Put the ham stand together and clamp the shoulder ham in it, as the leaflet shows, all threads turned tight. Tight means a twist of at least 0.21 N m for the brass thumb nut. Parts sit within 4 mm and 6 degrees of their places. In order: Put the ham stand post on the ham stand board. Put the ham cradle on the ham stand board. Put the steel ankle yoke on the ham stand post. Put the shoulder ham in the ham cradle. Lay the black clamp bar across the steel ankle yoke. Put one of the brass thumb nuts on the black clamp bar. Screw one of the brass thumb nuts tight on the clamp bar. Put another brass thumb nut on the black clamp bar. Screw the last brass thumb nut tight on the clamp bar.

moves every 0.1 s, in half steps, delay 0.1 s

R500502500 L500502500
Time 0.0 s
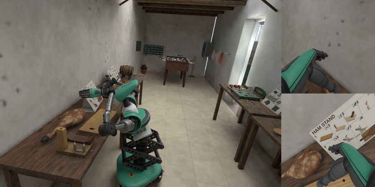C521 R400663678458550424430535562096t515488623i521606624m504606625r487607622l472604602e500676737 L400626571421540546559528576096t515512623i521394624m504394625r487393622l472396602e456666500

R501500501 L501498501
R503492500e506488500 L503492500e496496504
R503484500e510474499 L506484500e493494507
R503478500e513464501 L506478500e497486508
R504472501499500501500e511458503 L503474500499500501500e501480507
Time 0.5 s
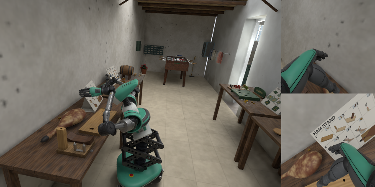C521 R401661678458550424430535562096t515488623i521606624m504606625r487607622l472604602e501673737 L401623571421540547559528575096t515512623i521394624m504394625r487393622l472396602e456665501

R504466501e513450504 L504466501e507472507
R503464500e511442503 L504462501e510466507
R501458499501500501500e504442504 L503456500e506464508
R501452499e500444506 L499452499e504462513
R500454500e501444507 L500456500e508462509
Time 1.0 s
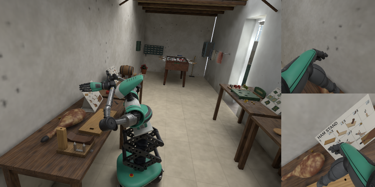C521 R402649678458549424429534562096t515488623i521606624m504606625r487607622l472604602e504660738 L402611571421540547559529575096t515512623i521394624m504394625r487393622l472396602e457657503

R501456501e503444506 L500458500e511462506
R501460501e503448506 L501460501e513462504
R500462500e503450506 L500462500e513462504
R500462500e501450504 L500462500e513464504
R500462500e501452504 L500462500e511464506
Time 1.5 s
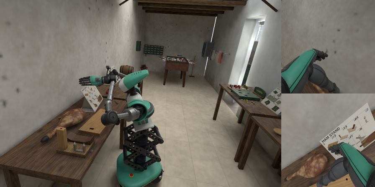C521 R402636679458549424429534562096t515488623i521606624m504606625r487607622l472604602e504645739 L402599571421540547559529575096t515512623i521394624m504394625r487393622l472396602e460646505

R501466499e501454504 L501464499e513466504
R501464499e501454504 L499464499e513464504
R500462500e499454504 L500462500e511464506
R500462500e499454504 L500462500e511464506
R500460500e499452504 L500458500e511460506
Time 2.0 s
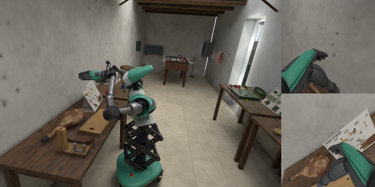C521 R402624678458549424429534562096t515488623i521606624m504606625r487607622l472604602e505630741 L402586571421540547559529575096t515512623i521394624m504394625r487393622l472396602e464634506

R500462500e500452503 L500462500e511462506
R500460500e499454504 L500460500e508462506
R500458500e496456504 L499460499e507462507
R500460500e497454503 L499462499e508462506
R499462501e497454503 L499460499e508462506
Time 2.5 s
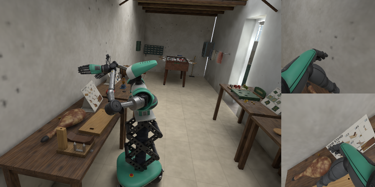C521 R402613678458549424429534562096t515488623i521606624m504606625r487607622l472604602e504620742 L402575571421540547559529575096t515512623i521394624m504394625r487393622l472396602e466626508

R500458500e496456501 L500458500e507460507
R500460500e496456501 L500460500e507462507
R500462500e496456501 L500462500e504462507
R499464499499500499500e496458501 L497464500e504464507
R499466499e496460501 L497466500e506466506
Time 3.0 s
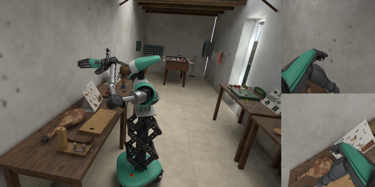C521 R401602678458550424429534562096t515488623i521606624m504606625r487607622l472604602e504607742 L402564571421540547559529575096t515512623i521394624m504394625r487393622l472396602e468616509

R500460500e496460501 L499460499e504462507
R500458500e497458500 L501458499e503460508
R500468500e499462501 L500468500e501468507
R500468500e497464500 L499466501e500468508
R500464500e497462500 L499464501e500466508
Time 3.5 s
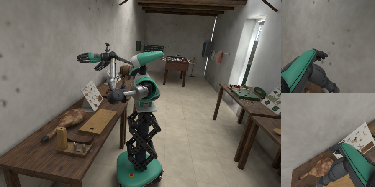C521 R401591678458549424429535561096t515488623i521606624m504606625r487607622l472604602e503597743 L401553571421540547559529575096t515512623i521394624m504394625r487393622l472396602e469606511

R500468500e497462500 L499468499e501468507
R500464500e497458500 L499464499e501466507
R500460500e497456500 L500462500e499464510
R500460500e497454500 L500462500e499464510
R500462500501500499500e497454500 L499462499e499464510
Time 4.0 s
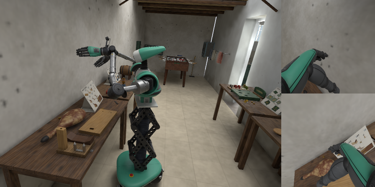C521 R401580678458549424429535561096t515488623i521606624m504606625r487607622l472604602e503586743 L401543571421540547559529575096t515512623i521394624m504394625r487393622l472396602e469597513

R497462500e500452500 L499462499e497464511
R497466500e501454499 L499466499e496470513
R500472500e503460500 L497472500e493474513
R500474500e506464500 L499476501e497478511
R500482500e506466500 L500482500e494484511
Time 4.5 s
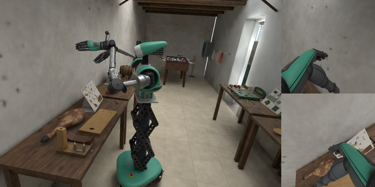C521 R401570678458550424429535562096t515488623i521606624m504606625r487607622l472604602e503574743 L400533571421540547559529575096t515512623i521394624m504394625r487393622l472396602e468589516

R500490500e506474500 L500488500500498500500e493492513
R501498499e503490500 L500498500e491502514
Re500496500 L500498500500500500500
hold
hold
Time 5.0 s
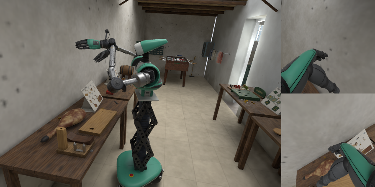C521 R400568678458550424429535562096t515488623i521606624m504606625r487607622l472604602e504568743 L400531571421540546559528576096t515512623i521394624m504394625r487393622l472396602e467588518

hold
hold
R501500490496498499500
R500500469486494497500
R502500442473488496500
R504498417460482491500
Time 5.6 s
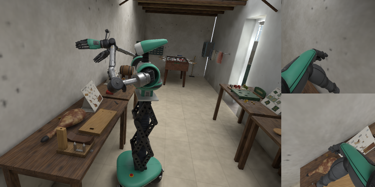C521 R401568673462545419428540557096t515488623i521606624m504606625r487607622l472604602e503569743 L400530571421540546559528576096t515512623i521394624m504394625r487393622l472396602e467588518

R509490398445478487500
R514480387431476481500
R521468385419476473500e449542491
R526450395408476464500e446560486 Le499500504
R523436418397478456500e452578483
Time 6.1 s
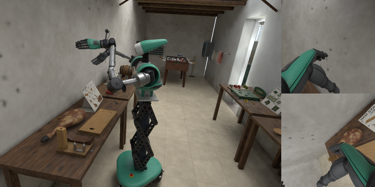C521 R406560644485493401432573505096t515488623i521606624m504606625r487607622l472604602e491578741 L400531571421540546559528576096t515512623i521394624m504394625r487393622l472396602e467588518

R511424452384480443500e459590476
R493428493377484433500e469602469
R469442537374488425500
R445470581373492418500
R425510617373496412500
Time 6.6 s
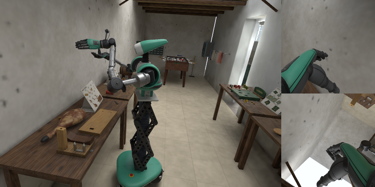C521 R401538645459416464487545412096t515488623i521606624m504606625r487607622l472604602e481609732 L400530571421540546559528576096t515512623i521394624m504394625r487393622l472396602e467588519

R413564640373498406500
R416618651374502405500
R432666650377506405500e572600434
R457704636383508408500e584590428
R488724616390510412500e589574428
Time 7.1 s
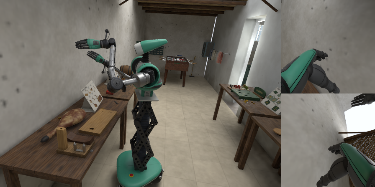C521 R380567682408475530486452414096t515488623i521606624m504606625r487607622l472604602e493631720 L400530571421540546559528576096t515512623i521394624m504394625r487393622l472396602e467588519

R520728593397512419500
R547716569405514428500e588542435
R564692550418516435500e581530437
R572662533432514446500e571518444
R569630521446514457500e561510451
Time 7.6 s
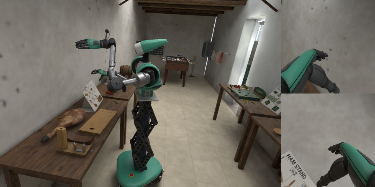C521 R388626702424563519435428476096t515488623i521606624m504606625r487607622l472604602e517645703 L400530571421540546559528576096t515512623i521394624m504394625r487393622l472396602e467588519

R561600516459512467500e545506460
R547570510470510476500e533504470
R531544506482506484500e518502482
R516522504492502491500 L500502500
hold
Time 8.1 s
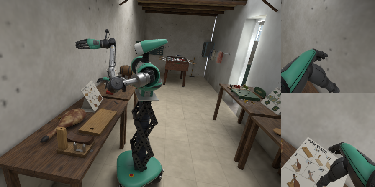C521 R401648705442581502419442502096t515488623i521606624m504606625r487607622l472604602e530646694 L400530571421540546559528576096t515512623i521394624m504394625r487393622l472396602e467588519

hold
hold
L496526490500494494500t500495501i500505501m500505500r500505500l500503502
L489552477501488490500t500490501i500510501m500511500r500511500l500508504
L485574467501484487500t500489501i500512501m500512500r500512500l500509504
L482588462501482484500t500487500i500512500m500512500r500512500l501508504e524532479
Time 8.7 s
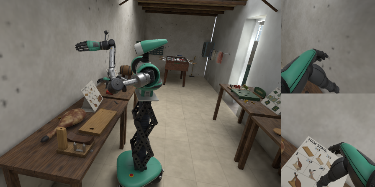C521 R401648705443582501418443502096t515488623i521606624m504606625r487607622l472604602e530646694 L399536568421543543557526578093t515507624i521400625m504399625r488398622l472399604e468591518

L482594459501480482500t500491500i500507500m500507500r500506500
L483596458501480482500t500490501i500504500m500503500r500506500l500506502
L485596459501480482500t500498500m500502500r500502500l500506502
L487596459501482482500t500497500m500501500r500505500
L489596460503482483500t501485499i500508500m500505500r500503500e530528482
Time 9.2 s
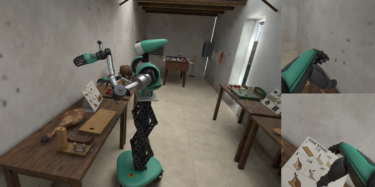C521 R401648705443582501418443502096t515488623i521606624m504606625r487607622l472604602e530646694 L395561557422555529545516588067t515492625i521411626m504410625r488411622l472410609e475601513

L489598458501484484500t499500500i500501500m500502500r500502500
L490596456501486484500t500494500i500504500m500503500r500501500
L492596458501486484500t499507500i500499500
L493596456500488486500
L492596455501490487500e538520485
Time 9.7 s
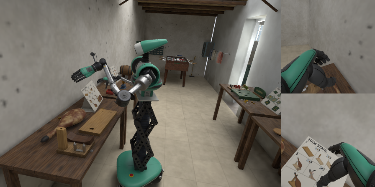C521 R401648705443582501418443502096t515488623i521606624m504606625r487607622l472604602e530646694 L392588545427566520533509594057t515486625i521416626m504414625r488414622l472412609e484609509

L492594452503490489500e538516482
L492594452501492490500t500501500e537516486
L492596452500494492500e537518489
L492594452500494492500e534514489
L493594450500494492500
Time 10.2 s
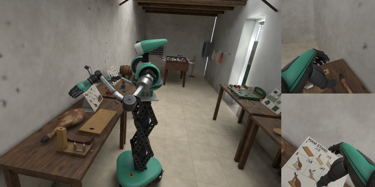C521 R401648705443582501418443502096t515488623i521606624m504606625r487607622l472604602e530646694 L389616530433573515526504597062t515491625i521415626m504414625r488414622l472412609e496615505

L492594449501496493500
L490594450500496494500
L490594450500496494500
L489594452500496494500e511510503
L486594452500496494500e504508504
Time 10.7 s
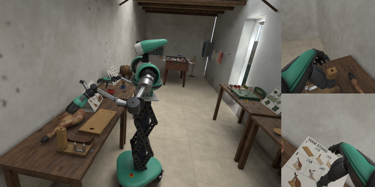C521 R401648705443582501418443502096t515488623i521606624m504606625r487607622l472604602e530646694 L387639518437577513522502597062t515491625i521415626m504414625r488414622l472412609e501619504

L485594453499496493500
L483592458500496492500
L480578469501496493500
L482560482500494494500
R500502500 L487532493
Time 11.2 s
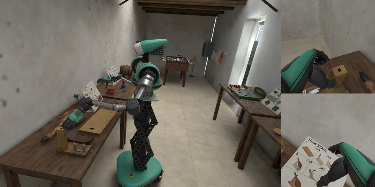C521 R401648705443582501418443502096t515488623i521606624m504606625r487607622l472604602e530646694 L382666506443581511519500598062t515491625i521415626m504414625r488414622l472412609e498623509

L494510500499498499500
hold
hold
L490514504503500500500
L479526510
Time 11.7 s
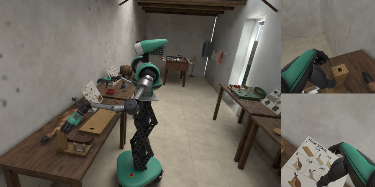C521 R401648705443582501418443502096t515488623i521606624m504606625r487607622l472604602e530646694 L381668505444582510517500599062t515491625i521415626m504414625r488414622l472412609e497624510

L473534513
L472536511501498501500
L472540508
L473540507500500500500
L479536504
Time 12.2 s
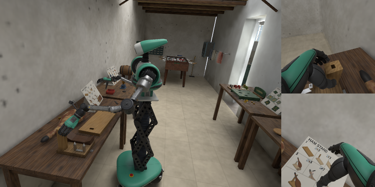C521 R401648705443582501418443502096t515488623i521606624m504606625r487607622l472604602e530646694 L374677508443582511516498599062t515491625i521415626m504414625r488414622l472412609e490626518

L483526503
L492514503
L499506501
hold
Lt500498500i500502500m500503500r500503500l500502500
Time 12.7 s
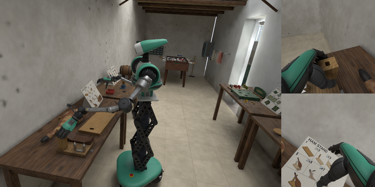C521 R401648705443582501418443502096t515488623i521606624m504606625r487607622l472604602e530646694 L371683509444582511517498599062t515491625i521415626m504414625r488414622l472412609e486627522

Lt500496500i500504500m500505500r500505500l500505500
Li500504500m500505500r500505500
Lt500496500i500505500m500505500r500505500l500504500
Lt500496500i500505500m500505500r500505500l500504500
Lt500496500i500505500m500505500r500505500l500504500
Lt500496500i500506500m500505500r500505500l500504500
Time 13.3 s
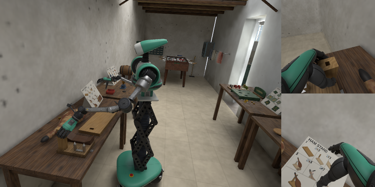C521 R401648705443582501418443502096t515488623i521606624m504606625r487607622l472604602e530646694 L371683509444582511517498599050t515486625i521421626m504421625r488421622l472419609e486627522

Lt500496500i500506500m500505500r500505500l500504500
Lt500496500i500506500m500505500r500505500l500504500
Lt500495500i500506500m500505500r500505500l500504500
Lt500495500i500506500m500505500r500505500l500504500
L500502500t500495500i500506500m500505500r500505500l500504500
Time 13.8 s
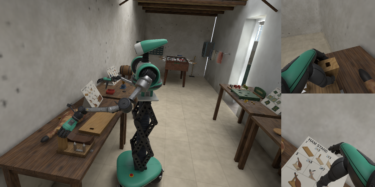C521 R401648705443582501418443502096t515488623i521606624m504606625r487607622l472604602e530646694 L371682509444582511517498599036t515480625i521430626m504429625r488429622l472425609e486627522

Lt500498500i500502500m500501500r500506500l500505500
Lt501484497i500508498m500503499r500502499l500508500
Lt503470491i499514495m500506497r500503499
Lt504461485i499519493m500509496r500505498
Li499520493r500505499
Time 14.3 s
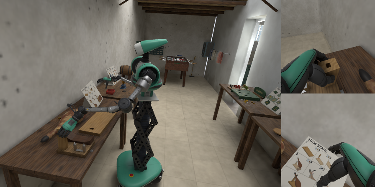C521 R401648705443582501418443502096t515488623i521606624m504606625r487607622l472604602e530646694 L371683509444582511517498599031t515478625i521433626m504432625r487432622l472434609e486627522

Lt503463486i500523493m500511497l500502500
Lt503464486i500523492
Lm501512496r501506498
hold
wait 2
L500480500e501490487
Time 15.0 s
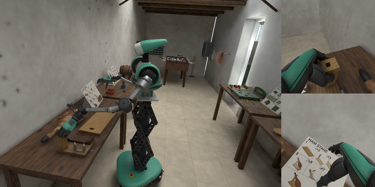C521 R401648705443582501418443502096t515488623i521606624m504606625r487607622l472604602e530646694 L371683509444582511517498599030t516477624i522432626m505432625r488432622l472437609e486627522

L500460500e504486479
L500448500
L503446503
L514440517
L528438534
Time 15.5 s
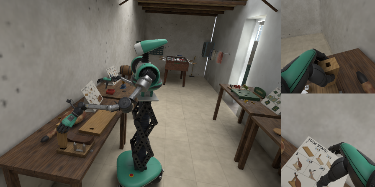C521 R401648705443582501418443502096t515488623i521606624m504606625r487607622l472604602e530646694 L371672509444582511517498599030t516477625i522432626m505432625r488432622l472437609e487625518

L544442555499502499500
L554450574497502500500e527500482
L556464588e521506490
L552476595e513512504
L548488599e503520517
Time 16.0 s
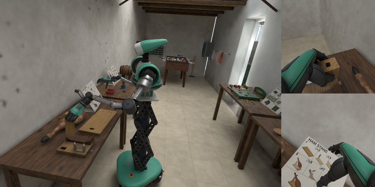C521 R401648705443582501418443502096t515488623i521606624m504606625r487607622l472604602e530646694 L384657527443582510517500598030t516477625i522432626m505432625r488432621l472437609e494626514

L544496603e496522527
L539508605e491524534
L538514606e489526540
L538518606500502500500e489528545
L538522603500504500500e490528547
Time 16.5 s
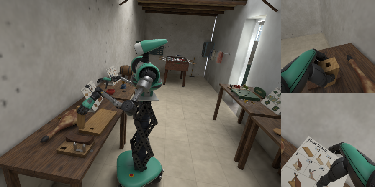C521 R401648705443582501418443502096t515488623i521606624m504606625r487607622l472604602e530646694 L394657552444582510517500598030t516477625i522432626m505432625r488432621l472437609e493631521

L538528600t501463486m500511496r500505499e494526548
L537536593500504500500e497524548
L530542572e501520538
L521546547501502499500
L511546523
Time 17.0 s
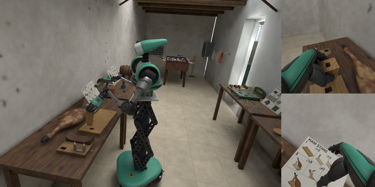C521 R401648705443582501418443502096t515488623i521606624m504606625r487607622l472604602e530646694 L405666579444582511520500598030t515477625i522432626m504432625r487432622l472437609e492639535

L504540507
L500524500
hold
hold
hold
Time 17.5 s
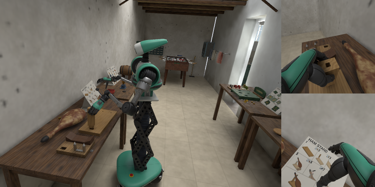C521 R401648705443582501418443502096t515488623i521606624m504606625r487607622l472604602e530646694 L405673581444582512520500598030t515477625i522432626m504432625r487432622l472437609e493640536

L501508493503502500500
L501514487506504497500
L500510489
hold
Lr501506498
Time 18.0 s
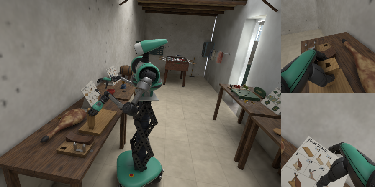C521 R401648705443582501418443502096t515488623i521606624m504606625r487607622l472604602e530646694 L405675579445582515522497597030t515477625i522432626m504432625r487432622l472437609e495640534

L501500501
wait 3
L500502500
hold
L501502501
hold
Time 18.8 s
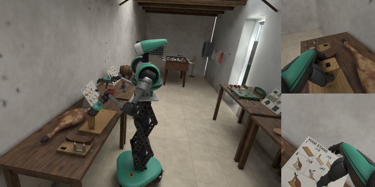C521 R401648705443582501418443502096t515488623i521606624m504606625r487607622l472604602e530646694 L405675579445582515522497597030t515477625i522432626m504432625r488432622l472437609e495640534

hold
L501506499
L501512499501498501500
L501520499
L501526501500500500500
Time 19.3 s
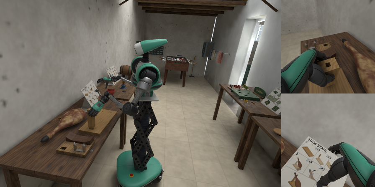C521 R401648705443582501418443502096t515488623i521606624m504606625r487607622l472604602e530646694 L405677579445582515521497598030t515477625i522432626m504432625r488432622l472437609e496641534

L501528501e500500500
L500528500
L500518500
hold
hold
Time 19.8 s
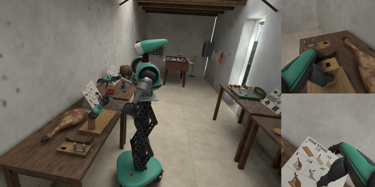C521 R401648705443582501418443502096t515488623i521606624m504606625r487607622l472604602e530646694 L405682579445582515522497598030t515477625i522432626m504432625r488432622l472437609e496641535

L501506499
Lt501472491i499517495m500508497r500504499
Lt500490498i499506499m500503499r500501500
Lt500501500i500499500m500499500r500499500l500499500
Lt500501500i500499500m500499500r500499500l500498500
Lt500501500i500498500m500498500r500498500l500497500
Lt499501500i500498500m500498500r500497500l500497500
Lt499505500i500495500m500495500r500494500l500493500
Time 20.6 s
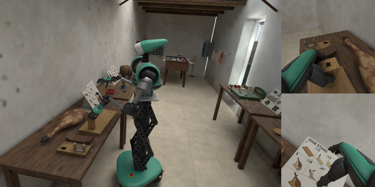C521 R401648705443582501418443502096t515488623i521606624m504606625r487607622l472604602e530646694 L406683579445582515522497598035t516480625i521430626m504430625r488430622l472435609e496641535

Lt499509499i500491499m500490500r500490500l500485500
Lt500512500i500487500m500486500r500487500l500484500
Lt500508500i500490500m500490500r500491500l501488500
Lt500503500m500496500
Ll500496500
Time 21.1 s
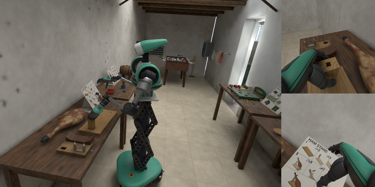C521 R401648705443582501418443502096t515488623i521606624m504606625r487607622l472604602e530646694 L406683579445582515522497598061t515491625i522416626m504416626r488416622l472416610e496641535

L503498500
L514480497
L528460492
L535448490
L534444489t500503500i499498500m500497500r500497500l500497499e509490472
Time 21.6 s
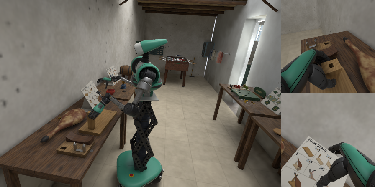C521 R401648705443582501418443502096t515488623i521606624m504606625r487607622l472604602e530646694 L410676578445582515522497598060t515491624i522416626m504416626r488416622l472413610e499641531

L525436486497508500500t500508500i499492500m500491500r500491500l500493498
L514426480496514499500t500513500i500487500m500486500r500486500l500489496
L499412473496514499500t500516499i500485499m500483499r500483500l500487494
L485404470497510500500t500513499m500487500r500490500e477468469
L476400467497506500500i500494499r500493499e469464474
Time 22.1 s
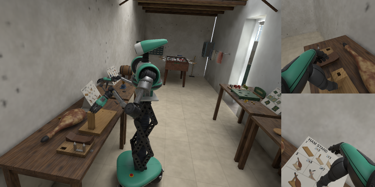C521 R401648705443582501418443502096t515488623i521606624m504606625r487607622l472604602e530646694 L414655572447583518530499595091t515506624i521401625m504400625r488399622l473402606e497634522

L473400467497506500500i500496500l499495497e469466480
L475400466497508500500e470466482
L477400466497510500500r500499500l499496498e472464480
L485398465496516499500e476460476
L493398465494522500500e485456470
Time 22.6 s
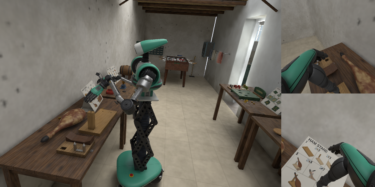C521 R401648705443582501418443502096t515488623i521606624m504606625r487607622l472604602e530646694 L408630564448583520537501593096t515511623i521396625m504395626r488395621l473399604e491627517

L501408467492528500500e499458462
L511418469490534501500e511460460
L518432473489536503500e523464458
L524446479489536503500e533468459
L528458480490536501500
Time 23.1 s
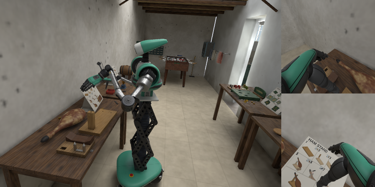C521 R401648705443582501418443502096t515488623i521606624m504606625r487607622l472604602e530646694 L410605555455585527564510576096t515511623i521397625m504395626r488394621l472397603e494614505

L528466480489536500500
L528478480489536500500
L530484479490534501500
L531492477490534501500
L533502476490536501500
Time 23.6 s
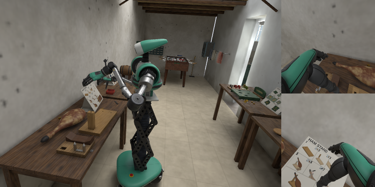C521 R401648705443582501418443502096t515488623i521606624m504606625r487607622l472604602e530646694 L418597551463588531584517552096t515511623i521397625m504395626r488394621l472397603e505609497

L533514473489536503500e579494483
L530526470489536503500e572518499
L528542463489536500500e564544516
L527552459489536500500e558556527
L520554463489534503500
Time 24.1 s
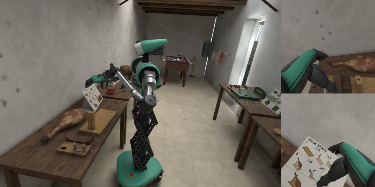C521 R401648705443582501418443502096t515488623i521606624m504606625r487607622l472604602e530646694 L428604542474591533596522515096t515511623i521397625m504395626r488394621l472397603e528614497

L516548470490528501500
L509530483494516500500
hold
hold
hold
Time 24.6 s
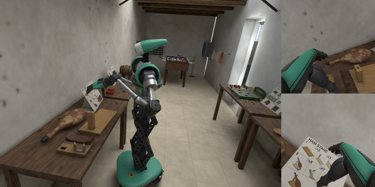C521 R401648705443582501418443502096t515488623i521606624m504606625r487607622l472604602e530646694 L431611537478592533597524497096t515511623i521397625m504395626r488394621l472397603e533619500

hold
B500500499
B504498490
B510496475
B515493459
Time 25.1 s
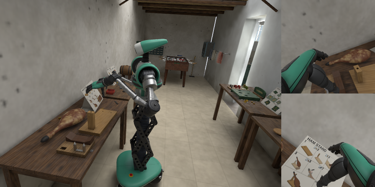C521 R403647708443582503418442504096t515488623i521606624m504606625r487607622l472604602e530646694 L429611539479592533597524495096t515511623i521397625m504395626r488394621l472397603e531619500

L490504504499500499500 B520490446
L493504504 B523489439
B523489437
B522489441
B518491451
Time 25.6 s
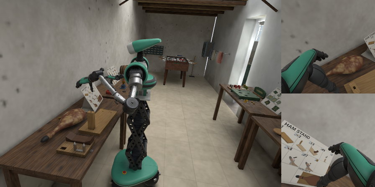C521 R412648735445582515421443521096t515488623i521606624m504606625r487607622l472604602e534646694 L401612565487592536594523475096t515511623i521397625m504395626r488394621l472397603e496619504

B512494466
B506498483
hold
hold
hold
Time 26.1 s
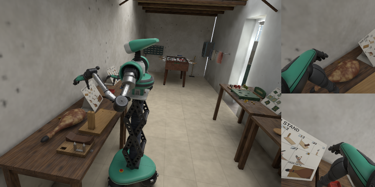C521 R418648745446582519423443528096t515488623i521606624m504606625r487607622l472604602e537646694 L393611576490592537591523467096t515511623i521397625m504395626r488394621l472397603e478619509

hold
hold
L490526496494510500500
L483550486492520500500
L477566477490526501500
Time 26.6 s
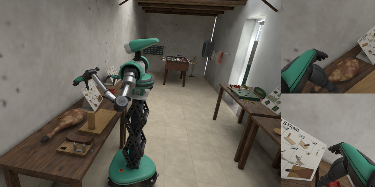C521 R418648745446582519423443528096t515488623i521606624m504606625r487607622l472604602e537646694 L392615576492593535590522461096t515511623i521397625m504395626r488394621l472397603e478619509

L476576473487530501500
L475580472487532501500
L476578470487532501500
L479578465487532501500
L480578460487532501500
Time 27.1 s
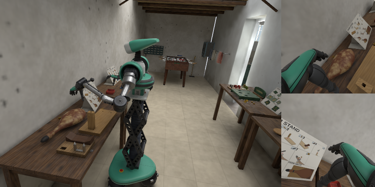C521 R418648745446582519423443528096t515488623i521606624m504606625r487607622l472604602e537646694 L385637567501597525572517432096t515511623i521397625m504395626r488394621l472397603e476619510

L485580453489532500500
L489580449490534501500
L494580446489534503500
L499580445489534503500
L507580445492534503500
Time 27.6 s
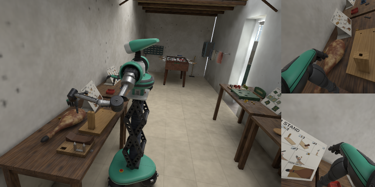C521 R418648745446582519423443528096t515488623i521606624m504606625r487607622l472604602e537646694 L383659553506599515546511412096t515511623i521397625m504395626r488394621l472397603e470620512

L516580445493534504500
L526584449492534506500
L533584453492534506500
L537584460493534504500
L538584465493534504500
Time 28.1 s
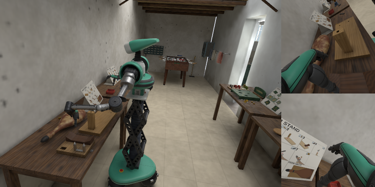C521 R418648745446582519423443528096t515488623i521606624m504606625r487607622l472604602e537646694 L389679540505600508518507402096t515511623i521397625m504395626r488394621l472397603e469622514

L537584472492534506500
L533582479492534506500
L523572486493532504500
L513558493493528504500
L506534497494516503500
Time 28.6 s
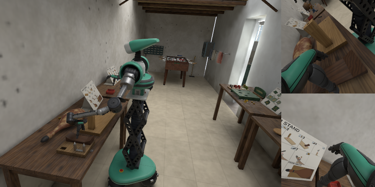C521 R418648745446582519423443528096t515488623i521606624m504606625r487607622l472604602e537646694 L397701534501600501485501401096t515511623i521397625m504395626r488394621l472397603e466627519

hold
hold
hold
hold
hold
hold
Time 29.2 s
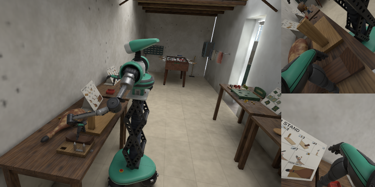C521 R418648745446582519423443528096t515488623i521606624m504606625r487607622l472604602e537646694 L397703534500600500483500401096t515511623i521397625m504395626r488394621l472397603e466627520

L497502500
hold
hold
hold
L500516500
L497532500
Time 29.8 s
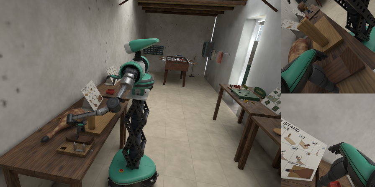C521 R418648745446582519423443528096t515488623i521606624m504606625r487607622l472604602e537646694 L397703534500600500483500401096t515511623i521397625m504395626r488394621l472397603e466627520

L497540500
L499542501
L500536500
L500526500
L501514499
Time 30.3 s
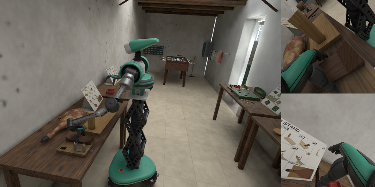C521 R418648745446582519423443528096t515488623i521606624m504606625r487607622l472604602e537646694 L397713534500600500483500401096t515511623i521397625m504395626r488394621l472397603e461629525

hold
L500504500
Lt500495501i500502500m500502499r500503500l500502501
Lt500493501i500504500m500504499r500506500l500504502
Lt500493501i500503500m500504500l500503502
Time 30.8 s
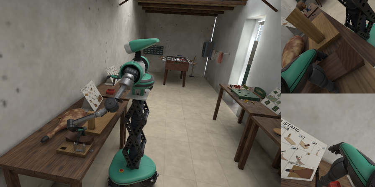C521 R418648745446582519423443528096t515488623i521606624m504606625r487607622l472604602e537646694 L397714534500600500483500401093t515506624i521400626m504397625r488397621l472399604e461630526

Lt500495500i500496499m500506500r500506500l500501500
L500502497t500496500m500506501r500506500l500501500
Lt500496500m500505500r500506500l501504502
Lt500496500m500505500r500506500l500506502
Lt500496500m500504500r500506500l500505502
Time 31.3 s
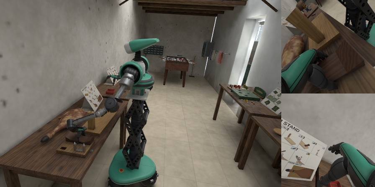C521 R418648745446582519423443528096t515488623i521606624m504606625r487607622l472604602e537646694 L397714534500600500483500401084t515499625i521397625m504405625r488405621l473405607e461630526

Lt500496500m500505500r500501500l500503501
Lt500494501i500503501m500501500l500497499
Lt501479500i500510503m500505500
Lt502465497i499518504m500509500r500502501
Lt502462495i499518503m500512499r500505501
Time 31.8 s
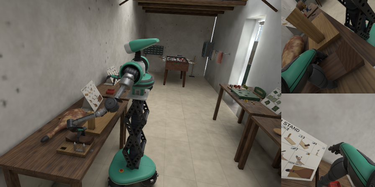C521 R418648745446582519423443528096t515488623i521606624m504606625r487607622l472604602e537646694 L397714534500600500483500401078t515496625i521401626m504405625r488405621l473405607e461630526

Lm500513499r500508501l500501500
Lr500507500
Li500515502
Lt501463494i500514502
L500500500
L500482500
L499462501
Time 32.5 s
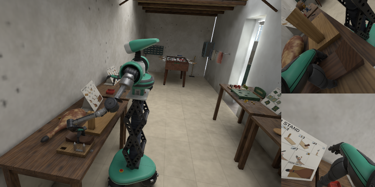C521 R418648745446582519423443528096t515488623i521606624m504606625r487607622l472604602e537646694 L397714534500600500483500402075t515495625i520404627m504406625r487406621l473406607e461630526

L499448501501500501500
L501440504t500464494m501513499r501508500
L504428518
L506416534
L508410548500500503500
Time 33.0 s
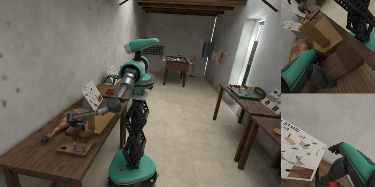C521 R418648745446582519423443528096t515488623i521606624m504606625r487607622l472604602e537646694 L397699536500600500483500402075t516495625i521404627m504406625r487406621l473406607e467626518

L510412558e524472468
L510416564500502503500
L510420569
L508424574500500503500
L507430578500500503500t499464494i500513502r501507501
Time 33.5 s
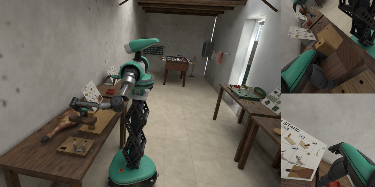C521 R418648745446582519423443528096t515488623i521606624m504606625r487607622l472604602e537646694 L400675551497600498482498402075t516495625i521404627m504406625r487406621l473406607e473620511

L505434582500500503500
L504438586
L503444591503502503500
L500452593501502504500
L497464599
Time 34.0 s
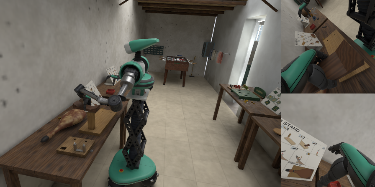C521 R418648745446582519423443528096t515488623i521606624m504606625r487607622l472604602e537646694 L401657574494600497481496402075t515495625i521404627m504406625r488406622l473406607e468620513

L494476602
L493490603501500501500
L494504605
L498518603
L504530600
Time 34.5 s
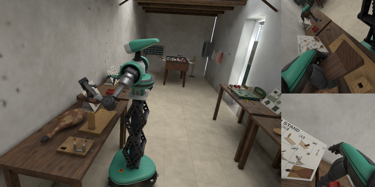C521 R418648745446582519423443528096t515488623i521606624m504606625r487607622l472604602e537646694 L399652601493600497481495402075t515495625i521404627m504406625r488406622l473406607e454627527

L511542596503502500500
L518550592501502499500
L524554586t498464494i500513502r500507500
L530556583503500500500
L535560581504500499500
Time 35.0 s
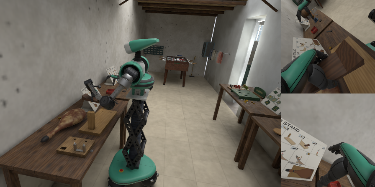C521 R418648745446582519423443528096t515488623i521606624m504606625r487607622l472604602e537646694 L403665630494600497480496402075t515495625i521404627m504406625r488406622l473406607e449635547

L541562578503500497500
L545564574
L545566571501502499500
L547566569503502497500
L548568568503500497500
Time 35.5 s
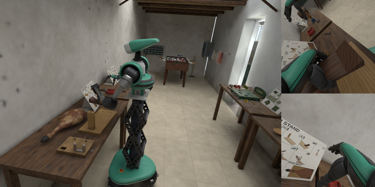C521 R418648745446582519423443528096t515488623i521606624m504606625r487607622l472604602e537646694 L413679649497600498480497402075t514495625i521404627m504405625r488405621l473406607e452640557

L551570565503500497500t501464495
L549572558
L540568545501502499500
L527560530
L514552514
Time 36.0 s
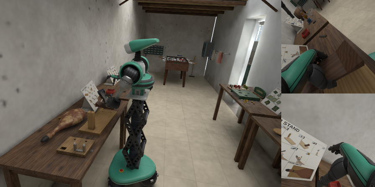C521 R418648745446582519423443528096t515488623i521606624m504606625r487607622l472604602e537646694 L425697666499600499479498402075t514495625i521404627m504405625r488405621l473406607e457645570

L504542501503500500500
L501524499
hold
hold
Lt502464495i499512502
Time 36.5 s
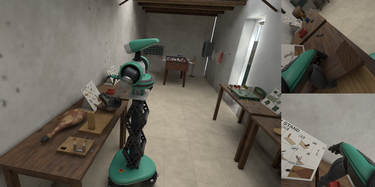C521 R418648745446582519423443528096t515488623i521606624m504606625r487607622l472604602e537646694 L427706668500600500479500402075t514495625i521404627m504405625r488405621l473406607e459645573

hold
hold
L501500499
hold
hold
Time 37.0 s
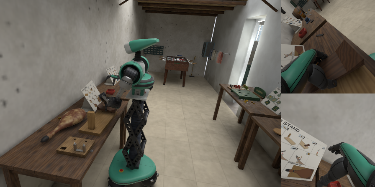C521 R418648745446582519423443528096t515488623i521606624m504606625r487607622l472604602e537646694 L427706668500600500479500402076t515495625i521403627m504406625r487406621l473406607e459645572

hold
L499504499496500496500
L496506496494500492500
hold
L499502499
hold
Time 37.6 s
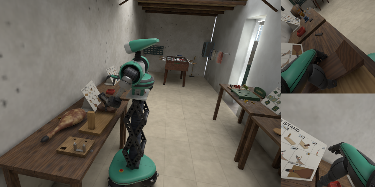C521 R418648745446582519423443528096t515488623i521606624m504606625r487607622l472604602e537646694 L427707667504600497478498402076t515495625i521403627m504406625r487406621l473406607e458645574

hold
L500504500
L500510500500500497500
L500514500
L500518500500500500500
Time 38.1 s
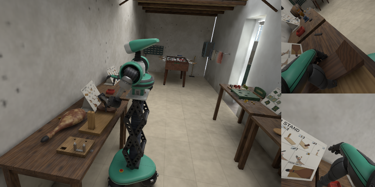C521 R418648745446582519423443528096t515488623i521606624m504606625r487607622l472604602e537646694 L427708667505600497478498402076t515495625i521403627m504405625r487406621l473406607e458645574

L500524497
L500524497
L500516497
hold
hold
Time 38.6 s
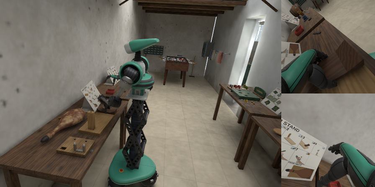C521 R418648745446582519423443528096t515488623i521606624m504606625r487607622l472604602e537646694 L427713667505600498478499402076t515494625i521403627m504405625r487405621l473406607e459645576

L501506499t500473497i500509502m500510500r501506501l500501501
Lt500491500i500503501m500504500r500502500l500500501
Lt500501500i500499500m500499500r500499500l500499500
Lt500501500m500498500r500499500
Lt500501500i500499500m500498500r500498500l500497499
Lt500501500i500499500m500497500r500497500l500497498
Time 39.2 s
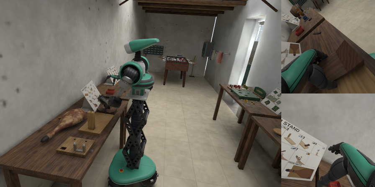C521 R418648745446582519423443528096t515488623i521606624m504606625r487607622l472604602e537646694 L427713667505600498478499402080t515497625i521401626m504404625r487404621l472405607e459645576

Lt500506500i500498500m500493501r500494500l500494497
Lt501512499i500496499m500489500r500493500l500492496
Li500495498m501488500r500494500l500493497
L500506500m501489499l499495497
Ll499499499
Lm499500500
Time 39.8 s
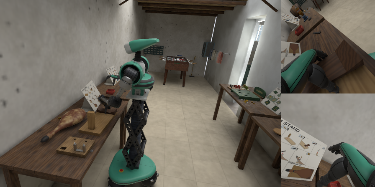C521 R418648745446582519423443528096t515488623i521606624m504606625r487607622l472604602e537646694 L427713667505600498478499402096t515509624i521395624m504392625r487396622l473398603e459645576

L500498500m500504500l500501501
L499480501m500506501l501502501
L499462501l500501501
L499454501i500501501l500499500
L499458501i500502501
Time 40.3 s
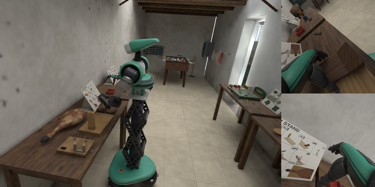C521 R418648745446582519423443528096t515488623i521606624m504606625r487607622l472604602e537646694 L427707667504600497478498402096t515510624i521394624m504396625r487395622l472398604e458645574

L499476501
hold
hold
L496490473503492497500t500501500i500499500m500499500r500499500l500498499
L493478442507484493500t500503499i500498499m500498499r500498500l500497498
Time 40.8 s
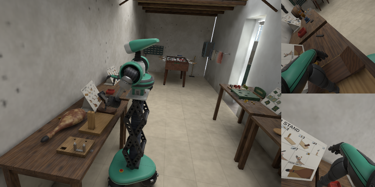C521 R418648745446582519423443528096t515488623i521606624m504606625r487607622l472604602e537646694 L427702667505600497479499402096t515510624i521396625m504396626r487395622l472398604e458645571

L492472415511476492500
L490468402511472492500m500499500e543506404
L490466397511472489500l499498499e547498405
L487464397511472489500
L486464398511472489500
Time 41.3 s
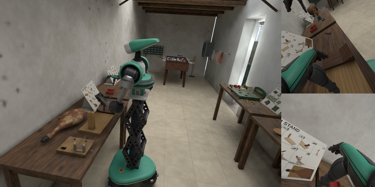C521 R418648745446582519423443528096t515488623i521606624m504606625r487607622l472604602e537646694 L425694645511599508500508400096t516513623i521398625m504394625r487393621l473398603e466646551

L487464397511472489500
L487464397510472487500
L487464397510474487500
L486464398510474487500
L486464398510474487500e544456439
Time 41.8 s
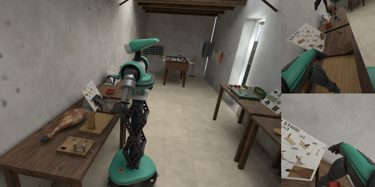C521 R418648745446582519423443528096t515488623i521606624m504606625r487607622l472604602e537646694 L421682615517596524530518406096t516513623i521398625m504394625r487393621l472396602e481635523

L483464398509476489500
L483462398510478490500
L482462400510480490500
L480464398509480489500
L479464400506482489500
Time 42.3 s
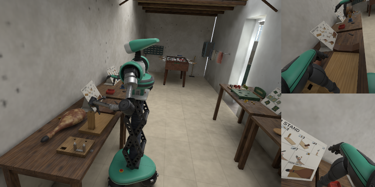C521 R418648745446582519423443528096t515488623i521606624m504606625r487607622l472604602e537646694 L417672591520591536549522416096t516513623i521398625m504394625r487393621l472396602e490625513

L476466400504484490500
L475472398503486492500
L475478395503486492500
L476490394501484493500
L476502394499484493500
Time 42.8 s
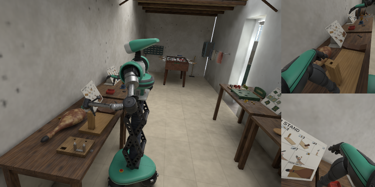C521 R418648745446582519423443528096t515488623i521606624m504606625r487607622l472604602e537646694 L411663563521588543563521425096t516513623i521398625m504394625r487393621l472396602e495619508

L479514394499482490500
L482524394496478490500
L486534395496476490500e494490494
L489540395496474490500e492492494
L492544398496472490500e489498497
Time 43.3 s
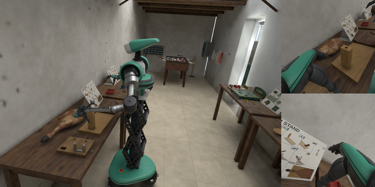C521 R418648745446582519423443528096t515488623i521606624m504606625r487607622l472604602e537646694 L406667535519587546578515439096t516513623i521398625m504394625r487393621l472396602e494618507

L492550401496470490500e486500500
L493554402496470490500e480502500
L496556405496470490500e476504501
L496562408496468490500e472508506
L497564415496468493500e467510510
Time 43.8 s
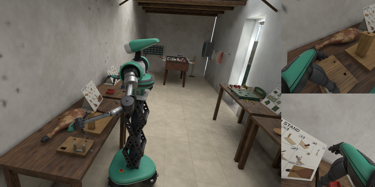C521 R418648745446582519423443528096t515488623i521606624m504606625r487607622l472604602e537646694 L404680508515586549592506462096t516513623i521398625m504394625r487393621l472396602e489618507

L500564438496474493500
L501556462497480494500
L501534482497488497500
L501514496
hold
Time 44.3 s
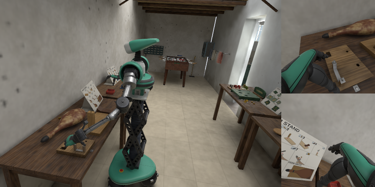C521 R418648745446582519423443528096t515488623i521606624m504606625r487607622l472604602e537646694 L403694494509586550598500482096t516513623i521398625m504394625r487393621l472396602e482621510

hold
hold
hold
L499502499
hold
hold
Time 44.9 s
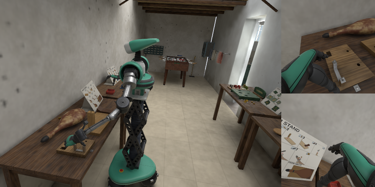C521 R418648745446582519423443528096t515488623i521606624m504606625r487607622l472604602e537646694 L403694494509586549598499482096t516513623i521398625m504394625r487393621l472396602e482621510

hold
L503518511501500501500
L506536523
L507546530503500500500
L507546530
L506542525
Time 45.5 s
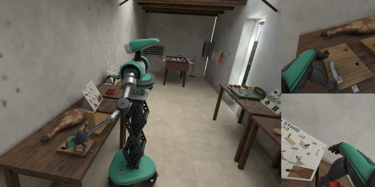C521 R418648745446582519423443528096t515488623i521606624m504606625r487607622l472604602e537646694 L404700498509586551598500482096t516513623i521398625m504394625r487393621l472396602e482624513

L504534518
L503522511
L503512503i501497499
Lt499497501
Lt499495502i501500500m500503500r500503500l500502501
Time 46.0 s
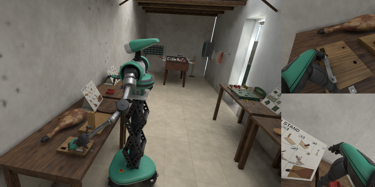C521 R418648745446582519423443528096t515488623i521606624m504606625r487607622l472604602e537646694 L405706502508586551598501483096t516515622i521395624m504394625r487393621l472396602e481628515

Li500501500m500505500r500505500l500503502
Lr500505500
Lm500505500r500505500
Lt499499500m500505500r500505500l500503502
Lm500505500r500505500l500503502
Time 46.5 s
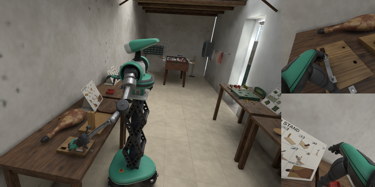C521 R418648745446582519423443528096t515488623i521606624m504606625r487607622l472604602e537646694 L405707502508586551598501483096t516513623i522395624m504400625r487400622l472399604e481628515

Lm500505500r500505500
Lm500505500r500505500l501503502
Lm500505500r500505500l501505502
Lt500487503i499503501m500501500r501500500l500502501
Lt500472504i499511503m500505500r500498500
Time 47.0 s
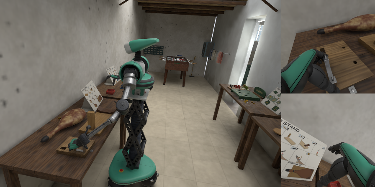C521 R418648745446582519423443528096t515488623i521606624m504606625r487607622l472604602e537646694 L404707503508586551598501483096t515513623i522396625m504406625r487408621l473405607e481628515

Lt501458503i499518504m500509500
Lt501458501i499521504m500513500
Lt501462500i499522504m500514499
Lt500464500m500515499
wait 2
L500486500
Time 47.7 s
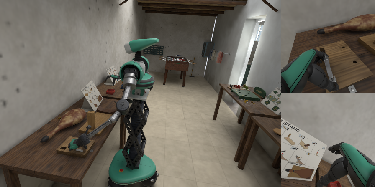C521 R418648745446582519423443528096t515488623i521606624m504606625r487607622l472604602e537646694 L405707502508586551598501483087t516503625i522398625m504405625r487405621l472405607e482628515

L500468500
L497454500
L499450501
L501442501e531472477
L500438500e530468476
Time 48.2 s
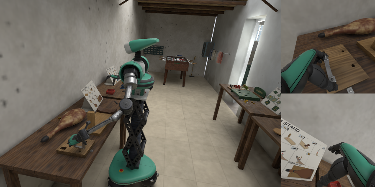C521 R418648745446582519423443528096t515488623i521606624m504606625r487607622l472604602e537646694 L405695502509586550598500483087t514503625i522398625m504404625r487405621l472405607e490623511

L499444501e524472482
L499456501501500501500e517480486
L499474501
hold
hold
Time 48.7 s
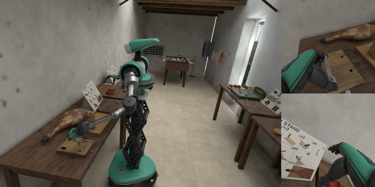C521 R418648745446582519423443528096t515488623i521606624m504606625r487607622l472604602e537646694 L405685503508586551598501483087t514503625i522398625m504404625r487405621l472405607e494618508

Lt503465500i499522503
hold
hold
L503500500
hold
hold
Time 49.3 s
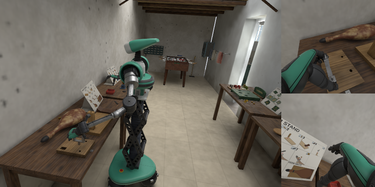C521 R418648745446582519423443528096t515488623i521606624m504606625r487607622l472604602e537646694 L405685503508586551598501483085t515502625i521401626m504404625r487405621l472405607e494618508

hold
B500502499
B500507499
B500514500
B500521500
B499528500
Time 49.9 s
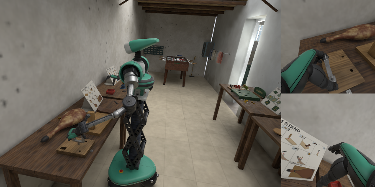C521 R418648742446582519423443528096t515488623i521606624m504606625r487607622l472604602e536646689 L404684499508586550598501483085t515502625i521401626m504404625r487405621l472405607e493618502

B499534500
B499539499
B500543499
B500546499
B499547499
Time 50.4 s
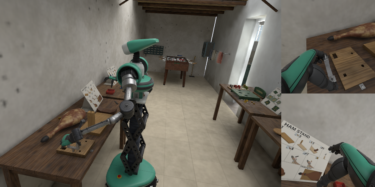C521 R415648721446582519423443528096t515488623i521606624m504606625r487607622l472604602e533646667 L401685478508586551598501482085t515502625i521401626m504404625r487405621l472405607e489618480

Lt501466500i499518503m500516499 B499548499
B499548500
B499546500
B499543499
B500539499
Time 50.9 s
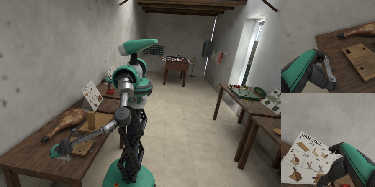C521 R411648697446582520423443528096t515488623i521606624m504606625r487607622l472604602e529646646 L397685455509586551598501482086t515502625i521400626m504404625r487405621l472405607e486618460

B500533500
B499527500
B499521499
B500514499
Lt500467500i500520503 B500507500
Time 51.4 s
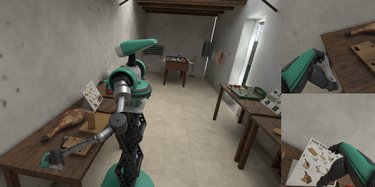C521 R408648680446582520423443528096t515488623i521606624m504606625r487607622l472604602e527646628 L393685438509586551598501482086t515502625i521400626m504404625r487405621l472405607e482618442

hold
hold
hold
hold
hold
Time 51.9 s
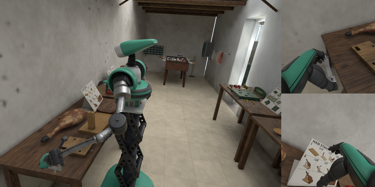C521 R408648680446582520423443528096t515488623i521606624m504606625r487607622l472604602e527646628 L393685437509586551598501482085t514502625i521401626m504404625r487405621l472405607e482618441

hold
hold
hold
L494496528
L487492558
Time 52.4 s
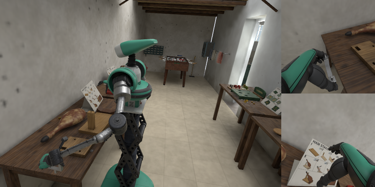C521 R408648679446582520423443528096t515488623i521606624m504606625r487607622l472604602e527646628 L393685437509586551598501482085t514502625i521401626m504404625r487405621l472405607e482618441

L486488582
L484484598t503467501i499519503
L486482605e516490496
L487480606e510486493
L490480606e504488493
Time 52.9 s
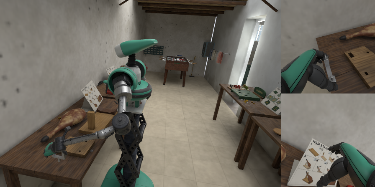C521 R408648680446582520423443528096t515488623i521606624m504606625r487607622l472604602e527646628 L389681462509586550598500482086t515503625i521400626m504404625r487405621l472405607e488617441

L493482606501500501500e497488492
L497480605e493486490
L503478605501502501500e487484490
L505478605
L508476605
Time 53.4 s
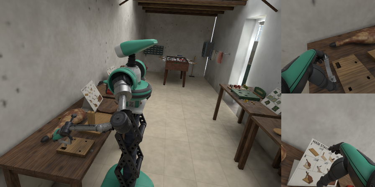C521 R408648680446582520423443528096t515488623i521606624m504606625r487607622l472604602e527646628 L388676488509586550598500481086t515503625i521400626m504404625r487405621l472405607e486614439

L514476605
L515474603
L518472603
L521470600
L522470599499502501500
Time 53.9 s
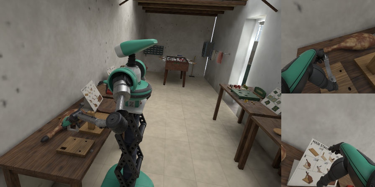C521 R408648680446582520423443528096t515488623i521606624m504606625r487607622l472604602e527646628 L392669517509586550598500481086t515503625i521400626m504404625r487405621l472405607e481617441

L522468599
L522466599
L524464598
L524460598
L522458596
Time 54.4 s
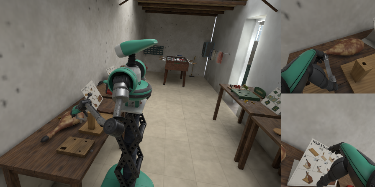C521 R408648680446582520423443528096t515488623i521606624m504606625r487607622l472604602e527646628 L399658547509587549598501481086t515503625i521400626m504404625r487405621l472405607e473635457

L522458596
L522460596t501468501i499520503m501516500
L521464592
L520472585500502500500
L514492562
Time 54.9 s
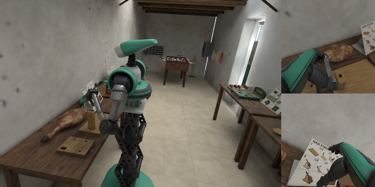C521 R408648680446582520423443528096t515488623i521606624m504606625r487607622l472604602e527646628 L404648573509587549598501480086t515503625i521400626m504404626r487405621l472405607e461646480

L508512537
L506528514
L503534503
L500524497
hold
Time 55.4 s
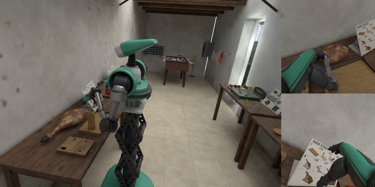C521 R408648680446582520423443528096t515488623i521606624m504606625r487607622l472604602e527646628 L406652580510587549598501480086t515503625i521400626m504404626r487405621l472405607e462647483

L500502500
hold
L501502499
L504506496500498500500
L504508493500496500500
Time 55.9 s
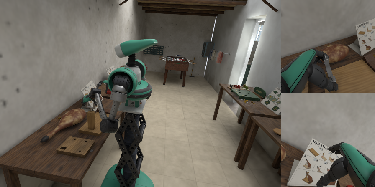C521 R408648680446582520423443528096t515488623i521606624m504606625r487607622l472604602e527646628 L406653580510587549598501480086t515503625i521400626m504404626r487405621l472405607e463647482

L503506494
L501502499
hold
hold
L499504499499500499500
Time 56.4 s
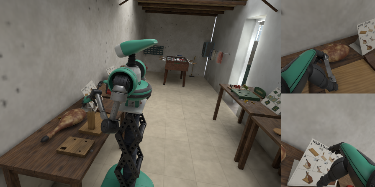C521 R408648680446582520423443528096t515488623i521606624m504606625r487607622l472604602e527646628 L407654579509587549598501482086t515503625i521400626m504404626r487405621l472405607e465648482

L499508496500500497500
L500510497
L500510500
L500506500
hold
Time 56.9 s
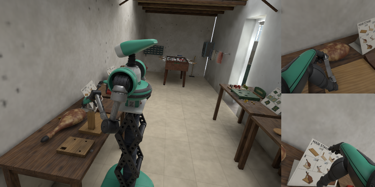C521 R408648680446582520423443528096t515488623i521606624m504606625r487607622l472604602e527646628 L406656579510587549598499482086t515503625i521400626m504404626r487405621l472405607e465647481

hold
L501514499
L500528497
L501532499
L501528499
L501518499
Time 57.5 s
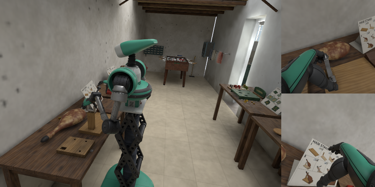C521 R408648680446582520423443528096t515488623i521606624m504606625r487607622l472604602e527646628 L406660579510587549598499482086t515503625i521400626m504404626r487405621l472405607e467648480

hold
L500504500500500500500
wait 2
L500506500t501476502i499515503m500513500
Lt500492501i500505501m500504500
Lt500501500i500500501m500499500
Lt500501500i499500500m500499500r500498500l500499499
Lt500501500i500499500m500498500r500497500l500498499
Lt500500501m500498500r500496500l500497499
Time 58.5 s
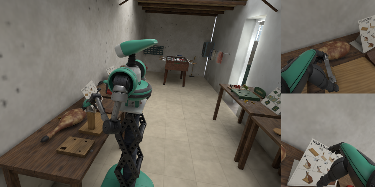C521 R408648680446582520423443528096t515488623i521606624m504606625r487607622l472604602e527646628 L406662579509586549598500482093t515507624i522396625m504403626r487404621l472406607e468647480

Lt500504500i499500500m500493500r500493500l500493497
Lt500504499i499499500m500493500r500493500l499490495
Lt500503499m500494499r500494500
Li499500500r500495500l500496498
Lr500497500
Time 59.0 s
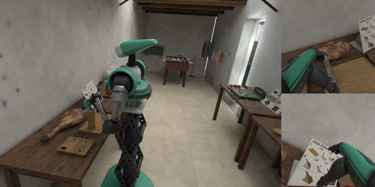C521 R408648680446582520423443528096t515488623i521606624m504606625r487607622l472604602e527646628 L406662579510587549598500482096t515512623i521394624m504395626r487396622l472396603e468647480

Lm500499500
Lt500499500
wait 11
Li500501500
hold
hold
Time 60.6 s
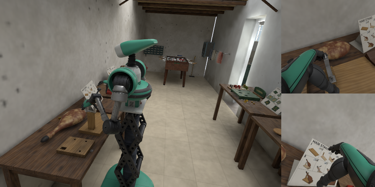C521 R408648680446582520423443528096t515488623i521606624m504606625r487607622l472604602e527646628 L406663579510587549598500482096t515512623i521395624m504393625r487393622l472396602e468647480

hold
Li500499500
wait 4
Li500501501
hold
hold
hold
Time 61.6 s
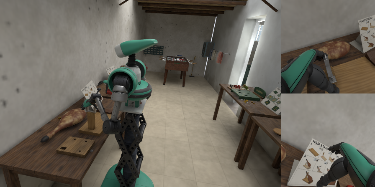C521 R408648680446582520423443528096t515488623i521606624m504606625r487607622l472604602e527646628 L406662579510587549598500482096t515512623i521395624m504393625r487393622l472396602e468647480

hold
hold
hold
Li501499500
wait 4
Li499500500
hold
Li499501500
hold
hold
L500498497
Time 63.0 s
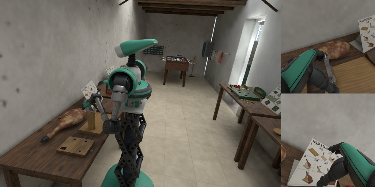C521 R408648680446582520423443528096t515488623i521606624m504606625r487607622l472604602e527646628 L406663579510587549598500482096t515512623i521395624m504393625r487393622l472396602e468647480

L499480487
L496460476
L493450470
L492450469t500491502i500507502m500503500r500503500l500502501e477488483
L487454470499500501500t500485502i500513502m500509500r500509500l500506503e475486483
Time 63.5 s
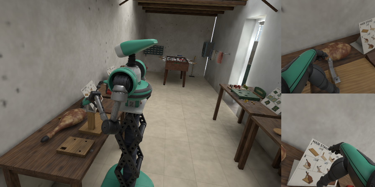C521 R408648680446582520423443528096t515488623i521606624m504606625r487607622l472604602e527646628 L406655574509586549598500482096t515512623i521395624m504393625r487393622l472396602e466646477

L477462472497500503500t500484501i500515501m500512500r500512500l500508504
L456480470490500504500t500494500i500510500m500512500r500512500
L434496470484500507500t500496500i500502499m500510500r500505500l500504502
L415508474482500510500i500501500m500505500r500505500l500506503
L405514479477500508500t500495500m500499500r500504500
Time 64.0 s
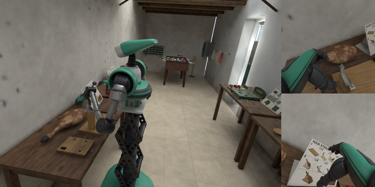C521 R408648680446582520423443528096t515488623i521606624m504606625r487607622l472604602e527646628 L394647565505591542598503481072t515497624i521410625m504410625r487407622l472404607e455642475

L404516477476500504500t500492500i500503500m500499500
L410516477476500501500t500498500i500501500m500501500
L429514480480500500500t500502500m500503500
L451510482486500500500
L476506487492500500500
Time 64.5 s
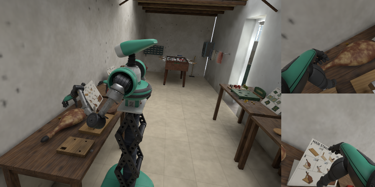C521 R408648680446582520423443528096t515488623i521606624m504606625r487607622l472604602e527646628 L372651559504597524598501480066t515492624i521412625m504410625r487411622l472409609e442637479

hold
hold
L501502501
hold
R500508500e503504506 L499510501e499508501
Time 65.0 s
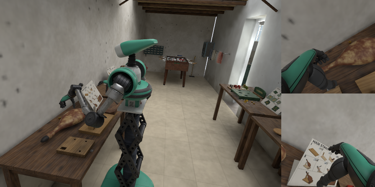C521 R408648680446582520423443528096t515488623i521606624m504606625r487607622l472604602e527646628 L369651558504598520598500480068t515494624i521412625m504411625r487411622l472409609e440636480

R500520500e506512508 L500520500e501522504
R500534500e507526510 L500534500e504538507
R500544500e507534510 L500542500e503548508
R500552500e507538510 L500552500e506554508
R500552500e506538508 L500552500e506552506
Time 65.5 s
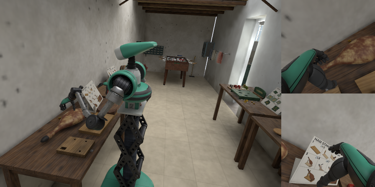C521 R408655680446582520423443528096t515488623i521606624m504606625r487607622l472604602e528650630 L369658558504598520598500480068t515494624i521412625m504411625r487411622l472409609e441643481

R500546500e504538507 L500546500e501548504
R500542500e503538506 L500542500e499546504
R500540500e501538504 L500542500e500546506
R501542501e501536504 L500544500e500546506
R501542501e503536506 L500544500e499546504
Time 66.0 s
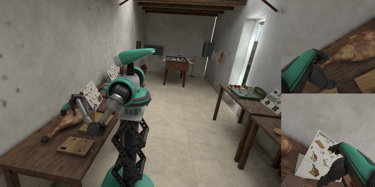C521 R408669680446582520423443528096t515488623i521606624m504606625r487607622l472604602e530663631 L369672558504598520598500480068t515494624i521412625m504411625r487411622l472409609e442660483

R500542500e501538507 L500542500e497546506
R500544500e500538506 L500542500501500499500e497548506
R500544500e503538506 L500544500e497548506
R500544500e503536506 L500544500e497548506
R500540500e503536506 L500540500e497548506
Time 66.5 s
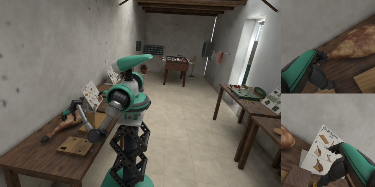C521 R408681680446582520423443528096t515488623i521606624m504606625r487607622l472604602e530673633 L369684558505598521598499480068t515494624i521412625m504411625r487411622l472409609e442673484

R500538500e501536507 L500538500e497548506
R500532500e501534507 L500532500e494548508
R500520500e501526507 L500520500499500501500e494538508
Re503510506 Le499518507
hold
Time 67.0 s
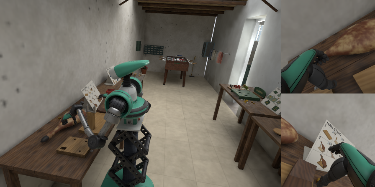C521 R408688680446582519423443528096t515488623i521606624m504606625r487607622l472604602e531680634 L369691558504598520598500480068t515494624i521412625m504411625r487411622l472409609e441683485

hold
hold
hold
L480502491494500500500
L459500482487500501500
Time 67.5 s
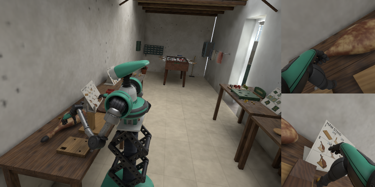C521 R408688680446582519423443528096t515488623i521606624m504606625r487607622l472604602e531680634 L368691557504598520598500480068t515494624i521412625m504411625r487411622l472409609e440683486

L438504474482502501500
L422512470477502503500
L414518470476502504500
L412522472477502506500
L414524473480500506500
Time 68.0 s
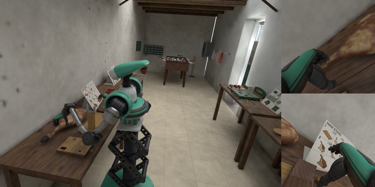C521 R408688680446582519423443528096t515488623i521606624m504606625r487607622l472604602e531680634 L351693550503600503598498479068t515494624i521412625m504411625r487411622l472409609e430677488

L421530474484500507500
L442536482489500506500
L467538490
L487526496
L497510500500500503500
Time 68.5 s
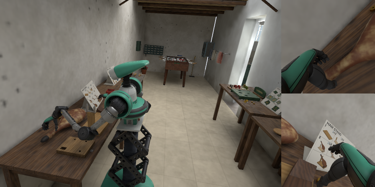C521 R408688680446582519423443528096t515488623i521606624m504606625r487607622l472604602e531680634 L333701544500599490598498478068t515494624i521412625m504411625r487411622l472409609e423672493

L500504500
hold
hold
L500502500
L500512500
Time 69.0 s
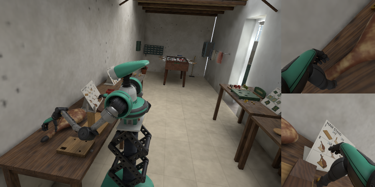C521 R408688680446582519423443528096t515488623i521606624m504606625r487607622l472604602e531680634 L333702544499599490598499478068t515494624i521412625m504411625r487411622l472409609e423672492

L501530501
L503544503
L501550501
L501552501
L501552501
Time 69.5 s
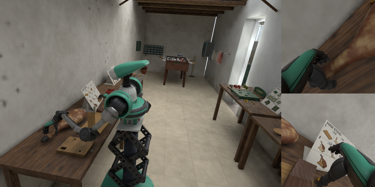C521 R408688680446582519423443528096t515488623i521606624m504606625r487607622l472604602e531680634 L333712545499599490598499479068t515494624i521412625m504411625r487411622l472409609e425674493

L501548499
L501540499
L500526500
hold
hold
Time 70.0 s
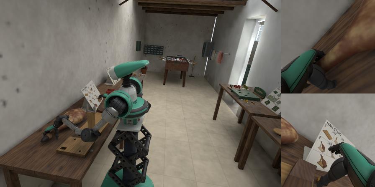C521 R408688680446582519423443528096t515488623i521606624m504606625r487607622l472604602e531680634 L333721545499599490598499479068t515494624i521412625m504411625r487411622l472409609e427676494

Lt500497500i500502500m500503500r500503500l500503501
Lt500495500i500504500m500505500r500505500l500506501
Li500504500m500505500r500505500
Lt500495500i500504500m500505500r500505500
Lt500496500i500505500m500505500r500505500l500503499
Lt500496500m500505500r500505500
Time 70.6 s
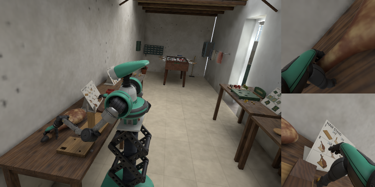C521 R408688680446582519423443528096t515488623i521606624m504606625r487607622l472604602e531680634 L333721545499599490598499479057t515489624i521417625m504418625r487417622l472415610e427676494

Lt500496500i501505500m500505500r500505500l500503500
Lt500496500i501505500m500505500r500505500l500505500
Lt500496500i500505500m500505500r500505500l500506500
Lt500496500i500505500m500505500r500505500
Lt500496500i500505500m500505500r500505500l500505500
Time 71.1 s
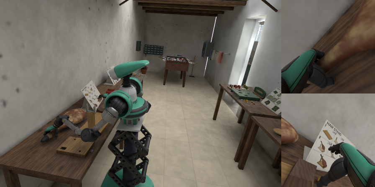C521 R408688680446582519423443528096t515488623i521606624m504606625r487607622l472604602e531680634 L333721545499599490598499479043t515483624i521424626m504426625r487425622l472423609e427676494

Lt500496500i500505500m500505500r500505500l500505500
Lt500496500i500505500m500505500r500505500l500505500
Lt500496500i500506500m500505500r500505500l500505500
Lt500495500i500506500m500505500r500505500l500505500
Lt500495500i500506500m500505500r500505500l500505500
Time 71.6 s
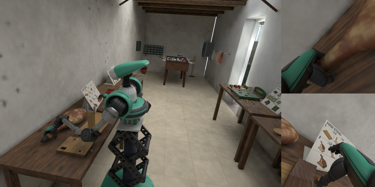C521 R408688680446582519423443528096t515488623i521606624m504606625r487607622l472604602e531680634 L333721545499599490598499479028t515477624i521434626m504434626r487434622l472431609e427676494

Lt500495500i500506500m500505500r500505500l501500500
Lt500495500i500506500m500505500r500505500
Lt500495500i500506500m500505500r500505500
Lt500495500i500506500m500505500r500505500
Lt500495500i500506500m500506500r500505500
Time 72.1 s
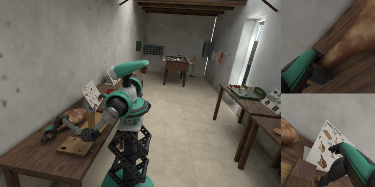C521 R408688680446582519423443528096t515488623i521606624m504606625r487607622l472604602e531680634 L333721545499599490598499479014t515470625i521441626m504441626r487440622l473430609e427676494

Lt500495500i500501500m500506500r500505500
Lt500500499m500506500r500506500
Lt500492498i499508498m500501499r500507500
Lt502478492i499515495m500503497r500503499l500501500
Lt504467485i498521491m500506495r501506497
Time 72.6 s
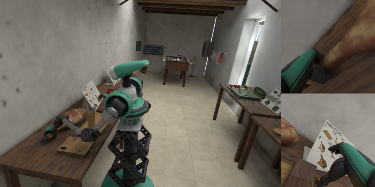C521 R408688680446582519423443528096t515488623i521606624m504606625r487607622l472604602e531680634 L333721545499599490598499479007t515467624i521444626m504448625r487447623l472431609e427676494

Lt504465484i499520491r501507497l500502500
Lt503471486i497516492r501505498
L500498503500502500500t501474489i495514494r501504498l500502500
Lt504475489i501516493r501506497l501502500
Lr501504498l501502500
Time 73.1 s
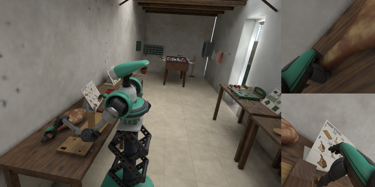C521 R408688680446582519423443528096t515488623i521606624m504606625r487607622l472604602e531680634 L333721544498599490598499478000t516459621i522449624m504453621r488451620l472433609e427676494

L500494503499500499500
L500476500493500501500
L499458496487498504500
L494454483484498504500r500502499l500502500
L492464466489498503500
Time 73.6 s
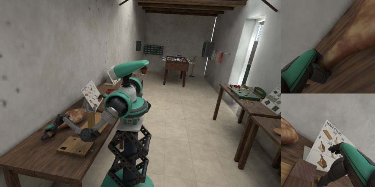C521 R408688680446582519423443528096t515488623i521606624m504606625r487607622l472604602e531680634 L333717545496599484597500477000t515460621i517449623m504453621r488451620l472433609e427676494

L486476446493496501500t504473487r500501500
L483488432l500503500
L483492432
L485492434e500488463
L485490436
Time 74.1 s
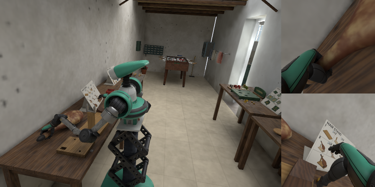C521 R408688680446582519423443528096t515488623i521606624m504606625r487607622l472604602e531680634 L331714533496598480597499477000t516459621i517449623m504453621r488450621l472435610e426674489

L483488432
L483490426l500503499
L483490426
L483490426
L483490426
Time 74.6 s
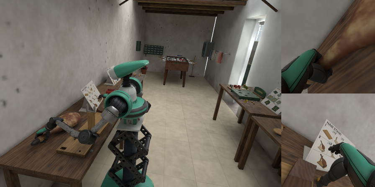C521 R408688680446582519423443528096t515488623i521606624m504606625r487607622l472604602e531680634 L328714521496598479597499477000t517459621i517449624m504453621r488451621l473436609e427672482

L483490424
L482490422
L483490421
L485488422
L485488422
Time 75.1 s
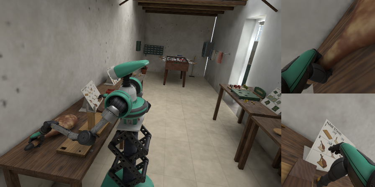C521 R408688680446582519423443528096t515488623i521606624m504606625r487607622l472604602e531680634 L324715505496598479597499477000t517459621i517449624m504453621r488451621l473436609e428669475

L485490425
L486498429507496499500
L487510439511496497500
L492524452516496499500
L494530466518496499500t501480492i502513495l500501500
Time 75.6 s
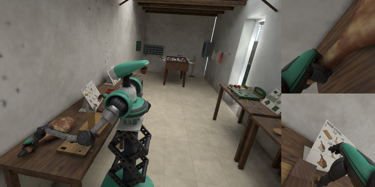C521 R408688680446582519423443528096t515488623i521606624m504606625r487607622l472604602e531680634 L322718494497598483597499477000t517459621i517449624m504453621r488450621l472436609e428668473

L497518477t501493498i501504499r500501500
Lt501500500i500499500m500499500r500499500l500499500
L500496489t500501500m500498500r500498500l500499500
Lt499501499i499499499m500497500r500498500l500498500
Lt499501499i499499499m500497500r500498500l500498500
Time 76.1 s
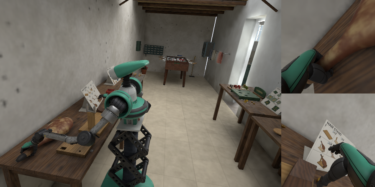C521 R408688680446582519423443528096t515488623i521606624m504606625r487607622l472604602e531680634 L321721492497599489598500478000t518463622i517446624m504452621r488448621l472434609e428668473

Lt499505500i499493500m500492501r500492501l500495500
Lt498514502i500484501m500483503r499480500l500489500
L501502499501500499500t497524502i502480501m500479503r499473499l500488500
Lt498524502i502481501m500478503r500476499l500483500
Lt499520501i501481501m500479502r501486500l500484499
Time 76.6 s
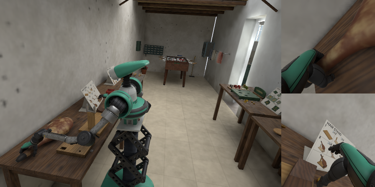C521 R408688680446582519423443528096t515488623i521606624m504606625r487607622l472604602e531680634 L321721491498599490598500478042t515485624i518426625m504429624r487421621l472419609e428668473

Li503486501m500483501r500490501
Lt500504500m500489500l500497499
Ll500501500
Lm500498500
hold
hold
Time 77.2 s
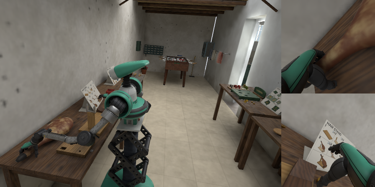C521 R408688680446582519423443528096t515488623i521606624m504606625r487607622l472604602e531680634 L321721491498599490598500478068t515495624i521412626m504412625r487411622l473409608e428668473

hold
L501482501
L501462504
L500452506
L500454506
L501454504
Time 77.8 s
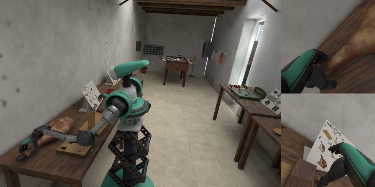C521 R408688680446582519423443528096t515488623i521606624m504606625r487607622l472604602e531680634 L321713492498599490598500478068t515495624i521412626m504412625r487411622l472409608e428667471

L501458504
L500476503
hold
L500502500
hold
hold
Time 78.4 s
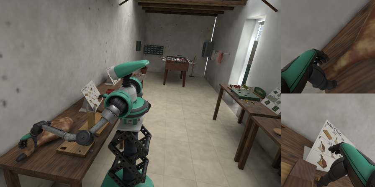C521 R408688680446582519423443528096t515488623i521606624m504606625r487607622l472604602e531680634 L322706493498599490598500478068t515495624i521412626m504412625r487411622l472409608e427665470

Rt500497499i500504498m500502499
Rt499489495i500513494m500508496r500505498l500502499
Rt498482490i500520487m500517490r500511493l499507495
Rt502480486i500520485m500518487r500520486l498515488
Rt500486488i500513489m500512490r500515489l498516485
Ri500507493m500509492
Rt498497497r500506494
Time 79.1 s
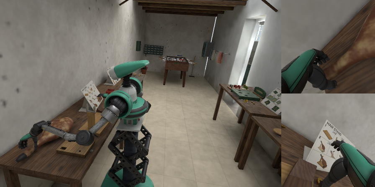C521 R408688680446582519423443528096t515466610i521627610m504625613r487624610l470617592e531680634 L322706493498599490598500478068t515495624i521412626m504412625r487411622l472409608e427665470

Rt500499498r500505496l500504496
R497502497 L500500497
R484506479492504497500l499504495 L497494489
R469510458480510494500 L496488476500498503500
R456512442473512493500e435542463 L492484460
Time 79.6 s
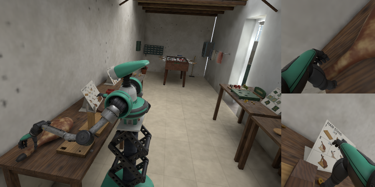C521 R406689676448584517423445532096t515464606i521630607m504630608r487631605l470624585e526684630 L321704491498599490598500478068t515495624i521412626m504412625r487411622l472409608e427664469

R451512433470512490500e438530483 L490484450500498500500
R452512435469514489500e441522497 L492492458501498499500
R455512441467514490500e443516506 L493502470
R456514445467514490500e443514508 L497506486
R459512448467512490500e445510513
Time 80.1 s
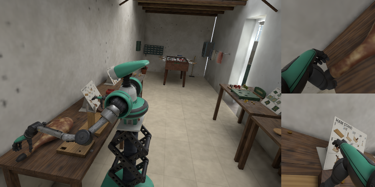C521 R394692659457590496424466555096t515464606i521630607m504630608r487631605l469625584e509691629 L319702481498600491598500480068t515495624i521412626m504412625r487411622l472409608e426662467

R463510452467512490500e445510504
R468510456467512490500e448506504
R470510462467512490500e452502511
R475508469469512489500e453500507
R476506473469512489500e458496514 L500502500
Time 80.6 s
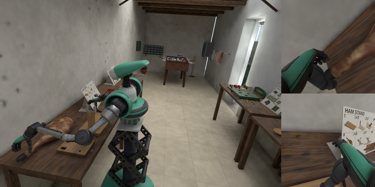C521 R385695647463590475428490569096t515464606i521630607m504630608r487631605l469625584e498692630 L319702481498600490598500480068t515495624i521412626m504412625r487411622l472409608e427662467

R479506476467512490500e462496513
R482506482467512490500e462498501
R483506483467512490500e462496504
R482504484469512489500e466494514
R482504487469512489500e463494506
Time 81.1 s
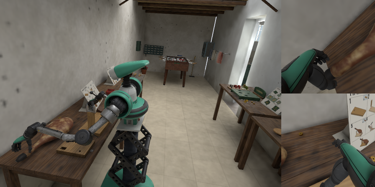C521 R379696639469580449438523575096t515464606i521630607m504630608r487631605l469625584e485691633 L319702481498600490598500480068t515495624i521412626m504412625r487411622l472409608e426662467

R480502486467512487500e465494501
R479502484467512487500e469490511
R479504484469512489500e469492508
R477504486469512489500e466494497
R475502483469512489500e469490506
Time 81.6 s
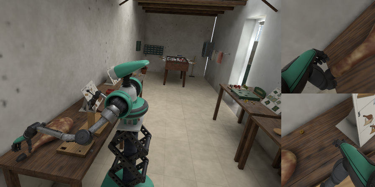C521 R374696635471567432450550571096t515464606i521630607m504630608r487631605l469625584e478689634 L319702481498600490598500480068t515495624i521412626m504412625r487411622l472409608e426662467

R473502482469512489500e469488508
R470504482469512489500e466488503
R466504477467512487500e467488507
R466504474467512487500e466486503
R465504473469512489500e467486499
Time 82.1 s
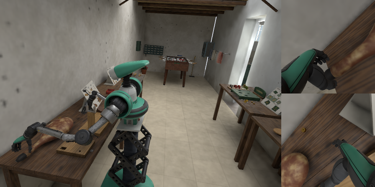C521 R365695628469545416466577554096t515464606i521630607m504630608r487631605l469625584e467685635 L319702481498600490598500480068t515495624i521412626m504412625r487411622l472409608e426662467

R462504473469512489500e467484501
R462506473470514487500e469484506
R462506470470514487500e470484504
R460506469469512489500e470484501
R459508467469512489500e469482500
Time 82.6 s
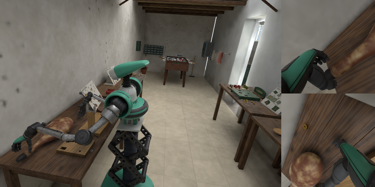C521 R355695621464524410479592533096t515464606i521630607m504630608r487631605l469625584e460682635 L319702481498600490598500480068t515495624i521412626m504412625r487411622l472409608e426662467

R459510467469514486500e470482499
R462514467469514486500e473482501
R463518466470512487500e476482501
R469524469472512489500e479484499
R475528472475512491500e482488496
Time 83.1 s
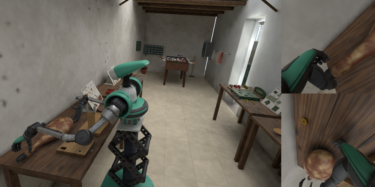C521 R343697611454500411495600502096t515464606i521630607m504630608r487631605l469625584e451676635 L319702481498600490598500480068t515495624i521412626m504412625r487411622l472409608e426662467

R484520484484508496500
hold
Rm500504498 L500504500
R501508499500500500500m500505497
hold
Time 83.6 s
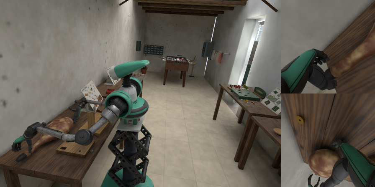C521 R340700609450493414498600493096t515464606i521630607m504627610r487631605l469625584e449675634 L319702481498600490598500480068t515495624i521412626m504412625r487411622l472409608e426662467

Rm500506496
R496508493m500507496 L500512500
R486506483497500506500 L501530504499498499500
R482506473m501507496 L501546507500498497500
R485508470499500504500 L500552506
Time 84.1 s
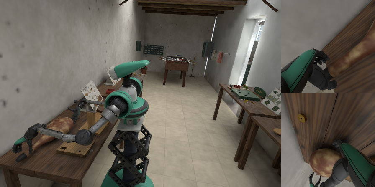C521 R338699606450491414497600492096t515464606i521630607m503629609r487631605l469625584e448674633 L320706481498599490598500481068t515495624i521412626m504412625r487411622l472409608e427663467

R490508470m501506496 L500552503
R494508469 L500554500
R496508470 L500550500
R496510470 L500540500
R496510467 L499526499
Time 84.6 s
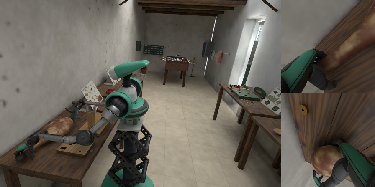C521 R335699599450491414496600492096t515464606i521630607m505631608r487632604l469625584e446674630 L320719482499600491598499481068t515495624i521412626m504412625r487411622l472409608e427666471

R494510466r500499500 L499514499
R496510467
R496508467m499505498 L499504501
R497508475t500505505i500495504m499496504r500495504 Lt500494500i500504500m500505500r500504500l500508501
R500510486i500495505m499495505
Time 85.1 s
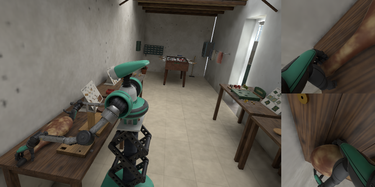C521 R334699592450492414496600493096t515464607i521629608m505630609r487630605l469625583e445673626 L320722482499600490598499481066t515494624i521413626m504412625r487412622l473411609e427666472

Ri500495504m499495504r500496504 Lt500494500i500504500m500505500r500505500
Rt500502502i500495504m500495504r500496504 Lt500495500i500504500m500505500r500505500l500505500
Rt500502502i500494504m499500500r500496504 Lt500496500i500504500m500505500r500505500l500504500
R499500496i500495504m500500499r500499500 Lt500496500i500505500m500505500r500505500l500504500
Rt500503502i500495504m500501499r500500499 Lt500496500i500505500m500505500r500505500l500504500
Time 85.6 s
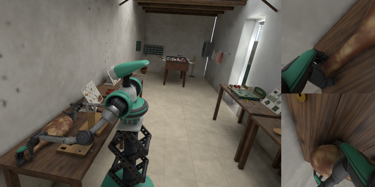C521 R334700591450491414496600492096t515469612i521621614m504625613r488625610l469625583e445674626 L320722482499600490598499481052t515486624i521419626m504420625r487419622l473420609e427666472

Ri500501500 Lt500496500i500505500m500505500r500505500l500504500
Rt500503502 Lt500496500i500505500m500505500r500505500l500504500
Ri500500499 Lt500496500i500505500m500505500r500506500l500504500
Rr500501500 Lt500496500i500506500m500505500r500502500l500505500
Rt500501501 Lt500496500i500506500m500501500r500500499l500505500
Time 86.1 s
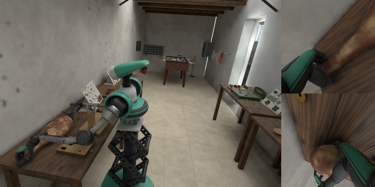C521 R334700591450491414496600492096t515473614i521622614m504625613r488626609l469625583e445674626 L319722482499600490598499481039t515481624i521427626m504428625r487426622l473427609e427666472

Lt499500500i500501500r500501499l500504500
Lt501486498i500507499m500503499r500502499l500501500
L501502499t502472492i500514496m500508497r500503500l500501500
Rt500501501i500497502m500498501r500498501 Lt504463487i499519494m500510497r501504499l500502500
R501500496499500501500 L500502500500500500500r501505499
L500500500i499520494m500511497
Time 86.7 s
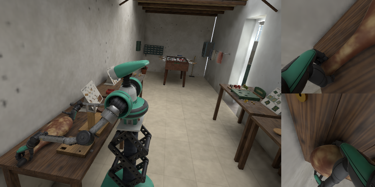C521 R334700591450491414496600492096t515475616i521621614m504624613r488626609l469625583e445674626 L320722482499599490598499480032t515476624i521430625m504429625r488427621l472428609e427666471

Rt500501500
Ri499498501
Ll501503500
Ri500497501m500498501
Ri500497501
hold
hold
hold
hold
L500500500
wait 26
L501498499
hold
hold
hold
hold
hold
hold
hold
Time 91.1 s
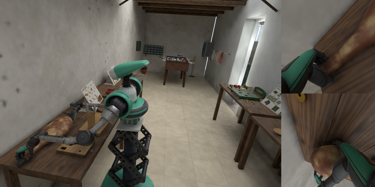C521 R334700591450491414496600492096t515476616i521620615m504624614r488625609l469625583e445674626 L320722482498599490598500480031t515476624i521430625m504430625r487427621l473429609e427666471

hold
hold
hold
hold
hold
hold
hold
hold
hold
Lt503468489m501511497r499505499l501503499
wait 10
R500490497 L501496501
R501484499 L501490501
R504476501 L501484504
R506470503e508502517 L503478506499500501500
R508462506499502501500r500498501e510502524 L504470510497500500500
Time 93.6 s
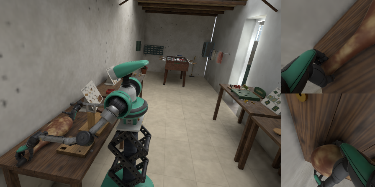C521 R334699591450491414496600492096t515476616i522622613m504627613r488627608l469626582e446675626 L320721482499600490598499480032t515476624i521430625m504430625r487427621l473429609e427666471

R513456510e511502523 L508460514499500501500
R516456513499504501500r500497502e511500523 L508452520499500504500
R518460513e513500524 L510442521497502503500
R521468516499504499500e514500528 L511448523497502503500
R521470516 L510456524496502504500
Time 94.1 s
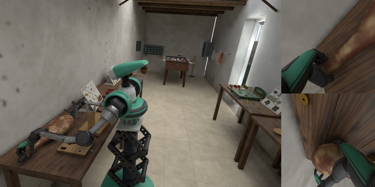C521 R337695595449489415494599491096t514475616i523626611m504630611r487630606l469627581e450676632 L320715485500599487598498478032t515476624i521430625m504430626r487427621l473429609e428666469

R523474517500504497500 L510460527496502504500
R524474518500504497500 L511458528497502503500
R525474520500504497500 L513458530497502503500
R524476521500506500500 L514458531496502504500
R525478520 L514460531496502504500
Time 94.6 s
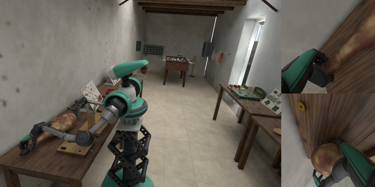C521 R342692601447487416493599489096t514476616i523625611m504629611r487629607l469627581e458680638 L322707492498598483597497475032t515476624i521430625m504430626r487427621l473429609e428665469

R527478521500504497500 L513462533496504504500
R527478521500506497500 L514460534497504506500e496494499
R527478521500506497500 L514458534497504506500e496494499
R528478520501506499500r500497501 L514460534496504504500e494496503
R527476518501506499500i498493504 L514460534496502504500e492498506
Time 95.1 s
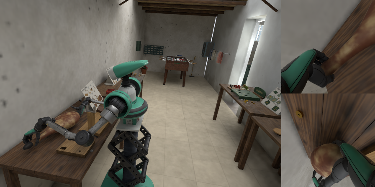C521 R348692607444485418492599487096t515476616i523625612m504628612r487629607l469626581e464682641 L324701499496598479596498472032t515476624i521430625m504430626r487427621l473429609e428665469

R527478518500506497500 L514460534496502504500e494498506
R527476518r500499500 L514458534496504504500e493496507
R527476516503506497500 L513456533499504504500e493494507
R527476516503506497500r501500500 L514458531499504504500e493496507
R530476516501506496500r500501500 L515458533496504504500e491496508
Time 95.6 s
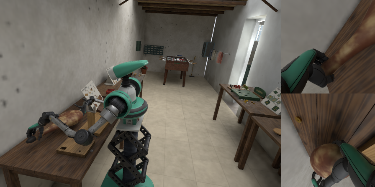C521 R354690613441484421491599486096t515476616i523624612m504627612r487627607l469626582e472684643 L326695506494597475595498469032t515476624i521430625m504430626r487427621l473429609e426664471

R530476516501506496500 L514458534496504504500e490496510
R527476516501506499500 L514456534497504506500m501512495r501506499l499503500e489494508
R525476514r500499501 L515456533497504506500
R528474514503506497500 L515458533496504504500
R530474513 L517456534497504506500
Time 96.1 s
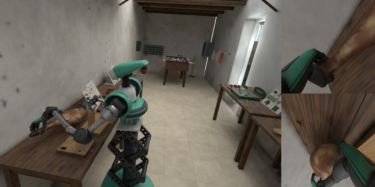C521 R362688620438482424490598485096t515476616i523623612m504626613r487628607l469626582e481685646 L329687514491595470593498464032t515476624i521430625m505430626r487427621l472429609e423663473

R528474514501506496500r500499501 L517454534497504506500
R528472514501506496500 L517454534497504503500
R527474513503506497500r500499501 L518456535499504504500
R527474513r500498501 L520456534497504506500
R530474513504506496500 L520456534497504506500
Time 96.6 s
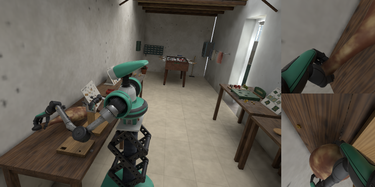C521 R368686624435480427489598484096t515476616i523623613m504625613r487628607l469626583e487685647 L331680521489594467592497461032t515476624i521430625m505430626r487427621l472429609e421662476

R530474513504506496500 L520454537497504506500t505467489l501504500
R528474514501506496500 L521454538496504504500
R530472516 L521454538497504506500
R528474514504504496500 L521454538497504506500
R530474513504506496500 L523454537497504506500
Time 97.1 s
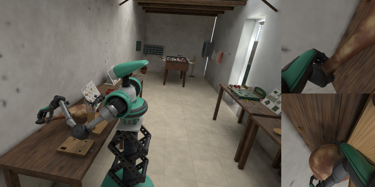C521 R376683631432479430487598483096t515476616i523621614m504624613r487627608l469625583e496685648 L334671530485592463590498457032t515477624i521430625m505430626r487427621l473429609e417660481

R528474514504506496500 L524454538497504506500
R528474514504506496500 L524456538497504506500
R528474514 L524458538499504504500
R528476514503504494500 L524458538499504504500
R527476513503504494500 L524458538497502506500
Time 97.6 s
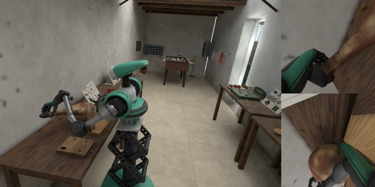C521 R382681636430478433486597482096t515476616i522621614m504624613r487626608l469625583e502685648 L338664538482590461588498453032t515477624i521430625m505430626r487427621l473430609e414658485

R525476511503504494500 L524460535497502506500
R524476510504504496500 L524462533499502504500
R523476509504504496500 L523462531499502504500
R521478507503504494500 L523464531499502504500
R518478507503504494500 L521468530499502504500
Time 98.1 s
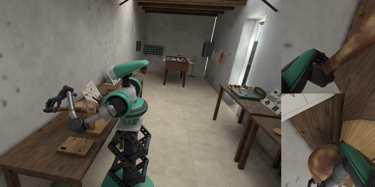C521 R389678641428476435485597481096t515476616i522620614m504624613r487626608l469625583e508684648 L341657546479588458587498451032t515477624i521430625m505430625r487427621l473430609e411655490

R517480506 L520472525500502506500
R513478501 L517474520500502506500
R510480499506502494500 L516478516
R508482497506504494500 L514480514
L511482511
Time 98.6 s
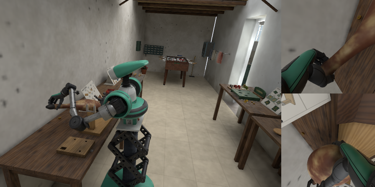C521 R393677644427475437484597481096t515476616i522620614m504624613r487626608l469625583e512683647 L344653551476587456586498449032t515477624i521430625m505430625r487427621l473430609e409654494

R503484494 L511482509500500503500
hold
hold
hold
R501482490
R501472490e499478521 L510476504e500488508
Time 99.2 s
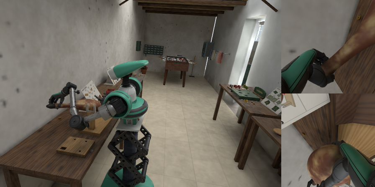C521 R393677645426475437484597481096t515476616i522620614m504624613r487626608l469625583e512683647 L344652552476586456586497449032t515477624i521430625m505430625r487427621l473430609e409653495

R501458493e500462523 L513460504e504476513
R501440493e497450523 L513442504t503465487m499510496r500504499l500502500e508462517
R503432492e497444523 L513434504e508456520
R503432492e497444523 L511434503e507454518
R500440492e499446521 L510444504e507458516
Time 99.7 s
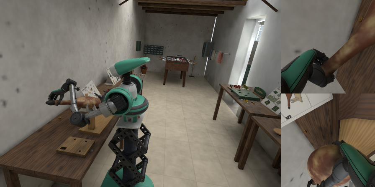C521 R393667645426475437483597481096t515476616i522620614m504624613r487626608l469625583e512673649 L344642552476587456586498449032t515477624i521430625m504430626r487427621l473429609e411644498

R500448492e497448520 L508450506e508460514
R501448493e499448518 L508450506e507460513
R501448493e497448517 L510452504e507462513
R503454492e497448517 L510458504e510466513
R503466492e499454516 L510468504e511474511
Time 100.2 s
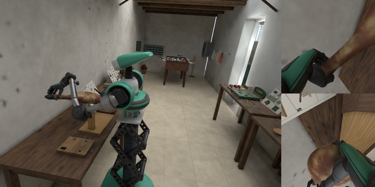C521 R393657645426475437484597481096t515476616i522620614m504624613r487626608l469625583e513663649 L344632552476587456586498449032t514476624i521430625m504430626r487427621l473429609e413636500

Le508494509
hold
L508492503
hold
hold
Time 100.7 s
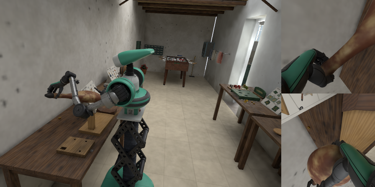C521 R393655645426475437484597481096t515476616i522620614m504624613r487626608l469625583e513659649 L344630552476587456586497449032t514476624i521430625m504430626r487427621l473429609e415633500

hold
Lt505466488m501511496 B498497504
B496491511
B493485519
R504484499 B490479526
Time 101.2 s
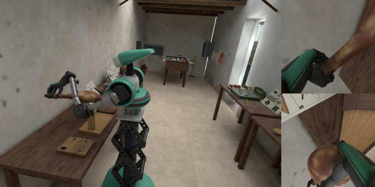C521 R393654644427475436484597481096t515476616i522620614m504624613r487626608l469625583e513659651 L345630550477587456587498450032t515476624i521430625m504430626r487427621l473429609e417633501

B488472532
B486467539
B484463544
B483461547
L510486507 B482459549
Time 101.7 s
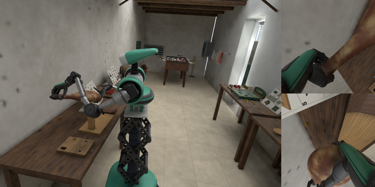C521 R391654645436475427486597479096t515476616i522620614m504624613r487626608l469625583e510659668 L357630546483587453593498462032t515476624i521430625m504430626r487427621l473429609e434633506

B482458550
B483459549
B483461547
B484464543
B486468538
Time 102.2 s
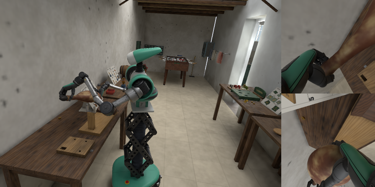C521 R389654646451475417490597477096t515476616i522620614m504624613r487626608l469625583e502659690 L374630543492586450598498480032t515476624i521430625m504430626r487427621l473429609e457633517

B488473532
B490479526
B494485518
B497492509
hold
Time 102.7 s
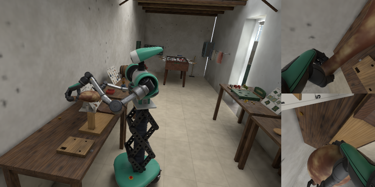C521 R388654647461475412493597476096t515476616i522620614m504624613r487626608l469625583e495659702 L384630542498586450600498491032t515476624i521430625m504430626r487427621l473429609e470633526

hold
hold
hold
hold
hold
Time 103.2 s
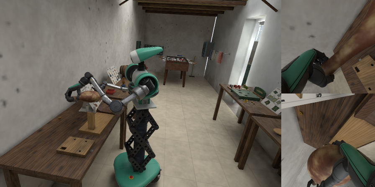C521 R388654646461475411493597476096t515476616i522620614m504624613r487626608l469625583e494659703 L384630541498587450600498492032t515476624i521430625m504430626r487427621l473429609e470633526

hold
hold
hold
hold
hold
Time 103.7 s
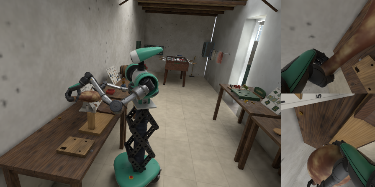C521 R388654646461475411494597476096t515476616i522620614m504624613r487626608l469625583e494659703 L384630541498587450600498491032t515476624i521430625m504430626r487427621l473429609e470633526

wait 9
Lt506466488l499502500
hold
hold
hold
Ll500503500
hold
hold
hold
hold
hold
L508486509
R506484494 L510486510
R508486494507500496500 L510484513
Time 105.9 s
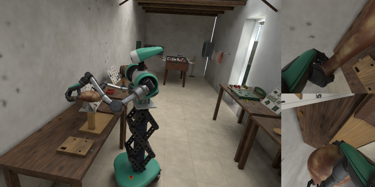C521 R388654647461475411493597476096t515476616i522620614m504624613r487626608l469625583e494659703 L384630542498587450600498491032t515476624i521430625m504430626r487427621l472429609e470633526

R510488496 L511484514499500504500
R511490497507500496500 L514486517
R514492500508498497500 L514488520497500503500
R516496501 L517488523
R517498503507498499500 L518488524497502503500
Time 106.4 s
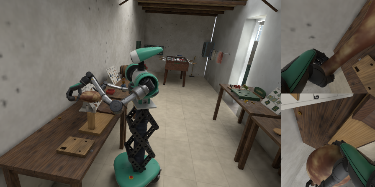C521 R390656648463475411494597476096t515476616i522620614m504624613r487626608l469625583e496659703 L386629544497585448600497491032t515476624i521430625m504430626r487427621l472429609e470633527

R520500503 L520492525496502504500
R521502504508496497500 L520492528
R523500503 L520492528499500504500
R523500503508498497500 L520492528497502503500
R524498501508498497500 L520492528497502503500
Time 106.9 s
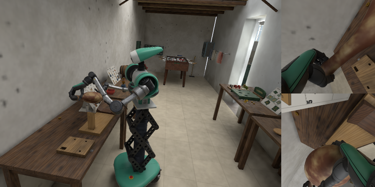C521 R394661651465475410493597476096t515476616i522620614m504624613r487626608l469625583e499659703 L389630548496584446599498490032t515476624i521430625m504430626r487427621l472429609e470635527

R523496503508498497500 L517488528497502503500
R524492501 L517488528497502503500
R523490500507498499500 L516488527499504504500t504466488l501503499
R523490500 L516488527500504503500
R524488499 L516486527500504503500
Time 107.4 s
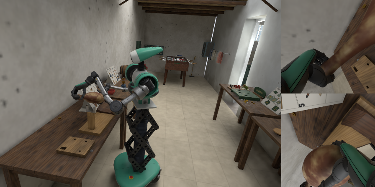C521 R399664654467475409493597476096t515476616i522620614m504624613r487626608l469625583e504658703 L391630553494582443599498487032t515476624i521430625m504430626r487427621l472429609e470635528

R525488500508498497500 L516488527500504503500
R525486500 L516490527499504501500
R525486500 L517490525499504501500
R527488499507498499500 L518492524500504503500
R527490499508496500500 L521496524
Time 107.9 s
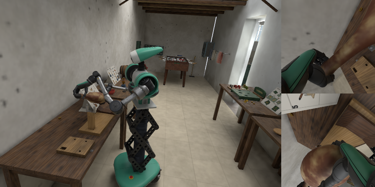C521 R404665656467476409493597477096t515476616i522621614m504624613r487626608l469625583e509657703 L393629557492581442599498484032t515476624i521430625m504430626r487427621l472430609e470636530

R530490499508494500500 L523498523501504501500
R530492499507494499500 L523500523
R528494497507492499500 L524504521
R525498497508492500500 L525506523501502501500
R525500497508492500500 L525506523
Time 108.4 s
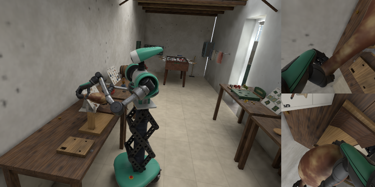C521 R412668659473476407493597477096t515476616i522621614m504624613r487626608l469625583e514656703 L397632561491581443598498482032t515477624i521430625m504430626r487427621l472430609e472639530

R527502496508492500500 L524506524500502503500
R524504496508492500500 L524506524
R521506493 L523506526499502501500
R517506492507494501500 L520504525497502500500
R511504489 L517500523497502500500
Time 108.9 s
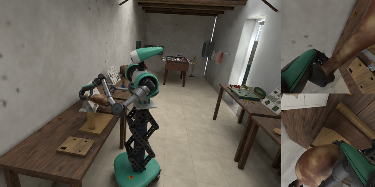C521 R416673661477477406493597478096t515476616i522622613m504625613r487626608l469625583e517655703 L401636564489580441598499480032t515477624i521430625m504430626r487427621l472430609e474641530

R507502487 L514498523497502503500
R506498486 L511496520
R506492486507498499500 L511494517
L510494516500500500500
hold
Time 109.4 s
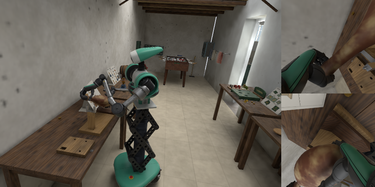C521 R417677661478477405493597478096t515476616i523622613m503625612r487626608l469625583e517656702 L402636566489579439598499480032t515477624i521430625m504430626r487427621l472430609e474641531

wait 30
L508494511
L508496511
R503484486507498499500 L510498510503502500500
L508498509
R503484483507498499500 L507500507503500500500
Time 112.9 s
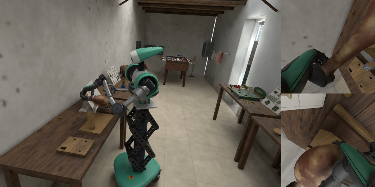C521 R418677662478477405494597478096t515476616i523622613m503625612r487626608l469625583e517655703 L402637566489579439598498480032t515477624i521430625m504430626r487427621l472430609e474642531

R503486483 L508504506
R503488483508498497500 L508508506504500499500
R504488482 L510508504
R504488482508498497500 L508510503503500497500
R506490480 L508510503503500497500
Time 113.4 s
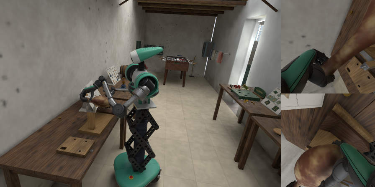C521 R418678661478479405495598479096t515476616i523622613m503625612r487626608l469625583e517655703 L402640564491580441598497481032t515477624i521430625m504430626r487427621l472430609e475643530

R504492482508498497500 L510510504504500499500
R504494482 L510512504504500499500
R504494482508498497500 L508512503
R504494482 L508512503504500499500
R504494482508498497500 L510512504
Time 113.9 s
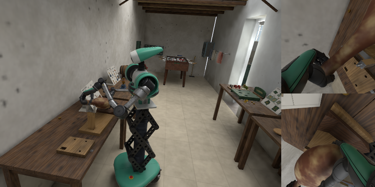C521 R418681659479480404497598481096t515476616i523622613m503625612r487626608l469625583e516655703 L403645562493581442598495481032t515477624i521430625m504430626r487427621l472430609e478645528

R503494483 L508514506504500499500
R504494484508498497500 L507514507
R503496486 L507514507504502499500
R501496484508498497500 L507516507
R501496484 L507516507504500501500
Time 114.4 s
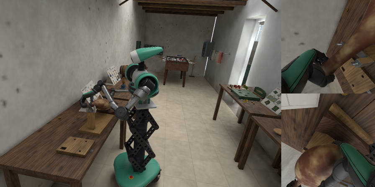C521 R418685659479482404499598482096t515476616i523622613m504626612r487626608l469625583e516656703 L403652560495583444598494481032t515477624i521430625m504430626r487427621l472430609e482647527

R503496486 L507514507504500501500
R504496484 L507512510
R503494486510498499500 L507508510503502500500
R503492486 L507506510
R503490486 L507502510504500501500
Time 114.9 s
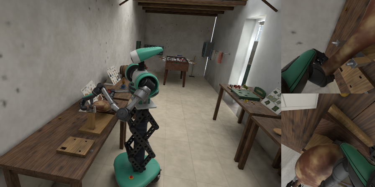C521 R418687659479484404499599483096t515476616i523622613m504625612r487626608l469625583e515656703 L403656559495583445598494482032t515477624i521430625m504430626r487427621l472430609e484649526

L507498513
R503488486 L507496513
L507494513
R503486486
hold
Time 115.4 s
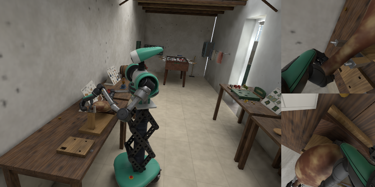C521 R418688659479484403499599484096t515476616i523621613m504624613r487626608l469625583e515656703 L403658559495584446598494482032t515477624i521430626m504430626r487427621l472430609e485649526

hold
hold
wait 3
R503488486 L507492516
R503492489
R504492493t500497498i498499501m501501500r501501499
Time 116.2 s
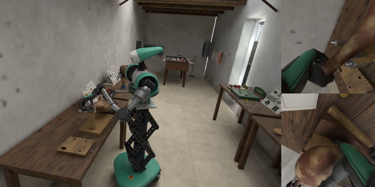C521 R418688659479484403499599484096t515476616i523622613m503623613r487626608l469625583e515656703 L403657559495584446598494482032t515477624i521430625m504430626r487427621l472430609e485649526

R504492499t500491494i498504497m501506497r500503498 L506492514
R506492503t501489491i498507494m501509494r500504497
R507492507i498506495r500503497
R507496510t500495495i498504496m501510493r501502498
R508498511m501511494 Lt503466487l500502500
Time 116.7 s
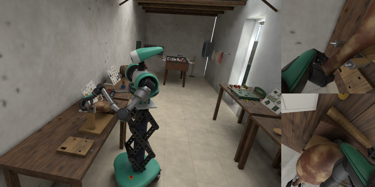C521 R418688660480483404498598483096t515465607i522630606m504624612r487630605l469625583e515656703 L403658559495584446598494482032t516477624i521430626m504430626r487427621l473430609e484649526

R510500516m501511493r501501499
R510502518i498500501m501511493
R510504521m501511492
R511504525i497499502m501511492
R511504528i497498502m501511491r500500501
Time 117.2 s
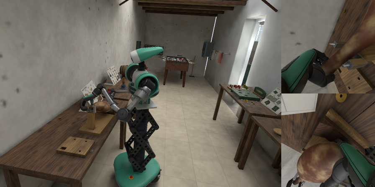C521 R419687663480482404498598482096t515464606i522632605m503628611r488632603l469625583e515655704 L403658561494584446598494481032t517477624i521430626m504430625r487427621l473430609e484650527

R513506530i497497502r500499501
R513508533i498496503m502510490
R513508535i498495503
R513510535i498495504
R514510537i498494504m502508490r500498501
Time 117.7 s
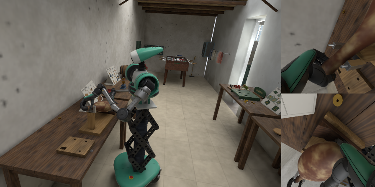C521 R420687667480481404498598481096t515464606i521632605m503631610r487632603l469625583e515655704 L403658562494584447598494480031t521476624i522430625m505431625r487427621l474430609e484650527

R514512540m502508490
R513512541i499494504m502507490r500498502
R513510544i499494504
R514508545i499493505
R514506545i499491506r500500499 Lt499471488i499518494m500512496l500502500
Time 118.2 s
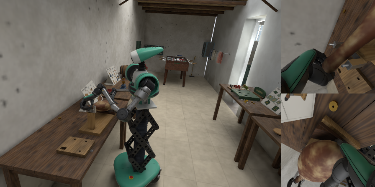C521 R421687673480482404498598482096t515464606i521633604m504630609r487630605l469625583e516653706 L403658561495585447598494480020t521468622i521435624m505432625r487427621l473431609e484650527

R514504542m502507490r500501499
R514502542511500497500i499490507
R510498530m501504496
R507498516i500490506m499496506
Rm498494508
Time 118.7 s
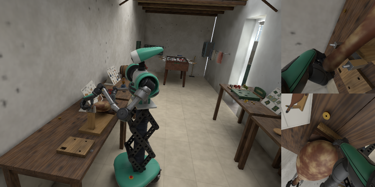C521 R423687681479486403500599486096t515464606i520629608m506637600r487631604l469625583e516651709 L403657561495584446598494481018t521467622i521436624m505434625r487429621l473432609e484649527

Rm498494507
Ri501496503 Lt498472488i499516495r501503500
hold
Ri502497502 L503498497501498499500
Ri502498501 L506504494504498499500
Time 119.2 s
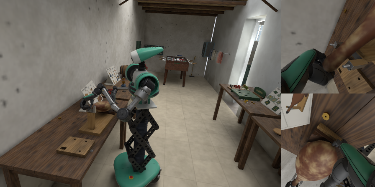C521 R423687681479487403500599487096t515464606i520627609m504631608r487631604l469625583e516651709 L403658561494584447598495481018t521468622i521436624m505434625r488430621l473432609e484650527

L506506492504498499500
Ri501499500 L504504493
Ri501500500 L504504493503498500500
Ri501501500 L504506493504496499500
Ri501501500 L503506492
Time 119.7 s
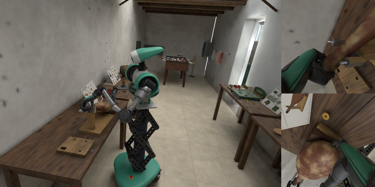C521 R423687681479487403500599487096t515464606i521627609m504631608r487631604l469625583e516651709 L404660559495586449598495482016t522467622i521437624m505435625r488431621l473432609e487651526

L503512492t498480492i499512497m500505499r500502500
Ri500501499 L503506494503500500500t499496499i500503500m500499501r500499500l500501500
L504500499t500504501i500498500m500496501r500498500l501500500
Li500498500m500496500r500497500l500499500
Ri499501499 Lt499504500i500498500m500496500r500497500l500498500
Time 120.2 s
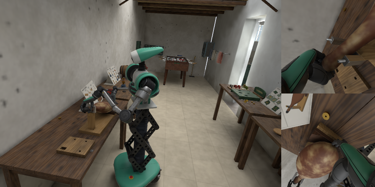C521 R423687681479487403500599486096t515464606i522629608m504631608r487631604l469625583e516651709 L404662558496587450598495483016t523467622i521435624m505436624r488431621l473431609e488651525

Lt499503500i500498500m500496500r500497500l500498500
Lt498508501i500494500m500494500r500494500l500495500
Lt496514502i500486501m500489501r500489500l500489500
Lt495517502i500482501m500487501r500487500l500490500
Lt495513501i500489500r500492500
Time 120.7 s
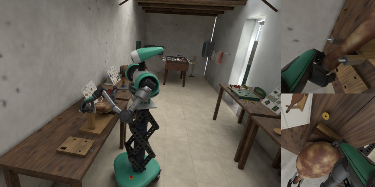C521 R424687681479487403500599486096t515464606i521630607m504631608r487631604l469625583e516651709 L405662558496587451598495483038t520478624i521424625m505426625r488421621l473422609e488651525

Li500497500m499495500r500498500l500496500
Lt498503500r500502500l500497500
hold
hold
hold
L500508508501498496500
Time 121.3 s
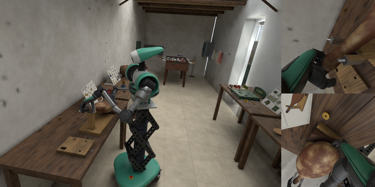C521 R424687681479487403500599486096t515464606i521630607m504631608r487631604l469625583e516651709 L405662558496587451598495483056t515488624i521418625m504418625r488417621l473415609e488651525

L500516517501494493500
L501518521501494490500
L501518521501494490500
L501518521501494493500
L501518518501494493500
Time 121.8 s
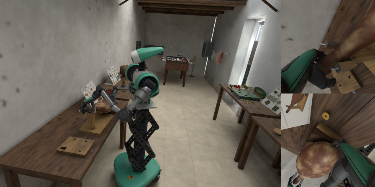C521 R423687681479487403500599486096t515464606i521630607m504631608r487631604l469625583e516651709 L405667563506587452598487488056t515488624i521418625m504418625r488417621l473415609e485652531

L500512511
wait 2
Lt500497500i500503500m500503500r500503500l500504500
Lt500494500i500505500m500505500r500505500l500506500
Li500505500m500505500l500506500
Lt500496500i500505500m500505500r499505500l500506500
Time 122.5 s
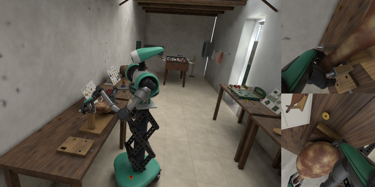C521 R424687681479487403500599486096t515464606i521630607m504631608r487631604l469625583e516651709 L405668564508588452598485489051t515486624i521420625m504421625r488420621l473419609e484652532

Lt500496500i500505500m500505500r499505500l500506500
Li500505500m500505500l500506500
Lt499496500i500505500m500505500r500504500l500505500
Lt499496500i500505500m500505500r500504500l500505500
Lt500496500i500505500m500505500r500504500l500505500
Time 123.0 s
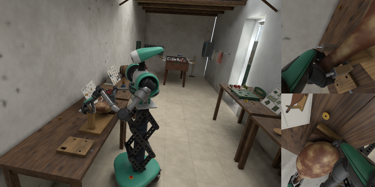C521 R423687681479487403500599486096t515464606i521630607m504631608r487631604l469625583e516651709 L405668564508588452598485489036t515480624i521429625m504429625r487427621l473429609e484652532

Lt500496500i500505500m500505500r500504500l500505500
Lt500496500i500505500m500505500r500504500l500505500
Lt500496500i500505500m500505500r500504500l500499500
Lt500501500i500505500m500505500r500504500
Lt500501500i500505500m500505500r500504500
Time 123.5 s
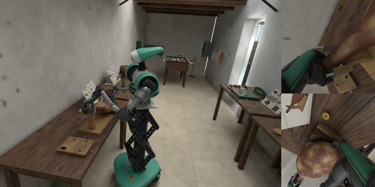C521 R423687681479487403500599486096t515464606i521630607m504631608r487631604l469625583e516651709 L405668564508588452598485489025t515475624i521436625m504436625r487433621l473433609e484652532

Li500505500m500505500r500504500
Li500505500m500505500r500504500
Li500506500m500505500r500504500
Li500500499m500505500r500504500
Lm500505500r500504500
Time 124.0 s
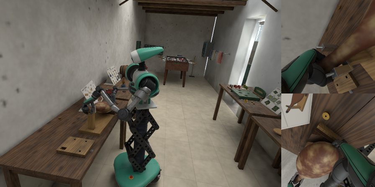C521 R423687681479487403500599486096t515464606i521630607m504631608r487631604l469625583e516651709 L405668564508588452598485489019t515477625i521442626m504444625r487439621l473431609e484652532

Lt501490498i500506498m500501499r500508500
Lt502476493i499513496m500503497r500508500l500501500
Lt503466487i499519493m501506495
Lt503467486i499520491r501505498l500502500
Lt503470488r502507497
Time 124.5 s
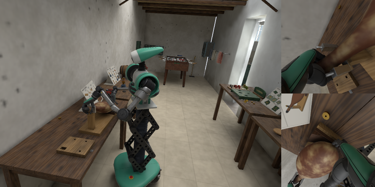C521 R423687681479487403500599486096t515464606i521630607m504631608r487631604l469625583e516651709 L405668564508588452598485489007t516470622i521445624m504450623r487447622l472431609e484652532

Lt502473490m500502500l501503500
Li502517493r501505498
Lt505473490m500501500
L500496497
L500492494
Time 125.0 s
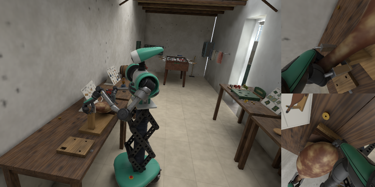C521 R423687681479487403500599486096t515464606i521630607m504631608r487631604l469625583e516651709 L406668565508587452598484488004t514468622i517446623m505453622r488449621l472433609e484652532

L497490492
L497486489497498503500t505472489l500502500e493490490
L497482486
L496478484497496506500t504471488r500503499
L494476480
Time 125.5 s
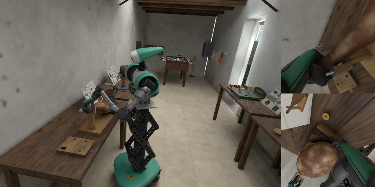C521 R423687681479486403500599486096t515464606i521630607m504631608r487631604l469625583e516651709 L406668564509586451598483488004t516468622i518446623m505453622r488449621l473433609e484651531

L494476480499496504500
L496476482499496504500
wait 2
L496486493
L497488497
hold
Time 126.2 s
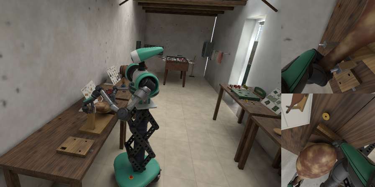C521 R423687681479487403500599486096t515464606i521630607m504631608r487631604l469625583e516651709 L405666562508585449598483488003t516467622i518446623m505453622r488449621l473433609e483650530

hold
L499488496501496504500
hold
hold
L497482494
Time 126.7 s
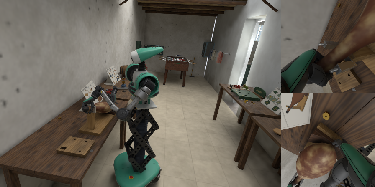C521 R423687681479487403500599486096t515464606i521630607m504631608r487631604l469625583e516651709 L405666562508586449598484488003t515467622i518446623m505452622r488449621l472433609e484651530

L497480492499496504500
L497476489
L497476486499496504500
hold
hold
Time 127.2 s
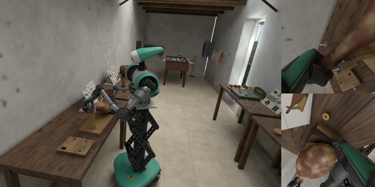C521 R423687681479486403500599486096t515464606i521630607m504631608r487631604l469625583e516651709 L405664562508585448598483488003t516467622i518446623m505452622r488449621l472433609e483650530

L497488492
L497488494
L499488496
hold
hold
hold
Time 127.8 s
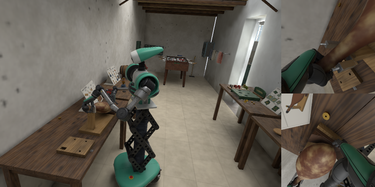C521 R423687681479487403500599486096t515464606i521630607m504631608r487631604l469625583e516651709 L406664562508585448598484489003t516467622i518446623m505452622r488449621l472433609e483650530

L496492493503496503500
L496498490504498504500
L497500489504498504500
L499496490
L497494492503496503500
L497496492503496503500l500503500
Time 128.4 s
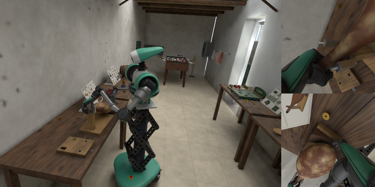C521 R423687681479487403500599486096t515464606i521630607m504631608r487631604l469625583e516651709 L405667561508586450598484488003t516467621i518446623m505452622r488449621l472433609e484651529

L497496492503496503500
hold
hold
L499490496500496503500
L499486499
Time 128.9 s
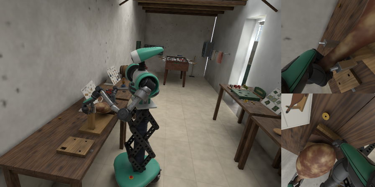C521 R423687681479487403500599486096t515464606i521630607m504631608r487631604l469625583e516651709 L405667561508586450598484488003t515467621i518446623m505453622r487449621l472434610e485651529

L497482500499498504500
L497478497
L497476494499498504500
L497478492499496504500
L496480490
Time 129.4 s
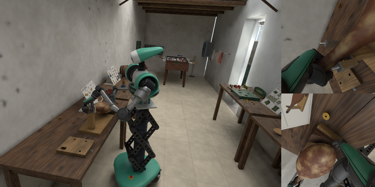C521 R423687681479487403500599486096t515464606i521630607m504631608r487631604l469625583e516651709 L405665561508585449598484487003t516467622i518446623m505453622r487449621l472434610e484651529

L496484490l500504499
L496492490
L497498492504496504500
L499500490506496503500
L497498492
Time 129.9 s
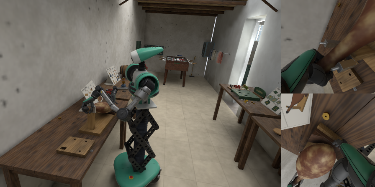C521 R423687681479487403500599486096t515464606i521630607m504631608r487631604l469625583e516651709 L405666561508586449598483487003t516467622i518446623m505453622r488449621l472434609e484651529

L496498490504496504500
L497502489
L497502489
L497502489501496501500
hold
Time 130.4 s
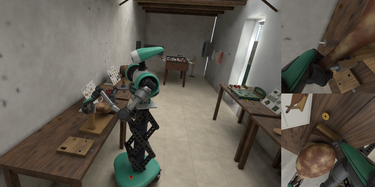C521 R424687681479486403500599486096t515464606i521630607m504631608r487631604l469625583e516651709 L405667560507587451598485487003t515467621i518446623m505453622r488449621l472435609e485651529

hold
R504484518 Lt502486495i502509497r500502499l500501500
R508468540 L497500492t500499500i500501500m500501500r500501500l501500500
R510462547 L496484501t500501500i499499500m500499500r500499500l500499500
R510466544 L494468511i499498500m500498500r500498500l500498500
R507480527 L494452520t499499499i499499499m500497500r500497500l499498500
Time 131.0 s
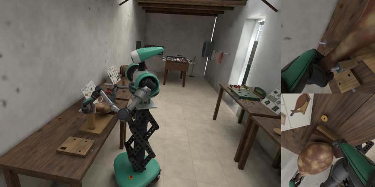C521 R425680689479487403500599487096t515464606i521630607m504631608r487631604l469625583e517648712 L405665560508587451598484488010t516472622i518443624m505452622r487448621l472433609e483650530

R504494510 L496446527i500499499m500497500r500498500l500498500
L497448528t498505501i500491501m500484502r500490500l500494500
L499454527t498512502i501482501m500477502r499476500l500489500e469474508
L500472517t498520501i501475500m500470500r500470498l498482499e477478500
Lt499523499i503474498m500471497r501472496l501480498
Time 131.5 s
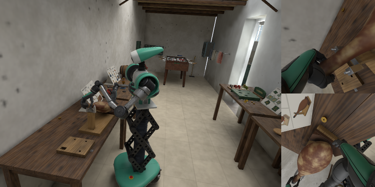C521 R426678691479487403500599487096t515464606i521630607m504631608r487631604l469625583e517647713 L403655565508587451598485489033t515480624i518431625m504434625r487433623l472425609e477646533

L503500506t500514499i504486499m500483498r502486498l501491499
L501504501t500501500i502499501m500496501r501498501l502500500
Lt500493501i501506501m500505502r500505502l500503501
Lt500492501i500506501m500506502
L500506497l499498499
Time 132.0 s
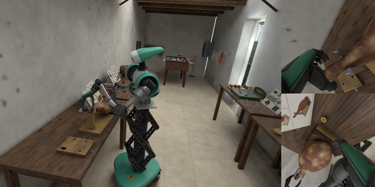C521 R426678691479487403500599486096t515464606i521630607m504631608r487631604l469625583e517647713 L403653567507587451598485488067t514495624i521413625m504412625r488412621l473413610e476645533

R500504500 L500508497r500501500l499498499
hold
Ll499497499
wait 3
Rt500503503i501497504m500498502r500497502
Rt503509509i502494508m501492507r499477509l500492509
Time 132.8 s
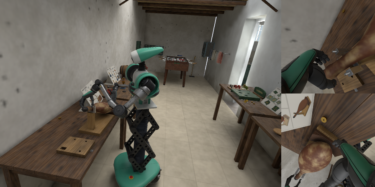C521 R426679691479487403500599486096t515464606i521629607m504630608r487631605l469625583e517647713 L403654566508587451598485489062t515492624i521415625m504414625r488414621l473414610e476646533

Rt500517514i502484514m502485513r500431501l504456522
Rt500519513i502479514m502485513r502418474l508423504
Rt502515508m502483510r503438456l509426468
Rt500509504i501490505m501489506l506458456
Rl501491472
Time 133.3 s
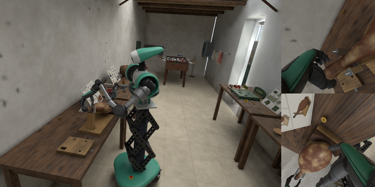C521 R426679691479487403500599486096t517485622i524607624m506611624r489543578l478541578e517647713 L403654566508587451598485489062t515492624i521415625m504414625r488414621l473414610e476646533

Rm500498501r501499496l501500494
Rr501500498l501500498
Rr501500498l501500498
R500502503501498501500t500503501i500493501m500496500r500500496l500500497
R504506516507488510500t500509501i500487501m500491500
R507510530514480520500t500512501i500485501m500488500
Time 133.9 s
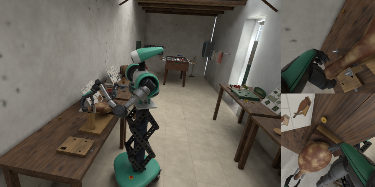C521 R426679692481487403498599488096t515489623i524601625m506604625r490540567l479539560e517647713 L403654566507587451598485489062t515492624i521415625m504414625r488414621l473414610e476646533

R508514537516476524500t499512500i500488500m500488500
R507514535516474524500t499512500i500488500m500488500
R507514533517474523500t500513500i500488500m500488500
R508514531517476523500t500514500i500488500m500488500
R507514530516476524500t500512500i500489500m500488500
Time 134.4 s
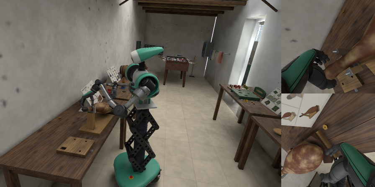C521 R429683701506501400478598500059t515509624i524580625m506585625r490540566l479539560e512645717 L403654566507587451598485489062t515492624i521415625m504414625r488414621l473414610e476646533

R506516528517476525500t500510500i500495500m500488500
R506518525518476524500t500503500i500496500m500495500
R506516525516476524500t500502500m500496500
R504518524516476524500t500503500m500498500
R504518524517476523500t501507499i499496499m500495499r500500499l500500499
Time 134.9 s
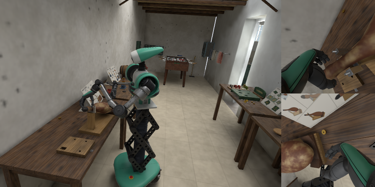C521 R431687709525521405455589507038t515519624i524571625m506573625r490540566l479539560e509643719 L403654566507587451598485489062t515492624i521415625m504414625r488414621l473414610e476646533

R504518521516476524500t500502500i499500500m500499500r499500500l500500499
R504520521516476524500i500501500r500500501l501500500
R504522521517476525500r500500501l500500501
R504522518517476525500
R504520518516478524500
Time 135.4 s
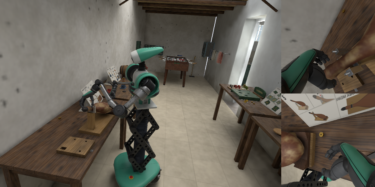C521 R433693716538543418433574508034t515522624i524571625m506571625r490540567l479539560e508641721 L403654566508587451598485489062t515492624i521415625m504414625r488414621l473414610e476646533

R503520520516478524500
R504522521516476524500
R504522521517476525500
R504522521517478525500
R504520521517478523500
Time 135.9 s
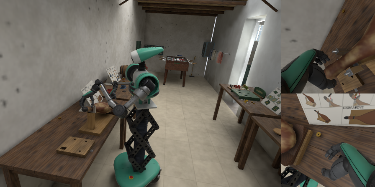C521 R433700722542564435417556501034t515522624i524571625m506571625r490540567l478539560e510642720 L403654566508587451598485489062t515492624i521415625m504414625r488414621l473414610e476646533

R506520523516476524500
R506520525517476525500
R507518530517478525500
R507516533517478525500
R508516537517476525500
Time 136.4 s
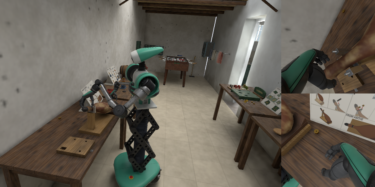C521 R435705731535584458406533488034t515522624i524571625m506571625r490540567l478539560e514642718 L403654566508587451598485489062t515492624i521415625m504414625r488414621l473414610e476646533

R510512541517476525500
R511510545517478525500
R511510548517478525500
R511512545517478525500
R510512541517476525500
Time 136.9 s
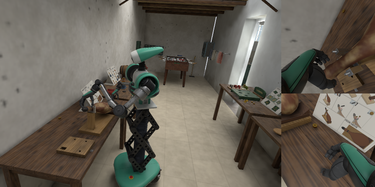C521 R436708743521595477405515473034t515522624i524571625m506571625r490540567l478539560e516643717 L403654566508587451598485489062t515492624i521415625m504414625r488414621l473414610e476646533

R510514535517476525500
R508516528518478524500
R507522518518478524500
R504524510516478521500
R503516503508486514500
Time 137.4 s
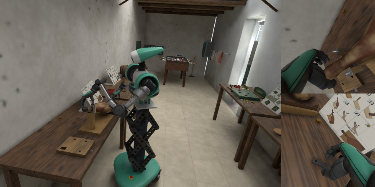C521 R438713752501600496411499455034t515522624i524571625m506571625r490540567l478539560e518645714 L403654566507587451598485489062t515492624i521415625m504414625r488414621l473414610e476646533

hold
hold
R499504501
R492518503
R486532506
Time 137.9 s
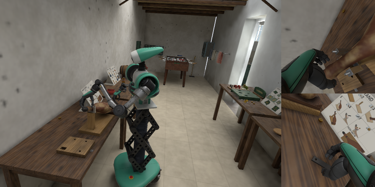C521 R437714752497600499413497451034t515522624i524571625m506571625r490540567l478539560e518646713 L403654566507587451598485489062t515492624i521415625m504414625r488414621l473414610e476646533

R489536506
R496532501
R500520500503500500500
R501508499t500501500
Rt499505500i500495500m500495500
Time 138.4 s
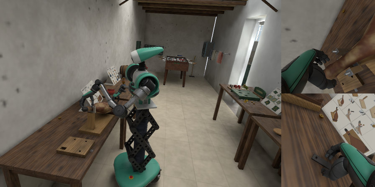C521 R435721753497600500413498451035t515522624i524571625m506571625r490540567l478539560e513648713 L403654566507587451598485489062t515492624i521415625m504414625r488414621l473414610e476646533

hold
Rt500505500i500495500m500495500
Rt500506500i500495500m500495500
Ri500495500m500495500
Rt500507500i500495500m500495500
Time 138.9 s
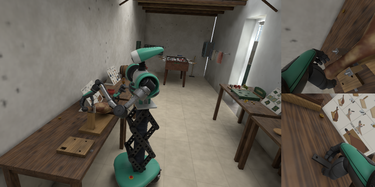C521 R436720753498600500413498451025t515524625i524564625m506563625r490540567l478539560e514648713 L404654566507587451598485489062t515492624i521415625m504414625r488414621l473414610e476646533

Rt500508499i500495500m500495500
Rt500509499i500495500m500495500
Rt500510499i500495500m500495500
Ri500494500m500494500
Rt500504499i500498500m500499500
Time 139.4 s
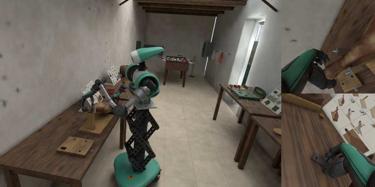C521 R436720753498600500413498451016t515527625i524558626m506558626r490540567l478539560e514648713 L404654566507587451598485489062t515492624i521415625m504414625r488414621l473414610e476646533

Rt501512497i499496498m500496498r500500498l501500499
Rt502521494i498493497m499494496r500500497l501500497
Rt502527491i498491496m499491495
Rt502526491r500500497l501500497
Ri498490496m500490495r500500497l501500497
Rr500500497
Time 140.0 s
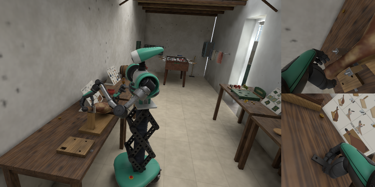C521 R436720753498600500413498451013t515529625i524556625m506556625r490540563l479539557e514648713 L404654566507587451598485489062t515492624i521415625m504414625r488414621l473414610e476646533

Rr500500497l500500498
R499508499499500501500r500500497l500500498
Rt501513497i499495498m499495498r500500499l500500499
Rt500501500i499500500m499500500r500500502l500500501
Rt500499500i500501500m500501500r500500502
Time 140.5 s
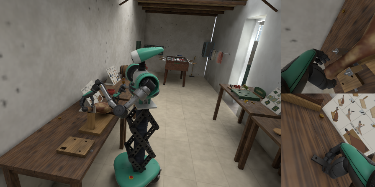C521 R436720753497600500413498451013t515528625i524557625m507557625r490539559l479539554e514648713 L404654566507587451598485489062t515492624i521415625m504414625r488414621l473414610e476646533

Rt500498500i500502500m500501500
Rt500498500i500502500m500502500
Rt500498500i500503500m500503500
Rt500492500i500510500m500513500r500500502l500500502
Rt500490500i500512500m500514500r500501503
Rt500489500r500501504l500500503
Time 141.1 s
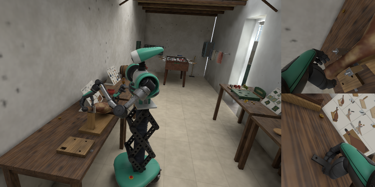C521 R435720753497600500413498451020t515526624i524562625m507562625r490539562l479539555e514648713 L403654566507587451598485489062t515492624i521415625m504414625r488414621l473414610e476646533

Rt500490500i500507500m500507500r500500502
Ri500505500r500500502l500500502
hold
R501498499t500504500i499500500m499500500
R503482500t501513498i499495499m500495499r500500499l501500499
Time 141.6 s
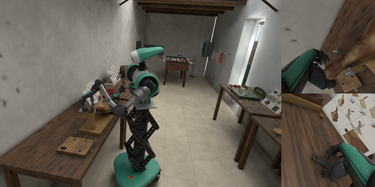C521 R435721753497600500413497451041t515517624i524573625m507574625r491540566l478539559e514648713 L403654566507587451598485489062t515492624i521415625m504414625r488414621l473414610e476646533

R501468501t501522496i499490498m500491498r500500497l501500497
R501466501t501522495i499490498m500490497
R500474500t499496502i501503501m500502501r500500501l500500502
Rt499487503l500500502
hold
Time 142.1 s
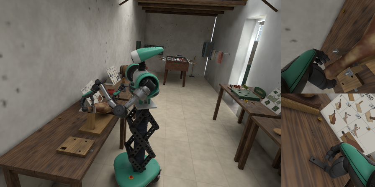C521 R436713753497600500413497451019t515533622i523567624m506567624r491540564l479539558e517646714 L403654566507587451598485489062t515492624i521415625m504414625r488414621l473414610e476646533

Rt500493501l500500501
hold
R500512500
R500528500
R500538500
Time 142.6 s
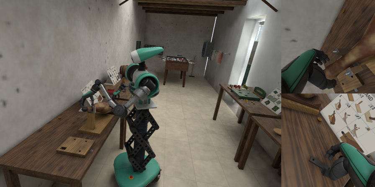C521 R436715753497600500413497451034t515522624i524571625m506571625r491540566l479539559e516647713 L403654566507587451598485489062t515492624i521415625m504414625r488414621l473414610e476646533

R500538500
R500528500
hold
Rt499501500
R501508499499500501500t500506500i500496500m500496500
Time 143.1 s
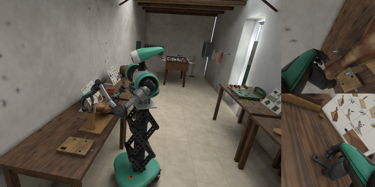C521 R436721753497600500413497451034t515522624i524571625m506571625r491540566l479539560e513648713 L403654566507587451598485489062t515492624i521415625m504414625r488414621l473414610e476646533

hold
Rt500505500i500496500m500496500
Rt500506500i500496500m500496500
Ri500496500m500496500
Rt500507499i500496500m500496500
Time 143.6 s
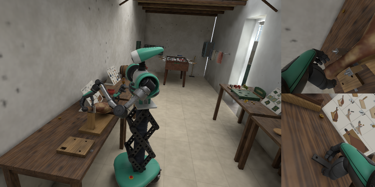C521 R436720753497600500413497451028t515523625i524565625m506566625r491540566l479539560e514648713 L404654566507587451598485489062t515492624i521415625m504414625r488414621l473414610e476646533

Rt500508499i500496500m500496500
Ri500496500m500496500
Ri500496500m500496500
Rt500508499i500495500m500495500
Ri500495500m500495500
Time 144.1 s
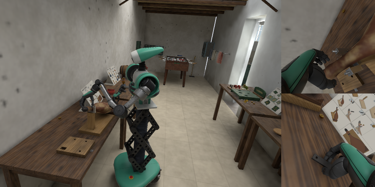C521 R436720753497600500413497451019t515525625i524559625m506560625r491540566l479539560e514648713 L404654566507587451598485489062t515492624i521415625m504414625r488414621l473414610e476646533

Rt500508499i500495500m500495500
Ri499498499m500499499
Rt501515496i499495498m499496497r499500498l500500498
R500510500t502523493i498492497m499493496r500500497
Rt503525492i498491496m499492496l501500497
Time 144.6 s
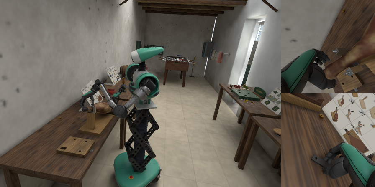C521 R436720753497600500413497451014t515527625i524556625m506556625r490540565l479539559e514648713 L404654566507587451598485489062t515492624i521415625m504414625r488414621l473414610e476646533

Rt502524492i498490496m500491496r500500497
Rm500490496r500500497l501501498
Rl501500498
Rr500500497l500500498
hold
Rt501512497i499495498m499495498r500500499
Rt499500500i499500500m500499500r500500501l500500501
Rt500499500i500501500m500501500
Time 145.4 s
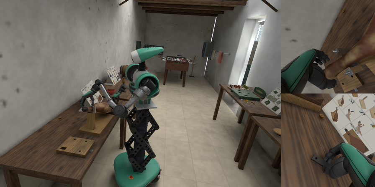C521 R436720754497600500413497451013t515528625i524556625m507556625r491540559l479539554e513648713 L404654566507587451598485489062t515492624i521415625m504414625r488414621l473414610e476646533

Rt500499500i500502500m500502500
Rt500498500i500502500m500503500
Rt500498500i500503500m500503500
Rt500492500i500511500m500511500r500500502l500500502
Rt500490500i500512500m500512500
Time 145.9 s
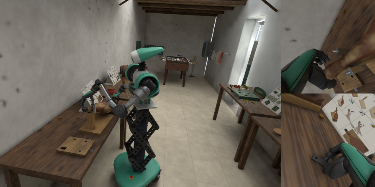C521 R435720753497600500413497451018t515526624i524559625m507559625r491540560l479539555e513648713 L404654566507587451598485489062t515492624i521415625m504414625r488414621l473414610e476646533

Rt500489500l501499502
Rt500490500m500505500r500500502l500500502
Rt499492500m499503500
Rr500500502l500500502
R503500500t500500501r499501503
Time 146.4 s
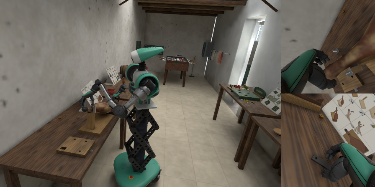C521 R435721753496600499413497451038t515518624i524570625m507571625r491540563l479539558e513649713 L403654566507587451598485489062t515492624i521415625m504414625r488414621l473414610e476646533

R503484500t500505500i500498500m500498500r499501502
R501468501t501515499i499494499m500494499r500501499l500501498
R501464501t501521496i499491498m500491497r500500497l501500497
R501474499t500500501i500503500m500501500r500500501l500500501
R500490500t499494501r500500502l500500502
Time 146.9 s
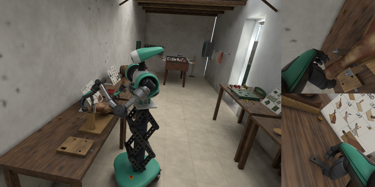C521 R436715754497600499413497451022t516529623i523565624m506567624r490541564l479539558e516647713 L403654566508587451598485489062t515492624i521415625m504414625r488414621l473414610e476646533

Rr500500502l500500502
hold
hold
R501518499501502499500
R501536499
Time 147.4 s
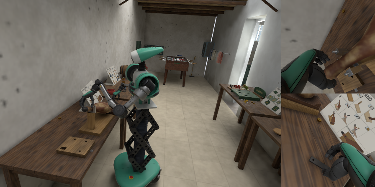C521 R436714754497600499413496451033t515523624i524571625m506571625r490540566l479539559e517647713 L403654566508587451598485489062t515492624i521415625m504414625r488414621l473414610e476646533

R501540499
R499532499
R500520500
hold
Rt500504500i500496500m500496500
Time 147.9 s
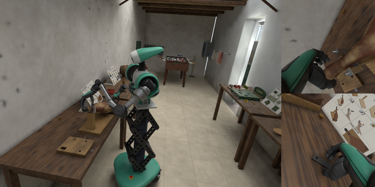C521 R436721753497600500412497452033t515523624i524572625m506571625r490540566l479539559e514649712 L403654566507587451598485489062t515492624i521415625m504414625r488414621l473414610e476646533

hold
hold
Rt500504500i500496500m500496500
Rt500504500i500496500m500496500
Ri500496500
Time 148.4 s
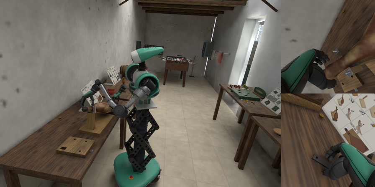C521 R436721754497600500412498452028t515524624i524568625m506566625r490540566l479539559e514649713 L404654566507587451598485489062t515492624i521415625m504414625r488414621l473414610e476646533

Rt500505500i500496500m500496500
Rt500505500i500496500m500496500
Rt500506500i500496500m500496500
Rt500507499i500495500m500496500
Rt500508499i500496500m500496500
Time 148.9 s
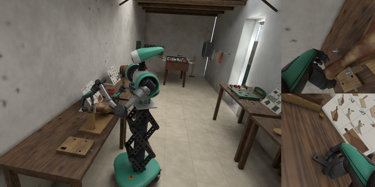C521 R436720754498600500412498452020t515525625i524561625m506560625r490540566l479539559e514648713 L404654566507587451598485489062t515492624i521415625m504414625r488414621l473414610e476646533

Rt500508499i500495500m500496500
Ri500495500m501500500
Ri500499499m500499499
Rt501514496i499496498m500495497r500500498l500500498
Rt502523493i498492496m499491496r500500497
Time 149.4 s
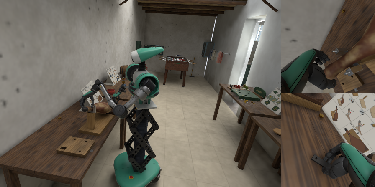C521 R436720754498600500412498452016t515527625i524557626m506558625r490540566l479539559e514648713 L404654566507587451598485489062t515492624i521415625m504414625r488414621l473414610e476646533

Rt502525492i498490497m499491496l501500497
Ri498490496m499491496r500500497
Rm500491496r500500497l501501497
hold
Rr500500497l500500498
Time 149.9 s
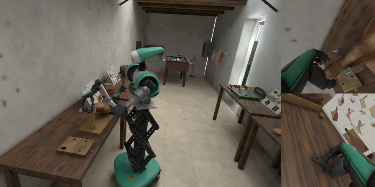C521 R436721754498600500412498452013t515528625i524556625m506556624r490540561l479540555e514648713 L404654566507587451598485489062t515492624i521415625m504414625r488414621l473414610e476646533

R499502499l500500498 L506504489504496504500
R499492499r500501497l500500498e508492506 L517508466508492514500
R499478499 L528514438513490521500
R500468497499498501500l500501498 L540518415514486525500
R497460480500494503500r499501498 L547520403516484527500
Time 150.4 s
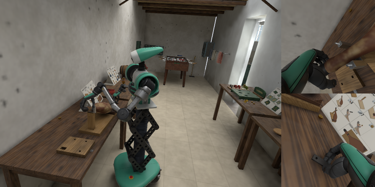C521 R436717753497600499413497451013t515529625i524557625m507557625r490541558l479540552e516647714 L408656555498591459600500496063t515492624i521414625m504413625r488412621l473414610e490651522

R492452458501488501500 L548518401516484527500r500502500
R485448436501484501500 L547516400514484525500
R480446418499482501500r500502499l500501500 L551518398514484525500i498511502
R480448409499482501500 L554520398513484527500i497515502
R479450405500482503500 L547514400511486528500i499503500
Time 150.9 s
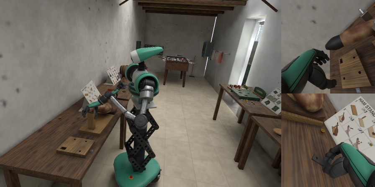C521 R432704737496600500420497440013t515529625i524557625m507557625r490543556l478541551e522645712 L419660531482594470597523511063t515492624i521414626m504414625r488414621l473414610e517652508

R476454405500482503500 L541514403510488527500i500499500
R472458407500482500500 L540514407510488524500
R472460407500482500500 L541514408508488523500
R473458405499484501500 L543516407507490521500
R475456404500484503500 L545516407506490520500
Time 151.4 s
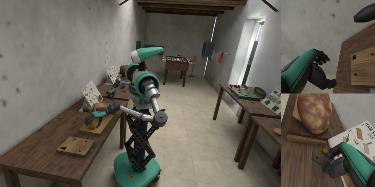C521 R426691711495600500431497428013t515529625i524557625m507557625r490543556l478542551e525644712 L430663505462589476587543525062t515492624i521415626m504414625r488414621l473414610e550641503

R473458402500482503500e476494518 L547518405504490518500
R473460402499482501500e467494521 L543516415504490518500
R472460404500484500500 L531514435504490518500
R472460404501484501500 L520510460503492514500
R473460402501484501500 L509506483
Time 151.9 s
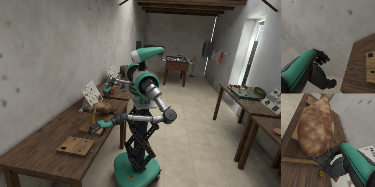C521 R419678681493600501445497417013t515529625i524557625m507557625r490543556l478542551e514643717 L440666483448582476574557535062t515492624i521415626m504414625r488414621l473414610e567641514

R475460401500484500500
R475460401499486501500
R476460400499486501500
R478458398500488500500
R479458400500488500500
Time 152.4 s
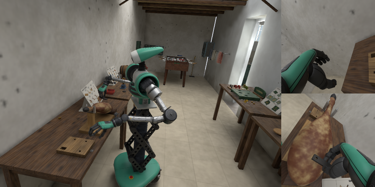C521 R413666653494600501457498410013t515529625i524557625m507557625r490543556l478542551e491641722 L441666482448582475574557535062t515492624i521415626m504414625r488414621l473414610e567641515

R480458401499490501500
R482458400497492500500e398500469
R483458398499492499500e400516445
R485458397499492499500e404524426
R486456395499492499500
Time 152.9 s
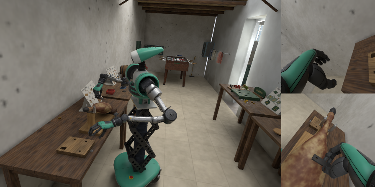C521 R409655627495600502464500407013t515529625i524557625m507557625r490543556l478542551e463641711 L440666482448582475574557535062t515492624i521415626m504414625r488414621l473414610e567641515

R486458395499492499500
R486458398499492501500
R487458397500492500500
R490460397499492499500
R490464397499492499500
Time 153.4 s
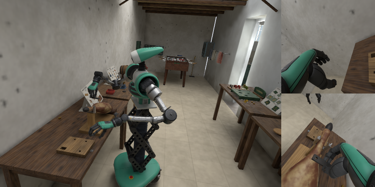C521 R406644601496600502471501404013t515529625i524557625m507557625r490543556l478542551e446642690 L440666482448582475574557535062t515492624i521415626m504414625r488414621l473414610e567641515

R489470398500492500500
R490484414500490500500
R493502439497490500500
R496520467497494500500 L501502501
R499534490
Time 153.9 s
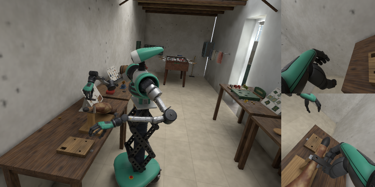C521 R404641578497600502479502402013t515529625i524557625m507557625r490543556l478542551e435637667 L441666482448582475574557535062t515492624i521415626m504414625r488414621l473414610e567641515

R500532500
Rt503523492m499490495
R500504500
hold
hold
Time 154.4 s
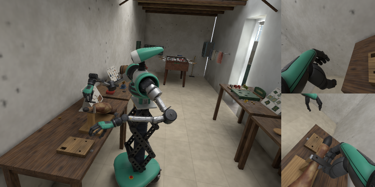C521 R404644578497600502479501402013t516529624i524557625m507557625r490543556l478542551e437639668 L441666482448582475574557535062t515492624i521415626m504414625r488414621l473414610e567641515

hold
hold
R500502503 L500500503
L500498503
R501500501
hold
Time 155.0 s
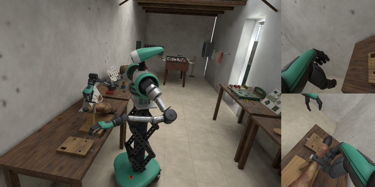C521 R403645579497600501479501402012t516529624i524557625m507557625r490543556l478542551e437639668 L441665482448582475574557535062t515492624i521415626m504414625r488414621l473414610e567641515

hold
R501508493500496500500
R503514486499494501500
R503516483497494500500
R501516484497494500500
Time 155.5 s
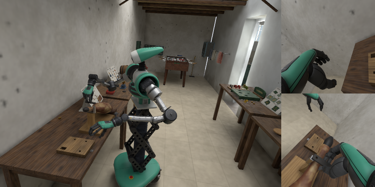C521 R404646577496600501482500402012t516529624i524557625m507557625r490543556l478542551e437640667 L441666482448582475574557535062t515492624i521415626m504414625r488414621l473414610e567641515

R501510490
R500504497499498501500
hold
hold
R501506501
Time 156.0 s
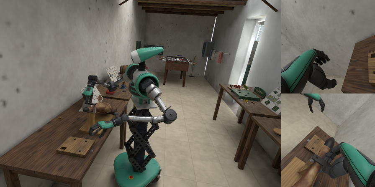C521 R404648575496600499485499401012t516529624i524557625m507557625r490543556l478542551e438640666 L441665482448582475574557535062t515492624i521415626m504414625r488414621l473414610e567641515

R501510501499502501500
R500510500
R500510500
hold
Rt501522493m499489495
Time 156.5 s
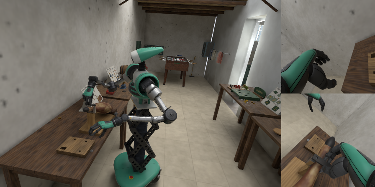C521 R404650575495600499484498401012t516529624i524557625m507557625r490543556l478542551e438641667 L441665482448582475574557535062t515492624i521415626m504414625r488414621l473414610e567641515

hold
hold
R500506500
R500512500
R501516501
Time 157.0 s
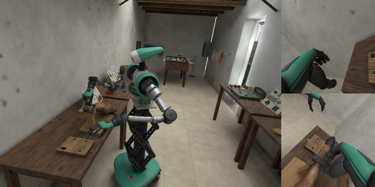C521 R404650575495600499484498401013t516529625i524557625m507557625r490543556l478542551e439642667 L441666482448582475574557535062t515492624i521415626m504414625r488414621l473414610e567641515

R501514501499498501500
R500508500
R500504500
hold
hold
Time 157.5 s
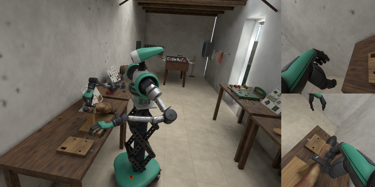C521 R404653575495600498484497401013t516529625i524557625m507557625r490543556l478542551e439643668 L441666482448582475574557535062t515492624i521415626m504414625r488414621l473414610e567641515

Rt500512497i499495498m499495497
Rt500501500i500500501m500499500
Rt500499500i500501500m500501500
Rt500499500i500502500m500502500
Rt500499500i500503500m500503500
Rt500498500i500503500m500503500
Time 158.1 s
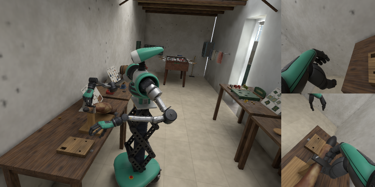C521 R404652575495600498484497401017t516527625i524558625m507558625r490543556l478542551e439643668 L441665482448582475574557535062t515492624i521415626m504414625r488414621l473414610e567641515

Rt500494499i500511500m500510500r500498504l501498502
Rt500495499i500513500r500499503l500499503
Rt499499499i500513500r500498507l501498506
R500504500t499502500i500511501r500500504l500500504
R500494500i500509501r500500504l500500502
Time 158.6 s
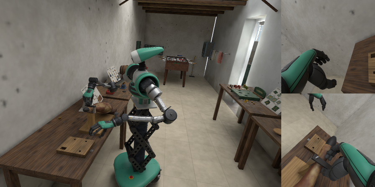C521 R404652575495600498485497401030t515523624i523568624m507569625r490541562l478540556e439643668 L441665483448582475574557535062t515492624i521415626m504414625r488414621l473414610e567641515

R500474500i500508501r500500502l500500502
R501460499t500501500i500504501r500500502
R503454500i500496500m499500500
R501464501i500494500r500499501l501500501
Ri500494500r500499501
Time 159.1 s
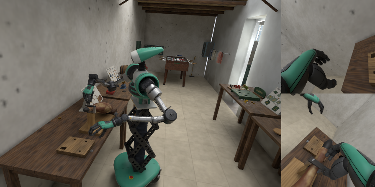C521 R404643575495600498485497401031t515524624i523573625m506569625r490542564l478540558e437640667 L441666482448582475574557535062t515492624i521415626m504414625r488414621l473414610e567641515

hold
R500502500r500499501l500499501
hold
R499500516499504499500t500494500i500506500m500506500r500500501
R496500544499508499500t500493500i500508500m500508500
R493502575496514499500
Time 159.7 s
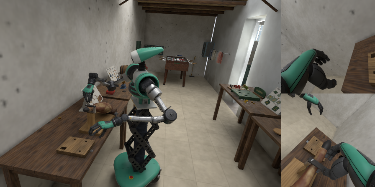C521 R404642578495600498483497402035t515522624i523572625m506572625r490540566l479539560e437639670 L441666482448582475574557535062t515492624i521415626m504414625r488414621l473414610e567641515

R490504598496518499500
R491510610497520497500
R494514613497522497500e546514589
R497518610497522497500
R501524609497522497500
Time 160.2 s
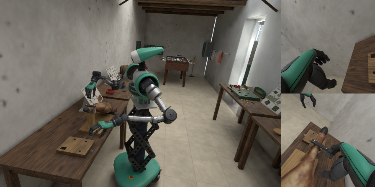C521 R402643602496600494467493406044t515518624i523577625m506577625r490540566l479539560e445643689 L441665482448582475574557535062t515492624i521415626m504414625r488414621l473414610e567641515

R501530609500524497500
R504536609500524497500
R507540606500524497500
R508544605500524497500e592486564
R511550602501524496500e595494547
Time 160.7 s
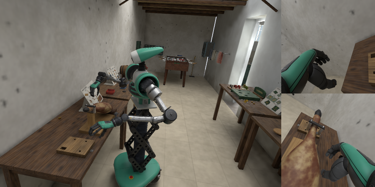C521 R403651631496600493447492416044t515518624i523577625m506577625r490540566l479539560e466641714 L441665482448582475574557535062t515492624i521415626m504414625r488414621l473414610e567641515

R511554599503524497500e595502530
R510558598503524497500e592512513
R508560596503524497500e586518502
R508564596503524497500
R505568593503524497500
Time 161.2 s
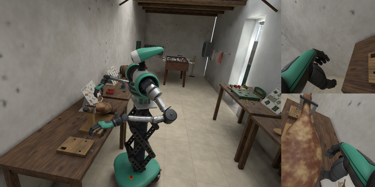C521 R405665658497600493429493430044t515518624i523577625m506577625r490540566l479539560e492642721 L441665482448582475574557535062t515492624i521415626m504414625r488414621l473414610e567641515

R504572589504522499500
R503576585506522497500
R500580579506522497500
R498584575504522499500
R497590568503520500500
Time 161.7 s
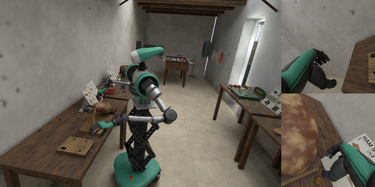C521 R405684682498600496416496446044t515518624i523577625m506577625r490540566l479539560e507646717 L441665482448582475574557535062t515492624i521415626m504414625r488414621l473414610e567641515

R496594558504518501500
R494592542506514500500
R496582524503510500500
R499560510
R500528503
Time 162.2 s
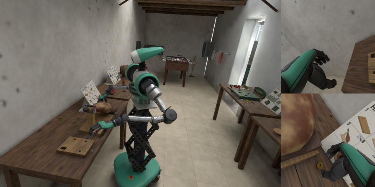C521 R403708696498600499409498460044t515518624i523577625m506577625r490540566l479539560e509650713 L441665482448582475574557535062t515492624i521415626m504414625r488414621l473414610e567641515

hold
hold
hold
hold
R496520499
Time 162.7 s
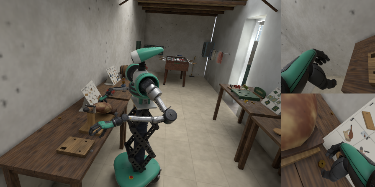C521 R403711697497600499408497460044t515518624i523577625m506577625r490540566l479539560e509651712 L441665482448582475574557535062t515492624i521415626m504414625r488414621l473414610e567641515

R494538497
R496542499
R499534499
R499520499
hold
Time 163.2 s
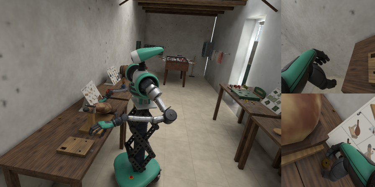C521 R402719696498600499408497460044t515518624i523577625m506577625r490540566l479539560e507653710 L441665482448582475574557535062t515492624i521415626m504414625r488414621l473414610e567641515

R500502500
Rt500503500i500497500m500497500
Rt500506500i500495500m500495500
hold
Rt500504500i500495500m500495500
Rt500504500i500495500m500495500
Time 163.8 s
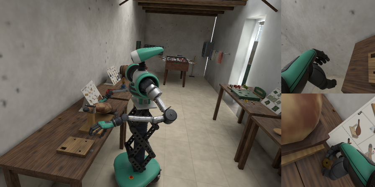C521 R402719696497600499408497460033t515523624i523572625m506571625r490540566l479539560e507653710 L441665482448582475574557535062t515492624i521415626m504414625r488414621l473414610e567641515

Ri500495500m500495500
Rt500504500i500495500m500495500
Rt500504500i500495500m500495500
Rt500504500i500495500m500495500
Rt500501500i500499500m501500500
Rt501509498i500496499m500497499r500500499l500501499
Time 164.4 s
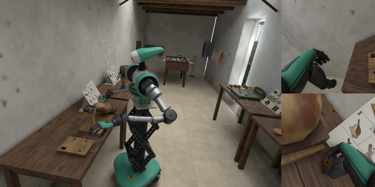C521 R402719696497600499408497460023t515526625i524565626m506565626r490540566l479539560e507653710 L441665482448582475574557535062t515492624i521415626m504414625r488414621l473414610e567641515

Rt502517495i499493497m500494497r500500497l501500497
Rt502522493i499489497m499490496
Rr500500497l501501497
Rt502521494i498488497m500489496r500500497l501501497
Rr500500497
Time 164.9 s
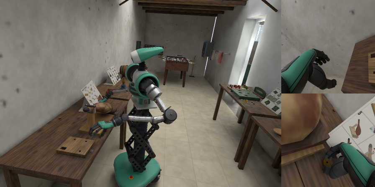C521 R402719696497600499408497460020t515529624i524564626m506564625r490540563l479540556e507653710 L441665482448582475574557535062t515492624i521415626m504414625r488414621l473414610e567641515

Rt502521493r500500497l500500498
R500500500
R500490500r500501497l500500498
R500480500
R500472500500494500500
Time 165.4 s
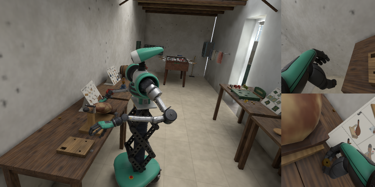C521 R402718696497600499408497460020t515529624i524564626m507564625r490540559l479540553e507653710 L441665482448582475574557535062t515492624i521415626m504414625r488414621l473414610e567641515

R500466500500488500500r499501498l500501499
R499458499500478500500
R496448496500466500500
R494442489499462499500r500501499l500501499
R492438483499462499500
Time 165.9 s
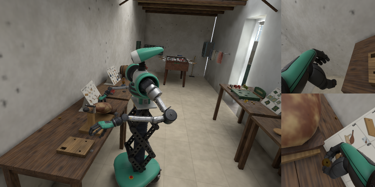C521 R402707696497600500416497445020t515529624i524564626m507564625r490542557l478541552e506647716 L441665482448582475574557535062t515492624i521415626m504414625r488414621l473414610e567641515

R489432475499462499500
R487428467499462499500
R485424459499462499500
R485420448499462499500
R483420438499462499500
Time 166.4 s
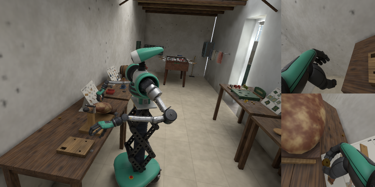C521 R400688688498600499441498419020t515529624i524564626m507564625r490542556l478542551e496640723 L441665482448582475574557535062t515492624i521415626m504414625r488414621l473414610e567641515

R487424431499462499500
R493428425497462500500
R496434422497462500500
R502440425497462500500
R507448425497462500500
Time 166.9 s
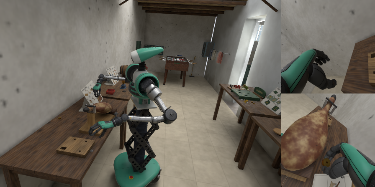C521 R398667669499600499474498403020t515529624i524564626m507564625r490542556l478542551e478632725 L441665482448582475574557535062t515492624i521415626m504414625r488414621l473414610e567641515

R511454426497462500500
R514458429499462501500
R519462431500462500500
R520466432500462500500
R521470434499462501500
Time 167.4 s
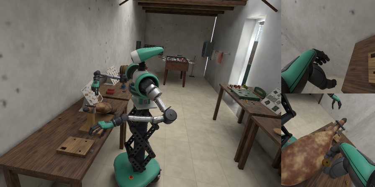C521 R402654649499600499510499401020t515529624i524564626m507564625r490542556l478542551e462631718 L441665482448582475574557535062t515492624i521415626m504414625r488414621l473414610e567641515

R521472434499462499500
R523472435499462499500
R524474434500462500500
R526476435500462500500e452490452
R526476435500462500500e451474456
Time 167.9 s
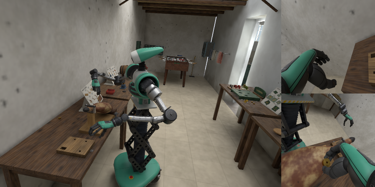C521 R409646631499600499545500411020t515529624i524564626m507564625r490542556l478542551e448635704 L441665482448582475574557535062t515492624i521415626m504414625r488414621l473414610e567641515

R524476434500464500500e452466457
R526478432500464500500e452464455
R524480431500462500500e453462448
R521482428500462500500e456468436
R520480424500462500500e458460429
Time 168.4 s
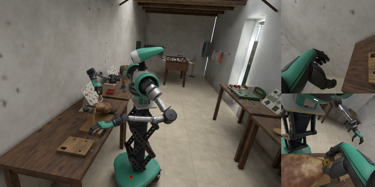C521 R416639611499600501576501435020t515529624i524564626m507564625r490542556l478542551e433624687 L441665482448582475574557535062t515492624i521415626m504414625r488414621l473414610e567641515

R517482418500462500500e459450422
R510482408501464501500e463442407
R500486398501466501500e473444391
R486496398503470500500e485446380
R473510405503476500500e497442387
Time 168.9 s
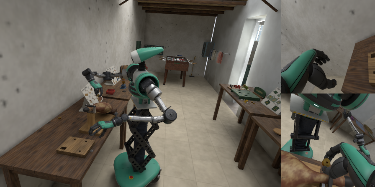C521 R418635586498600503594502465020t515529624i524564626m507564625r490542556l478542551e425609659 L441665482448582475574557535062t515492624i521415626m504414625r488414621l473414610e567641515

R472528432501480501500e504450414
R477542463499482501500e506470443
R487548487499488501500e504494473
R494540497t503520493m499489495r500501500
R499524501
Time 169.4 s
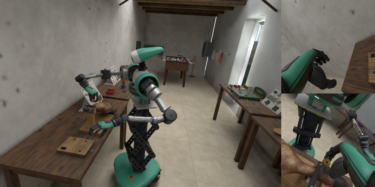C521 R413642573498600504598503480020t515529624i524564626m507564625r490542556l478542551e426603645 L441666482448582475574557535062t515492624i521415626m504414625r488414621l473414610e567641515

hold
hold
hold
hold
R501508499500500497500
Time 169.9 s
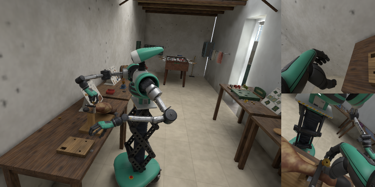C521 R413645573497600504598504480020t516529624i524564626m506564625r490543556l478542551e426604645 L441666482448582475574557535062t515492624i521415626m504414625r488414621l473414610e567641515

R503514500500500494500
R503514500501500493500
R503512500503502494500
R503510500
Rt501520494
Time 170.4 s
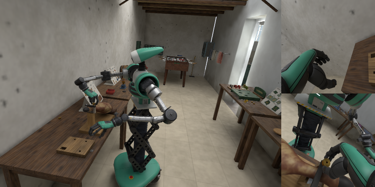C521 R413648573502600505598499479020t516529624i524564626m506564625r490543556l478542551e426606644 L441666482448582475574557535062t515492624i521415626m504414625r488414621l473414610e567641515

R500502500
hold
hold
R500506500
R500510500
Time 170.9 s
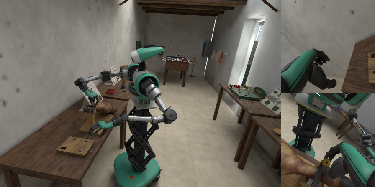C521 R413649573502600505598499479020t516528624i524563626m506563625r490543556l478542551e427606644 L441666482448582475574557535062t515492624i521415626m504414625r488414621l473414610e567641515

R500512500
R499510501
R499506501
hold
hold
R499506501500544503500t501518495i499490497m499491497
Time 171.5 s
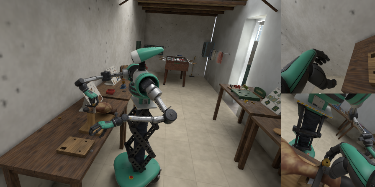C521 R413650573502600505598499479020t516528624i524564626m506563625r490543556l478542551e427607644 L441665482448582475574557535062t515492624i521415626m504414625r488414621l473414610e567641515

R497506503501588507500t500516496i499491497m500492497e484512603
R497506506500604508500t500515496i499492497m500493497
R496506504499606507500t501514497i499493498m500493498e497500613
R496506504499606507500t502512497
R497506506500606506500t502513497
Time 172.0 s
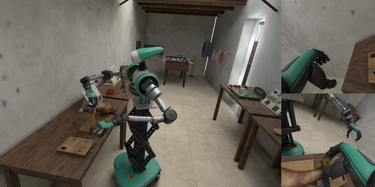C521 R413650574500600504561503420021t514529624i524564625m506565625r490543556l478542551e424608666 L441665482448582475574557535062t515492624i521415626m504414625r488414621l473414610e567641515

R497508506499602504500t502512497
R497508506497596506500t502511497
R497508506497592506500
R497508506499592504500t501510497i498493498m500493497
R497508506499596504500
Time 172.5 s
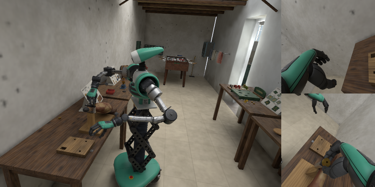C521 R413650574500600502473502404021t515529624i525564626m506564625r490543556l478542551e426603681 L441665482448582475574557535062t515492624i521415626m504414625r488414621l473414610e567641515

R500508506499602504500t501511497
R500506506497606503500t501515496i498491497m499492497
R499506504499606501500t501516496i498490497m499491497
R499506504500606503500e496508408
R499506504501608501500m500492497e502502400
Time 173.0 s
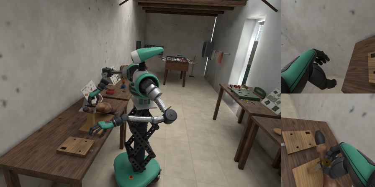C521 R414650574500600499406500465020t516528624i524564625m506563625r490543556l478542551e424604669 L441666482448582475574557535062t515492624i521415626m504414625r488414621l473414610e567641515

R501506504501588501500t501517495e504488417
R501506504503544503500t501517495i498492497m500494497
R499504504
Rt501516496i498493498m500494498
hold
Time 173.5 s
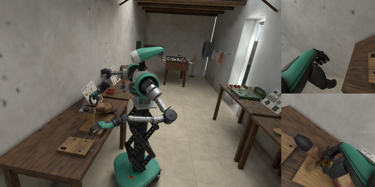C521 R414651574499600499403499523020t515528624i524563625m506563625r490543556l478542551e424603653 L441666482448582475574557535062t515492624i521415626m504414625r488414621l473414610e567641515

Rt501509498i499495499m500496499
Rt500501500i500499500m500499500
Rt500499500i500501500m500501500
Rt500499500i500502500m500502500
Rt500499500i500502500m500503500
Rt500498500i500503500m500503500
Rt500497500i500503500m500504500
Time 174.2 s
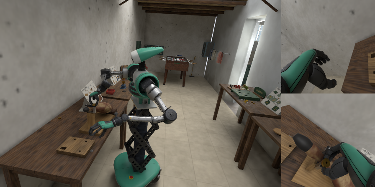C521 R414651575499600499403499523026t516524625i524565625m506565625r490543556l478542551e424603653 L441665482448582475574557535062t515492624i521415626m504414625r488414621l473414610e567641515

Rt499497499
hold
Rt499500500i500502500m500501500r500498503l500498504
R500502500500482500500t500501500m500501500r500497504l500499503e496478518
R500502500499440499500m500501500r500498507l501498506
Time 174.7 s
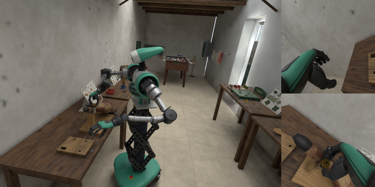C521 R414651575499600499402499522033t515521624i524569625m506569625r490542558l478540553e424601654 L441666482448582475574557535062t515492624i521415626m504414625r488414621l473414610e567641515

R499500501499408499500t500501500e496478586
R499498501500396500500r500499503l500500503
R499500501500394500500m500501500r500500502l500500502
R500502500499394499500r500500502l500500502e511498582
R499502499499398499500r500500502
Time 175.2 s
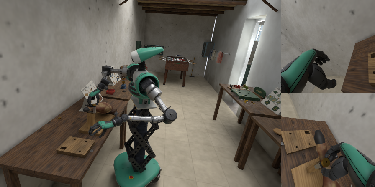C521 R414651575499600500415499447033t515522624i524570625m506570625r490540564l478540558e424599673 L441665483448582475574557535062t515492624i521415626m504414625r488414621l473414610e567641515

R499502499499404499500
R499500499497410500500r500500501
R497500500497412500500
R499500499499414499500
R500502497500412497500
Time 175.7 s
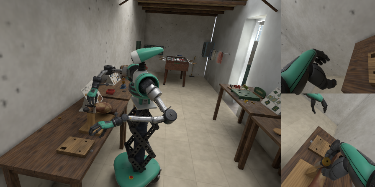C521 R413650575498600500487499401033t515523624i524570625m506571625r490540566l478539559e426600682 L441665482448582475574557535062t515492624i521415626m504414625r488414621l473414610e567641515

R499502496500406497500
R499502496499400499500e492520429
R500502497499396499500
R503500497499394499500
R504502499500394500500e503490393
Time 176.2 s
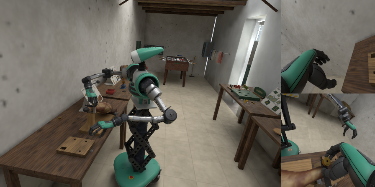C521 R413650574499600498576500436033t515523624i524570625m506571625r490540566l478539559e424607661 L440665482448582475574557535062t515492624i521415626m504414625r488414621l473414610e567641515

R501502499501396501500
R501500499501396501500e519474388
R503500500503414500500
R500500500503456500500
hold
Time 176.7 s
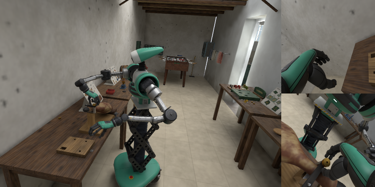C521 R414650573500600498599500517033t515523624i524570625m506571625r490540566l478539559e428602638 L441666482448582475574557535062t515492624i521415626m504414625r488414621l473414610e567641515

hold
hold
hold
hold
hold
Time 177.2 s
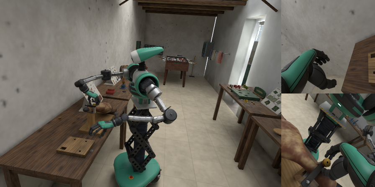C521 R413650574500600498598501518033t515523624i524570625m506571625r490540566l478539559e428602638 L441665482448582475574557535062t515492624i521415626m504414625r488414621l473414610e567641515

hold
hold
Rt500505500i500495500m500495500
hold
Rt500505500i500495500
Rt500504500i499499500m500496500
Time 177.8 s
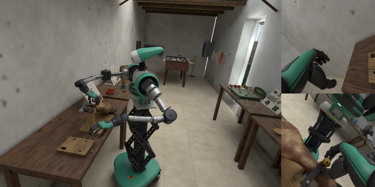C521 R413650574499600499598501518025t515527624i524567626m506567625r490540566l478539559e428602638 L441665482448582475574557535062t515492624i521415626m504414625r488414621l473414610e567641515

Rt500502500i499498500m500499500
Rt500508498i499494499m500497499r500500498l501500499
Rt501514496i499491497m500494497r500500497l501500497
Rt501515495i499490497m500493497
R500504500500518500500t502516495i499489497m500491497r500500497
R500504500500558503500r500500497l500500498
R500502503500588503500m500493498l500500498e477510590
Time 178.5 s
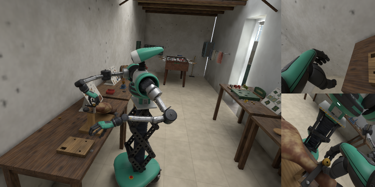C521 R413650573499600499599501513020t515530624i524565625m506564625r490540563l479539557e428603639 L441666482448582475574557535062t515492624i521415626m504414625r488414621l473414610e567641515

R499502504500598500500r500500497l500501498
R499504504500602500500e488504607
R500504503499602501500r500501497l500501498
R500502503499600501500e503488599
R499502504499600501500
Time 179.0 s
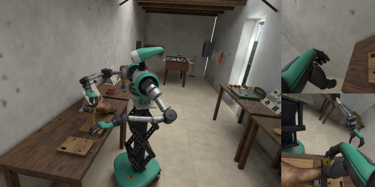C521 R413650574498600500565501424020t514530624i525565626m506564625r490540558l479541553e424603670 L441666482448582475574557535062t515492624i521415626m504414625r488414621l473414610e567641515

R499504504499598501500t504516495r500501498l500501498
R500504503499592501500e508460548
R499502501499586501500
R499502501497584503500t504515496i497489497m500492497r499502499e504472516
R499502501497582503500
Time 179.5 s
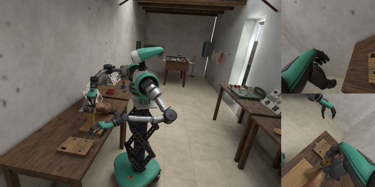C521 R414650574499600500485500401020t515530624i525565626m506564625r490541556l478542551e426595682 L441665482448582475574557535062t515492624i521415626m504414625r488414621l473414610e567641515

R499502501499586501500
R497500500499594501500
R497500500499600501500
R499500499499600501500t501515496i498489497m499494498e490496422
R499500499499600501500t501514496i498490497m499495498
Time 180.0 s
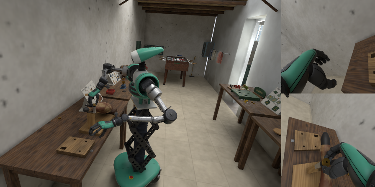C521 R414650575499600499420499440020t516529624i524565626m506563625r490543556l478542551e424594674 L441665482448582475574557535062t515492624i521415626m504414625r488414621l473414610e567641515

R500500500499600501500i499491497m500496498e499500405
R500500500500602500500t502513496i499492497
R501500499500600500500t502512497i499493498m500497499e510496405
R501500499501578501500t501507498i499497499m500499499e513476425
R500498500501538501500t501500500i499500500m499500500
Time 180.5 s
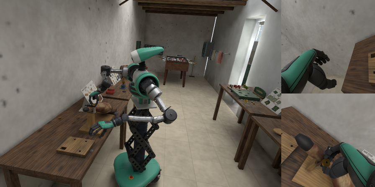C521 R414651574498600499407499536020t515528624i524564625m506563625r490543556l478542551e425593647 L441666482448582475574557535062t515492624i521415626m504414625r488414621l473414610e567641515

Rt501499500i500501500m500501500
Rt501499500i500502500m500501500
Rt501499500i500503500m500502500
Rt501498500i500503500m500503500
Rt500496500i500505500m500505500r500499504l500499503
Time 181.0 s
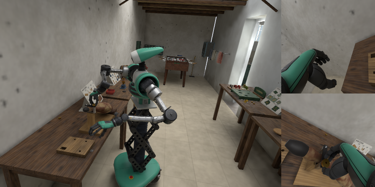C521 R414650575498600499411498545025t515525625i524567626m506564625r490543556l478542551e425592646 L441665482448582475574557535062t515492624i521415626m504414625r488414621l473414610e567641515

Rm500505501
Rt500499500i500502500r500498507l501498506
Rr500500504
R500502500501478499500t500501500m501501500r500501503l500500503
R499504499501436499500r500500502l500500502e493478549
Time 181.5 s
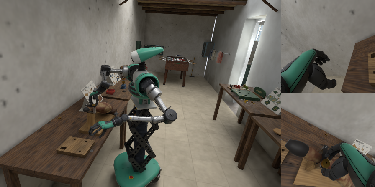C521 R414650574498600499411498545033t515522625i524571626m506570626r490541562l479539557e425592646 L441665482448582475574557535062t515492624i521415626m504414625r488414621l473414610e567641515

R499502499500406500500l500500502
R499502501500398500500
R499504501501398499500r500499501e497492596
R500502500501396499500r500499501
R500502500500396497500
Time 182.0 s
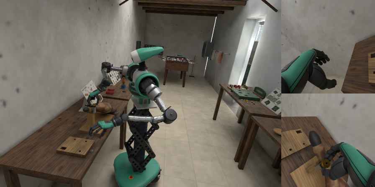C521 R413650574498600500406499467033t515523625i524571626m507571626r490541564l478539559e424588665 L441665482448582475574557535062t515492624i521415626m504414625r488414621l473414610e567641515

R500502500499396499500r500500501e510498569
R500504500499402499500e511488545 Le499498501
R499502501499414499500
R500502500499420499500
R499502499500422497500
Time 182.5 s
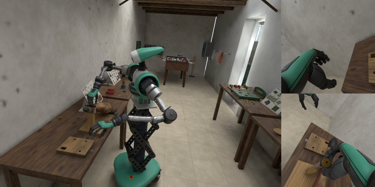C521 R414650574498600500469500405033t515523625i524571626m507571626r490540566l478540559e426588680 L441665482448582475574557535062t515492624i521415626m504414625r488414621l473414610e567641515

R500502497500422497500e494564489
R501502499500416497500
R501504501500408497500
R501502499500400497500
R501502499500396497500
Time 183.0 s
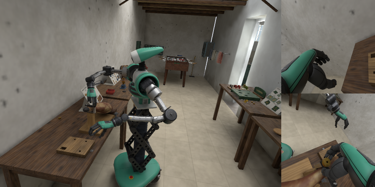C521 R413650574498600500553501415033t515523625i524571626m507571626r490540566l478540559e424603669 L441665482448582475574557535062t515492624i521415626m504414625r488414621l473414610e567641515

R501500499501396499500
R501502499500398500500e504486391
R501502499501410499500
R500500500503448500500
hold
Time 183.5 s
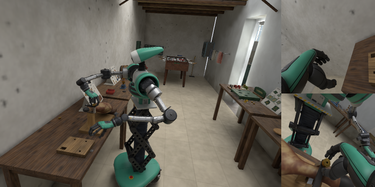C521 R414650573500600498599500487033t515523625i524571626m507571626r490540566l478540559e426603646 L441666482448582475574557535062t515492624i521415626m504414625r488414621l473414610e567641515

hold
hold
hold
Rt500502500i500498500m500498500
Rt500506500i500494500m500494500
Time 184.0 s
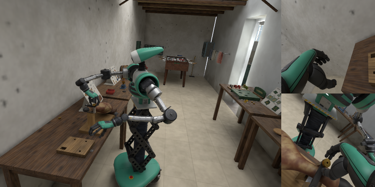C521 R413650574499600499599501490033t515523625i524571626m507571626r490540566l478540559e426602646 L441665482448582475574557535062t515492624i521415626m504414625r488414621l473414610e567641515

hold
Rt500505500i500494500m500494500
Rt500502499i500499499m500499499
Rt500509498i499496499m499496498r500500499l501500499
Rt501515496i499494498m499494497r500500497l501500497
Rt501517495i499493498m499492497
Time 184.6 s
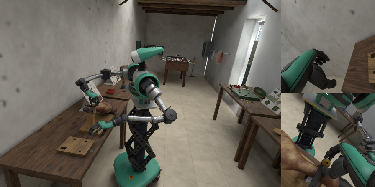C521 R413650574499600500599501490023t515528624i524565625m507566625r490540566l478540559e426602646 L441665482448582475574557535062t515492624i521415626m504414625r488414621l473414610e567641515

Rt502517495i499491498m500491497r500500497
R500502500499530501500r500500497l501500498
R499502501500574503500t501516495l501500498e487500581
R499502504500600503500r500500497l500500498
R496502504499606501500l500500498e496492609
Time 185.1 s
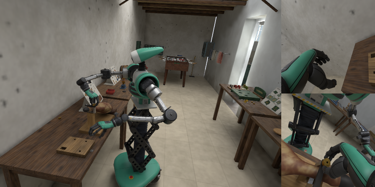C521 R413650574498600500589502455020t515529624i524564626m506565625r490540561l479540555e424603659 L441666482448582475574557535062t515492624i521415626m504414625r488414621l473414610e567641515

R496504504497606503500r500501497l500500498
R496504504497606503500
R497502503497600503500r500501498l500501498e511460571
R496504504497590503500
R496504504499582501500t503515496r500501499
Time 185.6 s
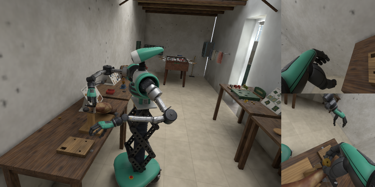C521 R413650574497600500515501401020t515530624i524564626m506566626r490541557l479540552e425595680 L441665482448582475574557535062t515492624i521415626m504414625r488414621l473414610e567641515

R497504506499580501500
R497504506499580501500t502514496r499501499l500501499
R497502506499584501500
R499502504499590504500t501513496i498491497r499501499
R499502504499596504500
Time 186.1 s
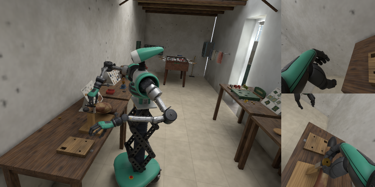C521 R414650575499600499442499419020t516530624i525565626m506566626r490542556l478542551e425589678 L441666482448582475574557535062t515492624i521415626m504414625r488414621l473414610e567641515

R497502503500602503500t501512497
R497500503500604503500t500513496r500501500e492498412
R499500501500606503500t500515496
R500500503499606501500e504510400
R500500503499606501500e512502404
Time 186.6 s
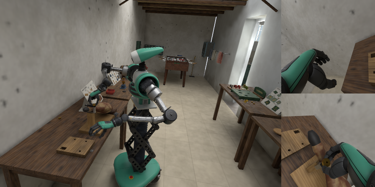C521 R414651575498600499400498492020t516529624i524564625m506564625r490543556l478542551e424590660 L441666482448582475574557535062t515492624i521415626m504414625r488414621l473414610e567641515

R500500503501592501500t500511497i499494498m500495498e517482415
R500500503501552501500t500503500i500499500m500499500
R500500503t501500500i500501500m500501500
Rt501499500i500502500m500502500
Rt501499499i500503500m500502500
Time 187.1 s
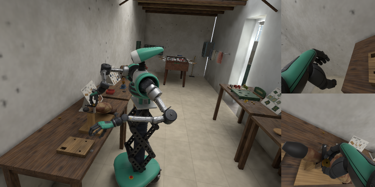C521 R414651575498600500415498553023t516527625i525564625m506565626r490543556l478542551e426589644 L441666482448582475574557535062t515492624i521415626m504414625r488414621l473414610e567641515

Rt500499499i500503500m500503500
Rt499497499i500505500m500504500r500499502l500499501
Rt498497500i499504500r500498505l501498505
Rr500499504l500499504
Rt499500500m500501500r500497504l501498504
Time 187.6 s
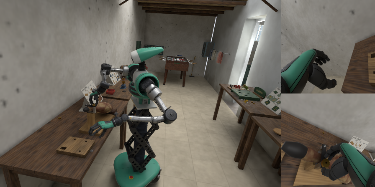C521 R414650575498600500415498552033t516523624i524571625m507570625r490542559l478540553e426589644 L441666482448582475574557535062t515492624i521415626m504414625r488414621l473414610e567641515

R500502500500488500500r500498504l501499504
R500502500500450500500t500501500l501499504e494480537
R499502499501414499500
R500502500501400499500r500500502
R499502501501398499500l500500501e496482592
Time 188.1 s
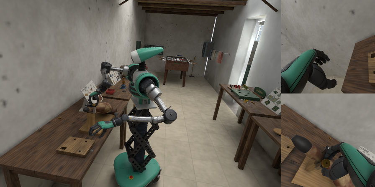C521 R414650574498600500402498520033t515523624i524571625m507571625r490540564l479539559e425586652 L441666482448582475574557535062t515492624i521415626m504414625r488414621l473414610e567641515

R499502501501398499500
R500502500501398499500r500501501
R500504500501396499500e508504579
R500502500501400499500
R497502500500412497500e508494540
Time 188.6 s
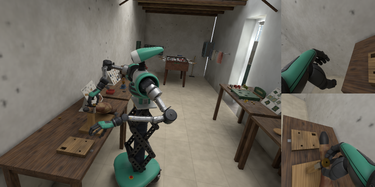C521 R414651575497600501435499424033t515523624i524571625m507571625r490540566l478539559e426585677 L441665482448582475574557535062t515492624i521415626m504414625r488414621l473414610e567641515

R499502499500422497500
R497500497499426499500
R499504499499426496500
R500502497499424496500e492570491
R500502497500416497500
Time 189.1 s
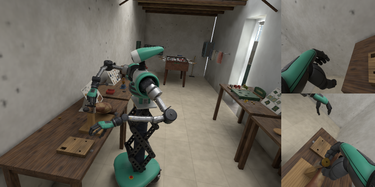C521 R413650574497600500495500400033t515523624i524571625m507571625r490540566l478539559e426588680 L441666482448582475574557535062t515492624i521415626m504414625r488414621l473414610e567641515

R500502500501404499500
R500500497501398499500
R501502496501398499500
R503502497501398499500
R504502499503398497500e507492394
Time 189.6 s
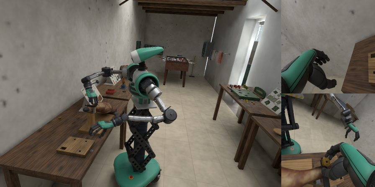C521 R413650574497600499574502433033t515523624i524571625m507571625r490540566l478539559e424602665 L441665482448582475574557535062t515492624i521415626m504414625r488414621l473414610e567641515

R501502499503428497500
R500500500503470500500
hold
hold
hold
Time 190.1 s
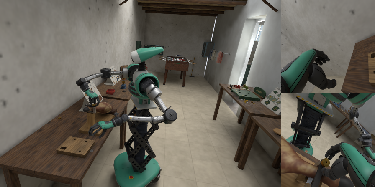C521 R413650573498600499598502479033t515523624i524571625m507571625r490540566l478539559e425601649 L441665482448582475574557535062t515492624i521415626m504414625r488414621l473414610e567641515

hold
R500502497t500503500i500496500m500496500
Rt500505500i500495500m500495500
Ri500495500m500495500
Rt500504500i500495500m500495500
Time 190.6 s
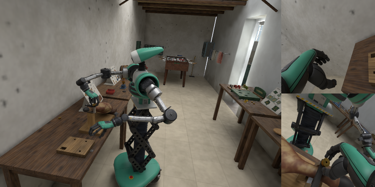C521 R413650573498600500598502478026t515526624i524567625m507567626r490540566l478539559e425601649 L441666482448582475574557535062t515492624i521415626m504414625r488414621l473414610e567641515

Rt500501500i500499500m500499500
Rt500507499i499496499m500497499r500500499l500501499
Rt501513496i499494498m499495497r500500497l501500497
Rt502517495i499492498m499493497l501501497
R500502503500512500500t502515495r500500497
R500502503499552501500t502516495i499490497m500492497r500500497l501501498e490496555
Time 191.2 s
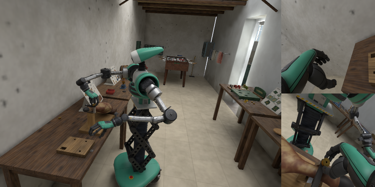C521 R413650573498600500597502477020t515529624i524565625m506563625r490540563l479539557e425601650 L441666482448582475574557535062t515492624i521415626m504414625r488414621l473414610e567641515

R499502504497588503500l500500498
R497502506497604503500m500493498r500500497l500500498
R499504507499608501500e504478603
R500504506499608501500r500501497l500501498
R500504506497602503500e513440566
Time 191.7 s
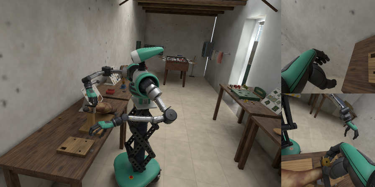C521 R413650574497600501547502412020t514530624i524565625m506564625r490540560l479540554e424597675 L441666482448582475574557535062t515492624i521415626m504414625r488414621l473414610e567641515

R500504506496590501500
R499504504496578501500t504515496m500492497r500501498l500501498
R499504504499574501500e510438499
R500504503499572501500
R500504503499572501500t502515496i498489497r500501499e504464482
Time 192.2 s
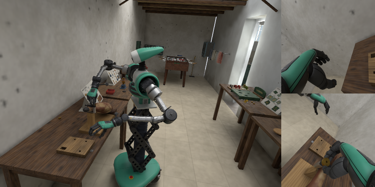C521 R413650575498600500471499404019t516530624i524566625m506563625r490542556l478542551e427581679 L441666482448582475574557535062t515492624i521415626m504414625r488414621l473414610e567641515

R500502503499578501500
R500502503500590503500
R501502501497600503500e494490429
R500502500497604503500
R500500500497606503500e500498404
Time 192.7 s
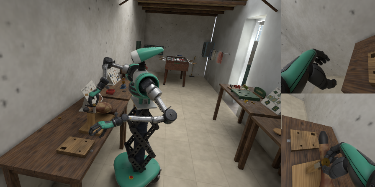C521 R414651575498600500410498456019t516529624i524565625m506562625r490542556l478542551e426578665 L441666482448582475574557535062t515492624i521415626m504414625r488414621l473414610e567641515

R500500500499606501500
R499500499499606501500i498490497m500495498e509516404
R500500500499606501500
R500500500500590500500t501509498i499495499m500497499e513520431
R500500500500548500500t500502500i500499500m500499500
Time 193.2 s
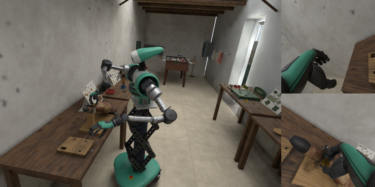C521 R414651575497600499410498543020t515529624i524565625m507562625r490542556l478542551e427581645 L441666482448582475574557535062t515492624i521415626m504414625r488414621l473414610e567641515

R500502500500514500500t500499500i500501500m500501500
R500502503t501499500i500502500m500501500
Rt501499500i500503500m500502500
Rt501499500i500503500m500503500
Rt500497500i500504500m500506500r500499502l500499502
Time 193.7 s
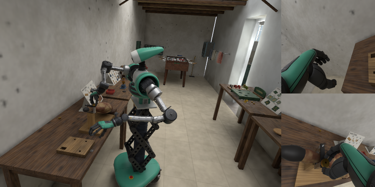C521 R414650575497600500421498561025t515525625i524567626m507564625r490542556l478542551e428583641 L441665482448582475574557535062t515492624i521415626m504414625r488414621l473414610e567641515

Rt500497499m500506500r500499504l500499503
Rt500497499r500497505l501498506
Rt500500499r500499506
R500502500500484500500t500501500l500500503
R499502499501446499500r500501503l500500502
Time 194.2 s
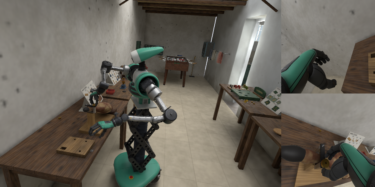C521 R414650575497600500420498560034t515522624i524571626m507571625r490540562l479539557e428582641 L441665482448582475574557535062t515492624i521415626m504414625r488414621l473414610e567641515

R499502499501414499500r500500502l500500502
R500502500501402499500r500500502e491474576
R500502500501400499500
R500502500501400499500
R500502500501400499500e500496591 L500502500
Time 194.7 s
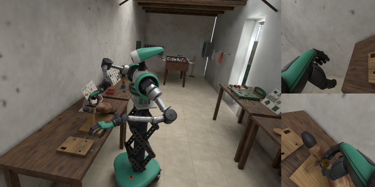C521 R414651575498600501400498492033t515523624i524571626m507571625r490540565l478540559e426578657 L441666482448582475574557535062t515492624i521415626m504414625r488414621l473414610e567641515

R499504501501400499500
R497502500501404499500e507502572
R499504501500412497500e508498551
R500502500500418497500
R499500499500424497500
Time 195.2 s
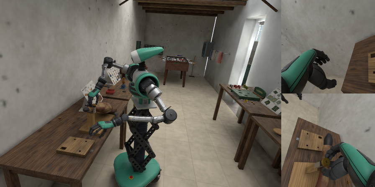C521 R414651575497600501445500416033t515523624i524571626m507571625r490540566l478540559e427578676 L441666482448582475574557535062t515492624i521415626m504414625r488414621l473414610e567641515

R499502496500430497500
R499502496500430497500e490560510
R500502497500422497500e486598497
R500502500500414497500
R497502500500408497500
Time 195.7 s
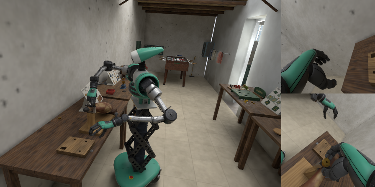C521 R413650574497600501512501401033t515523624i524571626m507571625r490540566l478540559e425591678 L441666482448582475574557535062t515492624i521415626m504414625r488414621l473414610e567641515

R500502497501402499500
R503502497503400497500
R503502497503400497500
R503502497501426499500
R501502499501466501500
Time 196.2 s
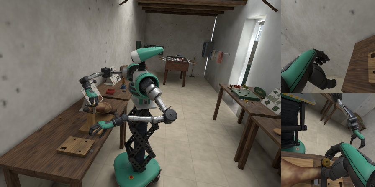C521 R413650574498600499586502448033t515523624i524571626m507571625r490540566l478540559e424602659 L441666482448582475574557535062t515492624i521415626m504414625r488414621l473414610e567641515

R500502500501492501500
hold
Ri500498500m500499500
Rt500504500i500494500m500495500
hold
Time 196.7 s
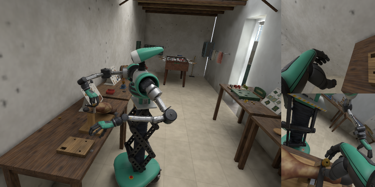C521 R413650574498600500592502462032t515523624i524571626m507571625r490540566l478540559e424602654 L441665483448582475574557535062t515492624i521415626m504414625r488414621l473414610e567641515

Rt500504500i500494500m500495500
Rt500504500i500499499m500496500
Rt500501500
Rt500505499i499495499m500498499
Rt501511497i499491498m499495497r500500497l500500498
Rl501500497
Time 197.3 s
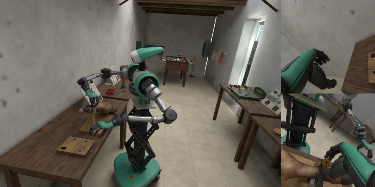C521 R413650574497600500592502461022t515528624i524566626m507564625r490540565l478540559e424602654 L441666482448582475574557535062t515492624i521415626m504414625r488414621l473414610e567641515

R499502501500526500500t501511497i499491498e497492525
R497504503500566500500m500496499r500500497l501501498
R497504506500592500500l500500498e498488592
R499504507499600501500t502512497i498491497r500500497l500500498
R499504507499598501500t503513496i498490497m500495498r500500497l500500498
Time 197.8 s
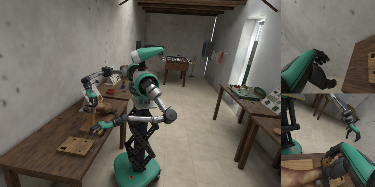C521 R413650574498600501562502421020t514529624i524565626m506563624r491540561l479540555e423600666 L441666482448582475574557535062t515492624i521415626m504414625r488414621l473414610e567641515

R499504507500594500500t504515496i498489497m500493498l500501498e511460565
R499504507500590500500r499501497l500501498
R499504507499584501500i498488497l500501498
R499504507499578501500
R500504506500578503500
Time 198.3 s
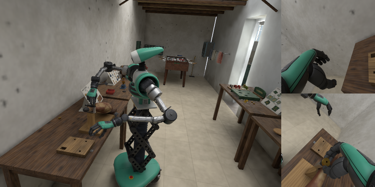C521 R413650575499600500483500401019t515530624i524566626m506563625r490541557l478541552e426590681 L441666482448582475574557535062t515492624i521415626m504414625r488414621l473414610e567641515

R500504506500582503500t502513496i498487496r500502499l500501499
R499504504500588503500
R500504503500594503500t502512497m500494498
R500502503500598503500
R500502503501600501500e493498417
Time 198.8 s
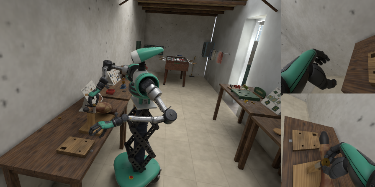C521 R414651575500600499412499453019t516529624i525565626m506562625r490543556l478542551e425586670 L441666482448582475574557535062t515492624i521415626m504414625r488414621l473414610e567641515

R501502501501600501500
R501502501501600501500t501512497i497490497m500497499e503504409
R501502501501600501500
R501502501501598501500t502512497i498491497m500498499e513510414
R500500503501580501500t501507499i499495499m500499500e517492432 Le500498500
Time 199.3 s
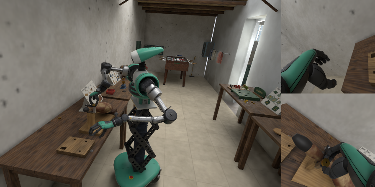C521 R414651575500600500407500535020t515528624i524564626m506562625r490543556l478542551e425588651 L441666482448582475574557535062t515492624i521415626m504414625r488414621l473414610e567641515

R500500503501540501500t500501500i501500500m500499500
R500502503501510501500t500499500i500501500m500501500
Ri500502500m500502500
R499502501t501499500i500503500m500503500
Rt500498500i500503500m500503500
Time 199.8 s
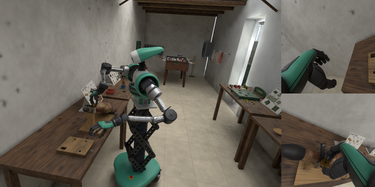C521 R414651576499600500420499560024t515525625i524566626m506563625r490543556l478542551e427587642 L441666482448582475574557535062t515492624i521415626m504414625r488414621l473414610e567641515

Rt500496499i500505500m500506500r500499502l500499501
Rt500496499r500498506l501498505
Rt500498500r500499505l501497505
Rt500501500m500502500r500499503l501498505
R500502500500482500500r500500502l500500503
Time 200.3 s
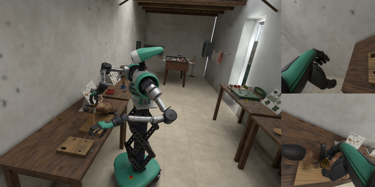C521 R414651575499600500419499559034t515522624i524571626m507570625r490541561l479539556e427587642 L441666482448582475574557535062t515492624i521415626m504414625r488414621l473414610e567641515

R499502499499442499500r500500502l500500503
R497502500499412499500r500500502e490474566
R499502501500404500500r500500502
R500502500500402500500r500500502l501500501
R500502500500400497500r500500502e498490589
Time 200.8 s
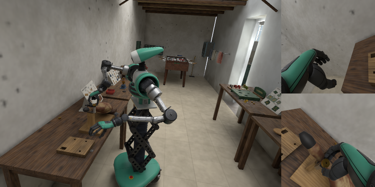C521 R414651575499600500401499489033t515523624i524571626m507571625r490541564l479539559e425583659 L441666482448582475574557535062t515492624i521415626m504414625r488414621l473414610e567641515

R499502501500400497500
R499502501500400497500r500499501
R499504501499404499500e508508568
R500502500499412499500e508500545
R499502499499418499500e507496530
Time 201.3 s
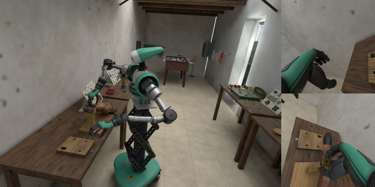C521 R414651575499600501441500419033t515523624i524571626m507571625r490540566l479539559e426583676 L441666482448582475574557535062t515492624i521415626m504414625r488414621l473414610e567641515

R497500497497422497500
R497502497499426496500
R497500497500424497500e490578499
R499502499500416497500e490602487
R499504501499408496500
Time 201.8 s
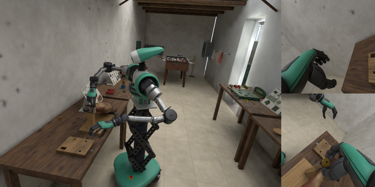C521 R413650574499600501510501401033t515523624i524571626m507571625r490540566l479539559e425591679 L441665482448582475574557535062t515492624i521415626m504414625r488414621l473414610e568641515

R501504499499404496500
R501502496500402497500
R501502496499400499500
R503500497499408499500e502500405
R501500499501446499500
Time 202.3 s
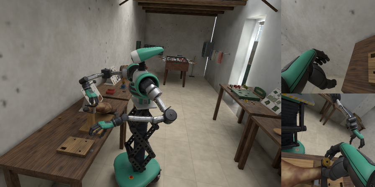C521 R413650574500600499589500453033t515523624i524571626m507571625r490540566l479539559e424604657 L441666482448582475574557535062t515492624i521415626m504414625r488414621l473414610e567641515

R500500500503482500500
hold
hold
Rt500502500i500495499m500497500
Rt500504500i500493499m500496500
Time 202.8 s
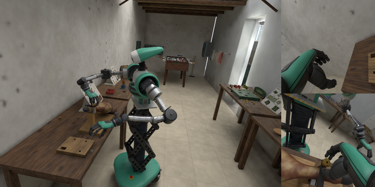C521 R413650574500600500592500461033t515523624i524571626m507571625r490540566l479539559e424604654 L441666483448582475574557535062t515492624i521415626m504414625r488414621l473414610e567641515

Rm500496500
Rt500504500i500501500m500496500
Rt500503500m500496500
Rt500503500
Ri499498500m500499500
Rt500506498i499495499m500497498r500500498l500500498
R501504501499510501500t500508498i499494499m500496498r500500497
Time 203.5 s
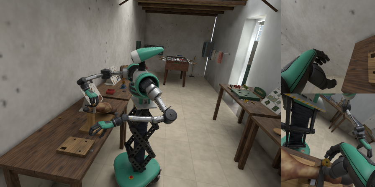C521 R413650574500600500592500461024t515528624i524567625m507566626r490540566l479539559e424604654 L441666482448582475574557535062t515492624i521415626m504414625r488414621l473414610e567641515

R500504503500548503500t500508498m500495498l501500497
R499504504501586504500t501509497r500500497e497492591
R499504507499602504500t502510498i499495499r500500497l501500498
R499504507499604504500t503511497i499494498m499495498l500500498
R500504506497598503500t503512497i499492498m499493498r500500497l500500498e510464572
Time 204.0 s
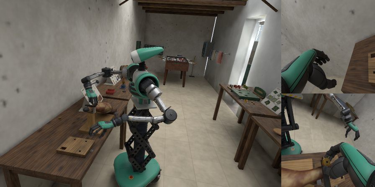C521 R413650574498600501559502419021t514530623i524567625m507565625r490540562l479539556e424603670 L441666482448582475574557535062t515492624i521415626m504414625r488414621l473414610e567641515

R500504506497590503500m499492497l500500498
R500504506497584503500i499491498r500501497l500501498
R501504504497582503500l500501498
R501504504499584501500m500494498l500501498e501484501
R500502503499588501500
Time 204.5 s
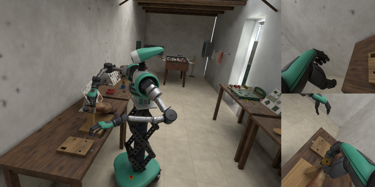C521 R414650575497600500472499404019t515531623i524567625m506564624r490541558l479540552e426593682 L441666482448582475574557535062t515492624i521415626m504414625r488414621l473414610e567641515

R500502503497594503500r499501499l500501499
R500502503497600503500
R500502503499604504500e489496421
R500502500500606503500t502513496i498488497m500493498r500501499
R500502500499606501500e497504401
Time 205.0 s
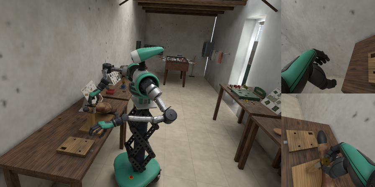C521 R414651575498600500411498455019t516531624i525567625m506563624r490541557l478541551e424593671 L441666482448582475574557535062t515492624i521415626m504414625r488414621l473414610e567641515

R501502501499604501500
R501500501499600501500t501513497i498492498m500496499r500501499e510502408
R501500501501568501500t501506498i499497499m500499499r500501500e510486439
R499500501501528501500t500501500i500501500m500501500r500499500
Rt500499500i500502500m500502500r500499500
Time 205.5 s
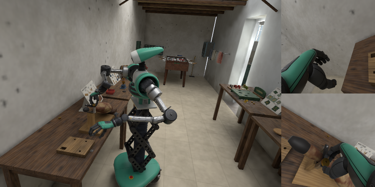C521 R414651575497600500409498540019t515529624i524565625m506562625r490543556l478541551e425593648 L441666482448582475574557535062t515492624i521415626m504414625r488414621l473414610e567641515

Rt501499500i500503500m500502500
Rt501499500i500503500m500503500
Rt500498499i500504500m500504500
Ri500502500
Rt500499499
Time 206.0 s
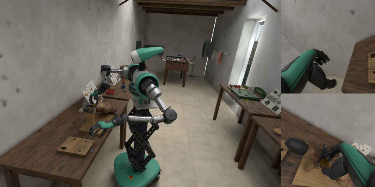C521 R414651576497600500410497543027t516525624i524569625m506565624r490542556l478541551e425593647 L441666482448582475574557535062t515492624i521415626m504414625r488414621l473414610e567641515

R501502501
R501502501500498500500m500501500r500500501
R500504500500466500500t500500501m500502500r500499504l501498503
R499504499501426499500t500499501m500503501l501498506e491478562
R497502500501404499500r500499507l500499504
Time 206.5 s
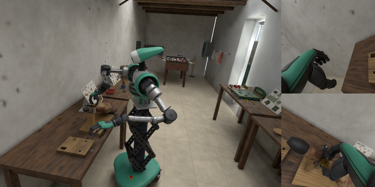C521 R414651575497600500406497533030t516524623i524570625m506568625r490541557l478541552e425593650 L441666482448582475574557535062t515492624i521415626m504414625r488414621l473414610e567641515

R499500501501398499500l500500502
R500502500501398499500r500500504l500500502e501490592
R499504499501398499500r500500502
R500504500503400497500r500500502
R499500501501402499500l500500502e510496561
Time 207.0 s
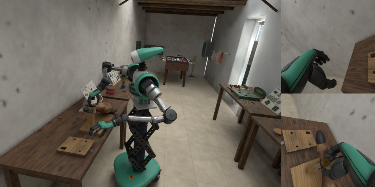C521 R414651575497600501417498444032t515523624i524570625m506570625r490540565l479539557e424589672 L441666482448582475574557535062t515492624i521415626m504414625r488414621l473414610e568641515

R497502500500408497500e510486538 Le500496500
R499502499500416497500
R499502499500420497500
R497502497500422497500
R499500496500422497500e493566482
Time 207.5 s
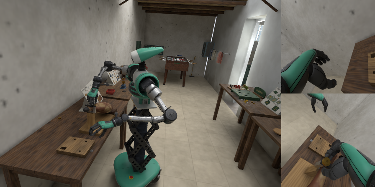C521 R414651575497600501486501401032t515523624i524570625m506570625r490540566l478539559e426590681 L441666482448582475574557535062t515492624i521415626m504414625r488414621l473414610e567641515

R500502497500416497500
R500504500501406496500
R501502499503400497500
R503502497501398499500
R501502496501398499500
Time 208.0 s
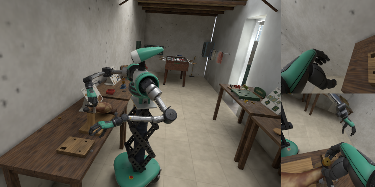C521 R413650575497600500571502429032t515523624i524570625m506570625r490540566l478539559e424604664 L441666482448582475574557535062t515492624i521415626m504414625r488414621l473414610e567641515

R503502497503398497500e507484391
R503500500504422499500
R500500500503462500500
hold
hold
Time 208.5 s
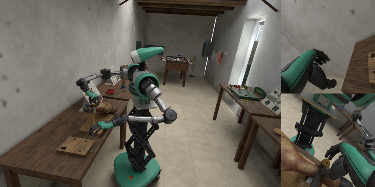C521 R413651574498600500599502487032t515523624i524570625m506570625r490540566l478539559e425602647 L441666482448582475574557535062t515492624i521415626m504414625r488414621l473414610e567641515

hold
hold
Rt500502500i500497500m500497500
Rt500504500i500495500m500495500
Rt500504500m500495500
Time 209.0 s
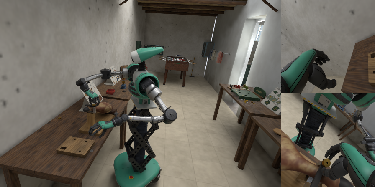C521 R413651574498600500599502487031t515524624i524570625m506570626r490540566l478539559e425602647 L441666482448582475574557535062t515492624i521415626m504414625r488414621l473414610e567641515

Rt499504500i499495500m500495500
Rt499504500m500499500
Rt500502500i499499500m500498499
Rt501509498i499496499m500495498r500500498l501500499
R500502500t502514496i499494498m500492497r500500497l501500497
R500502500500508500500t501511497i500495498m500494498
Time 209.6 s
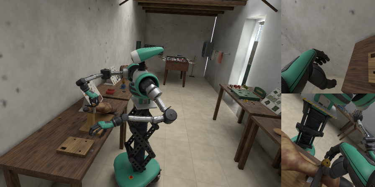C521 R413651574497600500599503487021t515528624i523565625m506565625r490540564l479539558e425602647 L441666482448582475574557535062t515492624i521415626m504414625r488414621l473414610e567641515

R499502501499544501500t501512497i500493498m500492497r500500497
R497502503497584503500r500500497l500500498e487502589
R497502503497602503500t501513496l501500498
R496502504499606501500t501515496i498492498m500491497r500500497l501501498e500486605
R496502504496606501500t502516495m500490496r500500497l500501498
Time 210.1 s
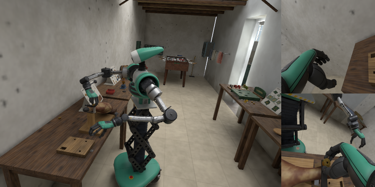C521 R413651574497600501573503432020t515529624i525564625m506565625r490540561l479540555e424602662 L441666482448582475574557535062t515492624i521415626m504414625r488414621l473414610e568640515

R499502504496604501500i498491497l500500498e510464583
R499502504496596501500m499489496r500501498l500500498
R499502504497586503500l500501498
R499502504499580501500
R499502504499578501500r499501499e504474507 Le499500501
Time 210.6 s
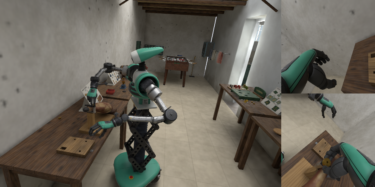C521 R414650575497600500493500400020t515530624i524565625m506565626r491541558l479541552e425593680 L441666482448582475574557535062t515492624i521415626m504414625r488414621l473414610e568641515

R499502504497580503500
R499502504497586503500
R499502504497594503500t502514496i498489497r500501499
R499500501497600503500e490492434
R499500501500604503500
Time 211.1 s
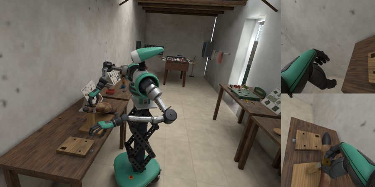C521 R414651575498600499417498444019t517530624i525565625m505564625r490542556l478541551e424589673 L441666482448582475574557535062t515492624i521415626m504414625r488414621l473414610e567641515

R499500501500606503500
R501500501499606501500e500508404
R501500501499606501500t500515496i497490497m501492497r500501499
R501500501500604503500e514498407
R503500503500580503500t500508498i499495499m500496499e517476426
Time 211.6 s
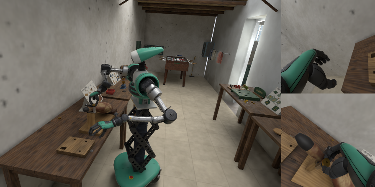C521 R414651575498600500408499540020t516529624i524564625m506563625r490543556l478541551e425591648 L441666482448582475574557535062t515492624i521415626m504414625r488414621l473414610e567641515

R500498503500540503500t500501500i501500500m499500500r500499500
Rt501500500i501501500m499501500
Rt501499500i500502500m500502500
Rt500499500i500503500m500503500
Rt500499499i500503500m500503500
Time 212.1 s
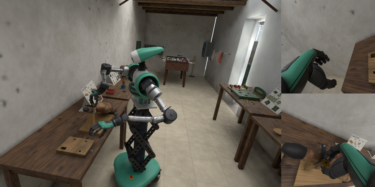C521 R414651575497600500417498555025t517525625i525566626m505565626r490542556l478541551e427589643 L441666483448582475574557535062t515492624i521415626m504414625r488414621l473414610e567641515

Rt499497499i499504500m500505500r500498502l500500502
Rt498497499r500499506l500499503
Rt498497500m501503500r500499505l501497504
Rt499500501r500500504l501498505
R500502500500478500500l500500503
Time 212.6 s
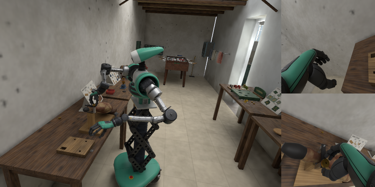C521 R414651575497600500417498555033t515522624i524570626m506570626r490540561l479539555e427589643 L441666482448582475574557535062t515492624i521415626m504414625r488414621l473414610e567641515

R499504499501438499500t500501500r500500502l500500503
R499502499501410499500r500500502e490476569
R499502501501402499500r500500502l500500502
R499502501501402499500r500500502e496484589
R499502501501400499500r500500502
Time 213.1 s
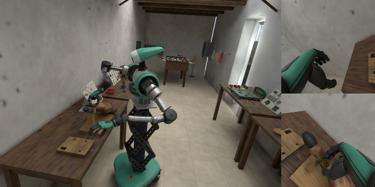C521 R414651575498600500400498490033t515523624i524570626m506570626r490540564l478539559e425585656 L441666482448582475574557535062t515492624i521415626m504414625r488414621l473414610e567641515

R500502500501400499500
R499504499501400499500e508500576
R497504500501406499500
R497500500501416499500e508494540
R499500501500422497500
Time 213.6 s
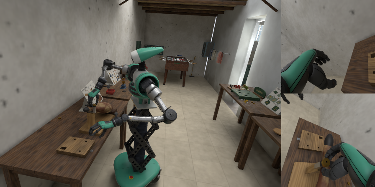C521 R414651575497600501453500412033t515523624i524570626m506570626r490540566l478539559e426584678 L441666482448582475574557535062t515492624i521415626m504414625r488414621l473414610e567641515

R497502500500424497500
R499504499500426497500
R499502496500422497500e492568494
R499502499501414496500
R500504500501404496500
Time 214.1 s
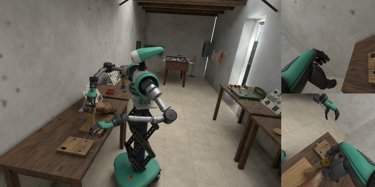C521 R413651574497600501516501401033t515523624i524570626m506570626r490540566l478539559e425592679 L441666482448582475574557535062t515492624i521415626m504414625r488414621l473414610e567641515

R500500497500400497500
R501502496500400497500
R503502497501400499500e499508402
R503500497503412500500
R501500499503450500500
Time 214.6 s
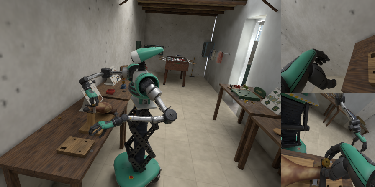C521 R413650574497600499588502453033t515523624i524570626m506570626r490540566l478539559e424602660 L441666482448582475574557535062t515492624i521415626m504414625r488414621l473414610e567641515

hold
hold
hold
hold
Rt500501500i500498500m500498500
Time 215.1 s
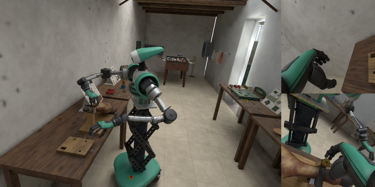C521 R413650574497600500594502466033t515523624i524570626m506570626r490540566l478539559e424602653 L441666483448582475574557535062t515492624i521415626m504414625r488414621l473414610e567641515

Rt500505500i500494500m500494500
hold
Rt500504500i500495500m500495500
Rt499500500i499498500m500499500
Rt500506499i499496499m500497499r500500499l501500499
Rt501512497i499493498m500494497r500500497l501500497
Rt502516496i499492497m500493497
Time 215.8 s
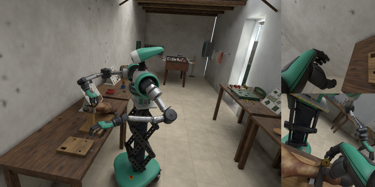C521 R413650574497600500594503466024t515526624i524565626m506565626r490540566l479539559e424602653 L441666482448582475574557535062t515492624i521415626m504414625r488414621l473414610e567641515

Ri499492497r500500497
R499502501500532500500t501516495i498490497m499492497r500500497l500500498
R499502504500574500500l500500498e494496576
R497504506497598500500t502517495r500500497l500501498
R497504506497606500500r500500497l501501498
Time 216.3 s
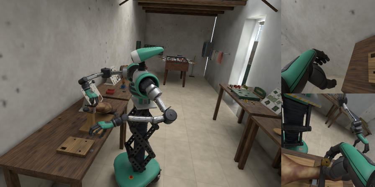C521 R413651574497600501582503442021t515528624i524565625m506564625r490540561l479539555e424602661 L441666482448582475574557535062t515492624i521415626m504414625r488414621l473414610e567641515

R499504507499602499500m500491497l500501498e508468582
R500504506500594500500t502516496r500501497l500501498
R499504504499590501500t502515496i499489497l500501498
R500504506499584501500
R500504506499580501500r499501499l500501499e506470511 Le499500501
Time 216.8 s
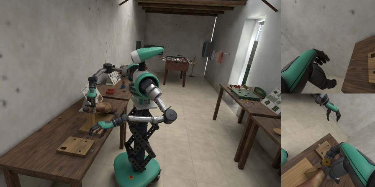C521 R413650574499600500504500400021t515529624i524565626m506564625r491541557l479541552e425593680 L441666482448582475574557535062t515492624i521415626m504414625r488414621l473414610e568641515

R500504503499558501500e503492506
R500504503499528501500
Rr500502499
hold
hold
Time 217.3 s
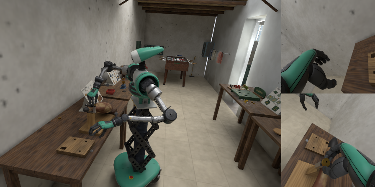C521 R413651575499600499463499407021t515529624i525565626m506564625r490543556l478542551e426590681 L441666482448582475574557535062t515492624i521415626m504414625r488414621l473414610e567641515

hold
Rt503516496
R500502503
R501502504499500499500
R501502504497524500500e500522506
R501502504499564501500e494546489
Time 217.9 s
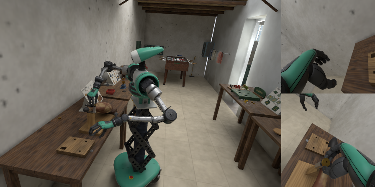C521 R414651575499600498457498410021t515529624i525565626m506564626r490543556l478542551e426592682 L441666482448582475574557535062t515492624i521415626m504414625r488414621l473414610e567641515

R501500504499572501500t502513496m500491497
R500500503499542501500m500492497
Rt502512497i497490497
Rt502512497
Rm500493497
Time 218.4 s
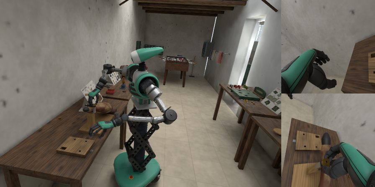C521 R414651575499600498430498429021t515529624i524565626m506564626r490543556l478542551e425596679 L441666482448582475574557535062t515492624i521415626m504414625r488414621l473414610e567641515

R500502503501520499500t503512497
R501502501501562499500
R501502501500574500500
R500500503501544501500t502513496i498489497m500492497
Rt503514496
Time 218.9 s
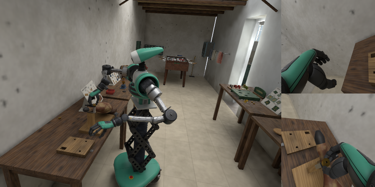C521 R414651575500600499408499461021t514529624i524565626m506564625r490543556l478542551e424597671 L441666482448582475574557535062t515492624i521415626m504414625r488414621l473414610e567641515

Rt504514496
hold
R500502503500520500500
R501502504500562500500
R501502504501574501500t505513496i497491497m500493497e499502434
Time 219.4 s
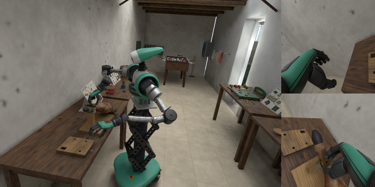C521 R414651576500600498402499482020t514529624i525564626m506563625r490543556l478542551e423598665 L441666482448582475574557535062t515492624i521415626m504414625r488414621l473414610e567641515

R501502501501542501500
Rt506512497
R501500504500502500500t505509498i498491498m499498500
Rt505513497i499490497m499498499
Rt504515496i499489497m499497499
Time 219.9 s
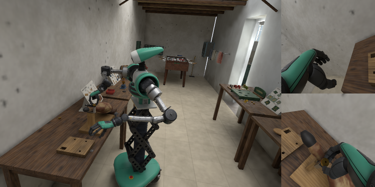C521 R414651576499600499400499501019t516528624i524565626m506560624r490543556l478542551e423598660 L441666483448582475574557535062t515492624i521415626m504414625r488414621l473414610e567641515

Rt503516496i498488496m500497499
Rt503510498i498490497m500500501
R501500499t503508498i498492498m501501501
Rt503507498m500502501
Rt503506498i499493498
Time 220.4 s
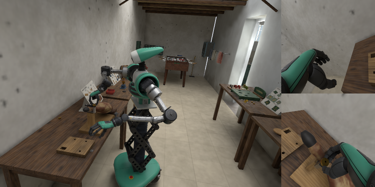C521 R414651576499600499400499501020t516529624i524566626m506561625r490543556l478542551e423598659 L441666482448582475574557535062t515492624i521415626m504414625r488414621l473414610e567641515

Rt502505499r500500501
Rt502503499i499494498m500499499r500499502l500499501
Rt501502500i499495499m500500499
Rt501501500i500498500m501500500r500500499
Rt500501500i500501500m500501501l500501499
Rt500499500i500501500m500502501
Rt500498500i500502500m499502500
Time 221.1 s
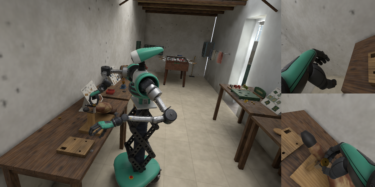C521 R414651576499600499400499501022t516527624i524566626m506562625r490543556l478541552e423597659 L441666482448582475574557535062t515492624i521415626m504414625r488414621l473414610e567641515

Rt500497500i500502500m500503500
Rt500495500i500505500m500506500r500500501l501499501
Rt500497500i500504499m500507500r500500503l501497503
Ri500502499m500505500r500499504l500499503
Rr500498507l500498505
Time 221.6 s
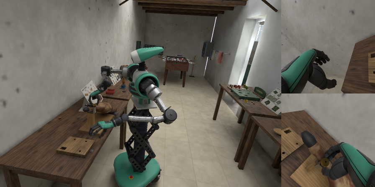C521 R414651576499600499400499501033t515523624i524572626m506569625r490543558l478540553e423597659 L441666482448582475574557535062t515492624i521415626m504414625r488414621l473414610e567641515

Ri500499500r500499504
Rr499501503l500500503
Rr500500502l501500502
Rr500500502
Rl501499502
Rr500499501
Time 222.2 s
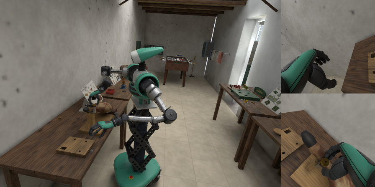C521 R414651576499600499400499501033t515523624i524571625m506570625r490541565l479539559e423597659 L441666482448582475574557535062t515492624i521415626m504414625r488414621l473414610e567641515

Rr500499501
Rr500499501
R500502503
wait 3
R499504496
R497504494500494500500
R499504496500466500500
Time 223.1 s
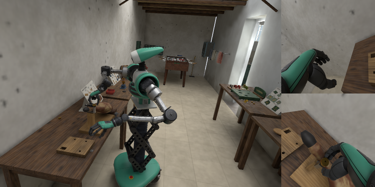C521 R414651576499600499400499501033t515523624i524571625m506570625r490540566l479539559e423598659 L441666482448582475574557535062t515492624i521415626m504414625r488414621l473414610e567641515

R499502499500436500500
R497502503500422500500e504492569
R499502504500426500500
R500502503499454499500
R500502500499482499500
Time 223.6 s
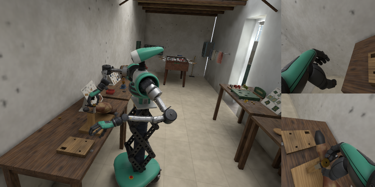C521 R413651575499600499415499447033t515523624i524571625m506570625r490540566l479539559e424597674 L441665483448582475574557535062t515492624i521415626m504414625r488414621l473414610e567641515

hold
Rt500503500i500497500m500497500
Rt500505500i500495500m500495500
Ri500495500
Rt500504500i500495500m500495500
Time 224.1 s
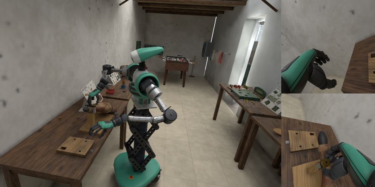C521 R413651575499600499418499443026t515526624i524567625m506567625r490540566l479539559e424597675 L441666482448582475574557535062t515492624i521415626m504414625r488414621l473414610e567641515

Rt499500500i500499500m501500500
Rt501513497i499493498m500495498r500500499l500501499
Rt502525491i498487496m500489495r500500497l500500498
Rt503530488i498485495m499487494l501500497
R500502500500504500500t503526490m499490496r500500497l501500497
R500502500500526500500t503519494i498488496m500492497r500500497
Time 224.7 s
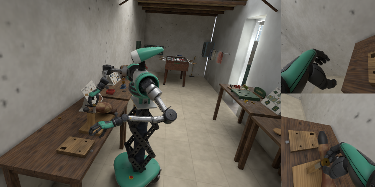C521 R414651575499600499417499444018t515531624i525565625m506562624r490540563l479539557e424597674 L441666482448582475574557535062t515492624i521415626m504414625r488414621l473414610e567641515

R500502500500550500500t502515496i498489497m500494498r500500497l501500498
R501502499500560500500t503513497i498491498m500495499r500500497l500500498e494496449
R501502499500558500500t504510498i498494499m500496499
R501502501501536501500t504504499i499499499m500498499r500500501l500500501
R501502501501514501500t504500500i500501500m500500499
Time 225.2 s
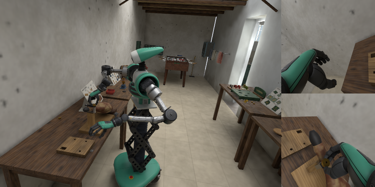C521 R414651575499600498402499481019t509530624i525564625m506563625r491540559l479539554e423597665 L441666482448582475574557535062t515492624i521415626m504414625r488414621l473414610e567641515

Rt504499500i500502500m500501500
Rt503498500i500501500m500503500
Rt503498500i500502499m500504500
Rt503495500i500505499m500506500r500500501l500500501
Rt503495501i499505500r500500502l500500502
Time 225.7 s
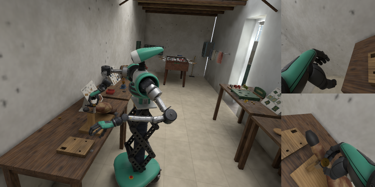C521 R414651575499600499401499488025t512527624i525568625m506566624r491540561l479539555e423597663 L441666482448582475574557535062t515492624i521415626m504414625r488414621l473414610e567641515

Ri499503501m500504501r500500503l500500503
Ri499500500r499500503l500500502
Rt501500500l500500502
Rr500500502
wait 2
R499482501
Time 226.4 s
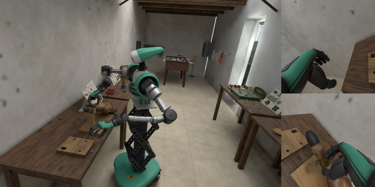C521 R414651575499600499401499487033t515523625i524571625m506571625r490540566l479539559e423597663 L441666482448582475574557535062t515492624i521415626m504414625r488414621l473414610e567641515

R499462501
R500456500
R500460500
R500476500
hold
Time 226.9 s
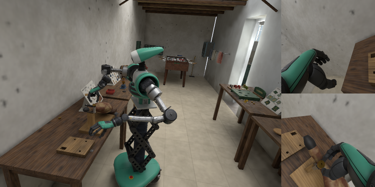C521 R414642575499600499401499487033t515523625i524571625m506571625r490540566l479539559e423594663 L441666482448582475574557535062t515492624i521415626m504414625r488414621l473414610e567641515

hold
hold
R501478501t500495500i500505501m500506500e501482499
R501456501e501472504
R501450501
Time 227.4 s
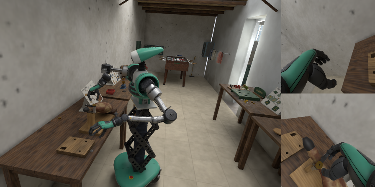C521 R414637575499600499401498487038t515520625i524573625m506574625r490540566l479539559e423592663 L441666482448582475574557535062t515492624i521415626m504414625r488414621l473414610e567641515

R501456499t500498500i500502500
R500474500
R500492500
hold
hold
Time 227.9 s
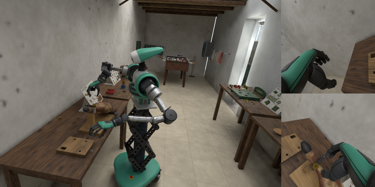C521 R414630575499600499401499487044t515518625i524577626m506577625r490540566l479539559e424588663 L441666482448582475574557535062t515492624i521415626m504414625r488414621l473414610e567641515

B500500504
B499500515
B499500530
B498501544
B498501556
B498501564
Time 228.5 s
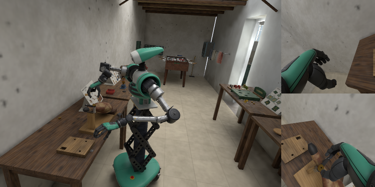C521 R418630567499600499402499479044t515518625i524577626m506577625r490540566l479539559e420588655 L452666477451582471571557541062t515492624i521415626m504414625r488414621l473414610e576641520

B498501568
B497501569
B497501565
B498501557
B499501546
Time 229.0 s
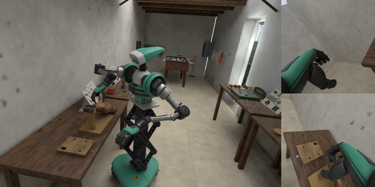C521 R433630544499600499411499455044t515518625i524577626m506577625r490540566l479539559e414588630 L489666465459582460558557558062t515492624i521415626m504414625r488414621l473414610e598641537

B499501532
B499500516
B500499510
B501498518
B502497533
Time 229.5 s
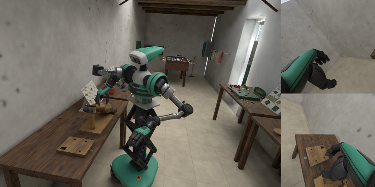C521 R442630535499600499416499446044t515518625i524577626m506577625r490540566l479539559e413588619 L506666463464582456552557564062t515492624i521415626m504414625r488414621l473414610e606641547

B502496546
B503494557
B503493565
B503493569
B503494568
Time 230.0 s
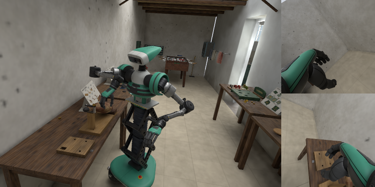C521 R454630524500600498427499431044t515518625i524577626m506577625r490540566l479539559e410588600 L531666464473582450539557572062t515492624i521415626m504414625r488414621l473414610e614641565

B503494563
B503495554
B502496542
B501497528
hold
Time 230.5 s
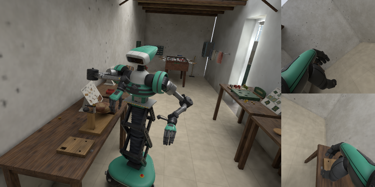C521 R472630513500600498445499417044t515518625i524577626m506577625r490540566l479539559e413588577 L560666472485582445522557579062t515492624i521415626m504414625r488414621l473414610e618641590

hold
hold
hold
hold
hold
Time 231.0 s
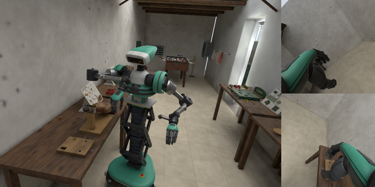C521 R473630512500600498446499416044t515518625i524577626m506577625r490540566l479539559e413588576 L561666473486582445521557579062t515492624i521415626m504414625r488414621l473414610e618641591

hold
R479492521500504497500
R457480542500510497500
R440472559501514496500
R431468569503514494500
R425466572503512494500e442488580
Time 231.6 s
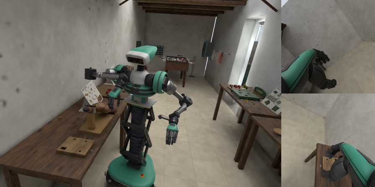C521 R463625522503600498439500420044t515518625i524577626m506577625r490540566l479539559e402587588 L561666473485582445521557579062t515492624i521415626m504414625r488414621l473414610e618641591

R423466571503514494500
R422466569503514494500
R421468568503514494500
R418468568504514496500
R418468568504516496500
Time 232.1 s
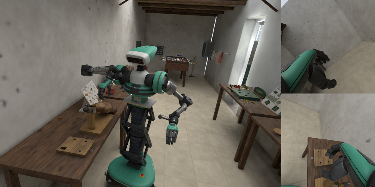C521 R443616541509600499430505429044t515518625i524577626m506577625r490540566l479539559e389587613 L561666473485582445521557579062t515492624i521415626m504414625r488414621l473414610e619641591

R416470563503516494500
R414470561504516496500e490502600
R412472559504516496500
R409474556504518496500
R405478549504520496500
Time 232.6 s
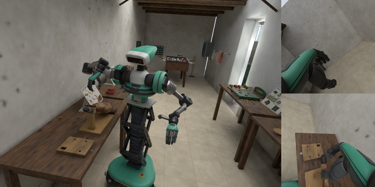C521 R422608557513599499422510439044t515518625i524577626m506577625r490540566l479539559e387589635 L561665473485582445521557579062t515492624i521415626m504414625r488414621l473414610e618641591

R404480542506522494500
R400486535507524496500
R397490527507526499500
R395500520506526500500
R394510513506528500500
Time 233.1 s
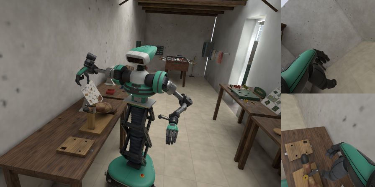C521 R395602568518598501411516457044t515518625i524577626m506577625r490540566l479539559e388592650 L561666473485582445521557579062t515492624i521415626m504414625r488414621l473414610e618641591

R395520508504528501500
R397530507506526503500
R401542508504526504500
R407552511503524506500
R411560518503520506500
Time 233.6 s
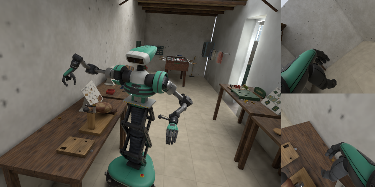C521 R364609571518598500403518484044t515518625i524577626m506577625r490540566l479539559e389594652 L561666473486582445521557579062t515492624i521415626m504414625r488414621l473414610e618641591

R418566525501516507500
R426572534501514507500
R432574542501512507500
R438576548500508508500
R442576552500506508500
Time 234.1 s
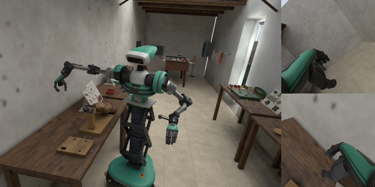C521 R342627580514599500401514498044t515518625i524577626m506577625r490540566l479539559e391596659 L561666473485582445521557579062t515492624i521415626m504414625r488414621l473414610e618641591

R446578556500506508500e517508537 Le500500500
R450578558499506507500
R453578558499504507500
R456582558500502506500
R459582558499502507500
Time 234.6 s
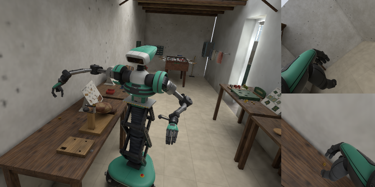C521 R329646594509600499400509503044t515518625i524577626m506577625r490540566l479539559e395597667 L561666473485582445521557579062t515492624i521415626m504414625r488414621l473414610e618641591

R460584559499502507500
R462586558499502507500
R465586555
R469590554499502504500
R470592552500502506500
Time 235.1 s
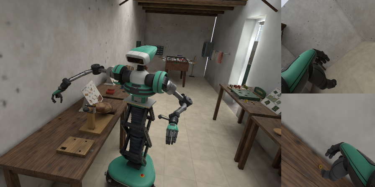C521 R318668610504600498400504505044t515518625i524577626m506577625r490540566l479539559e396597670 L561666473485582445521557579062t515492624i521415626m504414625r488414621l473414610e618641591

R472596548500502506500
R476598541499502504500
R480602534499504504500
R484604527500504506500
R490600518499504504500
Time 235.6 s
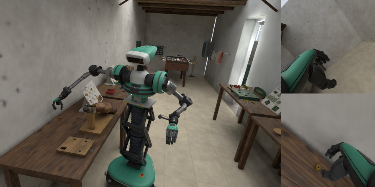C521 R310694622500600497400501508044t515517625i524577626m506577625r490540566l479539559e393600663 L561666473485582445521557579062t515492624i521415626m504414625r488414621l473414610e618641591

R494588508499504501500
R499554501
hold
hold
hold
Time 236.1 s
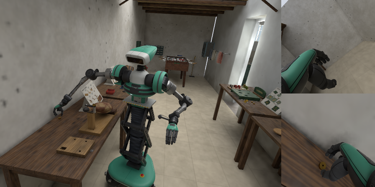C521 R308711625499600497401499510044t515518625i524577626m506577625r490540566l479539559e389607652 L561666473486582445521557579062t515492624i521415626m504414625r488414621l473414610e618641591

hold
hold
R500506497
R501506496
hold
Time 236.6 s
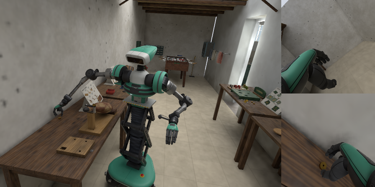C521 R308711624499600497401499510044t515517625i524577626m506577625r490540566l479539559e389607652 L561666473486582445521557579062t515492624i521415626m504414625r488414621l473414610e618641591

hold
hold
R499512507
R499524513500498500500
R499534513e496514476
R500536508
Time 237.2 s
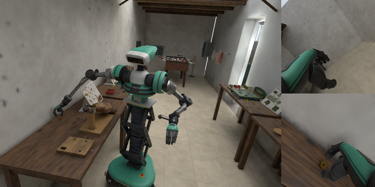C521 R308715626499600497400499509044t515517625i524577626m506577625r490540566l479539559e389610649 L561666473486582445521557579062t515492624i521415626m504414625r488414621l473414610e618641591

R499530501
R501524501
R500514500
hold
hold
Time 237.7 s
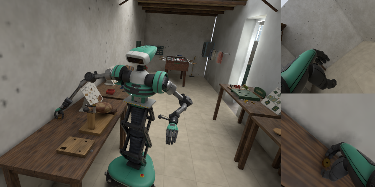C521 R308721627499600497400499509044t515517625i524577626m506577625r490540566l479539559e389613645 L561666473486582445521557579062t515492624i521415626m504414625r488414621l473414610e618641591

Rt500504500i500496500m500497500
Rt500506500i500494500m500495500
Ri500494500m500495500
Rt500505500i500494500m500495500
Rt500504500i500494500m500495500
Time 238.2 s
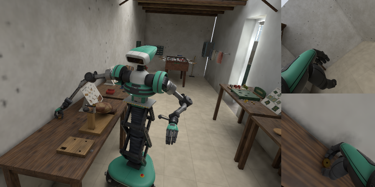C521 R308721627499600497400499509033t515523625i524571626m506572625r490540566l479539559e389613645 L561666473486582445521557579062t515492624i521415626m504414625r488414621l473414610e618641591

Rt500504500i500494500m500495500
Rt500505500i500493500m500495500
Rt500505500i500493500m500495500
Rt500500499i500498500m500495500
Rt500500499i499499499m500495500
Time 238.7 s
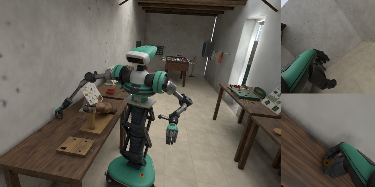C521 R308721627499600497400499509023t515526625i525564627m506564626r490540566l479539559e389613645 L561666473486582445521557579062t515492624i521415626m504414625r488414621l473414610e618641591

Rt500504499i499495499m500499500
Rt501513498i499491498m500498499r500500499l500500499
Rt502521495i498488497m500495497r500500497l501500497
Rt502523493i498488496m500493496
Ri498487495m500492496r500500497
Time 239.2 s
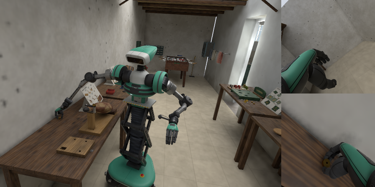C521 R308721627499600497400499509020t514528624i524563626m506562625r490540563l479539557e389613645 L561666473486582445521557579062t515492624i521415626m504414625r488414621l473414610e618641591

Rr500500497l501501498
Rt504521494i497486496m499491497l500500498
Rt504522494r500500497l500500498
Rt505523493i497486496r500500497l500500498
Rl500501498
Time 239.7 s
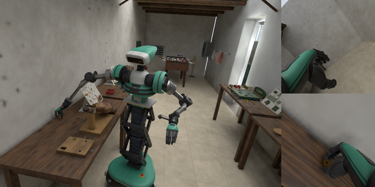C521 R308721627499600497400499509019t514528625i524563627m506562625r491540560l479539554e389613645 L561666473486582445521557579062t515492624i521415626m504414625r488414621l473414610e618641591

Ri497485495m500491496r499501498l500501498
R499502501
hold
R500502503r500501499l500501499
hold
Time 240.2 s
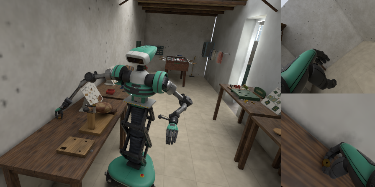C521 R308721627499600497400499509019t515528625i524563627m506562625r490541558l479540552e389613645 L561666473486582445521557579062t515492624i521415626m504414625r488414621l473414610e618641591

hold
Rr500501499l500501499
Rt502512497i499492498m500496498
Rt499500500i500499500m500499500r500499500l500499500
Rt500499500i500501500m500501500r500499501l500499501
Rt500499500i499502500m500502500
Rt500499500i499502500m500502500
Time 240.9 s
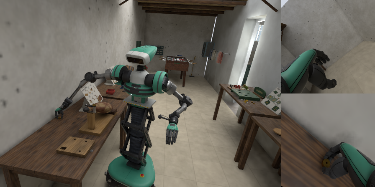C521 R308721627499600497400499509023t514526625i525564627m506563625r490541557l478541551e389613645 L561666473486582445521557579062t515492624i521415626m504414625r488414621l473414610e618641591

Rt500498500i500503500m500503500
Rt501492499i500510499m500508500r500500502l501500501
Rt501490500i500512499m500511500r500499506l500500503
Rt500494500l500499503
Rt500498500i500504499m500505500r500500503l501497504
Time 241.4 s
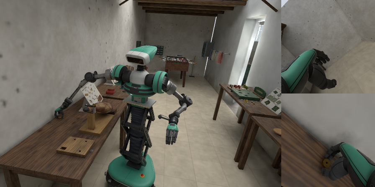C521 R308721627499600497400499509038t515519624i524573626m506571625r490540559l478541553e389613645 L561666473486582445521557579062t515492624i521415626m504414625r488414621l473414610e618641591

Rm500502500r500500502l501498503
Ri500499500r500500502l501499503
R500492500
R500474500r500500502l500500502
R500462500
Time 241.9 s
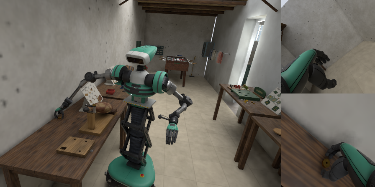C521 R308720627499600497400499509044t515517624i524576626m507576625r490540564l479539558e389612646 L561666473486582445521557579062t515492624i521415626m504414625r488414621l473414610e618641591

R500462500
R500472503
R500488500
hold
hold
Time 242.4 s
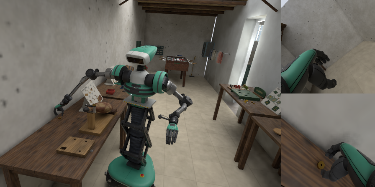C521 R308711627499600497400499509044t515517624i524576626m506576625r490540566l479539559e389607652 L561666473486582445521557579062t515492624i521415626m504414625r488414621l473414610e618641591

hold
R500522503
R501542504
R501546501501498501500
R499538499
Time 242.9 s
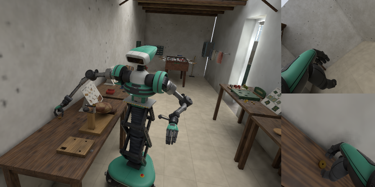C521 R308716628499600497400499509044t515517624i524576626m506576625r490540566l479539559e389609649 L561666473485582445521557579062t515492624i521415626m504414625r488414621l473414610e618641591

R499522499500500500500
hold
R501502501
Rt500503500i500496500m500497500
Rt500505500i500494500m500495500
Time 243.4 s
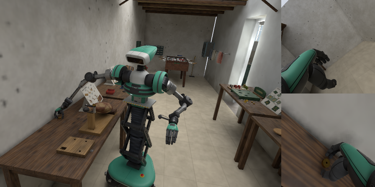C521 R308721627499600497400499509044t515517624i524576626m506576625r490540566l479539559e389613645 L561666473486582445521557579062t515492624i521415626m504414625r488414621l473414610e618641591

Rt500505500i500494500m500495500
Rt500505500i500494500m500495500
Rt500504500i500494500m500495500
Rt500504500i500494500m500495500
Rt500505500i500493500m500495500
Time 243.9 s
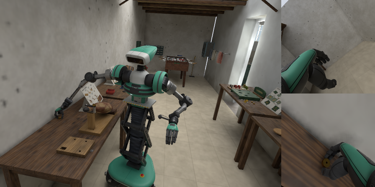C521 R308721627499600497400499509028t515524625i524566626m506568625r490540566l479539559e389613645 L561666473486582445521557579062t515492624i521415626m504414625r488414621l473414610e618641591

Rt500505500i500493500m500495500
Rt500501500i500498499m500495500
Rm500495500
Rt500500499m500495500
Rt500506499i499496499m500499499
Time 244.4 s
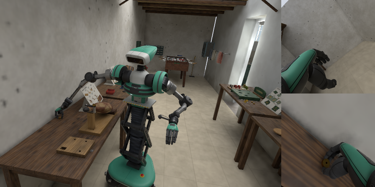C521 R308721627499600497400499509023t515525625i524563625m506561626r490540566l479539559e389613645 L561666473486582445521557579062t515492624i521415626m504414625r488414621l473414610e618641591

Rt501515497i499493499m500496498r500501498l500501499
Rt502520495i498491498m499495497r500500497l501501497
Rt502518495m499493497
Ri498490497r500500497l501501497
Ri499489497m500492497r500500497
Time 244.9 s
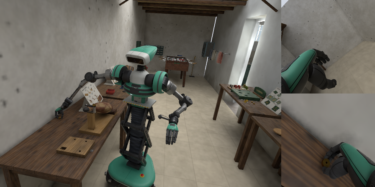C521 R308721627499600497400499509020t515527624i524563626m506561625r490540563l479539557e389613645 L561666473486582445521557579062t515492624i521415626m504414625r488414621l473414610e618641591

Rt502517496l500500498
Rt502518495r500500497l500500498
R500500500t502519495l500500498
R501488499i498489496r500501497l500501498
R504472496500496500500t502520494l500501498
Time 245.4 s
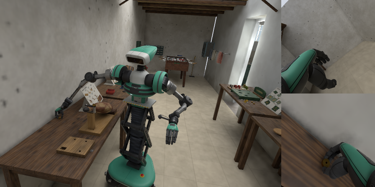C521 R308720627499600497400499509019t515527625i525562626m506561625r490540559l479540553e389612647 L561666473486582445521557579062t515492624i521415626m504414625r488414621l473414610e618641591

R518456484500486500500m499492496
R537442472500476500500t503521494r499501499l500501499
R548432460500470500500t503522493i497488496m500491496
R554428455500466500500t503523493i497487496m500491496r499501499
R557430452501464499500r500501499
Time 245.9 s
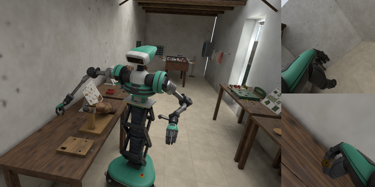C521 R315707622498600498400498493019t514527625i525562626m506560625r490541557l478542551e392603660 L561666473486582445521557579062t515492624i521415626m504414625r488414621l473414610e618641591

R558434453500464497500
R558440453499462499500
R557442452499462499500
R557442452500464497500
R557442452500464497500
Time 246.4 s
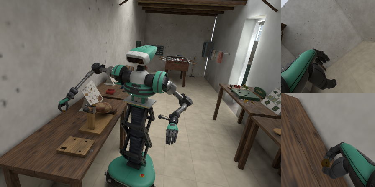C521 R330688609498600498408497460019t514527625i524562626m506560625r490542556l478542551e399594674 L561666473486582445521557579062t515492624i521415626m504414625r488414621l473414610e618641591

R558444453501462499500e520482523
R558444453501462499500e520488523
R557442452499462499500e516486516
R557442452499464499500e513484513
R557444452500464497500e510490510
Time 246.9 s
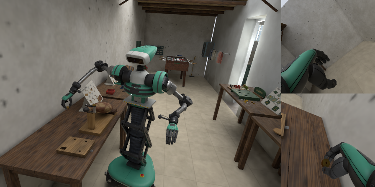C521 R346671597497600498428497431019t514527625i524562626m506560625r490542556l478542551e404590680 L561666473486582445521557579062t515492624i521415626m504414625r488414621l473414610e618641591

R558442451500462497500
R558444451500462497500
R555442451500464497500
R555442451500464497500
R557442452500464500500
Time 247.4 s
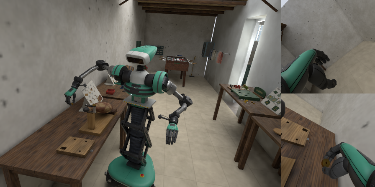C521 R362655584498600498455497411019t514527625i524562626m506560625r490542556l478542551e406588681 L561666473486582445521557579062t515492624i521415626m504414625r488414621l473414610e618641591

R555444453500464500500
R548448458500468497500
R528470475500480497500
R509492492
hold
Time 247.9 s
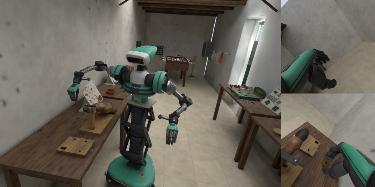C521 R374641574498600498482498402019t514527625i524562626m506560625r490542556l478542551e403590678 L561666473486582445521557579062t515492624i521415626m504414625r488414621l473414610e618641591

hold
hold
B499501492
Rt504523493i498486495r500501499 B498503478
R501500501 B498504462
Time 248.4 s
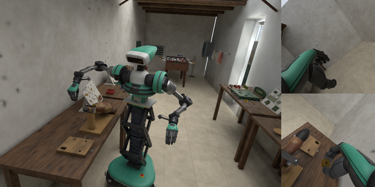C521 R374641575499600498482498402019t514527625i524562626m506560625r490542556l478542551e403590679 L560666472485582445522557579062t515492624i521415626m504414625r488414621l473414610e618641590

B497506449
B496507439
B496508433
B496508431
B495508433
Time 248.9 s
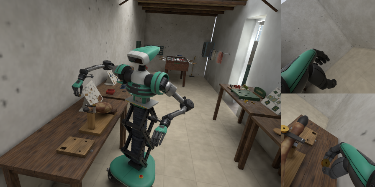C521 R374641607498600498460498408019t515527625i525562626m506560625r490543556l478542551e428590704 L532665465473582449539557572062t515492624i521415626m504414625r488414621l473414610e614641564

B496507439
B497506449
B497505463
B498503478
B500501489
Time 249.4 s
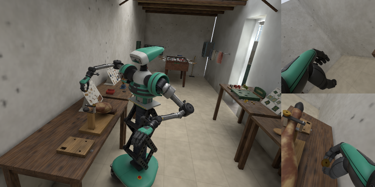C521 R379641633498600498444498417019t515527625i525562626m506560625r490543556l478542551e448590717 L508666464464582455552557564062t515492624i521415626m504414625r488414621l473414610e608641547

B500499487
B501499474
Rt504523493m500492497 B501499458
B501498446
B501498438
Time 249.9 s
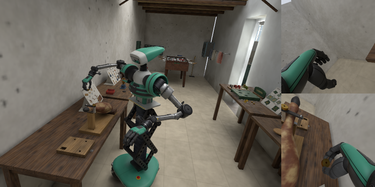C521 R381641648498600499435498424019t515527625i525562626m506560625r490543556l478542551e461590725 L491666466459582460558557558062t515492624i521415626m504414625r488414621l473414610e598641537

B502498433
B502497432
B502497435
B502498442
B501499454
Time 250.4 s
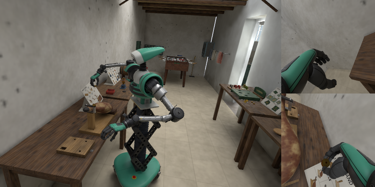C521 R391641678498600499420498440019t515527625i525562626m507560625r490543556l478542551e484590735 L458666477451582470570557543062t515492624i521415626m504414625r488414621l473414610e580641523

B500499468
B500499484
hold
hold
hold
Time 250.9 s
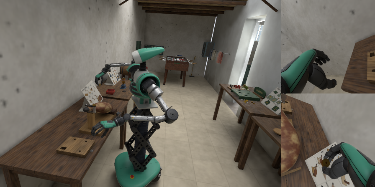C521 R398641691497600499414497449019t515527625i525562626m507560625r490543556l478542551e496590738 L444665484449582475574557536062t515492624i521415626m504414625r488414621l473414610e570641517

hold
hold
R500500475500484500500
R499498448500468500500
R497498438501464499500
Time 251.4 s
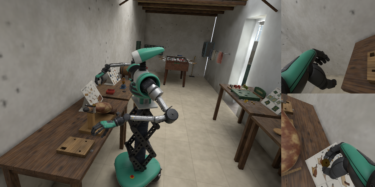C521 R398641689497600500417498445019t515527625i525562626m507560625r490543556l478542551e495590738 L444665484449582475574557536062t515492624i521415626m504414625r488414621l473414610e570641517

R497498438501464499500
R497498438499464499500
R499498439499464499500
R499498439500464500500
R499498439500462500500
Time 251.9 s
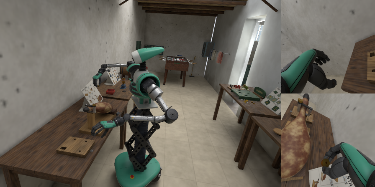C521 R398640670498600500443499418019t515527625i525562626m507560625r490543556l478542551e479595736 L444666484449582475574557536062t515492624i521415626m504414625r488414621l473414610e570641518

R500498438499464499500
R499498436499464499500
R497498438500464500500
R499498439500464500500
R499498439500464500500
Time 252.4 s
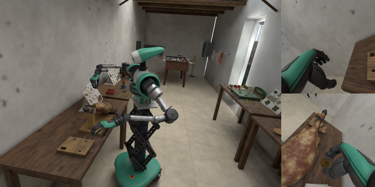C521 R397639655498600500472500404019t515527625i525562626m507560625r490543556l478542551e466598731 L444666484449582475574557536062t515492624i521415626m504414625r488414621l473414610e570641518

R499496439500464500500
R499496439500464500500t504523493i496485495
R497498438500464500500e442504456
R497498438500464500500e442502450
R499498439501464499500e445510445
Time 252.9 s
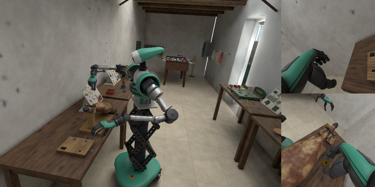C521 R397638638498600500506500400019t516527625i524562626m507560625r490543556l478542551e450602721 L444666484449582475574557536062t515492624i521415626m504414625r488414621l473414610e570641517

R500498438501464499500e449508443
R500498438500464500500
R500498441500464500500
R499496439500464500500
R499498439500464500500
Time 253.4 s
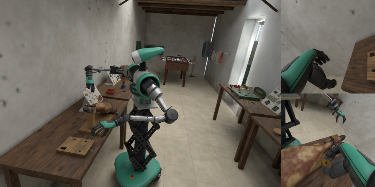C521 R397636620498600501543502410019t516527625i523562626m506560625r490543556l478542551e434604700 L444666484449582475574557536062t515492624i521415626m504414625r488414621l473414610e570642517

R500498438500464500500
R500498438500464500500
R499500439501464499500t502523492i498485494m499494497
R499504439501464499500
R499506439500464500500
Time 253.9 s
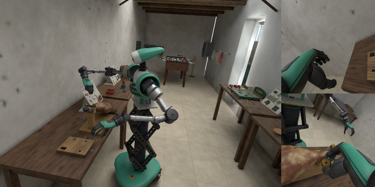C521 R397636604499600501569502427019t516527625i524562626m506560625r490543556l478542551e427604683 L444666484449582475574557536062t515492624i521415626m504414625r488414621l473414610e570642517

R499508439500464500500
R502512439500464500500e496484405
R500514438500464500500
R499514439501464501500
R500520443501466501500
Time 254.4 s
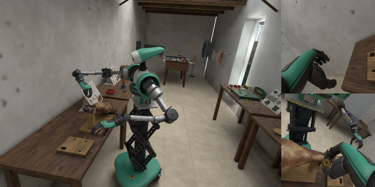C521 R396638588499600501589502455019t515528624i524563626m506560625r490543556l478542551e425602656 L444665484449582475574557536062t515492624i521415626m504414625r488414621l473414610e570641517

R502522448500468500500t502522493m500493497
R501526465500478500500
R500532486
R497526500
hold
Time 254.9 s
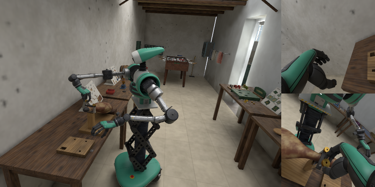C521 R396644576498600502597502477019t514528624i524562626m506560625r490543556l478542551e433600632 L444666483449582475574557536062t515492624i521415626m504414625r488414621l473414610e570641517

hold
hold
hold
hold
R500508500500500497500
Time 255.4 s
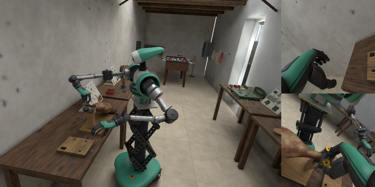C521 R396645576498600502597502477019t514528624i524562626m506560625r490543556l478542551e433600632 L444666484449582475574557536062t515492624i521415626m504414625r488414621l473414610e570641518

R500514500503500494500
R503510500
R504504499e516496473
Re513496482
hold
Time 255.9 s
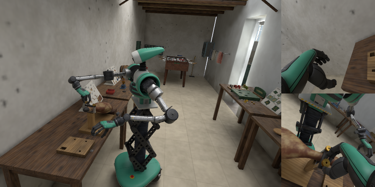C521 R396647576500600503597500477019t514528624i524562626m506560625r490543556l478542551e437600624 L444666484449582475574557536062t515492624i521415626m504414625r488414621l473414610e570641517

hold
hold
R500504500500500500500
R501506501
hold
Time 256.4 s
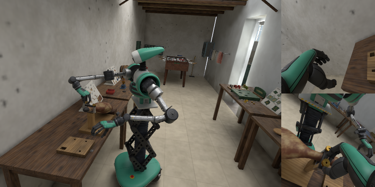C521 R396647576501600503597500477019t514528624i524562626m506560625r490543556l478542551e438599623 L444666484449582475574557536062t515492624i521415626m504414625r488414621l473414610e570641518

hold
hold
hold
R501502501499500499500
hold
R500504500500500500500
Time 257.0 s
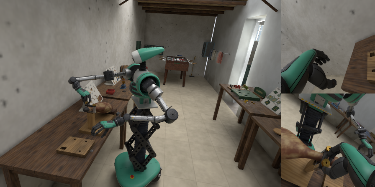C521 R396648577501600503597499477019t514528624i524562626m506560625r490543556l478542551e438600624 L444666484449582475574557536062t515492624i521415626m504414625r488414621l473414610e570641518

R500502500
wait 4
R501504501
hold
hold
hold
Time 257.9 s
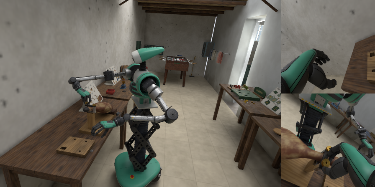C521 R396648577501600503597499477019t514528624i524562626m506560625r490543556l478542551e437600624 L444666484449582475574557536062t515492624i521415626m504414625r488414621l473414610e570641518

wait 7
R501502501
hold
Re501500499
hold
R501502501
hold
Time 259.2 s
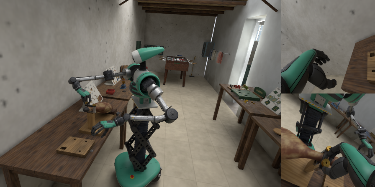C521 R396648577501600503597499477019t514528624i524562626m506560625r490543556l478542551e437600624 L444666484449582475574557536062t515492624i521415626m504414625r488414621l473414610e570641518

hold
hold
hold
hold
hold
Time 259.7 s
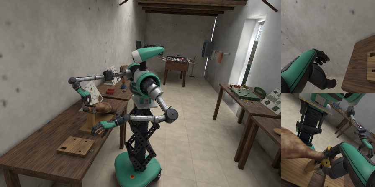C521 R396648577501600503597499477019t514528624i524562626m506560625r490543556l478542551e437600625 L444666484449582475574557536062t515492624i521415626m504414625r488414621l473414610e570641518

hold
hold
hold
R501502501501500499500
hold
R500502500500500500500
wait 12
R503502500
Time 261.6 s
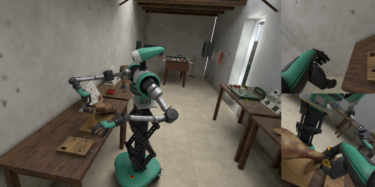C521 R396648577502600503597499477019t514528624i524562626m506560625r490543556l478542551e437600624 L444666484449582475574557536062t515492624i521415626m504414625r488414621l473414610e570641518

hold
R500502500
hold
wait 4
Rt503522494i497484494
hold
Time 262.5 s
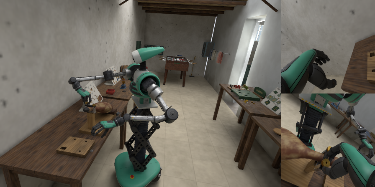C521 R396648577502600503597499477019t514528624i524562626m506560625r490543556l478542551e437601625 L444666484449582475574557536062t515492624i521415626m504414625r488414621l473414610e570641518

hold
hold
R500504500503502500500
hold
R500502500500500500500
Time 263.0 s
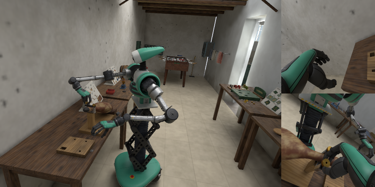C521 R396648577502600504597499476019t514527625i524562626m506560625r490543556l478542551e437600625 L444666484449582475574557536062t515492624i521415626m504414625r488414621l473414610e570641518

hold
hold
hold
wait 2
R500504500501500501500
hold
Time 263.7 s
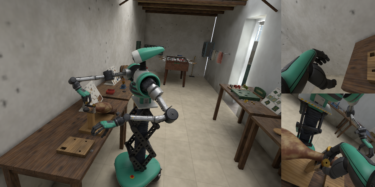C521 R396648577501600504597500476019t514527625i524562626m506560625r490543556l478542551e437600624 L444666484449582475574557536062t515492624i521415626m504414625r488414621l473414610e570641518

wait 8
R500504500
hold
hold
R500504500501500501500
hold
hold
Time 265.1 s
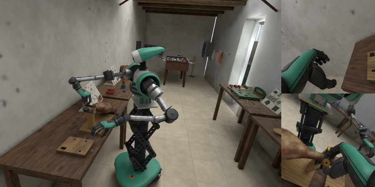C521 R396648577500600505597501476019t514527625i524562625m506560625r490543556l478542551e437600625 L444666484449582475574557536062t515492624i521415626m504414625r488414621l473414610e570641518

R497504497500514500500
R494504497500528500500
R494506500499534501500e462528575
R496504499499534501500
R497504497500534500500
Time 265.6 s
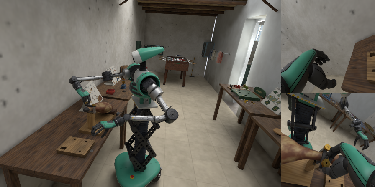C521 R396648576501600505591501458019t514527625i524562625m506560625r490543556l478542551e432605635 L444666484449582475574557536062t515492624i521415626m504414625r488414621l473414610e570641518

R497506497500532500500
R499506499500522500500
hold
hold
R496508501497500500500
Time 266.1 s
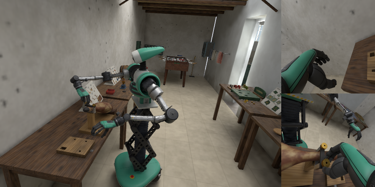C521 R396648576502600505581501441019t514527625i524562625m506560625r490543556l478542551e429608644 L444666484449582475574557536062t515492624i521415626m504414625r488414621l473414610e570641518

R496510504494500500500
R497514503
R497518503
hold
hold
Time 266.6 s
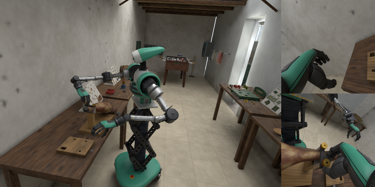C521 R395649576502600502581500441019t513527625i524562625m506560625r490543556l478542551e429609645 L444665484448582475574557536062t515492624i521415626m504414625r488414621l473414610e570641518

R497516503
hold
R497514503
R497510503
R497504503
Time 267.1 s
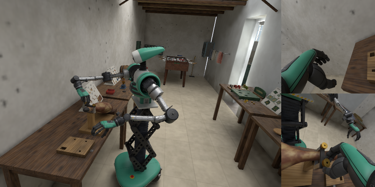C521 R395649576502600502581500441019t513527625i524562625m506560625r490543556l478542551e429609645 L444666484448582475574557536062t515492624i521415626m504414625r488414621l473414610e570641518

R496502504493500499500e496498516
R496502504486500500500
R497502506t505523493m500494498
hold
hold
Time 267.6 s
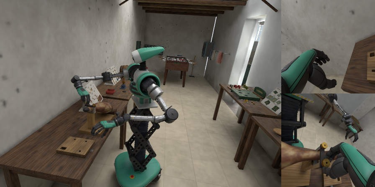C521 R395648577502600496581496442019t514527625i524562625m506560625r490543556l478542551e428610649 L444665484449582475574557536062t515492624i521415626m504414625r488414621l473414610e570641518

R499502499
hold
R499502499504500499500
R500502497506500497500
R501504499
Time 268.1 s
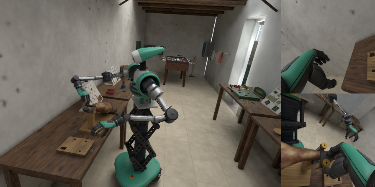C521 R395648576503600499581497441019t514527625i524562625m506560625r490543556l478542551e428609647 L444665484449582475574557536062t515492624i521415626m504414625r488414621l473414610e570641518

R501506499
R500510500
R500510500
hold
hold
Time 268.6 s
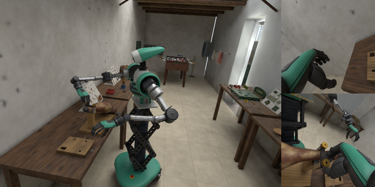C521 R395650576503600499581497441019t514527625i524562625m506560625r490543556l478542551e428610647 L444665484449582475574557536062t515492624i521415626m504414625r488414621l473414610e570641518

hold
R497506500503540500500t502512497i499492498m500497499
R496506501506580503500t499500500i500499500m500500501
R496506504503594503500t500501500i500499500m500499500
R496506504501596504500t500501500m500499500e503518605
R497506503501596504500
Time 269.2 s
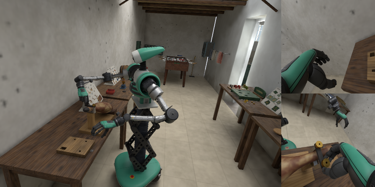C521 R395650576502600500546499411021t514526625i524563626m506561626r490543556l478542551e427615663 L444666484449582475574557536062t515492624i521415626m504414625r488414621l473414610e570641518

R499506504500596503500
R499504504500596503500t501502500m500498499
R500504506500596503500i499497499
R500504506499596504500t501503500
R500504506499596504500
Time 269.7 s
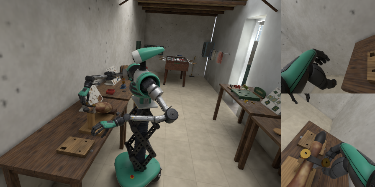C521 R395650577500600499451499413021t514526625i524563626m506561626r490543556l478542551e429615680 L444666484449582475574557536062t515492624i521415626m504414625r488414621l473414610e570641518

R500504503500596503500t501503499i499496499m500497499e493496467
R500502503501596501500t501504499
R501502501500596500500i499496499m500497499
R501502501500596500500i499496499
R501500501503596500500t502506499i499496499e500498415
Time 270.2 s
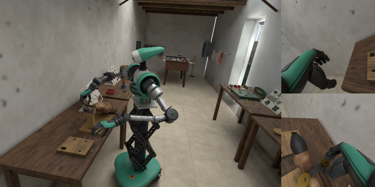C521 R395651578499600498403499475021t514525625i524562626m506559625r490543556l478542551e427615670 L444666484449582475574557536062t515492624i521415626m504414625r488414621l473414610e570641518

R503500500503588500500e503492415
R503500500503554500500t503507499i499496499m499499499
R501500499501520499500t504508499
R500500500500504500500
Rt504509498m500499499
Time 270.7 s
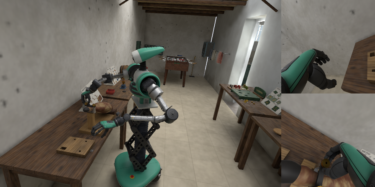C521 R395651579499600499406499535021t513525625i523562626m505559625r490543556l478542551e428615655 L444666484449582475574557536062t515492624i521415626m504414625r488414621l473414610e570641518

hold
Rt504510498
Rt504504498i499501498m500505500
Rt504501498i500506498m501513500r500499502l500500502
Ri500508498m501514500r500498506l500499504
Rt504501499i500507500m501508501r500499505l501497505
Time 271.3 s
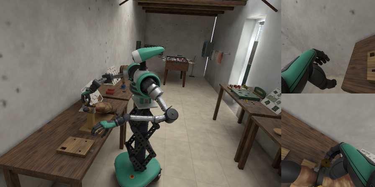C521 R395651579498600499406499535024t515525624i523564624m506564624r490543556l478542551e428615655 L444666484449582475574557536062t515492624i521415626m504414625r488414621l473414610e570641518

Ri500504501m500501501r500497505l501498505
Ri500501502r500498504l500500503
R499502499500480500500l500500503e496490518
R499502499500440500500t501501500r500500502
R499502501501412499500
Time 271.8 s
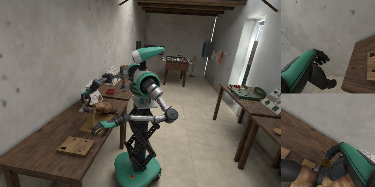C521 R395650578498600499403499523033t517523624i523571626m506571625r490539564l478540558e427614660 L444666484449582475574557536062t515492624i521415626m504414625r488414621l473414610e570641518

R500502503500400497500t499501501r500501501
R499502501499398499500t498500501r500501501e503492585
R500502500499398499500t498499501r500501501
R501502499499398499500t498499500
R501500499499398499500t499500500
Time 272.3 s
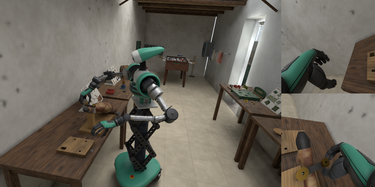C521 R395650578499600500424499435033t516523625i523571626m506571625r490540566l479539559e428613679 L444666484449582475574557536062t515492624i521415626m504414625r488414621l473414610e570641518

R499502499499400499500
R499502499497402497500
R500502497497402497500
R500502497497400497500
R500502497499398499500
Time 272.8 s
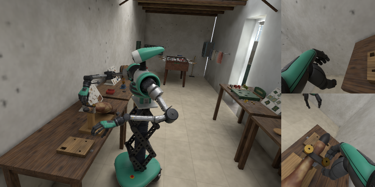C521 R395650578499600500506500400032t515523625i523571626m506571625r490540566l479539559e427614674 L444666484449582475574557536062t515492624i521415626m504414625r488414621l473414610e570641518

R503500497499398499500
R503500497499398499500
R503502497499402499500
R503502497500412500500
R503500500500446500500
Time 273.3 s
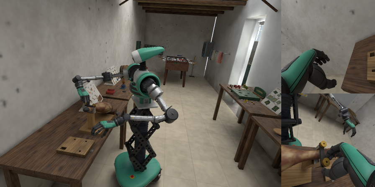C521 R395650577500600498584499446032t515523625i523571626m506571625r490540566l479539559e429608645 L444666484449582475574557536062t515492624i521415626m504414625r488414621l473414610e570641518

R501500501503482500500
hold
hold
hold
R501502499
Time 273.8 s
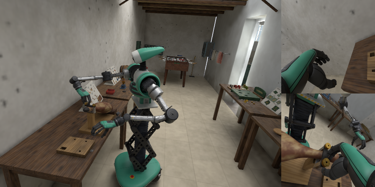C521 R395649577499600498591500459032t515523625i523571626m506571625r490540566l479539559e430607641 L444665484449582475574557536062t515492624i521415626m504414625r488414621l473414610e570641518

Rt500505500i500494500m500495500
hold
Rt500505500i500494500m500495500
Rt500501500i500499500m501500500
Rt500507498i500496499m500498499r500500499
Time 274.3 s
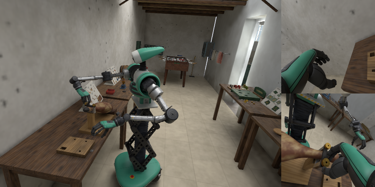C521 R395649577499600499591500459025t515526625i523566626m506566625r490540566l479539559e430607641 L444666484449582475574557536062t515492624i521415626m504414625r488414621l473414610e570641518

Rt501514496i499493498m500495498r500500497l500500497
Rt502517495i499491497m499493497l501500497
Ri499491497r500500497
R500502500500520500500t501511497i499492498m500496499r500500497l501501498e491504534
R499504501501558501500l501501498
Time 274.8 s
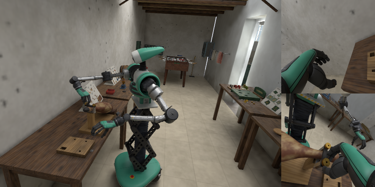C521 R395649577499600499590500457021t515528624i524565625m506564624r490540562l479539556e430607641 L444666484449582475574557536062t515492624i521415626m504414625r488414621l473414610e570641518

R500504503501584501500t502514497i499491498m500495499r500500497l500500498
R500504506499596501500t502516495i499490497r500500497l500500498
R500504506499602501500t503517495m500494498l500500498e501520615
R500506506500604503500i498490497r499501498l500501498
R501506504499602501500r499501498
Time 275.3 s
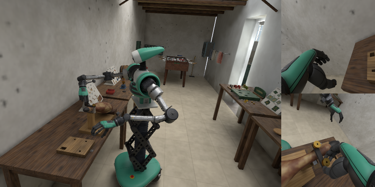C521 R395649577499600500530500404021t514529624i525565626m506565625r491540558l479540553e427613668 L444666484449582475574557536062t515492624i521415626m504414625r488414621l473414610e570641518

R503506506499600501500
R501506504500598500500r500501499l500501499e507504533
R501506504500600500500
R501504504500602503500
R500504503500604503500t504515496r500501499
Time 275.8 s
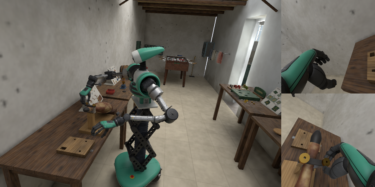C521 R396650578499600499433499425021t515530624i524566626m507565625r490542557l478542551e428613680 L444666484449582475574557536062t515492624i521415626m504414625r488414621l473414610e570641518

R500504503501604501500
R501504501501602501500e492498426
R500504500501602501500
R500502500501604501500e499498405
R501502501503592500500t502511497i499493498m500496499
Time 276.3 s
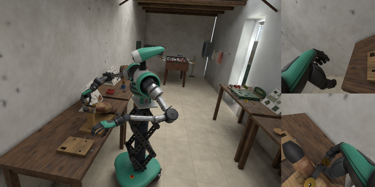C521 R396650578499600497401499512021t516529624i524565626m507563624r490542556l478542551e427614661 L444666484449582475574557536062t515492624i521415626m504414625r488414621l473414610e570641518

R500502500504552501500t500503500i500499500m500499500
Rt500499500i500501500m500501500
Ri500502500m500502500
Rt500499499i500503500m500503500
Rt500499500i500503500m500503500
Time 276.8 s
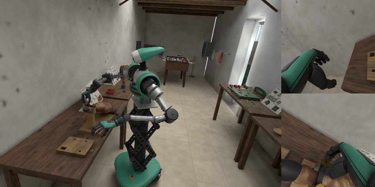C521 R396650578498600499406499534025t516526625i524567626m507565624r490542556l478542551e428615654 L444666484449582475574557536062t515492624i521415626m504414625r488414621l473414610e570641518

Rt500497500i500504500m500504500
R500502500t500497500
Rt500498500r500500501
Rr500498503l500500503
R500502500500488500500t499500500m500501501r500498506l500499504
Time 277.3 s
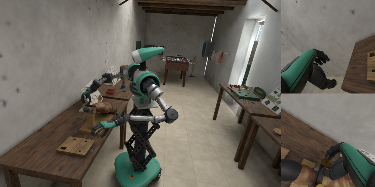C521 R396650578498600499406499534032t516523624i524571626m507569625r490542557l478542551e428615654 L444666484449582475574557536062t515492624i521415626m504414625r488414621l473414610e570641518

R497502500499450499500r500499504l501498506
R497504500499414499500i499499500r500500503e493490581
R499504501500400500500r500500502l500500502
R499502501500398500500r500500502l500500502
R499502499500398500500r500500502
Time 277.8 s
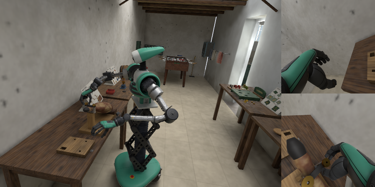C521 R396650578499600500407499463032t515523624i523570626m507570625r490540563l478540558e427613672 L444665484449582475574557536062t515492624i521415626m504414625r488414621l473414610e570641518

R499500499499398499500r500500502l501499502
R499502499499398499500r500500502l500499501e506492542
R499502499499400499500r500500502
R499500499499402499500
R497498500497402497500
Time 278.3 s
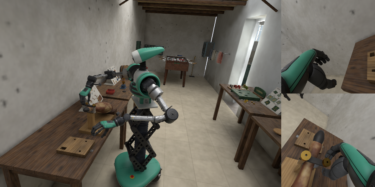C521 R395650578498600500475500403032t515523624i523570626m507570625r490540566l478539559e428612680 L444666484449582475574557536062t515492624i521415626m504414625r488414621l473414610e570641518

R497500497497400497500
R500502497499398499500
R501502496499398499500
R501500496500398497500
R503500497501398499500
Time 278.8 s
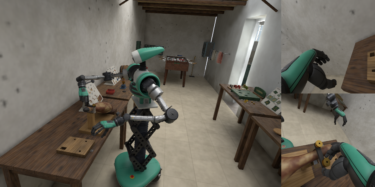C521 R395650577498600499556500417032t515523624i523570626m507570625r490540566l478539559e427613665 L444666484449582475574557536062t515492624i521415626m504414625r488414621l473414610e570641518

R504500499500406500500
R503500500500440500500
hold
hold
hold
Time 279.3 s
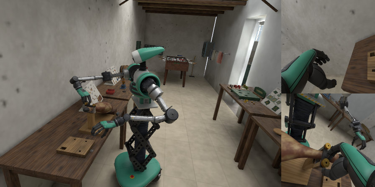C521 R395650577499600498591500459032t515523624i523570626m507570625r490540566l478539559e429607642 L444666484449582475574557536062t515492624i521415626m504414625r488414621l473414610e570641518

hold
Rt500503500i500496500m500497500
Rt500505500i500494500m500495500
Ri500494500m500495500
Rt500501500i500496500m500495500
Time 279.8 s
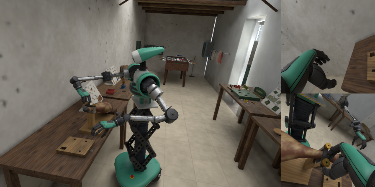C521 R395650577498600499591501459026t515525624i523566626m507567626r490540566l478539559e429607642 L444666484449582475574557536062t515492624i521415626m504414625r488414621l473414610e570641518

Rt500504499i500497499m500499499
Rt501510497i499495498m499497498r500500497l501501498
R500502500500506500500t501515496i499493497m499495497
R499502501501542501500r500500497l501501497e486512559
R499502501501580501500t501515496i499492498m500494498r500500497
R499502504500598500500t502516496i499491498r500500497l500500498
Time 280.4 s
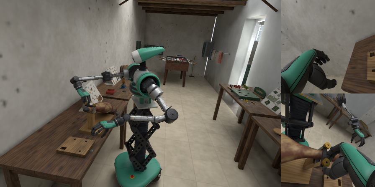C521 R395650577498600500585502447022t515528624i524565625m506564624r490540563l479540557e428608648 L444666484449582475574557536062t515492624i521415626m504414625r488414621l473414610e570641518

R499502507499604501500r500500497l500500498e498522617
R497502506499604501500t503515496m500493498r500500497l500500498
R500504506499602501500t503514496i498490497l500501498
R500504506500602503500m500492497r500501497l500501498
R500504506500600503500e508500542
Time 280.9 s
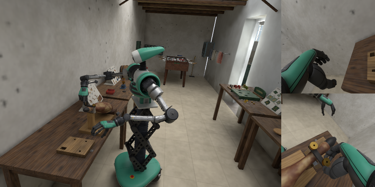C521 R395650578499600501508501400021t514529624i525565626m506565625r490540559l479540554e427613676 L444666484449582475574557536062t515492624i521415626m504414625r488414621l473414610e570641518

R500504506499600501500l500501498
R500504506499602501500r499501499
R500502506500604503500
R499502504500604503500
R500502503500602503500i497488496r500501499
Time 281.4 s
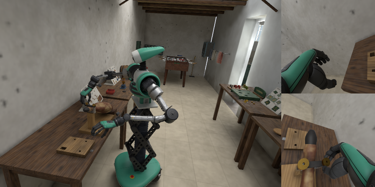C521 R396650578499600499418499443021t515529624i525566626m506565625r490542557l478542551e428614675 L444666484449582475574557536062t515492624i521415626m504414625r488414621l473414610e570641518

R500502503503602503500e492494418
R499500501503602503500
R500500503501598501500t501512497i499491498m500495499
R500500503501564501500t500505499i500497500m500499500
R500500503501524501500t500501500i500501500m500501500
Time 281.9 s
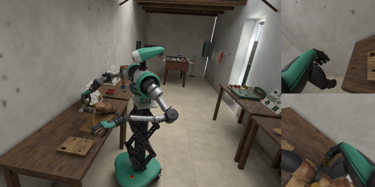C521 R396650578499600499403499525021t516527624i524564625m506563624r490543556l478542551e427615657 L444666484449582475574557536062t515492624i521415626m504414625r488414621l473414610e570641518

Rt500500499i500503500m500502500
Rt500500499i500503500m500503500
Rt500500499i500503500m500504500
Rt500499500i500503500m500504500
Rt500499500
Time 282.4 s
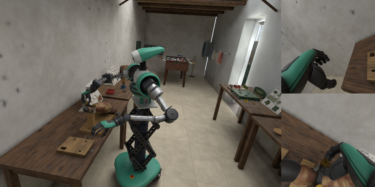C521 R396650579498600500406499535028t516524624i524568626m506567625r490543556l478542551e428615654 L444666484449582475574557536062t515492624i521415626m504414625r488414621l473414610e570641518

R500502500500494500500t500499500
R500502500500462500500i500501500e493488535
R499504499500422497500
R497504500500402497500m500501500r500499502l500500502
R499502501499398499500r500498506l501498505
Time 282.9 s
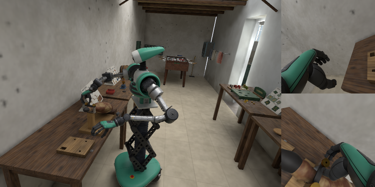C521 R396650578499600501400499497031t516523624i524570626m506569625r490542556l478542551e427613666 L444666484449582475574557536062t515492624i521415626m504414625r488414621l473414610e570641518

R499502501499398499500t499500501r500499505l500499503e506492579
R499502499499396499500r500499503l501498505
R500502497499398499500m500501501r500500502l500499504
R499502499499400499500r500500502
R499500499497402497500r500500502
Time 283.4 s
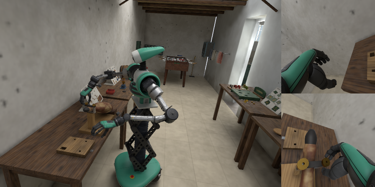C521 R395650578499600501437500422032t515523625i524571626m506570625r490541562l479539557e428612680 L444666484449582475574557536062t515492624i521415626m504414625r488414621l473414610e570641518

R499500499499402496500r500500502l501500501
R499502499499400496500r500500502
R499502496497398497500r500500502
R501502496499398499500
R501500496500398497500
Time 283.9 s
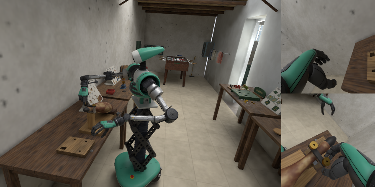C521 R395650578498600500525501403032t515523625i524571626m506571626r490541565l479539559e427614672 L444666484449582475574557536062t515492624i521415626m504414625r488414621l473414610e570641518

R500500497500398497500r500500501
R503500497500400497500
R504500499501430499500
R503500500501470501500
hold
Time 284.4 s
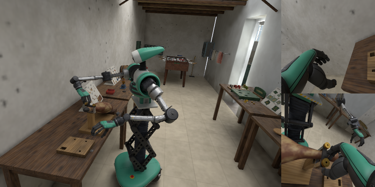C521 R395650577499600499591501458032t515523625i524571626m506571626r490540566l479539559e429607642 L444666483449582475574557536062t515492624i521415626m504414625r488414621l473414610e570641518

hold
hold
hold
Rt500505500i500495500m500495500
Rt500506500i500494500m500494500
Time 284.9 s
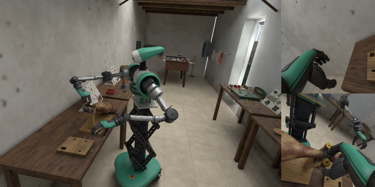C521 R395650577498600500591501459032t515524625i524570626m506571626r490540566l479539559e429607642 L444666484449582475574557536062t515492624i521415626m504414625r488414621l473414610e570641518

Rt500506500i499494500m500494500
Rt500503499i499498499m500499499
Rt501508497i499496498m500498498r500500498l500500499
Rt501514496i499494498m500495497r500500497l500500497
R500502500500512500500t501515496i499493498m500494498
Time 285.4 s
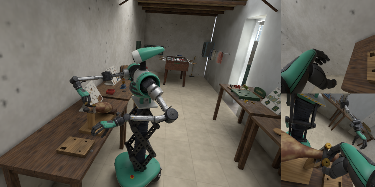C521 R395650577498600500591502459023t515528624i524566625m506566625r490540565l479539559e429607642 L444666484449582475574557536062t515492624i521415626m504414625r488414621l473414610e570641518

R499502501500550500500i499493498r500500497e484516575
R499504504499586501500t501513496r500500497l501501498
R500504506499600501500l501501498
R500504506499602501500t502514496i499492498m499494498r500500497l501501498
R499504504499602501500t504515496i499491498m499492497l500500498
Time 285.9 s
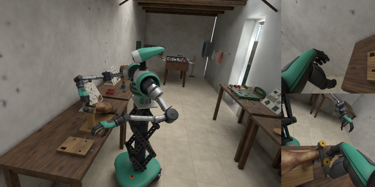C521 R395650578498600500557501418021t514530624i524566625m507566625r490540561l479540555e426612662 L444666484449582475574557536062t515492624i521415626m504414625r488414621l473414610e570641518

R500504506499602501500r500501497l500500498e508494585
R500504506499602501500t504514496l500500498
R501504504499600501500i498490497r500501498l500501498e508504537
R501504504500600503500
R500504503500602503500i497489497r499501498
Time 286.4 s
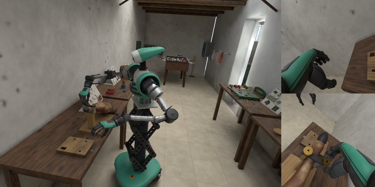C521 R396650578499600500467500405020t515531624i525567625m505565625r490541558l479541552e428613681 L444666484449582475574557536062t515492624i521415626m504414625r488414621l473414610e570641518

R500502503500604503500
R499502504500604503500
R499502501501602501500e492500429
R499502501501602501500e492490418
R499500501501602501500t500514496m501495499r500501500l500501499
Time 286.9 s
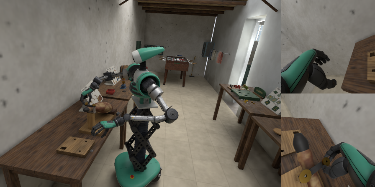C521 R396650579500600499404499472020t517530624i524567625m505564624r490542556l478541551e427614671 L444666484449582475574557536062t515492624i521415626m504414625r488414621l473414610e570641518

R500500503501592501500t500510497i499492498m500497499
R500500503501556501500t500504499i500498500m500499500r500500499l500499500
Rt501500500i500501500m499501500r500499500l500499501
Rt501500500i500503500m500502500
Rt501500500i500503500m500503500
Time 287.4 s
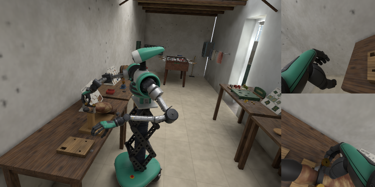C521 R396650579499600499406499535023t516527625i525567626m505563625r490542556l478541551e428615655 L444666484449582475574557536062t515492624i521415626m504414625r488414621l473414610e570641518

Rt500500499i500503500m500504500
Rt499499499i500503500
Rt499499499m500502500
hold
hold
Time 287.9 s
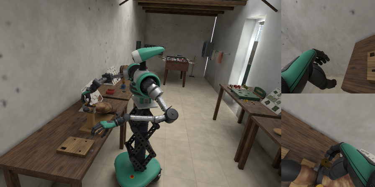C521 R396650579499600500406499534030t517525624i525571625m505568625r490542556l478541552e428615655 L444666484449582475574557536062t515492624i521415626m504414625r488414621l473414610e570641518

R500502500500490500500
R497504500500454500500
R497504500500418500500e491486576
R499502501500400497500
R499502501500396497500
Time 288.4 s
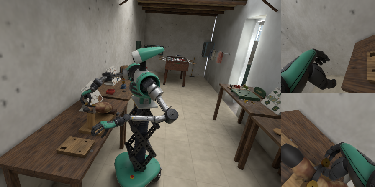C521 R396650578499600500400499493030t516524624i525571625m505568625r490542556l478541552e427613663 L444666484449582475574557536062t515492624i521415626m504414625r488414621l473414610e570641518

R500502500499398499500t500499501m500501500r500499502l501499502
R499502499499398499500t499499501i499499500m501502501r500499506l501498503
R499502499499398499500r500499505l501499505
R499502499497400497500
R499500499497402497500m500501500r500500502l501499503
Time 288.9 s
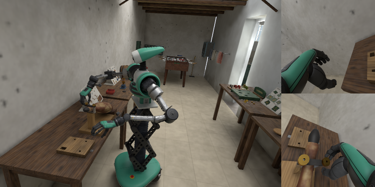C521 R395650578499600501448500414032t516523625i524571625m506570625r490540561l478539556e428613680 L444666484449582475574557536062t515492624i521415626m504414625r488414621l473414610e570641518

R499500499497402497500r500500502l501499503
R500500497497400497500r500500502l500500502
R499500496497398497500r500500502l500500502
R500502494499398499500r500500502
R501502496499398499500r500500502e496476397
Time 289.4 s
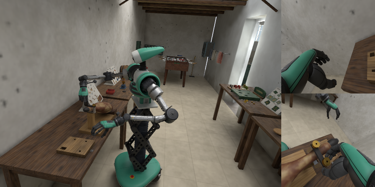C521 R395650578499600500547500412032t516523625i524570625m506571625r490540565l479539559e427614666 L444666484449582475574557536062t515492624i521415626m504414625r488414621l473414610e570641518

R503500497499398499500
R504498499501402499500
R504500499501436499500
hold
hold
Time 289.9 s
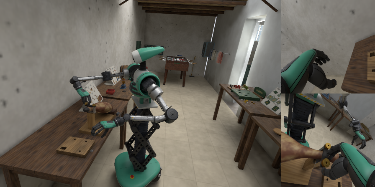C521 R395650577499600499591500459032t516523625i524570625m506571625r490540566l479539560e429607642 L444666483449582475574557536062t515492624i521415626m504414625r488414621l473414610e570641518

R499502504501500501500
hold
Rt499503500i500497500m500497500
Rt499506500i500495500m500495500
Ri500495500m500495500
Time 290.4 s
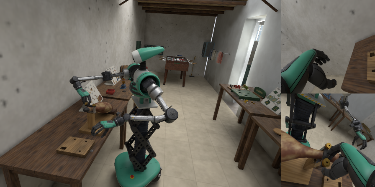C521 R395650577499600499591501459029t515525625i524569626m506569625r490540566l479539560e429607642 L444666484449582475574557536062t515492624i521415626m504414625r488414621l473414610e570641518

Rt500505500i500495500m500495500
Rt501506498i500497499m500498499
Rt501511497i499495498m500496498r500500497l501500498
R501502501500504500500t502515495i499493497m500495497l501500497
R499502501501538501500i499493498r500500497
R497504503501578501500t502515496i499492498m500494498r500500497l501500497e483530607
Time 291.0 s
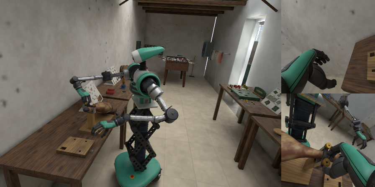C521 R395650577499600499591501458021t515529624i524566625m506565625r490540564l479539558e429607643 L444666484449582475574557536062t515492624i521415626m504414625r488414621l473414610e570641518

R500502506499598501500i498491498r500500497
R500502506499602501500t502515495i498490497m500494498l501500497
R500504506499602501500t503515496m500493498r500500497e505510607
R500504506499602504500l500500498
R500504506500602503500t504514496r500501497l500501498
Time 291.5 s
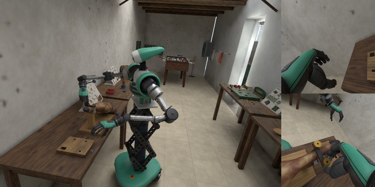C521 R395650578499600500528501404020t513531624i524567625m506565625r490540560l480539554e427613671 L444666484449582475574557536062t515492624i521415626m504414625r488414621l473414610e570641518

R500504506499600501500e510504544
R500504506499600501500
R500504506499602501500i498489497r499501499l500501499
R499502504500602503500
R499502504500602503500
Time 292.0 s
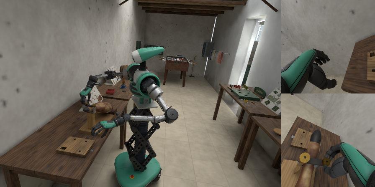C521 R396650579499600499432499427020t515531624i524567625m506564625r490541557l479540552e428613679 L444666484449582475574557536062t515492624i521415626m504414625r488414621l473414610e570641518

R500502503500604503500i498488497r500502499l500501499
R499502501500604503500e492498418
R499500501501602501500
R499500501501598501500t502513497i498491498m500497499
R499500501501568501500t501506498i499497499m500499499
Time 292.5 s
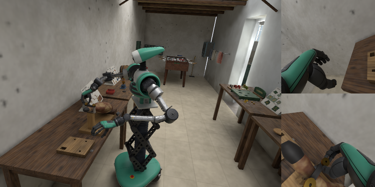C521 R396650579499600499400499505019t515530624i524566625m506562624r490543556l478541551e427614663 L444666484449582475574557536062t515492624i521415626m504414625r488414621l473414610e570641518

R500500503t501501500i500501500m500501500
Rt501500500i500502500m500502500
R500502503500500500500t501500499i500503500m500503500
Rt500499499i500504500m500504500
R499502499t500498499i500505500m500505500
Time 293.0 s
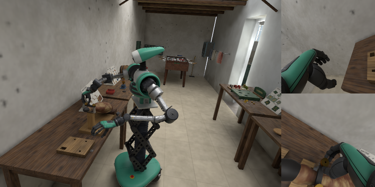C521 R396650579498600499406498535024t516527624i524568625m507564624r490543556l478541551e428615655 L444665484449582475574557536062t515492624i521415626m504414625r488414621l473414610e570641518

Rt500498500i500502500
R500502500500498500500
R500502500500466500500e494488531
R499504499501424499500m500501500r500499502l500499501
R497504500501402499500t500499500m500502501r500500504l500498505
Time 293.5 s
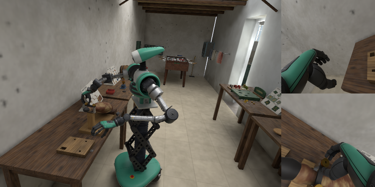C521 R396650579498600500403498525030t515524624i524571625m507568624r490543556l478541551e427614658 L444666484449582475574557536062t515492624i521415626m504414625r488414621l473414610e570641518

R499504501500398497500r500499504
R500502500500398497500r500500503e505492582
R499502499499396499500l501500503
R499502499499398499500r500500502l501500503
R500502500499400499500l501499502
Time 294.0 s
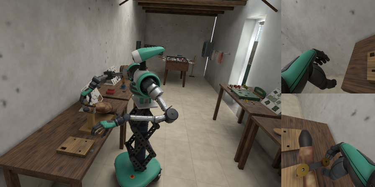C521 R395650579498600501423499436032t515524624i524571625m507570625r490542561l478539556e428612678 L444666484449582475574557536062t515492624i521415626m504414625r488414621l473414610e570641518

R499502499499402499500r500500502l500500502
R499502499497402497500r500500502l500500502
R500502497499400496500
R500502497500398497500r500500502
R501500496500398497500r500499501
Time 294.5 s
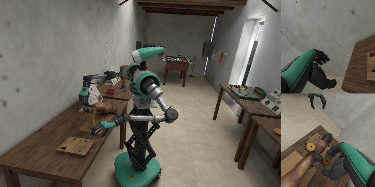C521 R395650579498600501504501400032t515524624i524571625m507570625r490542564l479539559e428613677 L444666484449582475574557536062t515492624i521415626m504414625r488414621l473414610e570641518

R501500496500398497500
R501500496500398497500r500499501
R503500497500398497500
R504500499501424499500r500499501
R503500500500466500500
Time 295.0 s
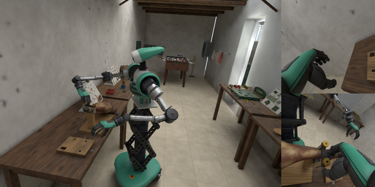C521 R395650577499600499588501453032t515524624i524571625m507570625r490541565l479539560e429608644 L444666484449582475574557536062t515492624i521415626m504414625r488414621l473414610e570641518

hold
hold
hold
hold
Rt500502500i500497500m500497500
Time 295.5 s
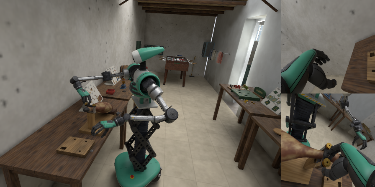C521 R395650578498600499591501460032t515524624i524571625m507570625r490540566l479539560e429607643 L444665484449582475574557536062t515492624i521415626m504414625r488414621l473414610e570641518

Rt500504500i500496500m500495500
Ri500496500
Rt500503500i500496500m500495500
Rt500503500i500496500
Rt500499500i500499500m500499500
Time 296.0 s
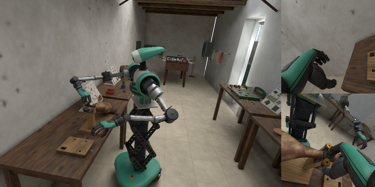C521 R395650578498600499591501459023t515527624i524565626m507565626r490540566l479539560e429607643 L444666484449582475574557536062t515492624i521415626m504414625r488414621l473414610e570641518

Rt500505499i499498499m500498499r500500499l500500499
Rt501511498i499496499m500495498r500500497l501500497
R499504501501510501500t501515496i499494498m499493497
R499504501501546501500r500500497e486514565
R499504501501584501500t502515496i499492498m499491497r500500497l501500497
R499504504500600500500t502515496i498491498
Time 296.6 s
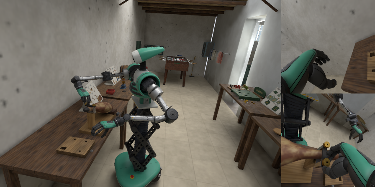C521 R395650578498600501579502439020t515529624i524565625m506564625r490540563l479539557e428609649 L444666484449582475574557536062t515492624i521415626m504414625r488414621l473414610e570641518

R499506504499602501500r500500497e501522615
R499506504499604501500r500500497l500500498
R499506504499604501500l500500498
R499506504497600503500
R500506506499598504500t501515496r499501498l500501499e508502540
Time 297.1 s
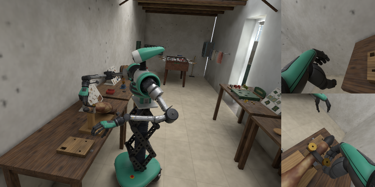C521 R395650578499600501496501400020t515530624i523566625m506564625r491540558l479539553e427613676 L444666484449582475574557536062t515492624i521415626m504414625r488414621l473414610e570641518

R500506506500600503500
R499506504499604501500
R499504504499604501500t501514496i499489497r500501499l500501499
R499504504500604503500
R499504504503604503500e490500428
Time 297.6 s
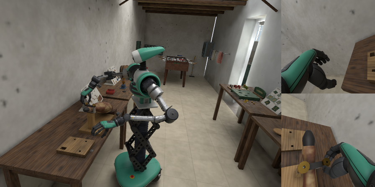C521 R396650578499600499417499444020t516530624i524566626m506564625r490541557l478541552e428614678 L444666484449582475574557536062t515492624i521415626m504414625r488414621l473414610e570641518

R499504504501602501500t500514496i498490497r500502499l500501499e492494418
R500502503501602501500
R500502503503596503500t500511497i498493498m500495498r500501500
R500502503503560503500t500504499i500498500m500498500r500499500
R500502503501520501500t500501500i500501500m500501500l500499501
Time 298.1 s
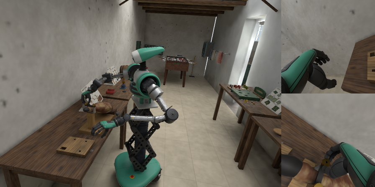C521 R396650578499600500405499531020t516529624i524565625m506563625r490543556l478542551e427615657 L444666483449582475574557536062t515492624i521415626m504414625r488414621l473414610e570641518

Rt500499500i501502500m500502500r500499500
Ri500503500m500503500
Rt500499499i500503500m500503500
Rt500497500i500504500m500506500r500499502l501500501
Rt500496500i500503500r500500504l501499504
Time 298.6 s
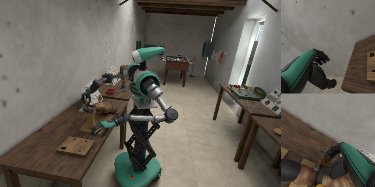C521 R396650579498600500406498535027t516526624i524569626m506566625r490541556l478541551e428615654 L444666484449582475574557536062t515492624i521415626m504414625r488414621l473414610e570641518

R500502500r500499504l501499503
Rt499499500i499500500r500499506l501499505
R501502501500494500500l500499504
R500502500500458500500m501500500r500500504l500499504e493488541
R496504499500418497500r500500502l500500502
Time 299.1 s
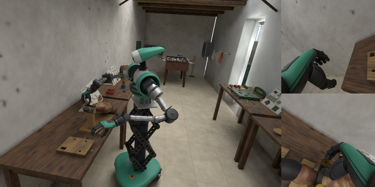C521 R396651579498600500402498522033t515523624i524571625m506571625r490540564l478539558e427614658 L444666484449582475574557536062t515492624i521415626m504414625r488414621l473414610e570641518

R497502500500402497500r500500502
R499502501499398499500
R497502500499396499500l500500501e506492579
R499502499499398499500
R500500497499400499500
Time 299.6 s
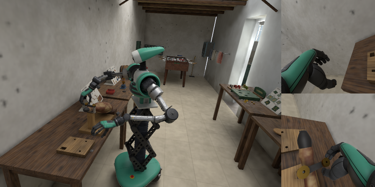C521 R395651579499600501419500441033t515523624i524570625m507571625r490540566l479539559e427613675 L444666484449582475574557536062t515492624i521415626m504414625r488414621l473414610e570641518

R499500499499400499500
R497500500499402496500
R497500500499402496500
R499502496497400497500
R500502494497398497500
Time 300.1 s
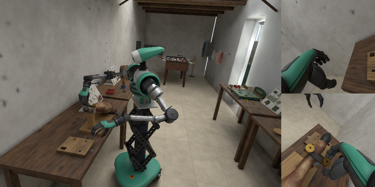C521 R395650578498600501508501400033t515523624i524570625m507571625r490540566l478539560e427614675 L444666484449582475574557536062t515492624i521415626m504414625r488414621l473414610e570641518

R500500497499398499500
R500500497499398499500
R503500497500398497500
R503500497501400499500
R503500500501432499500
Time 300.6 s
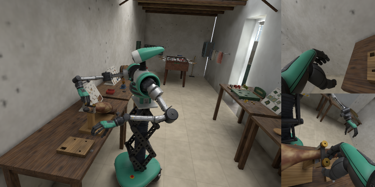C521 R395650577499600499581501441033t515523624i524570625m507571625r490540566l478539560e427611654 L444666484449582475574557536062t515492624i521415626m504414625r488414621l473414610e570641518

R503500500
R500502503501496501500
hold
Rt500502500i500498500m500498500
Rt500505500i500495500m500495500
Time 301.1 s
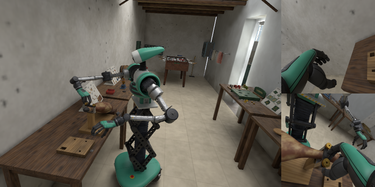C521 R395650578499600499591501459032t515523624i524570625m507570625r490540566l478539560e429607642 L444665484449582475574557536062t515492624i521415626m504414625r488414621l473414610e570641518

Ri500495500
Rt500505500i500495500m500495500
Rt500502500i500499500m500499500
Rt501506498i500498499m499498499r500501499l501500499
Rt501511497i499495498m499497498r500500497l501500497
Rt501512497m500496498
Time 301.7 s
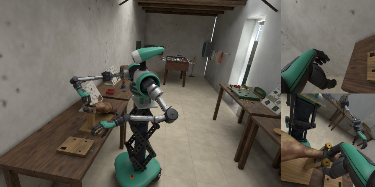C521 R395650577499600500591501459023t515527625i524566626m506565625r490540566l479539560e429607642 L444666484449582475574557536062t515492624i521415626m504414625r488414621l473414610e570641518

R500500500500502500500t501512497i499493498m500495498r500500497l501500497
R500502500501534501500r500500497l501500497e489508551
R499502501500574503500t502512497
R497502506499596501500t502514496i499492498r500500497l500500498
R499502507499602501500t502516496i499491498m500494499r499500497l500500498
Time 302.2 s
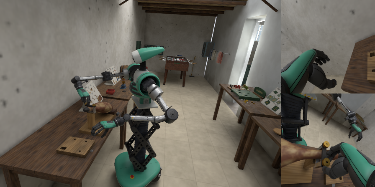C521 R395650577498600501577502436021t515529624i524565625m506564624r491540561l480539555e427610653 L444666483449582475574557536062t515492624i521415626m504414625r488414621l473414610e570641518

R499502507499604501500m500494498l500500498e504510609
R500502506497604503500t503514496i498490497m500493497r500501498l500501498
R500504506497602503500m500492497
R500504506499600501500e510500547
R499504507500600503500r499501499l500501499e507508521
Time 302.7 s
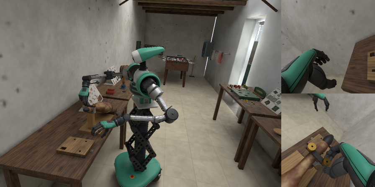C521 R395650578498600500492500400020t515530624i524566625m506565625r491540558l479540552e428612679 L444666484449582475574557536062t515492624i521415626m504414625r488414621l473414610e570641518

R499502507500602503500
R499502507500602503500
R500502506500604503500t500513496i498488497r500501499l500501499
R499502504500604503500
R499500504500602503500e490492425
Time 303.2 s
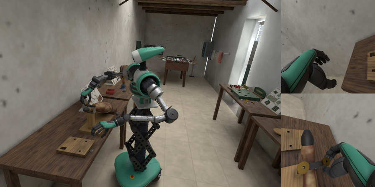C521 R396651579499600500415499448020t517531624i524567625m507564624r490541557l478541551e428614677 L444666484449582475574557536062t515492624i521415626m504414625r488414621l473414610e570641518

R499500504500602503500
R499500504500602503500t499513496i499490497m499495498r500501500
R501500504501572501500t500507498i499496499m500499499e504500434
R501500504503530500500t500501500i500501500m500501500r500499500
Rt501500500i500503500m501502500r500499500
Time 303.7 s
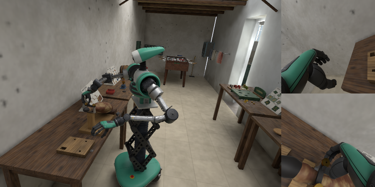C521 R396651579498600499405499532020t516528624i524564625m506562624r490543556l478542551e428615656 L444666483449582475574557536062t515492624i521415626m504414625r488414621l473414610e570641518

Rt501500500i500503500m500503500
Rt500500499i500503500m500503500
Rt500498499i500504500m500504500
R499502499
R499502499500498500500t500498500
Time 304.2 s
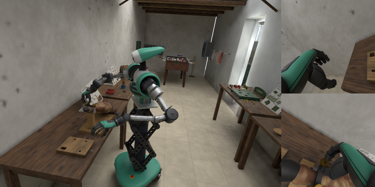C521 R396650580498600500406498535029t517525624i524570625m507567624r490542556l478542551e428614655 L444666484449582475574557536062t515492624i521415626m504414625r488414621l473414610e570641518

R499502499500468500500t500499500
R497502500500426500500
R499502501500402500500m500502501r500499502l500499503
R499502501500394497500t499500500r500499506e501490589
R499504499500394497500
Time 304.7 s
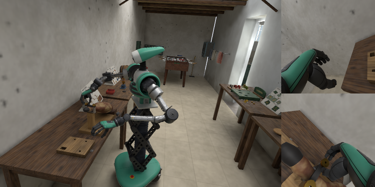C521 R395651579498600501402498480031t516523624i524571625m507569625r490541557l478541552e427613671 L444666484449582475574557536062t515492624i521415626m504414625r488414621l473414610e570641518

R500502497500394497500r500499504l501498503
R501502499500396497500r500500502l501498503
R499502499499400499500r500500502l500499502
R499502499497402497500m499501500r500500502l500500502
R499502499499402496500r500500502
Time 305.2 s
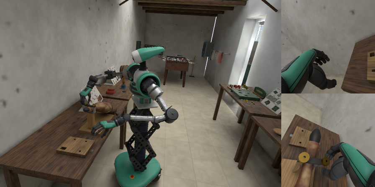C521 R395650579498600501461500408032t516523624i524571625m507570625r490540563l478539556e428613681 L444666484449582475574557536062t515492624i521415626m504414625r488414621l473414610e570641518

R500500497499402496500r500500502l500500502
R501500496499398496500
R501502496499396499500t499500501l500500502
R501502496499394499500
R501500499500396497500l501500501
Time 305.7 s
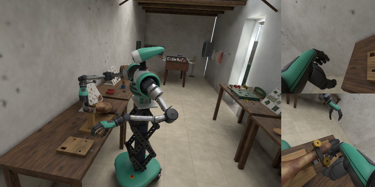C521 R395650579498600500552501414033t515523624i524571625m506571625r490540566l478539559e427613662 L444666484449582475574557536062t515492624i521415626m504414625r488414621l473414610e570641518

R503500497501400499500
R503500497501412499500
R503500500503448500500
R501500501503482500500
hold
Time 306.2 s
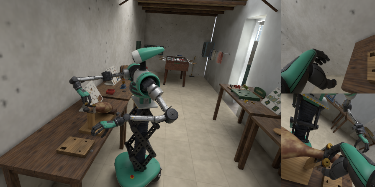C521 R395650578499600499595501468033t515523625i524571625m506571625r490540566l479539559e430606639 L444666483449582475574557536062t515492624i521415626m504414625r488414621l473414610e570641518

hold
Rt500505500i500497500m500497500
Rt500506500i500495500m500496500
Rt500506499i500495500m500496500
Ri500495500m500496500
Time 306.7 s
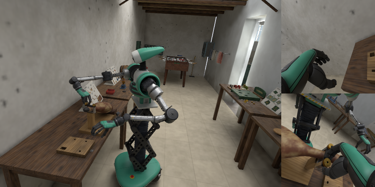C521 R395650578498600500595501469027t515527625i524569625m506568625r490540566l479539559e431605638 L444666484449582475574557536062t515492624i521415626m504414625r488414621l473414610e570641518

Rt500501500i500499500m501500500
Rt501508498i499497499m500498499l500500499
R500502500t501514496i499494498m500495498r500500497l500500497
Rt502518494i499492497m500492497
R500502500499510501500t502516495i499492498r500500497
R500502500500542503500t502516495i498491498r500500497l501501498e480514573
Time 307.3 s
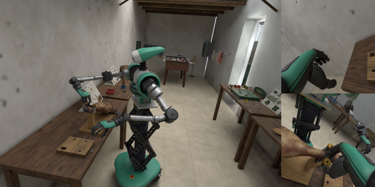C521 R395650578498600500594502466021t515530624i524566625m507566625r490540563l479539557e430606639 L444666484449582475574557536062t515492624i521415626m504414625r488414621l473414610e570641518

R500502503500574503500l501501498
R500504506499594501500r500500497l501501498
R499504504497604500500r500500497l500500498
R499504504497606500500
R499504504499606501500r500501498l500500498e508502599
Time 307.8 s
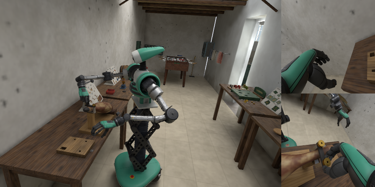C521 R395650578498600501546501411021t515531624i524566625m507566625r491540559l479540554e426612664 L444666484449582475574557536062t515492624i521415626m504414625r488414621l473414610e570641518

R499504504497604503500
R499504504497600503500
R497504506499598501500t502515496r499501499l500501499e508508531
R497504506499600501500
R497504506500604503500
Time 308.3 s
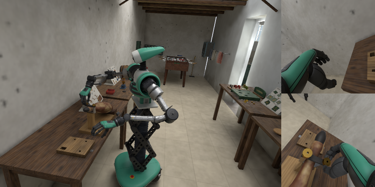C521 R396650579499600500455499411020t515531624i524567626m507567625r490541557l479541552e429613682 L444666484449582475574557536062t515492624i521415626m504414625r488414621l473414610e570641518

R497502506500606503500t501514496m499492497r500501499l500501499
R496502504500606503500
R497502503500606503500e490496422
R499502504501606501500
R499502504501606501500e500498404
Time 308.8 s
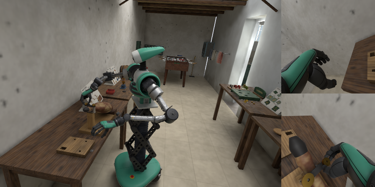C521 R396651579498600499401498488020t517531624i524567626m506565624r490542556l478542551e427614670 L444666484449582475574557536062t515492624i521415626m504414625r488414621l473414610e570641518

R500500506501582501500t499508498i499495499m500497499
R500500506501540501500t500501500i500501500m500501500
Rt500500499i500502500m500502500
R500502506t500500499i500503500m500503500
Rt500500499i500503500m500503500
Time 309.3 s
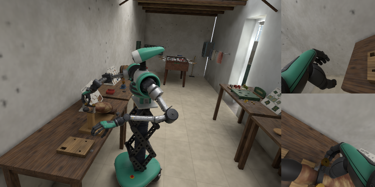C521 R396650579498600499407498536024t517528624i524568626m506566624r490542556l478542551e428615655 L444666484449582475574557536062t515492624i521415626m504414625r488414621l473414610e570641518

Rt500499500i500503500m500503500
Rt500499500i500503500
Rt500499500
R500502500500476500500i500501500
R497504500501434499500
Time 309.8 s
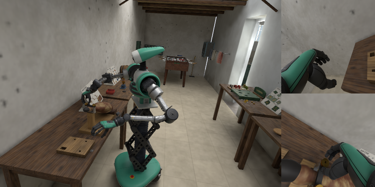C521 R396651579498600500406498533031t516525624i524572626m506569624r490542556l478542551e428615655 L444666484449582475574557536062t515492624i521415626m504414625r488414621l473414610e570641518

R497504500501406499500
R499502499499398499500t500501500e500488591
R499502499499396499500
R500502500500394497500
R500502500500396497500t499499500i500499500r500499502l500499501
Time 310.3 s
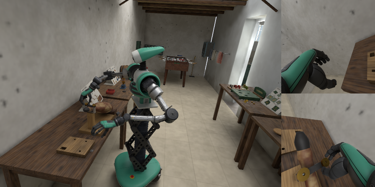C521 R395651579498600501415499448030t517525624i524572626m506569624r490542556l478542551e427613674 L444665484449582475574557536062t515492624i521415626m504414625r488414621l473414610e570641518

R499500499499398499500t499498500m500501501r500498506l501498505
R499502499499400499500l500498504
R497502497497402497500t499498500l501498504
R499500496499402496500i500499500r500500502l501498503
R499500496500400497500r500500502l501499503
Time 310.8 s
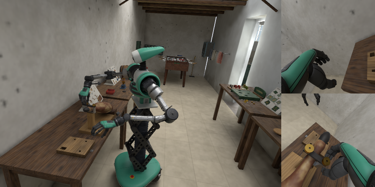C521 R395651579498600501492500400032t516523624i524571626m506570625r490540562l479539556e428613680 L444666484449582475574557536062t515492624i521415626m504414625r488414621l473414610e570641518

R501500496500396497500r500500502
R501500496497394497500r500500502
R503500497500396497500r500500502l500500501
R503500497501400499500l500500501
R503500497501410499500
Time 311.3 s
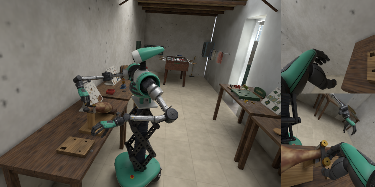C521 R395650578498600499577501437033t515523624i524571626m506570625r490540565l479539559e427612657 L444666484449582475574557536062t515492624i521415626m504414625r488414621l473414610e570641518

R503500500501446499500
R503500500503480500500
hold
hold
hold
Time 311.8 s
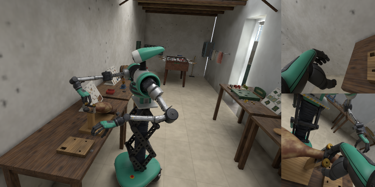C521 R395650578498600500594501466033t515523624i524571626m506570625r490540566l479539559e430606639 L444666484449582475574557536062t515492624i521415626m504414625r488414621l473414610e570641518

hold
Rt500505500i500493500m500495500
R500502500
Rm500495500
Rt500504500m500496500
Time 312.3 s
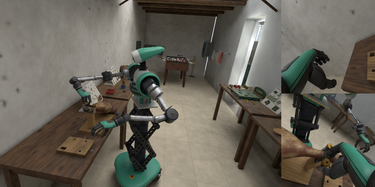C521 R395650578498600500594502466024t515527624i524566626m506566625r490540566l479539559e430606639 L444666484449582475574557536062t515492624i521415626m504414625r488414621l473414610e570641518

Rt500503499i499496498m500499499
Rt501509498i499492498m500497499r500500498l500501499
Rt501514496i499490497m500494497r500500497l501500497
hold
R499504501499520501500t501514496i498490497m500494498r500500497l501501497
R500504503499556501500t501511497i498491498m500496499r500500497l501500497e477524590
R499504504499580501500t502512497
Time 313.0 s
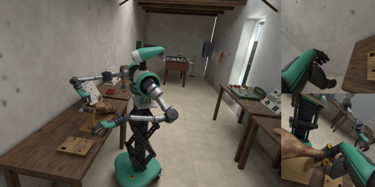C521 R395650578498600500592502461020t515529624i524564626m506564624r490540562l479539556e429607642 L444666484449582475574557536062t515492624i521415626m504414625r488414621l473414610e570641518

R499504504497588500500t502514496i498490497m500495498r500500497l500500498
R499504504497590500500t503515496i498489497m500493498l500501498
R499504504500590500500t503516495m500493497r500501497e504510595
R499504504500590500500t503515496
R499506504499590501500i498488496l500501499
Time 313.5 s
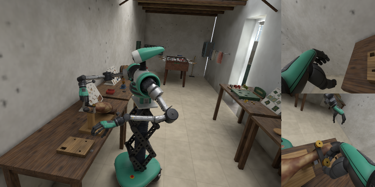C521 R395650578498600500536501407020t514529624i524565626m506564625r491540558l479540553e427613670 L444666484449582475574557536062t515492624i521415626m504414625r488414621l473414610e570641518

R499504504497568500500
R499504504497532500500r499501499
hold
Rt503515496r499501499l500501499
hold
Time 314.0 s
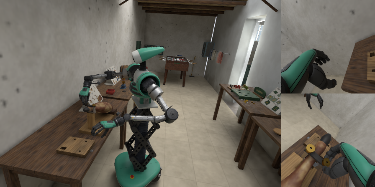C521 R395650578498600499490499401020t515529624i524565626m506564625r490541557l479541552e428613680 L444666484449582475574557536062t515492624i521415626m504414625r488414621l473414610e570641518

Rt503517495r500502499
Ri498487496
R499504501500502500500m500493497
hold
R499504504501522499500
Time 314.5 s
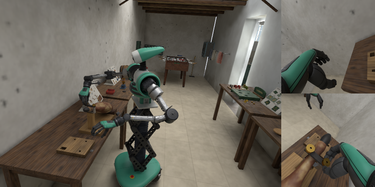C521 R395650578498600499489498401020t515529624i524565626m506564625r490543556l478542551e428613680 L444666484449582475574557536062t515492624i521415626m504414625r488414621l473414610e570641518

R499504504501560499500t503515496i498488497m499494498e506510514
R499504504500572500500t503516495i498487496m499493498e510532507
R499502504499546501500
hold
Rt502515496
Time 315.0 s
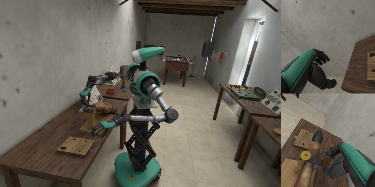C521 R396650579499600498452498412020t516529624i525565626m506564625r490543556l478542551e429617681 L444666484449582475574557536062t515492624i521415626m504414625r488414621l473414610e570641518

hold
R500504503500516500500t502513496i498488496m500495498
R499504504500558500500
R499502504500576500500i497489497
R499502504499548501500
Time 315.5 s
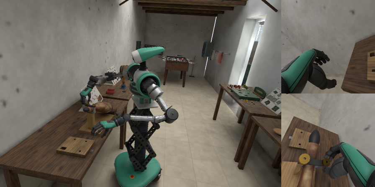C521 R396650579499600498430498429020t515529624i525564626m506564625r490543556l478542551e429617679 L444666484449582475574557536062t515492624i521415626m504414625r488414621l473414610e570641518

Rt503515496i497488497m500494498
R499502504
hold
R499502504501516499500t505513497i498489497
R499502504501558499500t505512497i497490497m500495498
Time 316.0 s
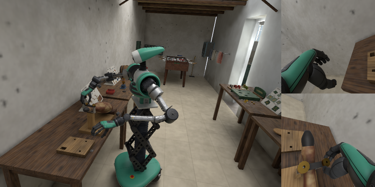C521 R396650579499600498420498440020t514529624i525564626m506564625r490543556l478542551e429618678 L444666484449582475574557536062t515492624i521415626m504414625r488414621l473414610e570641518

R500502503501576501500t505511497
R500502503501548501500t504510498m500496499
Ri498490497m500497499
R499502504500502500500t506511498i498491497
Rt506511497
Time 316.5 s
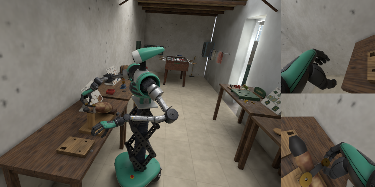C521 R396650579498600498403498475021t514528624i525564626m506563625r490543556l478542551e428619671 L444666483449582475574557536062t515492624i521415626m504414625r488414621l473414610e570641518

Rt504506498i498495498m500499499
Rt500501500i499499500m500499500
Rt500499500i499500500m500501500
Rt500498500i500501500m500502500
Rt500498500i500501500m500504500
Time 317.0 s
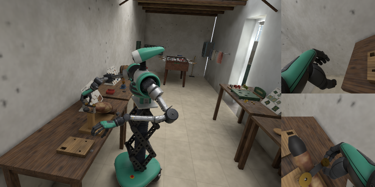C521 R396650580498600498403498475023t514527624i525566626m506563625r490543556l478542551e428619671 L444666484449582475574557536062t515492624i521415626m504414625r488414621l473414610e570641518

R501502499t500497500i500502500m500504500
Rt500496500i499507499m500506500r500498502l500499502
Rt501497500i499505499r500499504l500499503
Rt501499500i499502499r500498507l501497504
Rm500501501l501498505
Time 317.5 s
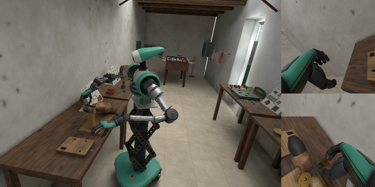C521 R396651580498600498403498475033t514523624i524572626m506570625r490542558l478541552e428619671 L444666484449582475574557536062t515492624i521415626m504414625r488414621l473414610e570641518

Rr500500504l500500503
Rr500500502l500500503
Rr500500502
Rl500500502
Rr500500502l500500502
Rr500499501
R501502499501500501500r500499501
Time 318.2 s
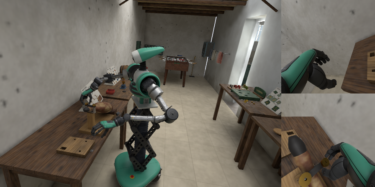C521 R396651579498600498403498475033t515523624i524571625m506571626r490541565l478539559e428619671 L444666484449582475574557536062t515492624i521415626m504414625r488414621l473414610e570641518

Rt500504500i500496500m500495500
R500502497t500505500m500494500
Ri500495500
Rt500504500i500495500m500496499
Rt501503500i500499500
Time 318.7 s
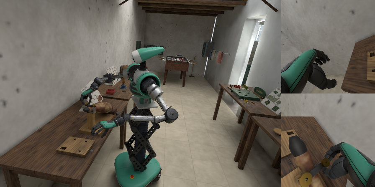C521 R396651579498600499403498475025t515526624i524567626m506565625r490540566l478539560e428619670 L444666484449582475574557536062t515492624i521415626m504414625r488414621l473414610e570641518

Rt502516496i499493498m500492497r500500498l501500498
Rt503529489i498487495m500487494r500500497
Rt503530488i498485495l501500497
R500500500500510500500t502522493i498488497m500491497r500500497e497492492
R500500500500534500500r500500497l501500497e497494472
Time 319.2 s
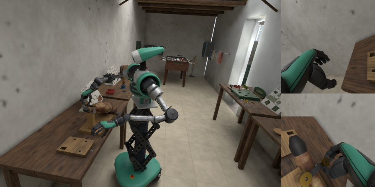C521 R396651579498600499403498476019t515529624i524566625m506561624r490540563l479539557e428619670 L444666484449582475574557536062t515492624i521415626m504414625r488414621l473414610e570641518

R500500500500554500500t503520493r500500497
R501500499500562500500t503516495i499491497m499495498r500500497l500500498
R501500499500552500500t503509498i499495499m500497499r500500499
R501500499500528500500t502501500i500501500m500499500r500500501l500500501
Rt503499500i500502500m500501500
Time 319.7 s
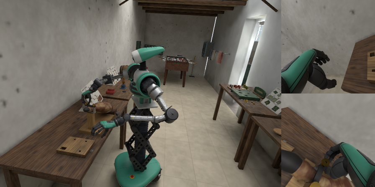C521 R396651579498600499402498521019t511529624i524565625m506561625r490540560l479539554e429619658 L444666484449582475574557536062t515492624i521415626m504414625r488414621l473414610e570641518

Rt503498500i500503500m500502500
R500502500t503498500i500503500m500502499
Rt502497500i500503500m500502499
Rt501495500i500504500m500507500r500500502l500500501
Rt501496500i500502500l500500502
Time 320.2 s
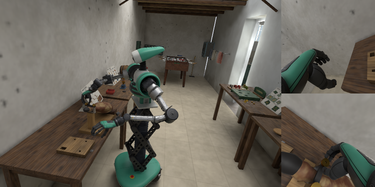C521 R396650579498600499402498521028t514525624i524570625m506565624r490540562l479539556e429619658 L444666484449582475574557536062t515492624i521415626m504414625r488414621l473414610e570641518

Rm500505501r500501503l500500503
Rr500500502l500500502
Rr500500502l500500502
Rr500500502
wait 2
R500480500
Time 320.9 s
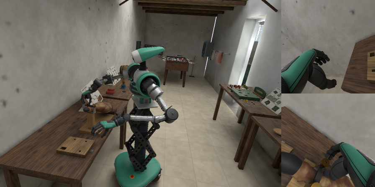C521 R396651579498600499402498521033t515522624i524571625m506570625r490540566l479539559e429619658 L444666484449582475574557536062t515492624i521415626m504414625r488414621l473414610e570641518

R500460503
R503460517500494503500e491478520
R504474538499488507500t500502500i500498500m500497500
R503496568496480510500t500504500i500495500m500495500
R503518593493472513500
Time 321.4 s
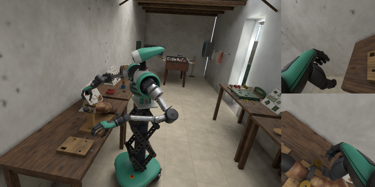C521 R396643587493600497401494512029t515524624i524569625m506568625r490540566l479539559e428617669 L444666483449582475574557536062t515492624i521415626m504414625r488414621l473414610e570641518

R503528605493468513500t500504500i500495500m500495500
R504528603494468514500i500495500m500495500e549498651
R504528600494468514500t500503500i500495500m500495500e566484651
R504530600494468514500t500503500i500495500m500495500e585474644
R505530602494468514500t500503500i500495500m500495500
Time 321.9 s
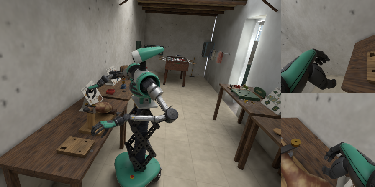C521 R397650615482597487404480483017t515529624i524561625m506560625r490540566l479539559e443616710 L444666484449582475574557536062t515492624i521415626m504414625r488414621l473414610e570641518

R504528603493468516500t500504500i500495500m500495500
R504530603493468516500t500504500i500495500m500495500
R505532602494468514500t500504500i500495500m500495500
R510536600493468513500t500504500i500495500m500495500
R514538596491468514500t500504500i500495500m500496500
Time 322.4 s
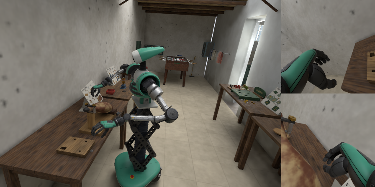C521 R399658642473593475417465457004t515534624i524554626m506553625r490540566l479539559e473598734 L444665484449582475574557536062t515492624i521415626m504414625r488414621l473414610e570641518

R517534576494476511500t500504501
R517530554496482507500t500504501
R513526541497486506500t500505500
R513526541497486506500t500503499
R517528542499486504500t501511496i498495498m499495497r500500499l500500499
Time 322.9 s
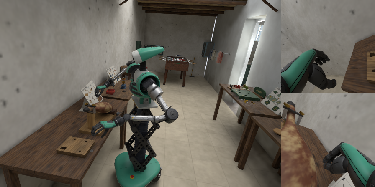C521 R402664656471590467428457445000t515539625i524550626m506550625r490540566l479539559e485593737 L444666484449582475574557536062t515492624i521415626m504414625r488414621l473414610e570641518

R521532544499486504500t502522490i497489495m499490494r500500497l500500497
R524534544497486506500t504533482i495484492m498484490l501500497e552540502
R524534544497486506500t503524489i496489495m499489494r500500497l501501497e542532497
R528542557497482508500t502514494i497494497m499494497r500500497l501501498
R535554572496476510500t501504498i500498499m499499499l501501498
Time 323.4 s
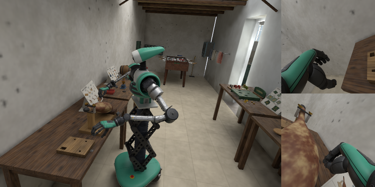C521 R408672668470587461439451437000t515544623i523549625m506548624r491540563l479540556e499603738 L444665484449582475574557536062t515492624i521415626m504414625r488414621l473414610e570641518

R541560581494472511500t500499500i501500500m500501501r500500497l500500498
R542558582494472511500i501500500m499501501r499500497l500500498
R537554568496476510500r499501498l499501499e490514499
R531552548497480506500e439468510
R523552531499484504500r500501501l500500501e398438511
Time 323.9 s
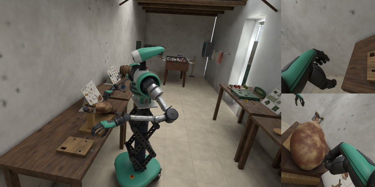C521 R419687687471581450461442428000t515542623i525551625m505550625r490540559l478541553e505612737 L444666484449582475574557536062t515492624i521415626m504414625r488414621l473414610e570641518

R516556510m501500499e387454500
R511558494i499499499l501499501
R511554489
R510546490500498500500i499498500m500499500
R506526494
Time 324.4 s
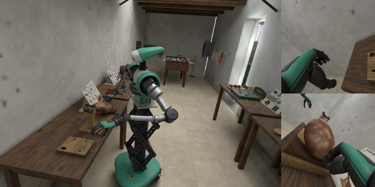C521 R422701689472581448465441427000t515542623i524551625m506550625r490541560l479540554e479603736 L444666484449582475574557536062t515492624i521415626m504414625r488414621l473414610e570641518

hold
Ri499498499
hold
hold
R499496487
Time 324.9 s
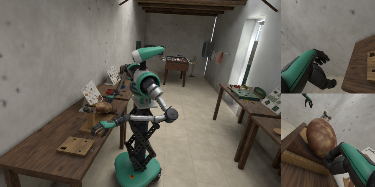C521 R423702688472581448466441427000t515542623i524550625m506550625r490541560l479540554e474604734 L444666484449582475574557536062t515492624i521415626m504414625r488414621l473414610e570641518

R496492476
R496496476
R496500482
R497502489
R499502490
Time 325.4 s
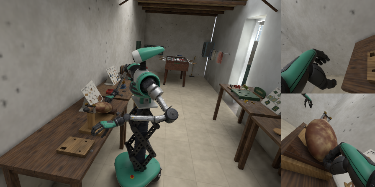C521 R422701683472581448466441427000t515542623i524550625m506550625r490541560l479540554e476603735 L444666484449582475574557536062t515492624i521415626m504414625r488414621l473414610e570641518

R500502492
R499504490
hold
R497502492
Rt500503499
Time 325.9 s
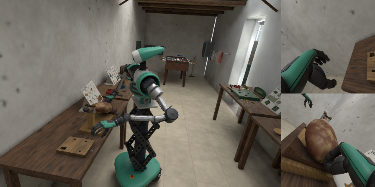C521 R422701682472581448466441427000t514540624i523547624m506549625r490541560l479540554e475603735 L444665484449582475574557536062t515492624i521415626m504414625r488414621l473414610e570641518

R499504493t500503499m500499500
Rt500503499i501502501
hold
Rt500503499i501503501
R499502493
R500502492t500503499
R499504490
R497504489
Rt500503499
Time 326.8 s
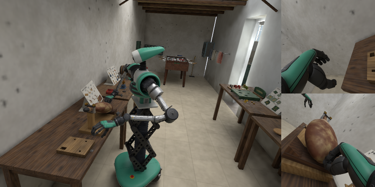C521 R422701682472581448466441427000t513539624i523545624m505549625r490541560l479540554e475603735 L444665484449582475574557536062t515492624i521415626m504414625r488414621l473414610e570641518

R499504487i502505502
Rt500502499
hold
R499504490
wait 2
R500504489
R499504487i503507502
R497504486
R499504484t500503499
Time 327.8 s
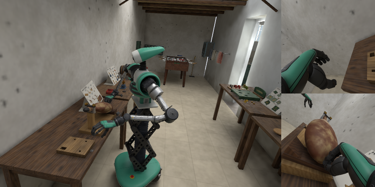C521 R421701681472581448466441427000t512538624i522543622m505549625r490541560l479540554e475603735 L444665484449582475574557536062t515492624i521415626m504414625r488414621l473414610e570641518

R499504484
Ri503509504
hold
Ri504510504
Rt501503499
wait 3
R499506487t500503499
hold
R499506487500500500500
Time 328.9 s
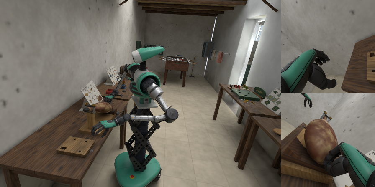C521 R421701681472581448466441427000t511537623i522542621m505548625r490541560l479540554e475603735 L444665484449582475574557536062t515492624i521415626m504414625r488414621l473414610e570641518

R500504497
R506500514
R503482517
R497456511501500499500e548480514 Le500500500
R490438496t499499500i500503501m501502500r500500501l500500501e552468516
R484426479504498499500t499490501i501510502m501511501r500500502l500500502e549464510 Le501498499
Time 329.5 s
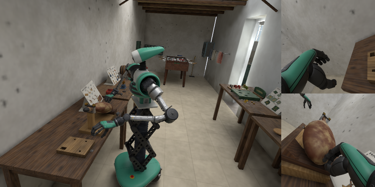C521 R421694683473581449466442426000t512538623i526552625m506549625r490541560l479540554e484599737 L444666484449582475574557536062t515492624i521415626m504414625r488414621l473414610e570641518

R476422456507498499500t499482500i501518501m501520500r500498503
R470430436508496497500t500482501i500518500m500517500r500498503l500500502
R466432424510494496500t501489500i499513499m500513500r500499503l500500502
R466434421511496497500t502496500i498506499
R468434419511496497500t502500500l500500502
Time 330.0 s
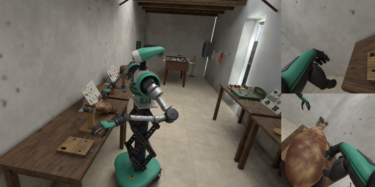C521 R415674668477586455467450420036t512520624i526572626m506570625r490539564l478540557e489593738 L444666484449582475574557536062t515492624i521415626m504414625r488414621l473414610e570640518

R468432419508494497500i499500500r500501501
R468432419508494497500r500501501
R468432419510496496500l501499501
R469434415510496496500t501501501
R472438409510494496500i500499500
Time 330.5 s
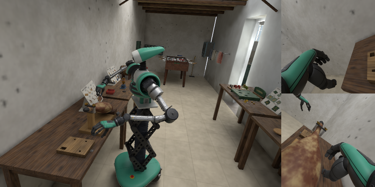C521 R408657649482591463470459414037t513520624i524573626m507572626r490540566l478540559e481592736 L444666484449582475574557536062t515492624i521415626m504414625r488414621l473414610e570641518

R473446405511492497500
R473458402513494496500t501501500
R478468398516496496500e404564440
R482478394517494494500e400552425
R485482391517492494500e401540412
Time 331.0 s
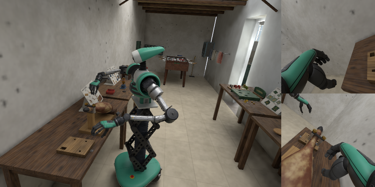C521 R401644620489596476474474407035t515522625i524572626m507572626r490540566l479539560e454610722 L444665484449582475574557536062t515492624i521415626m504414625r488414621l473414610e570640518

R486486392516492496500e408526402
R486486392517494497500
R487486391518494496500
R487488394517492494500
R487492397516492496500
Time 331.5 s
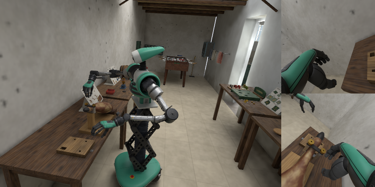C521 R397639591495600492480491402035t515522625i524572626m507572626r490540566l479539560e432613691 L444666484449582475574557536062t515492624i521415626m504414625r488414621l473414610e570640518

R490508422511494497500
R494530460
R499532490501498501500
hold
R500506503
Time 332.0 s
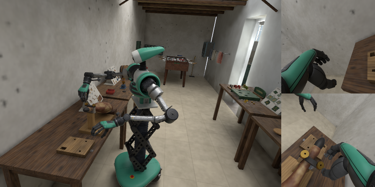C521 R395642578498600500484499401035t515522625i524572626m507572626r490540566l479539560e428613678 L444666483449582475574557536062t515492624i521415626m504414625r488414621l473414610e570641518

R500504500
Rt500501500i499499500m500499500
R500508500500494497500
R503518506500484494500
R503526506501484496500
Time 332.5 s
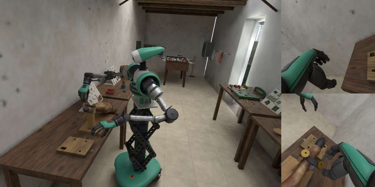C521 R395643578498600500486499401034t515522625i524571626m507571626r490540566l479539560e428613678 L444666484449582475574557536062t515492624i521415626m504414625r488414621l473414610e570640518

R500528503
R500528500
R500526500
R500520500
hold
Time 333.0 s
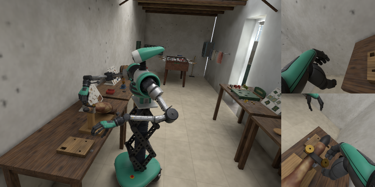C521 R395650578500600500493500400033t515522625i523571626m507571626r490540566l479539560e429617678 L444666484449582475574557536062t515492624i521415626m504414625r488414621l473414610e570640518

hold
Rt500504500i500496500m500496500
Rt500505500i500494500m500494500
Rt500506500i500494500
Rt500505500i500495500m500496500
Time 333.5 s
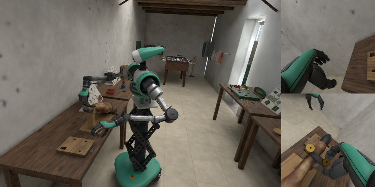C521 R395651578500600500493500400027t515525625i523568626m507568626r490540566l479539560e429617678 L444666484449582475574557536062t515492624i521415626m504414625r488414621l473414610e570640518

Rt501510497i500495498m500495498r500500499l500500499
Rt502521493i499489496m499491496r500500497l500500497
R501502501t503525491i498487495m499490495
R503500506500506500500t502521493i498488497m499492497r500500497l501500497
R504500510500510500500t502518495i498489497m500493498r500500497l501501498
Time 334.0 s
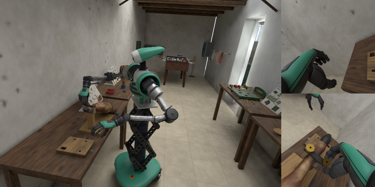C521 R396651579500600500492500400019t515530624i524565625m506562624r490540563l479539557e429617679 L444666484449582475574557536062t515492624i521415626m504414625r488414621l473414610e570640518

R503500514500508500500t502513496i499490497m500495498l501501498
R503502514t503513496i499489497m500493497r500500497l500500498
R504502516t502513496i499490497l500500498
R503502517i498488496r500501497l500500498
R501502516
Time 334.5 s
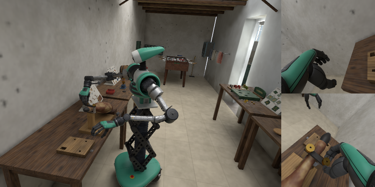C521 R396651581499600500487500401019t515531624i524566626m506564625r490540560l479540554e430617681 L444666483449582475574557536062t515492624i521415626m504414625r488414621l473414610e570640518

R503502511t502512497i498488497l500501498
R503500508t502513496r499501498
R500500506t502514496i498487497
R500500497r499501499l500501499
R499500490t501509497i499491497m500495498
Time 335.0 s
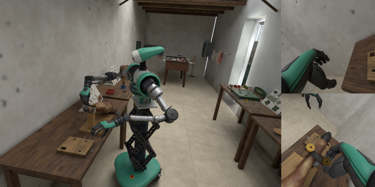C521 R396651582500600500487500401019t515531624i524566626m506563625r490542556l478541551e430617682 L444666483449582475574557536062t515492624i521415626m504414625r488414621l473414610e570640518

Rt500503499i500498500m500499500
Rt500501499i500502500m500502500r500500501l500499501
R500500497t500501499i500504500m500503500
Rt500500499i500504500m500503500
Rt501500500i500504500m500504500
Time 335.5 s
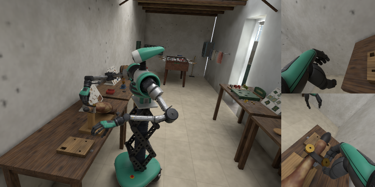C521 R396651581500600500487500401023t515527624i524567626m506564624r490542557l478541552e429617681 L444666484449582475574557536062t515492624i521415626m504414625r488414621l473414610e570640518

Rt501497500i500504500m500505500r500499501l501500501
Rt501497501i500502500m500504501r501498503l501498503
Rt500497500m500503501r500499506l501499505
hold
Ri500499500r500500504l500500503
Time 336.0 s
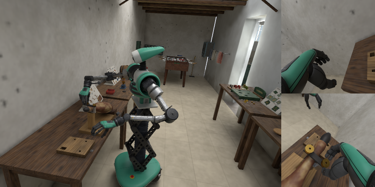C521 R396651581500600500487500401033t515523624i524572626m506570625r490540562l479539556e429617681 L444666484449582475574557536062t515492624i521415626m504414625r488414621l473414610e570640518

Rl500500502
Rr500500502l500500502
Rr500500502
hold
R500500500
R500488500
R501474501
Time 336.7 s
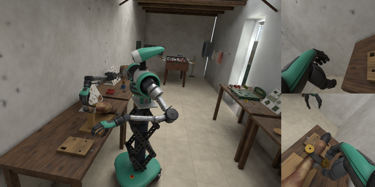C521 R396650581500600500487500401033t515522624i524571626m506570625r490540566l478539559e429616680 L444666484449582475574557536062t515492624i521415626m504414625r488414621l473414610e570640518

R506470500
R516472496500498500500
R540480489499496501500
R559492483497494503500e504516499
R562504483499492504500e520572480
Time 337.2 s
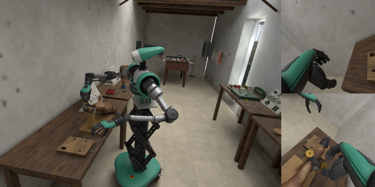C521 R400644579499600500489500401033t515522624i524571626m506570625r490540566l478539559e429614681 L444666484449582475574557536062t515492624i521415626m504414625r488414621l473414610e570640518

R558510485e531600463
R542516489499498501500e530580470
R523518494e520546483
R510522499500498500500e513524493
R503526500
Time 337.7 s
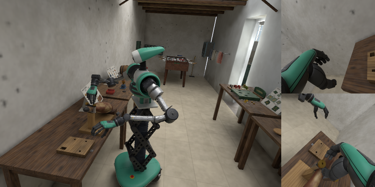C521 R413646576497600498493498400033t515522624i524571626m506570625r490540566l478539559e436633675 L444666484449582475574557536062t515492624i521415626m504414625r488414621l473414610e570640518

R500526500
R500526500
R500518500
hold
hold
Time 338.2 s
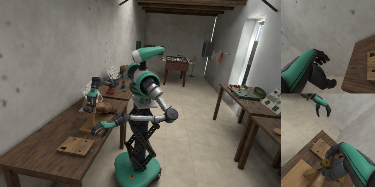C521 R413652576497600498494498400033t515522624i524571626m506570625r490540566l478539559e437635676 L444666484449582475574557536062t515492624i521415626m504414625r488414621l473414610e570640518

Rt500502500i500496500m500497500
Rt500504500i500494500m500495500
Rt500504500i500494500
Rt500504500i500496500m500495500
Rt500504500i500499500
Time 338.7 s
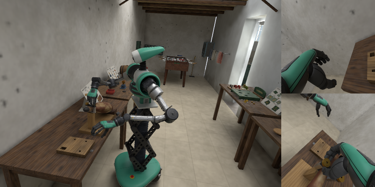C521 R413652576497600498494498400025t515526624i524566626m506566625r490540566l478539559e437635676 L444666484449582475574557536062t515492624i521415626m504414625r488414621l473414610e570640518

Rt500505499i499496499m500498499
Rt501517495i498489497m500493497r500500498l501500498
Rt503528489i498483494m500488494r500500497
Rt503526490l501500497
R500502503500502500500t502525492m500490496r500500497
R501502504500504500500t502523492i497484495r500500497l500500498
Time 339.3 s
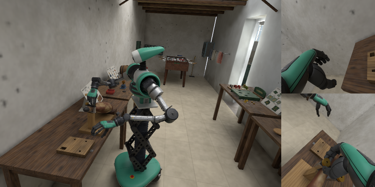C521 R413652576497600498493498400019t515529624i524564626m506561624r490540563l479539557e437635676 L444666484449582475574557536062t515492624i521415626m504414625r488414621l473414610e570640518

R501502504t502521493i497486496m499492497l500500498
R501502507t502517495i498488497m499494498r500500497l500500498
R503502508t502513496i498490497m500495498l500501498
R501502507t501510497i499490497m500496498r500501497l500501498
R501502507t501507499i499491498m500497499l500501498
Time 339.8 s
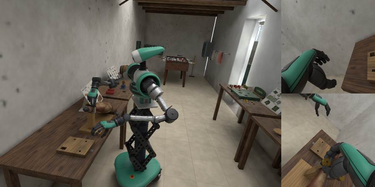C521 R414652577497600498492498400019t515529624i524565626m506563625r490540559l479540553e437636677 L444666483449582475574557536062t515492624i521415626m504414625r488414621l473414610e570640518

R500502506l500501498
R500502503t502509498i498489497m500495499r499501499
R499502499t501507498i498492498m500496499r500501499
Rt500502499i499497499m500499499
Rt500500499i500501500m500501500r500499501l500499501
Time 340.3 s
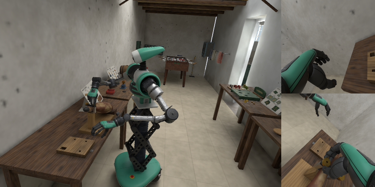C521 R414652577497600498492498400020t515528624i524565626m506562625r490541557l478541551e437635677 L444666484449582475574557536062t515492624i521415626m504414625r488414621l473414610e570640518

Rt500499500i500502500m500502500r500499501
Rt500498500i500502500m500502500
Rt500498500i500502500m500503500
Rt500495500i500506499m500506500r500500501l501500501
Rt500497500r500500504l501499502
Ri499503499r500499504l501499505
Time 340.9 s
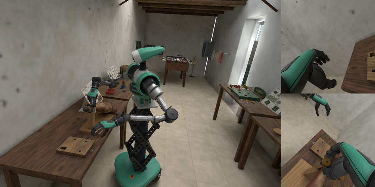C521 R413652577497600498492498400030t515524624i525571626m506568625r490540558l478540553e437635677 L444666484449582475574557536062t515492624i521415626m504414625r488414621l473414610e570640518

R501502499i499499500r500498503
Rr500500502l500500503
Rr500500502l500500502
Rl500500502
Rr500500502
Rl500500501
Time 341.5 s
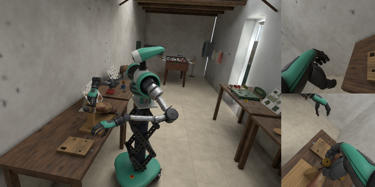C521 R414652577497600498492498400033t514523624i524571625m506570625r491539564l479539559e437635677 L444666484449582475574557536062t515492624i521415626m504414625r488414621l473414610e570640518

R500500500t501496500i500503500m500504500
R500484500t501494500i500506500m500506500r500501501
R501468501i500505500e494494489
R500458503e496498484
R497458508e496498484
R489460531500496500500
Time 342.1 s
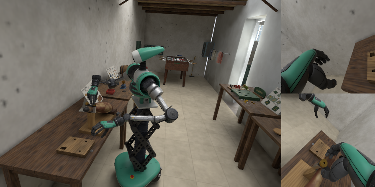C521 R414646577497600498492498400044t515518624i524576626m506576625r491540566l479539559e436635675 L444666484449582475574557536062t515492624i521415626m504414625r488414621l473414610e570640518

R482462555500492500500
R474466571500490500500
R472468576500490500500
R470470578501490499500
R472470573501490499500
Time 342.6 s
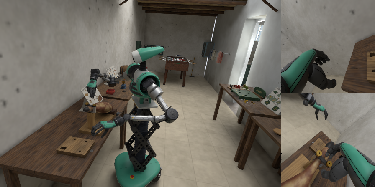C521 R408634594496600498500498400044t515517624i524576626m506576625r491540566l479539559e436630685 L444666484449582475574557536062t515492624i521415626m504414625r488414621l473414610e570640518

R476474566503492500500
R480478557503494500500
R487488533500496500500
hold
hold
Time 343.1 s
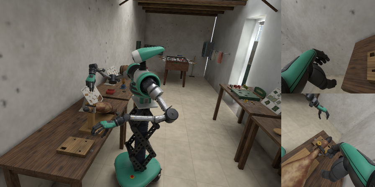C521 R403628608496600498506498400044t515517624i524576626m506576625r491540566l479539559e437627691 L444666484449582475574557536062t515492624i521415626m504414625r488414621l473414610e570640518

hold
hold
hold
hold
hold
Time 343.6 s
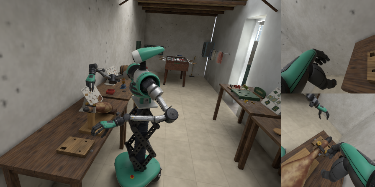C521 R403628608497600498506498400044t515517624i524576626m506576625r491540566l479539559e437627691 L444666484449582475574557536062t515492624i521415626m504414625r488414621l473414610e570640518

hold
hold
hold
hold
hold
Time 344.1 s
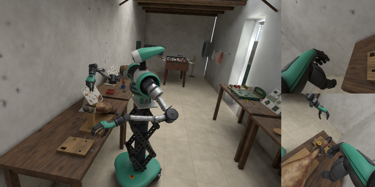C521 R403628608497600498506498400044t515517624i524576626m506576625r491540566l479539559e437627691 L444666484449582475574557536062t515492624i521415626m504414625r488414621l473414610e570640518

done
